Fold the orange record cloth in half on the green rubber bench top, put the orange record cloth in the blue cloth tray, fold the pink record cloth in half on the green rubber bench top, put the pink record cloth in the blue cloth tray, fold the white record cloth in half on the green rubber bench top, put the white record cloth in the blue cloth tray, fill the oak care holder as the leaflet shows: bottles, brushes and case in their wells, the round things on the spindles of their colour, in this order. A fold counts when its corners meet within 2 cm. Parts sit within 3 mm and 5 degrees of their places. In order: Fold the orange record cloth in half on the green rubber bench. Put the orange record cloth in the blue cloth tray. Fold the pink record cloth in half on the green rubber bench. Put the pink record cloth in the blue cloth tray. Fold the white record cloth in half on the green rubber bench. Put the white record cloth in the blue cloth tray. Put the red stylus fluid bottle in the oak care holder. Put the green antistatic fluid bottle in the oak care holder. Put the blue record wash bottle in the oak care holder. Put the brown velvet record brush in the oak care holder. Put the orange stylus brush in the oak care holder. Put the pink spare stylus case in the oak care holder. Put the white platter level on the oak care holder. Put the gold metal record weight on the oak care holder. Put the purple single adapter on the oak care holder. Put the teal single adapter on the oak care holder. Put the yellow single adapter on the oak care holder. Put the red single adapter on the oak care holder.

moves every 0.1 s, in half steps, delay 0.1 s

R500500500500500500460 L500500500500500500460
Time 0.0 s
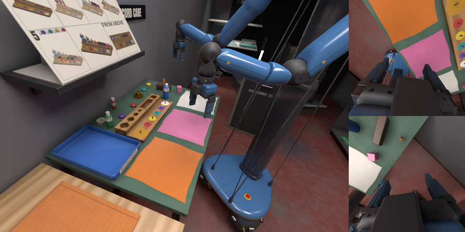C535 R514594576500600500450500586094e574547523 L535594398500600500450500586094e614546398

R501500496500502500460 L500500500500502500460
R501498490500504500460 L502498501500504500460
R503498478500506500500 L504498499500506500500
R504500465500510500460 L507500498500512500460
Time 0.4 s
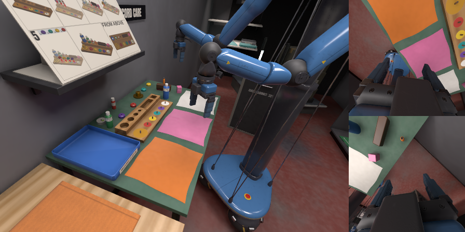C535 R514594574500600500452500587078e574547523 L535594398500600500451500587082e614546398

R503498454499516502473 L510500497499516502468
R505498443497520501500 L511498498499518502500
R508498435498524499500 L513498498498522499500
R507500426498526499500 L515500499498526499500
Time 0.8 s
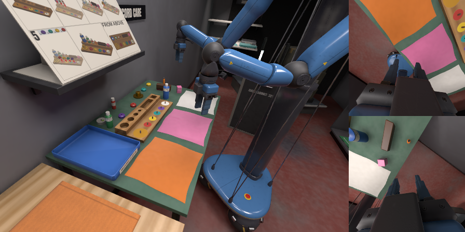C535 R515593563499600499463500593044e577551517 L537593398499600499463500593043e616547398

R508500420497528501500 L515498499500530500500
R510500415497530501500 L516498497499532502500
R512498411498532499500 L517500495497532501500
R511498408498534499500 L518498498498532499500
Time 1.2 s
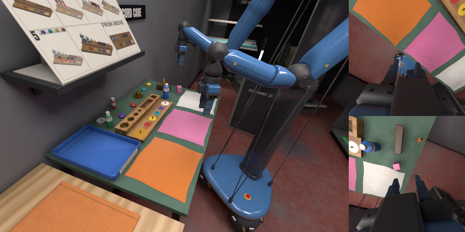C535 R517593545499600499485501599044e584556507 L540593397499600499486501599043e619549398

R513498407497534501500 L520498498498534499500
R514500405497536501500 L520500498497536501500
R515500408497536501500 L518498498499536502500
R516498410497534501500 L518498498500534500500
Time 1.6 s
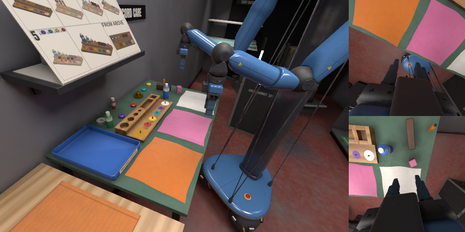C535 R521593521498600499516502599044e594560497 L545593397497600498516503599043e625552398

R517498413496534501500 L518498498498534499500
R518500417496534501500 L518498498497534501500
R520500424497532501500 L517498500497532501500
R521498433497530501500 L515498499498530499500
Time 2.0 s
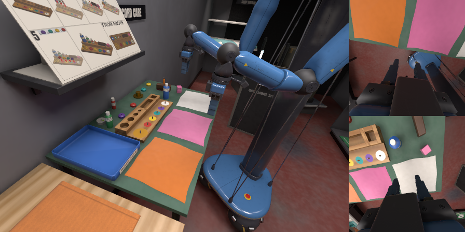C535 R524593505496600498538503592044e600561493 L548593396496600497538504592043e628553398

R523498438497530501500 L515500499500528500500
R527500441497530501500 L516500497499528502500
R530500443496530501500 L516498497497530501500
R533498442496532501500 L518498498498532499500
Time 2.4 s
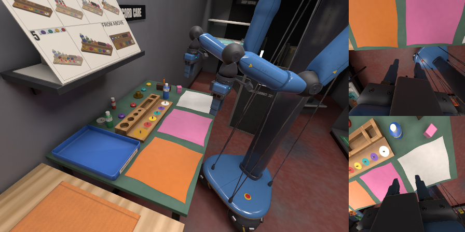C535 R530593491495600498558505581044e607561491 L552593396495600497558505581043e631555398

R538498439498532499500 L517498500498534499500
R542498438498534499500 L517498500499534502500
R542498438497536501500 L520498498499534502500
R545498437497536501500 L520498498497536501500
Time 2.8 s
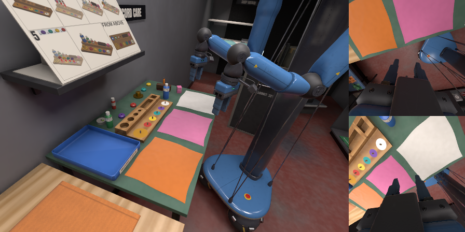C535 R538592477494600498577506563044e615561491 L556592396494600498577506563043e635556397

R547498438497536501500 L520500498498536499500
R548498440496534501500 L518498498498534499500
R546498442496534501500 L516498497497532501500
R544498445498534499500 L516500497499532502500
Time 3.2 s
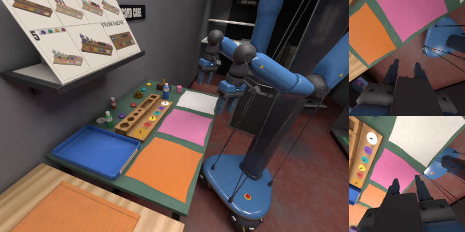C535 R549592464492600498591508540044e622561495 L560592395493600498591508540043e639558397

R541498449498530499500 L515498499500530500500
R540500450496528499500 L515498499498528499500
R538500456498526499500 L515500499498526499500
R535498461497524501500 L513500498500524500500
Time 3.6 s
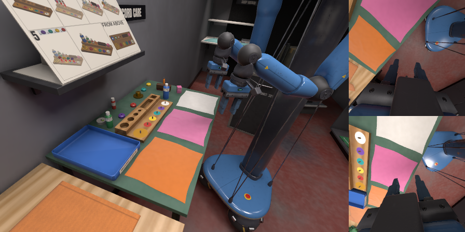C535 R558592452492600499598508518044e622560499 L563592395492600499598508518043e643559397

R528498467497520501500 L511498499499520502500
R524498472498516499500 L509498499497516501500
R517498481498512499500 L506500500498512499500
R511500487498508499500 L504500501500508500500
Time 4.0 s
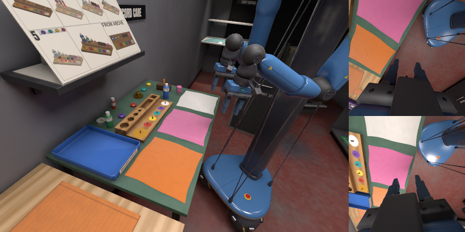C535 R564591446491600500600509504044e621560501 L565592394491600499600509503043e646559397

R506500494
hold
R500500500
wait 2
B501501499
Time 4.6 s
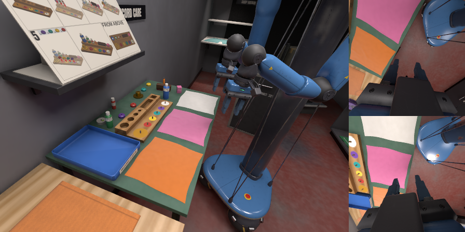C535 R565592444491600499600509501044e620560501 L566592395491600499600509501043e646559397

B504504497
L501500498 B509507494
B513511491
B517514488
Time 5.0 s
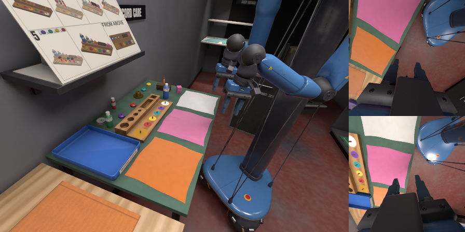C535 R565591444491600499600509500044e620560499 L565591394491600499600509500043e645559395

B521517486
B525520483
B528523481
B531526479
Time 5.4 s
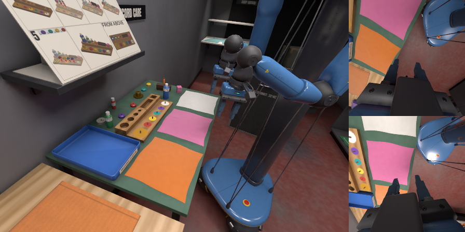C535 R560591436491600499599509496044e618560490 L558592386491600500600509496043e638559384

B534528477
B536529475
B538530474
B539531473
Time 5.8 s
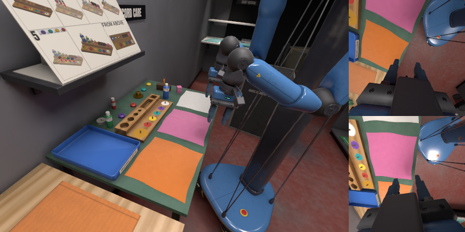C535 R552591425491600500599509489044e613560475 L546591375491600500599509489043e626559368

B540532473
B541533473
B541533472
B540532473
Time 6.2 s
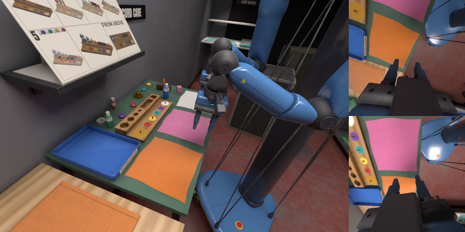C535 R541591412491600501598509480044e607560457 L531592364491600501598509480043e611559349

B538531474
B537530474
R501498503500502500500 B535529475
B533527478
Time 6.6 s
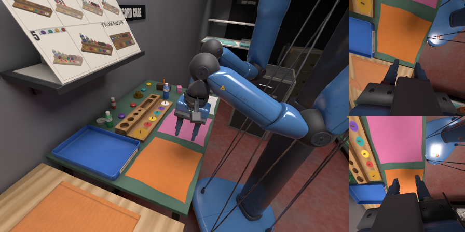C535 R530592401491600502596509472044e599560440 L516592353491600502596509472043e594559333

B530524480
B527522481
R501500503 B523519484
B520516487
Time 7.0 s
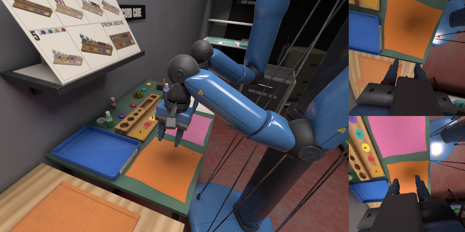C535 R520591393491600503593509465044e591560427 L503592346492600503594509466043e580559321

B516513489
B512510491
B507506495
hold
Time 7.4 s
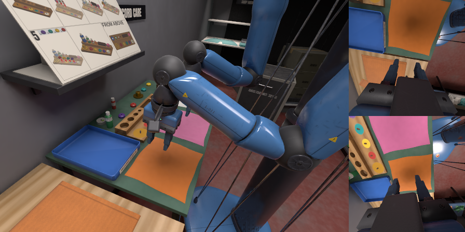C535 R514591389492600503592509462044e587560421 L496592343492600503592509463043e571559314

hold
hold
hold
hold
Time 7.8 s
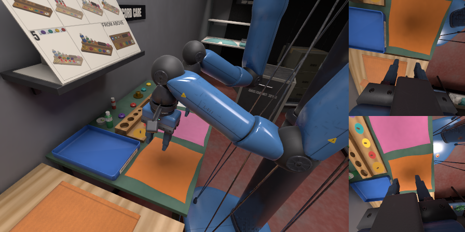C535 R514591389491600503592509462044e587560420 L496592343492600503592509463043e571559314

hold
hold
R500506500e500508500 L500506500e500508500
R502520501e500520500 L502520501e500520500
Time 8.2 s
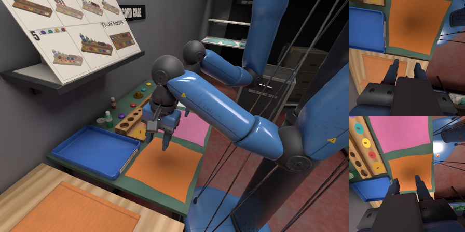C535 R514591389492600503592509462044e587560420 L495592342492600503592509463043e571559314

R502534501e500534500 L502534501e500534500
R500546500e502540501 L500546500e503540499
R500552500e504540501 L500552500e503542499
R500546500e502540501 L500544500e502540501
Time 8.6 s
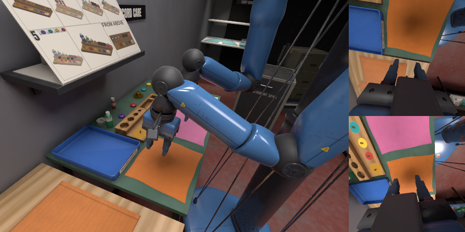C535 R514600389492600503592509462044e587569421 L496601343492600503592509463043e571568314

R500540500e500540500 L500540500e500540500
R500536500e498540499 L500538500e500540500
R500538500e498540499 L500538500e500540500
R500538500e498540499 L500536500e500540500
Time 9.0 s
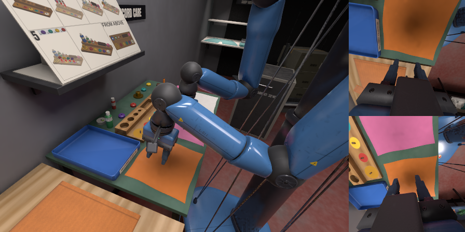C535 R514609389492600503592509462044e587576421 L495609343492600503592509463043e571575314

R500540500e500540500 L500540500e500540500
R500534500e498540499 L500536500e500540500
R500522500e494538498 L500524500e496536501
R500508500
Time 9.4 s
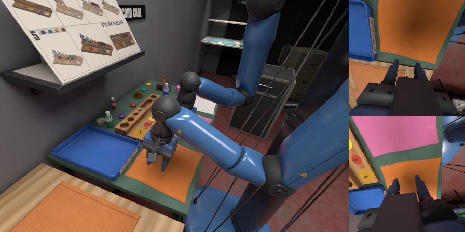C535 R514617389492600503592509462044e587585420 L495618343492600503592509463043e571584314

hold
hold
hold
hold
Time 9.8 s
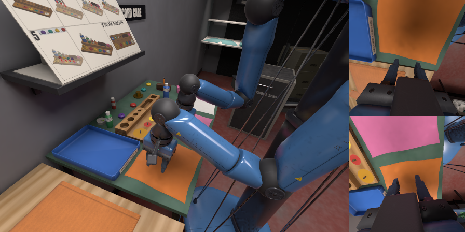C535 R514618389491600503592509462044e587587420 L495619343492600503592509463043e571586314

R500510500 L501508498
R500518500499500497500 L501518498499500497500
R502530501499500496500 L499530497499500496500
R500540500498500495500 L499540497499500496500
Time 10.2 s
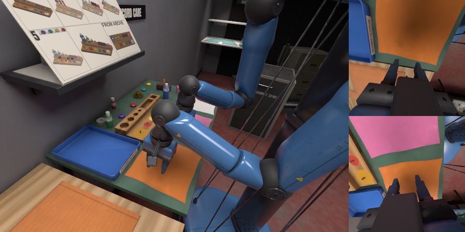C535 R514620389492600503592508462044e587587420 L496621342492600502592508463043e571586314

R502548501498500495500 L499548496498500495500
R502552501498500495500 L499552496498502495500
R502550501498500495500 L499550497498502495500
R500548500498500495500 L499546497498500495500
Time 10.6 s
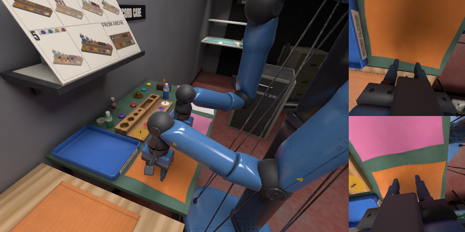C535 R515632389497600501592503462044e588587420 L495632341497600501592503462043e571586314

R500540500499500496500 L499538497499500496500
R500528500 L499528497
R500518500 L501518498
R502510501 L500510500
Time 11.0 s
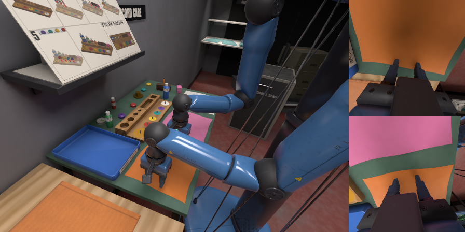C535 R515640389500600500592500462044e588587420 L495640341500600500592500462043e570586314

R502506501 L500506500
R500506500 L500506500
R500506500 L500506500
R500504500 L500504500
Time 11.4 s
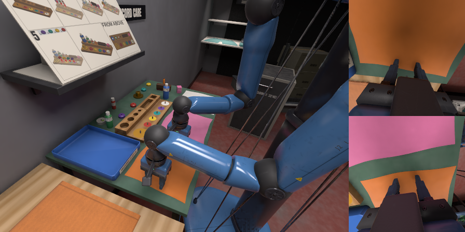C535 R515642389500600500592500462044e588587420 L495642341500600500592500462043e570586314

R500502500 L500502500
hold
hold
R500504500 L500504500
R500506500 L500506500
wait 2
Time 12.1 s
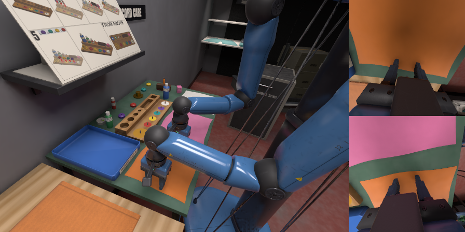C535 R515642389500600500592500462044e588587420 L495642341500600500592500462043e570586314

R500506500498500499497 L500506500500500500497
L500506500500500500508
R500506500500500500500
R500506500500500500508 L500506500500500500497
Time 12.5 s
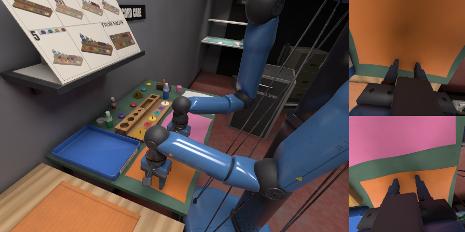C535 R515642389500600500592500462044e588587420 L495642341500600500592500462041e570586314

R500506500500500500497
hold
L498506499500500500497
hold
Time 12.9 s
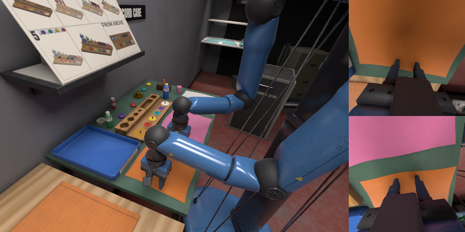C535 R515642389500600500592500462042e588587420 L495642341500600500592500462039e570586314

R497506501500500500497 L500506500501500498497
hold
R497506501500500500497 L500506500500500500497
hold
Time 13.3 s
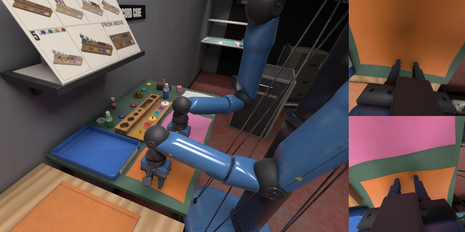C535 R515642389500600500592500462038e588587420 L495642341500600500592500462034e570586314

R500506500500500500497 L500506500500500500497
hold
R497506501500500500497 L500506500501500498497
hold
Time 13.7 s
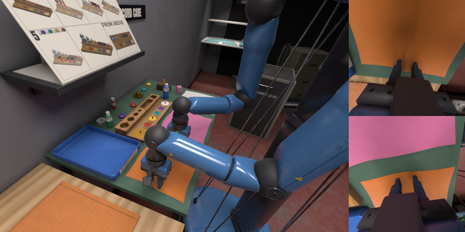C535 R515642389500600500592500462033e588587420 L495642341500600500592500462029e570586314

R497506501500500500497 L500506500500500500497
hold
R500506500500500500497 L500506500500500500497
hold
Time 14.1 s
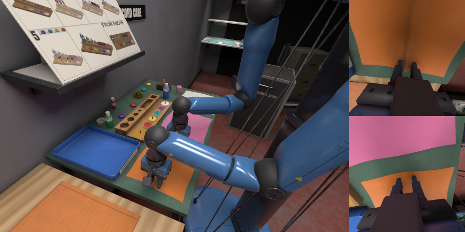C535 R515642389500600500592500462028e588587420 L495642341500600500592500462024e570586314

R500506500500500500497 L500506500501500498497
hold
R497506501500500500497 L498506499500500500497
hold
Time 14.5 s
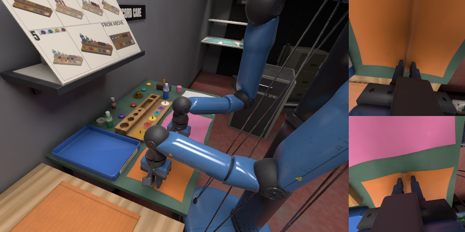C535 R515642389500600500592500462023e588587420 L495642341500600500592500462019e570586314

R499506502500500500497 L500506500500500500497
hold
R497506501500500500497 L500506500500500500497
hold
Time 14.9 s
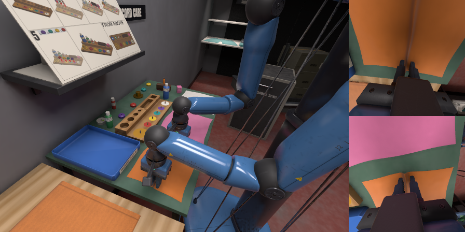C535 R515642389500600500592500462018e588587420 L495642341500600500592500462015e570586314

R500506500500500500497 L500506500501500498497
hold
R497506501500498500497 L498506499500500500497
hold
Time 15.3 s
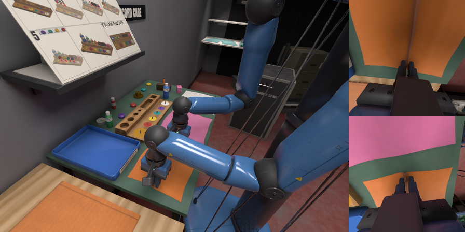C535 R515642389500600500592500462013e588587420 L495642341500600500592500462009e570586314

R499506502500500500497 L501506498500500500497
hold
R500506500500500500497
hold
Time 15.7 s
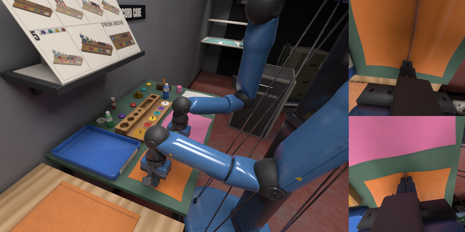C535 R515642389500600500593500462006e588587420 L495642341499600500592501462002e570586314

hold
L503506499501500498508
hold
R500506500500500500508
L503506499500500500508
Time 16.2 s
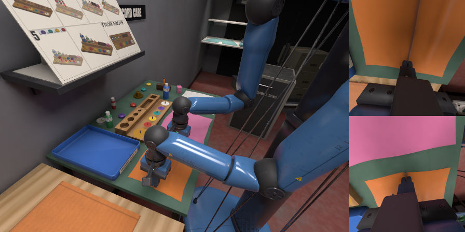C535 R515642389500600500593500462002e588587420 L495642341500600500592500462002e570586314

hold
hold
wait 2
R500502500500500500506 L501504498501500498506
R498498499 L501498498
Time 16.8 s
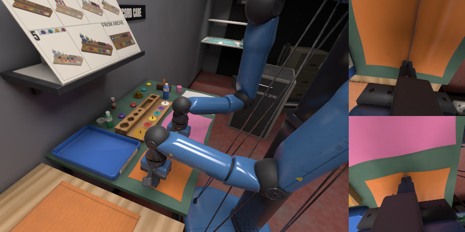C535 R515642389500600500593500462003e588587420 L495642341499600500592501461002e570586314

R498490499499500502500 L502490501500500500500
R498482499 L500484500499500502500
R500478500501500503500 L500478500501500503500
R499476502501500503500 L499474502501500503500
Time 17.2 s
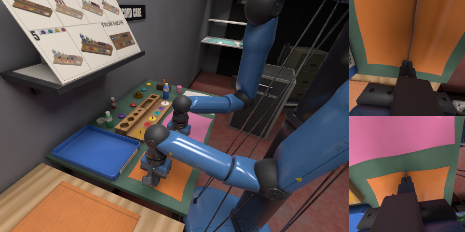C535 R514640389499600500593501462002e588587420 L495640341499600500592501461002e570586314

R497476501501500503500 L499476502501500503500
R497476501503500503500 L497476501501500504500
R496474501502500505500 L496476501502500505500
R495474502504500508500 L495474502504500508500
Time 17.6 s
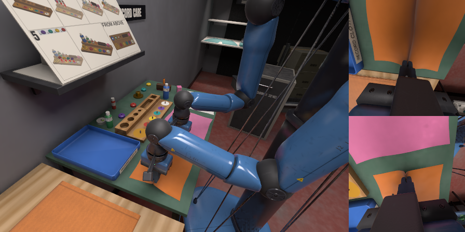C535 R514635389497600502593504462002e588587420 L494635341496600501592504462002e571586313

R492472504503500510500 L492472504503500510500
R490470505505500510500 L490470505503500510500
R488470504505500510500 L487470506505500510500
R485470506504500512500 L485470506505500510500
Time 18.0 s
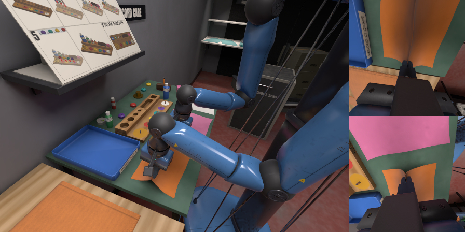C535 R512627390489599505592512463002e589587421 L492627342489599504592512462002e572587313

R485472506504500512500 L485472506504500512500
R485474506505500510500 L485472506504500512500
R483474507505500510500 L485472507505500510500
R480474510504500512500 L480474510505500510500
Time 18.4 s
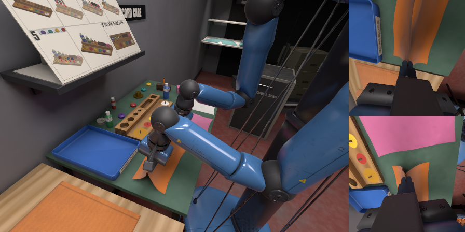C535 R509621391481598508591521463002e588587421 L489621344481598508590521462002e572587313

R475472510504500512500 L473474510506500513500
R471474511506500513500 L471474511506500513500
R470476513506500513500 L473476512504500512500
R473478510505500510500 L475478512502500511500
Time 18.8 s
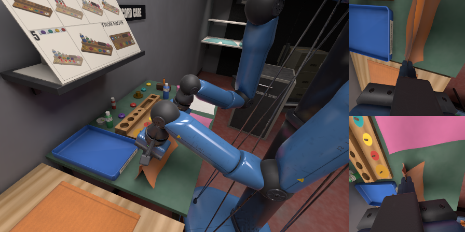C535 R504616393473596511589529464002e587587420 L484616346473596512588529463002e571586313

R480484508504500508500 L480482508504500508500
R487490506 L485488506502500505500
R495494502501500503500
hold
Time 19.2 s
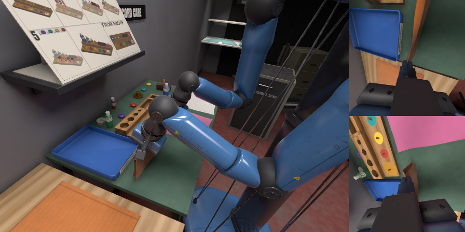C535 R499612395467594514587535465002e585588419 L479612348467593514586536464002e569586314

R500500500
hold
hold
hold
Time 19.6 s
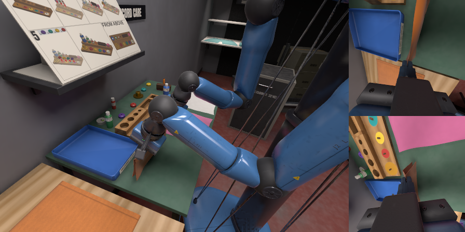C535 R499612395467593514586536465002e585588419 L479612348467593514586536464002e569586314

hold
hold
hold
hold
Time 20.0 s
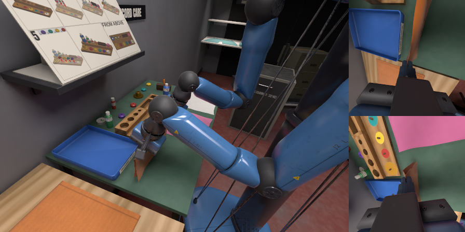C535 R499612395467593514587536465002e585588419 L479612348467593514586536464002e569586314

hold
hold
hold
hold
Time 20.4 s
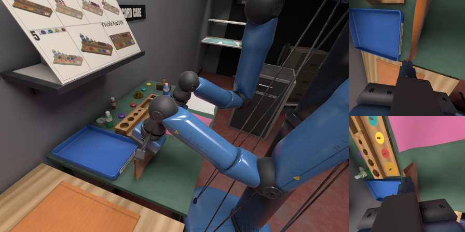C535 R499612395467593514587536465002e585588419 L479612348467593514586536464002e569586314

hold
hold
hold
R503500499
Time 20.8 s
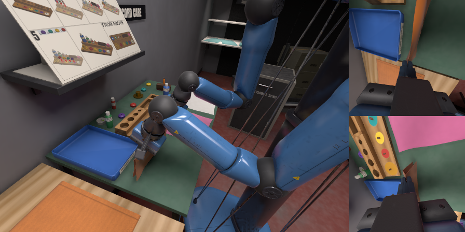C535 R499612395467593514587536465002e585588419 L479612348467593514586536464002e569586314

R510504497 L508504496
R517510493498500499500 L517510493
R524516491499500497500 L525516490501500498500
R529518489499500497500 L529518489499500497500
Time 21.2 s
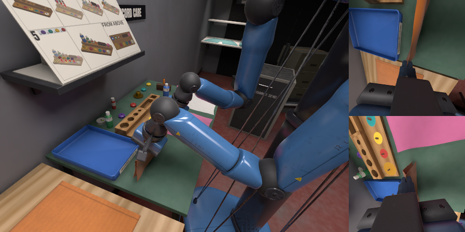C535 R501613395467594513587535465002e587587420 L481613347467593514586536464002e571586313

R527520488499500497500 L527520488499500497500
R525522490499500497500 L525522490499500497500
R522522491497500497500 L522522491499500497500
R522522491497500497500 L522522491499500497500
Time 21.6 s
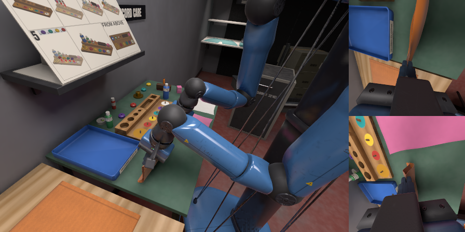C535 R507618392469594513587534465002e590586424 L487618344469594513587534464002e577588311

R522524491499500497500 L522524491499500496500
R522524491499500496500 L524524491498500495500
R524524491 L522524491
R522522491499500497500 L522524491499500497500
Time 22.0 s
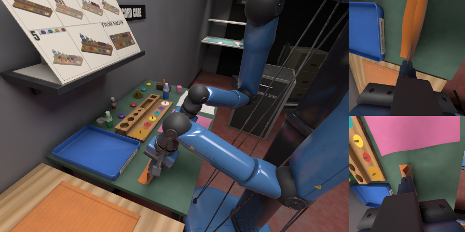C535 R512623390472595512588531464002e593585427 L492623342472595512588531463002e581588310

R522522491497500497500 L522524491
R522524491 L522522491499500497500
R522524491499500497500 L522524491499500496500
R522522491499500496500 L522524491499500497500
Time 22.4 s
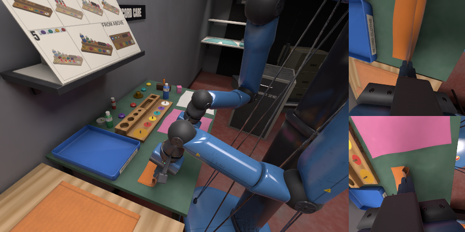C535 R517629388473596511589529464002e595584430 L497629340474596511588529463002e586588308

R522524491498500495500 L522524491499500497500
R522524491 L522522491499500497500
R522520493499500497500 L520520490499500497500
R519518494 L520520492499500497500
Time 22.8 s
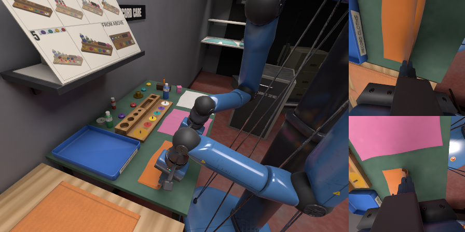C535 R521634386476597510589526463002e595584433 L502634338476597510589526463002e591588306

R517518493499500497500 L517518493499500497500
R515516493499500497500 L515516494499500497500
R513516494499500497500 L513514494499500497500
R512514496499500497500 L512514496499500497500
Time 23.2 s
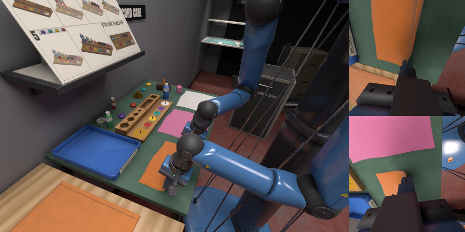C535 R525638384478597509590524463002e595583435 L506638337478597509590524463002e594588305

R510510495499500497500 L510512497
R508506496 L507506498
L505502498
hold
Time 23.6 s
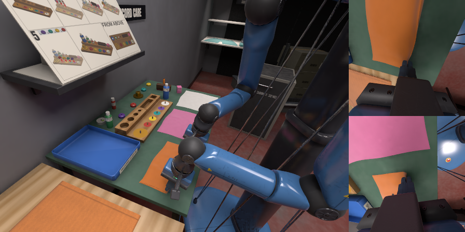C535 R527641383479597509590522463002e595583436 L508641336479597509590523463002e596588305

L500500500
hold
R500500500500500500538 L500500500501500498538
R500498500499500497500 L500498500499500497500
R502496501498500495500 L500496500498500495500
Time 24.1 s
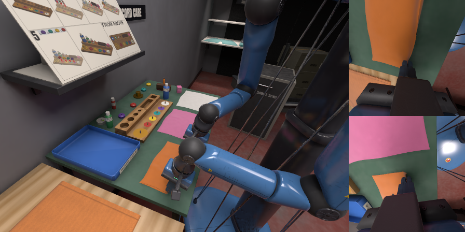C535 R528641383479597508590522463002e595583436 L508641336479597509590523463002e596588305

R503494499496500492500 L503494499497500490500
R503492497496500488500 L503492499495500490500
R503490499496500488500 L503488499494500487500
R503486499494500487500 L504486499494500485500
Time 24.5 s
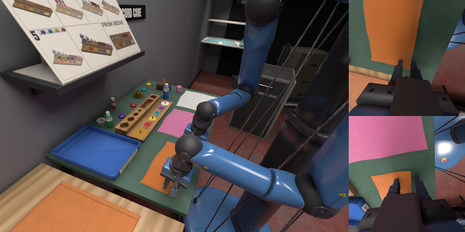C535 R528640383486599506591516463040e596584434 L508640336485599506591516462031e592588306

R503480499494500485500 L503480499494500485500
R500476500494500485500 L502476501494500485500
R500478500496500488500 L500478500496500488500
R500484500497500490500 L500484500494500492500
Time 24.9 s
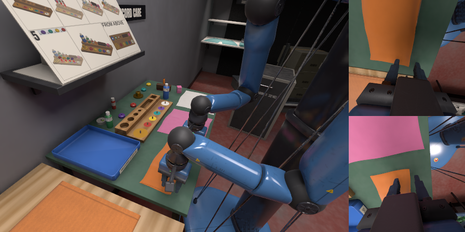C535 R529635383496600502592504462040e595585429 L509635335496600502592505462040e586588308

R500492500 L500492500498500495500
hold
hold
L500498500
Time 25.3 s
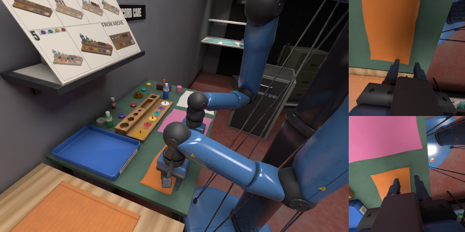C535 R528633383500600500593500462040e594585428 L509633335500600500592500462040e583588309

hold
hold
hold
hold
L500500500
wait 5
R499504502 L499504502499500502500
R499508504501500503500 L497510503501500504500
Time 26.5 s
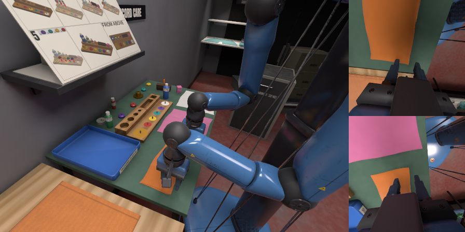C535 R528633383500600500593500462040e594585428 L509633335500600500592500462040e583588309

R496514505502500507500 L494516504502500505500
R496520505504500508500 L494518504504500508500
R496522505504500508500 L496520505504500508500
R494520504502500507500 L496522505504500508500
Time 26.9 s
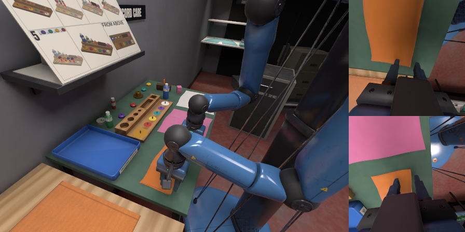C535 R528637384496600502592505462040e595584429 L508637336495600502592505462040e585588308

R496516505502500505500 L496518505
R499512502 L499512504501500503500
R500508500499500502500 L499508502
R500506500 L500506500
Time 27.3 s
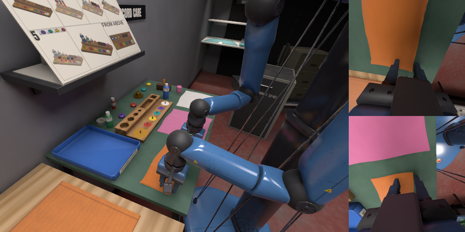C535 R527640385493600504592508462040e596584430 L507640337492600503592509462040e586588308

R500506500 L500506500
R500506500 L500506500
R500504500 L500504500
R500504500 L500504500
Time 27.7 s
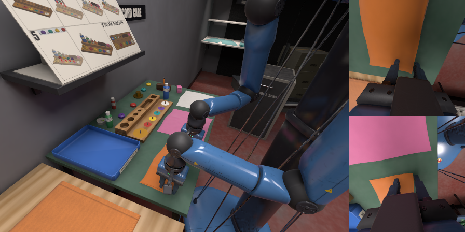C535 R527642385492600503592509462040e596584430 L507642337492600503592509462040e587588308

hold
L500506500
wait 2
R500504500500500500497 L500506500500500500497
R497504501 L498506499
hold
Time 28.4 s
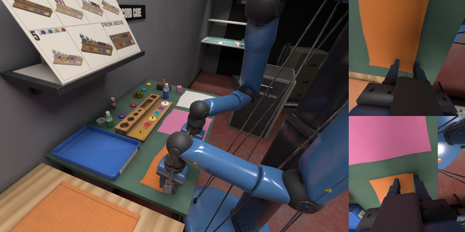C535 R527642385492600503592508462040e596584430 L507642337492600503592508462040e586588308

hold
hold
R497504501502500501497
hold
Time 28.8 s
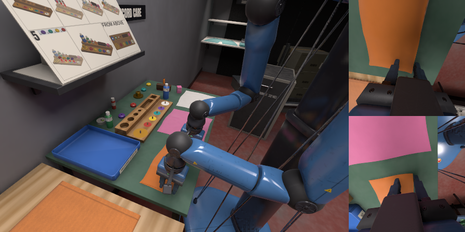C535 R527642385493600503592508462038e596584430 L507642337493600503592508462040e586588308

R497504501499500502497
L496504501501500503497
R497504501502500501497
L495504502501500503497
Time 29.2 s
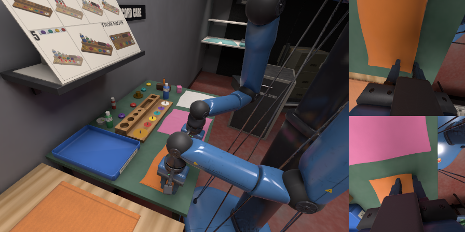C535 R527642385492600503592508462032e596584430 L508642337493600503592508462035e586588308

R497504501500500500497
L496504501501500503497
R497504501500500500497
L496504501499500502497
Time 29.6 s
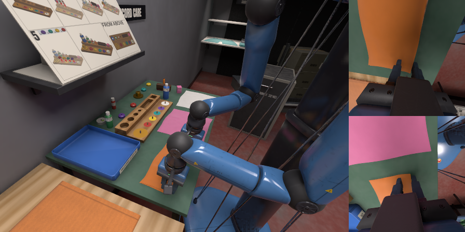C535 R527642385492600503592508462023e596584430 L508642337492600503592508462030e587588308

R497504501500500500497
L493504502502500501497
R497504501500500500497
L496504501499500502497
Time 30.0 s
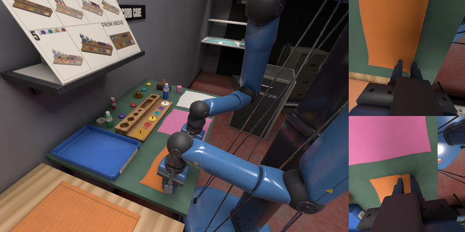C535 R527642385493600503592508462020e596584430 L507642337493600503592508462025e586588308

hold
L497504501502500501497
R495504502 L495504502
L495504502500500500497
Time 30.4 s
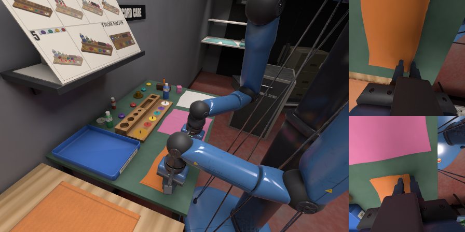C535 R527642385493600503592508462020e596584430 L507642337492600504592508462019e586588308

R497504503500500500497
R495504502 L496504501499500502497
hold
R497504501500500500497 L497504501
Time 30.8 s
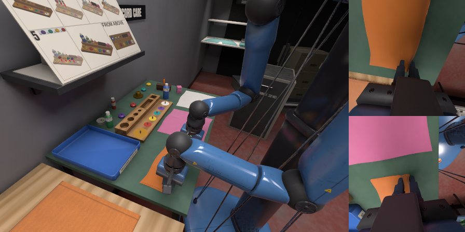C535 R526642385492600503592508462015e596584429 L507642337492600503592509462015e586588308

L495504502500500500497
R497504501500500500497
L496504501500500500497
R495504502 L496504501
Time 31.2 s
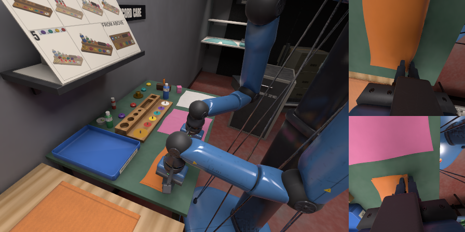C535 R526642385492600503592509463011e596584429 L506642338492600503592509462013e586588308

L495504502
L495504502
R495504502
L495504502
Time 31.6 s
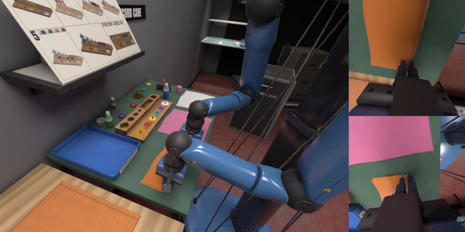C535 R526642385492600503592509463011e596584429 L506642338492600503592509462011e585588308

R495504502
R495504502 L495504502
R495504502
R493504502 L495504502
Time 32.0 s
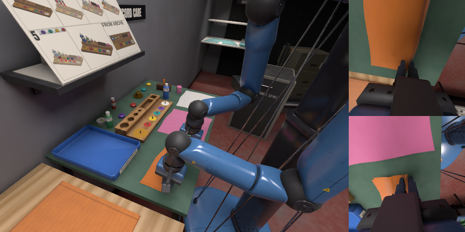C535 R526642386492600503592508462011e596584429 L506642338492600503592509462011e585588308

hold
R495504502 L493504502
R495504502
R493504502
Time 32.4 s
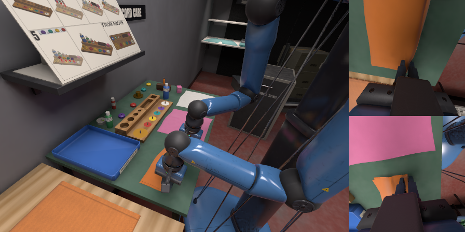C535 R525642386492600503592508463011e596585429 L505642338492600503592509462011e584588309

L496504501
R495504502 L493504502
R495504502
R493504502
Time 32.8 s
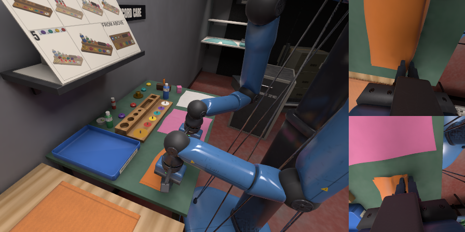C535 R525642386492600503592508463011e596585428 L505642338492600503592509462011e584588309

L495504502
R495504502
R495504502 L493504502
R493504502
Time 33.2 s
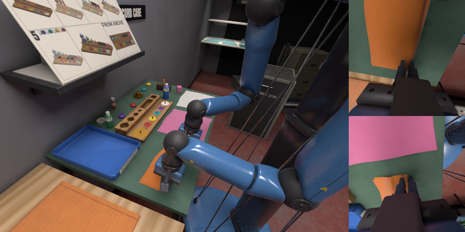C535 R524642386492600503592508463011e595585428 L504642338492600503592509462011e584588309

R492504504
L495504502
R495504502 L493504502
hold
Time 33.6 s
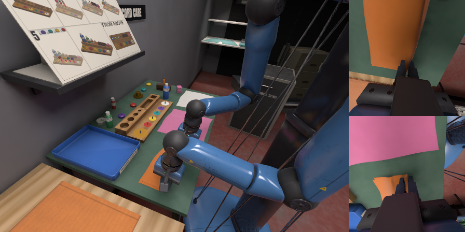C535 R524642386492600503592508462011e595585428 L504642339492600503592509462011e583588309

hold
hold
R497504501500500500497 L497504501500500500497
hold
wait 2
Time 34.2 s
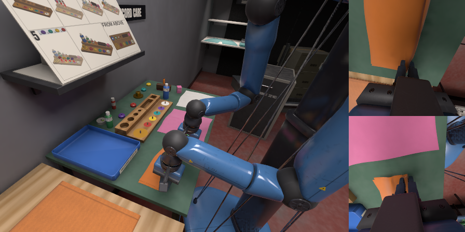C535 R524642386492600503592508462011e595585428 L504642339492600503592509462009e583588309

hold
R495506502500500500497
L496506501503500499497
hold
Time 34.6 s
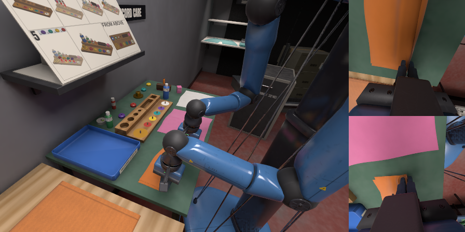C535 R524642386492600503592508462007e595585427 L504642339492600503592509462007e583588309

L496506501500500500500
R496506501500500500497
R496506501500500500505 L494510498498500499497
R495510502502500501505
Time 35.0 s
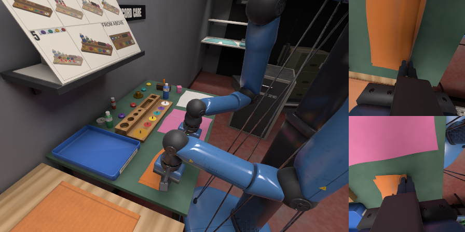C535 R524641386492600503592509462004e595585427 L504641339491600504592510462003e583588309

L499510496
hold
R496508501 L499508496
R495502502 L499504496498500499505
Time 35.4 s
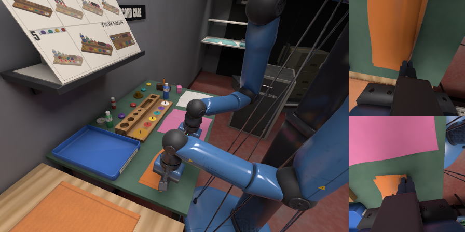C535 R524641386492600503592509462004e595585428 L503641340491600504592509462002e583588309

R495496502 L499496496
R495488502 L499486496
R496482501499500502500 L499478497499500502500
R498476499499500502505 L498474499
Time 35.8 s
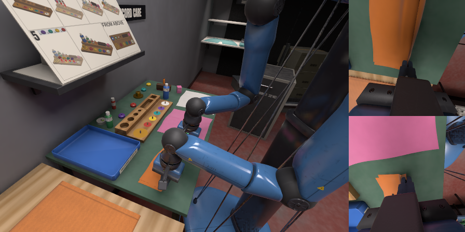C535 R523639386491600503592509462003e595585427 L503639339491600503592509462002e583588309

R499474502501500503500 L500474500501500503500
R495474502502500505500 L496474501501500504500
R492474504502500505500 L490474503501500504500
R487472506502500505500 L485472506502500507500
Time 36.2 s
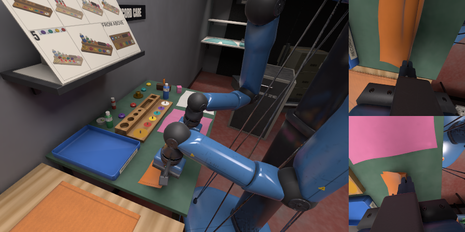C535 R522633387488599504592512463003e595585428 L503633339489599504592512462002e583588309

R483472507504502508500 L483472505503500510500
R481472506505502510500 L481472506503500510500
R481472506505500510500 L481470506503500510500
R480472508503500510500 L481472506503500510500
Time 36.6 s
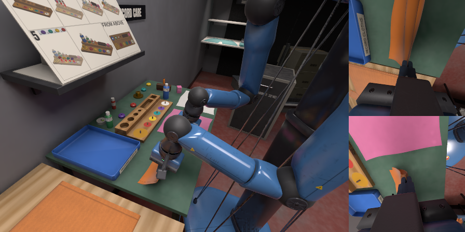C535 R518627388482598506591519462003e594585427 L498627341482598506591519462002e582588310

R478472509503500510500 L478474507503500510500
R476474509503500510500 L476474509503500510500
R471474509504498508500 L474474508503498510500
R466472512506498508500 L470472507503498510500
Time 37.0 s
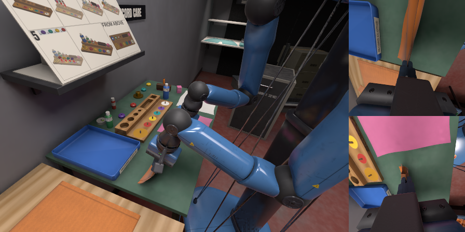C535 R513621390476597508589526463003e593586426 L494621342475597509589526463002e580588310

R463472510505498510500 L468472508506498508500
R461474510505496510500 L468474508506496508500
R463476510506496508500 L470476507504496508500
R465478509504496508500 L473478505504496508500
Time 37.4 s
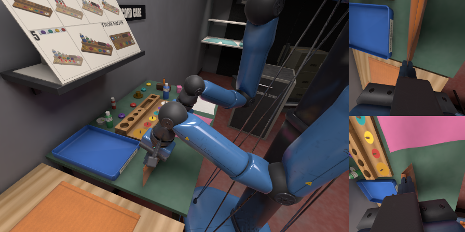C535 R504615392469594511588533467003e589587422 L487615344469594512588533466002e576587312

R472482507504496506500 L475482504502496507500
R481488506502498505500 L484488503502498505500
R490494503 L490492503
hold
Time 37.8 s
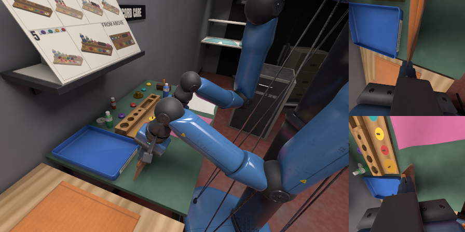C535 R499612394465593512588537469003e586587420 L482612345465593513587537469002e573587313

hold
hold
hold
hold
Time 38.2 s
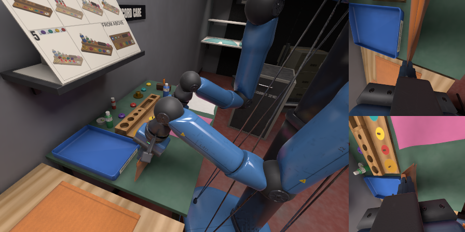C535 R499612393465593512588537469003e586587420 L482611345465593513587537469002e572587313

hold
hold
hold
hold
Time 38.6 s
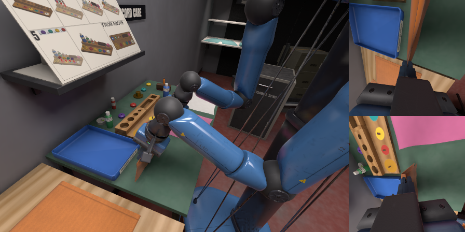C535 R499612393465593512588537469003e586587420 L482611345465593513587537469002e572587313

hold
hold
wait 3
R494498500502498501500 L501498498500496500500
R487496500501494503500 L499496497502494501500
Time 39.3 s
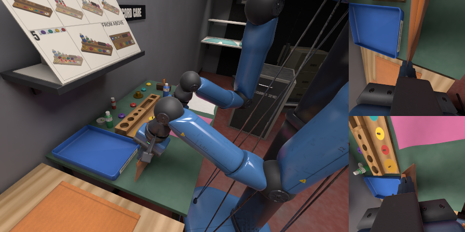C535 R499612393465593512588537469003e586587420 L482611345465593513587537469002e572587313

R479494499498490506500 L498494495504490499500
R468492500495488507500 L496494494506486500500
R460490499497484508500 L494490494508482501500
R456490498497480509500 L494490492509480499500
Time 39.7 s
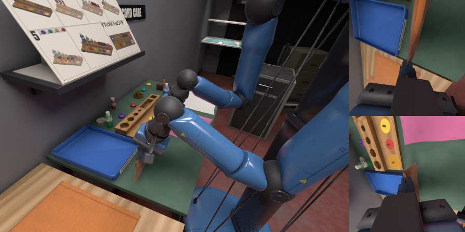C535 R493610393461592507588540476003e584588418 L481610344464592513590538479002e572587313

R451490496496478511500 L493490491510478497500
R446488496496478511500 L493490491511476498500
R446490496496478511500 L493490491511476499500
R449490495496478511500 L494490492509476499500
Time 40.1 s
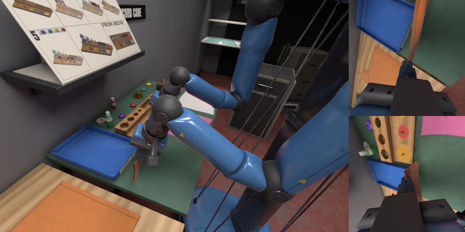C535 R480608392452588496588547491003e579588415 L479608342463592514593538500002e571587312

R451492494496478511500 L494492492509476499500
R451494494496480511500 L494496494509478499500
R456496493496482511500 L493498495507480498500
R461496491496484511500 L494498498505482498500
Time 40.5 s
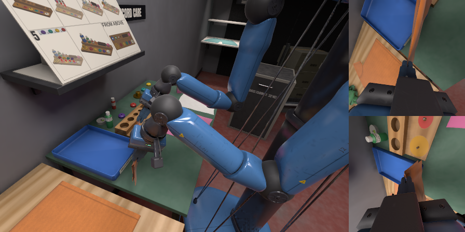C535 R471607391447584487585553502003e574588414 L478607341461591514592536517002e571586312

R461498491495484509500 L494498498505482498500
R462498489495484509500 L492500497505482498500
R462498489494486511500 L492500497507482498500
R462500487494486513500 L492500499507484498500
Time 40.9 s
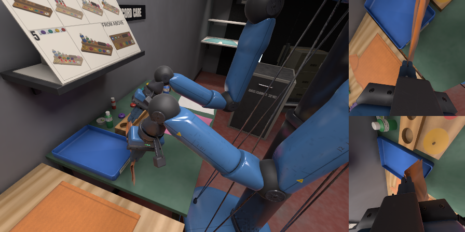C535 R462607389444579477580559510003e569588413 L477607340461591512589534531002e569586313

R462500487494486513500 L492498499505484498500
R463498485496486511500 L490498499505482498500
R461498484496486511500 L489500501505482498500
R461500484494486513500 L489500502505484498500
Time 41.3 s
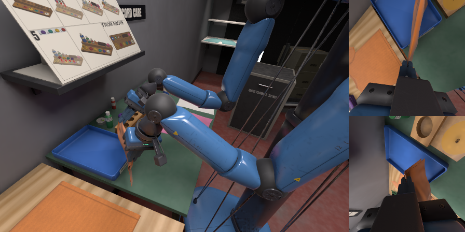C535 R452607385440572467572568517003e563588413 L474607340461592511584530545002e567586313

R461500484494486513500 L489498502507484498500
R463498485496488511500 L489498502506484500500
R463498485496488511500 L489500502504484499500
R463500485496486511500 L487500502505484498500
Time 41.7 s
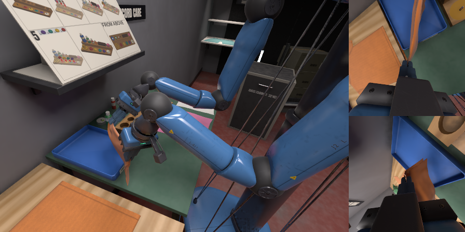C535 R444606382437566459565574520003e559587413 L472606341461591510579527555002e565585314

R462500487496486511500 L487498502505484498500
R462500487499488510500 L487500502505484498500
R462498487501488511500 L486500504505484498500
R463498485503488510500 L486498504504484499500
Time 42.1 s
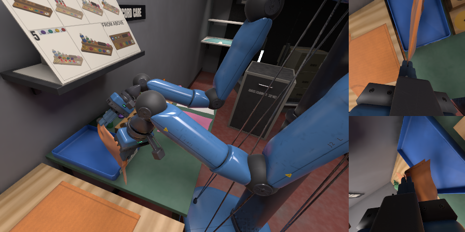C535 R436607379437560451556579525003e552586413 L469607341462592509572523566002e562584315

R462500487503488510500 L485500506504484499500
R458500488502488511500 L482500509507482498500
R453500488504486512500 L477500511507480498500
R451500487508486513500 L475500512507480498500
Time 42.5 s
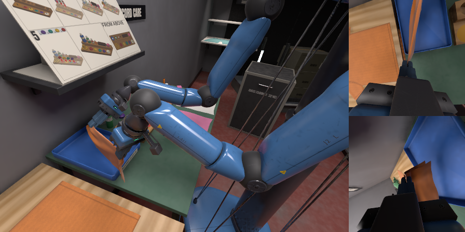C535 R426607376437556446547582532003e544583412 L465607343462592508562519576002e559583316

R452500486508486513500 L472500514507480498500
R452500486508486513500 L469500515505480498500
R451500487508488513500 L469500517505480498500
R453500488508488513500 L469500517506482500500
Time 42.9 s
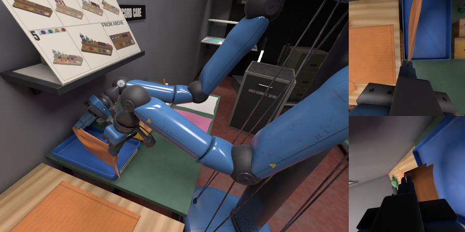C535 R415607373438553442534584541003e533579411 L458607346462592506550515585002e553580319

R458500488507488511500 L471500515506484500500
R462500489507490511500 L474500514506484500500
R465500490507492509500 L476500513504486499500
R473500493506494508500 L481498512504488499500
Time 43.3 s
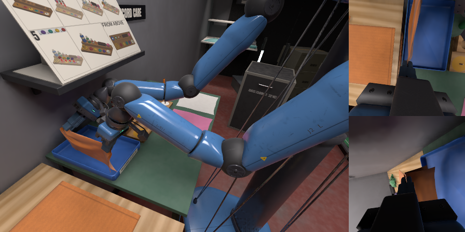C535 R406608370439551440523584548003e523572411 L451607349462592506539510592002e547577321

R480498495504496506500 L489498509503492499500
R489498496503496503500 L492498504502496501500
L497500501500498500500
hold
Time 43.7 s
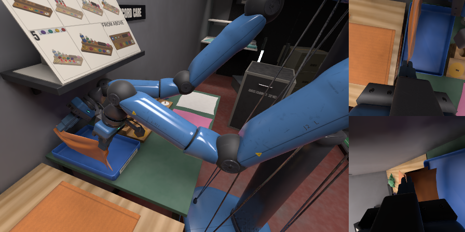C535 R402608369439551439518584552003e517568410 L448607351462592505534509594002e544575323

hold
hold
hold
hold
hold
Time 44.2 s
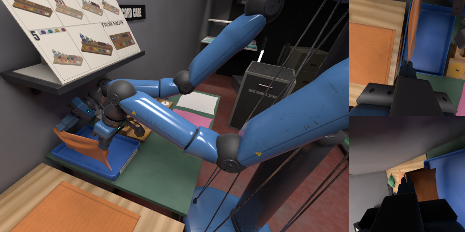C535 R402607369439551439518584552003e517568410 L449607351462592505534509594002e544575323

hold
R499506502504500499500 L501504503
R500512506510500497500 L502512507
R501518509514500496500 L502520511
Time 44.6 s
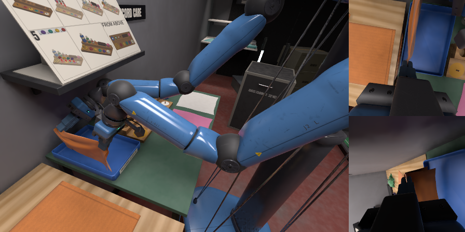C535 R402608369439552440519583553003e517568410 L449608351462592505534509594002e544575323

R502522511517500493500 L504524514497500501500
R504524514519500494500 L505524517
R503524516519502494500 L507524517
R505524517517502493500 L507522517497500501500
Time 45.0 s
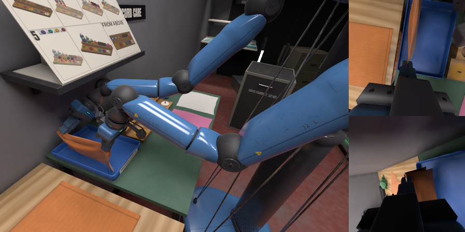C535 R402613371442561447522575562003e516567409 L449613354462592504534510594002e545575324

R507522517515500494500 L507520517
R507522517514500496500 L509520518
R506522519515500494500 L508522520497500501500
R508520520515500494500 L508522520
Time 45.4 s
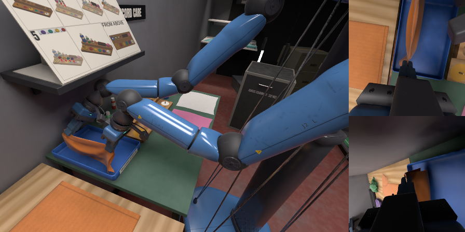C535 R404618375444570455525566571003e515567409 L451618358461592503534511593002e546576325

R508520520514500496500 L508520520
R508522520514500496500 L508520520
R506520519515500494500 L508520520497500501500
R506520519515500494500 L508520520
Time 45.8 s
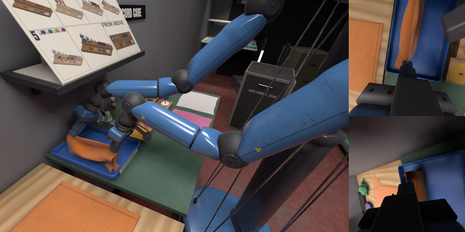C535 R405624380447577463527556578003e515566409 L452624363461592501534513593002e547576328

R506522519515500494500 L508520520
R506522519517500495500 L506522519
R507520517517500495500 L508522520
R507522517515502494500 L509522518498500499500
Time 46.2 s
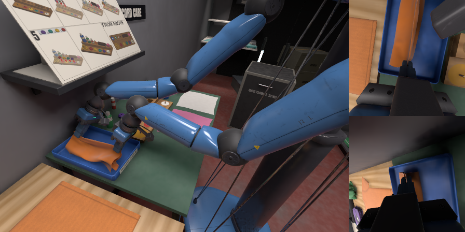C535 R407628384450582471529547583003e514566408 L454628367460592500534514593002e547576329

R507524517515500494500 L509522518
R507522517517500495500 L509520518
R506520519514500496500 L509520518
R505518517512500496500 L507518517498498499500
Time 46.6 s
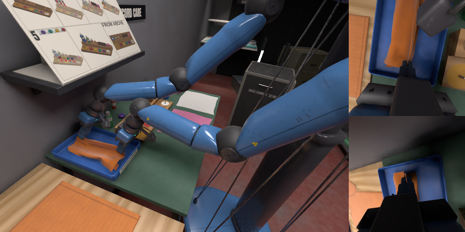C535 R408633388454587481531535588003e513564407 L455633371461592499534515593002e547575331

R505516517512500496500 L507516515
R504512514512500496500 L506514515
R506512515510500497500 L506512513499500497500
R504510514510500497500 L506510513
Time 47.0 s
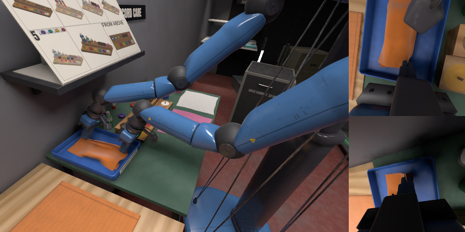C535 R409637391457590489532526591003e511563407 L457637375461592498533516593002e547574333

R506512515510502497500 L506510513498500499500
R504512512509500499500 L505508510498500499500
R506514513507500498500 L507510511499500497500
R504516512507500498500 L505512510499500497500
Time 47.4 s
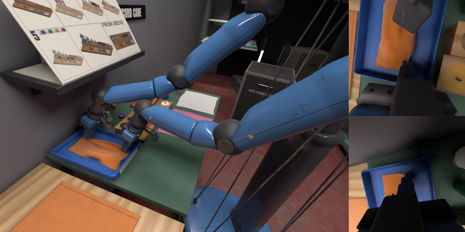C535 R410638393458591495532520593003e510562406 L457638377461592497533517593002e545572336

R504516512505500498500 L506512508
hold
R504516508 L504512506
hold
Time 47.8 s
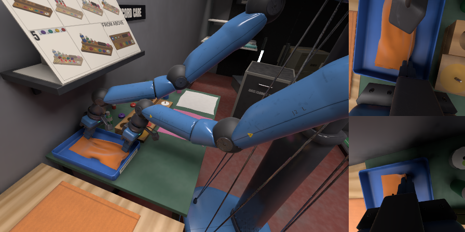C535 R410638394458591496532519593003e510562406 L458639378461592495533519593003e545572336

hold
hold
R504512508 L502506505
R504506508 L502502505
R502504507 L503498503
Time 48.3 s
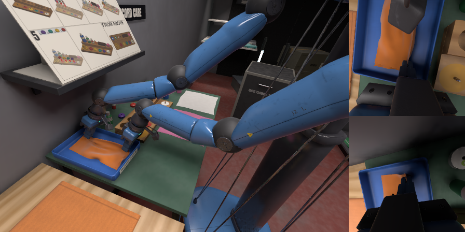C535 R410638395459591496532518593003e510562406 L458638378461592496533518593002e545572337

R501500504 L502496501
L500496500
hold
R502502501
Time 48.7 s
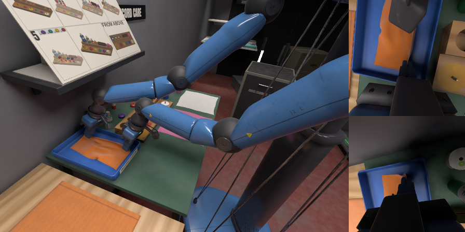C535 R410638395459591497532518593003e511563406 L458638379462592496533517593002e546572336

hold
R502502501
R500494500493500502500 L501492498502500501500
R499486497488500504500 L501482496504500501500
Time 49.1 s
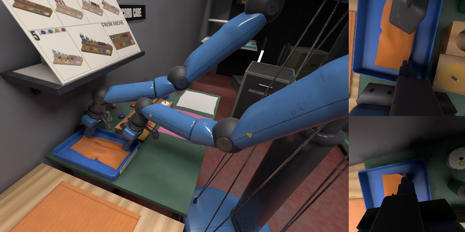C535 R410637395459591495532520593003e512563407 L458637379462592497533517593002e546573336

R498480495483500505500 L500478494
R496476492481500506500 L499476491502500501500
R496474488480500508500 L496476488502500501500
R494476485478500509500 L494476485502500501500
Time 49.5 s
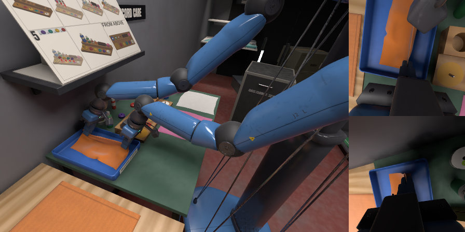C535 R410633394455588485532531590003e514566409 L458632377461592499533515593002e547574334

R493476485478500509500 L495476483
R493476485478500507500 L494476481
R493474483478500507500 L494474481502500501500
R493472483478500509500 L496472482
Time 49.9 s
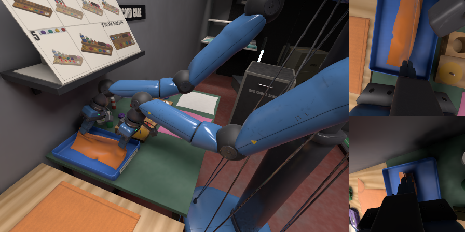C535 R409628390450582471529548583003e517568411 L456627373461592500533515593002e548575332

R493472483478500509500 L496474482
R493472483480500508500 L494472481
R494470481480500508500 L495470479
R495466479478500507500 L495468479503500499500
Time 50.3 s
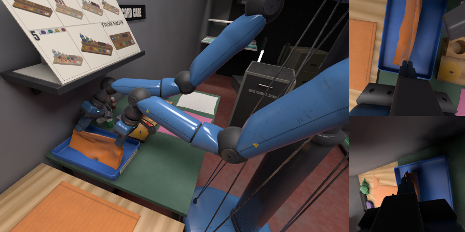C535 R407621386446573458526562574003e518569413 L455621369460592500533514593002e547575330

R493464478476500509500 L495464477
R493462478476500509500 L493462477
R493464478478500507500 L493464477503500499500
R495466479480500508500 L495466479
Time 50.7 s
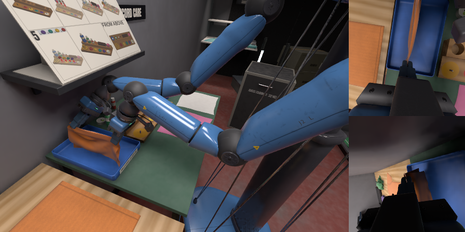C535 R406613382442561447522575562003e520570413 L453613364461592502533512593002e547575328

R496470482483500507500 L496470482
R494474485485500506500 L495474483
R496480488488500504500 L496480488
R498488493492502504500 L498488493
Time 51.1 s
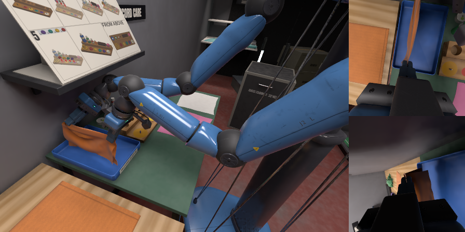C535 R404607378439552440518583552003e520571414 L452607360461592503533511594002e545575327

L501494496502500501500
R501498498
hold
hold
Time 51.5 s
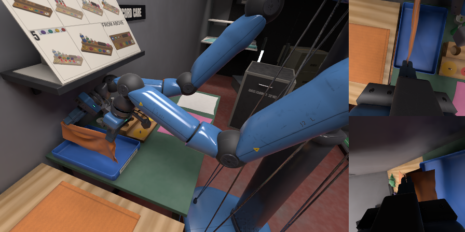C535 R404606377438550439518585550003e520571414 L452606359461592504533511594002e545575326

hold
hold
hold
L500498500
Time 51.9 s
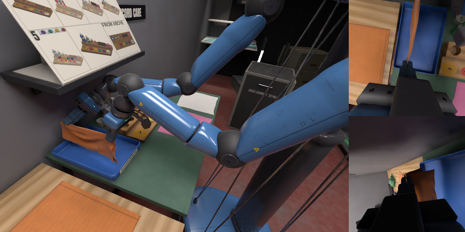C535 R404606377438550439518584550003e520571414 L452606359461592504533511594002e545575326

hold
hold
hold
hold
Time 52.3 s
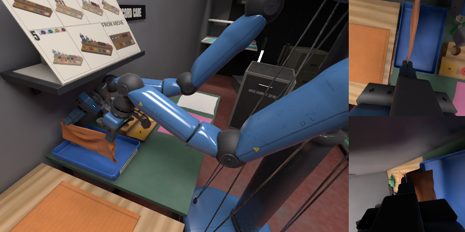C535 R404606377438550439518584550003e520571414 L452606359461592503533511594002e545575326

hold
hold
hold
hold
hold
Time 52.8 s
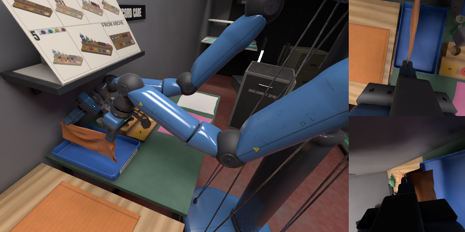C535 R404606377438550439518584550003e520571414 L452606359461592504533511594002e545575326

hold
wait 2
R498498495 L499498496
R494498485497500501500 L498498489
R491496476 L494496481
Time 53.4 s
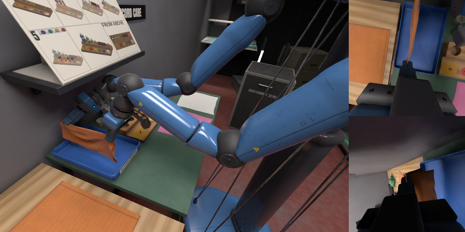C535 R404606376438549439518585550003e520571413 L452605359461592503533511594002e545575326

R488494468497500501500 L490496473
R484494461 L488494466
R483494458497500501500 L487494464
R485494459497500501500 L487494464
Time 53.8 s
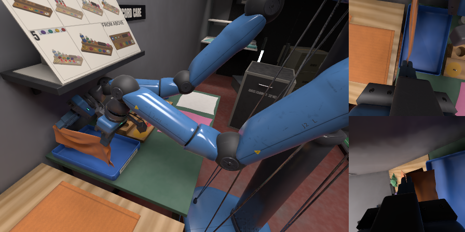C535 R401605368438548438517586549003e517568411 L449605352461592504533510594002e544575324

R485494459497500501500 L486496466
R486498466 L489496471
R489498471 L492498474
R491502476 L493502477501500498500
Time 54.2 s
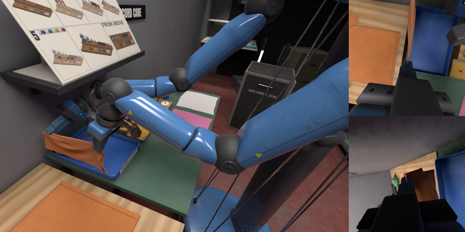C535 R398605360438547437517586548003e513564407 L446604345461592504533510594002e542574321

R491504476502500501500 L493506478
R493508478504500499500 L494508481
R494510485505502498500 L496510486503500499500
R498512493505502498500 L498512493
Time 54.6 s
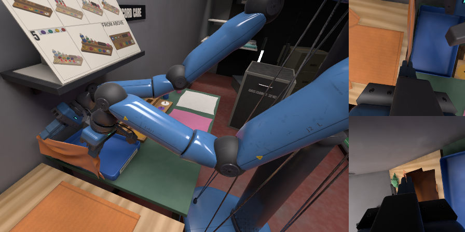C535 R396606355439549438517585549003e510561404 L445606341462592504534510594002e541574319

R501512498507500498500 L501512498
R501514503509500499500 L504514501
R501518504510500497500 L503518503
R501518504510500495500 L502518505
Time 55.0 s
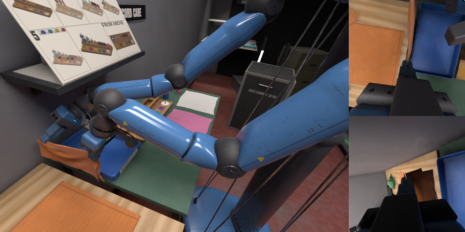C535 R396609355439553441519582554003e509560403 L445609340462592505534509594002e542575319

R502516507510500497500 L502516505
R504514512510500497500 L505514510
R507514517510500497500 L507512515
R509512524510500497500 L509512522499500502500
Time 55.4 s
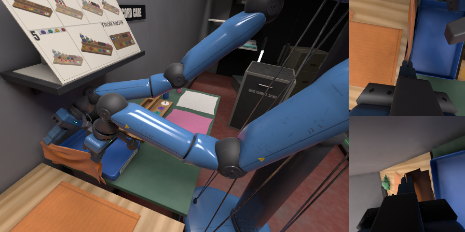C535 R397613357441559445521577560003e508559402 L445613342462593505534509594002e543575319

R510512531508500496500 L512512527
R514510534507502498500 L513510530498500499500
R514510534509502499500 L512510532498500499500
R512512534510500497500 L510512531
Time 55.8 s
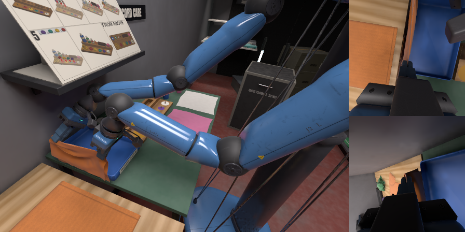C535 R399616364442564449523573565003e510562404 L447615348462592504534510594002e544576321

R510512531510500497500 L510514527
R509516529510500497500 L510514525499500502500
R510516527512500496500 L510514525
R510516527512500496500 L510514525498500499500
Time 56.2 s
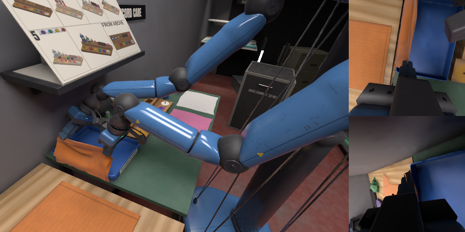C535 R402619370444569454525567570003e513564407 L450619354461592503533511594002e546576323

R510516527512500496500 L509516522498500499500
R508516526514500496500 L509516524
R508518526515500494500 L509518524
R509518524515500494500 L509518522
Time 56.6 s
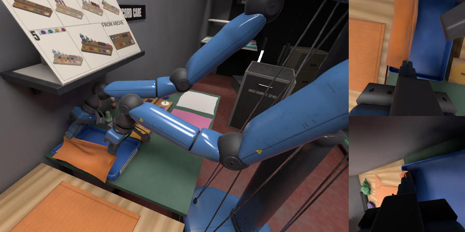C535 R404623376446575461527559576003e514565407 L451622360461592502533512594002e547576326

R509518524515500494500 L509516522497500501500
R509518524515500494500 L511518523
R509518524517500495500 L510518525
R509518524517500495500 L509518524
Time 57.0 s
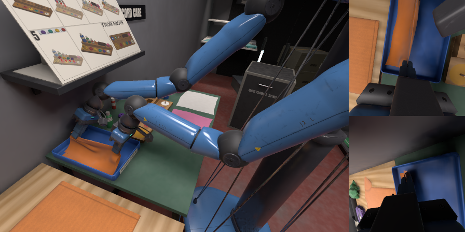C535 R406627382450581469529549582003e513565408 L453627365461592501533513593002e548576328

R509520522517502495500 L509518522497500501500
R507518522517502495500 L510518520
R506516519515500494500 L508516520
R506514519515500494500 L506516519
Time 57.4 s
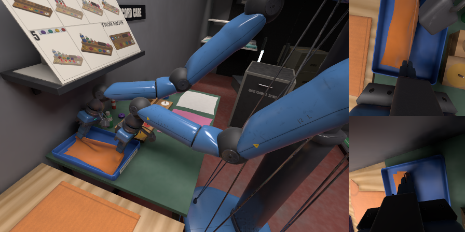C535 R407631387453586480531537587003e513565407 L455631370460592500533514593002e548576330

R506516519514500496500 L509516518
R507518517514500496500 L509516518501500498500
R507516517514500496500 L507516517
R505514517512500496500 L507516515
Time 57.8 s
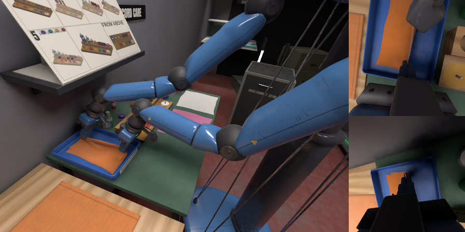C535 R409635391456589489532527591003e512563407 L457635374461592500533514593002e548575332

R504514512510500495500 L506512513499500497500
R503508510507500498500 L503508510
R502504507504500499500 L502506505
hold
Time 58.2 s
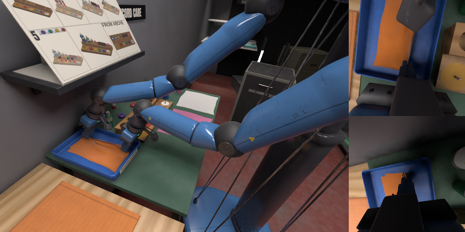C535 R410638393459591495532520592003e510562406 L457638377462592500534514593002e547574334

R500500500 L502500501
R500502500502500501500
hold
hold
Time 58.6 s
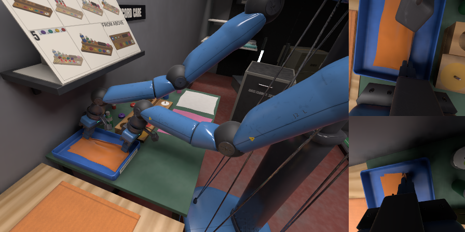C535 R410638393459591496532519593003e510562406 L457638377462592500534514593002e547574334

R501498503501500498525 L502498501502498501525
R501498503503500499500 L502496501503498499500
R501496503504500499500 L501496503503500499500
R501494503504500499500 L501494504504500499500
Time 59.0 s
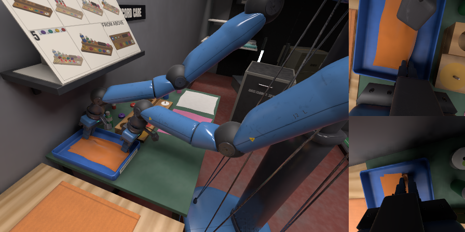C535 R410638394459591497533518593019e510561406 L458637377462593500533513594014e547574334

R502492505504500499500 L502492505505500498500
R504492506505500498500 L502490505505500498500
R503488503503500499500 L502488505
R500484500497500501500 L502486501503500499500
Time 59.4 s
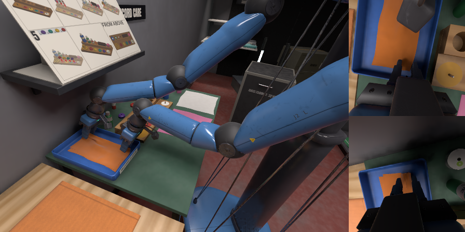C535 R410636395460592500533514593028e510562405 L458636378463593504533509594027e547574333

R499480497493500502500 L501478496504500499500
R500476494490500503500 L500476494504500499500
R501478492488500504500 L498478493504500499500
R500484494490500505500 L500484494503500499500
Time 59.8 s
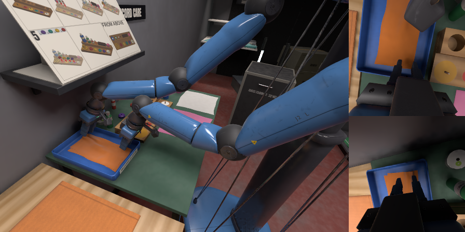C535 R410632394459591495532520592028e512564406 L458631377464593507533506594027e548575332

L501492496
R502498501
hold
R500500500 L500500500
R499500497500500500472 L500498500500502500516
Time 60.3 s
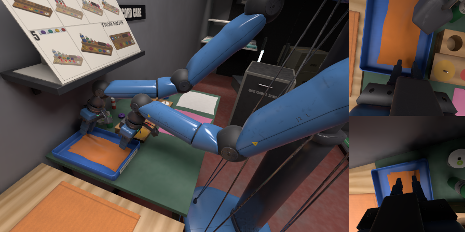C535 R410630394457590492532524592028e514566407 L458630377464593507533505594027e548575331

R496500492 L506492496499504497500
R494502487 L511484491499506496500
R489506482501502503500 L518476485498510495500
R486506474501502504500 L524472479496516494500
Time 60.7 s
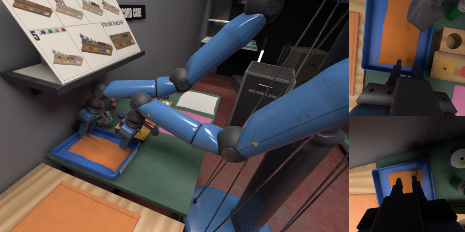C535 R409630392457590492532524592028e513564407 L459628376466594508536505593037e548576331

R486506474501500504500 L527472478496520492500
R488508479 L529476478496520492500
R491506484 L528486480494520492500
R495504490 L527496482494520494500
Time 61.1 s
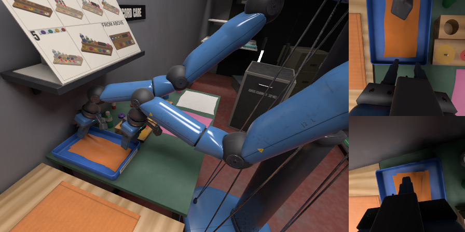C535 R406632387455589492532524592000e510561404 L465622371472596510549506587043e551578328

R496504494 L528500480496522494500
R498506495 L530500481496526494500
R499506496 L530502481493528495500
R497504497 L531504479491528495500
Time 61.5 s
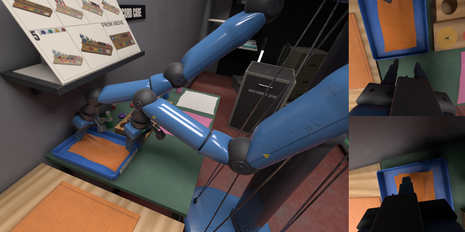C535 R405634385455589492532524592000e507558403 L472621367478597510564506577043e554580325

R497504497 L533502478491530495500
R497506497 L533502478493532495500
R498506495 L533502478492532497500
R498504495 L536504476491534497500
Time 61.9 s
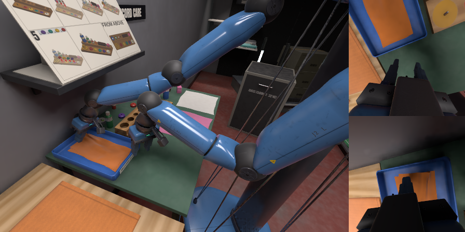C535 R405635384455589492532524592000e505556402 L479622362484598509580508559043e558582322

R499506497 L535502478491534495500
R499506497 L532502479493532495500
R499504497 L530504481492530497500
R499504497 L530504481492530497500
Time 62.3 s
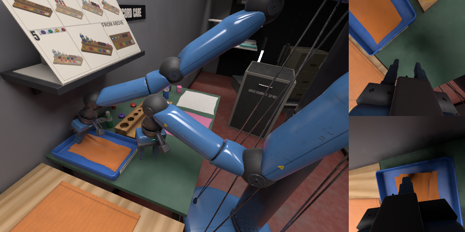C535 R404636383455589492532524592000e503553401 L486623357488599506593509536043e563584319

R499504497 L527502482492528497500
R498502499 L525502483492526497500
R500504500 L522502484492524497500
R498502499 L520502486494520498500
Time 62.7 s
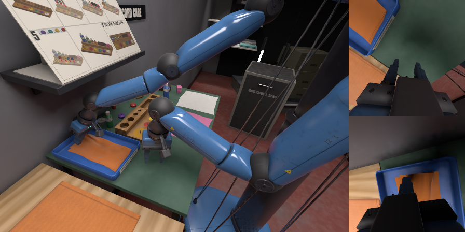C535 R404637383455589492532524592000e501550400 L492623353491600503599508514043e567585317

R499500497e492490497 L517500489496518499500
R501502498e497496497 L513500492496514499500
Re494490498 L511502493496510499500
L508500496498506499500
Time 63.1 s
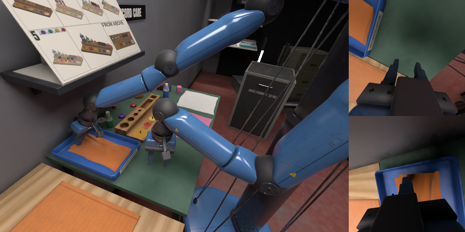C535 R404638383455589492532524592000e499547400 L496624350492600500600508500043e570586316

L503500499
hold
hold
Re496494499
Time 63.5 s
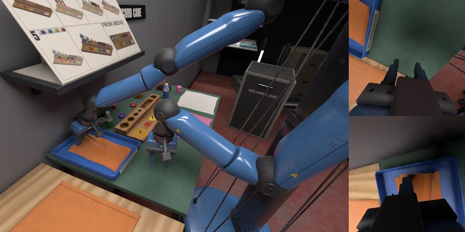C535 R403638383455589492532524592000e498546400 L497624350493600500600507497043e570586316

R502502501
hold
hold
hold
R500500500e506512500
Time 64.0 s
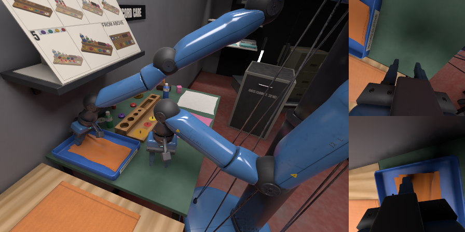C535 R404639383455589492532524592000e498545400 L497624350493600500600507497043e570586316

Re508512501
Re504504499
Re503498499
Re503498499
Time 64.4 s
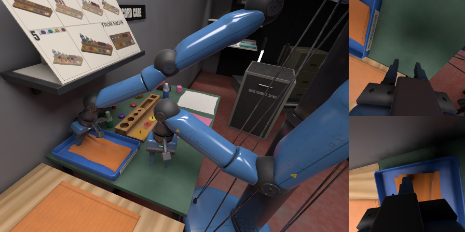C535 R404639383455589492532524592000e499547400 L497624350493600500600507498043e570587316

Re503498499
Re503498499
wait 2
R501498498499502502500
R500498494497502503500
R501500492496500505500
R499498491496500505500
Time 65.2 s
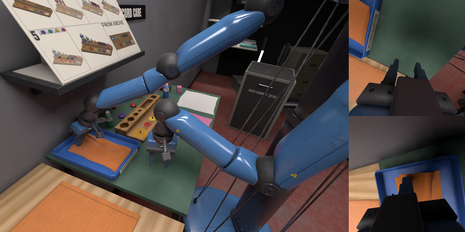C535 R404639382454588492533525591000e501550400 L497624350493600500600507498043e570587316

R501500490494500504500
R499496491494502506500
R501500492496502505500
R499498491496500505500
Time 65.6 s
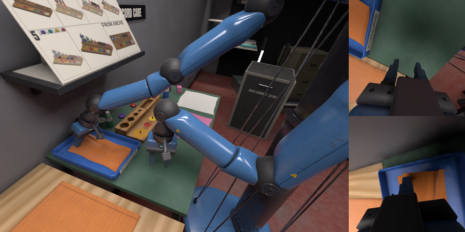C535 R404638380450586489532530590000e505555401 L497624350493600500600507498043e570586316

R501498492496500505500
R502500494
R499500496497500501500
hold
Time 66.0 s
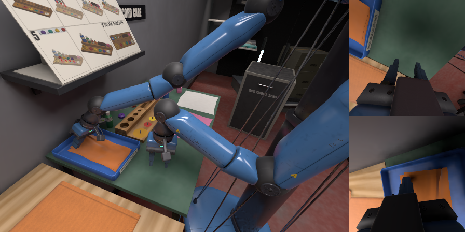C535 R404638379447584487531533589000e507557401 L497624350493600500600507498043e570586316

hold
hold
R502496501504498501500
R501494503506492502500
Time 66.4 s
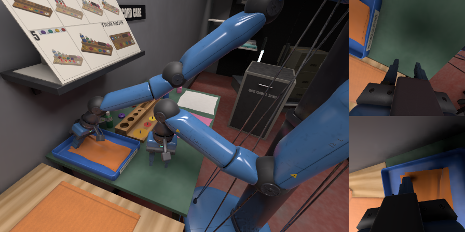C535 R403638378447584486531534589000e506557401 L497624350493600500600507498043e570586316

R502494505509488503500
R502492507514484503500
R502490507516480503500
R501490509518478504500
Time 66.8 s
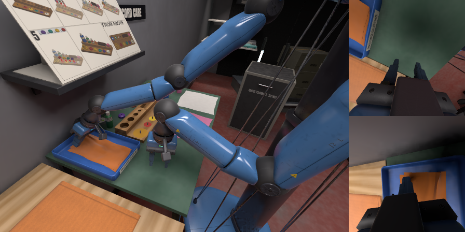C535 R404636379447584488521526594000e508559401 L497624350493600500600507498043e570586316

R504494508516478503500
R502494507516480503500
R502498507515480505500
R502502507516478503500
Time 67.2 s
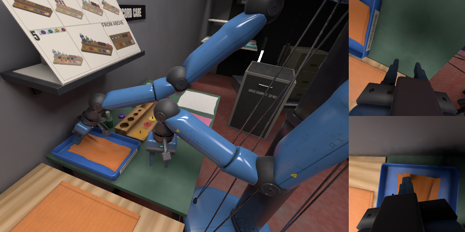C535 R404635381446584490504515599000e510562402 L497624350493600500600507498043e570586316

R499504508518478504500
R497502508515482505500
R501504504511486504500
R501504504508490503500
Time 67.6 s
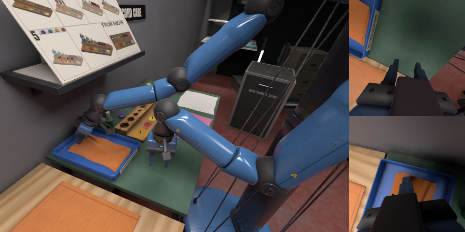C535 R404636383445583491489503599000e511562402 L497624350493600500600507498043e570586316

R501504503
R500504500
R500504500500500500500
R500504500
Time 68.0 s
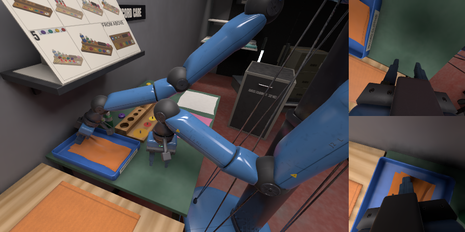C535 R404637383445583492485500599000e511562402 L497624350493600500600507498043e570586316

R500504500
R500504500
hold
hold
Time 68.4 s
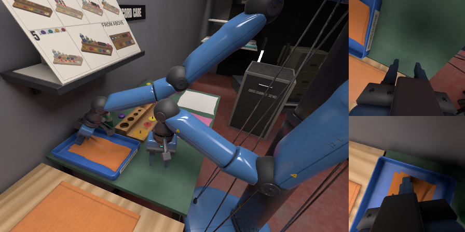C535 R404638383445583492485500599000e510561402 L497624350493600500600507498043e570586316

R500500500
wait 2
R501498498
R501498496
R500500494500498500500
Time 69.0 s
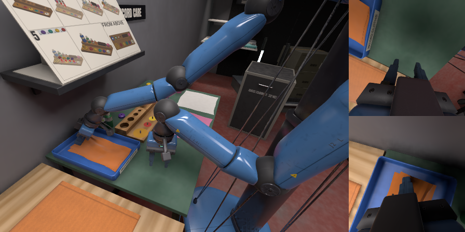C535 R404638383445583492485500599000e510561402 L497624350493600500600507498043e570586316

R500500494
R501500492499498502500
R501500492
R499498491501498503500
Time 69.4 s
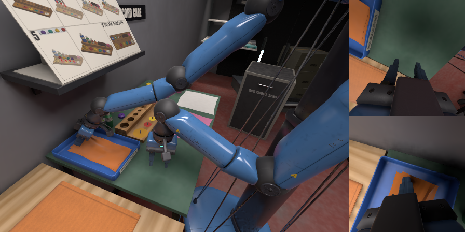C535 R404639382444582491484500599000e510561401 L497624350493600500600507498043e570586316

R499498489
R501500490500498500500
R500500494499498502500
R499498496499498502500
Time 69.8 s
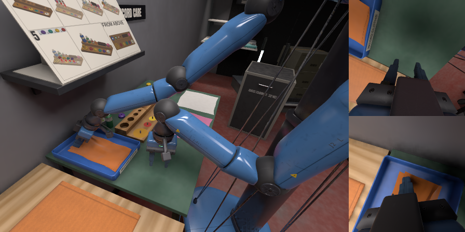C535 R404638379444582490483500598000e510561400 L497624350493600500600507498043e570586316

hold
hold
R500500500
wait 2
R504494501501500498524
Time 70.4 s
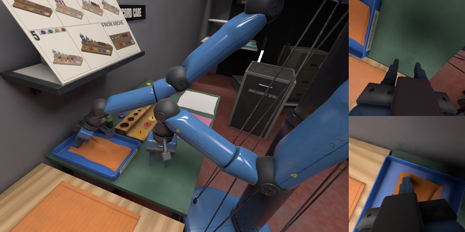C535 R404638379443581490482500598000e510561400 L497624350493600500600507498043e570586316

R509488503500502494500
R517484506501504490500
R518480508501504490500
R514480507501504492500
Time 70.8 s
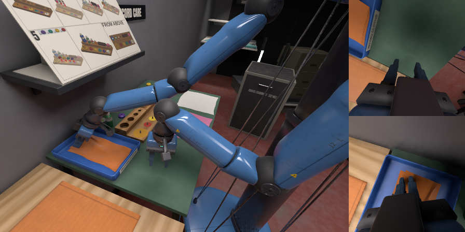C535 R406636380446584491483500599019e512563401 L497624350493600500600507498043e570586316

R511486506503502492500
R506494502
hold
hold
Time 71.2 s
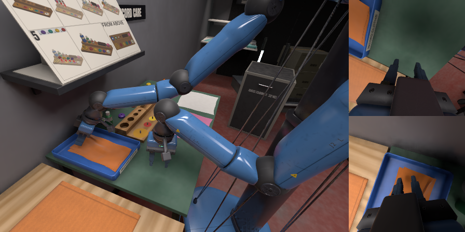C535 R408633381451587493485500599024e513564401 L497624350493600500600507498043e570586316

R500498500
hold
R501500504500502500500 B500500501
R502500511 B501500503
R503500516500502500500 B501500505
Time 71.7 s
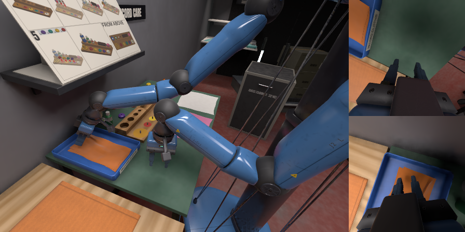C535 R408633381451587493485500599024e513564401 L497624349493600500600507498043e570586316

R504498520500504500500 B501501507
R508500526500504500500 B501501510
R508500532500504500500 B502501512
R508500537500506500500 B503500513
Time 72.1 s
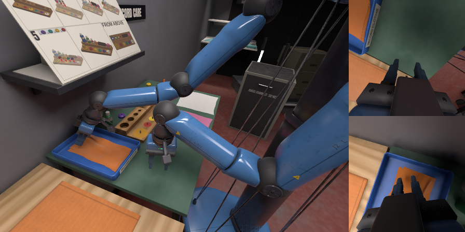C535 R408633381451587493485500599024e514567401 L497624346493600500600507500043e571586315

R508500543500506500500 B503501515
R511500548500506500500 B503501517
R511500553500508500500 B503501518
R513500553500508500500 B503501519
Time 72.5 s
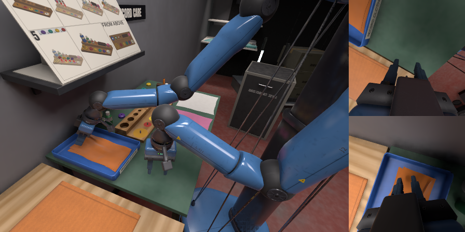C535 R408633381451587493485500599024e515570400 L496624341493600499600507505043e572586313

R514498558500508500500 B503501521
R513498560500508500500 B504501522
R514500562500510500500 B504501522
R514500564500510500500 B504502522
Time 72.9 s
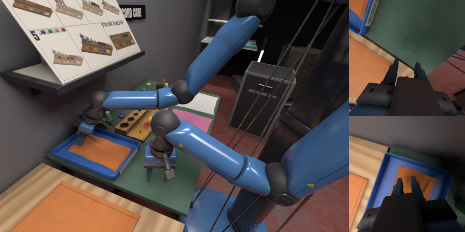C535 R408633381451587492485500599024e515574399 L497624333493600499599507512043e574586311

R514502564500510500500 B504502523
R514500564500510500500 B504501524
R516500565500508500500 B503501523
R515498567502508501500 B504501523
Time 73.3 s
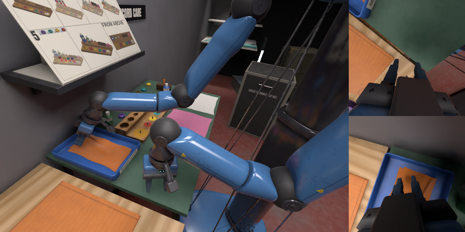C535 R408633381451587492485500599024e516577398 L497624325493600498598507519043e576586308

R514498564502510501500 B504501522
R513500560500510500500 B504501522
R512502557500508500500 B503502521
R513500555500508500500 B503502520
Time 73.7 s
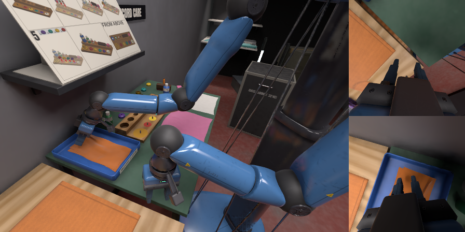C535 R408633381450587492485500599024e517580396 L498624317493600498596507526043e578586306

R512498551500508500500 B503501518
R511498546500506500500 B503501517
R508500543500506500500 B503501516
R508500539500506500500 B503501514
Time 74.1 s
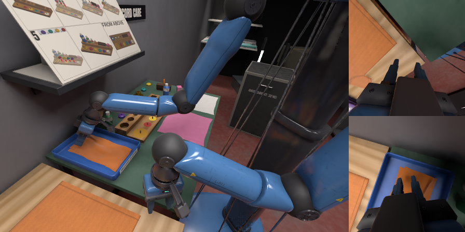C535 R408633380450587492485500599024e517582394 L500624311493600498595507531043e581586304

R507500534 B502500512
R505502527501504498500 B501500510
R505498523 B501500508
R503498516502502501500 B501501505
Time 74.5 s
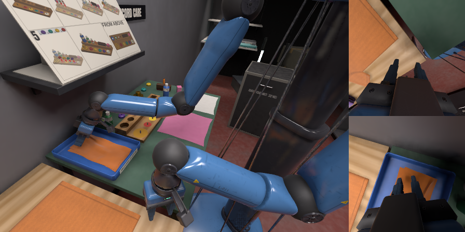C535 R408633380451587492485500599024e517582392 L501624307493600497594507534043e582586302

R503500510 B501501503
R501500504500502500500
hold
hold
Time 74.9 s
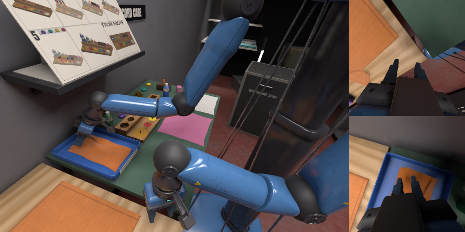C535 R408633380451587493485500599024e517583391 L501624306493600497593507535043e582586302

hold
R502500501499502497500
R502500501499504496500
R502502501499508491500
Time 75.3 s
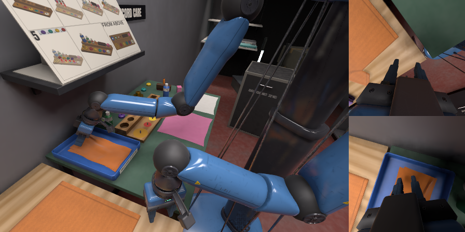C535 R408634380452587493486500599024e516583391 L501624306493600497593507535043e582586302

R502504501498512487500
R501504503500516483500
R501504503498518480500
R504504501497520478500
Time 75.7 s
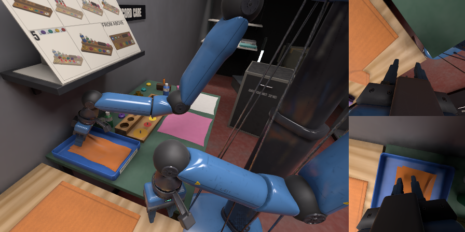C535 R408634381461592497497502600024e512581391 L501624306493600497593507535043e582586302

R504504501498520476500
R504506501498520476500
R504506501498522476500
R503504503500522477500
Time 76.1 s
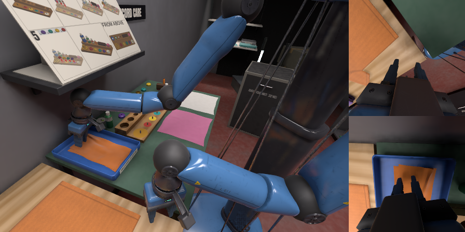C535 R409636381478598500513503599024e503576390 L501624306493600497593507535043e582586302

R503504503499520478500
R504504501498518482500
R502504501497514484500
R502504501498512487500
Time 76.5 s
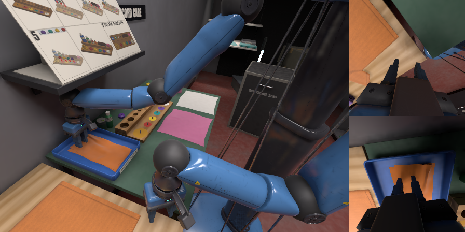C535 R410637381493600501528501596024e494570389 L501624306493600497593507535043e582586302

R502504501499508489500
R503504499500504494500
R500502500
R500504500
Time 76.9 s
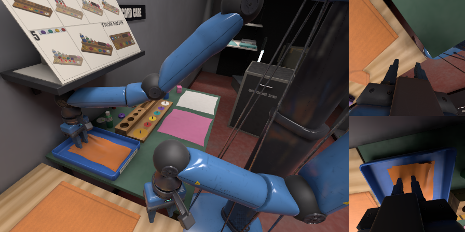C535 R410638381500600500533500594024e489565389 L501624306493600497593507535043e582586302

R500504500
R500504500
R500504500
R500506500
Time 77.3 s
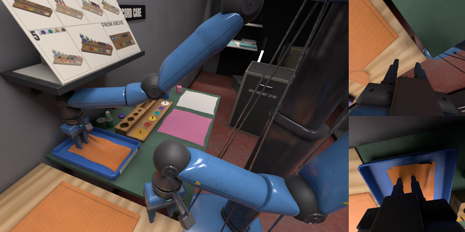C535 R410639381500600500533500594024e488565389 L501624306493600497593507535043e582586302

hold
R500502500
R500502500
R500502500
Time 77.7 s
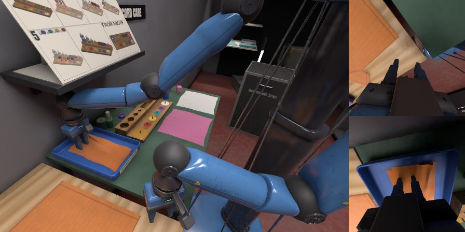C535 R410640381500600500533500594024e488565389 L501624306493600497593507535043e582586302

R500502500
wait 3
R501500498
hold
R501500496
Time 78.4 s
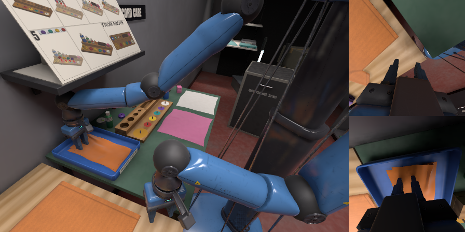C535 R410641381500600500533500594024e488565388 L501624306493600497593507535043e582586302

R500500494
R500500494
R500500494
R500500494
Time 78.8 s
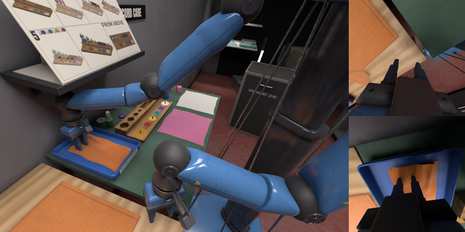C535 R410641380500600500533500594024e488565388 L501624306493600497593507535043e582586302

R500500494
R500500494
R499500496
R499500496
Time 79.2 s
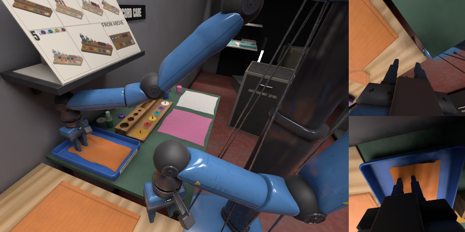C535 R410641379500600500533500594024e488564387 L501624306493600497593507535043e582586302

hold
hold
hold
R500496500499500502500
R502492501499500504500
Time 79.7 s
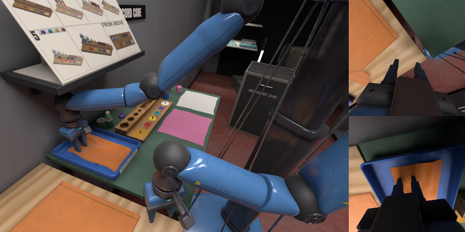C535 R410640378500600500533500594024e487564387 L501624306493600497593507535043e582586302

R502488501497500508500
R504484501497502509500
R508482503496504511500
R512480502497504516500
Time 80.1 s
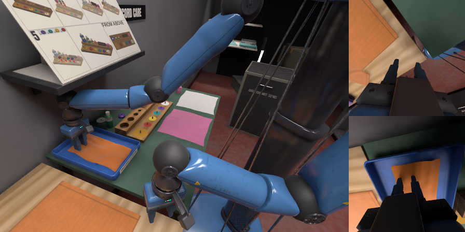C535 R410638379495600499533503594024e492568388 L501624306493600497593507535043e582586302

R519474500495508520500
R525470500494514523500
R529472502493516525500
R527474501494514523500
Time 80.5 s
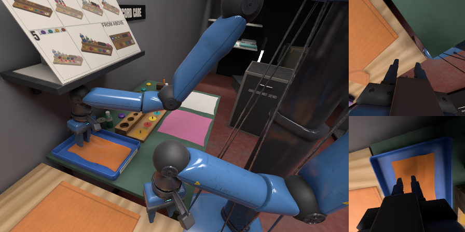C535 R414632379480598496539512591024e505577390 L501624306493600497593507535043e582586302

R521478501496512518500
R513486500496508511500
R506494500498504506500
hold
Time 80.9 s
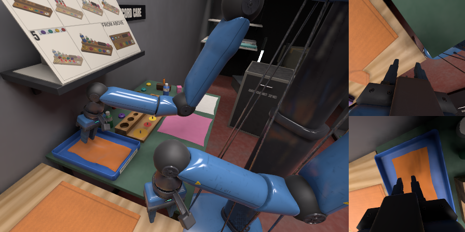C535 R419628379466594494544521587024e518583391 L502624306493600497593507535043e582586302

hold
hold
R512496496500502500520
R524494491501506498500
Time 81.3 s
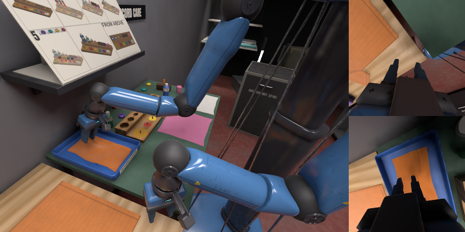C535 R419627379465594495545522587024e518583391 L501624306493600497593507535043e582586302

R541490485501510498500
R558486480499514497500
R572486476499518496500
R579486472500520494500
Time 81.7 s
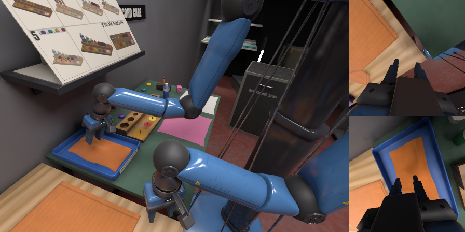C535 R428625376466594497551521583041e525585390 L501624306493600497593507535043e582586302

R580488471500520494500
R577492472498522493500
R575496473498522493500
R573500472496522492500
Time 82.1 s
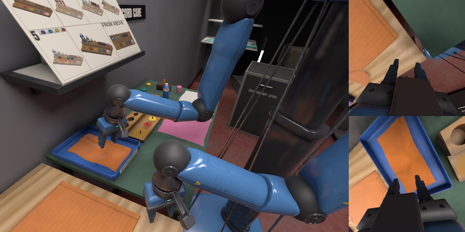C535 R445623370470595502565519574044e537588391 L501624306493600497593507535043e582586302

R577502472494524487500
R583504469493528485500
R583504467491530484500
R581504467489530483500
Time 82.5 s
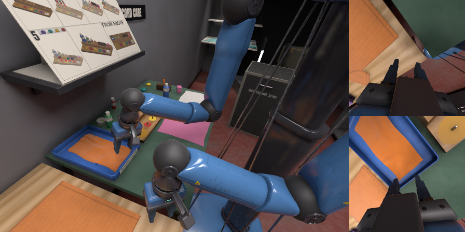C535 R463623363478598503579516559044e545589393 L501624306493600497593507535043e582586302

R574506469489526483500
R565506472491524484500
R547502480493518489500
R530502487494510492500
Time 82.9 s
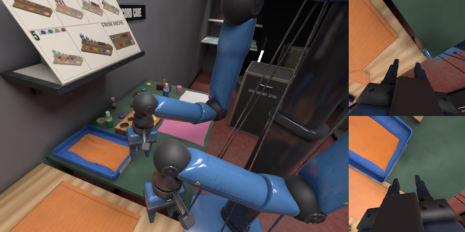C535 R479624357490600499591509540044e551589396 L501624306493600497593507535043e582586302

R515502493498506495500
hold
hold
hold
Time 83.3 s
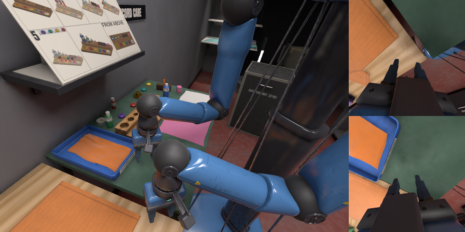C535 R484624355493600498594507535044e553589396 L501624306493600497593507535043e582586302

B499499497
B496497489
B492494478
B488492466
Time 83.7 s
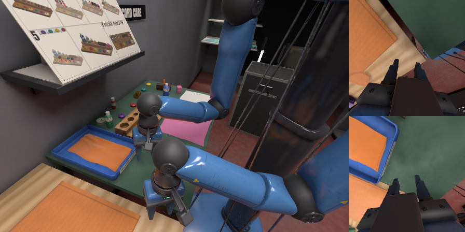C535 R484624358494600498594507533044e553589398 L501624309493600498594507533043e582586303

B484489455
B481487446
R501498503 B478485438
B476484432
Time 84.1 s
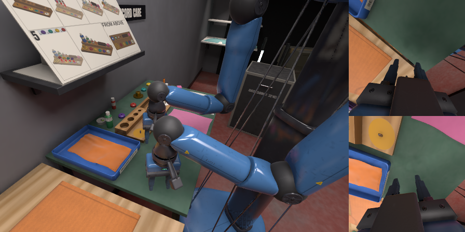C535 R489624383493600499598507518044e563589410 L499624332493600498598507518043e578586312

B475483427
B474482425
B473482425
B474483427
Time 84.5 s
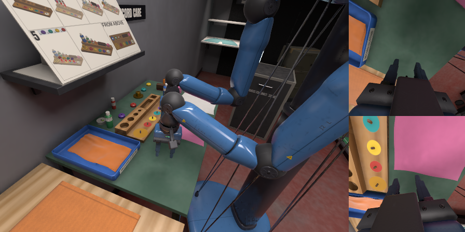C535 R504624418493600500600507496044e582589427 L502624366493600500600507496043e575586328

B475484430
B477484435
B480486442
B484489451
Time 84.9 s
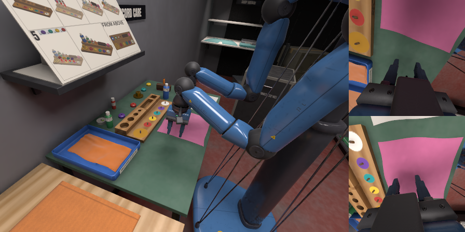C535 R526624447493600502597507475044e604589440 L513624396493600501597507475043e576586345

B487491462
R497500497500500500500 B491493473
R499500497 B495496484
hold
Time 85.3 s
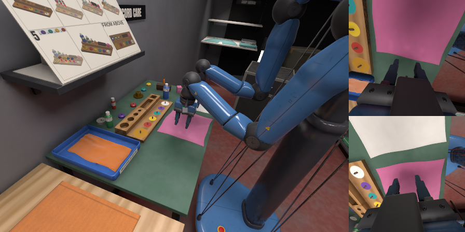C535 R538624459493600502593507465044e617589444 L520624410493600502593507465043e578586353

hold
hold
hold
hold
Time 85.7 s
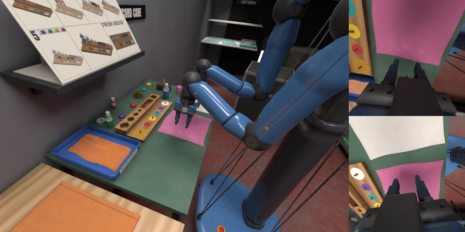C535 R538624459493600502593507464044e618589445 L520624410493600502593507464043e578586354

hold
R500510500 L502510501
R500522500499500497500 L500522500499500497500
R500534500498500495500 L501536498498500495500
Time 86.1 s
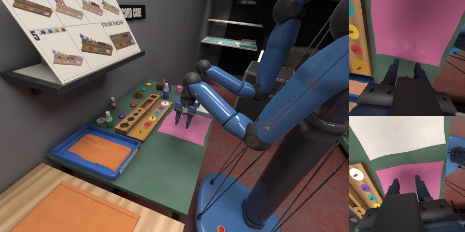C535 R539626459494600502593507464044e618589445 L520626411493600502593507464043e578587354

R497544501498498495500 L502544501498500493500
R499548502498498493500 L502550501498500493500
R499546502498500495500 L502548501498498495500
R500536500499500497500 L503536499499498496500
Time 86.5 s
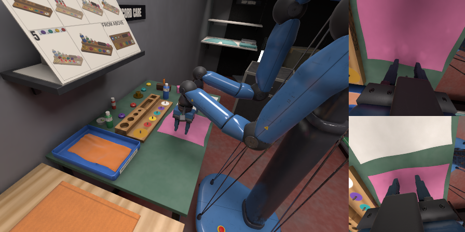C535 R538636460499600500594501465044e617589445 L520636411499600500594501465043e577586354

R500524500 L502524501501500498500
R500516500 L500514500
R501510498 L501510498
R501506498 L501506498
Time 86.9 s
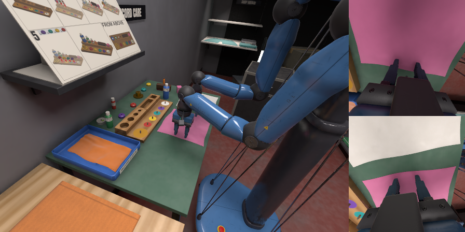C535 R538641460499600500594501465044e617589445 L520641411500600500594500465043e577586354

R500504500 L500506500
R502504501
R502504501 L500504500
R500502500
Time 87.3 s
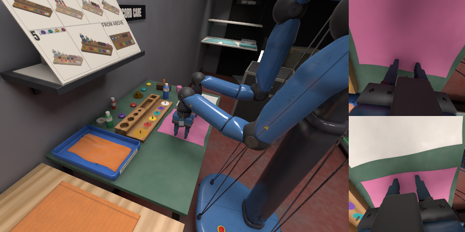C535 R538642459499600500594501465044e617589445 L520642410500600500594500465043e577586354

R500504500
hold
hold
R500504500499500497497 L500504500500500500497
L500504500500500500496
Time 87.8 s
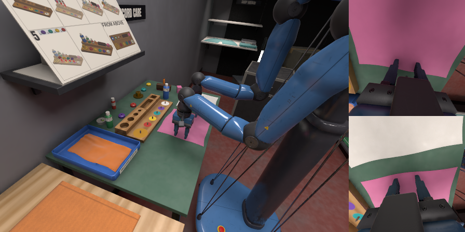C535 R538642459500600500594500465044e617589445 L520642410500600500594500465043e577586354

R500502500500500500500 L500504500500500500508
R500502500500500500496 L500504500500500500497
R500504500500500500500
R500502500500500500497
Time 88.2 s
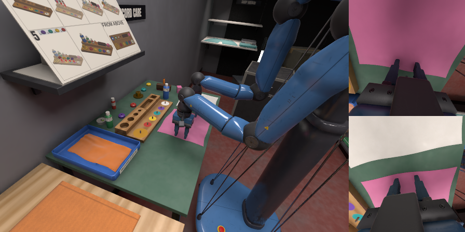C535 R538642459500600500594500465040e617589445 L521642410500600500594500465040e577586354

L499504502500500500496
R500504500500500500497
L500504500500500500497
R500502500500500500497
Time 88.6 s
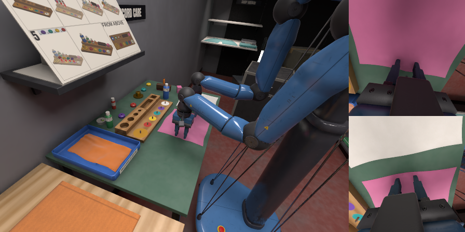C535 R538642459500600500594500465035e617589445 L520642411500600500594500465034e577586355

L500504500500500500497
R500502500498500499497
L500504500500500500497
R500504500500500500497
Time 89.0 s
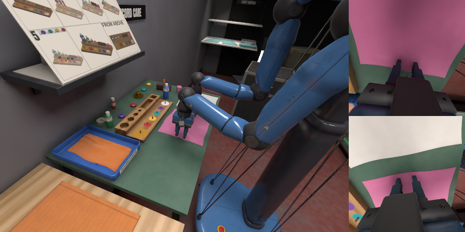C535 R538642459500600500594500465029e617589445 L521642411500600500594500465029e577586355

L500504500500500500497
R500502500500500500497
L500504500500500500497
R500504500500500500497
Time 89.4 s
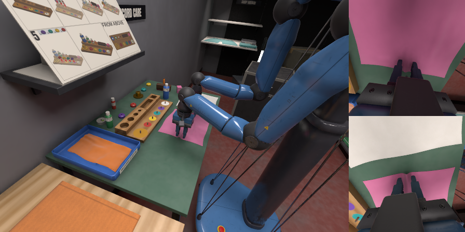C535 R538642459500600500594500465024e617589445 L521642411500600500594500465023e577586355

L500504500501500498497
R500502500500500500497
L498504499500500500497
R499502502498500499497
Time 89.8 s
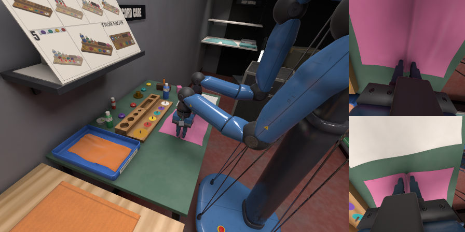C535 R539642459500600500594500465019e617589445 L520642411500600500594500465018e577586355

L500504500500500500497
R500504500500500500497
L501504498500500500497
R500502500500500500497
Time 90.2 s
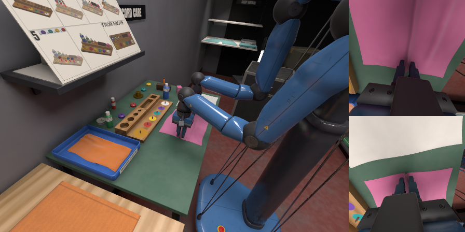C535 R538642459500600500594500465013e617589445 L520642411500600500594500465013e577586355

L501504498500500500497
R500502500500500500497
L501504498498500499497
R500502500500500500497
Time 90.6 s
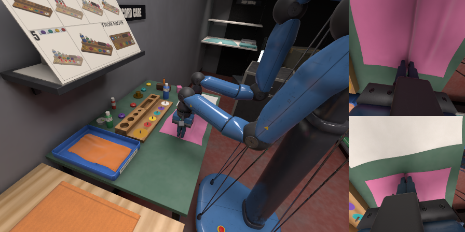C535 R538642459500600500594500465006e617589445 L520642411499600500594501465005e577586354

L501504498500500500497
hold
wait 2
R500502500500500500508
L501504498499500497508
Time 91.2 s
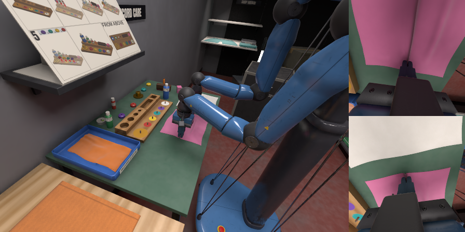C535 R539642459500600500594500465002e617589445 L520642411499600500594501465002e577586354

hold
hold
hold
hold
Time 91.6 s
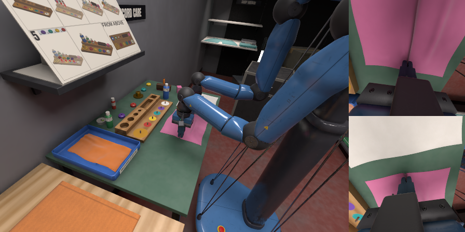C535 R539642459500600500594500465003e617589445 L520642411500600500594500465002e577586355

hold
R500498500500500500506 L500500500500500500506
R500494500 L500494500
R498486499499500502500 L500486500499500502500
R498480499 L500480500501500504500
R500476500501500503500 L500476500
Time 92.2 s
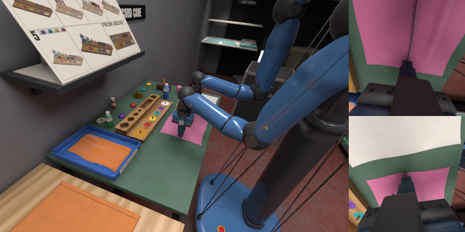C535 R538641459499600500594501465003e617589445 L520641411500600500594500465002e577586354

R497474501503500503500 L500474500501500503500
R497474501502500505500 L497474503501500504500
R496474501 L497474503502500505500
R495472502502500505500 L495472502502500505500
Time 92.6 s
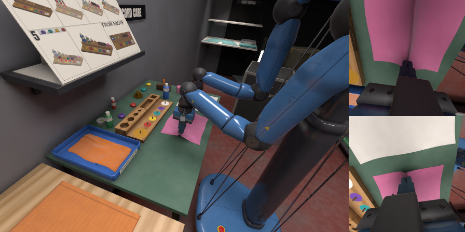C535 R538635460496600501594504465002e618589445 L520635411497600501594504465002e578586354

R490470503503500510500 L493470502504500508500
R489468502504500512500 L490468505504500512500
R488468504504500512500 L488468504504500512500
R487468506504500512500 L485468506504500512500
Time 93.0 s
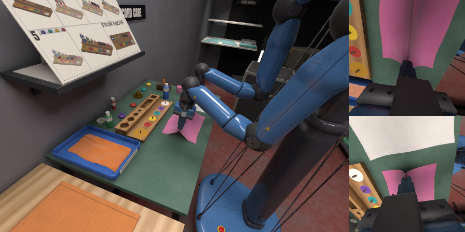C535 R536628460490599504593511465002e618589445 L518628412490599504593510465002e579587353

R485470506505500510500 L485470506504500512500
R485472506505500510500 L485472507504500512500
R483474505504500512500 L483474507503500510500
R480476508504500512500 L480474508503500510500
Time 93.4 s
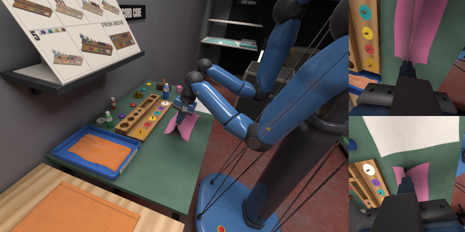C535 R533622461482598507592520466002e619589445 L515622413481598507592520466002e579587353

R478476509505500510500 L478476507504500512500
R475476510503500510500 L474476508504500512500
R473476510502500511500 L473476510504500512500
R475478510505500510500 L475478510505500510500
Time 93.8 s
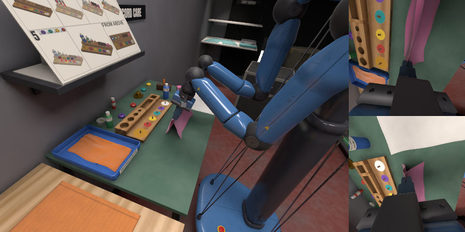C535 R528616463474596510590528467002e617589445 L510616415473596510590528467002e578586354

R478482507505500510500 L478482507503500510500
R483486505 L483488505502500507500
R488490504501500504500 L490492505
L495496502501500503500
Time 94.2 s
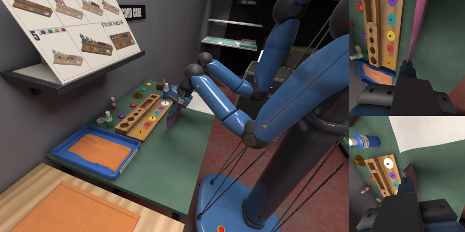C535 R523612465467594512588535467002e615589445 L505612416467594512588535467002e577586356

hold
hold
hold
hold
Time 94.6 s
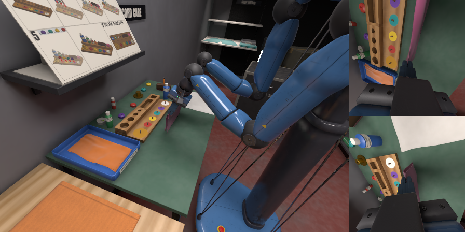C535 R522612465466593512587536467002e614589445 L505612417466593513587536468002e577586356

hold
hold
hold
L500498500
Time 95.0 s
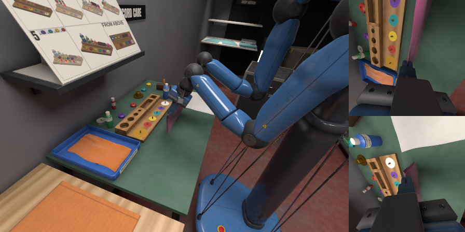C535 R522612465466593512587536467002e614589445 L505612417466593513587536467002e577586356

hold
hold
hold
L500500500
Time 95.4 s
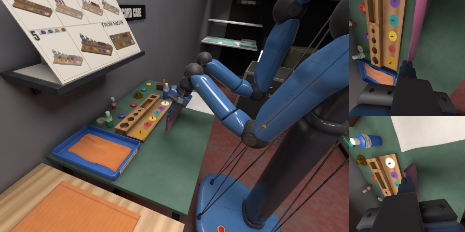C535 R522612465466593512587536467002e614589445 L505612417466593513587536467002e576586356

hold
hold
hold
hold
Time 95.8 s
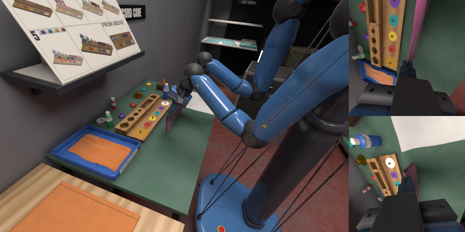C535 R522612465466593512587536467002e614589445 L505612417466593513587536468002e576586356

R510504497 L510504497
R517510493501500498500 L517510493499500497500
R525516490 L525516490
R529520489499500497500 L529520489499500497500
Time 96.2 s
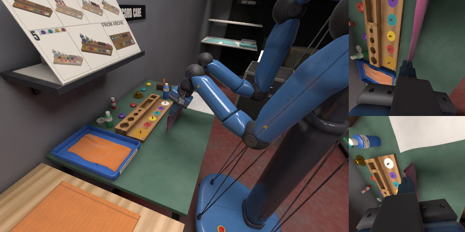C535 R524613465467593512588535467002e616589445 L506613416467594512588535467002e578586355

R529520491 L529520489
R526520492499500497500 L525520490499500497500
R524522491499500496500 L522522491499500496500
R522524491499500496500 L523524493499500496500
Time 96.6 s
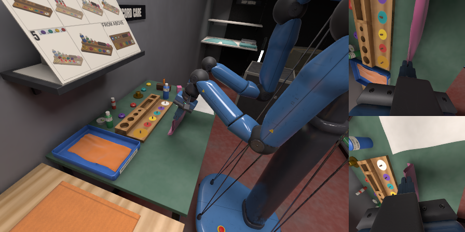C535 R530617462468594512588534467002e623588444 L512617414468594511588534467002e582587351

R522524491499500497500 L523524493499500497500
R522524491497500497500 L522524491499500497500
R524524491 L522524491499500496500
R524522491499500497500 L522522491
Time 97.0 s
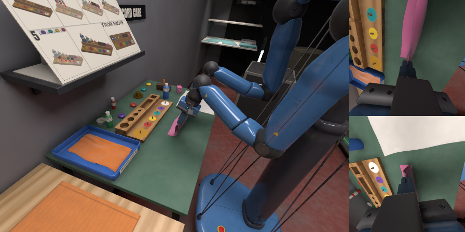C535 R535623460471595511589531467002e629588443 L517623412471595511589531467002e585588348

R522522491499500497500 L522522491499500497500
R522524493499500497500 L522522493499502497500
R522524493499500496500 L524524491497502497500
R524524491 L524524491499500497500
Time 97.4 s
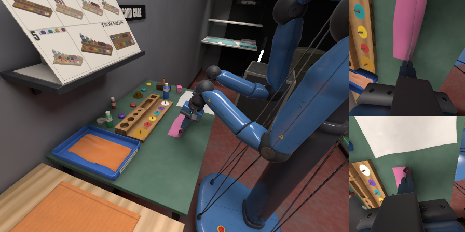C535 R540628459473596510590529466002e634586443 L522628410473596510590529466002e588589344

R522522491499500497500 L522524491499498496500
R522522491499500497500 L522522491
R520520492499500497500 L520520492499500497500
R520520492499500497500 L519520494
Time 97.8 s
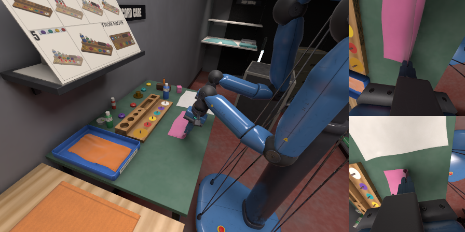C535 R545634457476597509590526466002e639585443 L528634408476597509591526466002e591589341

R517518493499500497500 L517518493499500497500
R515516494499500497500 L515516494
R515516494499500497500 L512516496499500497500
R514514496499500497500 L512514496
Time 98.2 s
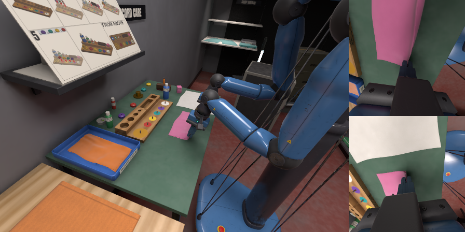C535 R549638455477597508591524466002e642584443 L531638407477597508591524466002e593589339

R510510497 L510510495501500498500
R505506498 L508506496
hold
hold
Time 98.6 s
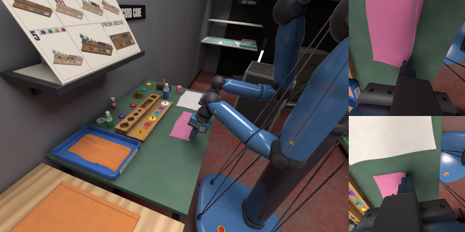C535 R551640454478597508591523466002e644584443 L534640406478597508591523466002e594589337

L500500500
hold
R502500501501500498527 L500500500499500497527
R503500499499500497500
R501498498498500495500 L502496501499500496500
R500494500496500492500 L503496499498500493500
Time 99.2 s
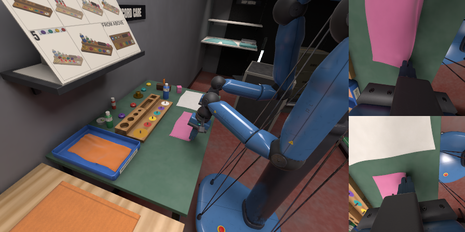C535 R552640454479598508591522466002e643584443 L534640406479598508591522466002e594589338

R503494499497500490500 L503494499497500490500
R504492499497500490500 L503492499495502490500
R504490499495500490500 L503488499495502490500
R500484500495500490500 L503484499495500490500
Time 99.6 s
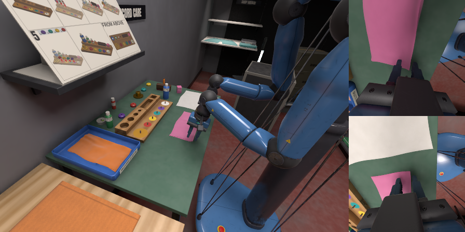C535 R552639454486599505593515465029e640585443 L534639406486599505592515465029e592589340

R498480499497500490500 L500482500497500490500
R497482501499500491500 L497482501496500492500
R497486501 L496486501498500495500
R497492501499500497500 L497492501
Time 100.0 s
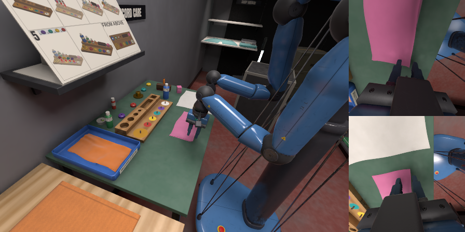C535 R552635454493600503593507465029e635586443 L534635406493600503593508465029e589589343

hold
hold
hold
hold
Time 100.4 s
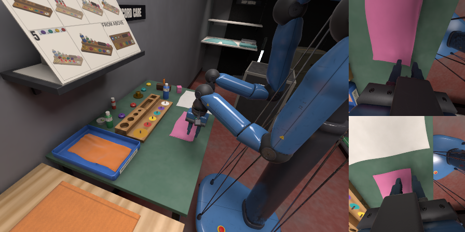C535 R552634454494600502593506465029e634587443 L534634406494600502593507464029e588589344

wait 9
R500504500500502500500 L500504500499498497500
R501510503500504500500 L499512502499496497500
R501518503501506498500 L499518504
R501522503501508498500 L499520504500496500500
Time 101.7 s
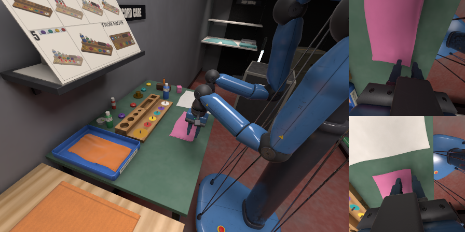C535 R552635455494600502593506464029e634587443 L534636406495600502594505466029e588589345

R501520504500506500500 L499520504
R501516503498504499500 L499518502501498498500
R500512500 L502512501
R498506499500502500500 L500508500500498500500
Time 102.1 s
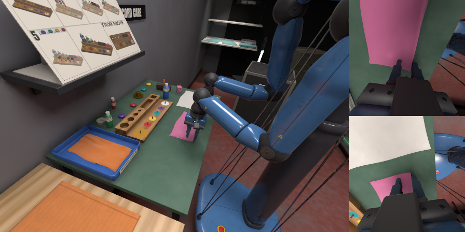C535 R552640455495600502591505459029e634587442 L534640407496600502595505468029e588588345

R500506500 L500506500
R500506500 L500504500
R502504501 L500504500
R500504500 L500504500
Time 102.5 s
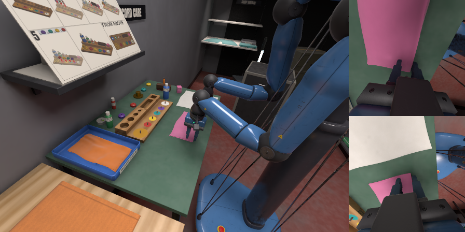C535 R552642455496600502591505459029e633587442 L533642407496600502595505469029e588588345

hold
L500502500
R500502500
L500502500
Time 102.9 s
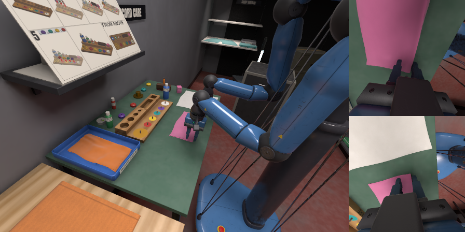C535 R552642455495600502591505459029e633587442 L533642407495600502595505469029e588588345

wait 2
R497502501500500500494 L497502501500500500492
L496502501
R497502501
L497502501
R497502501
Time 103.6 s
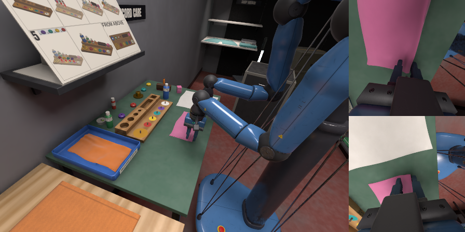C535 R551642455495600502591505459024e633587443 L533642407495600502595505469022e587588345

R500502500500500500497
R500502500500500500490
R500502500
R500502500499500497509
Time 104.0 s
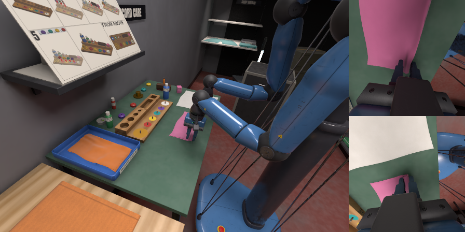C535 R551642455495600503591506459014e633587443 L533642407495600501595505469021e587588345

hold
R500502500500500500500
hold
hold
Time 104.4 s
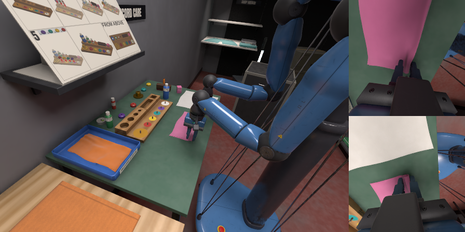C535 R551642455495600502591505459023e633587443 L533642407495600501595505469021e587588345

R497502501500500500493 L496502501500500500494
R495502502 L495502502
hold
R497502501500500500504
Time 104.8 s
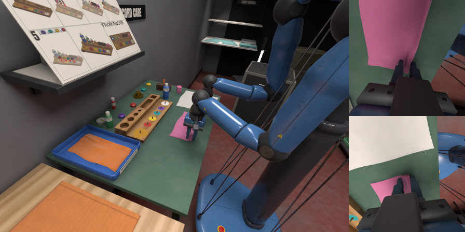C535 R551642456495600502591505459023e633587443 L533642407495600501595505469018e587588346

hold
hold
hold
hold
R497502501498500499495 L496502501500500500495
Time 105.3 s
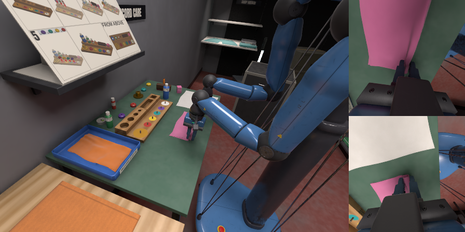C535 R551642456495600503591506459017e633587443 L533642407495600501595505469016e587588346

R495502502 L493502502
R495502502500500500495
hold
hold
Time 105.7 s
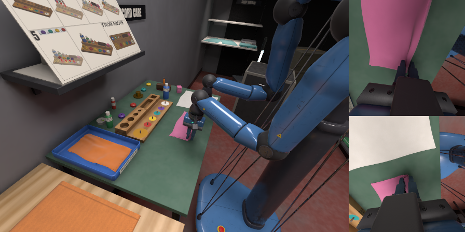C535 R550642456495600502591505459012e632587443 L532642407495600501595505469011e587588346

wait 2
R495502502500500500497 L495502502500500500497
R492502504500500500505 L493502502
R495502502500500500505
L496504501500502500497
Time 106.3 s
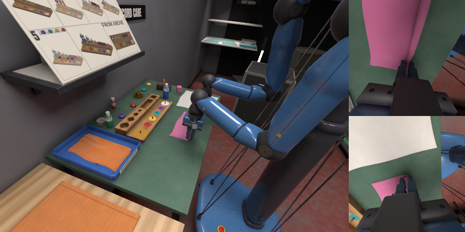C535 R550642456495600502591505459010e631587443 L531642408495600501595505469010e586588346

hold
L497502501
hold
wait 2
R497502501500500500490
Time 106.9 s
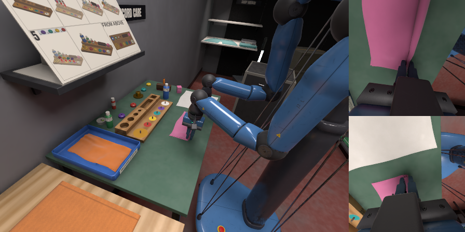C535 R550642456495600502591505459010e631587443 L531642408495600501595505468009e586588347

hold
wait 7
R499500502
R499498502 L498498499
R499494502 L500492500
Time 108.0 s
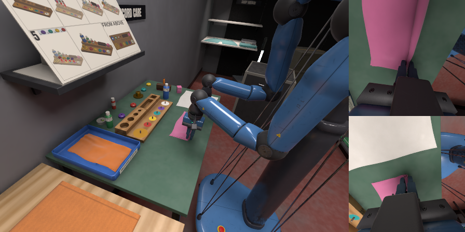C535 R550642456495600502591505459008e631587443 L531642408495600501595505468009e586588347

R500488500 L502490501
R503484499501500503500 L503486499
R503482499 L503482499501498503500
R502482501 L503482499
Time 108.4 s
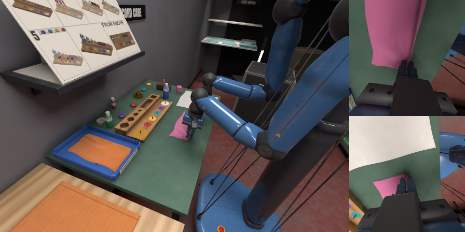C535 R550640456494600502591506459008e632587443 L531640408495600502595505468008e586588346

R500482500501500503500 L500482500501500503500
R497482501501500504500 L498480499501502504500
R497478501501498504500 L496478501501502504500
R497476501502498505500 L496476501502500505500
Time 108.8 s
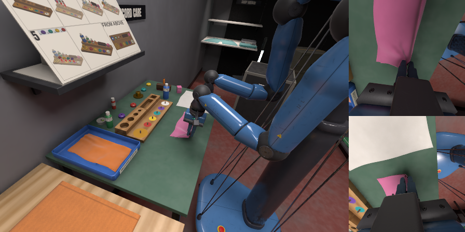C535 R550635456492600503591508459008e633587442 L532635408492600503595508468008e587588346

R497474501504498508500 L496474501502500507500
R496474501504498508500 L496474501501502509500
R493472502504498508500 L495472502503502510500
R492472504504498508500 L493472502503500510500
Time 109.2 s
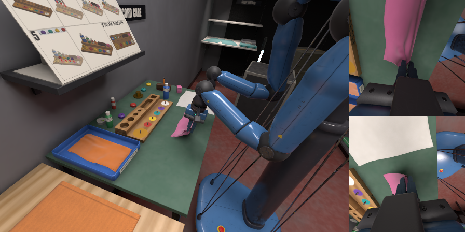C535 R549630456487599505591514461008e634586442 L530630408487599504594513468008e588588345

R492472504503498510500 L493474502502500507500
R492472504503498510500 L492474504502502507500
R490472503504498508500 L488470504503502510500
R485468506504498508500 L483468505503500510500
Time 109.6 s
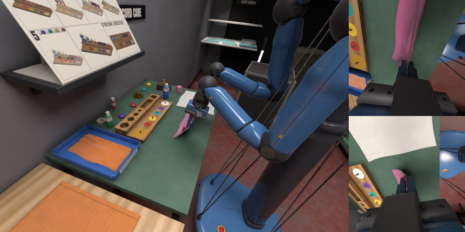C535 R547623457480598507590521463008e635586442 L529624409481598507592520467008e588589345

R478466507505498510500 L478466507503500510500
R473466510505500510500 L473466510502502511500
R471464511505498510500 L471464509502502511500
R471464511505498510500 L471464511503500510500
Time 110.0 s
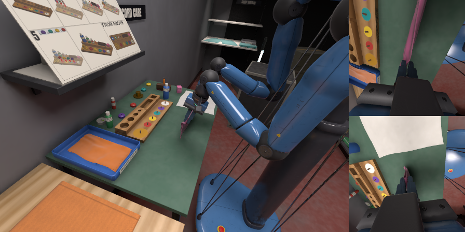C535 R542615459472596510589530465008e632587443 L523615410472596510590529467008e586588347

R471466509503498510500 L471468509503500510500
R476470509503498510500 L474472508503502510500
R478476507504500508500 L478474507503502510500
R483482505502500505500 L483482505
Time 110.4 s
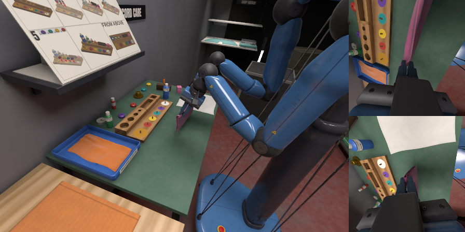C535 R536609461466593512587536467008e628588443 L518609412467594512588535467008e584588350

R490488505 L490488505501500503500
R495494502501500503500 L495494502
hold
R500500500
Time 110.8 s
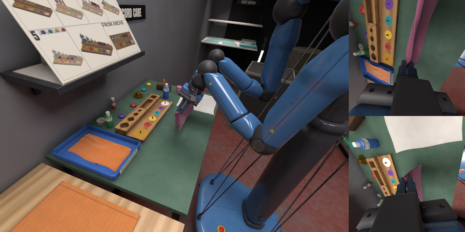C535 R534606462464592513586539468008e626588444 L515606413464592513586538467007e583588351

hold
hold
hold
hold
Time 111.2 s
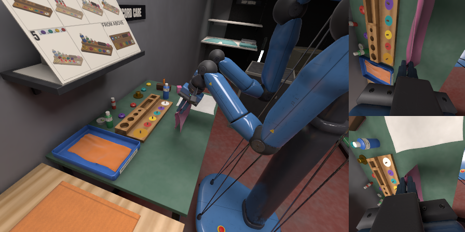C535 R534606462463592513586539468008e626588444 L516606413464592513586538467007e583588351

hold
hold
hold
hold
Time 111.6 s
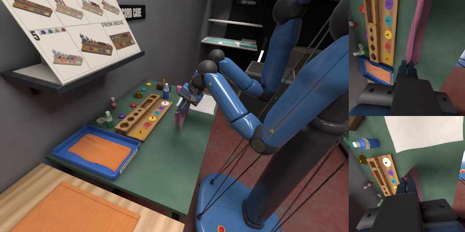C535 R534606462463592513586539468008e626588444 L515606413464592513586538467007e583588351

hold
hold
hold
hold
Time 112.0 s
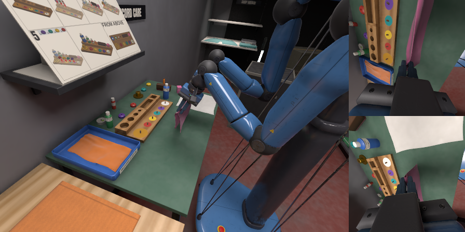C535 R534606462463592513586539468008e626588444 L515606413464592513586538467007e583588351

hold
hold
hold
hold
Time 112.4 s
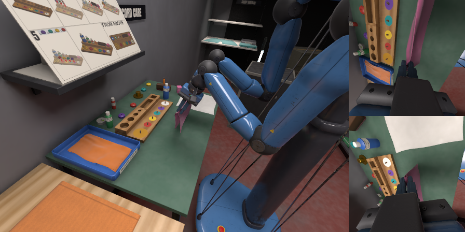C535 R534606462463592513586539468008e626588444 L516606413464592513586538467007e583588351

hold
hold
hold
B503504507
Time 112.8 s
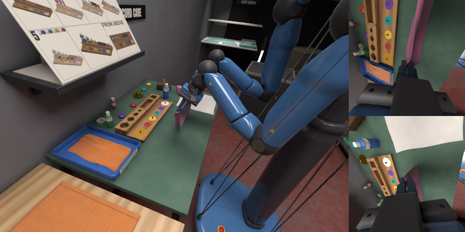C535 R534606462463592513586539468008e626588444 L515606413464592513586538467007e583588351

B509511522
B516518538
L492502493500500500500 B521525551
B525531560
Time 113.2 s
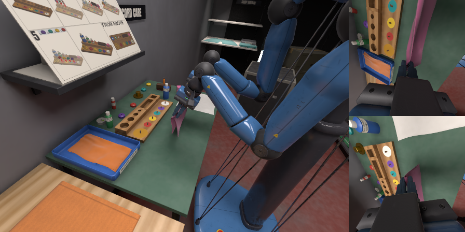C535 R523606450462592510588539475008e618588440 L509606400462592509589539475007e581588345

B526533565
B526533567
B524530563
B521526554
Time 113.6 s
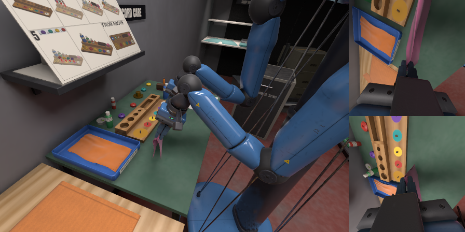C535 R497606415461592503592539493008e594588426 L493607364462592502592538493007e576588326

B516520542
B511513528
B505505512
hold
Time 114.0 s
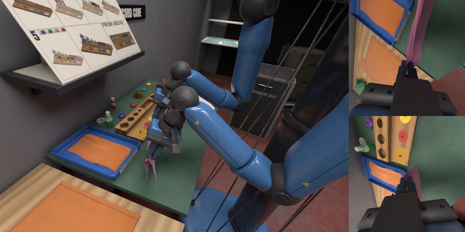C535 R488606394461592498592539504008e581588414 L490606342462592498592538503007e576588312

hold
hold
hold
hold
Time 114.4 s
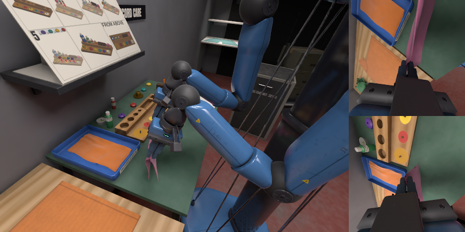C535 R488606396461592498592539504008e580588414 L490606344461592497592539503007e576588312

hold
hold
hold
hold
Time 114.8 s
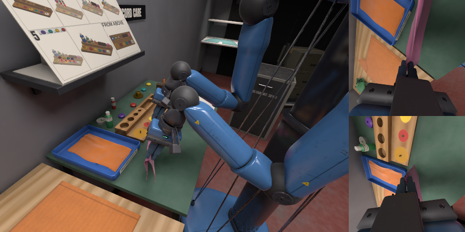C535 R488606395461592498592539504008e580588414 L490606343462592498592539503007e576588312

hold
hold
hold
hold
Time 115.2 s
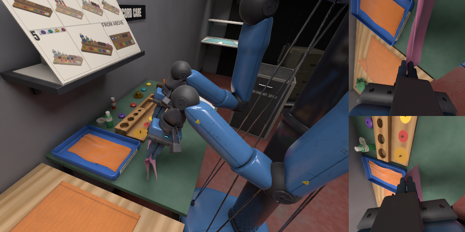C535 R488606395461592498592539504008e580588414 L490606343462592498592539503007e576588312

hold
R496500501499498502500 L500500500502498501500
R488500498499496504500 L496500499504496499500
R477500494496494505500 L493498495506494500500
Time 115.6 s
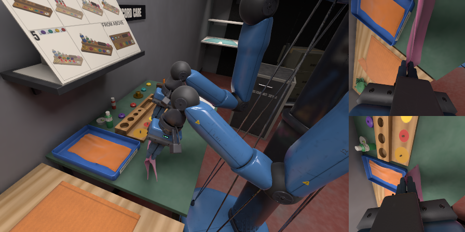C535 R487606395460592497592540504008e580588414 L490606343461592498592539504007e576588312

R467500491495492507500 L489498494509490499500
R462500489497490509500 L487500494513488500500
R454498486496488511500 L484500492515486501500
R448498486494486513500 L484500492515484499500
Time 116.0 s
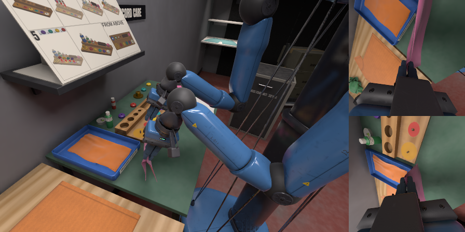C535 R480606393455589492589545510008e577588413 L487606342461592503591538515007e575587312

R446500485494484513500 L482500492517482500500
R445500483494484513500 L482500492517482500500
R443498482493484514500 L480498491515482499500
R445498483493486514500 L479498493513482498500
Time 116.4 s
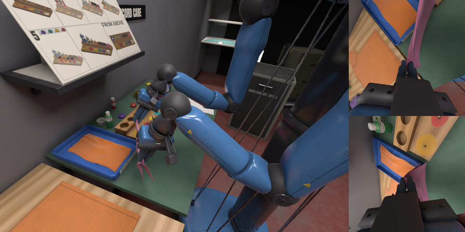C535 R467606389449584482582554518008e571589411 L483606340461592509589534532007e574587311

R449498482494486513500 L481500493513482498500
R453500484496486511500 L483500494509484499500
R455498482496488511500 L485500495507484498500
R458498481496488511500 L485498495507484498500
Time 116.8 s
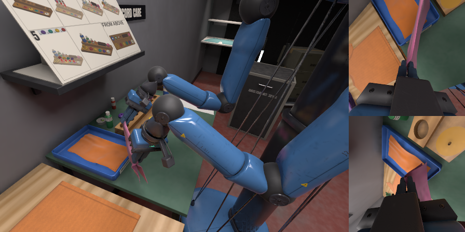C535 R456606385444578472575562524008e564589411 L479606339461591512584530546007e571587311

R460500480496488511500 L485498495505486498500
R460500480496488511500 L485500495505486498500
R460498480496488511500 L484500497505484498500
R461498478494488513500 L482500496504484499500
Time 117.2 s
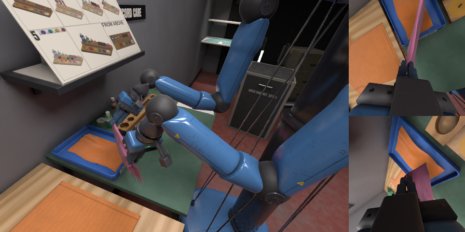C535 R447606380441572464567569529008e558588410 L475606338461592512578526557007e568586311

R461500478494488513500 L482500496504486499500
R462500476496490511500 L484500497504486499500
R462500476498490512500 L484500499505484498500
R462500476498488512500 L482500498505484498500
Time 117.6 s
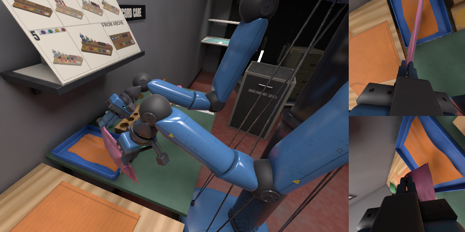C535 R438607375438565457557576532008e552587409 L471607337461592510571523567007e565585312

R464500477496488511500 L482500498503486499500
R462498476497488509500 L484500499503486499500
R463498479499490510500 L482498498504486499500
R463500479499490510500 L482500498504486499500
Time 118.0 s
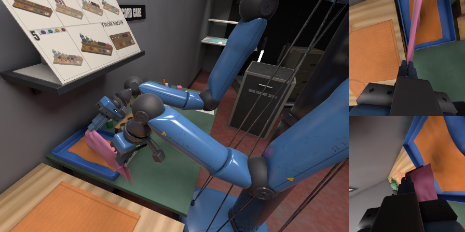C535 R429606370437559450548581535002e545586408 L467607337461592509563520575006e561584313

R464502477499490510500 L482500498504486499500
R463500479501490509500 L481500500504486499500
R464500481501490509500 L478500501503488499500
R462500482501492509500 L478502501503488499500
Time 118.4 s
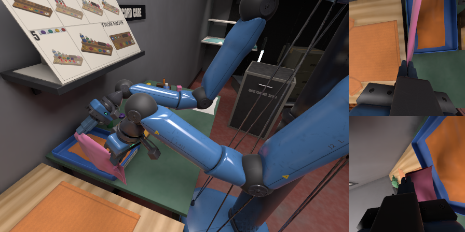C535 R420607365437555445539584538002e537583407 L463607337461592507555517582006e558583313

R460502482503492510500 L476500502504488499500
R458502481506490508500 L472502503505486498500
R456502481506490508500 L467502503505486498500
R453502482506492508500 L466504505504486499500
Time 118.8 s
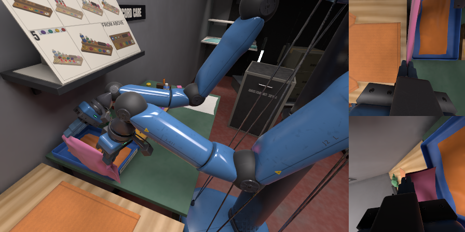C535 R411607361438552441530585543002e528579406 L456607337462592506547513587006e553581315

R457502483504494508500 L468502506504488499500
R474500491502496505500 L482500504
L496500501500498500500
hold
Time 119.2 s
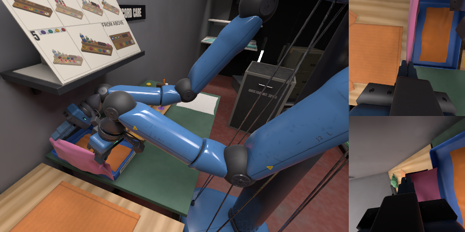C535 R403608358438551440525585546002e519574404 L451608338462592506541511591006e547578316

hold
hold
hold
hold
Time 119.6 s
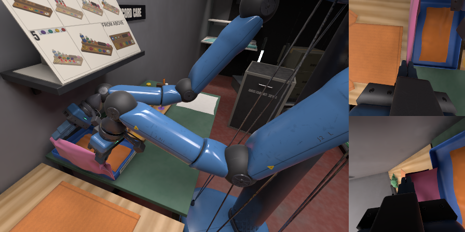C535 R404608358438551440525585546002e519574404 L451608338462592506540511591006e547578316

hold
hold
hold
hold
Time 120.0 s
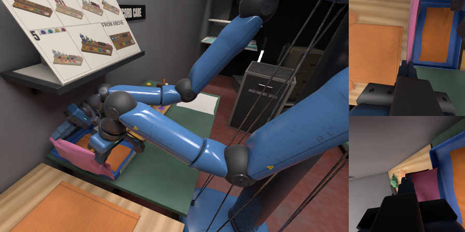C535 R404608358438551440525585546002e519574404 L451608338462592506540511591006e547578316

hold
R482502492503496503500 L487500502503496499500
R467504486506494506500 L473504503503490499500
R464504488506494506500 L471506505503490499500
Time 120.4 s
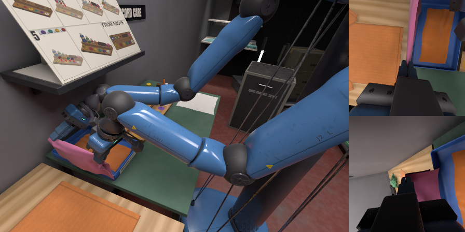C535 R401608357438551440522585548002e518573404 L449608338462592506538510592006e546577316

R472506490505496504500 L477506505503494499500
R481506493506498502500 L486504504502496501500
R491506497506498502500 L495506502500496500500
R500510500509498499500 L499510504500498500500
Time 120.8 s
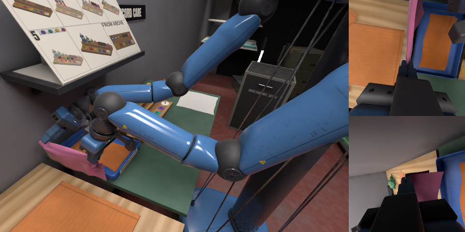C535 R396610355439552440519583552002e510567402 L444610339462592505534509594006e542575317

R502514505514500496500 L502514505
R502518507517500495500 L504518508
R503518510517500493500 L503518510
R504516514515502494500 L506516513
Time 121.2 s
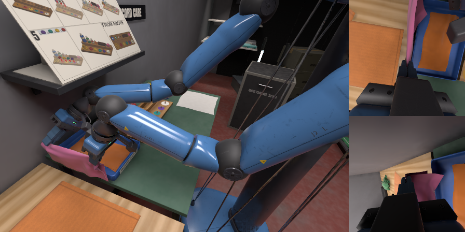C535 R396613356441559445521577561002e509566401 L445614341462592505533509594006e543575318

R506514519512502496500 L509514518
R510512525510500497500 L509512522
R511510529510500497500 L512510527
R510512531510500497500 L514512528497500501500
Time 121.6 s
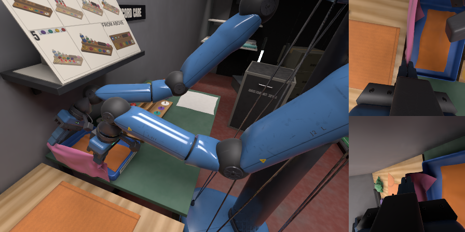C535 R398617361443567452524570568002e510567402 L446617346462592505533509594006e544576319

R510512533510500497500 L511512529
R512512532510500497500 L510512527
R511514529512500496500 L510512527
R509514529512500496500 L510514525498500499500
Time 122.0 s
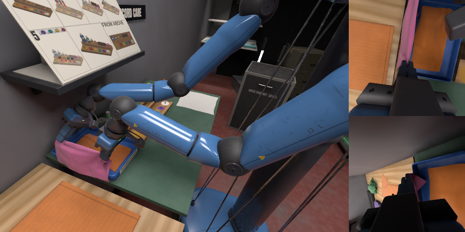C535 R400620368445571456526564572002e511568403 L448620351461592504533510594006e545576321

R509514529512500496500 L510514525497500501500
R510516527512500496500 L509516524
R510516527512500496500 L509516524
R508516526512500496500 L509514522498500499500
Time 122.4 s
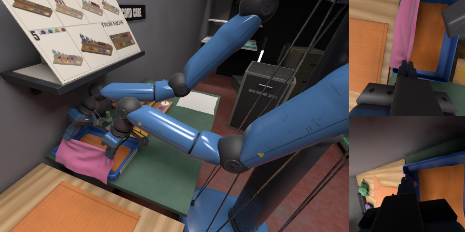C535 R402623374447576463527557578002e512569405 L450623357461592503533512594006e546576323

R509516524512500496500 L509516522
R509516524514500496500 L509516524
R509518524514502496500 L509516522499500502500
R509516522512502496500 L510516520497500501500
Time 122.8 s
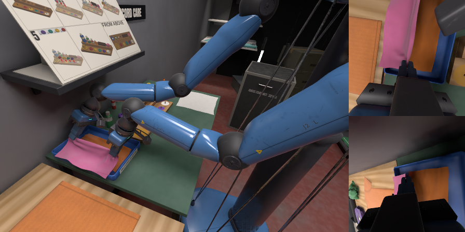C535 R404627379450581470529548583002e513569405 L452627362461592502533513593006e547576326

R508516520512500496500 L510516520
R505516521515500494500 L507514522
R506514519515500494500 L508516520
R506514519514500496500 L508514520
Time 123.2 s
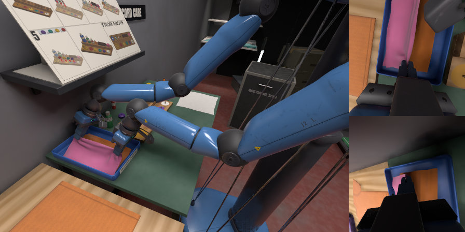C535 R406631384453586479531538587002e512569405 L454631367461592501533514593006e547575328

R508514520514500496500 L509514518
R508514520515500494500 L509514518
R507514517515500494500 L508514520498500499500
R505514517514500496500 L507512517
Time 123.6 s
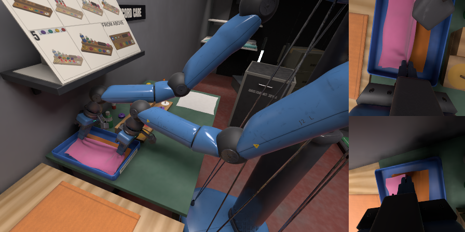C535 R407634388456589488532528591002e512569405 L456634371461592500533514593006e547575330

R506512515512500496500 L506512515501500498500
R505508510510500497500 L504510512501500498500
R502504507 L504506508
R501504503503500499500
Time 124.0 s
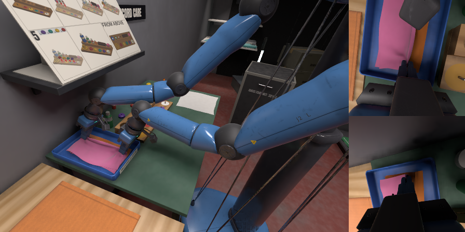C535 R408636391458591495532520592002e511568404 L456637374462592500533514593006e547574332

hold
R500498500
hold
hold
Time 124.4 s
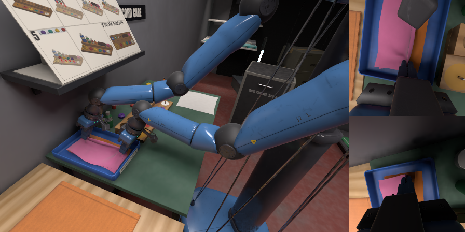C535 R408637391459591496532519593002e510567404 L457637374462592500534514593006e547574332

hold
R501494498495500502500 L501492498
R499486496490500505500 L501486496
R498480495485500506500 L500480494
R496476492481500506500 L499476491
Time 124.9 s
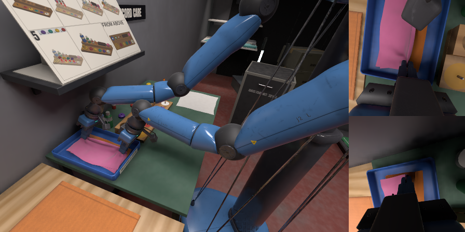C535 R408635391457590492532523592002e512569405 L457635374462592500534514593006e547574332

R497476490480500508500 L497474490
R496476488480500508500 L496476488
R494474487480500508500 L494476485
R494474485478500507500 L494474485
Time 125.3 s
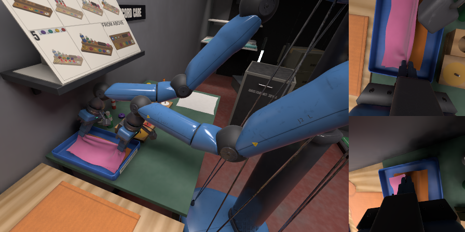C535 R407629388452585478530540587002e515571407 L456629371462592500534514593006e547575330

R495474483478500507500 L495474483502500501500
R493474483478500509500 L493474483
R493474483476500509500 L494472481
R494472481478500507500 L494472481502500501500
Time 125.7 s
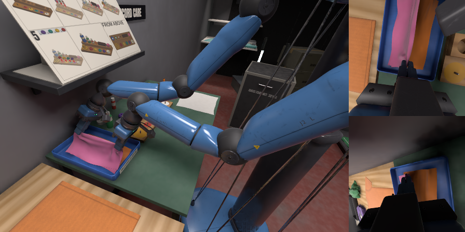C535 R406624385447577464528555579002e517573409 L454624367461592501534513593006e547575328

R492472480478500507500 L494474481
R493472478478500507500 L495472479
R493470478478500507500 L493470478
R491466476478500509500 L493468477
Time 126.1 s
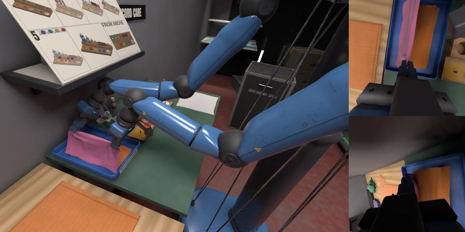C535 R405618381444569454525567570002e517573410 L453618364461592502534512593006e547575327

R490464473478500509500 L491464476503500499500
R490462473478500509500 L491462476
R489462471478500509500 L492462474
R489466471478500507500 L490464473
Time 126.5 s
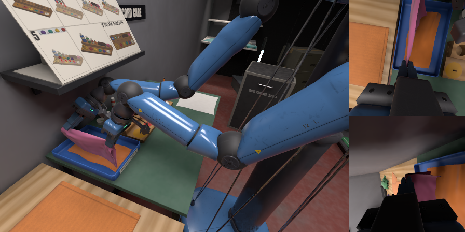C535 R403611375440556443520580557002e518573410 L451611358461592503534511593006e545575325

R489468471480500508500 L490470473
R491472471483500507500 L492474474
R491480471488500504500 L492480474
R491488471492500504500 L492486474
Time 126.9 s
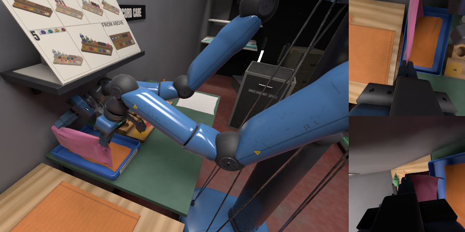C535 R400604369437544436516588545002e517573409 L449604352461592503534511593006e543574323

R490494473 L492494474503498499500
R490496473 L492498474
R490498469 L492500474
R490500469 L491500471
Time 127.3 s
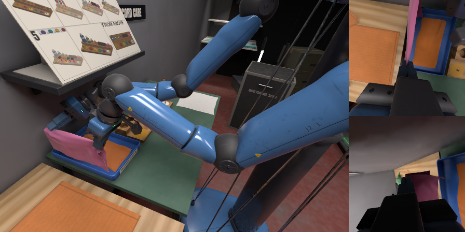C535 R398602362437541434514590542002e515571407 L447602347462592504533510594006e541574321

R490500469 L491498471
R489498471 L490498473
R492498474498500499500 L493500477503500499500
R493498477 L494500481
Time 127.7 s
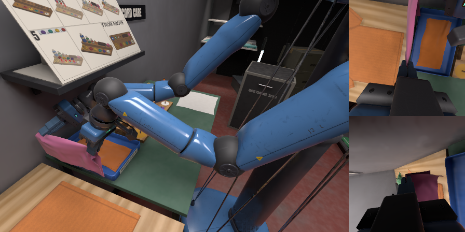C535 R396602355437541434514590542002e512568404 L445602340462592504533510594006e540573318

R495498483 L494498485
R497500490 L497498490
hold
hold
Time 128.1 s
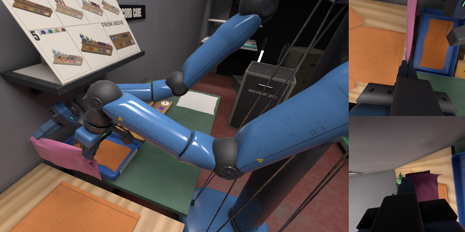C535 R394602351437541434515590541002e510567402 L443602337462592505533509594006e539573317

hold
hold
hold
L502498501
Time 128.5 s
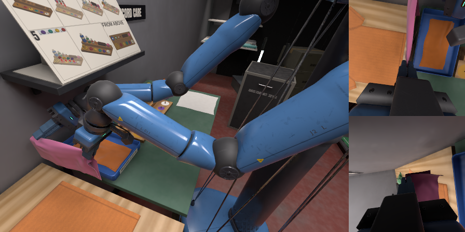C535 R394602351437541434515590541002e510567402 L443602337462592505533509594006e539573317

hold
hold
hold
hold
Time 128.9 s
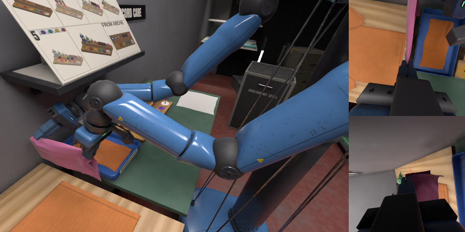C535 R394602351437541434515590541002e510567402 L443602337462592505533509594006e539573317

hold
hold
R500500500 L503500499
R500504500503500499500 L503504499
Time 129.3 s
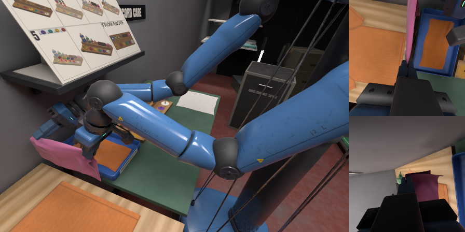C535 R394602351437541434515590541002e510567402 L443602337462592505533509594006e539573317

R500510500507500498500 L502510501
R500518500510502497500 L500520500
R500526500512502496500 L500526500
R500528500515500494500 L502528501
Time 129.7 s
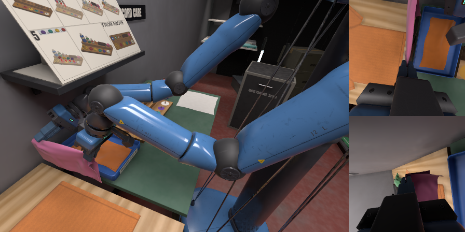C535 R394605351438546436517587546002e509566402 L443605337462592505533509594006e540574317

R500528500517500495500 L502528501
R501524503514500496500 L501524503
R504518508512500496500 L504518506
R506512515510500497500 L506512513
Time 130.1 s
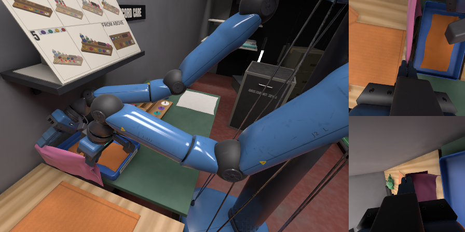C535 R395611352440555442520581556002e507564400 L444611337462592505533509594006e542575317

R507510522507500498500 L508510520
R509510529507500498500 L509510524
R511510529508500496500 L509510524
R512512527510502497500 L510510525
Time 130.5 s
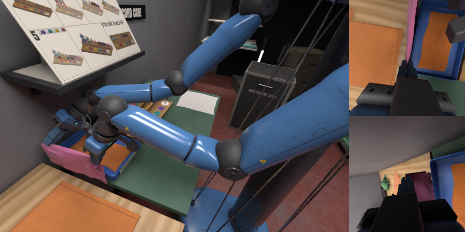C535 R396614357441559445521577560002e509566401 L445614342462592505533509594006e543575318

R510514527510500497500 L510512525
R510512527510500495500 L509512522
R509512529512500496500 L509512522497500501500
R509514529512500496500 L509514524
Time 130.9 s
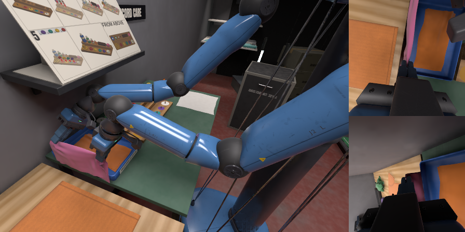C535 R399617363443565450523571566002e511568403 L447617347462592504533509594006e544576320

R511514529512500496500 L510514525
R509514529512500496500 L510514525
R510514527512500496500 L509514522497500501500
R510514527514500496500 L509514522
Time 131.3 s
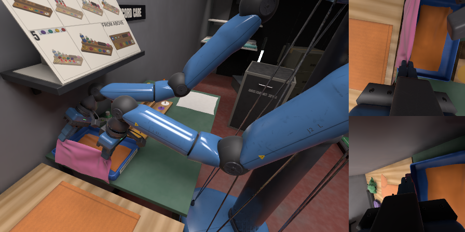C535 R401620369445571456525564572002e512569404 L449620352462592503533510594006e546576322

R510516527514500496500 L509514522
R509516529514502496500 L507514522
R509516529515502494500 L507516522
R510516527515500494500 L509516522
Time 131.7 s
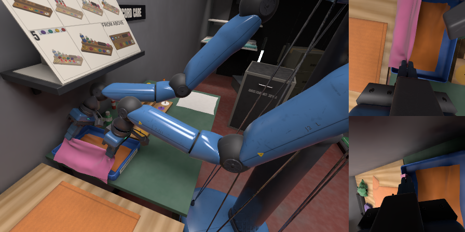C535 R403624376447577464528556578002e513570405 L451623357461592503533511594006e546576324

R510516527515500494500 L509516522497500501500
R510516527515500494500 L509514522
R508514526515500494500 L509514522
R508514526515500494500 L507516522
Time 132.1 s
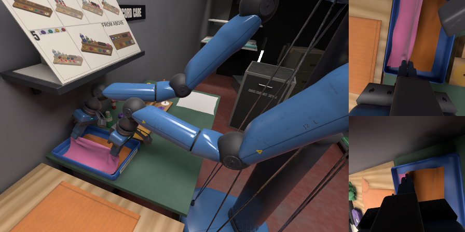C535 R405627381451582473530546584002e513570406 L453627362461592501533513594006e547576326

R509516524515500494500 L508516520497500501500
R509516524514500496500 L509514518
R509514522514500496500 L510514520
R509514522515500494500 L508514520
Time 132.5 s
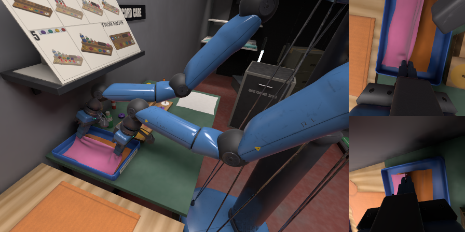C535 R407631387454587481531535588002e513570406 L454631367460592500533514593006e548576328

R507514522515500494500 L507514517
R507514522517500495500 L507514517501500498500
R507514522517500495500 L509514518
R506512519514500496500 L507512517499500497500
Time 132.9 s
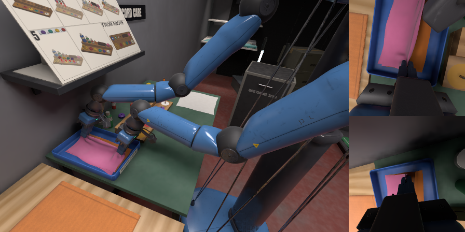C535 R409634392457590492532524592002e513569405 L456634371461592500533514593006e547575330

R507512517512502496500 L506512515
R506508515510502497500 L505508510
R503504510507500498500 L504504506
L503502503
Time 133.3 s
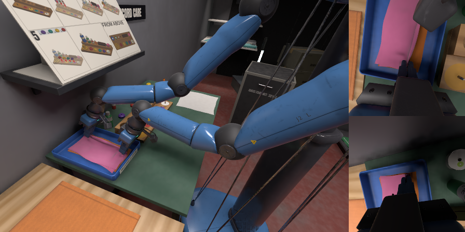C535 R410637395460592499533515593002e512569405 L457636374462592500533514593006e547574332

R500500500
hold
hold
R499498502500500500524 L500498500501500498520
hold
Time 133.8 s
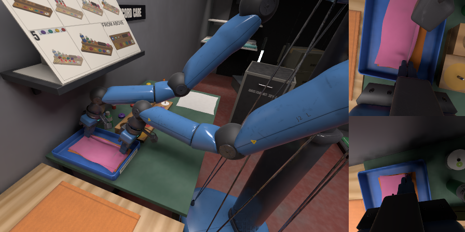C535 R410637396460592500533514593002e512569405 L457637374462593500533514593006e546574332

R501496503 L501496503503500499500
R501496503 L503494503504500499500
R503494503 L502492505504500499500
R502492505 L502492507
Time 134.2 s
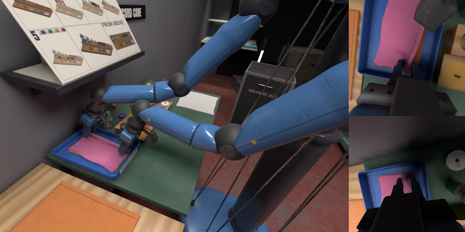C535 R410636396460592500533514593026e512569405 L457636375463593502533511594026e547574332

R502492505 L502492507503500499500
R503492503 L502490505505500498500
R501486498497500501500 L502486501
R499482491493500502500 L502482494503500499500
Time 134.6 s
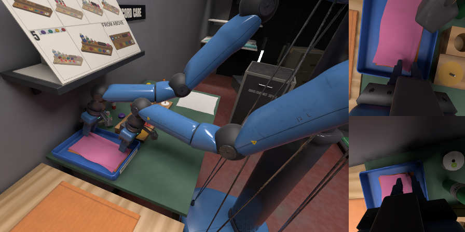C535 R410634397460592499533515593026e513570405 L457633376464593505534508594026e547574331

R500480487490500503500 L501480490503500497500
R499478485488500504500 L501480490503500497500
R499482485488500504500 L501482492
R499488489490500503500 L500488494501500498500
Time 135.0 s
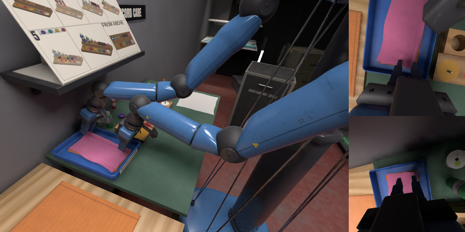C535 R410630394458590493533523592026e514571406 L458630374465594507534506594026e547575330

R500494494 L499494496
hold
hold
hold
L496502488499500491500
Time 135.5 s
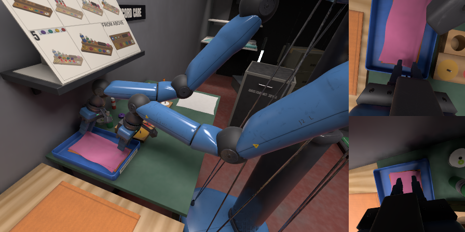C535 R410629393457590490532526591026e515571406 L458629373466594507534505594026e547575329

L491508476498498482500
L486514472496498480500
L487516470495500477500
L489516471495500477500
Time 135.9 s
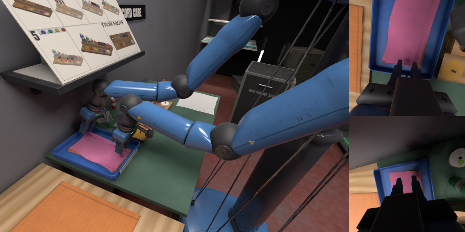C535 R410629393457590490532526591026e515571406 L456631369476597505533503594026e541571330

L491518476496500480500
L492518480498500482500
L494516485497500484500
L496516488496500488500
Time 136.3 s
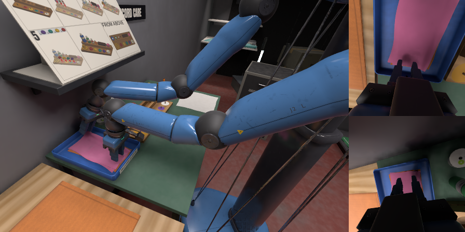C535 R410629393457590490532526591026e515571406 L454635364492600502534501594026e531563331

L497514490497498490500
L499510496
L501508498499500497500
L500508500
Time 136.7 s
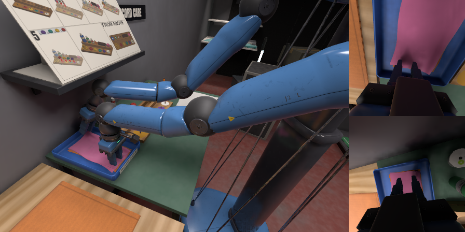C535 R410629393457590490532526591026e515571406 L453638362499600500533500594026e524555332

L500506500
hold
L500502500
hold
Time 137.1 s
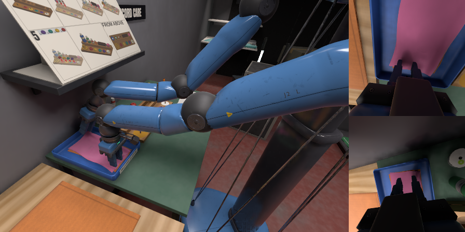C535 R410629393457590490532526591026e515571406 L453640362500600500533500594026e522553333

hold
hold
L501500498
hold
L498500495
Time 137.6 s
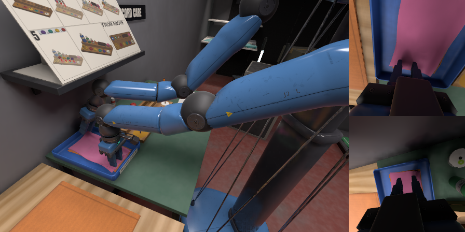C535 R410629393457590490532526591026e515571406 L453640361500600500533500594026e522553333

L496500492
L496500492
L496500492
L496500492
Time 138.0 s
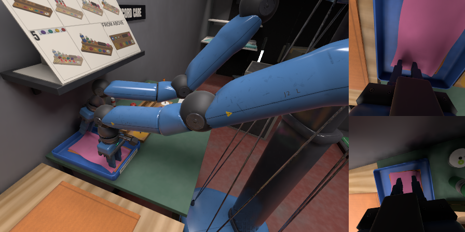C535 R410629393457590490532526591026e515571406 L452640360500600500534500594026e521552333

L496500494
L498500495
L498500495
L499500497
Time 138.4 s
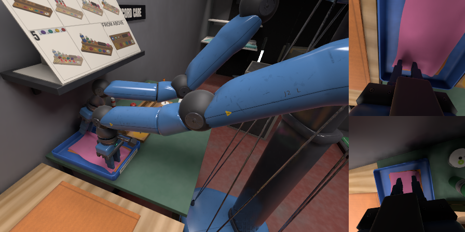C535 R410629393457590490532526591026e515571406 L451640359500600500534500594026e521551332

hold
hold
L500494500501500503500
L500488500
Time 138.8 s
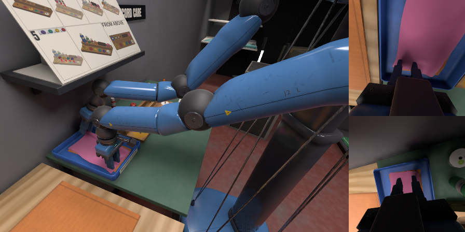C535 R410629393457590490532526591026e515571406 L451639359500600500533500594026e520551332

L500482500502500505500
L502476501502502507500
R504498501502500501500 L508470496502504507500
R507496505504500501500 L513464492502506507500
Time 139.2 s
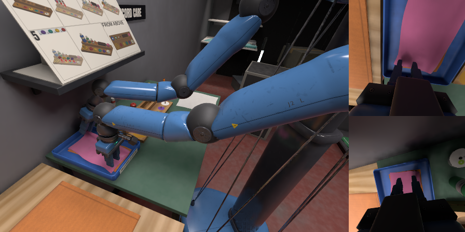C535 R410629393457590490532526591026e515571406 L451635359496600501535500594026e526558330

R513496505504500501500 L522464486502512507500
R519498507504500499500 L527466482502516507500
R526498505504502499500 L533472478501518504500
R535498504504504499500 L538478475499520504500
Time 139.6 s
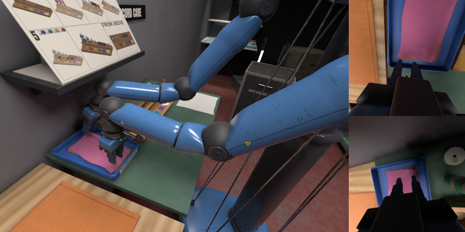C535 R413628394456590493533523592026e518573406 L456627355490599504543501590026e536569326

R552498503505506498500 L543484473499524504500
R563498503505508498500 L548486470497528501500
R568498498503510497500 L551490469496530501500
R571496497501510496500 L550494471495530502500
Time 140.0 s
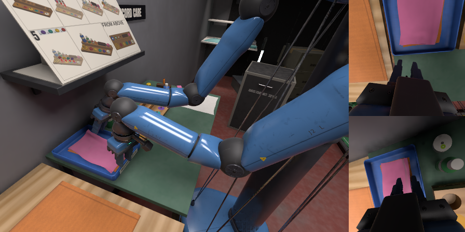C535 R425628395457590498538519591026e528579406 L466623349489599504560503580026e546576321

R568496498499514496500 L545496475497528501500
R565494497498518495500 L541498478496526499500
R563492496494520492500 L541500480496526501500
R565490495493522491500 L541502480496526501500
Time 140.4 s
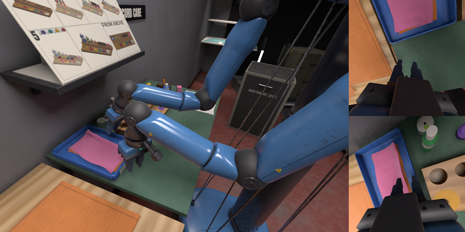C535 R441626394461592502549519585026e540584406 L476623344489599504576506565026e556582317

R566490493491526489500 L538500481496526501500
R566490493489528488500 L536500483494524498500
R562492492489528488500 L533500484494520498500
R558494491491528489500 L528500486496520499500
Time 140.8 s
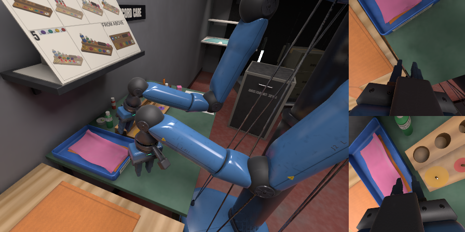C535 R455624393469595502566520572026e549587407 L485623340489599502587508549026e563585314

R555498489492528487500 L527502488496518499500
R557500488492528487500 L525500490496516499500
R558500486492530487500 L523500489496516499500
R558502486492532487500 L523502489497516497500
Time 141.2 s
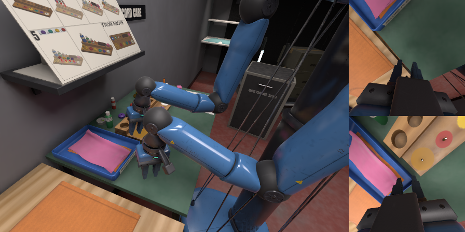C535 R468624390478598502582517554026e555588408 L490623337490600501593509536026e569586312

R558500486492532487500 L525502490497516497500
R556500485492530487500 L520502492497514497500
R547500487494528487500 L517502493496512499500
R540502488495524490500 L515502493496510499500
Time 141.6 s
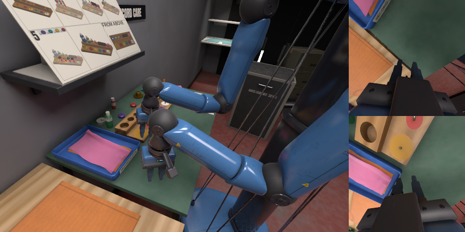C535 R481624387488599500594511532026e560588409 L495623335492600500596508525026e572587311

R529500491496516492500 L510500495499508497500
R519500494496510494500 L505500498
L503500499
R502500501
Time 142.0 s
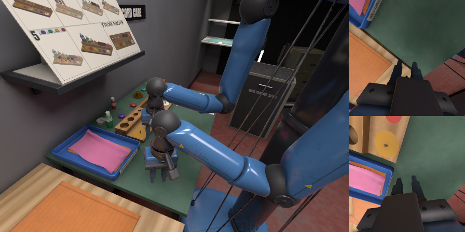C535 R486624385493600498598507521026e563589409 L497624334493600499598507521026e574587310

R500500500500500500500
hold
B500499500
B498497498
B496493494
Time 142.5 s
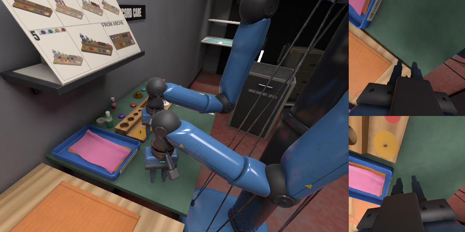C535 R486624385493600498598507521026e563589410 L497624334493600499598507521026e574587310

B494488490
B492482486
B490477482
B488473478
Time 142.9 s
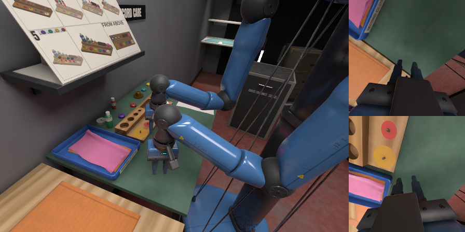C535 R489624396493600499598507517026e566589416 L498624344493600500598507517026e574587317

B486470475
B484466472
B482462469
B480460466
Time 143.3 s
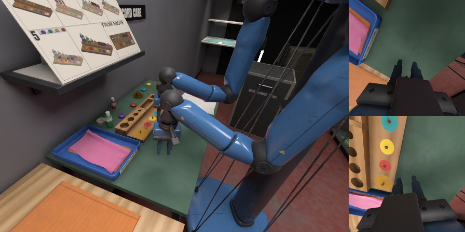C535 R496624420493600499599507509026e574589433 L501624368493600500599507509026e574587333

L503498503 B479458464
B479456463
R502498501 B478454462
B478454462
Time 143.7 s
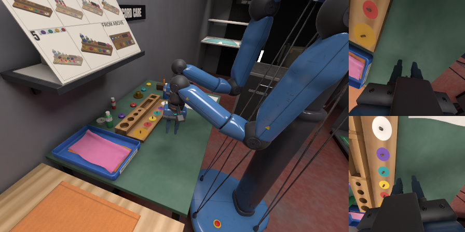C535 R509624452493600500600507498026e588589455 L508624399493600501600507498026e577587356

B477454462
B478454462
B478455462
B479457464
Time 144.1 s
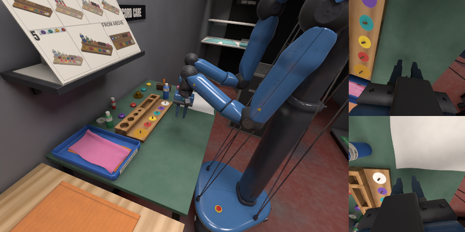C535 R527624484493600501599507486026e605589478 L520624432493600501599507486026e583587380

B480459466
B482462468
B484465471
B485468474
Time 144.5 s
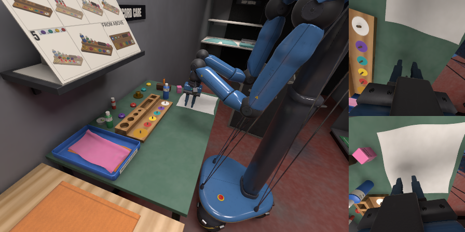C535 R546624510493600501597507476026e623589496 L533624459493600502597507476026e591587402

B487472477
B489477481
B492482485
L497500497500502500500 B494486488
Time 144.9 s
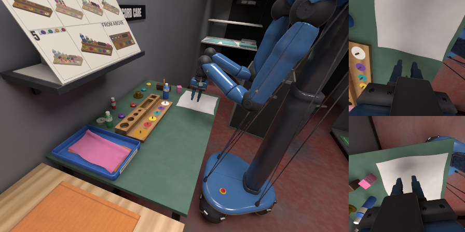C535 R559624526493600502595507469026e636589507 L543624476493600502595507469026e597587415

B496491493
L499500497500500500500 B498496497
hold
L499500497
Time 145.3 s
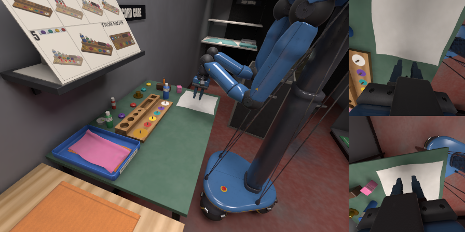C535 R563624530493600502594507468026e641589511 L546623480493600502594507467026e599587420

hold
hold
hold
R502510501500500500517 L502510501500500500518
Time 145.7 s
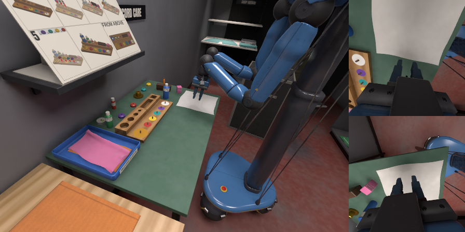C535 R562624529493600502594507468026e641589511 L545624480493600502594507467026e599587420

R500522500499500497500 L500522500499500497500
R500534500498498495500 L500536500498498495500
R497544501498498495500 L500546500498498493500
R499550502498500493500 L502550501498498493500
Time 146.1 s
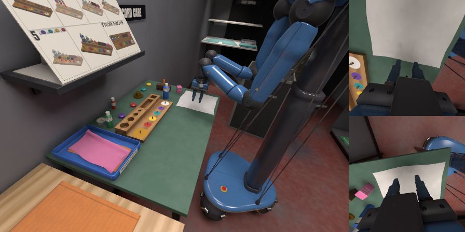C535 R562630530496600501595504468043e641589511 L546630480496600501595504468040e599587420

R499548502500500494500 L502548501
R502538501 L502538501499500497500
R502526501498500499500 L502526501499500497500
R500516500498500499500 L500516500
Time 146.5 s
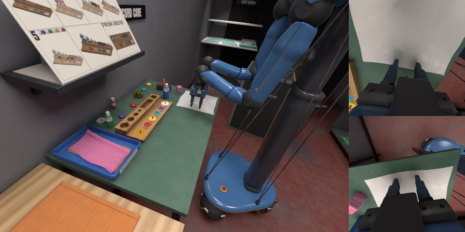C535 R562639530500600500595501469043e640589511 L546639480500600500595500468044e599587420

R500510500 L500510500
R500506500 L500506500
R500506500 L500504500
L500504500
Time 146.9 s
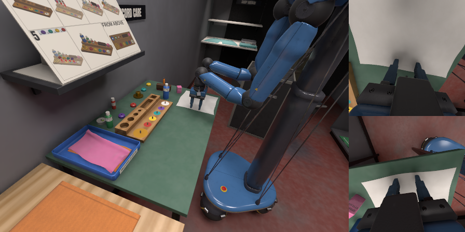C535 R562642530500600500595500469043e640589511 L546642480500600500595500468044e599587420

R501504498 L500504500
hold
L500504500
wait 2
R500504500500500500497 L500504500500500500497
L500504500500500500496
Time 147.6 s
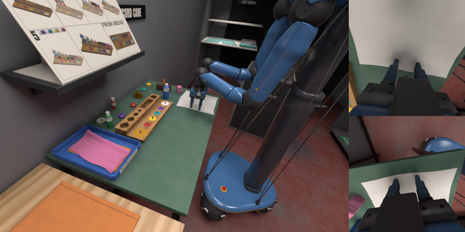C535 R562642530500600500595500469043e640588511 L546642480500600500595500468044e599587420

L500504500501500498508
R500504500498500499497
R500504500 L500504500500500500500
R500504500500500500497 L500504500500500500497
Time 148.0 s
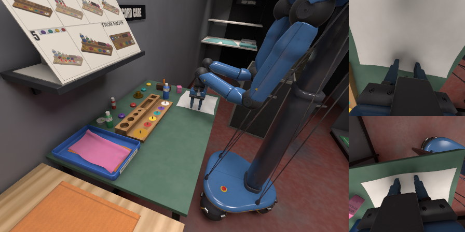C535 R562642530500600500595500469038e640588511 L546642480500600500595500468042e599587421

hold
R500504500500500500497
L500504500500500500497
R500504500500500500497
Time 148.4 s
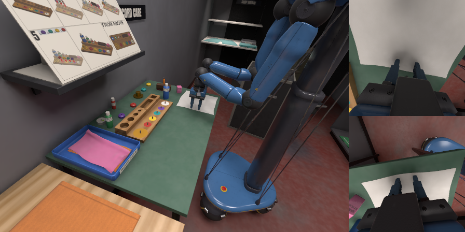C535 R562642530500600500595500469033e640588511 L546642480500600500595500468036e599587420

L500504500500500500497
R500504500500500500497
L500504500500500500497
R500504500498500499497
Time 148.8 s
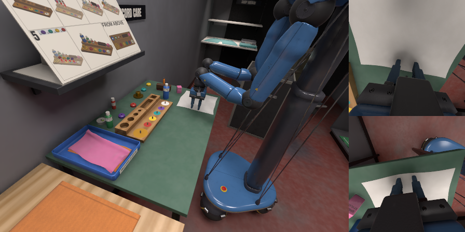C535 R562642530500600500595500469028e640588511 L546642480500600500595500468031e599587420

L500504500500500500497
R500504500500500500497
L500504500500500500497
R500504500500500500497
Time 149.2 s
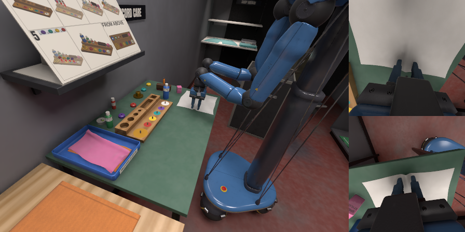C535 R562642530500600500595500469023e640588511 L546642480500600500595500468026e599587420

L500504500500500500497
R500504500500500500497
L500504500500500500497
R500504500498500499497
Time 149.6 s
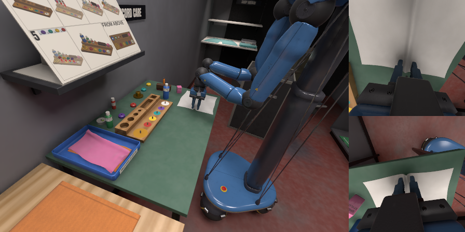C535 R562642530500600500595500469018e640588511 L546642480500600500595500469021e599587420

L500504500500500500497
R500504500500500500497
L498504499501500498497
R500504500500500500497
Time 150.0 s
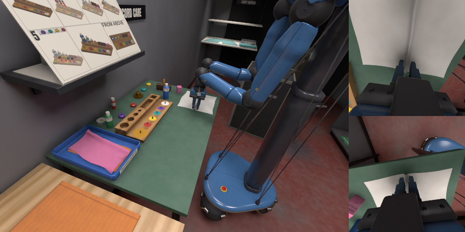C535 R562642530500600500595500469013e640588511 L546642480500600500595500469016e599587420

L500504500500500500497
R500504500500500500497
L500504500500500500497
R500504500498500499497
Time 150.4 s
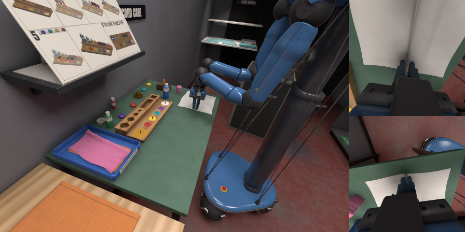C535 R562642530500600500595500469005e640589511 L546642480500600500595500469011e599587420

L500504500500500500497
R500504500500500500500
L500504500500500500497
hold
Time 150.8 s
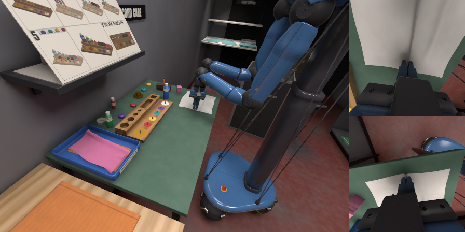C535 R562642530500600500595500469002e640588511 L546642480500600500595500469002e599587420

R500504500500500500508
hold
hold
hold
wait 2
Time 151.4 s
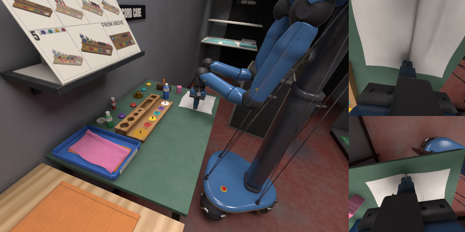C535 R562642530500600500595500469003e640589511 L546642480500600500595500469002e599587420

hold
R500500500500500500506 L500500500
R500494500 L500496500
R498486499499500502500 L500486500
R498480499 L500478500501500503500
R500476500501500503500 L499476502
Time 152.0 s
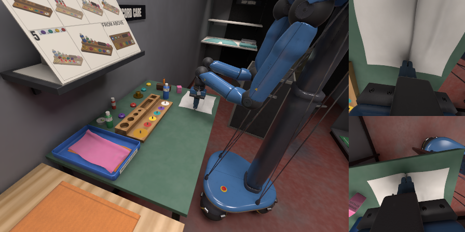C535 R562640530499600500595501469002e640589511 L546640480500600500595500469002e599587420

R498474499501500503500 L499476502501500504500
R498474499501500504500 L497472501501500504500
R496474501502500505500 L497474501502500505500
R495472502502500507500 L493472502502500507500
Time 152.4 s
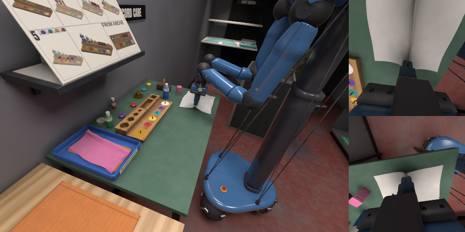C535 R562634530496600501595504469002e641589511 L545634481496600501595504469002e599587420

R490470503503500510500 L491470501501500509500
R488468504503500510500 L490468503503500510500
R488468504505500510500 L488468504504500512500
R486468504504500512500 L485470506504500512500
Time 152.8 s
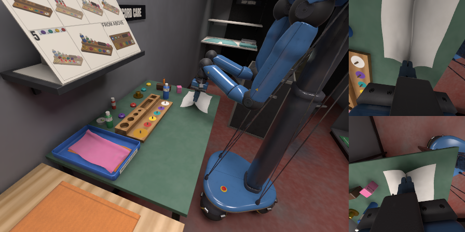C535 R560628531489599503594511469002e641589511 L543627481489599503594511469002e600587420

R485470506504500512500 L485470506504500512500
R485472506504500512500 L485472506504500512500
R483474505502500511500 L483474505504500512500
R479476505502500511500 L481476506502500511500
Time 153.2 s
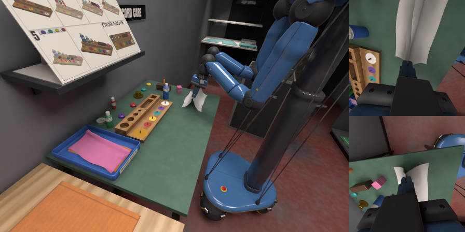C535 R556621532480598506593521469002e642589511 L540621482480598507593521469002e600588420

R476476509504500512500 L478476509502500511500
R473474510505500510500 L473476510504500512500
R473476510505500510500 L472476507505500510500
R476480509503500510500 L474478508503500510500
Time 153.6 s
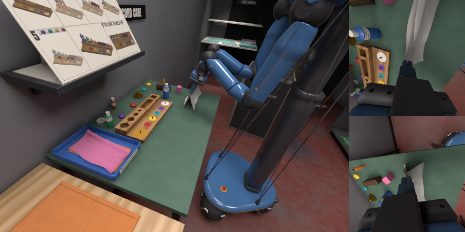C535 R551616534472596509591529470002e640589511 L535616484472596509591530470002e599587421

R479482505503500510500 L478480507503500510500
R483486505502500507500 L483486505502500507500
R489490502501500504500 L488492504501500504500
R493496502501500503500 L495496502501500503500
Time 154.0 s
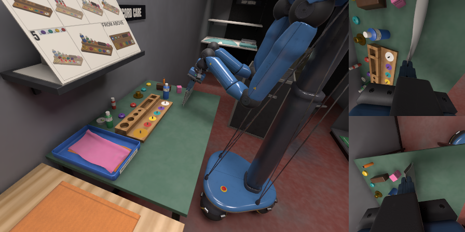C535 R547612535467594511589535471002e638588511 L530612485467594511589535471002e598587422

hold
hold
R503500499
hold
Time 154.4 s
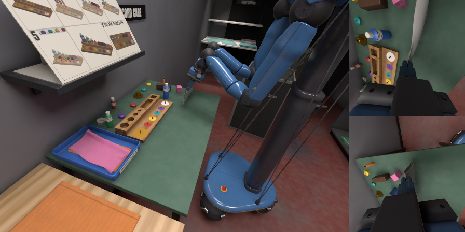C535 R546612535466593511589536471002e638588512 L530612486466593511589536471002e598587422

hold
hold
hold
hold
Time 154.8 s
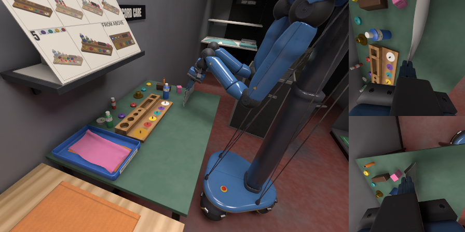C535 R546612535466593511589536471002e638588511 L530612486466593511589536471002e598587422

hold
hold
L500500500
hold
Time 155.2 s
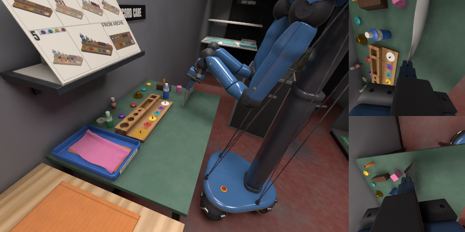C535 R546612535466593511589536471002e638588511 L530612486466593511589536471002e598587422

hold
hold
hold
hold
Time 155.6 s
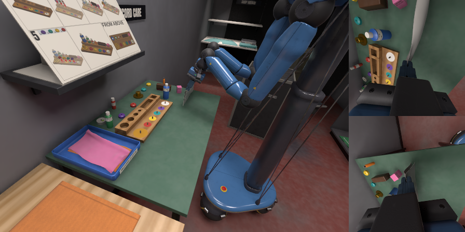C535 R546612535466593511589536471002e638588511 L530612486466593511589536471002e598587422

R510504497 L510504497
R517510495 L517510493
R524514491499500497500 L526516492499500497500
R531518490 L530518491
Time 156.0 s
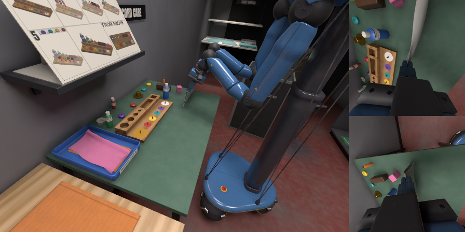C535 R548614534466594511589535471002e640589511 L532614485466593511589536471002e599587421

R529520491499500497500 L529520491499500497500
R524522491499500497500 L525522490499500497500
R524522491499500497500 L524522491499500496500
R524524491499500497500 L523522493
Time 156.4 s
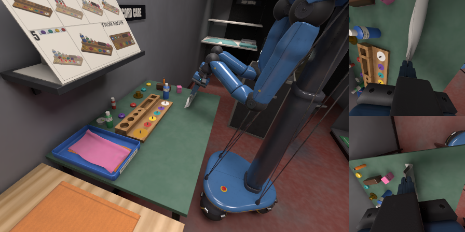C535 R555618532468594510590533470002e646589510 L538618483468594510590533470002e603588417

R522524493499500497500 L522524493499500497500
R523524493499500496500 L522524491499500496500
R523522493499500496500 L523522493499500496500
R523524493 L523524493
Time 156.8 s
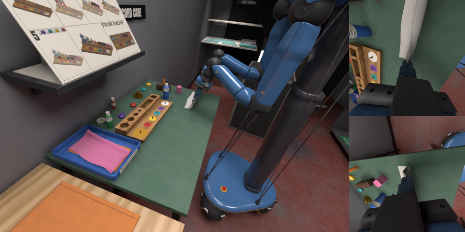C535 R560624530471595510590530470002e652589508 L543624481471595510591530470002e606588414

R522524493499500497500 L522524491499500497500
R524522491 L522522491499500496500
R524522491499500497500 L523524493
R523524493499500496500 L523524493499500497500
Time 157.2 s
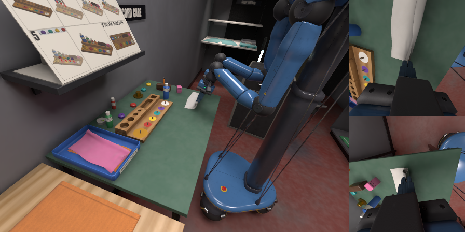C535 R565629529473596509591529470002e657588507 L549629479474596509591528470002e608589410

R522522493499500496500 L524522491
R522522493499500497500 L522522491499500497500
R522522493499500497500 L519522494499500496500
R519520494499500497500 L519520494
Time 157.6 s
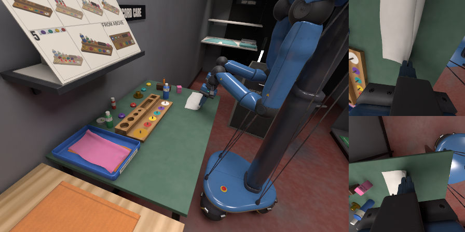C535 R570634527476597508592526470002e661587506 L554634478475597508592526470002e611589407

R517518493499500497500 L517518493499502497500
R517516495499500497500 L517516495499502497500
R514514496 L514514496499500497500
R512514496499500497500 L512514496
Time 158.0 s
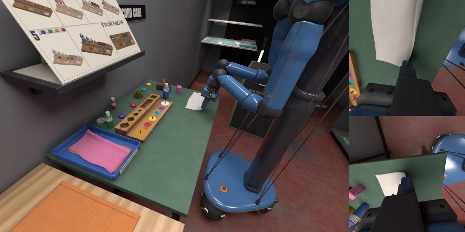C535 R574638526477597507592524469002e665587506 L557638477477597507592524469002e612589404

R510512497 L510512497501500498500
R507506498 L507506498
L504502499
R501500498
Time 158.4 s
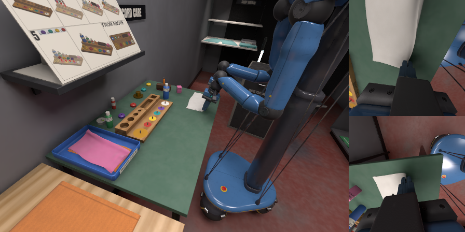C535 R576640525478597507592523469002e667586505 L559640476478597507592523469002e613589403

hold
R500500500
hold
hold
L498500499
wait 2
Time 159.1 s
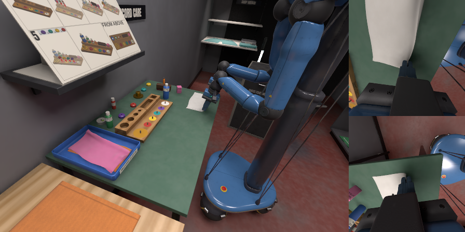C535 R576640525478597507592523469002e667586505 L559641476478597507592523469002e613589403

hold
R500498500499500497527 L500498500499500497527
R502498501498500495500 L500496500498500495500
R503496499498500493500 L503496499496500492500
R503494499497500490500 L503494499497500490500
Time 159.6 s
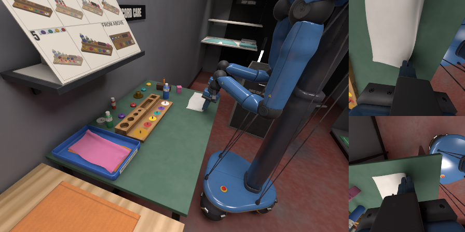C535 R576640525481598506593520469003e666587506 L559640476481598506593520469002e612589404

R504492499498500489500 L503492499497500490500
R504490499498500489500 L503488499495500490500
R500484500497500490500 L503484499496500488500
R497480501497500490500 L500482500497500490500
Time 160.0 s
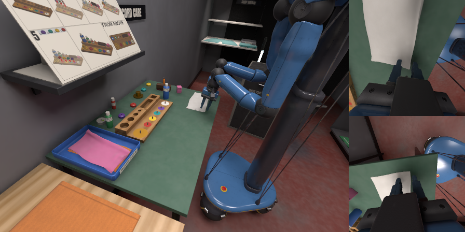C535 R577638525489599504594512469029e662587506 L560638476489599503594512468029e610589407

R497482501496500492500 L497482501498500493500
R497486501498500495500 L497486501498500493500
R498492499499500496500 L497492501
hold
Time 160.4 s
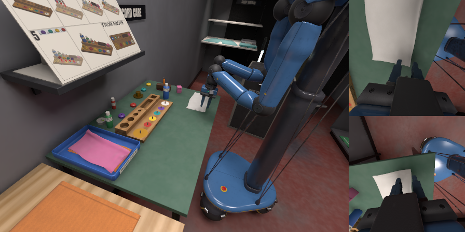C535 R576634525494600502595507469029e657588507 L559635476494600502595506468029e608589410

R500500500
hold
hold
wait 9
R500504500500502500500 L500504500500498500500
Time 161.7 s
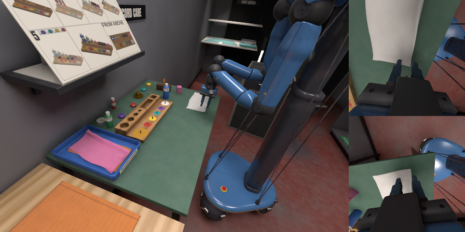C535 R576635525494600502595506469029e656588507 L559634476494600502595506468029e608589410

R502510501500506500500 L500512500500494500500
R501518503500508500500 L498518499500492500500
R499522502500510500500 L498520499500492500500
R500520500498508499500 L500520500500494500500
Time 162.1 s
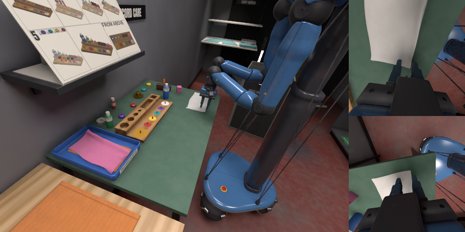C535 R576638526495600502593506464029e657588507 L559637476494600502596506473029e608589410

R500514500500506500500 L500516500500496500500
R499510502500504500500 L500512500
R502508501 L500508500
R500506500 L500506500
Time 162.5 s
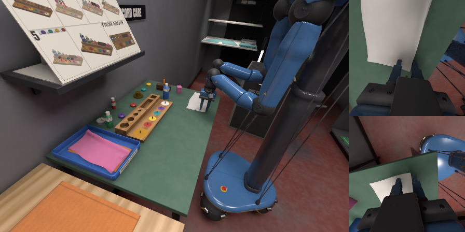C535 R576641526495600502592505460029e657588507 L559641476494600501597506475029e608589410

R500506500 L500506500
R500504500
R500504500 L500502500
L500502500
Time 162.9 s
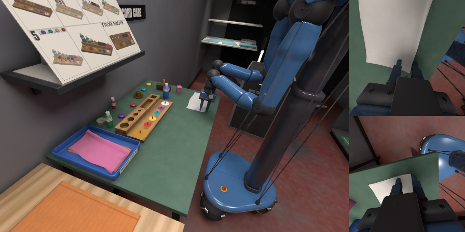C535 R576642526495600502592505460029e657588507 L559642476494600501597506475029e608589410

R500502500 L500502500
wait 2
R498502499500500500494 L498502499498500499494
R496502501 L496502501
L496502501
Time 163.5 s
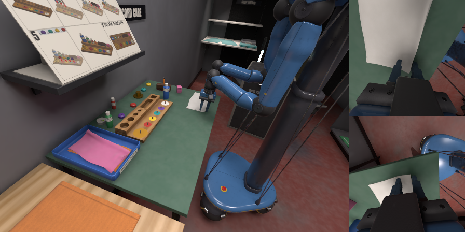C535 R576642526495600502592506460029e657588507 L559642476494600501597506475029e608589410

hold
R500502500500500500497
R500502500500500500490 L500502500501500498500
hold
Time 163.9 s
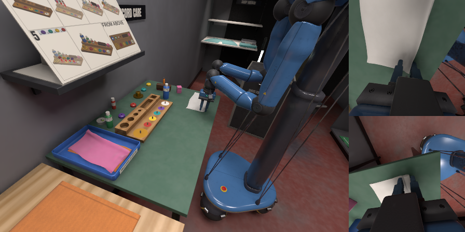C535 R575642526494600502592506460021e656588507 L558642476494600501597506475023e608589411

R503502499499500497509
hold
hold
hold
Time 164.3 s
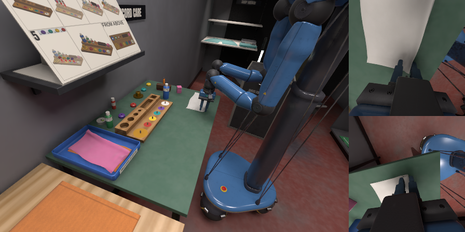C535 R575642526495600502592506460014e656588507 L558642476495600501597505475023e608589411

hold
R497502503500500500493 L498502499500500500492
R495502502 L496502501
R495502502 L496502501
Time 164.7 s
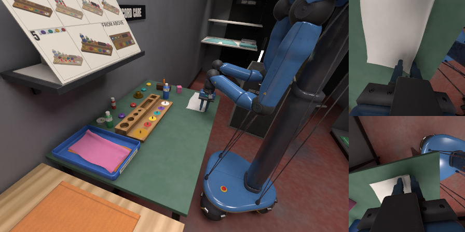C535 R575642526495600502592505460022e656588507 L558642476495600501597505475023e608589411

R497502501500500500504
R500502500
hold
hold
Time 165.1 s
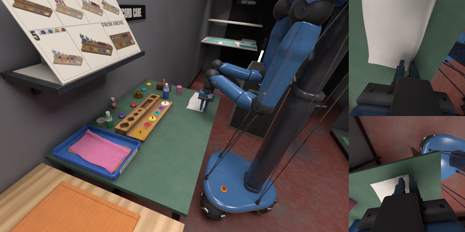C535 R575642526495600502592506460016e656588507 L557642476495600501597505475015e607589411

hold
hold
R497502503500500500495 L498502499500500500496
R495502502 L496502501
hold
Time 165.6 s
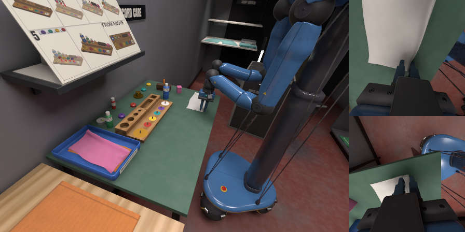C535 R575642526495600502592506460016e655588507 L557642476494600501597506475015e607589411

hold
R497502501
hold
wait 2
R495502502500500500497 L496502501500500500497
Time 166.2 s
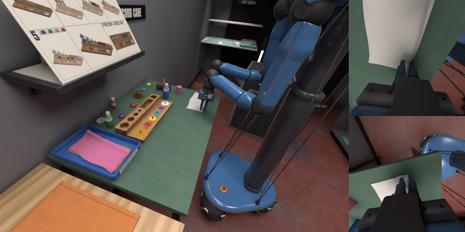C535 R574642526495600502592506460012e655588508 L557642476495600501597506475012e607589411

R492502504500500500497 L493502502500500500505
R493502502500500500497 L493504502500500500505
R496502501500500500497
L497504503500500500505
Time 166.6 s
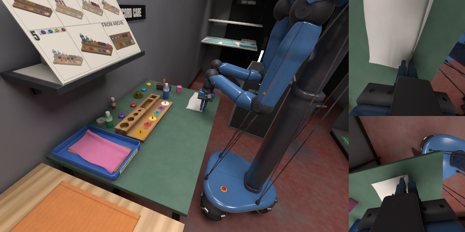C535 R574642526495600502592505460011e654588508 L557642476495600501597505475007e607589412

hold
R497502501500500500497 L495506502500500500505
hold
hold
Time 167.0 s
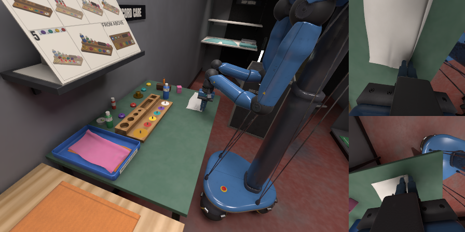C535 R574642526495600502592505460010e654588508 L557642476495600501597505475005e607589412

L497504503502500501505
hold
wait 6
R497500501500500500497 L497502501500500500504
R499498502499500502497 L499500502
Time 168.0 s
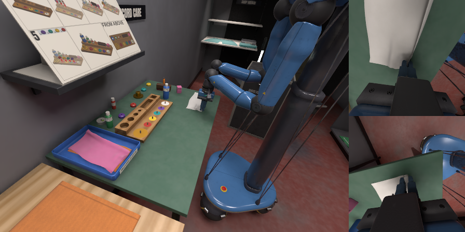C535 R574642526495600502592505460010e654588508 L556642476495600501597505475004e607589412

R499494502499500502497 L499496502
R502488501500500500497 L502492501501500503500
R502484501499500502497 L502488501501500503504
R503484499 L503484499
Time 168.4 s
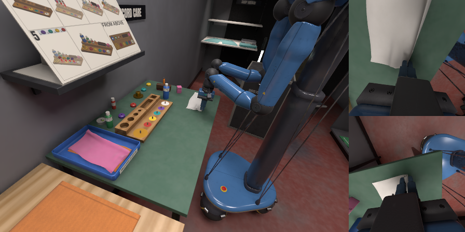C535 R574640527494600502592506460009e655588508 L556640476494600502597506476003e607589411

R503482499501500503497 L503482499501502503500
R500482500 L502482501
R498480499501500503500 L500480500501500503500
R496478501502498505500 L497478501501500504500
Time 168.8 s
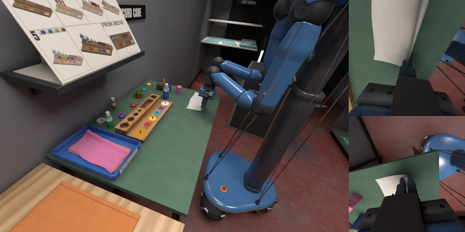C535 R574637526493600502592508460009e656588507 L557637476493600502596508475002e608589411

R497476501502498505500 L496476501502502507500
R497474501502498507500 L495474502502502507500
R496474501504498508500 L495472502502502507500
R495474502504498508500 L495472502503502510500
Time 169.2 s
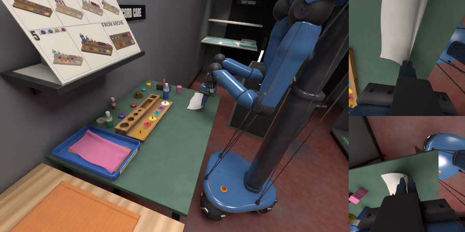C535 R573631527488599504592512462009e657588507 L556631477489599504596512474002e608589410

R493472502504496508500 L495474502503504510500
R493472502504496508500 L492472504503504510500
R492472504503498510500 L490472503503502510500
R490470505503498510500 L490472503501502509500
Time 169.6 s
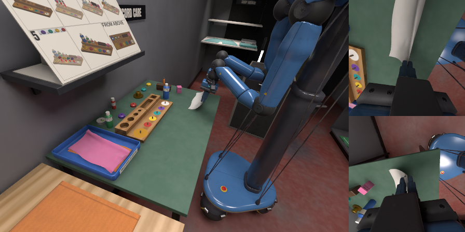C535 R572624527481598507591520465009e658588507 L554624477481598507594520472002e609589410

R483468505504498508500 L485468506503502510500
R478466507505498510500 L478464507503502510500
R474464508505498510500 L473464510503502510500
R471464509505498510500 L471466509502502511500
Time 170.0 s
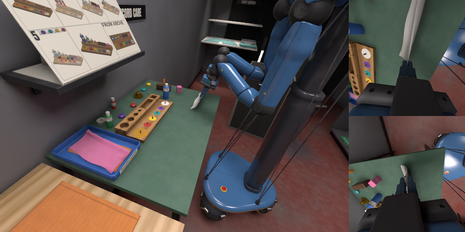C535 R568618528474596509590527467009e657588507 L551618479475596509592527471002e608589411

R471466511505498510500 L471466509502502511500
R471468511503498510500 L471466511502502511500
R475470510503498510500 L473470510503502510500
R478474507504500508500 L478476509504500508500
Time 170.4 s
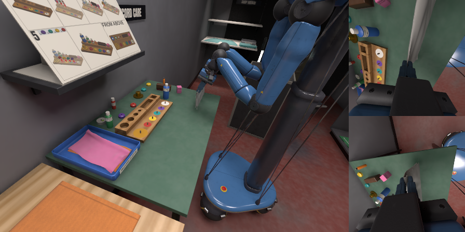C535 R562610530467594511589535469009e652589508 L545610481467594511589535470002e605588414

R483482505502500505500 L483482507502500507500
R489488502 L490488503
R495494502 L496494501
hold
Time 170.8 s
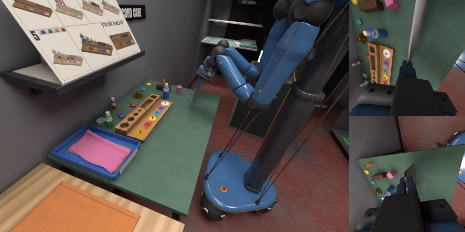C535 R558606532463592513587539470009e649589509 L541606482463592513587539471002e604588416

hold
hold
hold
hold
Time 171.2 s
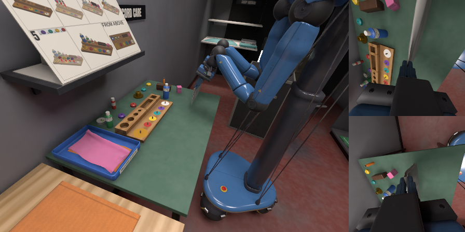C535 R558606532463592513587539470009e649589509 L541606482463592513587539471002e604588417

hold
hold
hold
hold
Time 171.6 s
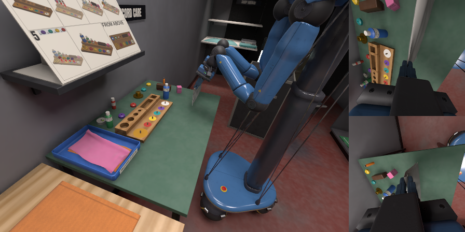C535 R558606532463592513587539470009e649589509 L541606482463592513587539471002e604588417

hold
hold
hold
hold
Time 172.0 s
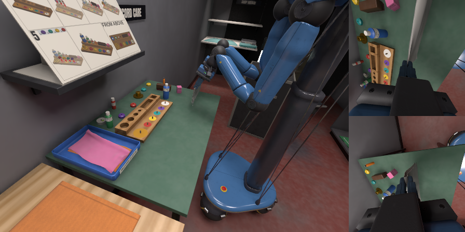C535 R558606532463592513587539470009e649589509 L541606482463592513587539471002e604588417

hold
hold
hold
hold
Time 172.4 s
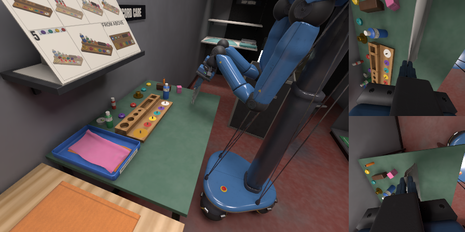C535 R558606532463592513587539470009e649589509 L541606482463592513587539471002e604588417

hold
hold
hold
hold
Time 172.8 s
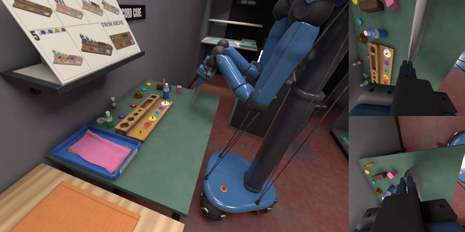C535 R558606532463592513587539470009e649589509 L541606482463592513587539471002e604588417

B500501501
B503506505
B506514511
B510523519
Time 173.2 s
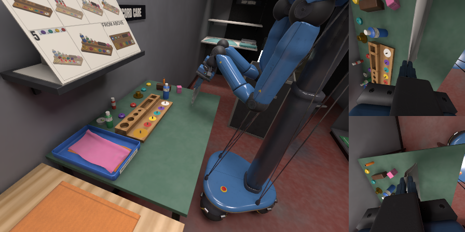C535 R557606531463592512587539471009e648589508 L540606481463592512587539471002e603588415

R494500494502500501500 B513532526
B516539532
B518546537
B520551542
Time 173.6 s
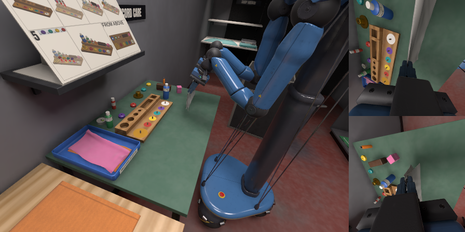C535 R541606513462592510589539478007e634589497 L529606462462592509589539478002e596588401

R501498498500500500497 B521556546
B522559548
B524562550
B524562551
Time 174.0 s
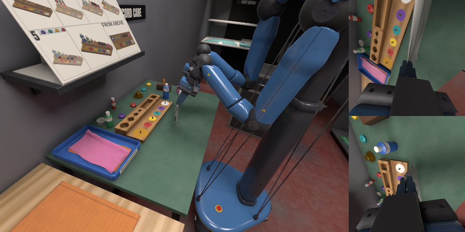C535 R517606477461592504591539490007e611589475 L512606425461592504592539490002e587588374

R501498498500500500497 B524562552
B523561550
B522558547
R504498501500500500504 B520553544
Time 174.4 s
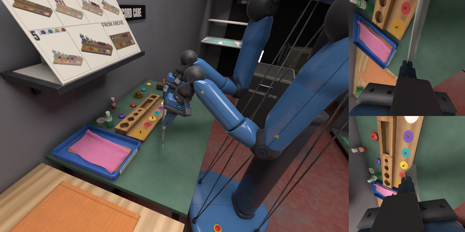C535 R496606433461592498592539505002e589589446 L498606381461592498592539505002e582588343

B519547540
B516541534
B514534528
B511526521
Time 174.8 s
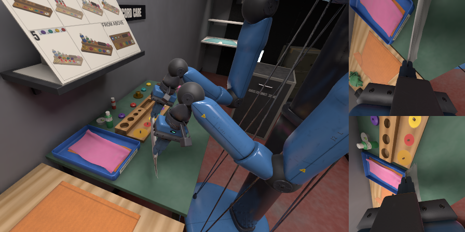C535 R485606396461592494591539516003e576589421 L494606345462592494591539517002e581588318

B508517514
B503508508
R502500507
hold
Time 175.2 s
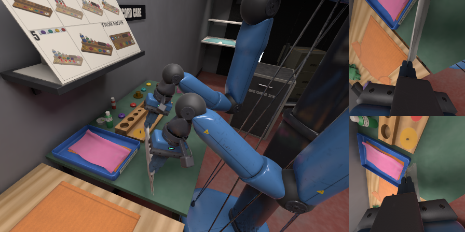C535 R482606382462592492590539521003e571589411 L493606330462592492590539521002e581588308

hold
hold
hold
hold
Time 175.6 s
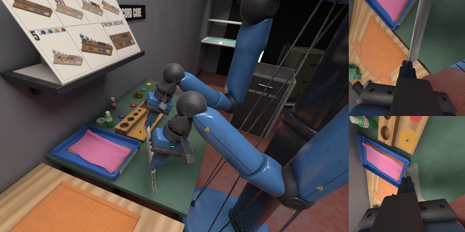C535 R482606383462592491590539521003e572589411 L494606332462592491590539521002e582588309

hold
L501498503
hold
hold
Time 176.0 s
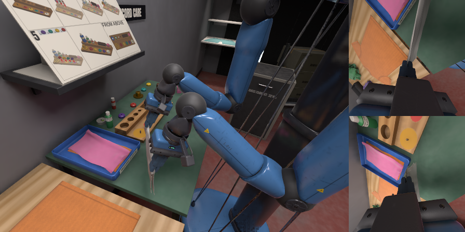C535 R482606382462592491590539521003e571589411 L493606331462592491590539521002e581588309

hold
hold
hold
hold
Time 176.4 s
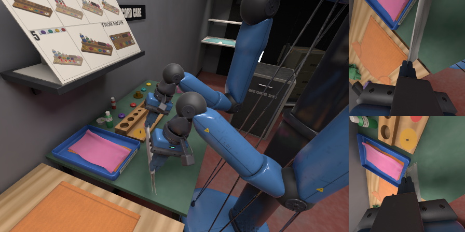C535 R482606383462592491590539521003e572589411 L493606331462592491590539521002e581588309

hold
hold
hold
hold
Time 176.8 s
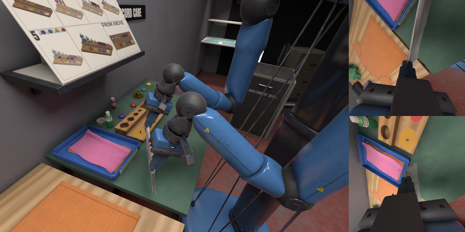C535 R482606383462592491590539521003e572589411 L494606332462592491590539521002e581588309

R494498500499500502500 L496498501504500501500
R485494499498500506500 L493496502506498502500
R477492500494498511500 L487492502509496503500
R468490500493498514500 L480488502515496505500
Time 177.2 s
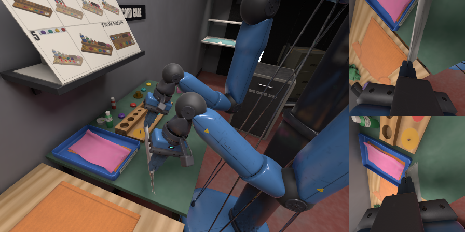C535 R480606382460591491589541520003e571589411 L493606332461592493589539522002e581588309

R460488499492498516500 L476486502519496507500
R454486497492496518500 L473486503519494507500
R451488496492496518500 L473486503518494504500
R451488496492496518500 L474488502518494504500
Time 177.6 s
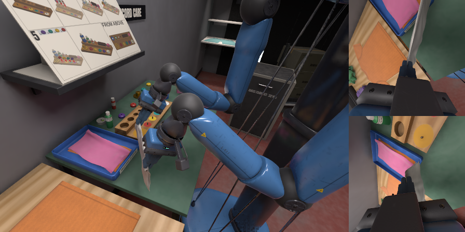C535 R472603382450585484583552519003e570589410 L488603332458590504587539531002e579588308

R455490495492496518500 L475492500514492503500
R458494494492496516500 L477496500511490499500
R460496493494494513500 L479498499507490498500
R460496488494492511500 L482500498505490498500
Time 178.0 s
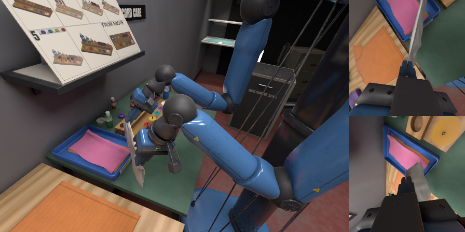C535 R461601381440577477575564518003e568589410 L482601333456589511584536540002e575587309

R458498486494492511500 L482500496506488496500
R459500484494492513500 L480500495506488496500
R460500482494490513500 L480500495505488498500
R460498482494488513500 L482500496505486498500
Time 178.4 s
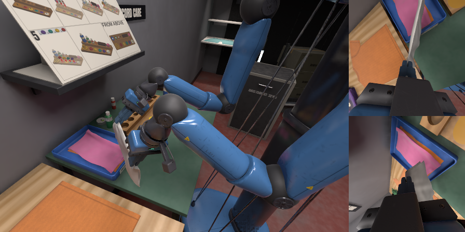C535 R452601378436570470568571520003e563589409 L477601332458590511581532548002e571586309

R458498479492488510500 L482498496505486498500
R457498477492486510500 L480498495506486496500
R459500477494486511500 L480500495506486496500
R457500477494486511500 L480500495505484498500
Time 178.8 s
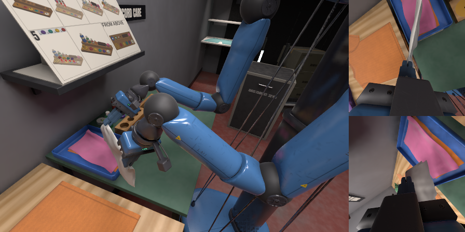C535 R443601373434563460560577522003e557588408 L473601331459590511576528558002e567585310

R457498477494486511500 L480500495503484497500
R459500477495488509500 L480500495503484497500
R462500476497488509500 L482498498505484498500
R459500477497486509500 L481498500505486498500
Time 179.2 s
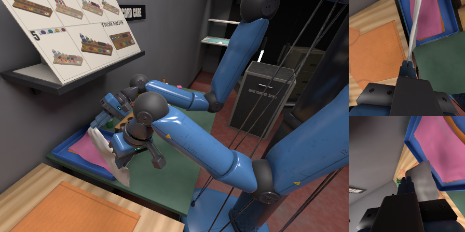C535 R432601367434556450551583525003e547586407 L468602330460591508568524569002e561584311

R459500477497486508500 L480498502505486498500
R460500480499488508500 L480500502505486498500
R462500482501490509500 L480500504505486498500
R462500482501492509500 L479498505504486499500
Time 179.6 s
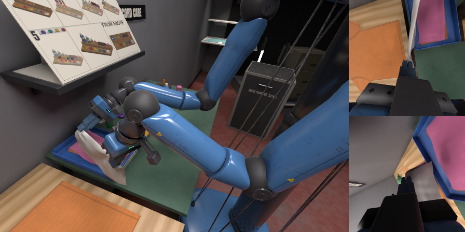C535 R424602363436551443544586528003e540584406 L464602330461592508562520576002e558582311

R459500484503492510500 L478500507504486499500
R457500483505490510500 L474500508504486499500
R453500482505490510500 L470500509505486498500
R451500483504490512500 L466500512505484498500
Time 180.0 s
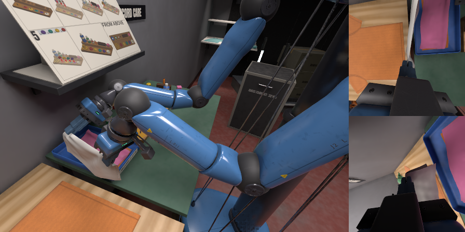C535 R415602359437548439535588533003e531580405 L459602332461592507553517583002e553580313

R451500483504492512500 L466500512504484499500
R453500484504492512500 L466500512504486499500
R457498483504492512500 L468498512506486500500
R460498486503494510500 L473498512504486499500
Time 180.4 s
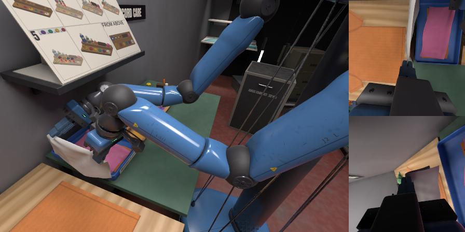C535 R404602355437544436525589538003e520574403 L451602334462592505543513589002e546576315

R464498488503494510500 L476500509504488499500
R470500490504494508500 L478500507504492499500
R479500493502496505500 L485500506503494499500
R489498496501498504500 L490498503
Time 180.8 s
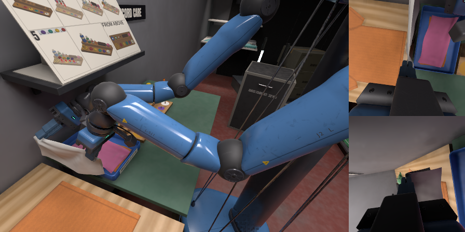C535 R395602352437542434517590541003e511567402 L445602336462592505535509593002e541573316

R494498498 L497498501500498500500
hold
R502498501
hold
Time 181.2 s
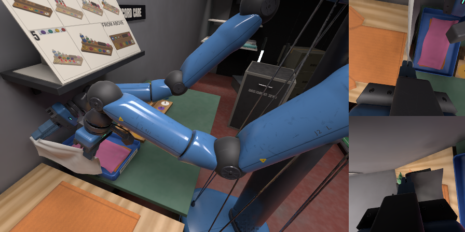C535 R394602351437541434514590541003e509566401 L444602337462592505533509594002e540572316

hold
hold
hold
hold
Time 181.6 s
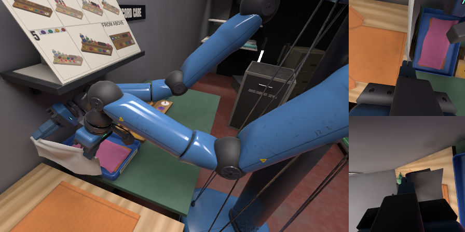C535 R394602351437541434515590541003e509566401 L444602337462592505533509594002e540572316

hold
hold
hold
hold
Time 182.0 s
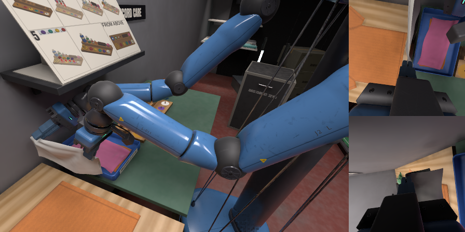C535 R394602351437541434515590541003e509566401 L444602337462592505533509594002e540572316

R500504500503502499500 L500502500
R500508500504500499500 L500508500
R500514500509500499500 L502514501
R500520500511500498500 L502520501
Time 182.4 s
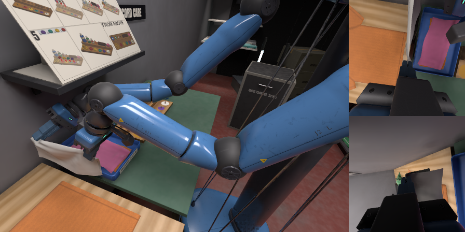C535 R394603351437543435515589543003e509566401 L444604337462592505533509594002e540572316

R500524500512500496500 L502524501
R499524502513500494500 L502524501
R499522502514500496500 L502522501
R499520502512502496500 L502518501
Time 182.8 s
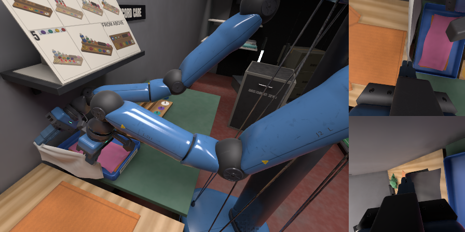C535 R394609351439551439518584552003e507564400 L444609337462592505533509594002e542573316

R501516503510502497500 L501514503
R502512505509500499500 L502512505
R504510512507500498500 L505510510
R507508517505500498500 L508508513
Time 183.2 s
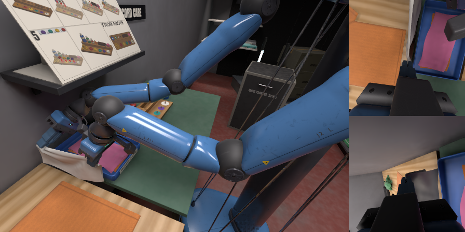C535 R394612352440556443520579558003e507563399 L444612338462592505533509594002e542574316

R507506522505500498500 L509506516
R509506522507500498500 L508506520
R509508524507500498500 L507508522
R507510523507500498500 L508510520
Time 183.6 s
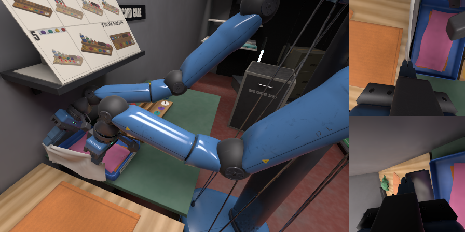C535 R396614357441560446521576561003e508565401 L446614342462592505533509594002e543574318

R509512524510500497500 L508510520
R510512527510500495500 L509512522499500502500
R509512529512500496500 L510512525
R510514531512500496500 L510512527497500501500
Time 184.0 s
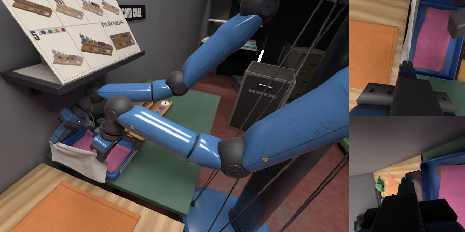C535 R398617363443565450523571566003e510567402 L447617347462592504533509594002e545575319

R511514529512502496500 L510514527
R509514529514502496500 L509514524
R510516527514500496500 L509514522
R508516526514500496500 L509514522498500499500
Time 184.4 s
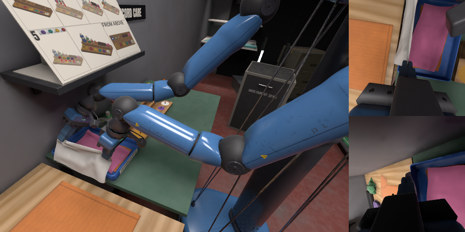C535 R400621370445572458526563574003e512568404 L450621353461592503533511594002e546575322

R510516527515500494500 L509516522
R510516527515500494500 L510516525499500502500
R509516524515500494500 L510516525
R509516524515500494500 L509516522
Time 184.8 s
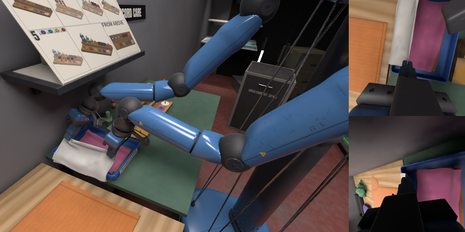C535 R402624375448578465528554579003e512569404 L451624358461592502533512594002e547575324

R508516526514500496500 L509516522498500499500
R508516526514500496500 L509516522
R509516524515500494500 L509516522497500501500
R509516524515500494500 L507516522
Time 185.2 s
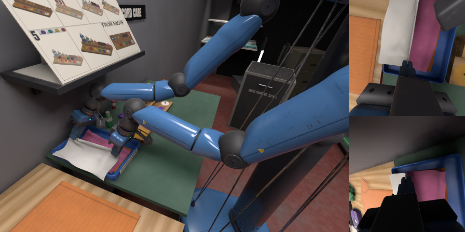C535 R404628381451583473530545584003e512569404 L453628363461592501533513593002e548575326

R507516522515500494500 L508514520
R507514522517502495500 L510514520
R508512520517502495500 L508514520
R508514520514500496500 L508512520
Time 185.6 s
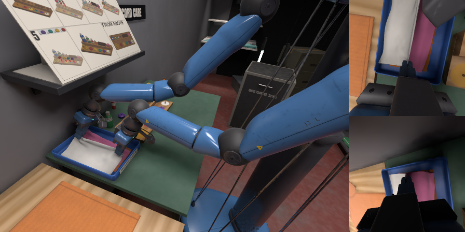C535 R406631386454588484532533589003e511568404 L455631367461592501533514593002e548574328

R508514520515500494500 L508512520
R507514522517500495500 L509514518498500499500
R506512519517500495500 L509512518499500497500
R507510517515500494500 L507510517
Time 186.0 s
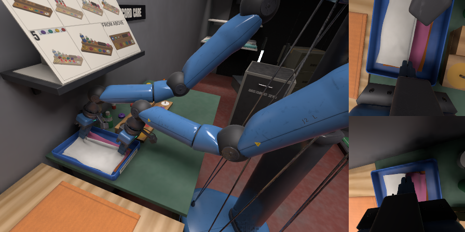C535 R408634390458590494532521592003e511568403 L456635371461592500533514593002e548574330

R504506514510500497500 L504508512
R503506510507500498500 L504504508
hold
L502500501
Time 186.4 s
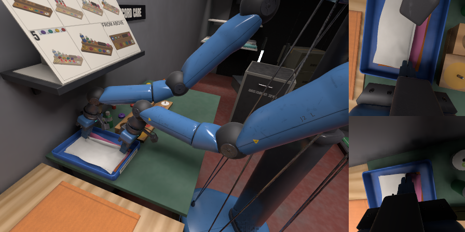C535 R408636393460592500533514593003e510567403 L457636374461592500534514593002e547573332

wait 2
R500498500500500500523 L500500500501500498524
hold
R499498502 L502498501
R501498503 L502496501
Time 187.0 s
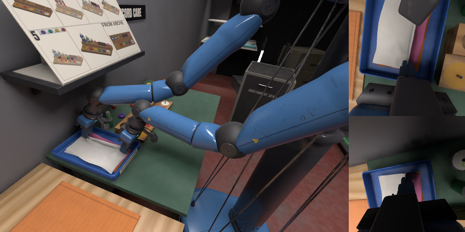C535 R408636393460592500533514593003e510567403 L457636374462593500534513593005e547572332

R501496503 L501496503503498499500
R501496503 L501496503504500499500
R502496505 L501494504
R504494506 L502494507503500499500
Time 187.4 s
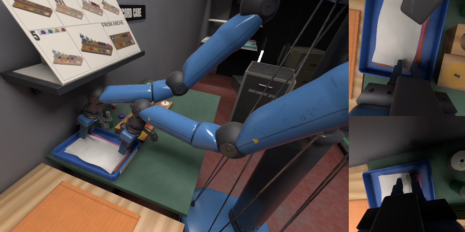C535 R409635394460592500533514593026e510567403 L457635374463593502534512593026e547573332

R504492506 L504492508504500499500
R502492505 L502490505504500499500
R502488501497500501500 L502486501503500497500
R501482496495500502500 L501482498503500497500
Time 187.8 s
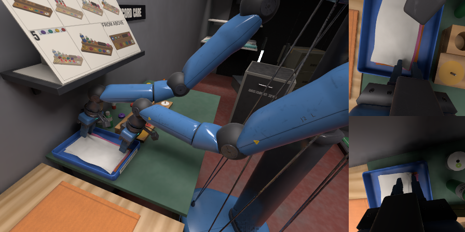C535 R409634395460592500533514593026e511568403 L458634376463593504534509594026e547573331

R501480492490500503500 L502480494503500497500
R499476489486500504500 L501476490
R501480492488500504500 L501480490501500498500
R502486494492500504500 L500486494
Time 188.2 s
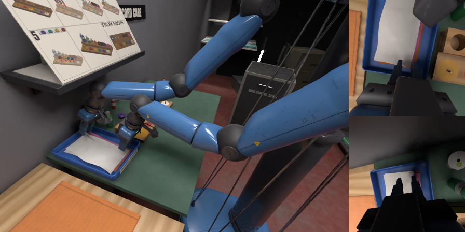C535 R409629393458591494533522592026e513570405 L458629374465594506534506594026e548573330

R501492496495500502500 L499492497503500499500
hold
L501500498
hold
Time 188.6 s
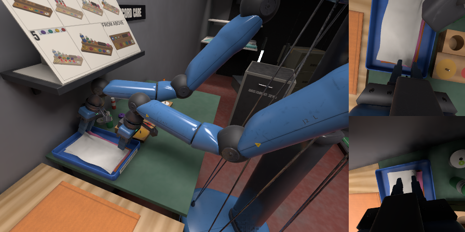C535 R409627392456589490532526591026e515571405 L458627374466594507534505594026e547574330

R500498500500500500536 L503500499498498499517
R504498501 L505496491
R508500503503500499500 L510490482499498502500
R512500502504500499500 L516486472501498503500
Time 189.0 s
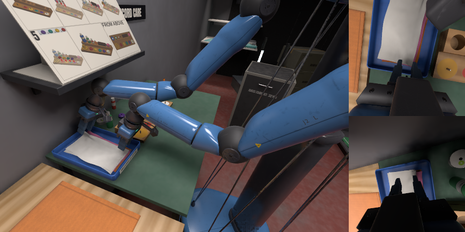C535 R410628393457590490532526591040e515571405 L459627372466594506533506594033e548574329

R516496501506500502500 L519484464501496503500
R522496503506500500500 L521484458501494503500
R527498503506500500500 L520486454503490503500
R535500502508498501500 L520490450505486504500
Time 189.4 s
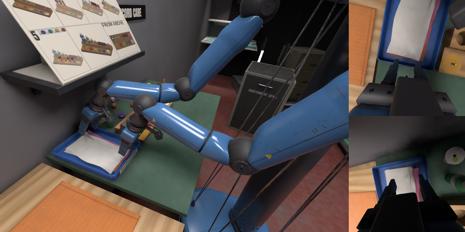C535 R414627393457590494532522592062e518573405 L463623364464593506529505596043e554578324

R546498501511496499500 L523490445506484502500
R554498497511494499500 L525490441506484502500
R558498497509492499500 L523492438505484504500
R561496496509490499500 L523496438505484504500
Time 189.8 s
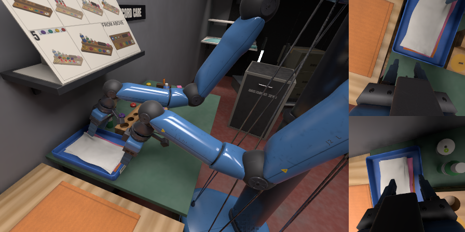C535 R424627393456590499529515595062e528579405 L468621351461592506517501598043e562583318

R564494493510488497500 L523498438502484505500
R567492489512482496500 L522498436500486506500
R569488490512476496500 L522496436499486504500
R570488486510474497500 L523498440499488504500
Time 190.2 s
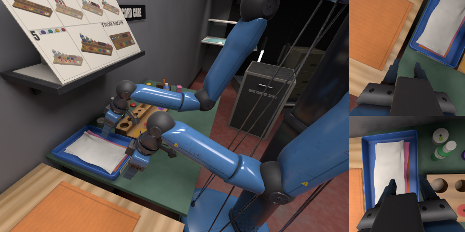C535 R439625391458591501517506598062e540584405 L473621337457590503506500600043e571586311

R569490484507474498500 L523498446499490504500
R569492484505476498500 L523500453499492504500
R568496481503476499500 L520500460499492502500
R570498480500474500500 L521500465499494502500
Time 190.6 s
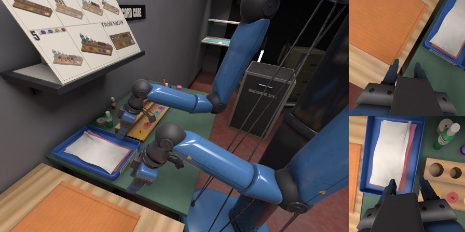C535 R455623388459591498498501600062e553587406 L478621326454589499499500600043e579588308

R571498478500472500500 L521498465499494502500
R567498479501474503500 L519500469
R557498482501478503500 L518500472499496502500
R543498485502484501500 L513500481
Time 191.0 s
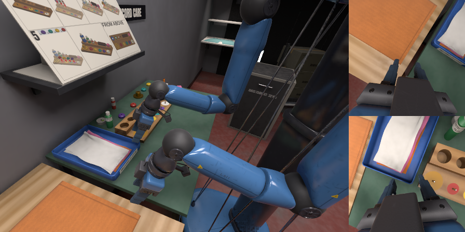C535 R470622383459591490478500598062e567589409 L483620318454589498495500600043e585589306

R529500491500488500500 L506498487500498500500
R514502496
L501502498
R500500500500500500500
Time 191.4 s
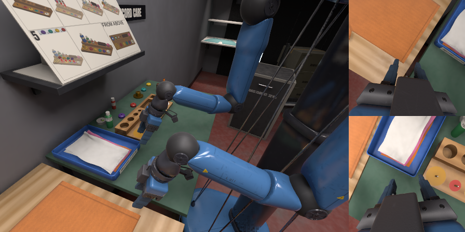C535 R475622382460591488471500596062e573589411 L484620316453588497494500600043e588589305

hold
hold
B499495494
B498487483
L501498504 B497478471
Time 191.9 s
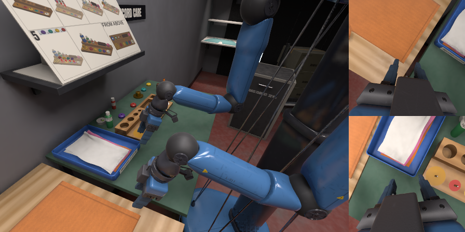C535 R475622383459591488472500596062e573589412 L484621317453588498494500600043e587589306

B496470460
B494462451
B492457443
B491453438
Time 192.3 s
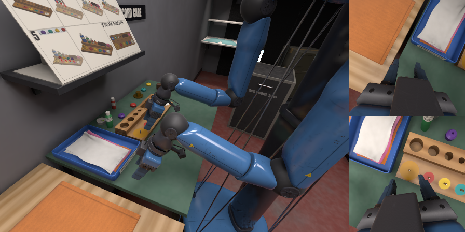C535 R478622410459591493483500599062e579589428 L479621344453588503506500600043e581589321

B491451434
B491450434
B491451435
B492454439
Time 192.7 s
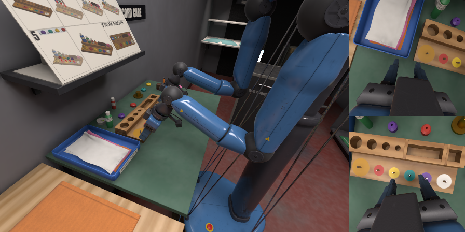C535 R491622456458591501503500600062e593589453 L478620391455588512526500597043e573589347

B493459444
B494465452
B495472462
B497480473
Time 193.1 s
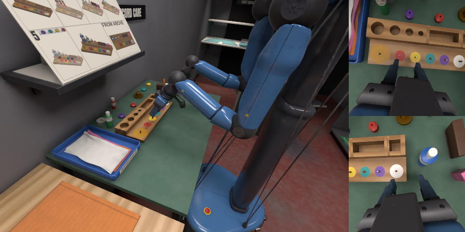C535 R511623496459591509522500598062e612589474 L486620434458588520543501590043e571589374

B499489485
hold
hold
hold
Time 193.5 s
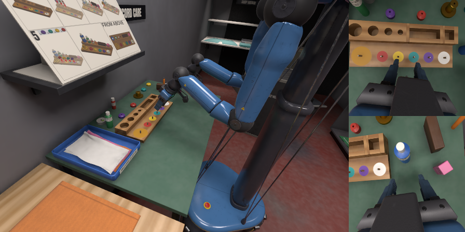C535 R516622503459591510525500597062e614589476 L489620442458588521547501588043e571589378

hold
hold
hold
hold
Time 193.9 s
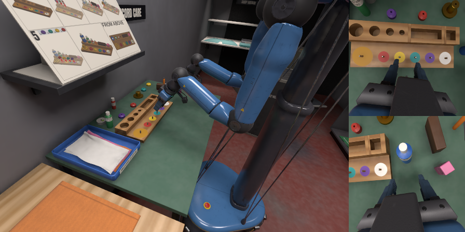C535 R515622502459591511525500597062e614589476 L488620441459588522547500588043e571589378

hold
hold
hold
R500498500 L500498500
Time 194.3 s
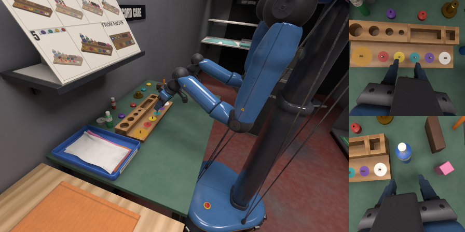C535 R515622502459591511525500597062e614589476 L488620442459588522547500588043e571589378

Re496514501 Le497514503
Re493524502 Le494524504
R500498500e491530501 L500498500e494528506
Re489530502 Le491530507
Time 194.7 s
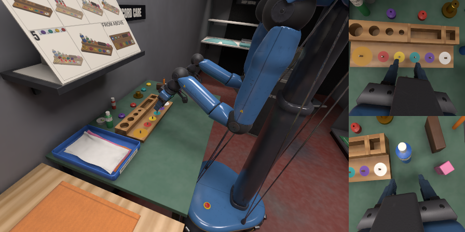C535 R515622502459591511525500597062e613591477 L488620442459588522547500588043e571591378

Re486536504 L500498500e490534509
Re486538504 Le488538511
Re483540505 Le487538513
Re482540504 Le485538512
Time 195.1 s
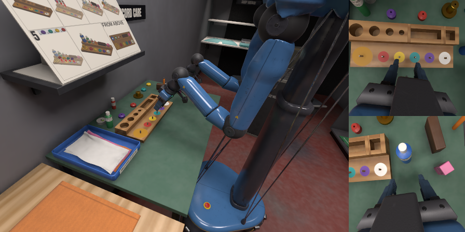C535 R515622502459591511525500597062e611599477 L488620442459588522547500588043e569599380

Re481538506 Le485538512
Re481536506 Le485536512
R500500500e482534504 Le487532513
Re483528505 L500500500e488526511
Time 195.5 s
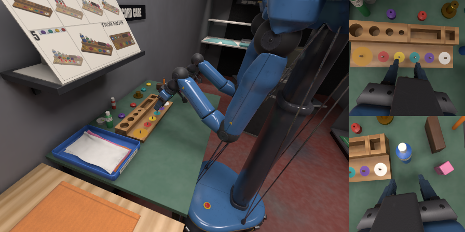C535 R515622502459591511525500597062e607608478 L488620442459588522547500588043e566607383

Re486522504 Le490522509
L500502500
R500502500e495510502 Le497510503
hold
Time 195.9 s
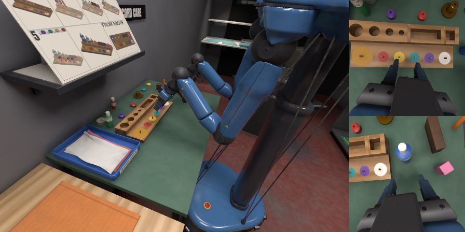C535 R515622502459591511525500597062e604612479 L488620442459588522547500588043e563612385

hold
hold
hold
hold
hold
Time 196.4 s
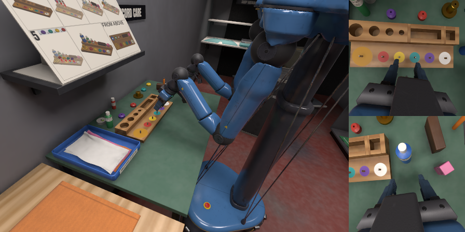C535 R515622502459591511525500597062e604613479 L488620442459588522547500588043e563612385

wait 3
L483502505
L463506510501500503500
L439508517
L421512521501500503500
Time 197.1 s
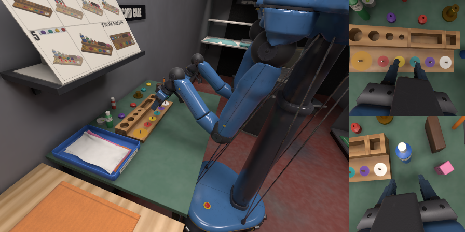C535 R515622502459591511525500597062e604613479 L483622443458588522547500588043e561612386

L411514524501498503500
L409514526501498503500
L417512524501500503500
L430510520
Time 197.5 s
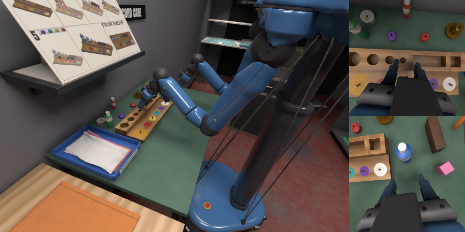C535 R515622502459591511525500597062e604613479 L463625449457587522546500589043e549608393

L432508519
L431508521
L431508523
L433508521
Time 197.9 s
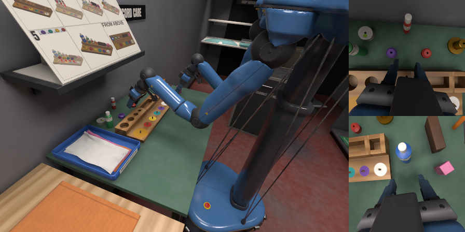C535 R515622502459591511525500597062e604613479 L448627453456587523546500589043e538603399

L436508520
L440508520
L450506517
L459504513
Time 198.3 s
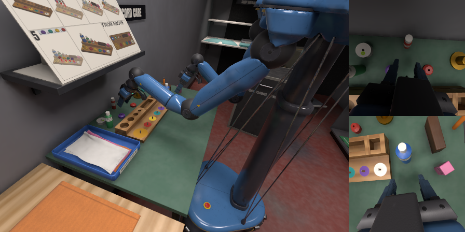C535 R515622502459591511525500597062e604613479 L434629458456587523546500589043e527596404

L469502510
L481500506
L492500504
hold
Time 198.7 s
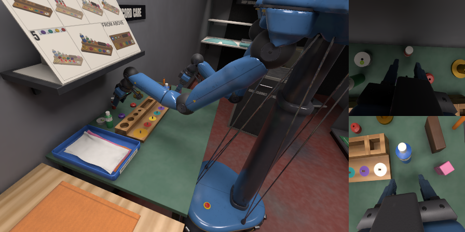C535 R515623502459591511525500597062e604613479 L428630460456587523546500589043e522591406

hold
R500498500
hold
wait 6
L496500501
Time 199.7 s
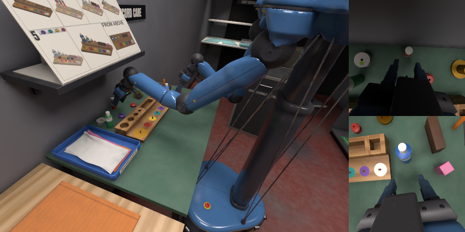C535 R515622502459591511525500597062e603613479 L428630460456587523546500589043e522591406

L492502504
L487506506
L482508509
L475508510502500501500
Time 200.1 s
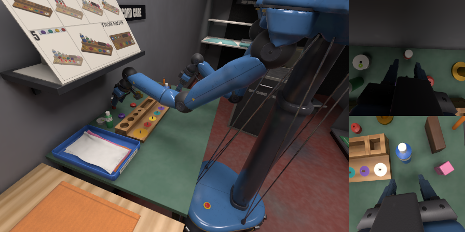C535 R515622502459591511525500597062e603613479 L425631461456587523546500589043e520589407

L475508512
L477508511
L480506510
L485504507
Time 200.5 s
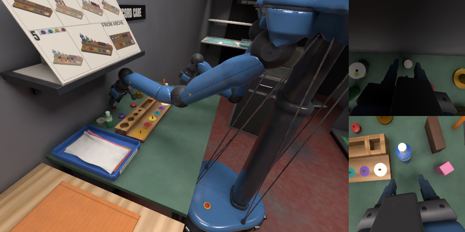C535 R515622502459591511525500597062e603613479 L420633463456587523546500589043e516584409

L490502503
L496500501
hold
hold
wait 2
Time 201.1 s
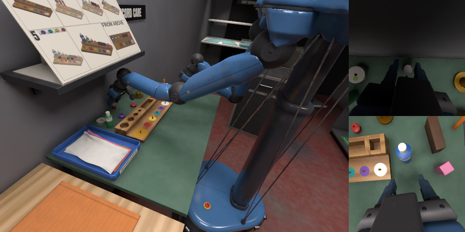C535 R515622502459591511525500597062e603613479 L418633464456587524546500589043e513581411

L502500501
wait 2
L500500500
hold
L500500500500500500496
hold
L500498500500500500496
L500498500500500500496
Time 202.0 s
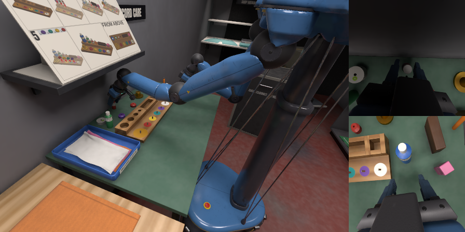C535 R515622502459591511525500597062e603613479 L418634464456587524546500589039e513581411

hold
L502500501500500500496
hold
L500500500500500500496
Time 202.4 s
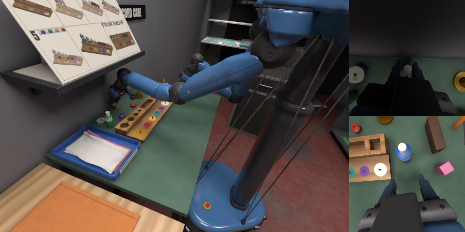C535 R515622502459591511525500597062e603613479 L418633464456587524546500589031e513581411

hold
L500498500500500500496
hold
L500500500500500500496
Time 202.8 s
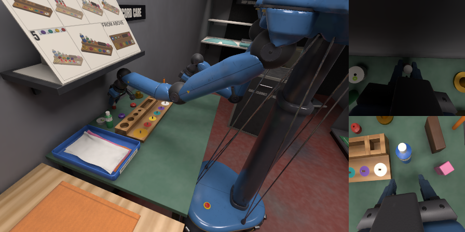C535 R515622502459591511525500597062e603613479 L418633464456587523546500589024e513581411

hold
L500498500500500500496
L500498500500500500505
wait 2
L503494497
L506488494
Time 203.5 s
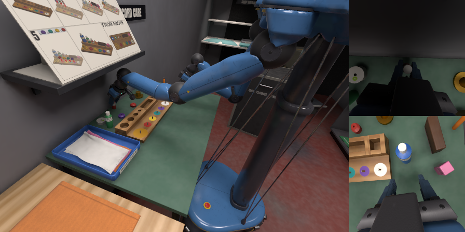C535 R515622502459591511525500597062e603613479 L418633464456587523546500589022e513581411

L510484491
L516482484
L526482473
L535484461
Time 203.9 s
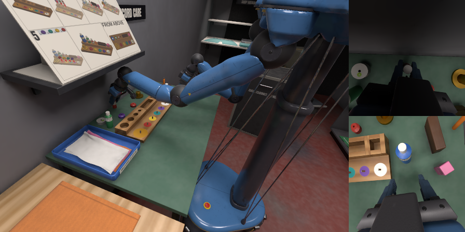C535 R515622502459591511525500597062e603613479 L420630462456587523546500589022e515584409

L540482457
L545482454
L548482459
L548480464
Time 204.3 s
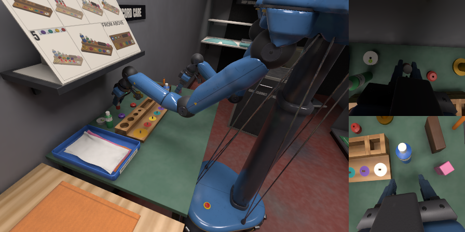C535 R515622502459591511525500597062e603613479 L430626452456586524546500589022e526596401

L550480466
L551480469500500500500
L550482471
L550488473
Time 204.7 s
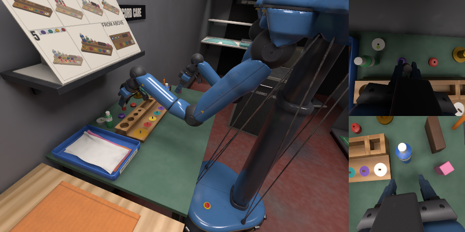C535 R515622502459591511525500597062e603613479 L440622446455586524546500589022e532601397

L546494476
L543498481
L539500484
L534502486
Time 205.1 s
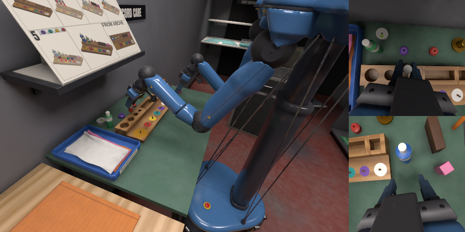C535 R515622502459591511525500597062e603613479 L451620440455586524546500589022e540605393

L524504491
L515504494
L508506496
L505508498
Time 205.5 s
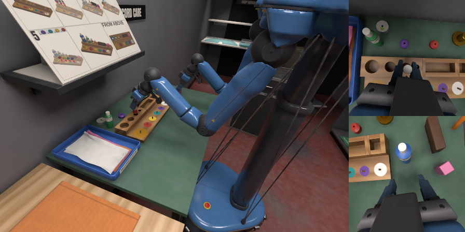C535 R515622502459591511525500597062e603613479 L456621438455586524546500589022e545608391

hold
hold
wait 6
L500500500
L500502500
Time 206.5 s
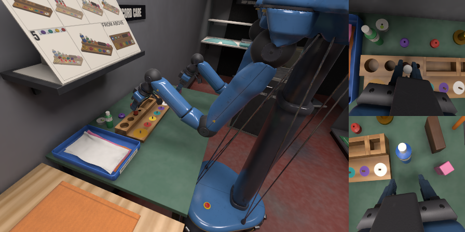C535 R515622502459591511525500597062e603613479 L457622438456586524546500589022e546608391

L500504500
L500506500
L500506500
L500506500
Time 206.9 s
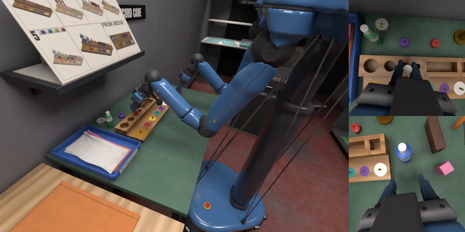C535 R515622502459591511525500597062e603613479 L457623438456586524546500589022e546608391

hold
hold
hold
L500502500
L500506500
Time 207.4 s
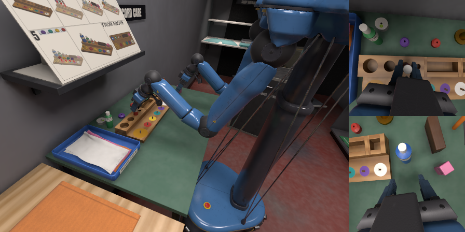C535 R515622502459591511525500597062e603613479 L457624438456586524546500589022e546608390

L500510500
L500514500
L500514500
L503514499
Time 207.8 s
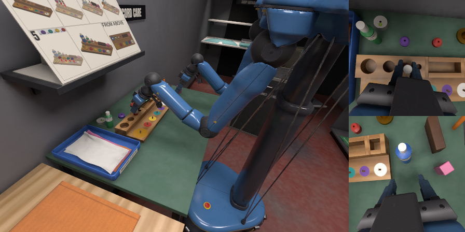C535 R515622502459591511525500597062e603613479 L457626438456586524546500589022e547608390

L503512499
L500508500
L500504500
L500502500
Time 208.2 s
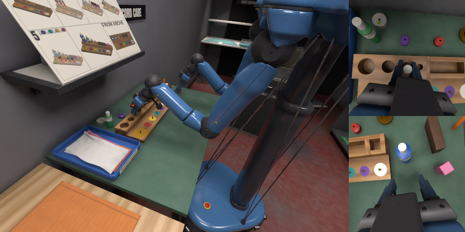C535 R515622502459591511525500597062e603613479 L457628438456586524546500589022e548609389

hold
hold
L500502500500500500525
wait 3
L500502500
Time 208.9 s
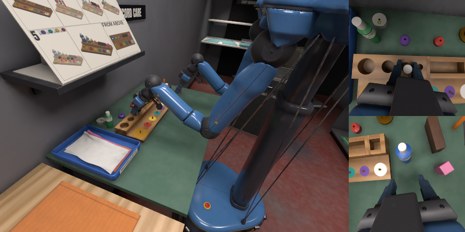C535 R515622502459591511525500597062e604613479 L457629438455586524546500589035e548609389

hold
hold
hold
L503492499
L508486496
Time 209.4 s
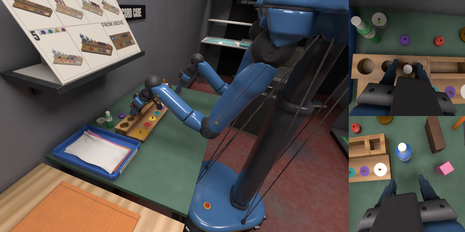C535 R515622502459591511525500597062e603613479 L457629438455586524546500589047e548609389

L513482494
L516480491
L524478487
L531478485
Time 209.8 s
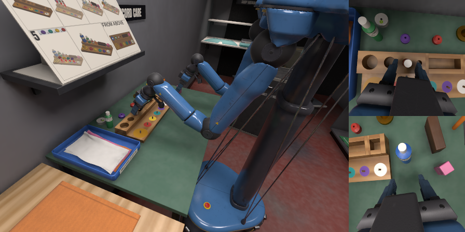C535 R515622502459591511525500597062e603613479 L460625436455586524546500589047e549609389

L531482483
L522486480
L503492467499496497500
L483500456498492495500
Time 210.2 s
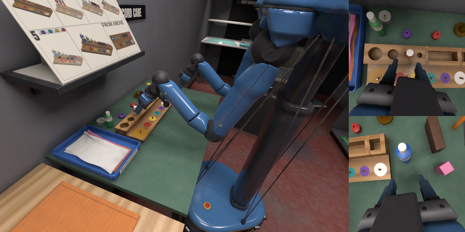C535 R515622502459591511525500597062e603613479 L465621432455586523546500589047e553611387

L470504452498490495500
L464506452498490495500
L458506462497492497500
L452510475497492497500
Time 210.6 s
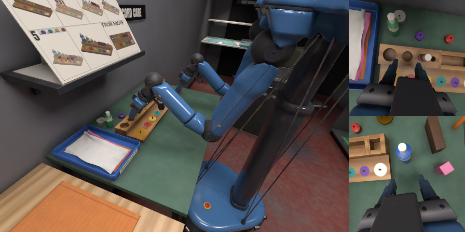C535 R515622502459591511525500597062e603613479 L458622421457588519540499592047e549610385

L443514482498494495500
L436516489498494495500
L437518493499494497500
L443516495498496499500
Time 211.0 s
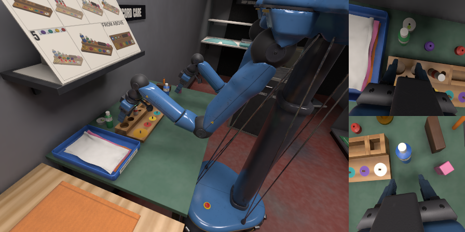C535 R515622502459591511525500597062e604613479 L445625418460590515535500594047e540606387

L457510496498498499500
L473506497500498500500
L487504500
hold
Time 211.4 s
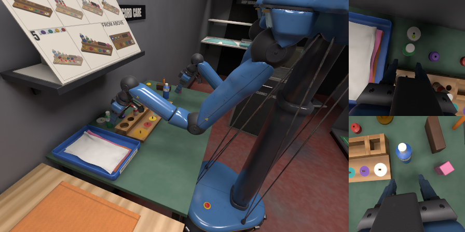C535 R515622502459591511525500597062e603613479 L437628417460591514533500594047e532603388

L500498500
hold
hold
L500500500
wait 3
L496502501
L490504503
L483506505
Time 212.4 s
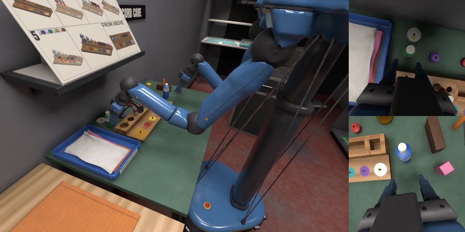C535 R515622502459591511525500597062e603613479 L436628417460590514533500594047e532603388

L478508507
L474512508
L471512509
L473510510
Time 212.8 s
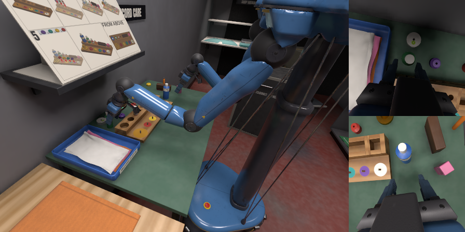C535 R515622502459591511525500597062e603613479 L431631419460591514533500594047e529601389

L478510507
L483506505500500500500
L489504502
L493502502
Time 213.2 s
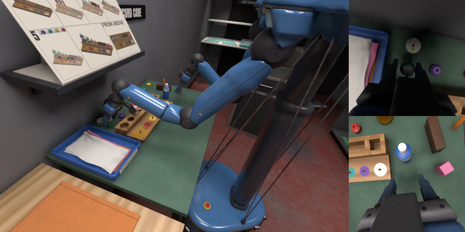C535 R515622502459591511525500597062e603613479 L426633420460591514533500594047e525598390

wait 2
L502498501500500500496
hold
L500500500500500500496
L501500498500500500496
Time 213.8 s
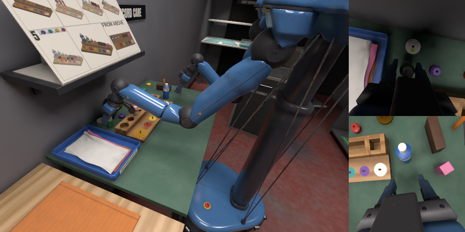C535 R515622502459591511525500597062e603613479 L426633421460591514533500594043e524597390

hold
L500500500
hold
L500498500500500500496
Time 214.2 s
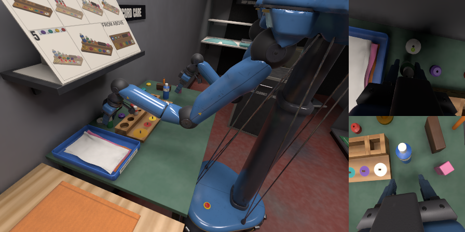C535 R515622502459591511525500597062e603613479 L426633421460591514533500594039e524598390

hold
L500500500500500500496
hold
L500498500500500500496
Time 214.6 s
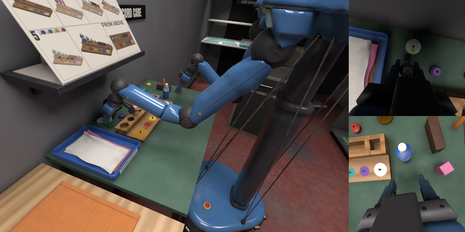C535 R515622502459591511525500597062e603613479 L426633421460591514533500594035e524597390

L500498500500500500505
hold
hold
hold
L502500501
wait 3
L500494500
L502488501
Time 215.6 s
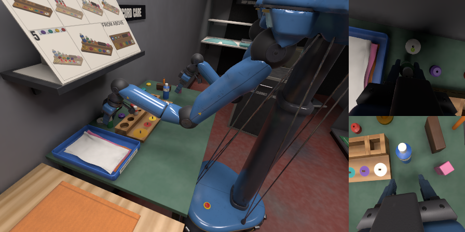C535 R515622502459591511525500597062e603613479 L426633421460591514533500594035e524597390

L504482501
L506478502
L513472505
L520468509
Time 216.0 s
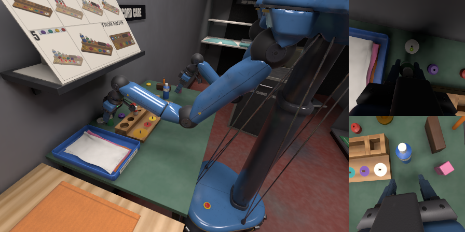C535 R515622502459591511525500597062e603613479 L427629421460591514533500594035e524597391

L525466513
L529468514
L533476514
L536482512
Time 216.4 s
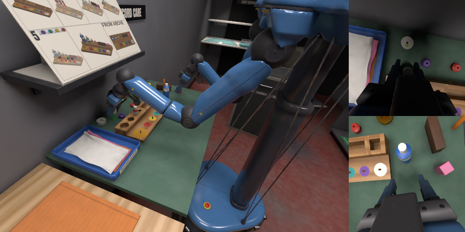C535 R515622502459591511525500597062e603613479 L433622424460591514533500594035e526598392

L540488512
L543490511
L544494507
L541496504
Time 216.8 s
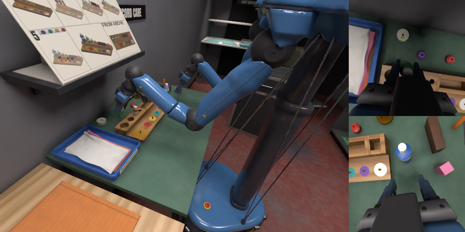C535 R515622502459591511525500597062e603613479 L442619426460591514533500594035e531601392

L538500500
L535502497
L528504497
L520504496
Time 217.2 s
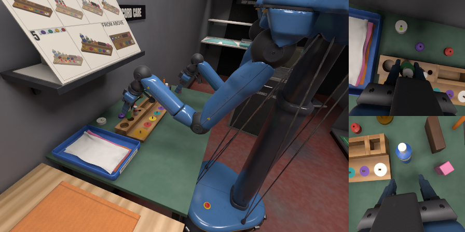C535 R515622502459591511525500597062e603613479 L451620426460591514533500594035e538605391

L511504498
L507506498
hold
hold
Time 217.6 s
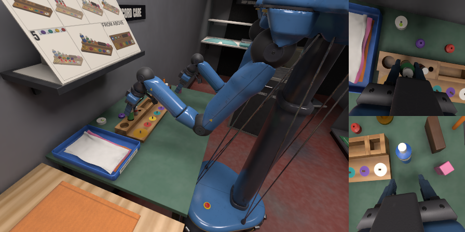C535 R515622502459591511525500597062e603613479 L452621426460591514533500594035e540606390

L500500500
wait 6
L500500500
hold
L500502500
L500504500
L500506500
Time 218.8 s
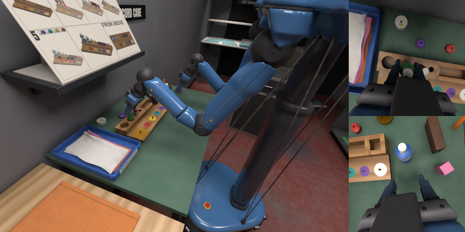C535 R515622502459591511525500597062e603613479 L452622426460591514533500594035e540606390

L500506500
L500504500
L500502500
hold
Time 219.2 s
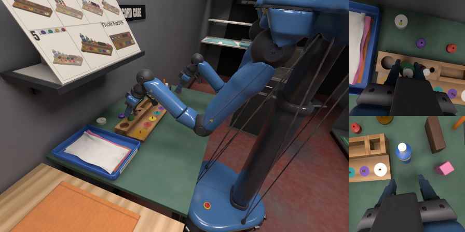C535 R515622502459591511525500597062e603613479 L452623426460591514533500594035e541606390

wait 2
L500502500
L500506500
L502510501
L503514499
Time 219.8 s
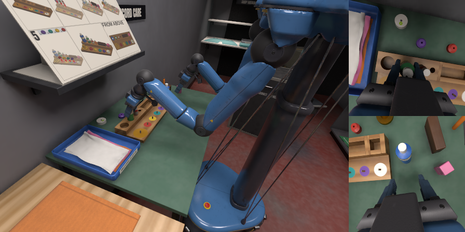C535 R515622502459591511525500597062e603613479 L452624426460591514533500594035e541606390

L501516498
L500514500
L500510500
L500508500
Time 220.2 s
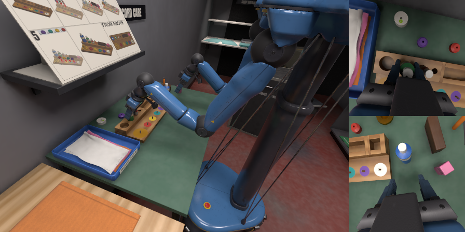C535 R515622502459591511525500597062e603613479 L452627426460591514533500594035e542607389

L500504500
L502502501
hold
hold
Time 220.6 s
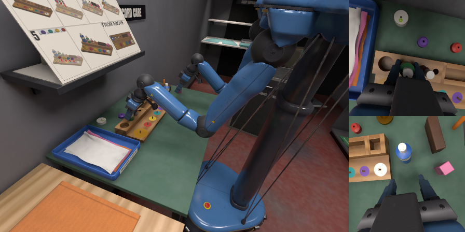C535 R515622502459591511525500597062e603613479 L452628426460591514533500594035e543607389

L500502500
hold
L500502500501500498510
L500502500501500498508
L500502500500500500500
hold
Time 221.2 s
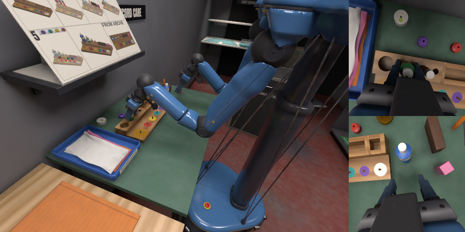C535 R515622502459591511525500597062e604613479 L452628426460591514533500594042e543607389

hold
hold
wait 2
R498500499 L503494499
R496502501 L508488496
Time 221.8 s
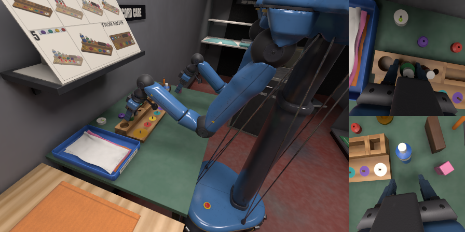C535 R515622502459591511525500597062e603613479 L452628426460591514533500594043e543607389

R490502503 L514484496
R488502504500502500500 L517482493
R485502506 L522482493
R483504505 L527484490
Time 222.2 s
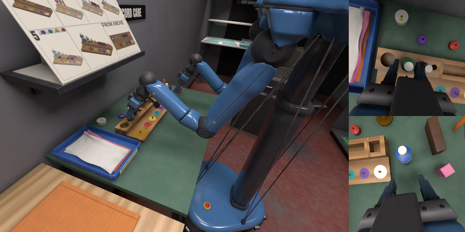C535 R513623503459591511526500597062e602613480 L455625424460591514533500594043e544608389

R483504507500502500500 L532488488
R481504506 L536488483
R479504505500502500500 L528492480
R479506505 L517496474501504498500
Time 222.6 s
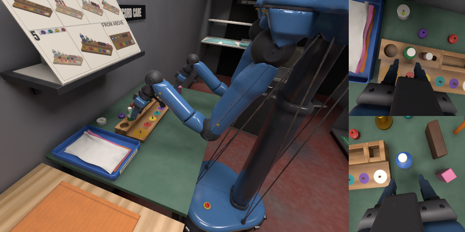C535 R509624504460591511527500596062e599613480 L462622421460591514533500594043e548609387

R478506507 L506498460499510497500
R478504507500502500500 L496498444498512499500
R479504505 L491498433499516497500
R481504506 L488498430499518497500
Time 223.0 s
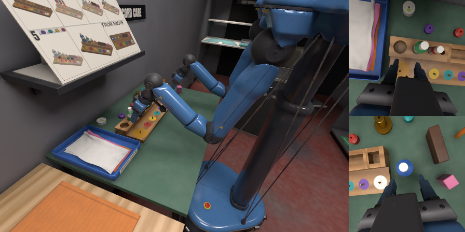C535 R503626506460591512528500596062e594612482 L463621409463591517542500591043e550610382

R483502507 L484500429499516497500
R483504505 L482502424499516497500
R483504505 L479502419498518499500
R483504505 L477504414498520499500
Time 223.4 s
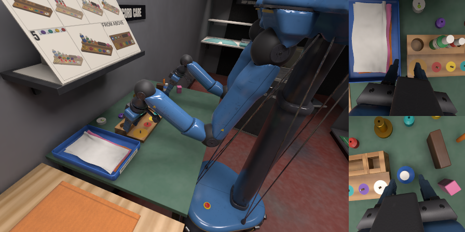C535 R500627507460591512528500596062e591611482 L459621395466592521553500585043e547610378

R483502505 L475504413499518497500
R486504504 L477504414499518497500
R488502504 L480504423498516499500
R490502505 L482502435498514499500
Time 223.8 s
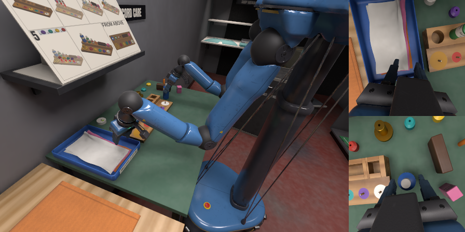C535 R496627508460591512528500596062e588611483 L454623374472592526566499575043e540607370

R492502504 L487500453498510499500
R496500501 L492500468498506499500
R498500499 L497502484
R500500500
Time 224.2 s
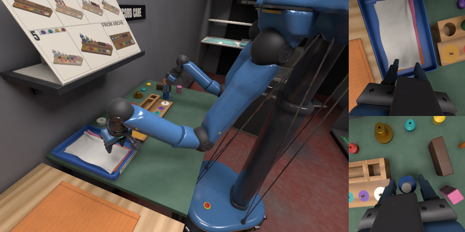C535 R495628509460591512528500596062e587610483 L452623366474593527570499571043e536605367

hold
hold
hold
R500500500500500500494 L500498500
hold
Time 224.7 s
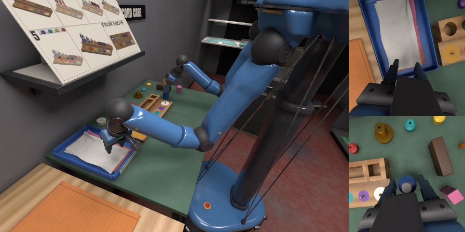C535 R495628509460591512528500596062e587610484 L452623366473593526570500572043e536605367

hold
R502498501500500500494
hold
R500500500500500500494
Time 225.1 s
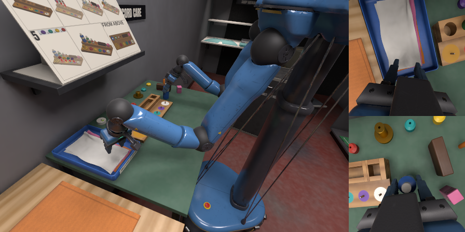C535 R495628509460591512528500596049e587610484 L452623366473593526570500572043e536605367

hold
R500500500500500500494
hold
hold
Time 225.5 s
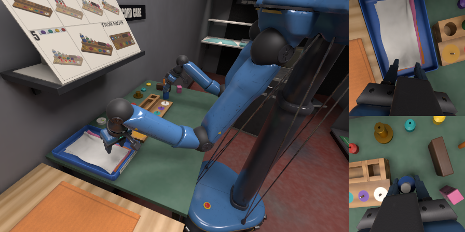C535 R495628509460591512528500596041e587610484 L452623366473593526570500572043e536605367

hold
R500500500500500500494
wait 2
R501494498
R503486499
R503478497
R503472492
R502464482501498503500
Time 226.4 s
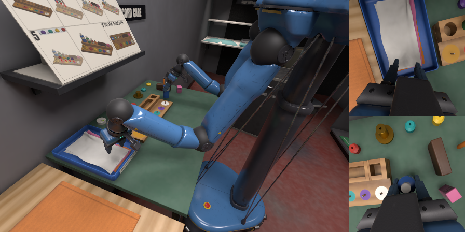C535 R495625508460591512528500596041e586610484 L451623366473593526570500572043e536605367

R499460472500496500500
R496464463500496500500
R492472455500496500500
R489482447500494500500
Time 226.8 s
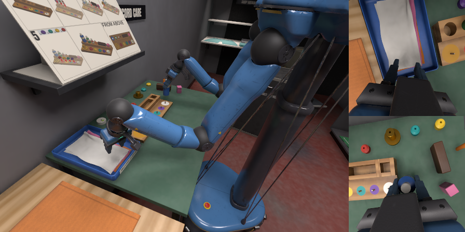C535 R495617503459591511526500596041e583609483 L452623366473593526570500572043e536605367

R485490440500494500500
R480496430500496500500
R476496422500494500500
R473494414500494500500
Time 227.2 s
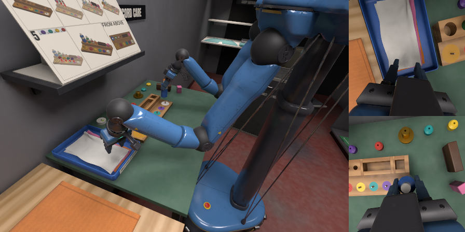C535 R491615489459591510523499597041e580609479 L452623366473593526570500572043e536605367

R471494412497494501500
R471496412497494501500
R471498414500494500500
R471498414500494500500
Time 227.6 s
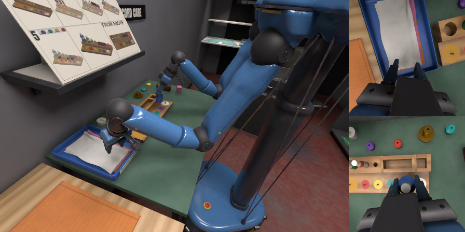C535 R485614470459591508518500598041e575606473 L451623366473593526570500572043e536605367

R471498414500494500500
R469498413500494500500
R467498412499494502500
R467498412497494501500
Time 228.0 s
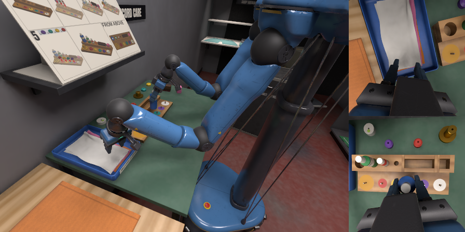C535 R478614450459591507514499599041e568602465 L452623366473593526570500572043e536605367

R467498412498494499500
R467498417500494500500
R468498421499494502500
R469498430
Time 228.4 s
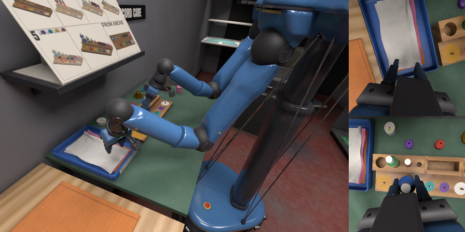C535 R470614431459591505510499599041e561596456 L451623366473593526570500572043e536605367

R470496439
R465496448
R456498457
R450498468
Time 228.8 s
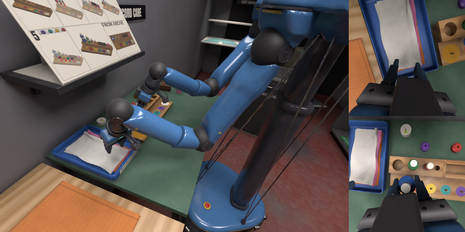C535 R463614417458591504508500600041e554589449 L452623366473593526570500572043e536605367

R448498478
R455498491
R463498502
R475498506
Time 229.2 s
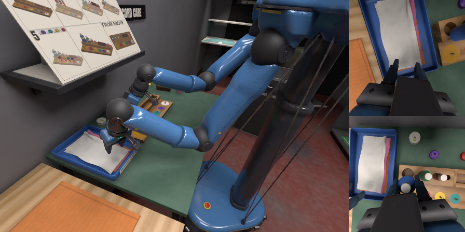C535 R452614411458591504508500600041e546579445 L451623366473593526570500572043e536605367

R482500504
R488504504
R495506502
hold
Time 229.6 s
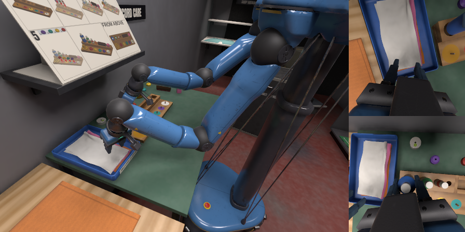C535 R448615412458591504508500600041e543575445 L452623366473593526570500572043e536605367

hold
hold
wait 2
R501498503
hold
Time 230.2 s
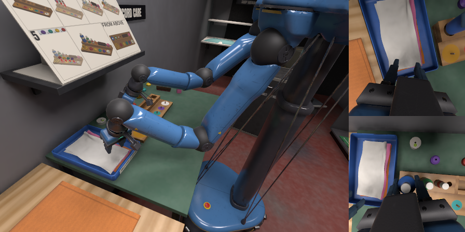C535 R447615412458591504508500600041e543575445 L451623366473593526570500572043e536605367

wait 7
R501500498
hold
R501502498
R500504500
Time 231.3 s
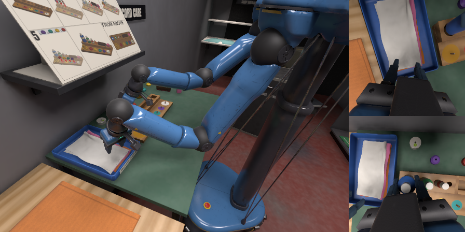C535 R447616412458591504508500600041e543575445 L451623366473593526570500572043e536605367

R500506500
R500506500
R502506501
hold
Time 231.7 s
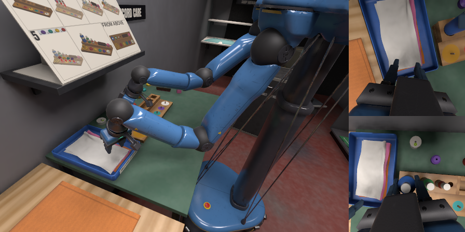C535 R447617412458591504508500600041e543575445 L451623366473593526570500572043e536605367

R500500500
hold
hold
R500502500
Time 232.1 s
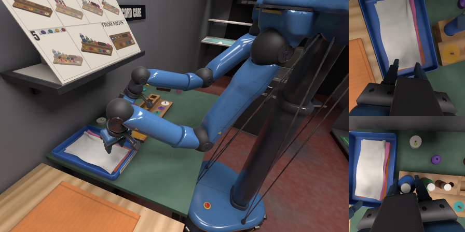C535 R447618412458591504508500600041e543575445 L451623366473593526570500572043e536605367

R502506501
R502510501
R500514500
R500514500
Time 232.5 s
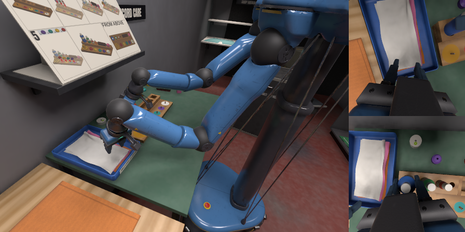C535 R447619412458591504508500600041e544576445 L452623366473593526570500572043e536605367

R500512500
R502508501
R502506501
R500504500
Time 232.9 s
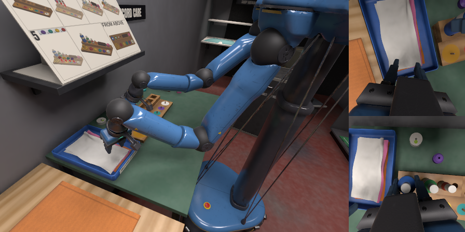C535 R447622412458591504508500600041e544576445 L452623366473593526570500572043e536605367

hold
R500504500
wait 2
R500504500500500500510
R500504500500500500509
hold
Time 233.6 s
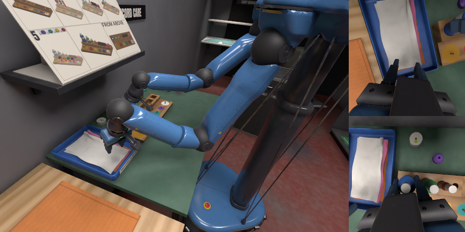C535 R447623412458591503508500600041e544576445 L452623366473593526570500572043e536605367

hold
hold
hold
hold
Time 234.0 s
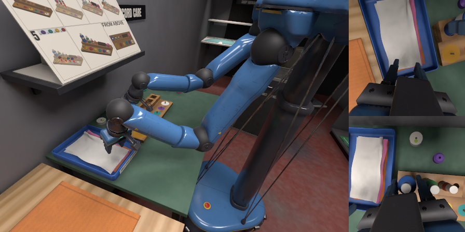C535 R447623412458591504508500600050e544576445 L451623366473593526570500572043e536605367

hold
R504492499
R506484500
R509478499
R511476498
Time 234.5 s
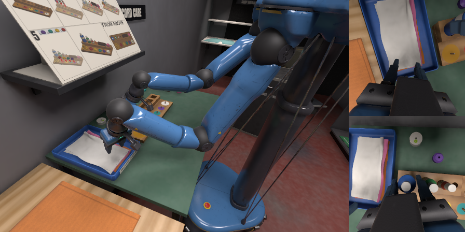C535 R448622412458591503508500600050e544577445 L452623366473593526570500572043e536605367

R518476496
R527478495
R534482493
R537484492
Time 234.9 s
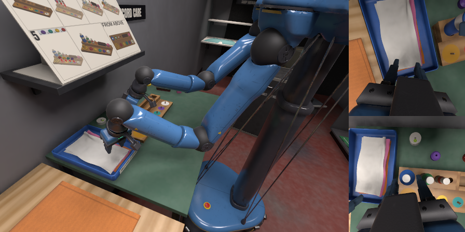C535 R452617411458591503508500600050e547579445 L451623366473593526570500572043e536605367

R535490497
R532496507
R532502524
R536506544
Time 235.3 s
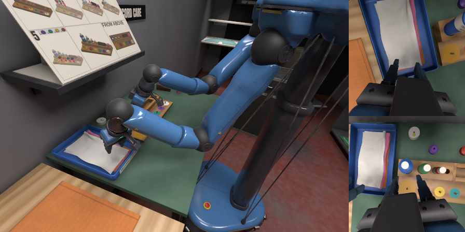C535 R460614411458590503508500600050e552585445 L452623366473593526570500572043e536605367

R539508560
R537510570501502503500
R533510575
R529508576
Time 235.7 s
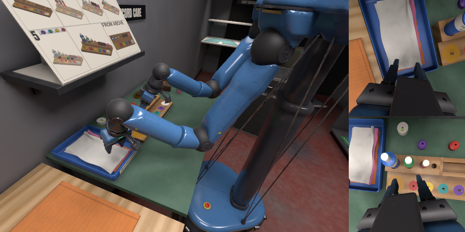C535 R468616423457590504509500600050e559594453 L451623366473593526570500572043e536605367

R526508577501502498500 L500500500
R527508581
R525506587501502498500
R526506589499502497500
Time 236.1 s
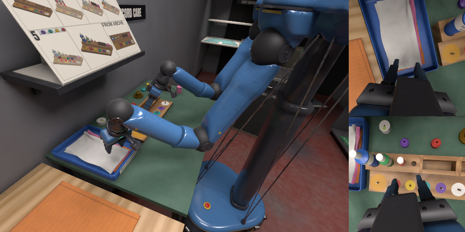C535 R474618440457590504510500600050e567601462 L451623366473593526570500572043e536605367

R526506591499502496500
R525508593501502496500
R525508593501504496500
R525506593
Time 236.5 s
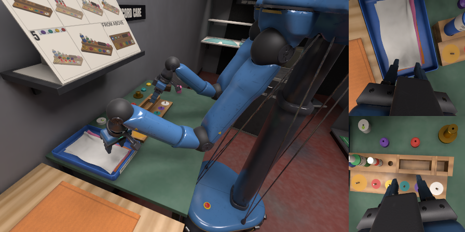C535 R481619463459591504511500599050e573606473 L452623366473593526570500572043e536605367

R523506593499502496500
R523506593499502496500
R522506594499502496500
R521508598500502494500
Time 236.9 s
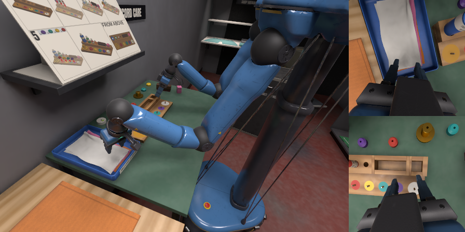C535 R485621481462592504513501599050e576607478 L452623366473593526570500572043e536605367

R518508601500502494500
R516506601500502494500
R514506600501502492500
R513508596501502492500
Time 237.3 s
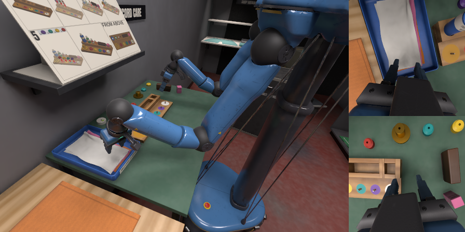C535 R489622504466594504514501599050e577607485 L452623366473593526570500572043e536605367

R512506589500500494500
R509506579500500494500
R504508567501502492500
R502510556500502494500
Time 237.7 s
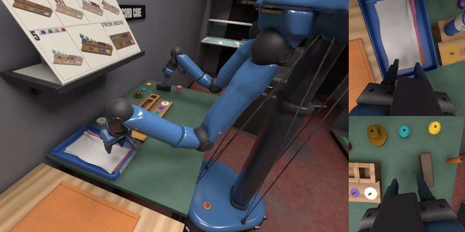C535 R492624524471596504514500599050e574605493 L452623366473593526570500572043e536605367

R500510549500500494500
R499510544500500494500
R497508533499500496500
R498506523
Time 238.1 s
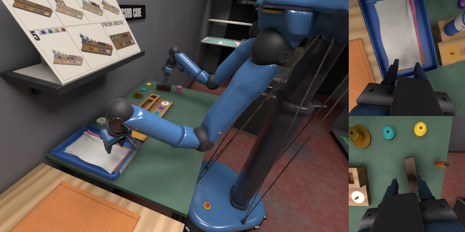C535 R492626535476597503515500599050e570602499 L451623366473593526570500572043e536605367

R499502510501500498500
hold
hold
hold
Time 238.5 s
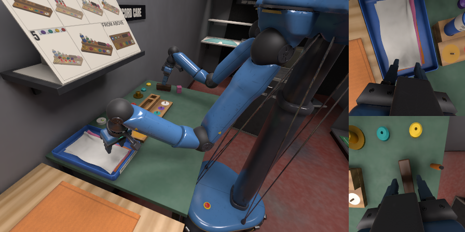C535 R491627538478598503514500599050e569600500 L452623366473593526570500572043e536605367

hold
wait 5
R499504502
R499508502
R498514499
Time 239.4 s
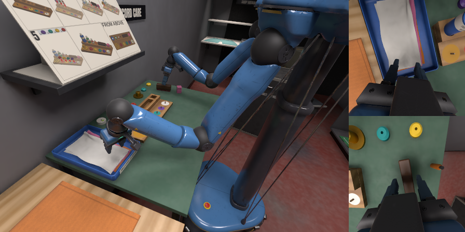C535 R491628538478598503514500599050e569601500 L452623366473593526570500572043e536605367

R496518499
R496520499500502500500
R496520499
R498516499
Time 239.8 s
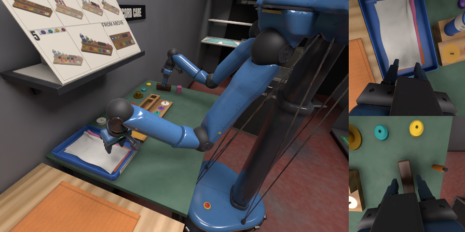C535 R490632538478598503515500599050e569601500 L452623366473593526570500572043e536605367

R500510500
hold
R500500500
hold
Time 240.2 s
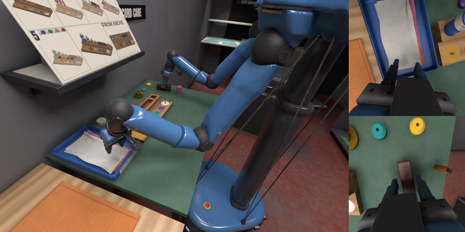C535 R490634538478598503515500599050e570601499 L451623366473593526570500572043e536605367

hold
R500498500500500500494
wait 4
R500500500500500500494
hold
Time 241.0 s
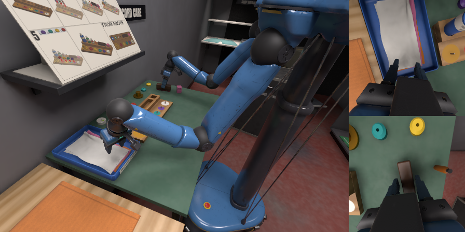C535 R490634538478598503515500599038e570601499 L452623366473593526570500572043e536605367

R500500500499500502494
hold
R500500500500500500494
R500498500
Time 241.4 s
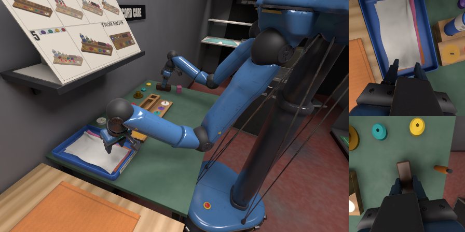C535 R490634538477597503515500599032e570601499 L452623366473593526570500572043e536605367

hold
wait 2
R500494500500500500504
R500490500
R499484497
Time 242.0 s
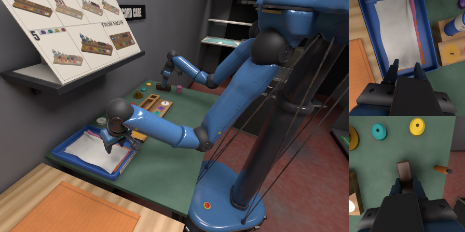C535 R490634538478597503515500599031e570601499 L451623366473593526570500572043e536605367

R499480497
R497478497500498500500
R494478492500496500500
R488478485500492500500
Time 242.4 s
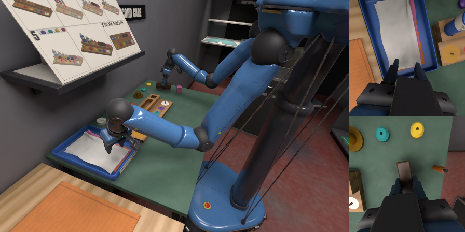C535 R489630538478597503515500599031e569600500 L451623366473593526570500572043e536605367

R484478480500488500500
R481478474500486500500
R479478469500482500500
R482484466500480500500
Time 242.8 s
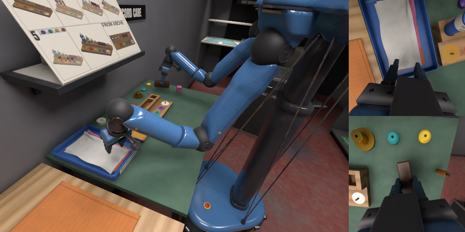C535 R486625533477597501507500600031e565599500 L451623366473593526570500572043e536605367

R483488464500480500500
R483490462500480500500
R486492461500480500500
R485496457500476500500
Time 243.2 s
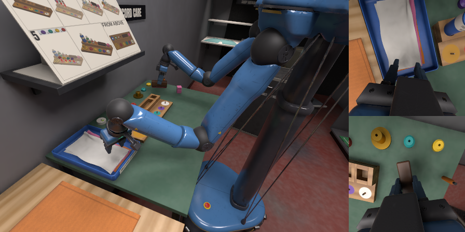C535 R482623525478597498491500600031e562597498 L451623366473593526570500572043e536605367

R484496454500474500500
R485496452500472500500
R483496450500472500500
R482496449500472500500
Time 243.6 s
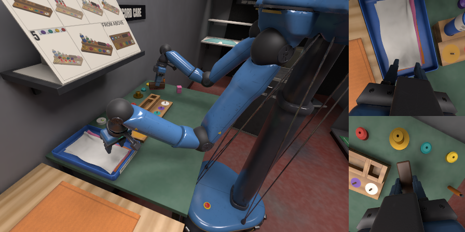C535 R478622515479598494472500596031e560597495 L451623366473593526570500572043e536605367

R483496450499470502500
R483496450497470501500
R484496448498470499500
R485498450500472500500
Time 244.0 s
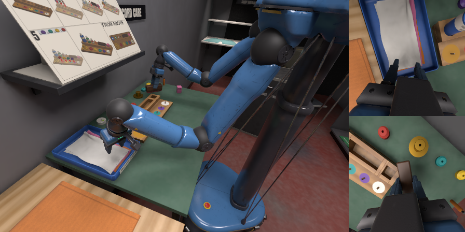C535 R474621502481597488448500586031e556595491 L451623366473593526570500572043e536605367

R485498452500472500500
R487498451500470500500
R490498448500468500500
R491500446500466500500
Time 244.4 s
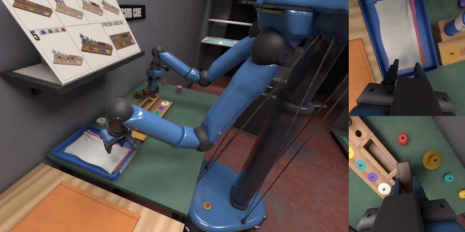C535 R471621493484597485432500574031e554593488 L451623366473593526570500572043e536605367

R493498447500464500500
R496498446500464500500
R497498446499468502500
R498500451500472500500
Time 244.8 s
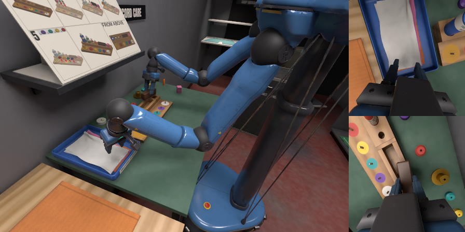C535 R469621481489598481415500552031e551592484 L451623366473593526570500572043e536605367

R498498457500476500500
R500498464500482500500
R500500470500490500500
R499502478500496500500
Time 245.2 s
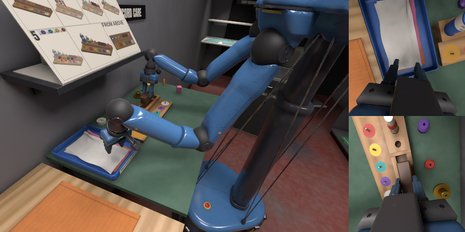C535 R469621471492598480407500536031e549590480 L451623366473593526570500572043e536605367

R499502485
R499504489
R498504493
hold
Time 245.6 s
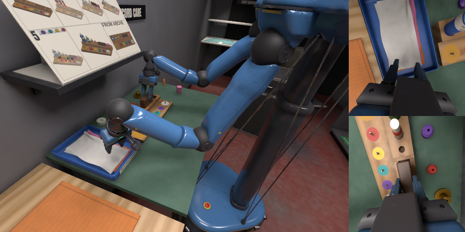C535 R469622467493598479406500534031e549590478 L451623366473593526570500572043e536605367

hold
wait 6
R503500499500498500500
R502502501
R502504501
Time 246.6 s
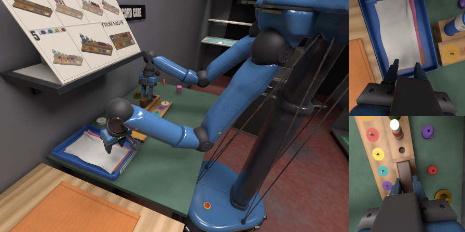C535 R469623467493598479406500534031e549590478 L451623366473593526570500572043e536605367

R500504500
R500506500
R500506500
R502506501
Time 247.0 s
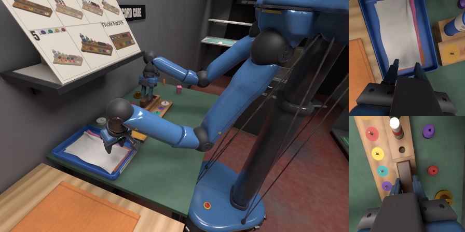C535 R468624467493598479406500533031e549590478 L451623366473593526570500572043e536605367

R502504501
R500504500
hold
hold
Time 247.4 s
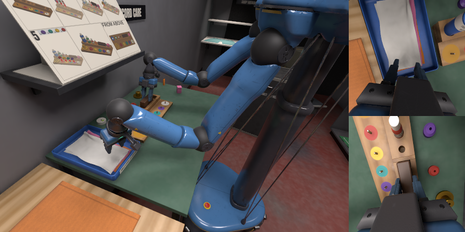C535 R469625467493598479406500533031e550591478 L451623366473593526570500572043e536605367

hold
R500502500
R502508501
R502512501
R500514500
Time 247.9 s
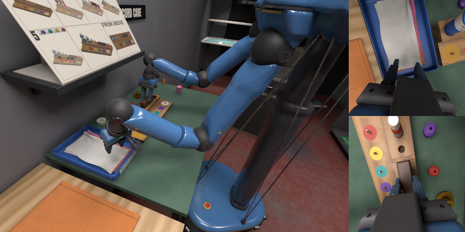C535 R469627467493598479406500533031e550591478 L451623366473593526570500572043e536605367

R500512500
R501508498
hold
R500502500
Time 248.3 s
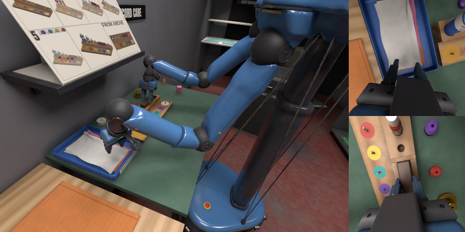C535 R469629467493598479406500533031e550591478 L451623366473593526570500572043e536605367

hold
hold
R502504501500500500511
hold
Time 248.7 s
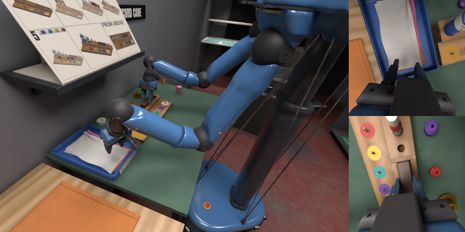C535 R469629467493597479406500533031e550591478 L452623366473593526570500572043e536605367

hold
hold
R500500500
hold
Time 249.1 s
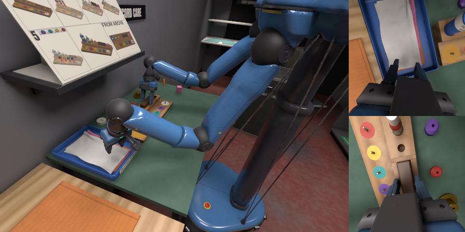C535 R469630467493597479406500533042e551592478 L452623366473593526570500572043e536605367

hold
hold
R499492502
R501484503
R502478505
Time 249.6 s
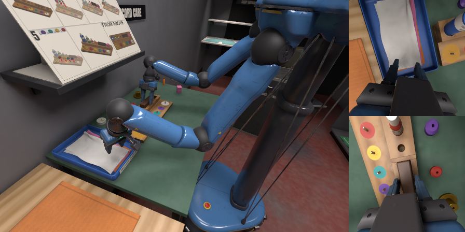C535 R469629467493597479406500533042e550592478 L452623366473593526570500572043e536605367

R503476510
R503480516
R504488525500504500500
R507492536498508499500
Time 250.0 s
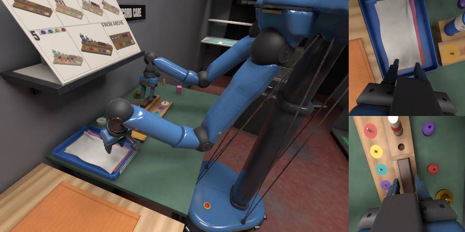C535 R469624469493597479406500533042e550591479 L452623366473593526570500572043e536605367

R507494547497510501500
R506494549497514501500
R509498548497516501500
R510500546497518501500
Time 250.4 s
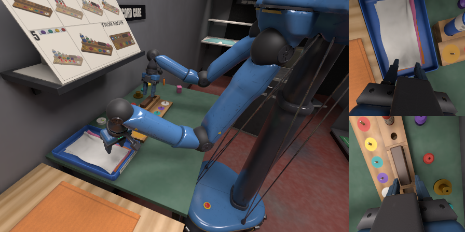C535 R470623478490597478409500541042e551592484 L451623366473593526570500572043e536605367

R510500546497522501500
R508498545497526503500
R508500545497528503500
R509500548497532503500
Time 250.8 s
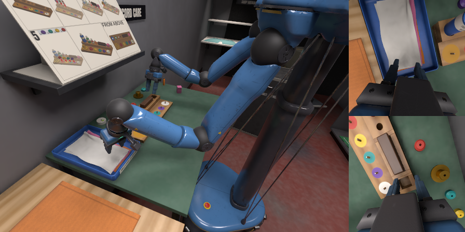C535 R472623489485596478417500556042e555594488 L451623366473593526570500572043e536605367

R509500548497534503500
R511500546497534503500
R511500548497534503500
R510500550497536501500
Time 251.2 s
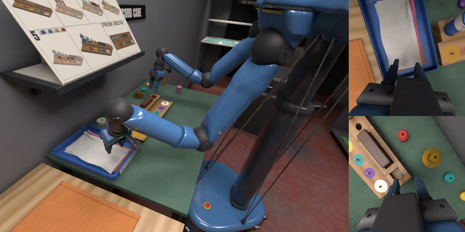C535 R474623499477595480434500575042e559597491 L451623366473593526570500572043e536605367

R513502549499536502500
R515502550499534502500
R515500550499532502500
R518502553499532502500
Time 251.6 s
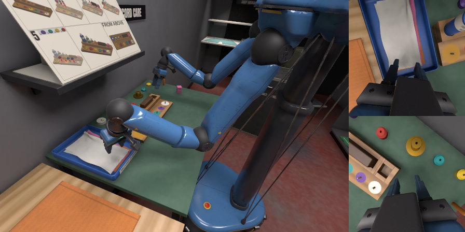C535 R477623510471595486456500590042e563599494 L451623366473593526570500572043e536605367

R519504555500532500500
R520504558500532500500
R523504557501534503500
R525506557501534503500
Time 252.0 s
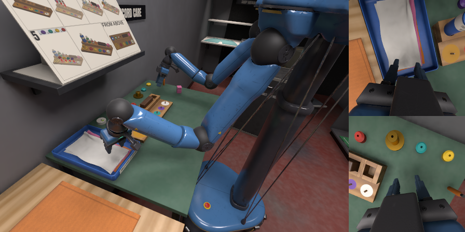C535 R481624523468594493480501598042e567601497 L452623366473593526570500572043e536605367

R525506557500532500500
R525506557500532500500
R525506555500530500500
R525506551500528500500
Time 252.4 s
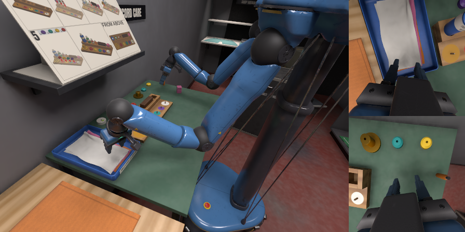C535 R487626537466594503509500600042e572602500 L452623366473593526570500572043e536605367

R523506550500528500500
R521506550500528500500
R520506547500526500500
R520506545502524501500
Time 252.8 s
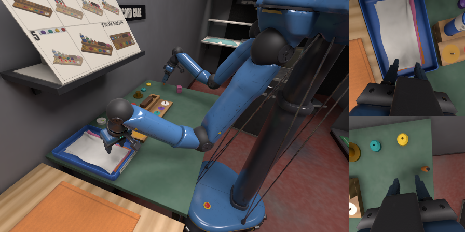C535 R492627547467594509528501596042e573602502 L452623366473593526570500572043e536605367

R520506545502524501500
R516506533501518498500
R511502523501512498500
R505500510500506500500
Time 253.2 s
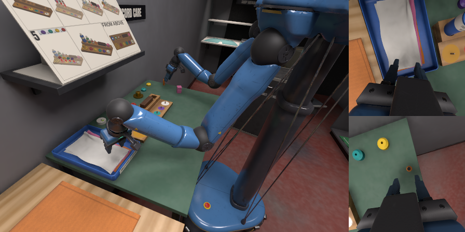C535 R496629556469594515543500590042e574602504 L452623366473593526570500572043e536605367

R501500503
hold
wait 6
R497502501500500500488
R492504504
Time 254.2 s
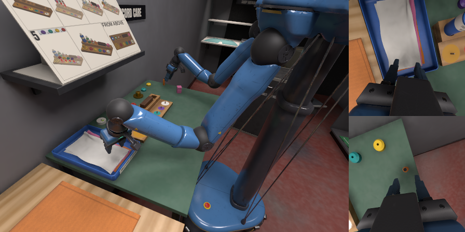C535 R496629558470594515546500589042e574602504 L451623366473593526570500572043e536605367

R489506507
R485510507
R482512511
R482512511
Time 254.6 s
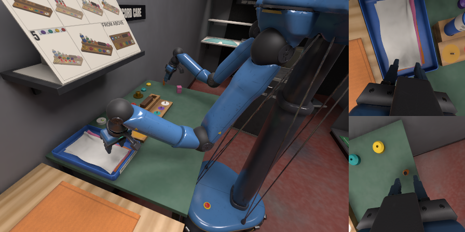C535 R494630559470594515546500589030e573601505 L452623366473593526570500572043e536605367

R482512509
R484510509
R489506507
R492504504
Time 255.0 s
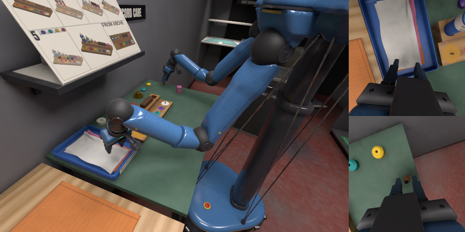C535 R490633561470594515546500589030e570599507 L451623366473593526570500572043e536605367

R495502502
hold
hold
R500498500502502501497
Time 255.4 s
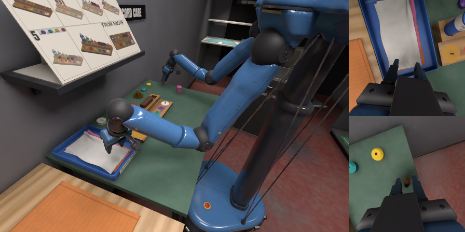C535 R489634562470594515546500589030e569598507 L451623366473593526570500572043e536605367

hold
R503500499500500500500
hold
R500500500500500500497
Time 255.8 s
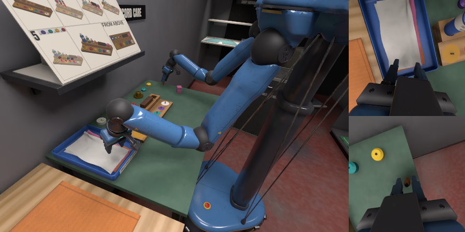C535 R489634562469594516546500589027e569599507 L451623366473593526570500572043e536605367

hold
R500498500500500500497
hold
R500500500500500500497
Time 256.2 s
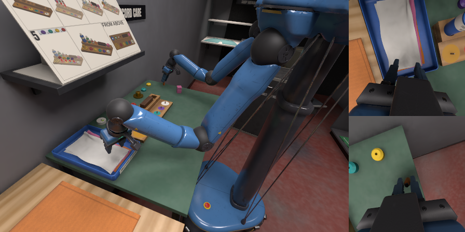C535 R489634562469594516546500589021e569599507 L451623366473593526570500572043e536605367

hold
R500500500500500500497
hold
R502498501500500500497
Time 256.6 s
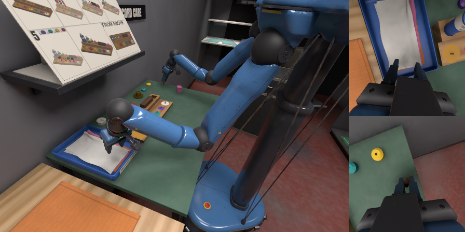C535 R489634562470594516546500589016e569599507 L452623366473593526570500572043e536605367

hold
R500500500500500500497
hold
R500498500500500500497
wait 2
R501492498
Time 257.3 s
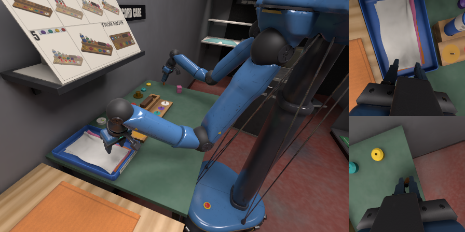C535 R489634562470594516546500589015e569599507 L451623366473593526570500572043e536605367

R502484494
R501478492
R501474485
R501470473500498500500
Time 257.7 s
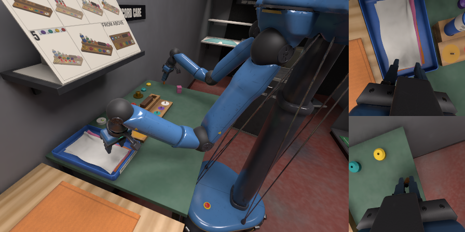C535 R489631561470594516546500589015e569599507 L452623366473593526570500572043e536605367

R497470459
R494468445500496500500
R491468433
R491472427498496499500
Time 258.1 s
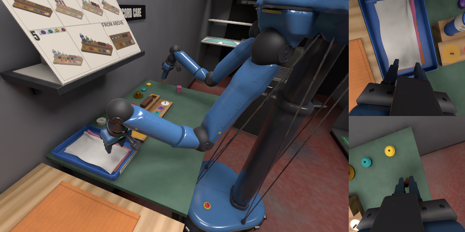C535 R488624552469594516545500589015e569600503 L452623366473593526570500572043e536605367

R491478423498496499500
R490484420500496500500
R488486418500496500500
R488486411500494500500
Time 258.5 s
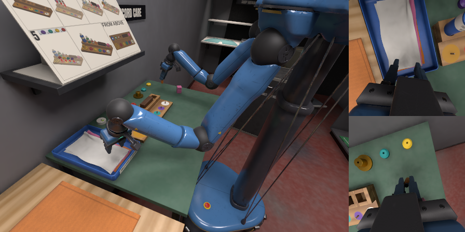C535 R486619535469594515542500591015e569601497 L451623366473593526570500572043e536605367

R487488404
R486490400498496499500
R485490397498494499500
R482490399500494500500
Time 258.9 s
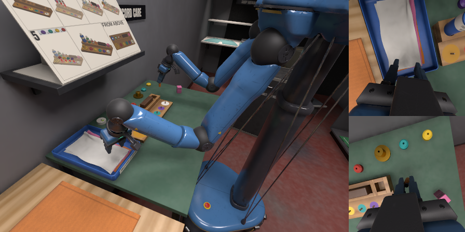C535 R483616514468594514539500592015e568603489 L452623366473593526570500572043e536605367

R480492400500496500500
R476496405498496499500
R472498410498496499500
R469498411500496500500
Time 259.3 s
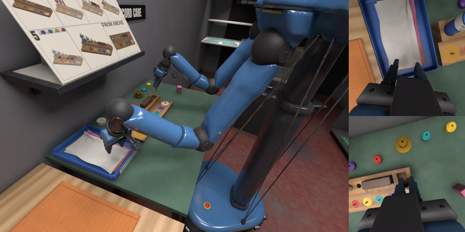C535 R479615492468594512536500593015e565602480 L452623366473593526570500572043e536605367

R468498409499496502500
R468500409499496502500
R467498410500494500500
R472498416
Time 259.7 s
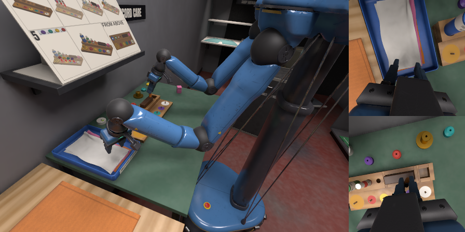C535 R471615471467594512533500594015e560599472 L451623366473593526570500572043e536605367

R474498423497496501500
R478500435
R482500449
R481504462500500500500
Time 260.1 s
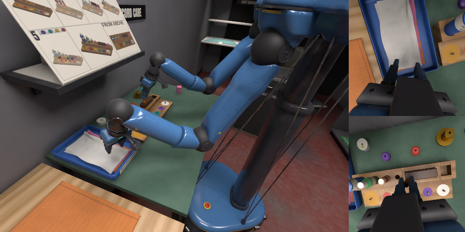C535 R465615454467594510530500595015e555594465 L451623366473593526570500572043e536605367

R483510471
R486516480
R491516490
R495516496
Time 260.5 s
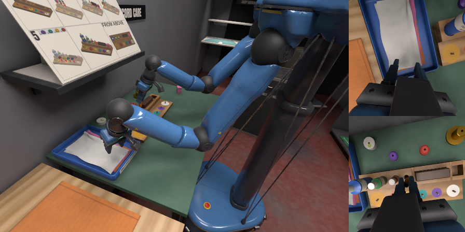C535 R462617447468594511530500595015e552591461 L451623366473593526570500572043e536605367

R498518499
R500516500
R500510500
hold
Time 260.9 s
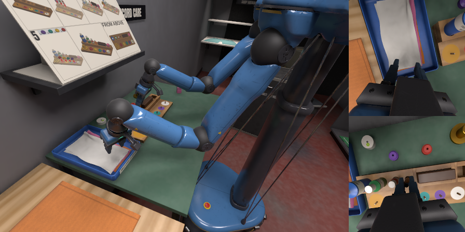C535 R461621447467594510530500595015e553592461 L452623366473593526570500572043e536605367

R500502500
R500500500
hold
hold
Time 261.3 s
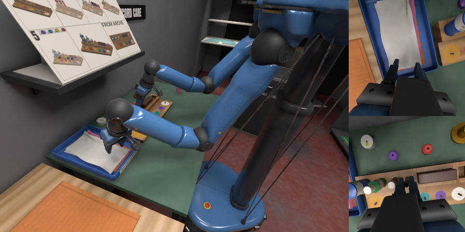C535 R461622447467594510530500595015e553592461 L451623366473593526570500572043e536605367

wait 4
R500500500
R500502500
R500504500
R500506500
R500506500
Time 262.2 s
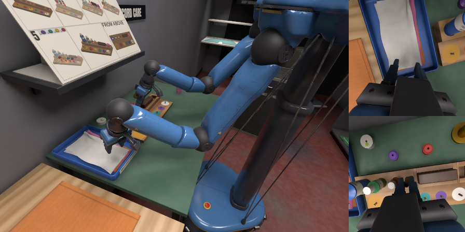C535 R461622447467594510530500595015e553592461 L451623366473593526570500572043e536605367

R500506500
hold
R500502500
hold
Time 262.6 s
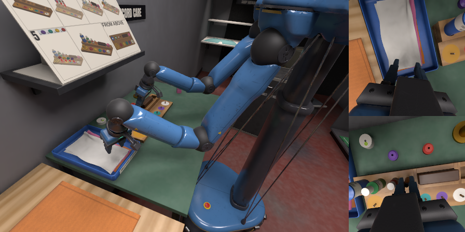C535 R460624447467594510530500595015e553592462 L451623366473593526570500572043e536605367

R502500501
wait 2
R500502500
R500506500
R500512500
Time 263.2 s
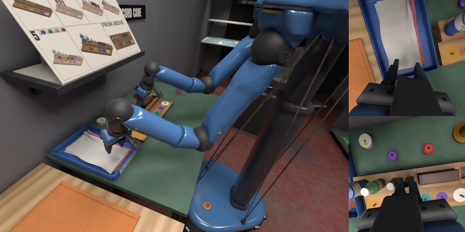C535 R461624447467594510530500595015e553592462 L452623366473593526570500572043e536605367

R500514500
R500514500
R502514501
R502512501
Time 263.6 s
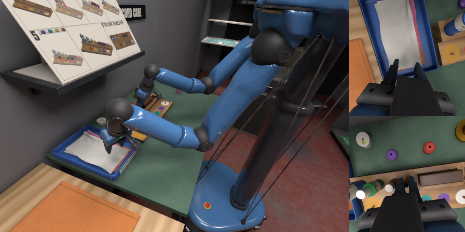C535 R460627447467594510530500595015e554593462 L451623366473593526570500572043e536605367

R500508500
hold
R500502500
hold
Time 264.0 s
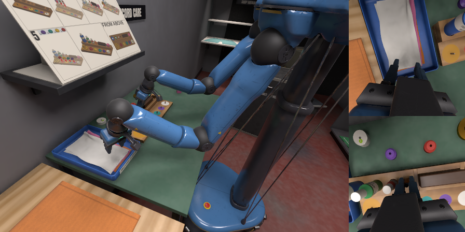C535 R461629447467594510530500595015e554593462 L452623366473593526570500572043e536605367

hold
R500502500500500500507
hold
hold
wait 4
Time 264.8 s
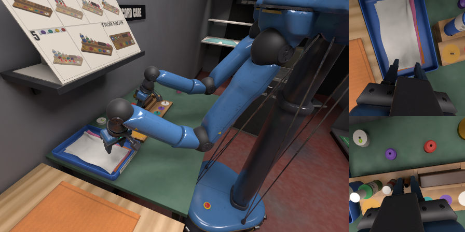C535 R460629447467594510530500595022e555593462 L452623366473593526570500572043e536605367

hold
R503490499
R507484498
R510478497
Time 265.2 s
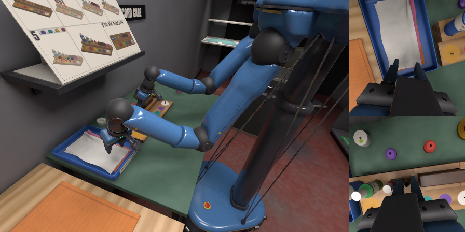C535 R461628447467594510530500595022e555593462 L452623366473593526570500572043e536605367

R512476496
R519476494
R530478493
R530482493
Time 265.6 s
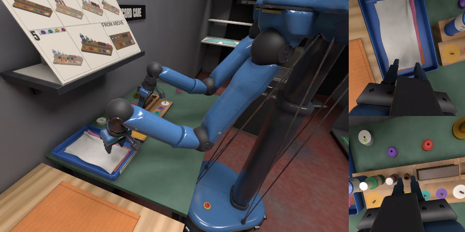C535 R464623446467594510530500595022e556594461 L451623366473593526570500572043e536605367

R525486496
R513494498
R504500499
hold
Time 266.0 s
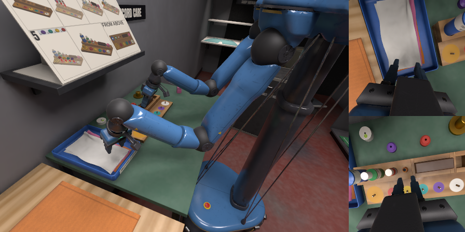C535 R469621445467594510530500595022e559596461 L452623366473593526570500572043e536605367

hold
R507498511500498500530
R513498524501496503500
R522500539501492504500
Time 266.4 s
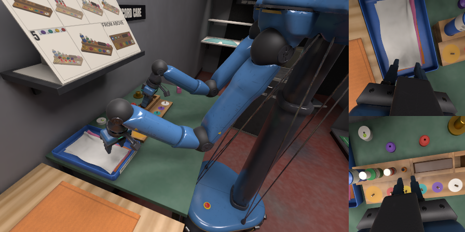C535 R470621446467594510529500596022e559596462 L451623366473593526570500572043e536605367

R532502555502490505500
R538502568502488507500
R542500576502486507500
R545500579502486507500
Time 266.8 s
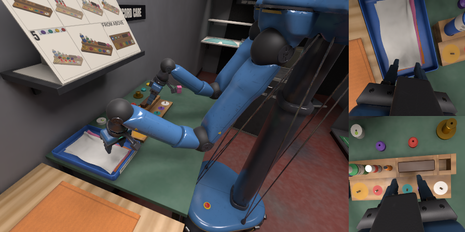C535 R477621460462592508521500598052e568603468 L451623366473593526570500572043e536605367

R545502579501488504500
R545504579501488503500
R543504576501490503500
R542502580501490503500
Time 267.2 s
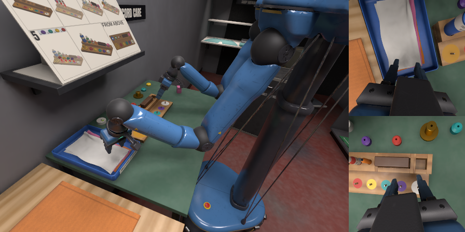C535 R487621477458590504511500599052e579608476 L452623366473593526570500572043e536605367

R545502585501488503500
R548504588501488503500
R549504591502488501500
R547504590500490500500
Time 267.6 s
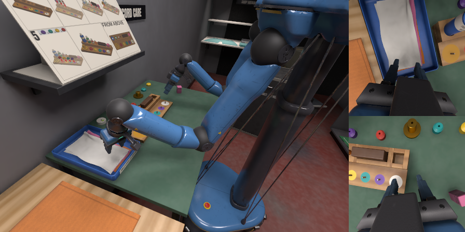C535 R497622496455589501502500600052e589611481 L452623366473593526570500572043e536605367

R546506588500490500500
R544504581502490501500
R542504574502490501500
R537504564500492500500
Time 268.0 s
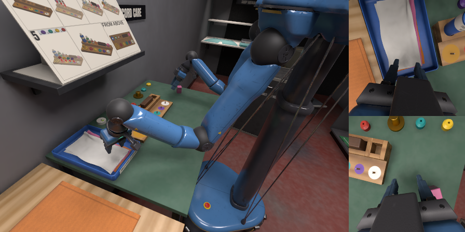C535 R507623515455589497493500600052e594612485 L451623366473593526570500572043e536605367

R536506555500494500500
R536506548500494500500
R536508542501492498500
R534508537501494498500
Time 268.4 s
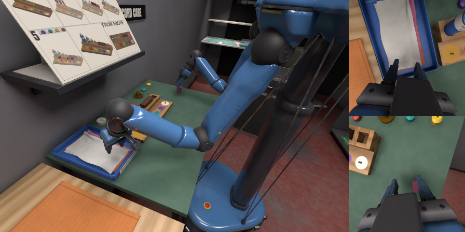C535 R515624527455589494488500599052e596612488 L452623366473593526570500572043e536605367

R529506533501496498500
R523506525501496498500
R516504514
R508502507501498498500
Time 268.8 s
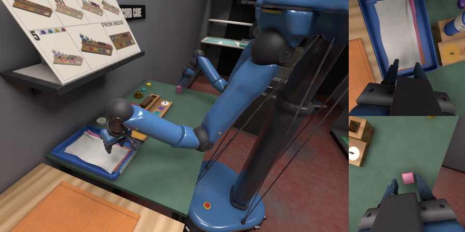C535 R521626534456589492484500599052e597612489 L452623366473593526570500572043e536605367

hold
hold
hold
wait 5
R498504499500500500494
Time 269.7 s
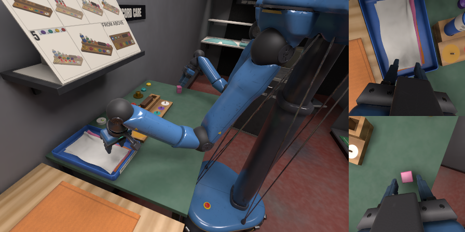C535 R522626534457590492483500599052e597612490 L452623366473593526570500572043e536605367

R496510499
R492516497
R491520497502502501500
R491520497
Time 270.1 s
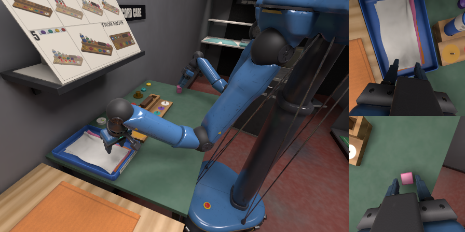C535 R521629534457590493483500599046e598612489 L452623366473593526570500572043e536605367

R491520497
R492516499
R496510501
R498506499
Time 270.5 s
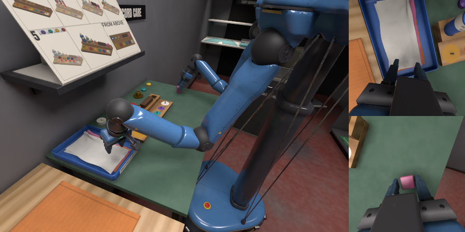C535 R519633533456590493484499599046e598612488 L452623366473593526570500572043e536605367

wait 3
R500498500500500500496
hold
R500500500500500500496
hold
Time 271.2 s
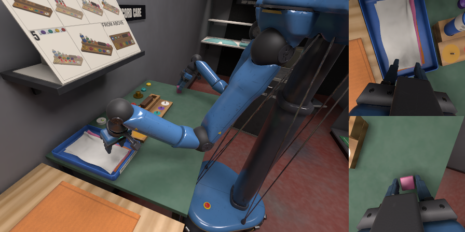C535 R518633533456590493484499599046e598612488 L452623366473593526570500572043e536605367

R500500500500500500496
hold
hold
hold
hold
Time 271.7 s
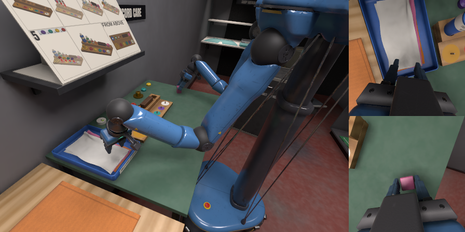C535 R518634533456590493484499599038e598612488 L452623366473593526570500572043e536605367

R502498501500500500496
hold
R500500500500500500496
hold
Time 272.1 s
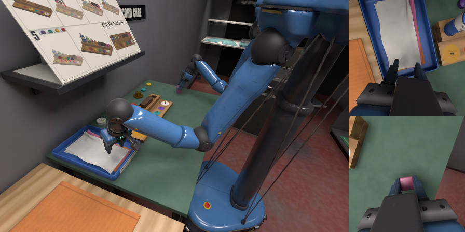C535 R518633533456590493484499599034e598612488 L452623366473593526570500572043e536605367

R500500500500500500496
R500500500500500500505
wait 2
R498492499
R496484499
R493480495
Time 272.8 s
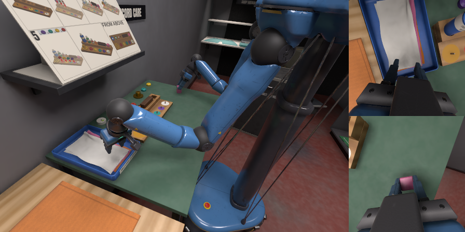C535 R518632533457590493484499599033e598612488 L452623366473593526570500572043e536605367

R489478494
R481476487500504500500
R473476480500508500500
R465476473500512500500
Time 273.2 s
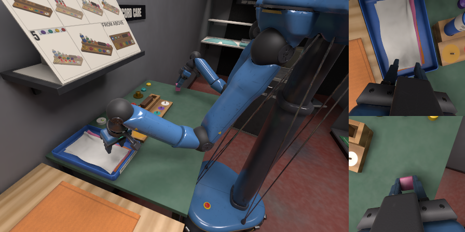C535 R515628531457590495486499599033e596612489 L452623366473593526570500572043e536605367

R458476469500514500500
R456478463499516502500
R454482461499518502500
R454486461500516500500
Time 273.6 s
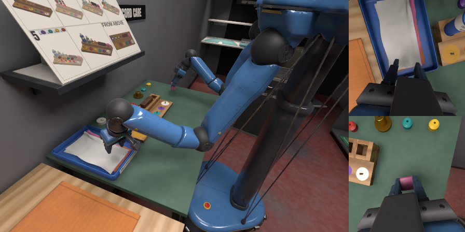C535 R505623524456590500498499600033e591611489 L451623366473593526570500572043e536605367

R457490460498516499500
R456494457498516499500
R454494455500518500500
R454494450499520502500
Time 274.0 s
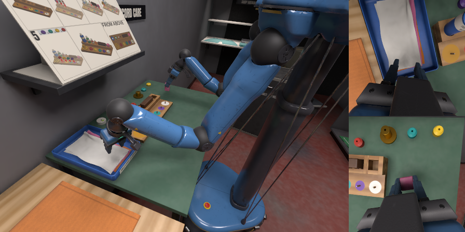C535 R495621514457590505511500599033e585610487 L452623366473593526570500572043e536605367

R453494448499520502500
R456496449500518500500
R458496450500516500500
R463498453500512500500
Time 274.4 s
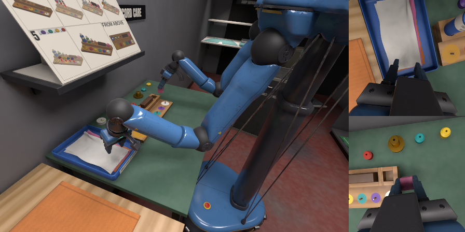C535 R485620503458590512526500597033e579608484 L452623366473593526570500572043e536605367

R466498457500510500500
R471500460499508502500
R476500464499504502500
R484502473500502500500
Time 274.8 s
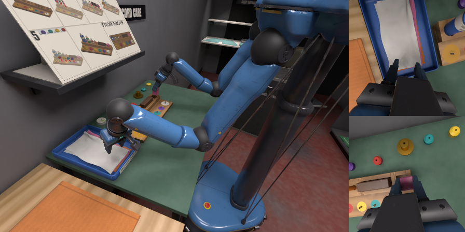C535 R478620494459590515533500594033e573606480 L451623366473593526570500572043e536605367

R489502482
R495504490
R498506495
hold
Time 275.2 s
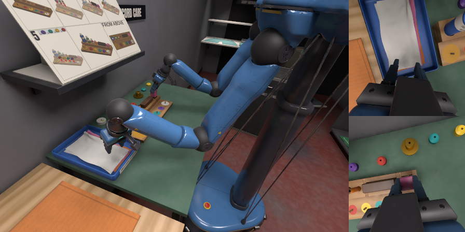C535 R476621490459590515533500594033e571605479 L451623366473593526570500572043e536605367

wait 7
R500500500
R500502500
R500504500
R500504500
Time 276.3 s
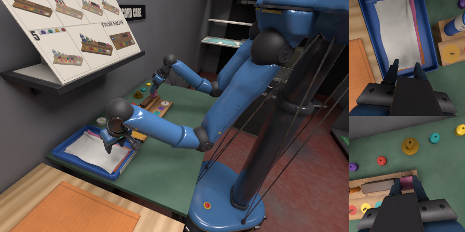C535 R475622490459590515533500594033e571605479 L451623366473593526570500572043e536605367

R500504500
R500506500
hold
R502502501
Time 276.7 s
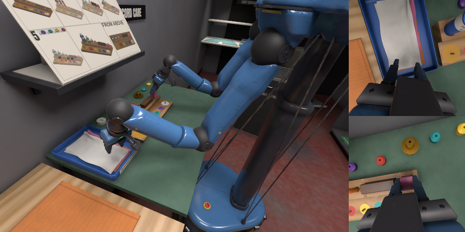C535 R475623490459590515533500594033e572605479 L451623366473593526570500572043e536605367

hold
R500500500
hold
hold
R500502500
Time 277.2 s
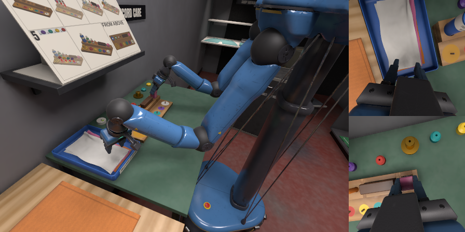C535 R475623490459590515533500594033e572605479 L452623366473593526570500572043e536605367

R500506500
R502510501
R502514501
R500516500
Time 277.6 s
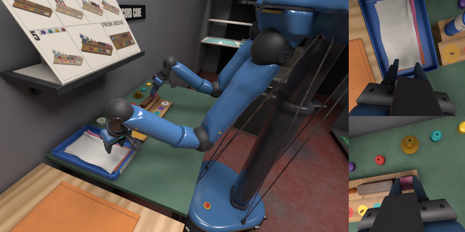C535 R475625490459590515533500594033e572605479 L451623366473593526570500572043e536605367

R500514500
R501510498
R503508499
R502506501
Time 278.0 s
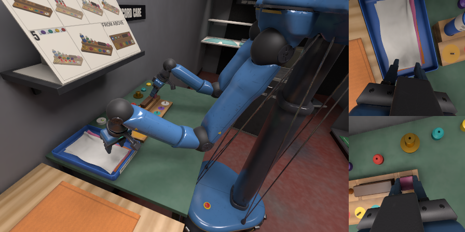C535 R475628490459590515533500594033e573606479 L451623366473593526570500572043e536605367

hold
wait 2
R500502500500500500510
R500502500500500500508
hold
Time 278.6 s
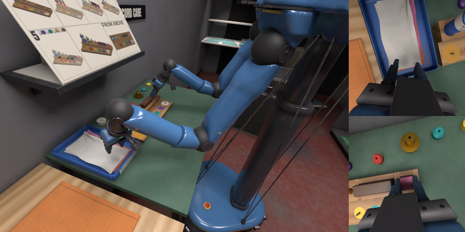C535 R476628490458590515533500594033e574606479 L452623366473593526570500572043e536605367

hold
hold
hold
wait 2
R502494501 L495500502500502500521
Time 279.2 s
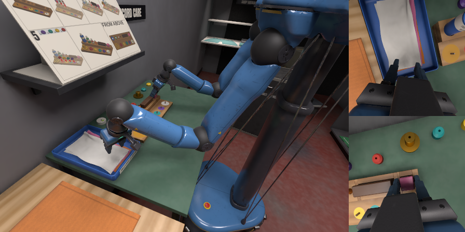C535 R476629490459590515533500594041e574606479 L452623366473593526570500572043e536605367

R504488499 L489502507
R508480496 L483502513500504500500
R510476497 L480504516500504500500
R510478497 L477504517500504500500
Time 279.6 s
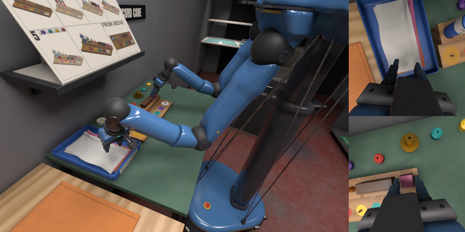C535 R477626489458590515533500594041e574606479 L449623368474593527572500570048e534604367

R509482499 L477504517500504500500
R508484501 L476504521499504502500
R509486503 L475504523499506502500
R511486506 L474504525502506501500
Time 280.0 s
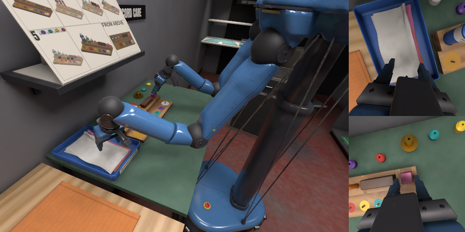C535 R479622489458590515533500594041e574606479 L443625372475593528574500567064e531603368

R510488508 L473504529502506501500
R509492511 L472504531501506503500
R507496517 L471502534501506503500
R507498528499500497500 L471502541501506503500
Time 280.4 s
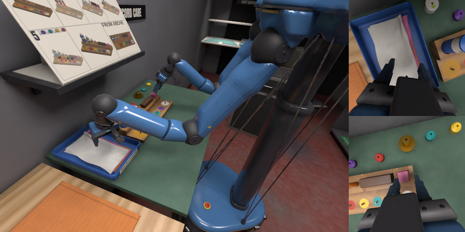C535 R481620491459590515533500594041e574606479 L437626379475592530577500564064e526600370

R507500541499500496500 L467502546502508501500
R507502553499500496500 L467504552502508501500
R509504560498500493500 L466502554501508503500
R507504564498502493500 L469502553501508503500
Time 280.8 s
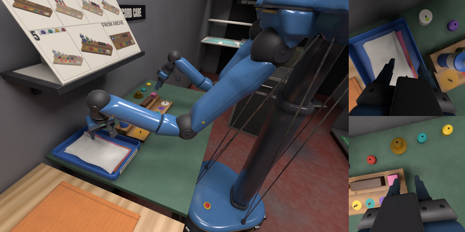C535 R482620501461591514533500594041e574606482 L430627390477592532581500559064e520596373

R505504565498502495500 L473502552502508501500
R504504561498500495500 L479502548500506500500
R503502558 L481502542500506500500
R501504558499500497500 L484502539500506500500
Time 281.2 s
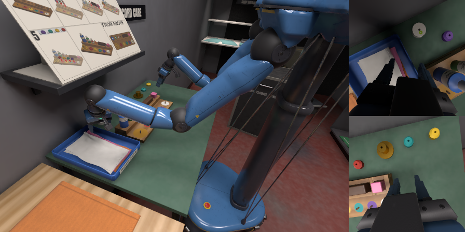C535 R483621515465593512533500594041e571604488 L424627401478592534584500554064e515592378

R501504559499500497500 L487502538500506500500
R499504559501500498500 L487500538499506502500
R499506559501500498500 L488500536499506502500
R497504556501500498500 L488500534
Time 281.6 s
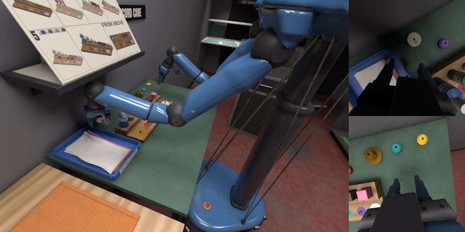C535 R483622529467594512533500594041e569602494 L421628409480592535586500550064e511589381

R499504552499500497500 L489502532502504501500
R498504548499500497500 L491502533
R497504546 L491504531500502500500
R496502543501500498500 L490506530
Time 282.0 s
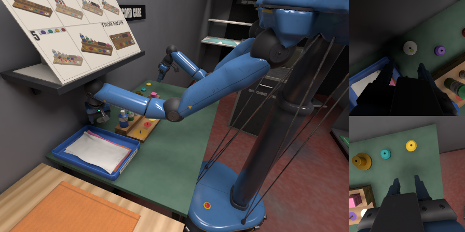C535 R483623540469594511533500594041e567600499 L418629417481591536588500548064e509586385

R497504539499500496500 L490508530
R496502537499502496500 L490514530
R497502533 L490514528
R498502525499500497500 L492510523
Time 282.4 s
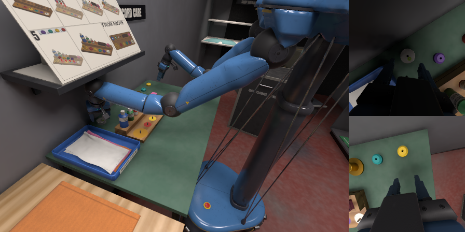C535 R481624549472595511534500594041e563596504 L416631424481591536588500548064e506582388

R499502515 L495508513
R500498506 L498504506
hold
R500498500
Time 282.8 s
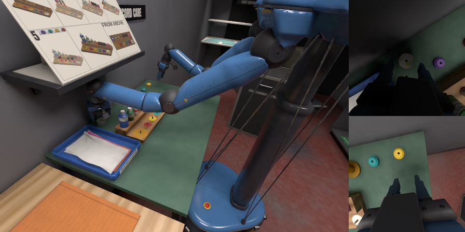C535 R481625552472596510534500594041e562594507 L415633426481591536588500548064e505580390

hold
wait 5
L499502502500500500496
L499506504
L496510505
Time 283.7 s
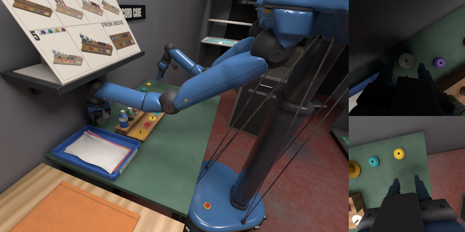C535 R481624552472596510534500594041e562594507 L415633426481591536588500548064e505580390

L496514505
L495516507
L495518507
L495516507
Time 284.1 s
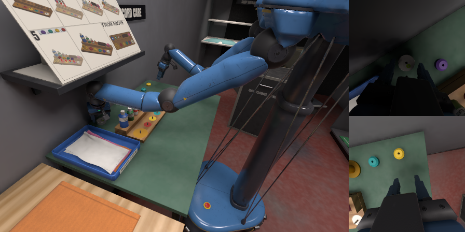C535 R481624552472596510534500594041e562594507 L414636428481591536588500548060e503579391

L497516508
L498512506
L499506504
L500502500
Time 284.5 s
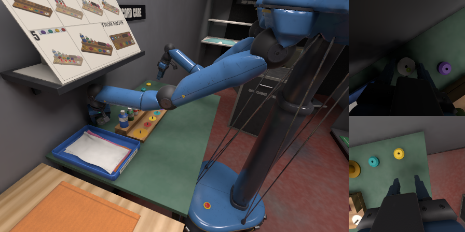C535 R481624552472596510534500594041e562594507 L413640429481591536588500548060e502577391

hold
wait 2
L500498500500500500496
hold
L500500500500500500496
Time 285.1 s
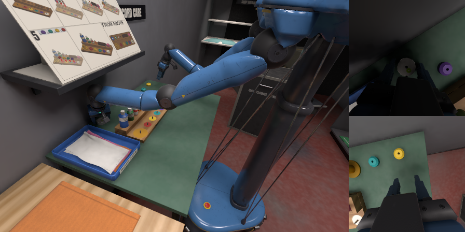C535 R481624552472596510534500594041e562594507 L413640429481591536588500548060e502576391

L500500500500500500496
L500498500500500500496
hold
L500500500500500500496
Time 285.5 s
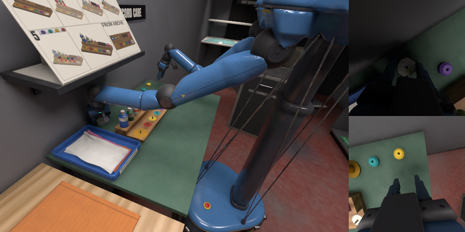C535 R481624552472596510534500594041e562594507 L413640429481591536588500548056e502576392

L500500500500500500496
hold
L502498501500500500496
hold
hold
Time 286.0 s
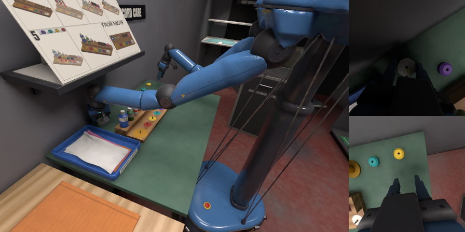C535 R481624552472596510534500594041e562594507 L413640429481591536588500548052e502576392

L500500500500500500496
hold
L500500500500500500496
hold
L500500500500500500496
L500500500500500500505
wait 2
L500494500
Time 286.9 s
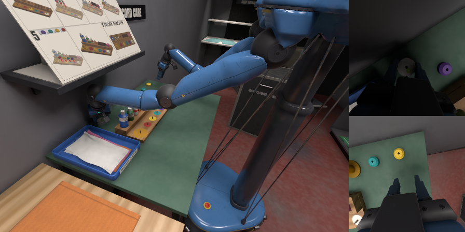C535 R481624552472596510534500594041e562594507 L413640429481592535588500548045e502576392

L500488500
L500480500
L502476501
L503476503
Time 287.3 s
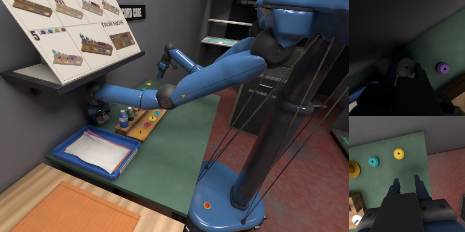C535 R481624552472596510534500594041e562594507 L413637429481592535588500548045e502577392

L504478506
L507482515
L512488527
L519490543
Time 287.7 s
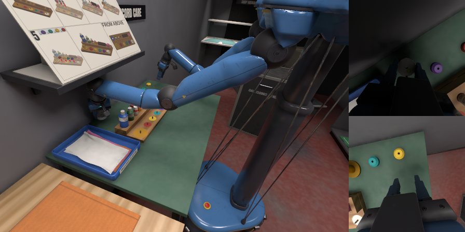C535 R481624552472596510534500594041e562594507 L414633432481591536588500548045e503578392

L525488555
L530490561
L531492564
L532496560502498501500
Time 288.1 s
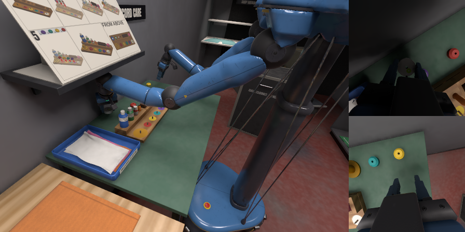C535 R481624552472596510534500594041e562594507 L420631444481592535588500548045e506580397

L532496555502496501500
L532498553500488500500
L536498555500480500500
L539498554500474500500
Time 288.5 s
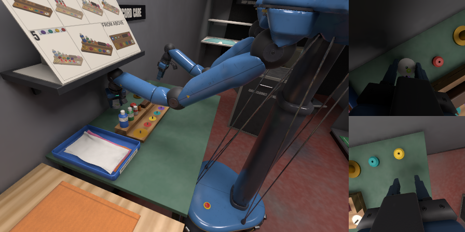C535 R481624552472596510534500594041e562594507 L427631457478591534584500554045e511583403

L541500552500470500500
L540498550500470500500
L541498548500468500500
L539496545500468500500
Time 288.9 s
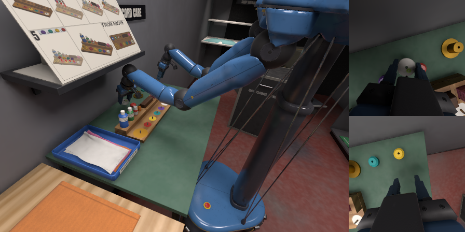C535 R481624552472596510534500594041e562594507 L436630468471591528570500572045e519588409

L540496543500470500500
L539490541500470500500
L540486537500470500500
L539482535500470500500
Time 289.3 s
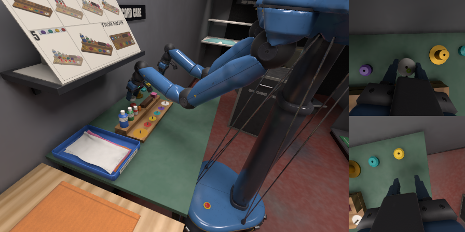C535 R481624552472596510534500594041e562594507 L444629478465591520551500586045e525589415

L539480533500470500500
L540476531500470500500
L542478525500470500500
L546484520500470500500
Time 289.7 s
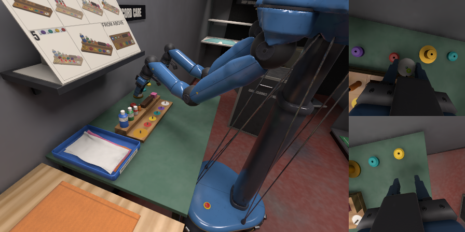C535 R481624552472596510534500594041e562594507 L453624485461591512529500596045e530588421

L549488517501470498500
L553488512501470498500
L557488507500470500500
L557492501500472500500
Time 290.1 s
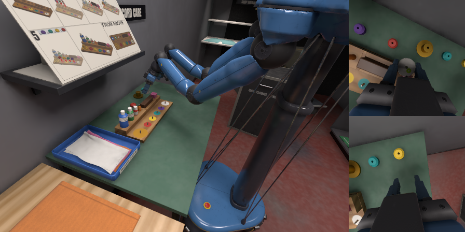C535 R481624552472596510534500594041e562594507 L465621488460591503506500600045e535588425

L556494496500474500500
L555498489500476500500
L555502483500478500500
L553504482498480499500
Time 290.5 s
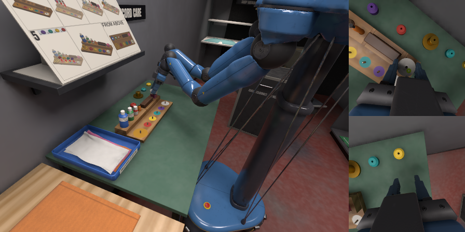C535 R481624552472596510534500594041e562594507 L477621487459591495486499599045e541591426

L548506483498480499500
L546508484500478500500
L539514484500476500500
L534520486501478498500
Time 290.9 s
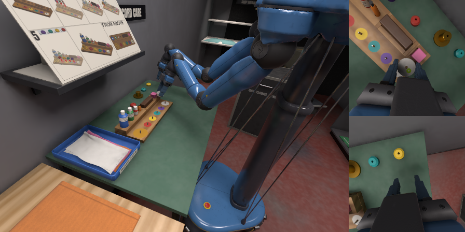C535 R481624552472596510534500594041e562594507 L488622483461591488470499595045e547595424

L529526489501478498500
L524524491500484500500
L519520494498490499500
L512518496500494500500
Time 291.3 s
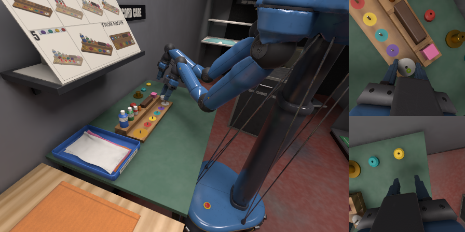C535 R481624552472596510534500594041e562594507 L494628481463591483457499590045e550597423

L508516496
L503512497500498500500
L500508500
hold
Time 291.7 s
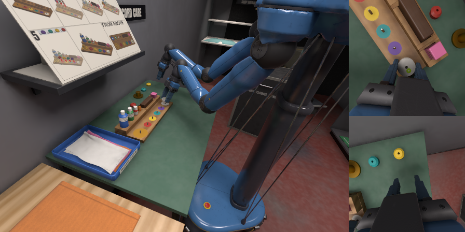C535 R481624552472596510534500594041e562594507 L495631480464591482454500589045e551598422

hold
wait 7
L502500501
L501502503
hold
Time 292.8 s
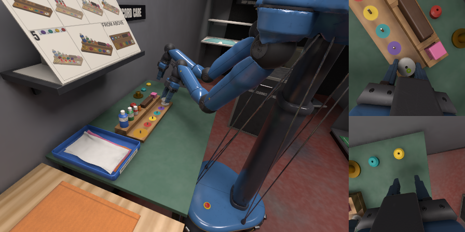C535 R481624552472596510534500594041e562594507 L495631481464591482454500589045e551598422

L500504500
L501506498
L501504498
L500504500
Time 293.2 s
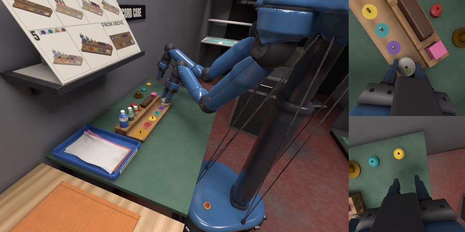C535 R481624552472596510534500594041e562594507 L495632481464591482454500589045e551598422

hold
hold
L500500500
hold
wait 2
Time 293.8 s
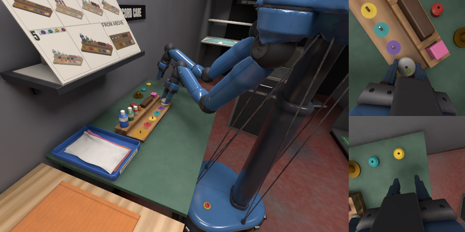C535 R481624552472596510534500594041e562594507 L495633481464591482454500589045e551598422

L503502499
L503504499
L500506500
L500508500
L500506500
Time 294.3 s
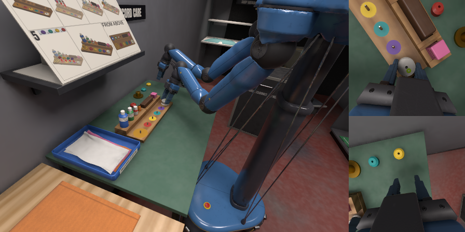C535 R481624552472596510534500594041e562594507 L495634481464591482454500589045e551598422

L500504500
L500504500
hold
hold
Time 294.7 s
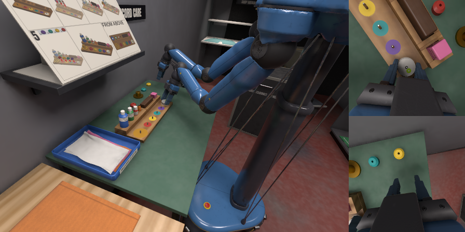C535 R481624552472596510534500594041e562594507 L495635481464591482454500589045e551598421

L501502498500500500510
hold
hold
L500502500
hold
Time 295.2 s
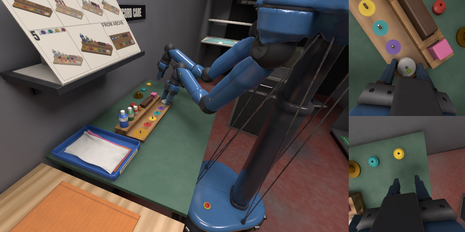C535 R481625552472596510534500594041e562594507 L495636481464591482454500589055e551598421

hold
L502492501
L504486501
L504480501
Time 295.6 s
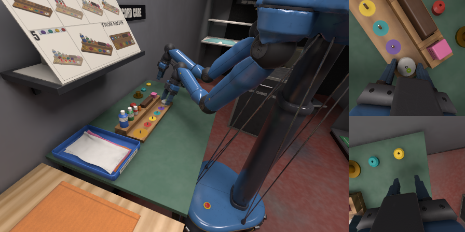C535 R481624552472596510534500594041e562594507 L495635481464591482454500589055e551598421

L504476501500502500500
L503472503500504500500
L499472504499508502500
L492472506499518504500
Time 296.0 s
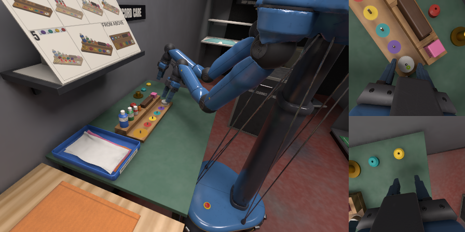C535 R481624552472596510534500594041e562594507 L496629482463591483456500590055e551598422

L487472508499528504500
L482474511499534504500
L480480510499536504500
L478486509499534502500
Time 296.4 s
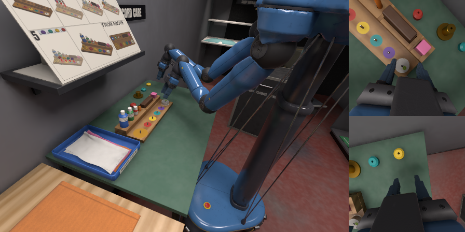C535 R481624552472596510534500594041e562594507 L493624484457590491477500597055e551598422

L476490509499530502500
L475492510499530502500
L475494510499530502500
L471492509501530503500
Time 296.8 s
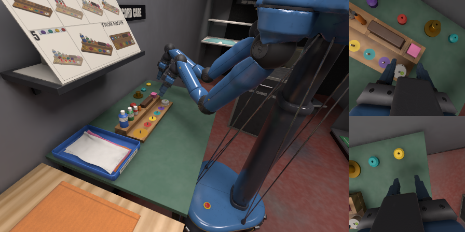C535 R481624552472596510534500594041e562594507 L487622486455589501502500600055e550598420

L471494511502530501500
L470496513500530500500
L468496512499530502500
L463498515499530502500
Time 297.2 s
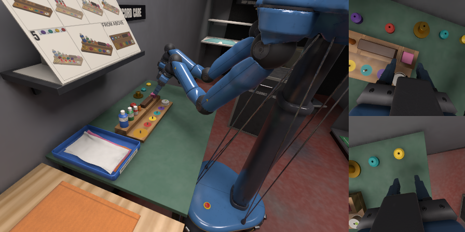C535 R481624552472596510534500594041e562594507 L479620489456589513528500596055e546598419

L460500518500530500500
L452502522500532500500
L447504526502534501500
L447506526502532501500
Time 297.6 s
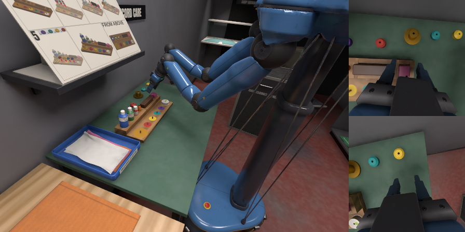C535 R481624552472596510534500594041e562594507 L471621493460589521548501588055e541595420

L447508526500528500500
L454510524500520500500
L461510520500514500500
L468516519500510500500
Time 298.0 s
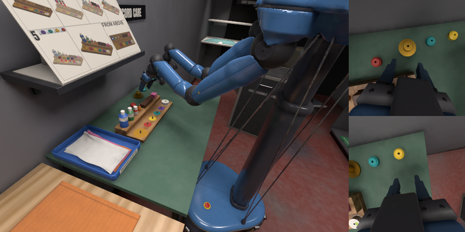C535 R481624552472596510534500594041e562594507 L459623499465589529564500577055e533589423

L472522520500508500500
L474526519501506498500
L477524517500504500500
L483520511500504500500
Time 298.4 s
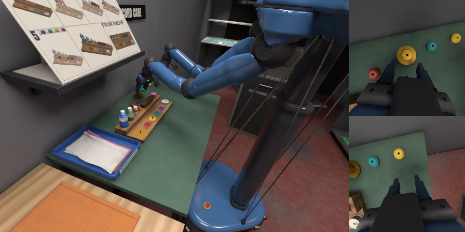C535 R481624552472596510534500594041e562594507 L453628503467590530568500573055e527583426

L491514507
hold
hold
hold
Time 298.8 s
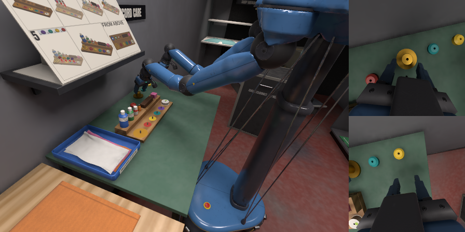C535 R481624552472596510534500594041e562594507 L451631504468590531569500572055e525579428

L500500500
hold
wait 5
L499504504500500500490
L496508505
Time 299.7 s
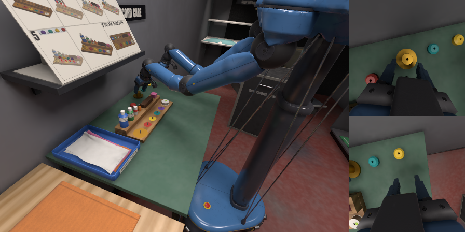C535 R481624552472596510534500594041e562594507 L451631504468589531569500572055e525579428

L491514507
L489518509
L488520511
L490520511
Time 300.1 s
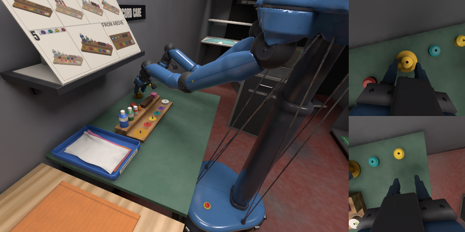C535 R481624552472596510534500594041e562594507 L449634506468590531569500572045e523576430

L493516508
L496510505
hold
hold
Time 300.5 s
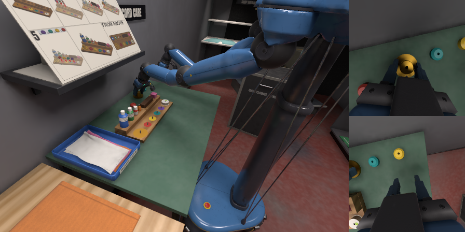C535 R481624552472596510534500594041e562594507 L447638508468590531569500572045e520570433

hold
hold
L500500500500500500492
hold
hold
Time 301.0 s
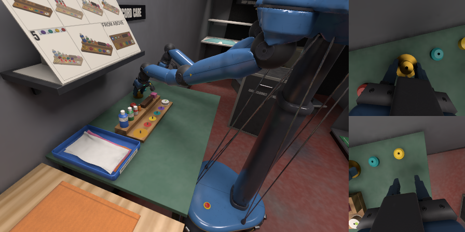C535 R481624552472596510534500594041e562594507 L447638508468590531569500572045e520569433

hold
hold
L500498500500500500492
hold
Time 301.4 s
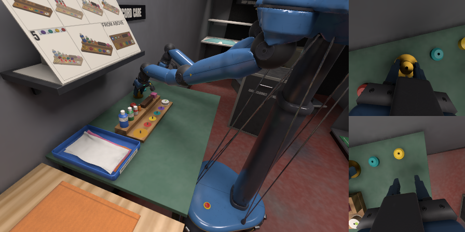C535 R481624552472596510534500594041e562594507 L447638508468590531569500572033e520569433

L500498500500500500492
hold
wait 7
L500492500
L501488498
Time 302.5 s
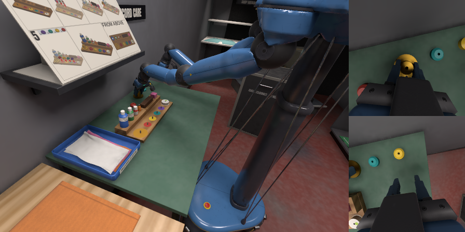C535 R481624552472596510534500594041e562594507 L447638508468590531569500572033e520569433

L503480499
L505474498
R503498499 L506468494
L507466492
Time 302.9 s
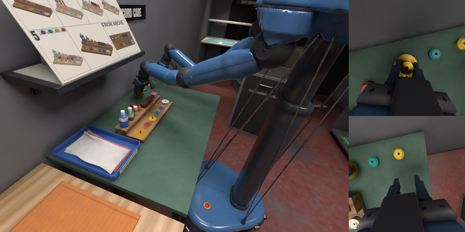C535 R481625552472596510534500594041e562594507 L448634507468590531569500572033e521572432

L510464489
L516462484
L519460481
L522460478
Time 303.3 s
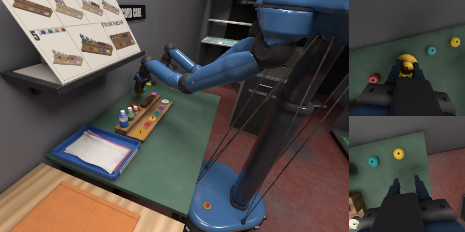C535 R481625552472596510534500594041e562594507 L450626505468590531569500572033e524577429

L526464473
L527472471
L529480470
L535486468500498500500
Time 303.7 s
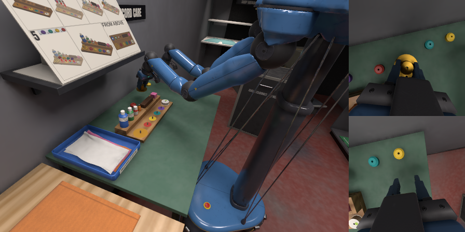C535 R481625552472596510534500594041e562594507 L456620499468590531569500572033e528585424

L540490465
L545492461500496500500
L549494456500496500500
L550496454500496500500
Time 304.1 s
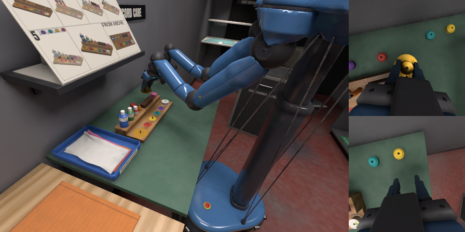C535 R481625552472596510534500594041e562594507 L465618491467589530567500574033e534593419

L544496452500494500500
L540498450500494500500
L536500445500494500500
L534502438500494500500
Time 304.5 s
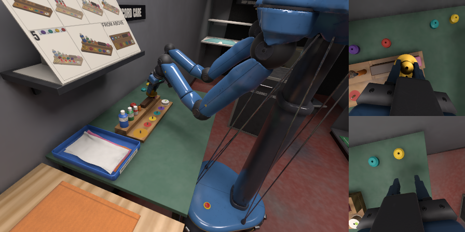C535 R481625552472596510534500594041e562594507 L475618480466589529564500576033e542600411

L532502433500494500500
L526504431500492500500
L518504430500492500500
L510504429498494499500
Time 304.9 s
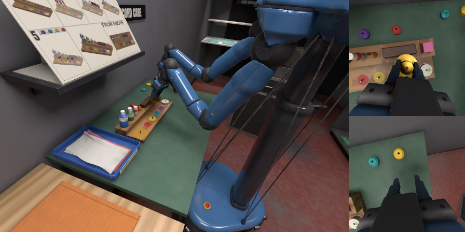C535 R481625552472596510534500594041e562594507 L481618465464589528560499580033e549607401

L501506430498494499500
L493506430499494502500
L487508428499492502500
L486508425500492500500
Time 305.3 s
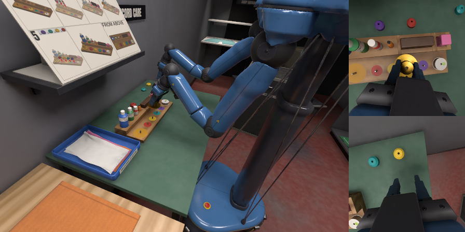C535 R481625552472596510534500594041e562594507 L480620449463589525557500582033e554610392

L484508423500494500500
L483510422500494500500
L480510423500494500500
L481508428500494500500
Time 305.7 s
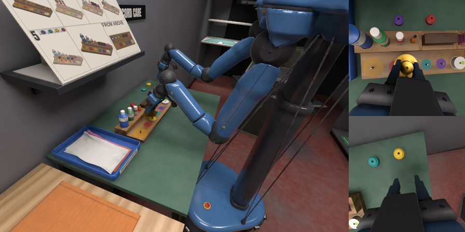C535 R481625552472596510534500594041e562594507 L476623430462589524552499585033e559612384

L482508435499494502500
L482506441499494502500
L485506446
L485504450498496499500
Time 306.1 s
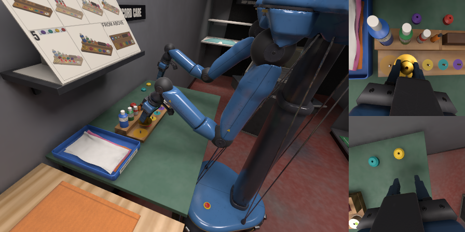C535 R481625552472596510534500594041e562594507 L472625418461589523549500587033e560612381

L486504455498494499500
L488502462
L492504474
L497504484
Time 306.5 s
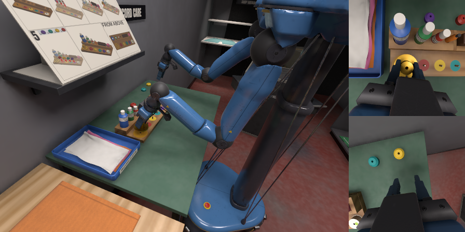C535 R481625552472596510534500594041e562594507 L469627409461590521547500588033e560612379

L499504491
L499502496
L501500498
hold
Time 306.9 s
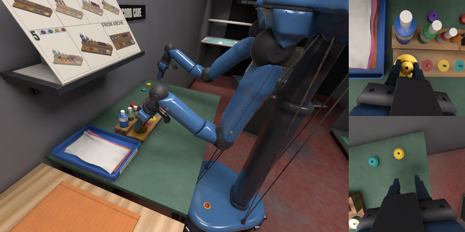C535 R481625552472596510534500594041e562594507 L469628407461590521547500588033e561613379

hold
hold
hold
hold
L503498499
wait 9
L500500500
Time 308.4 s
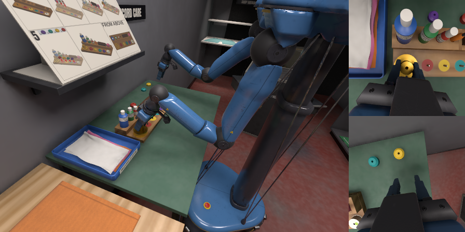C535 R481625552472596510534500594041e562594507 L469628407461590521547500588033e561613379

hold
L502502501
L503502499
L503502499
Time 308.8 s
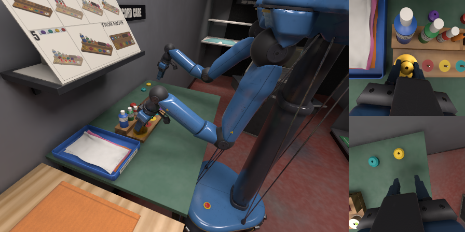C535 R481625552472596510534500594041e562594507 L469629407461590521547500588033e561613379

L500502500
L500502500
hold
L503498499
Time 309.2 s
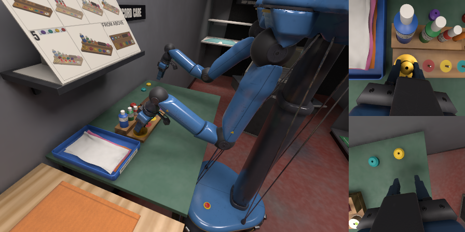C535 R481625552472596510534500594041e562594507 L469631407461590521547500588033e562613379

hold
hold
L502498501
L502502501
L500506500
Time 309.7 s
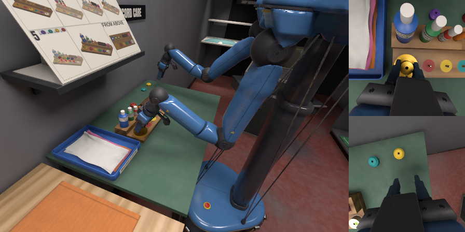C535 R481625552472596510534500594041e562594507 L469631407461590521547500588033e562613379

L500506500
L503504499
L503504499
hold
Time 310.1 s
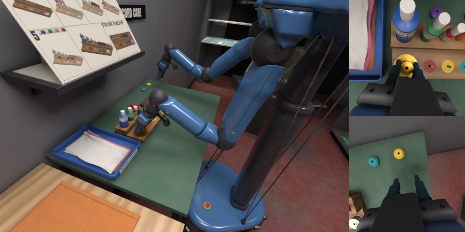C535 R481625552472596510534500594041e562594507 L469633407461590521547500588033e563613378

L500500500
hold
hold
L500502500500498500518
hold
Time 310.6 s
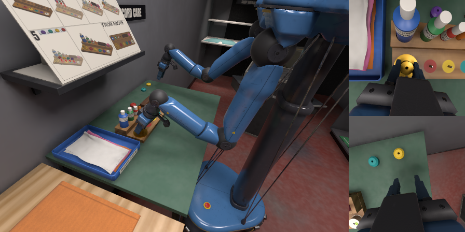C535 R481624552472596510534500594041e562594507 L469633407461590521547500588033e563613378

hold
hold
hold
hold
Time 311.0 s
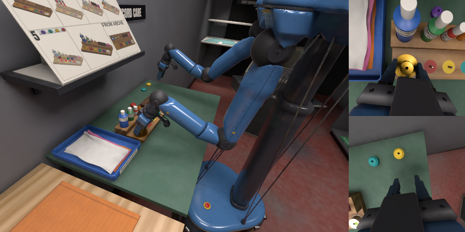C535 R481625552472596510534500594041e562594507 L469633407461590521546500589051e563613378

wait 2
L504494499
L507486498
L508480496
L508476496
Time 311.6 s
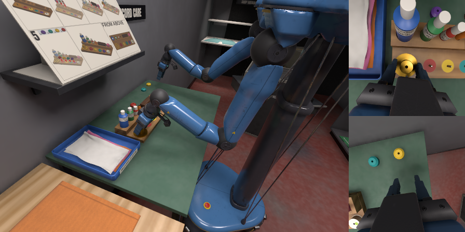C535 R481625552472596510534500594041e562594507 L469632407460590520546500589051e563613378

L504478495
L499480491
L492482480
L486484472501498498500
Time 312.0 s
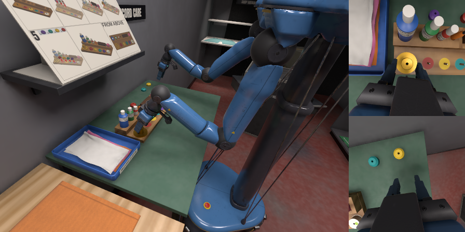C535 R481624552472596510534500594041e562594507 L470627405460590520546500589051e562613378

L483488464499496497500
L478488461499496497500
L474492464499494497500
L473496467
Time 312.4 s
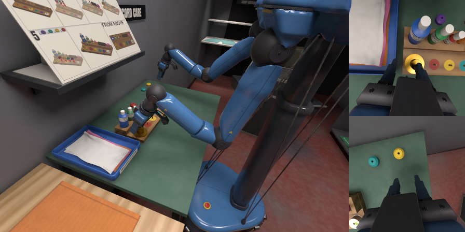C535 R481624552472596510534500594041e562594507 L466624398461590519544499590051e557612378

L466500469498496499500
L457500472499496497500
L448502478499496497500
L443502482499494497500
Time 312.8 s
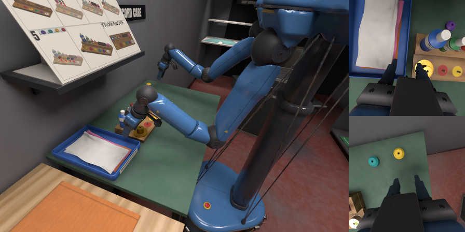C535 R481624552472596510534500594041e562594507 L458624391462591517541500591051e550610377

L441502486499494497500
L444502496498494499500
L449502506498492499500
L452500515498490499500
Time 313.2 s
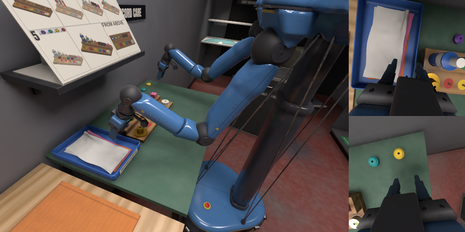C535 R481625552472596510534500594041e562594507 L446625388463592515537500593051e539607377

L452500522498486499500
L450502527501482498500
L450502529501480498500
L451502532500478500500
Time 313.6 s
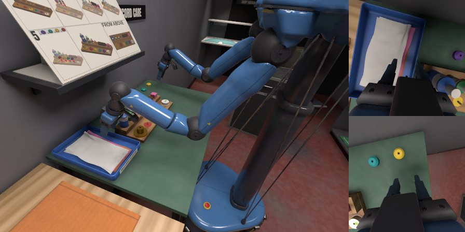C535 R481624552472596510534500594041e562594507 L434626393463592511527500596051e529602380

L457502534500478500500
L463502534499476497500
L472502533499474497500
L479502531501476498500
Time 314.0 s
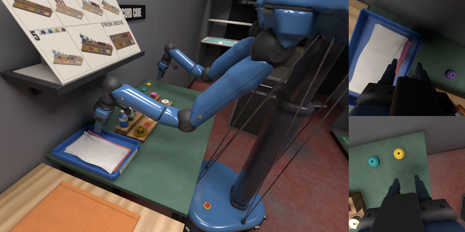C535 R481624552472596510534500594041e562594507 L424626400464593504510500600051e521596385

L484504535501474498500
L489504538501472496500
L493504544501472496500
L498506548501472496500
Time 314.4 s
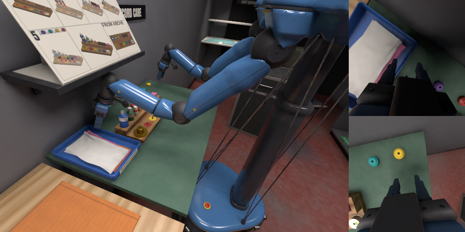C535 R481624552472596510534500594041e562594507 L420628408466594497489500599051e516591391

L501506551502470494500
L503506552502470494500
L506506549502470494500
L511508546502470494500
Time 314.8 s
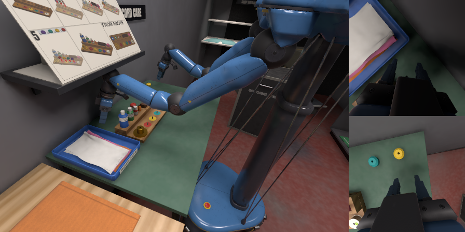C535 R481625552472596510534500594041e562594507 L420629419471595490466500594051e512586398

L515506541501468496500
L520506539503468497500
L525510538503468497500
L528510535503466497500
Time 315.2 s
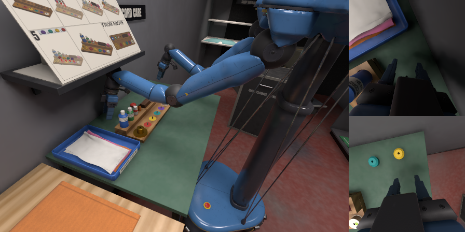C535 R481625552472596510534500594041e562594507 L424631429478596485444500583051e510581405

L531508534503466497500
L529508531503470497500
L526508528503476497500
L523504525503482499500
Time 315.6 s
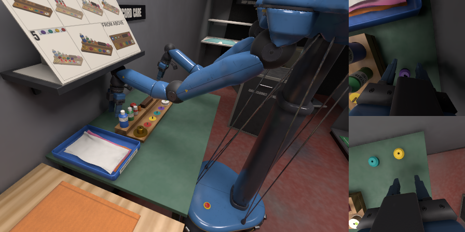C535 R481625552472596510534500594041e562594507 L430633436484597483425500567051e510579409

L519502524500486500500
L514502520500490500500
L511500517500494500500
L509500511
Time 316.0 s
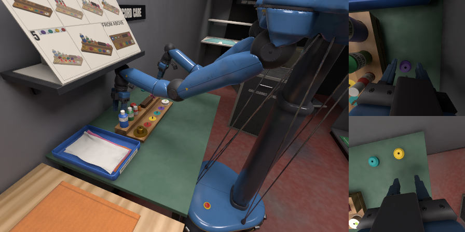C535 R481624552472596510534500594041e562594507 L434634441486597482418499557051e511578412

hold
hold
hold
hold
hold
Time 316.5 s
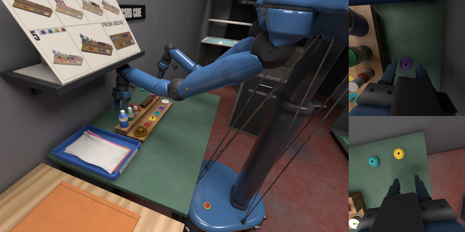C535 R481625552472596510534500594041e562594507 L435634443487597481418500557051e512578413

hold
hold
L500500500500498500500
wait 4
L501504498500500500496
L501508498
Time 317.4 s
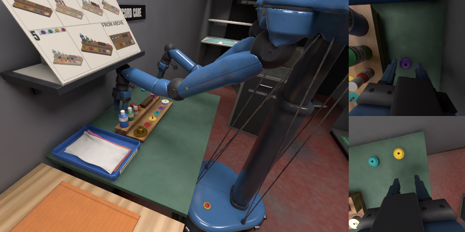C535 R481625552472596510534500594041e562594507 L435634443487597481417500556051e511578413

L501514498500502500500
L500518500
L500520500
L500518500
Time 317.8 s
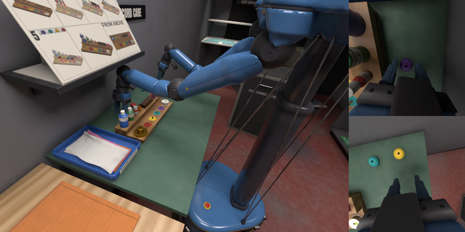C535 R481624552472596510534500594041e562594507 L435638443487597481418500557047e512578413

L500516500
L500510500
L500504500
L501500498501502498500
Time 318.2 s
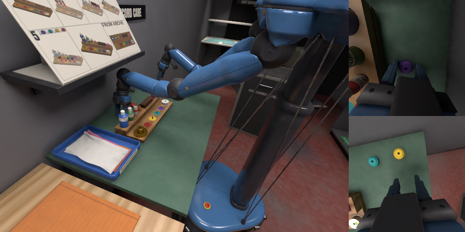C535 R481625552472596510534500594041e562594507 L435641443487597481418500557047e511578413

hold
L500500500500500500500
hold
L502498501500500500496
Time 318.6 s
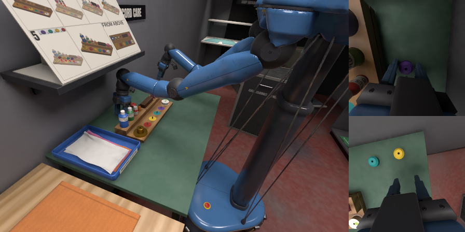C535 R481624552472596510534500594041e562594507 L435641443487597482418500557047e511578413

hold
L500500500500500500496
hold
hold
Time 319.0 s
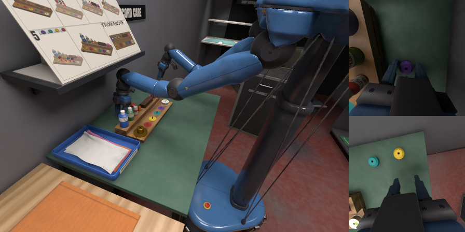C535 R481624552472596510534500594041e562594507 L435641443487597482418500557047e511578413

L501498498500500500496
hold
L500500500500500500496
hold
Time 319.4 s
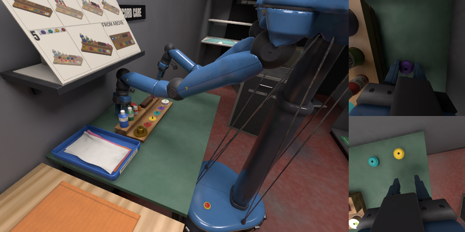C535 R481625552472596510534500594041e562594507 L435641443487597481418500557039e511578413

L500500500500500500496
hold
L502500501500500500496
L502500501502500501505
hold
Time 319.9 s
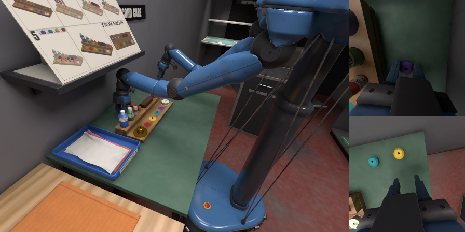C535 R481625552472596510534500594041e562594507 L435641443487597482418500557036e511578413

L500500500500500500500
hold
hold
L500494500
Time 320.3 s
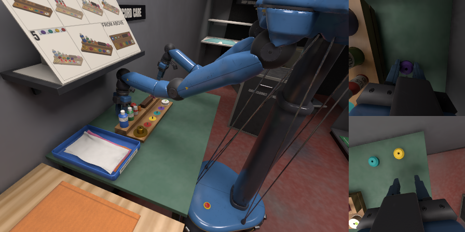C535 R481624552472596510534500594041e562594507 L435641443487597482418500557036e511578413

L502486501
L503480503
L504478506
L506480513
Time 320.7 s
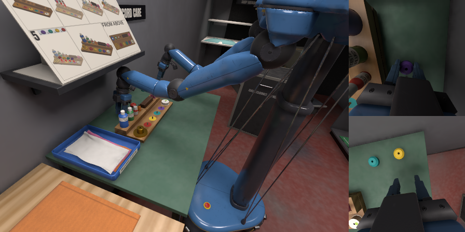C535 R481625552472596510534500594041e562594507 L435638443487598482418500557036e512578413

L509484522500502500500
L515486537500504500500
L521490550500504500500
L525490555500506500500
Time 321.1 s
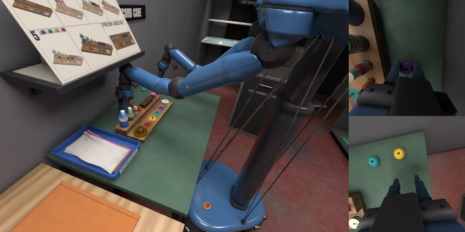C535 R481624552472596510534500594041e562594507 L439635451487597482419500559036e513577417

L527488558500508500500
L526486553500510500500
L525484549500512500500
L527480545500514500500
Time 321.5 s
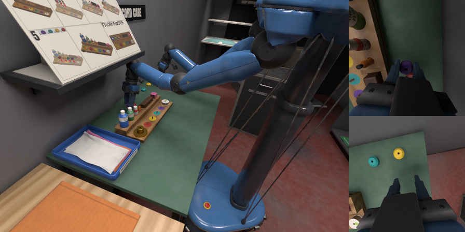C535 R481625552472596510534500594041e562594507 L444632462486597483423500564036e515575422

L530476542500518500500
L533474539500524500500
L534474535500526500500
L535476527501528498500
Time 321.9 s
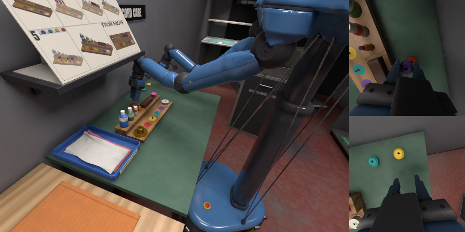C535 R481625552472596510534500594041e562594507 L450627471483597485434500575036e519576426

L535480521501530498500
L536486512500530500500
L540490507500532500500
L542492502500534500500
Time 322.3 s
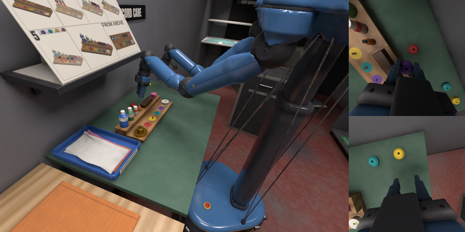C535 R481625552472596510534500594041e562594507 L459623475480597490454500589036e524581426

L545492499500534500500
L546494495498534499500
L543496492498534499500
L543500487500536500500
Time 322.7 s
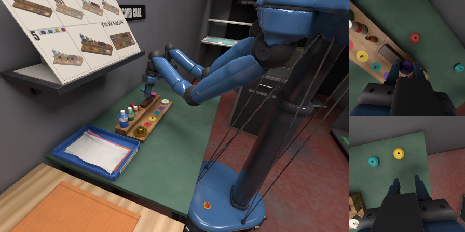C535 R481624552472596510534500594041e562594507 L468622475478597495479500598036e531589422

L541502485500536500500
L539504484499534497500
L539504486499534497500
L537506485500534500500
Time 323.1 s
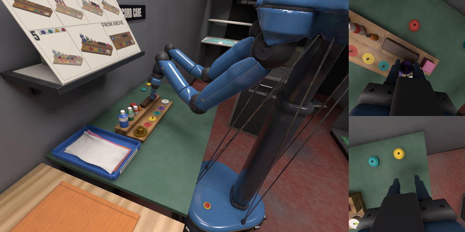C535 R481624552472596510534500594041e562594507 L477622472478598502506500600036e538596416

L535508485500532500500
L535516485500530500500
L532522488500530500500
L527524490500524500500
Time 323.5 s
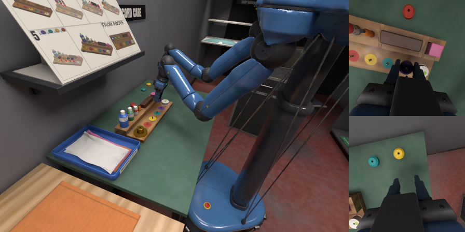C535 R481625552472596510534500594041e562594507 L485625468479597507531500595036e544601410

L520524492500516500500
L513522494500510500500
L510516497
L505512498500502500500
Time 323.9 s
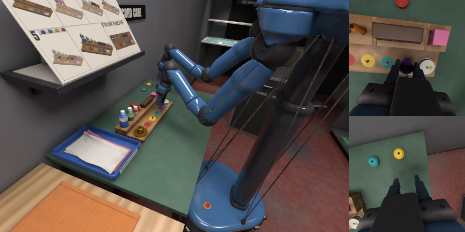C535 R481624552472596510534500594041e562594507 L489630467480597509541500591036e548605406

L500508500
L500504500
hold
hold
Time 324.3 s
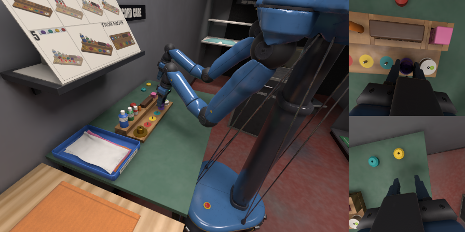C535 R481625552472596510534500594041e562594507 L490632467480597510542500591036e549605405

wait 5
L500500500
L500502500
L500504500
L502504501
L503504499
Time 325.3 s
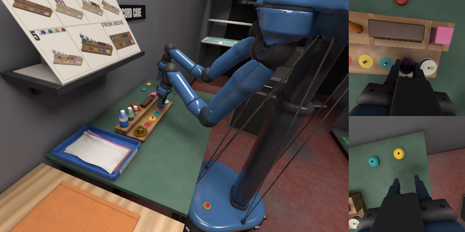C535 R481625552472596510534500594041e562594507 L490632467480597510542500591036e549605405

L501506498
hold
L500504500
hold
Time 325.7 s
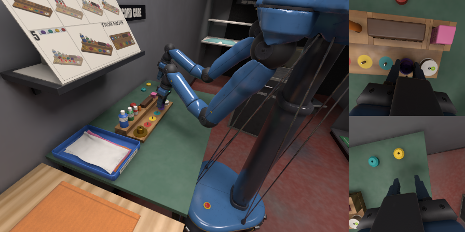C535 R481624552472596510534500594041e562594507 L490633467480597510542500591036e549606404

L502502501
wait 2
L501502498
L501506498
L503508499
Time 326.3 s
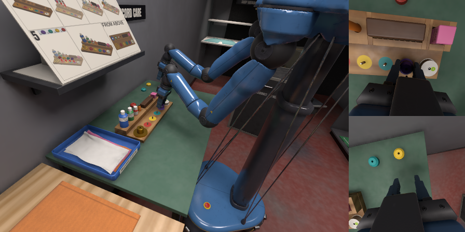C535 R481625552472596510534500594041e562594507 L489634467479597510542500591036e550606404

L503508499
L503508499
L503506499
hold
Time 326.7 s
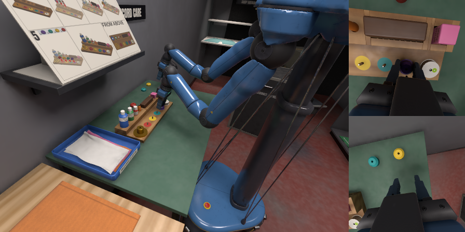C535 R481625552472596510534500594041e562594507 L489636467479597510542500591036e550606404

L503502499
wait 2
L503502499499500497510
L503502499499500497509
L503502499500500500500
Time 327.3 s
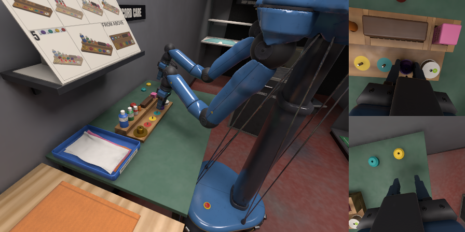C535 R481625552472596510534500594041e562594507 L489636467480597509542500591036e550606404

hold
hold
hold
hold
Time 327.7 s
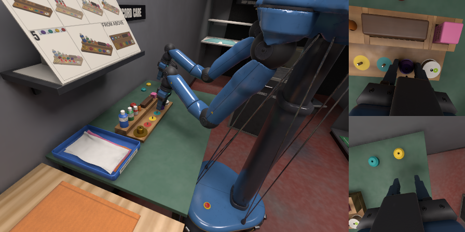C535 R481624552472596510534500594041e562594507 L490637467480597509542500591045e550606404

hold
R498500499500500500509 L500490500
R495500496 L503482499
R492500493 L504476499
R491500490 L505472498
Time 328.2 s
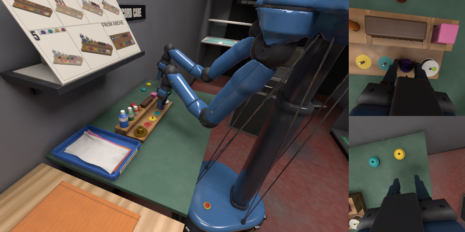C535 R480625551472596510534500594048e562594507 L490634467480597509542500591045e550606404

R487502489 L503472491501500503500
R482504485 L500474481502502505500
R475504481501498498500 L497476465503504510500
R468504476 L492476449506504513500
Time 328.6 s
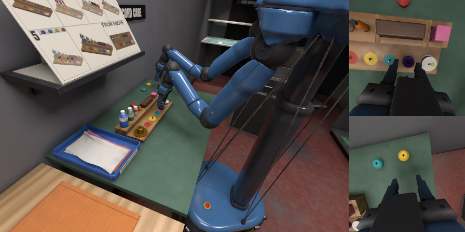C535 R477626548473596510533500594050e560593506 L490628464477597511543500590045e550606403

R467506474500498500500 L490480437506504513500
R467510474 L489484433506506513500
R467508474500498500500 L489488428504506512500
R467508474 L488490424505506510500
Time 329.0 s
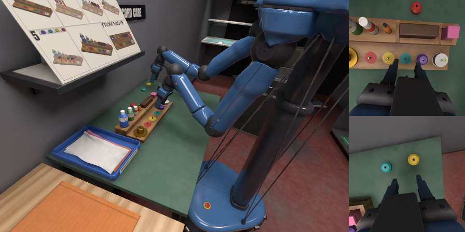C535 R469627543473596510532500595050e556591504 L488624450468593517547500588045e555610394

R465510473500498500500 L486492419504506508500
R467510474 L485494414504506508500
R467512474 L485494410504506508500
R471510475 L483494409502506505500
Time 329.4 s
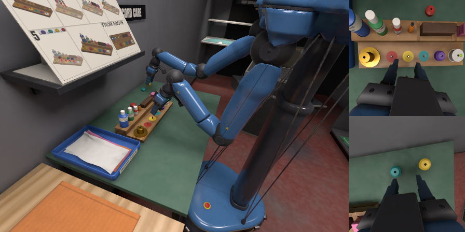C535 R462630537474596509531499595050e551587502 L485622431463590522551500586045e562612384

R476508479500498500500 L482494411502506505500
R480508485 L483496414502506505500
R486506491 L483496414501506504500
R490508492 L483498414499506502500
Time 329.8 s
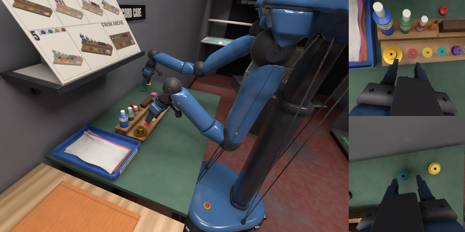C535 R456632533474596509530499595050e547584500 L481621411461588526556499583045e568613378

R491506495 L482498411501506503500
R493504495 L479498408501506503500
R493504495 L479498408499506502500
R495506496 L480498411499506502500
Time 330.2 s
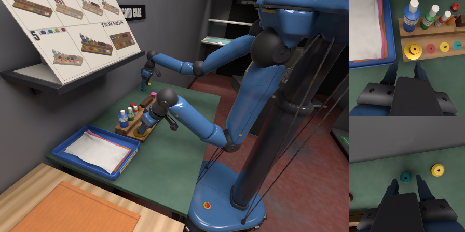C535 R455633532474596509530499595050e546583500 L477620391461587529560500580045e567613376

R496504499 L481498419499504502500
R498504499 L485498433500504500500
R498502499 L491498452500504500500
L493498470
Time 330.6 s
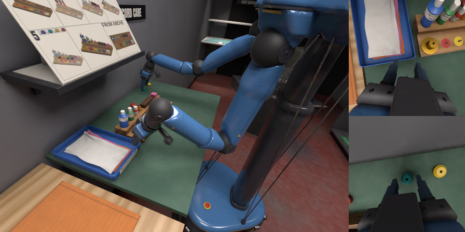C535 R454635531474596509530499595050e545582500 L473620374462587532563500578045e561613373

L496500486
R500500500
hold
hold
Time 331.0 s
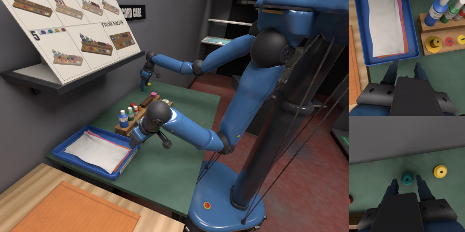C535 R453635531474596509530499595050e545582500 L473620372462587532564500577045e560612372

hold
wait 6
R500504500
R500508500
R498512499498500499500
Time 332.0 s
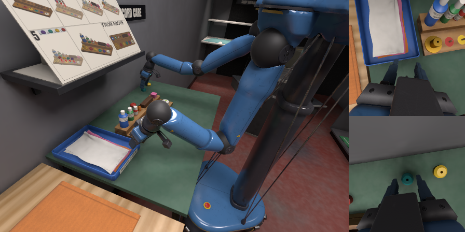C535 R453635531474596509530499595050e545582500 L473620372462587531563500577045e560612372

R497516501
R497518501
R497518501
R497514501
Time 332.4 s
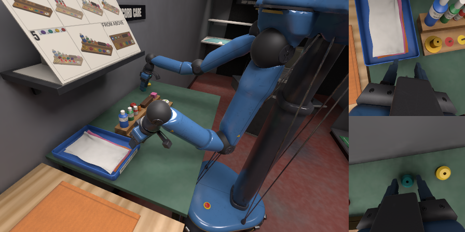C535 R453639531474596508530500595050e544581500 L473620372462587531563500577045e560612372

R497508501
R500504500
hold
hold
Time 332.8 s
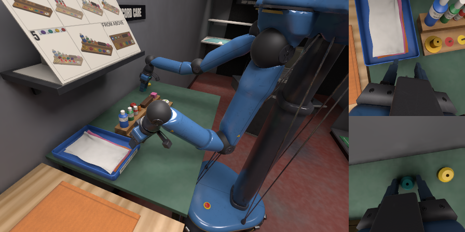C535 R452641531474596508530500595050e543580501 L473620372462587531563500577045e560612372

R500500500500500500496
hold
R500498500500500500496
hold
R500500500500500500496
hold
R500500500500500500496
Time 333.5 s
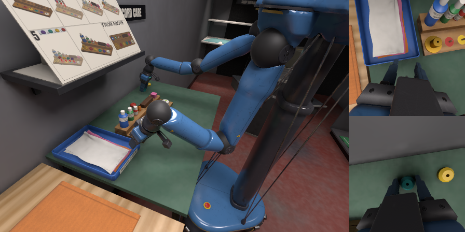C535 R452641531474596508530500595046e543580501 L473620372462587531563500577045e560612372

hold
R503498499500500500496
hold
R500500500500500500496
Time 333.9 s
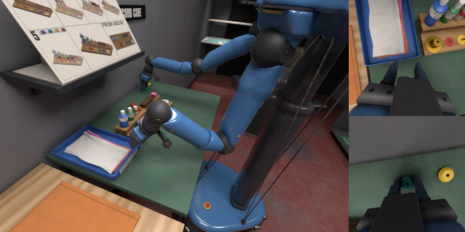C535 R452641531474596508530500595038e543580500 L473620372462587531563500577045e560612372

hold
R500500500500500500496
hold
R500500500500500500496
hold
R500500500500500500505
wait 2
R502494501
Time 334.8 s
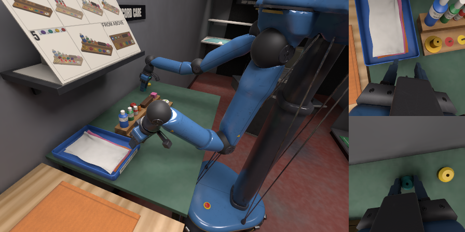C535 R452641531474596508530500595036e543580500 L473620372462587531563500577045e560612372

R503488499
R505482498
R508476494
R513476492
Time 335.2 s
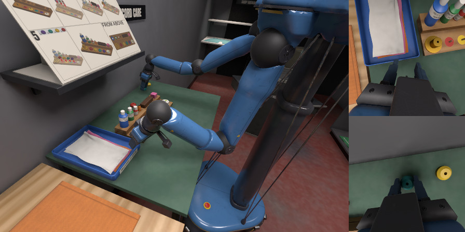C535 R453638531474596508530500595036e544581500 L473620372462587531563500577045e560612372

R522478486
R535480478500498500500
R547478470500494500500
R554480461498494499500
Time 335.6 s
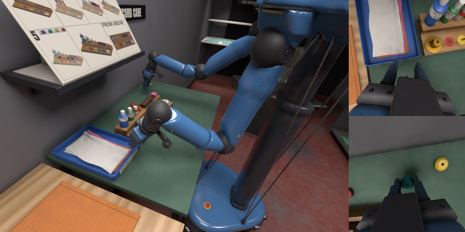C535 R459633527474596508529500596036e549587498 L473620372462587531563500577045e560612372

R557482458498494499500
R556486456501494498500
R554490455501494498500
R554494453500492500500
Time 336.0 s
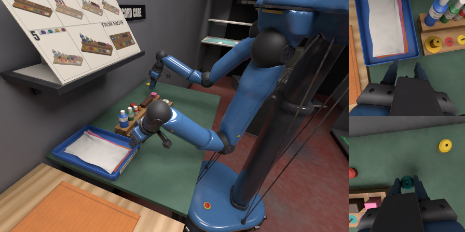C535 R472629518473596507524500597036e559596493 L473620372462587532563500577045e560612372

R556496448498492499500
R556496441498492499500
R555496439500490500500
R549498437501490498500
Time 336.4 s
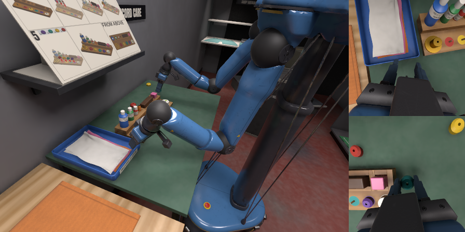C535 R484628506473596505518500598036e570604487 L473620372462587531563500577045e560612372

R539498435
R526500437498496499500
R513502439
R499500434500500500500
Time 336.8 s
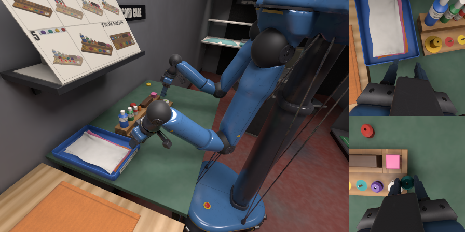C535 R492628492473596503514500599036e578608482 L473620372462587531563500577045e560612372

R494502426500502500500
R490502420500504500500
R485502421500506500500
R483502426500508500500
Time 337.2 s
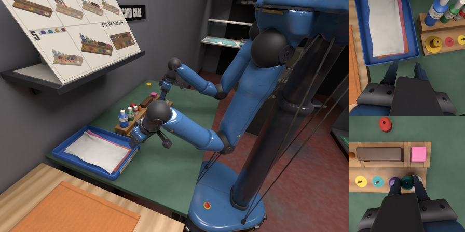C535 R490628475473596505516500599036e578608477 L473620372462587531563500577045e560612372

R484502431498506499500
R487502440498508499500 L500498500
R488502449500510500500
R490502456499512502500
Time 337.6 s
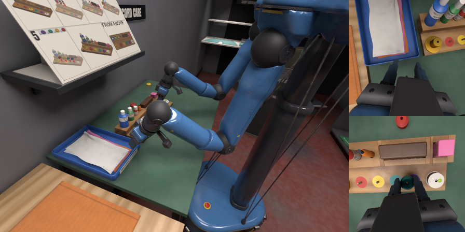C535 R487629461474596506523500597036e574606471 L473620372462587531563500577045e560612372

R492504463499512502500
R493506472500508500500
R495506483500504500500
R499506491498502499500
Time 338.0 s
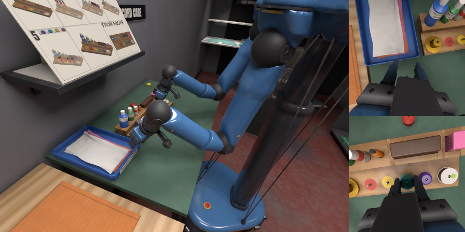C535 R485630453474596508530500596036e572604468 L473620372462587531563500577045e560612372

R499506496
hold
hold
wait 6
R502500501
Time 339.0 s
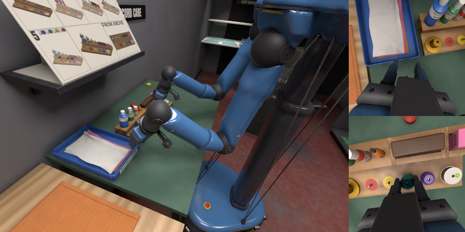C535 R485631452474596508530500595036e571604467 L473620372462587532563500577045e560612372

hold
R502502501
R503502499
R503504499
R500504500
R500504500
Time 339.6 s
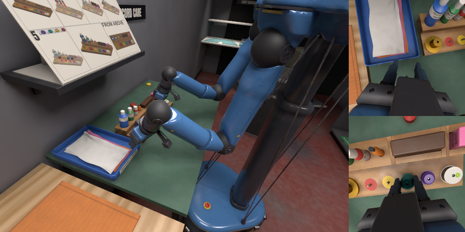C535 R485632452474596508530500595036e572605467 L473620372462587531563500577045e560612372

R500504500
R500506500
R500504500
R502502501
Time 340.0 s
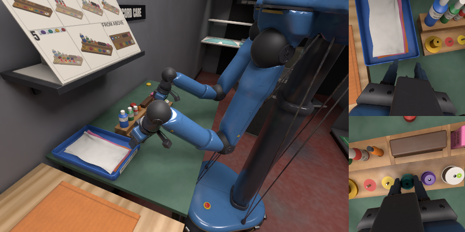C535 R485633452474596508530500595036e572605467 L473620372462587531563500577045e560612372

hold
R500500500
hold
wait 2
R500502500
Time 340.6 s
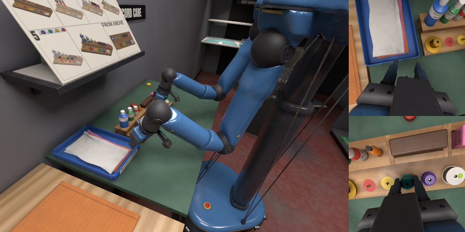C535 R485634452474596508530500595036e572605467 L473620372462587531563500577045e560612372

R500504500
R500506500
R500508500
R500508500
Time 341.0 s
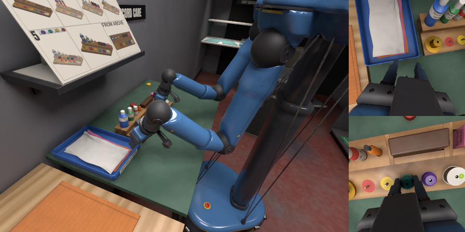C535 R485635452474596508530500595036e573605467 L473620372462587531563500577045e560612372

hold
R502502501
R502504501
hold
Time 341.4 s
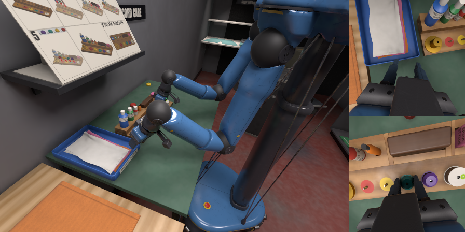C535 R485636452474596508530501595036e573605468 L473620372462587531563500577045e560612372

hold
R500502500500500500511
hold
hold
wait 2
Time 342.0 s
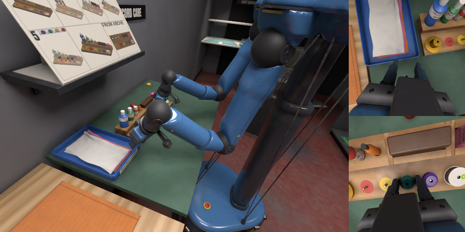C535 R485636452474596508530500595047e573605468 L473620372462587532563500577045e560612372

hold
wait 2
R502490501
R502482501
R503476499
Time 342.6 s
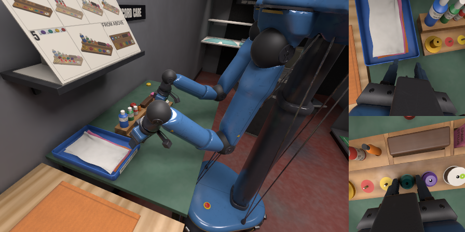C535 R485635453474596508530500595047e573605468 L473620372462587531563500577045e560612372

R504472501
R504476512
R504484525501498503500
R508488543503496503500
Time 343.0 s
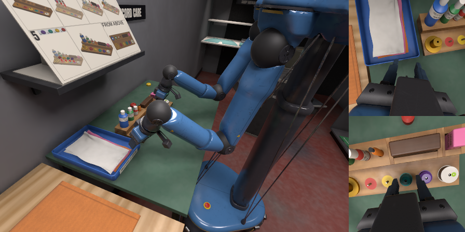C535 R486630454473596508530501595047e572605468 L473620372462587532563500577045e560612372

R511490561503496503500
R512492570501496504500
R513494572501498504500
R514496577
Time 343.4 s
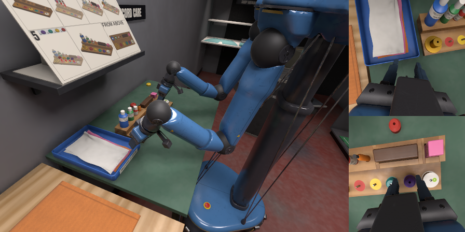C535 R488628468470595508527500596047e576607472 L473620372462587532563500577045e560612372

R510496580502500501500
R509498585501500503500
R508500587
R504498586
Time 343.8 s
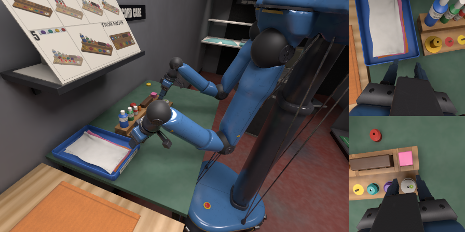C535 R490627486469595508527500596047e580608478 L473620372462587532563500577045e560612372

R496498585
R486500584503502499500
R477502585501506498500
R465502588501508498500
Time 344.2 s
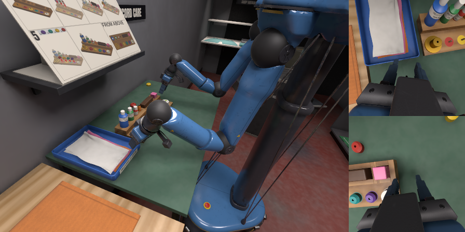C535 R489627505469595509528500596047e578607484 L473620372462587532563500577045e560612372

R461504588501508498500
R457504587501508498500
R457504582501508498500
R457504576500506500500
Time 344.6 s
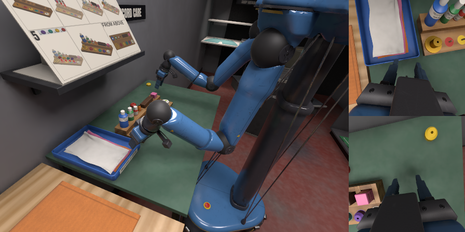C535 R480628525472595510534500594047e568602492 L473620372462587531563500577045e560612372

R459506568500506500500
R461508563501506498500
R463508559501504498500
R462510555500504500500
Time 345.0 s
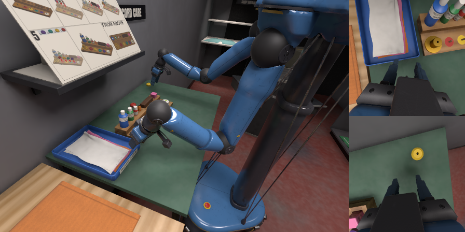C535 R471630540474596511538500593047e558594500 L473620372462587531563500577045e560612372

R463512553500504500500
R464514549
R469512542500502500500
R477508530
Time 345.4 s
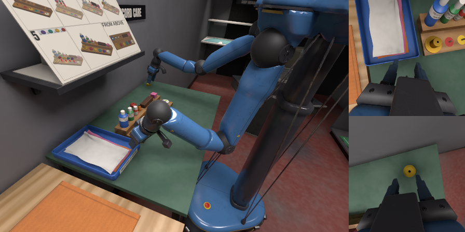C535 R463633552474596511539500592047e550584508 L473620372462587531563500577045e560612372

R483504518
R493502508
hold
hold
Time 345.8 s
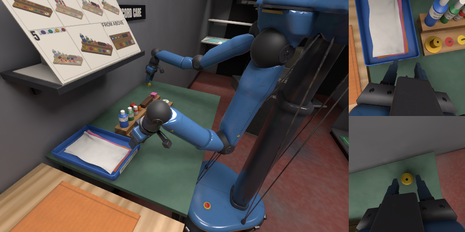C535 R460634555474596511540500592047e546577511 L473620372462587531563500577045e560612372

hold
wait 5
R500504500
R498508499
R496512499
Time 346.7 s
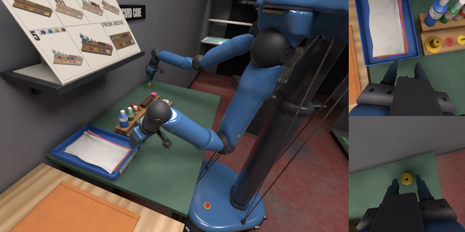C535 R460635555474596511540500592047e546577511 L473620372462587531563500577045e560612372

R496516501
R496520501
R496518501
R497514501
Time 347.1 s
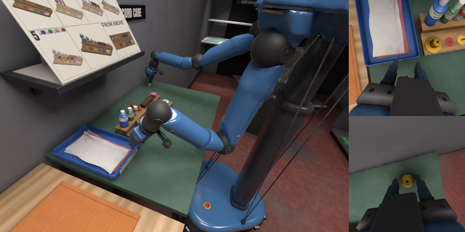C535 R459639555474596511540500592047e544576512 L473620372462587531563500577045e560612372

R498510499498500499500
hold
R500500500
hold
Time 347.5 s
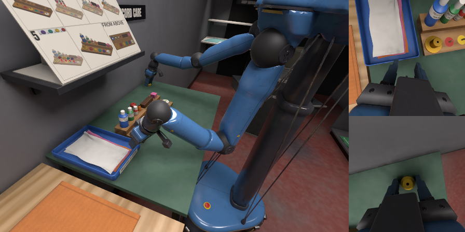C535 R458641555475596510540500592047e543574512 L473620372462587531563500577045e560612372

hold
R500500500500500500496
hold
R500498500500500500496
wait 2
R500500500500500500496
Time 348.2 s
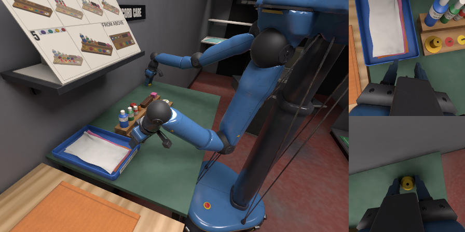C535 R458641555475596510540501592043e543574512 L473620372462587531563500577045e560612372

hold
R500498500500500500496
hold
R500500500500500500496
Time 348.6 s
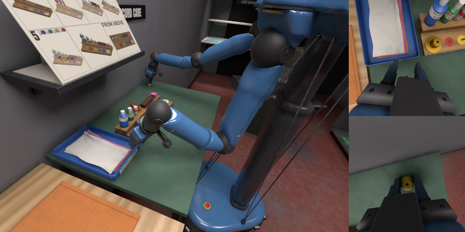C535 R458641555475596510540501592037e543574512 L473620372462587531563500577045e560612372

hold
R500498500500500500496
R502500501500500500505
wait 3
R501494498
R501486496
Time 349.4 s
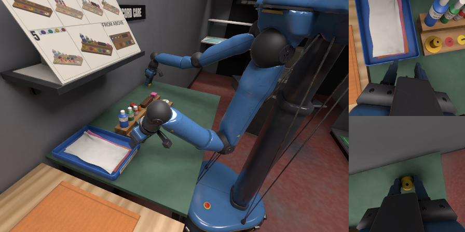C535 R458641556475596510540501592037e544574512 L473620372462587531563500577045e560612372

R504480495
R507478492
R509480486
R513482481
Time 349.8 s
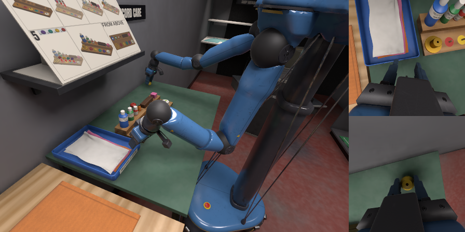C535 R459637554475596510540501592037e545577511 L473620372462587531563500577045e560612372

R519484469500498500500
R526482456500496500500
R533482448501494498500
R537484441501492498500
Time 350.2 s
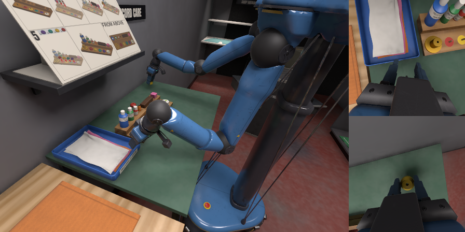C535 R463633548474596510539500592037e550585507 L473620372462587531563500577045e560612372

R537486435500492500500
R539488431500492500500
R538490433498492499500
R537494435498492499500
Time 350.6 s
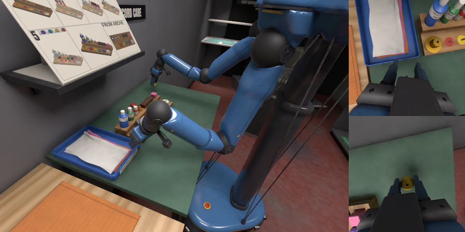C535 R472630533474596509533500594037e558595499 L473620372462587531563500577045e560612372

R537496435501492498500
R540496433501492498500
R543496430498490499500
R546498429498488499500
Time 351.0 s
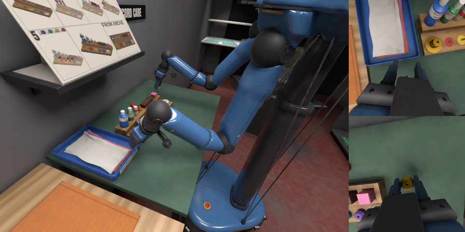C535 R480629519474596508527500596037e567601491 L473620372462587531563500577045e560612372

R541498430500490500500
R537498428500490500500
R529500428498492499500
R517500427498494499500
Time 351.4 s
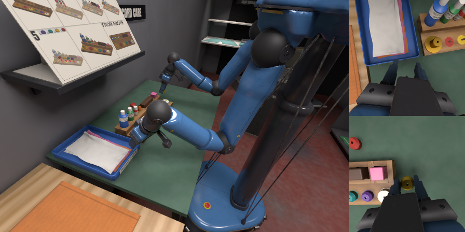C535 R490628503473596506519500598037e576607485 L473620372462587531563500577045e560612372

R504500427
R494500426500500500500
R489502422500504500500
R484502418500504500500
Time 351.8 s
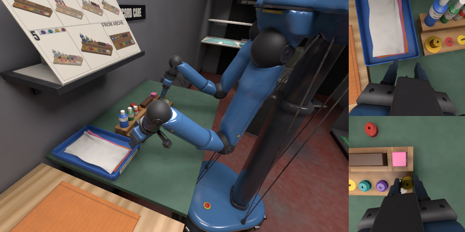C535 R491628487473596505517500598037e578608479 L473620372462587531563500577045e560612372

R481502413500506500500
R479500412498506499500
R478500416498506499500
R479502419500506500500
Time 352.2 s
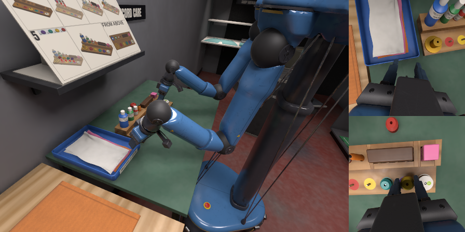C535 R487629468474596506522500598037e575606473 L473620372462587531563500577045e560612372

R481502426500506500500
R482502435499506502500
R485502444499508502500
R488502449498506499500
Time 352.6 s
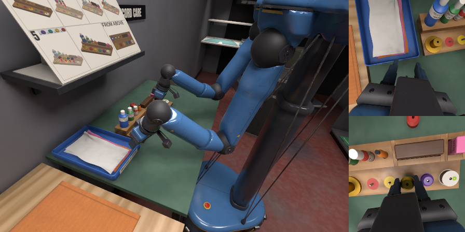C535 R482630449474596508527499596037e569603465 L473620372462587531563500577045e560612372

R488504456498506499500
R488504462
R492504474500504500500
R497506484
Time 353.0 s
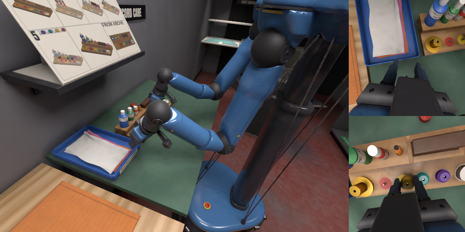C535 R480630441474596508531500595037e566601462 L473620372462587531563500577045e560612372

R498506493
R499506496
R499504497
hold
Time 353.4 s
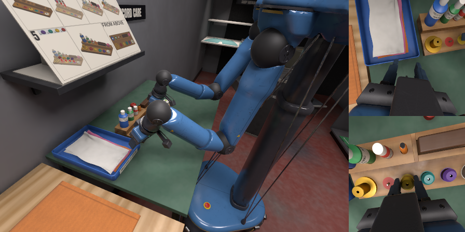C535 R479632438475596509532500595037e565600460 L473620372462587531563500577045e560612372

hold
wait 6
R502500501
R504500501
hold
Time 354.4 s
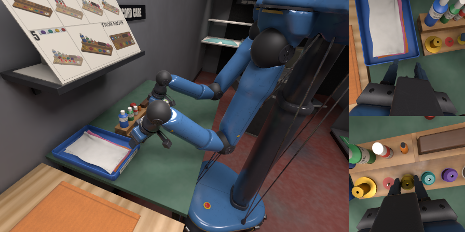C535 R479632438475596509532500595037e565600460 L473620372462587532563500577045e560612372

R502502501
R500504500
R500504500
R500504500
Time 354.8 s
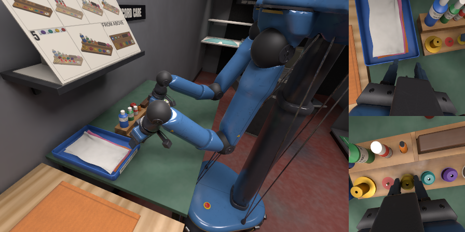C535 R480633439475596509532500595037e566600461 L473620372462587531563500577045e560612372

R502506501
hold
R500502500
hold
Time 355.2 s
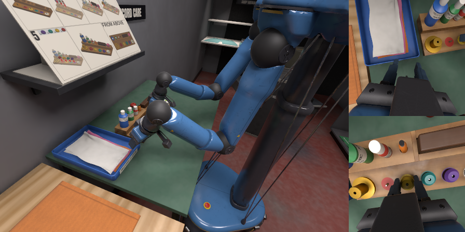C535 R480634438474596509532500595037e566601461 L473620372462587531563500577045e560612372

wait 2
R502502501
R502504501
R502506501
R502508501
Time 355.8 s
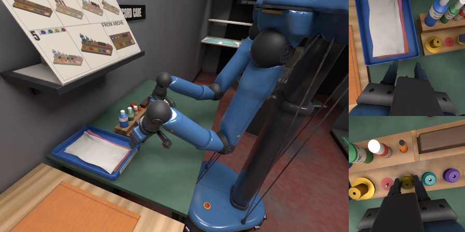C535 R480634438474596509532500595037e566601461 L473620372462587532563500577045e560612372

R502508501500500500500
R502506501
hold
R502502501
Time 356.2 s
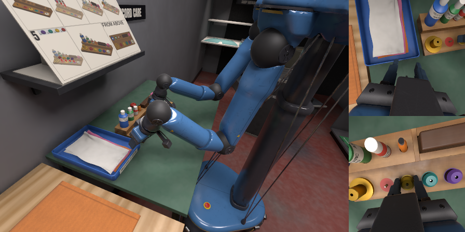C535 R480636438474596509532500595037e567601461 L473620372462587532563500577045e560612372

hold
hold
R502502501500500500510
hold
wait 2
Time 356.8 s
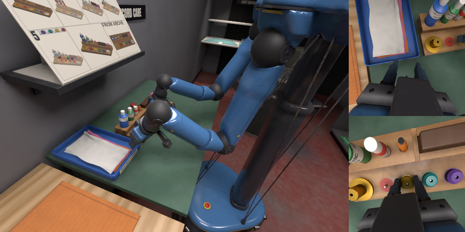C535 R480636438474596508532500595044e567601461 L473620372462587532563500577045e560612372

hold
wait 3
R498498499
hold
hold
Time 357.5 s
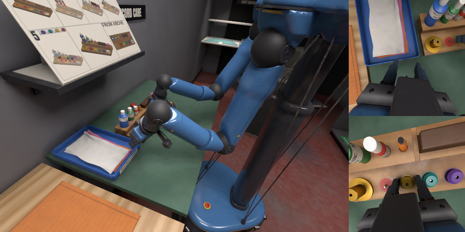C535 R480636438474596508532500595047e567601461 L473620372462587531563500577045e560612372

hold
R503492499
R503484499
R502476501
R503470503
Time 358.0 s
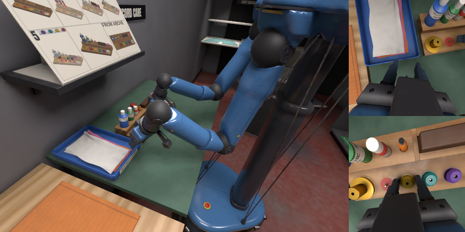C535 R480635438474596508532500595047e567601461 L473620372462587531563500577045e560612372

R501472509502496501500
R500474519501492503500
R497474533501488504500
R495476545502482505500
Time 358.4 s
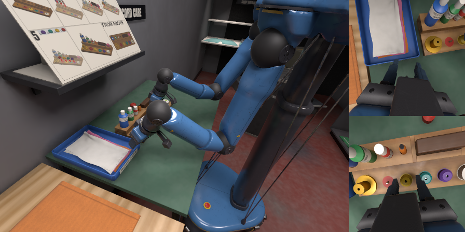C535 R480628440473596508529500596047e566601461 L473620372462587532563500577045e560612372

R491478550502478507500
R487482550500476506500
R482486553501474503500
R477488554501472503500
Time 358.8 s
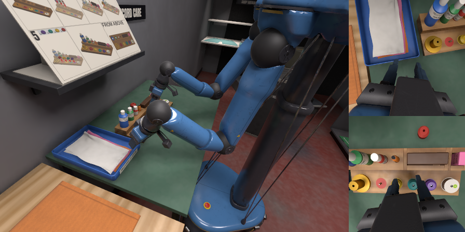C535 R478624451467594504513501599047e567602467 L473620372462587532563500577045e560612372

R471490553501468503500
R466492554499468502500
R460494548499470502500
R457496540500472500500
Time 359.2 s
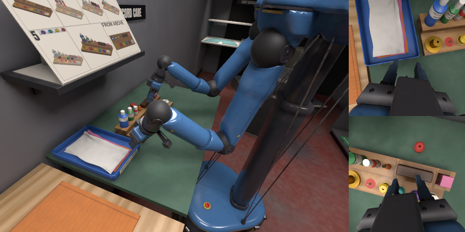C535 R472622463466594496490500599047e564601473 L473620372462587532563500577045e560612372

R451500532501476498500
R444506527503480499500
R443510525503484499500
R446514522501488496500
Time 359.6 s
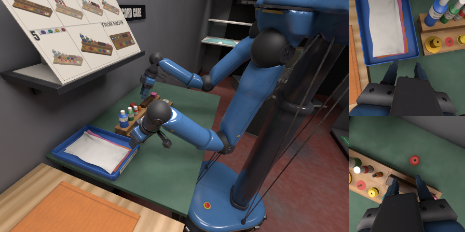C535 R461622471468594490471500596047e554595477 L473620372462587531563500577045e560612372

R456520517501494496500
R466526512501498496500
R473534505
R474536502503500499500
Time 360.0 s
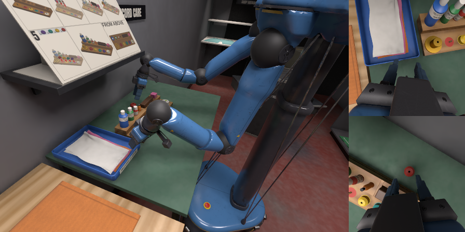C535 R450627474472595489465500594047e545587479 L473620372462587531563500577045e560612372

R479532499503500497500
R486524497
R494512498
R500504500
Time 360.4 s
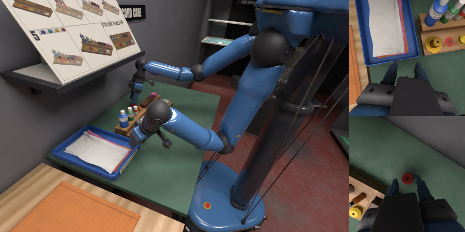C535 R446634474474596490465500594047e541582479 L473620372462587531563500577045e560612372

hold
hold
hold
hold
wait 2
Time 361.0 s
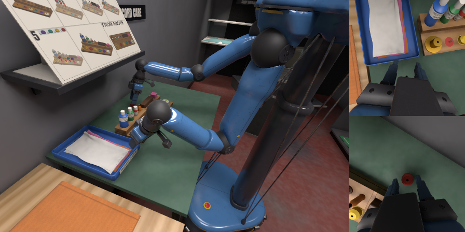C535 R446634474474596490465500594047e541582479 L473620372462587531563500577045e560612372

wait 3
R500502500
R498508499
R499514497
R499518497
R498518499
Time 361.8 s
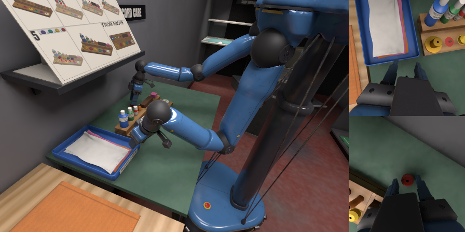C535 R445636474474596490465500594047e541582479 L473620372462587531563500577045e560612372

R498516499500502500500
R498514499
R498510499
hold
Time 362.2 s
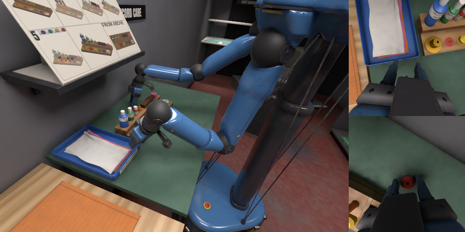C535 R445640474474596491466500594047e540581478 L473620372462587531563500577045e560612372

R500500500
hold
hold
R500500500498500499496
hold
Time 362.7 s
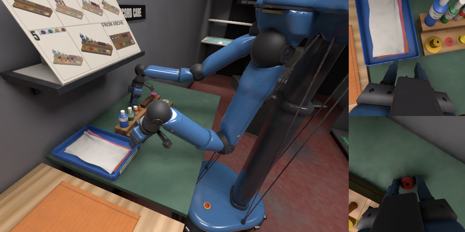C535 R445641474474596491466500594047e540581478 L473620372462587531563500577045e560612372

R500498500500500500496
hold
hold
R502500501500500500496
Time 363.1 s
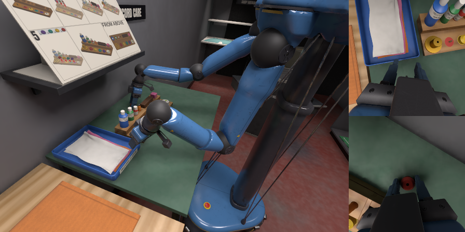C535 R445641474474596490466500594043e540581479 L473620372462587531563500577045e560612372

hold
R500500500500500500496
R500498500500500500496
R500498500500500500496
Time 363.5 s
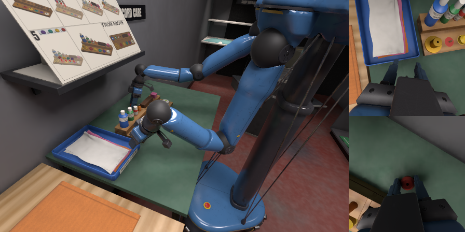C535 R445641474474596490466500594037e540581479 L473620372462587531563500577045e560612372

R500500500500500500496
hold
R500498500500500500496
R500498500500500500505
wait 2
R502494501
R504490501
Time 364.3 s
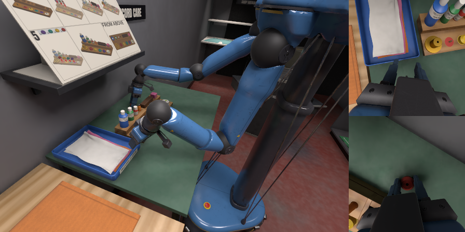C535 R445641474474596490465500594037e540581479 L473620372462587531563500577045e560612372

R505484504
R507478505
R507474505
R509472505
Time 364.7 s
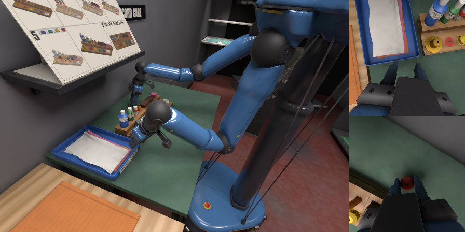C535 R446637475474596490466500594037e541582479 L473620372462587532563500577045e560612372

R513468505
R518464504
R520462505
R523464502
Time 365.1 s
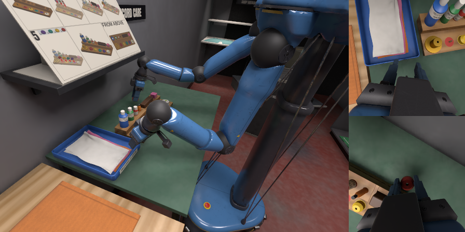C535 R449629476474596490466500594037e543584479 L473620372462587532563500577045e560612372

R524470498
R527478495
R533484490501502498500
R539488484501504498500
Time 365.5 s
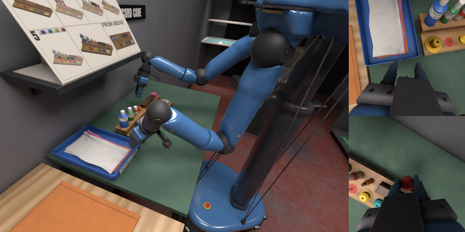C535 R455623475474596490466500594037e547588479 L473620372462587532563500577045e560612372

R547492480500506500500
R550492479500510500500
R550494477500512500500
R547498474500512500500
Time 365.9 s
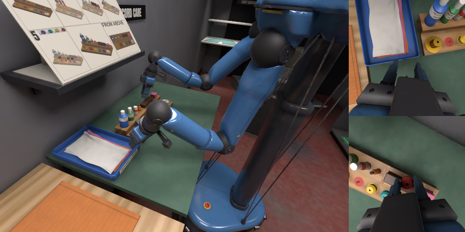C535 R465621471473596492472500596037e554594477 L473620372462587532563500577045e560612372

R542502466501516498500
R538504456501520498500
R533504448500524500500
R528506444500526500500
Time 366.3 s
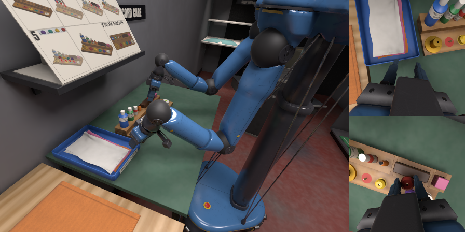C535 R474622463473596496485500599037e561599473 L473620372462587531563500577045e560612372

R520506443500524500500
R513508445498522499500
R506510441498524499500
R499512436500524500500
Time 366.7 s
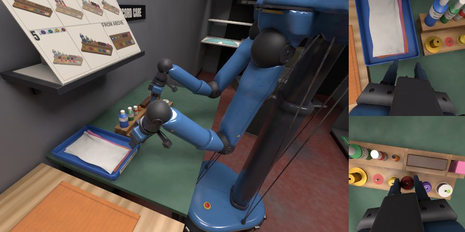C535 R478624450473596501504500600037e565601467 L473620372462587531563500577045e560612372

R495516435500524500500
R494516437500522500500
R495514441499516502500
R495512447499512502500
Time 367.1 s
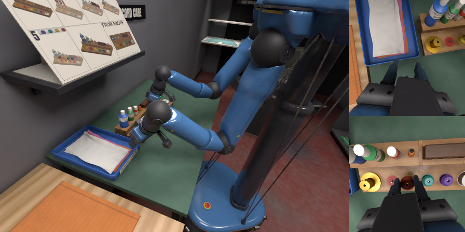C535 R477627436473596506522499598037e563599460 L473620372462587531563500577045e560612372

R492510455498510499500
R494508462498506499500
R495508473500504500500
R498508482
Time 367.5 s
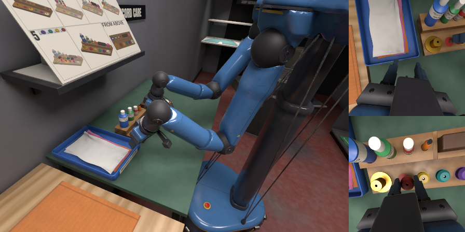C535 R476629426474596508528500596037e561596455 L473620372462587531563500577045e560612372

R499508491
R499506497
hold
R500500500
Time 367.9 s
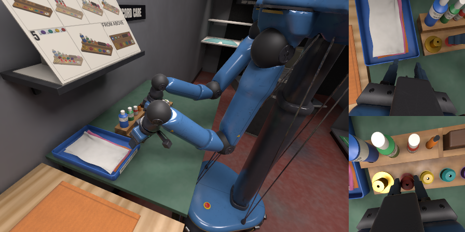C535 R475631424474596508529500596037e560595453 L473620372462587531563500577045e560612372

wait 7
R498500499
hold
R498500499
R498500499
R498502499
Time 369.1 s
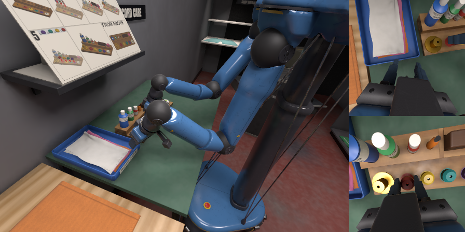C535 R475631424474596508529500596037e560595453 L473620372462587531563500577045e560612372

R500504500
R500504500
R502506501
R502506501
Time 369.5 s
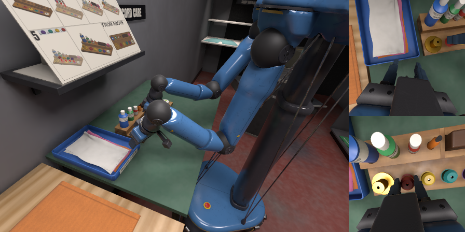C535 R475632424474596508529500596037e560595453 L473620372462587531563500577045e560612372

R500506500
hold
R500502500
hold
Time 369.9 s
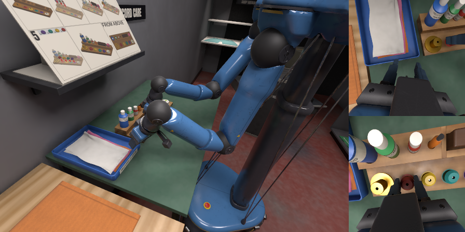C535 R475633424474596508529500596037e560595453 L473620372462587531563500577045e560612372

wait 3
R502500501
hold
hold
R502502501
R502506501
R504508501
R504510501
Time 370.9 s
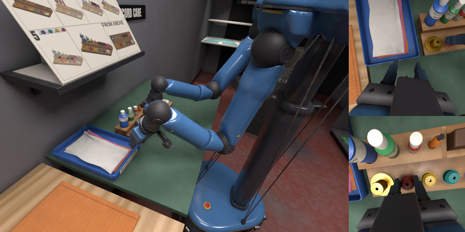C535 R475634424473596508529500596037e561595454 L473620372462587532563500577045e560612372

R504508501
R504506501
R504504501
R504504501
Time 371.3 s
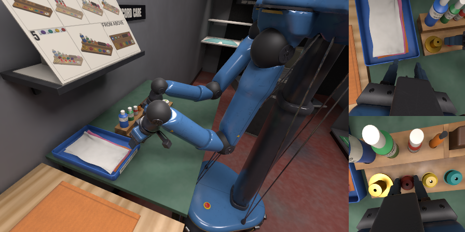C535 R475636424473596508529500596037e561596454 L473620372462587532563500577045e560612372

hold
hold
R504502501500500500510
hold
hold
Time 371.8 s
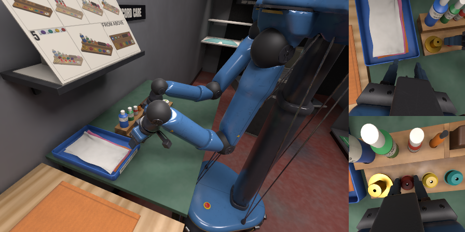C535 R475636424473596508529500596037e561596454 L473620372462587532563500577045e560612372

hold
hold
hold
hold
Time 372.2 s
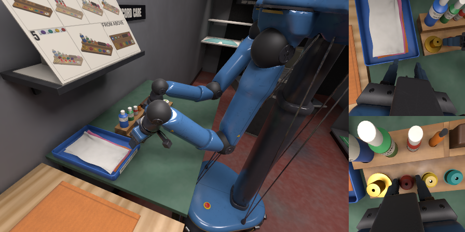C535 R475636424473596508529500596047e561596454 L473620372462587532563500577045e560612372

hold
hold
hold
R498498499
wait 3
R502490501
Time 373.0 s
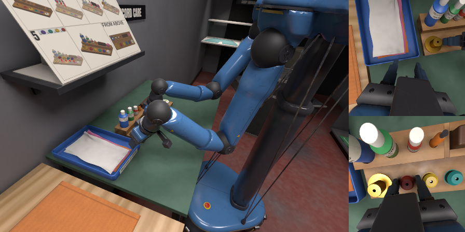C535 R475636424473596508529500596047e561596454 L473620372462587531563500577045e560612372

R503480499
R503472499
R504466499
R513462505501500503500
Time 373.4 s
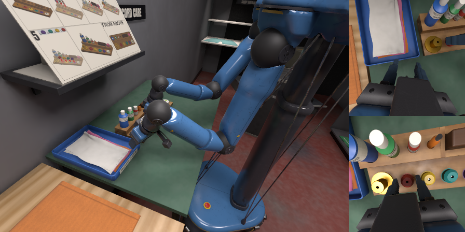C535 R475632424473596508529500596047e561595454 L473620372462587532563500577045e560612372

R522462510502500507500
R534466518503500510500
R538470524503500510500
R526482515502500507500
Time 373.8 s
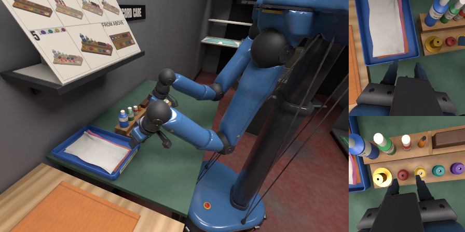C535 R482623428467594509528501596047e567600456 L473620372462587532563500577045e560612372

hold
hold
R498502499
hold
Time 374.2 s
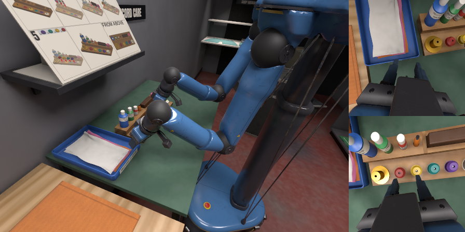C535 R483622428466593510528501596047e568600456 L473620372462587532563500577045e560612372

hold
R521492518501500503540 L502500501500500500540
R544484537504500508540 L500500500500500500540
R556482551503500510540 L502498501500500500540
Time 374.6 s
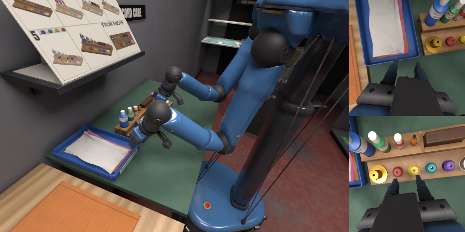C535 R486621431464593510528500596047e570601457 L473620372462587532563500577045e560612372

R560484559501500509540 L502498501500500500540
R563486564502500507540 L500500500500500500540
R563486564504500506500 L500500500500500500527
R558488560504502506500
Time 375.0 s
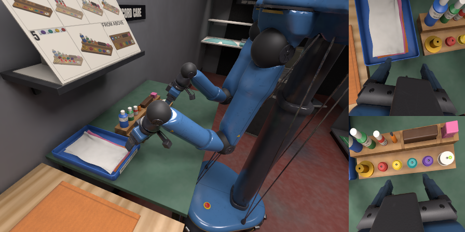C535 R500617444458590511528501596087e583608465 L473620372462587532563500577085e560612372

R547492552502502505500
R535494540501500503500
R523496525501500503500
R511498512
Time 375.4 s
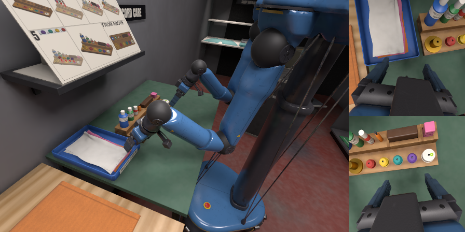C535 R509615454455588513528501596094e594612471 L473620372462587532563500577093e560612372

hold
R500500500
hold
hold
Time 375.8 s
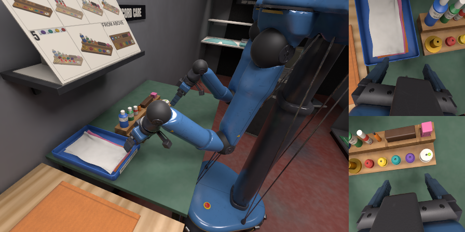C535 R510616455455588513528500596094e596612472 L473620372462587532563500577093e560612372

hold
hold
hold
hold
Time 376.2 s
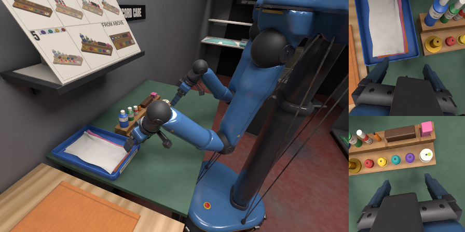C535 R510616455455588513529500596094e596612472 L473620372462587532563500577093e560612372

hold
hold
hold
hold
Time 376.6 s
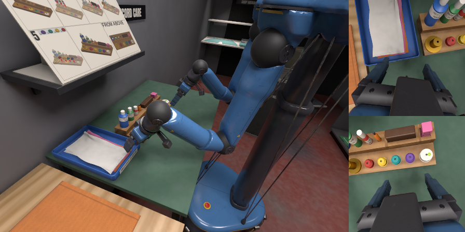C535 R510616455455588513529500596094e596612472 L473620372462587532563500577093e560612372

done
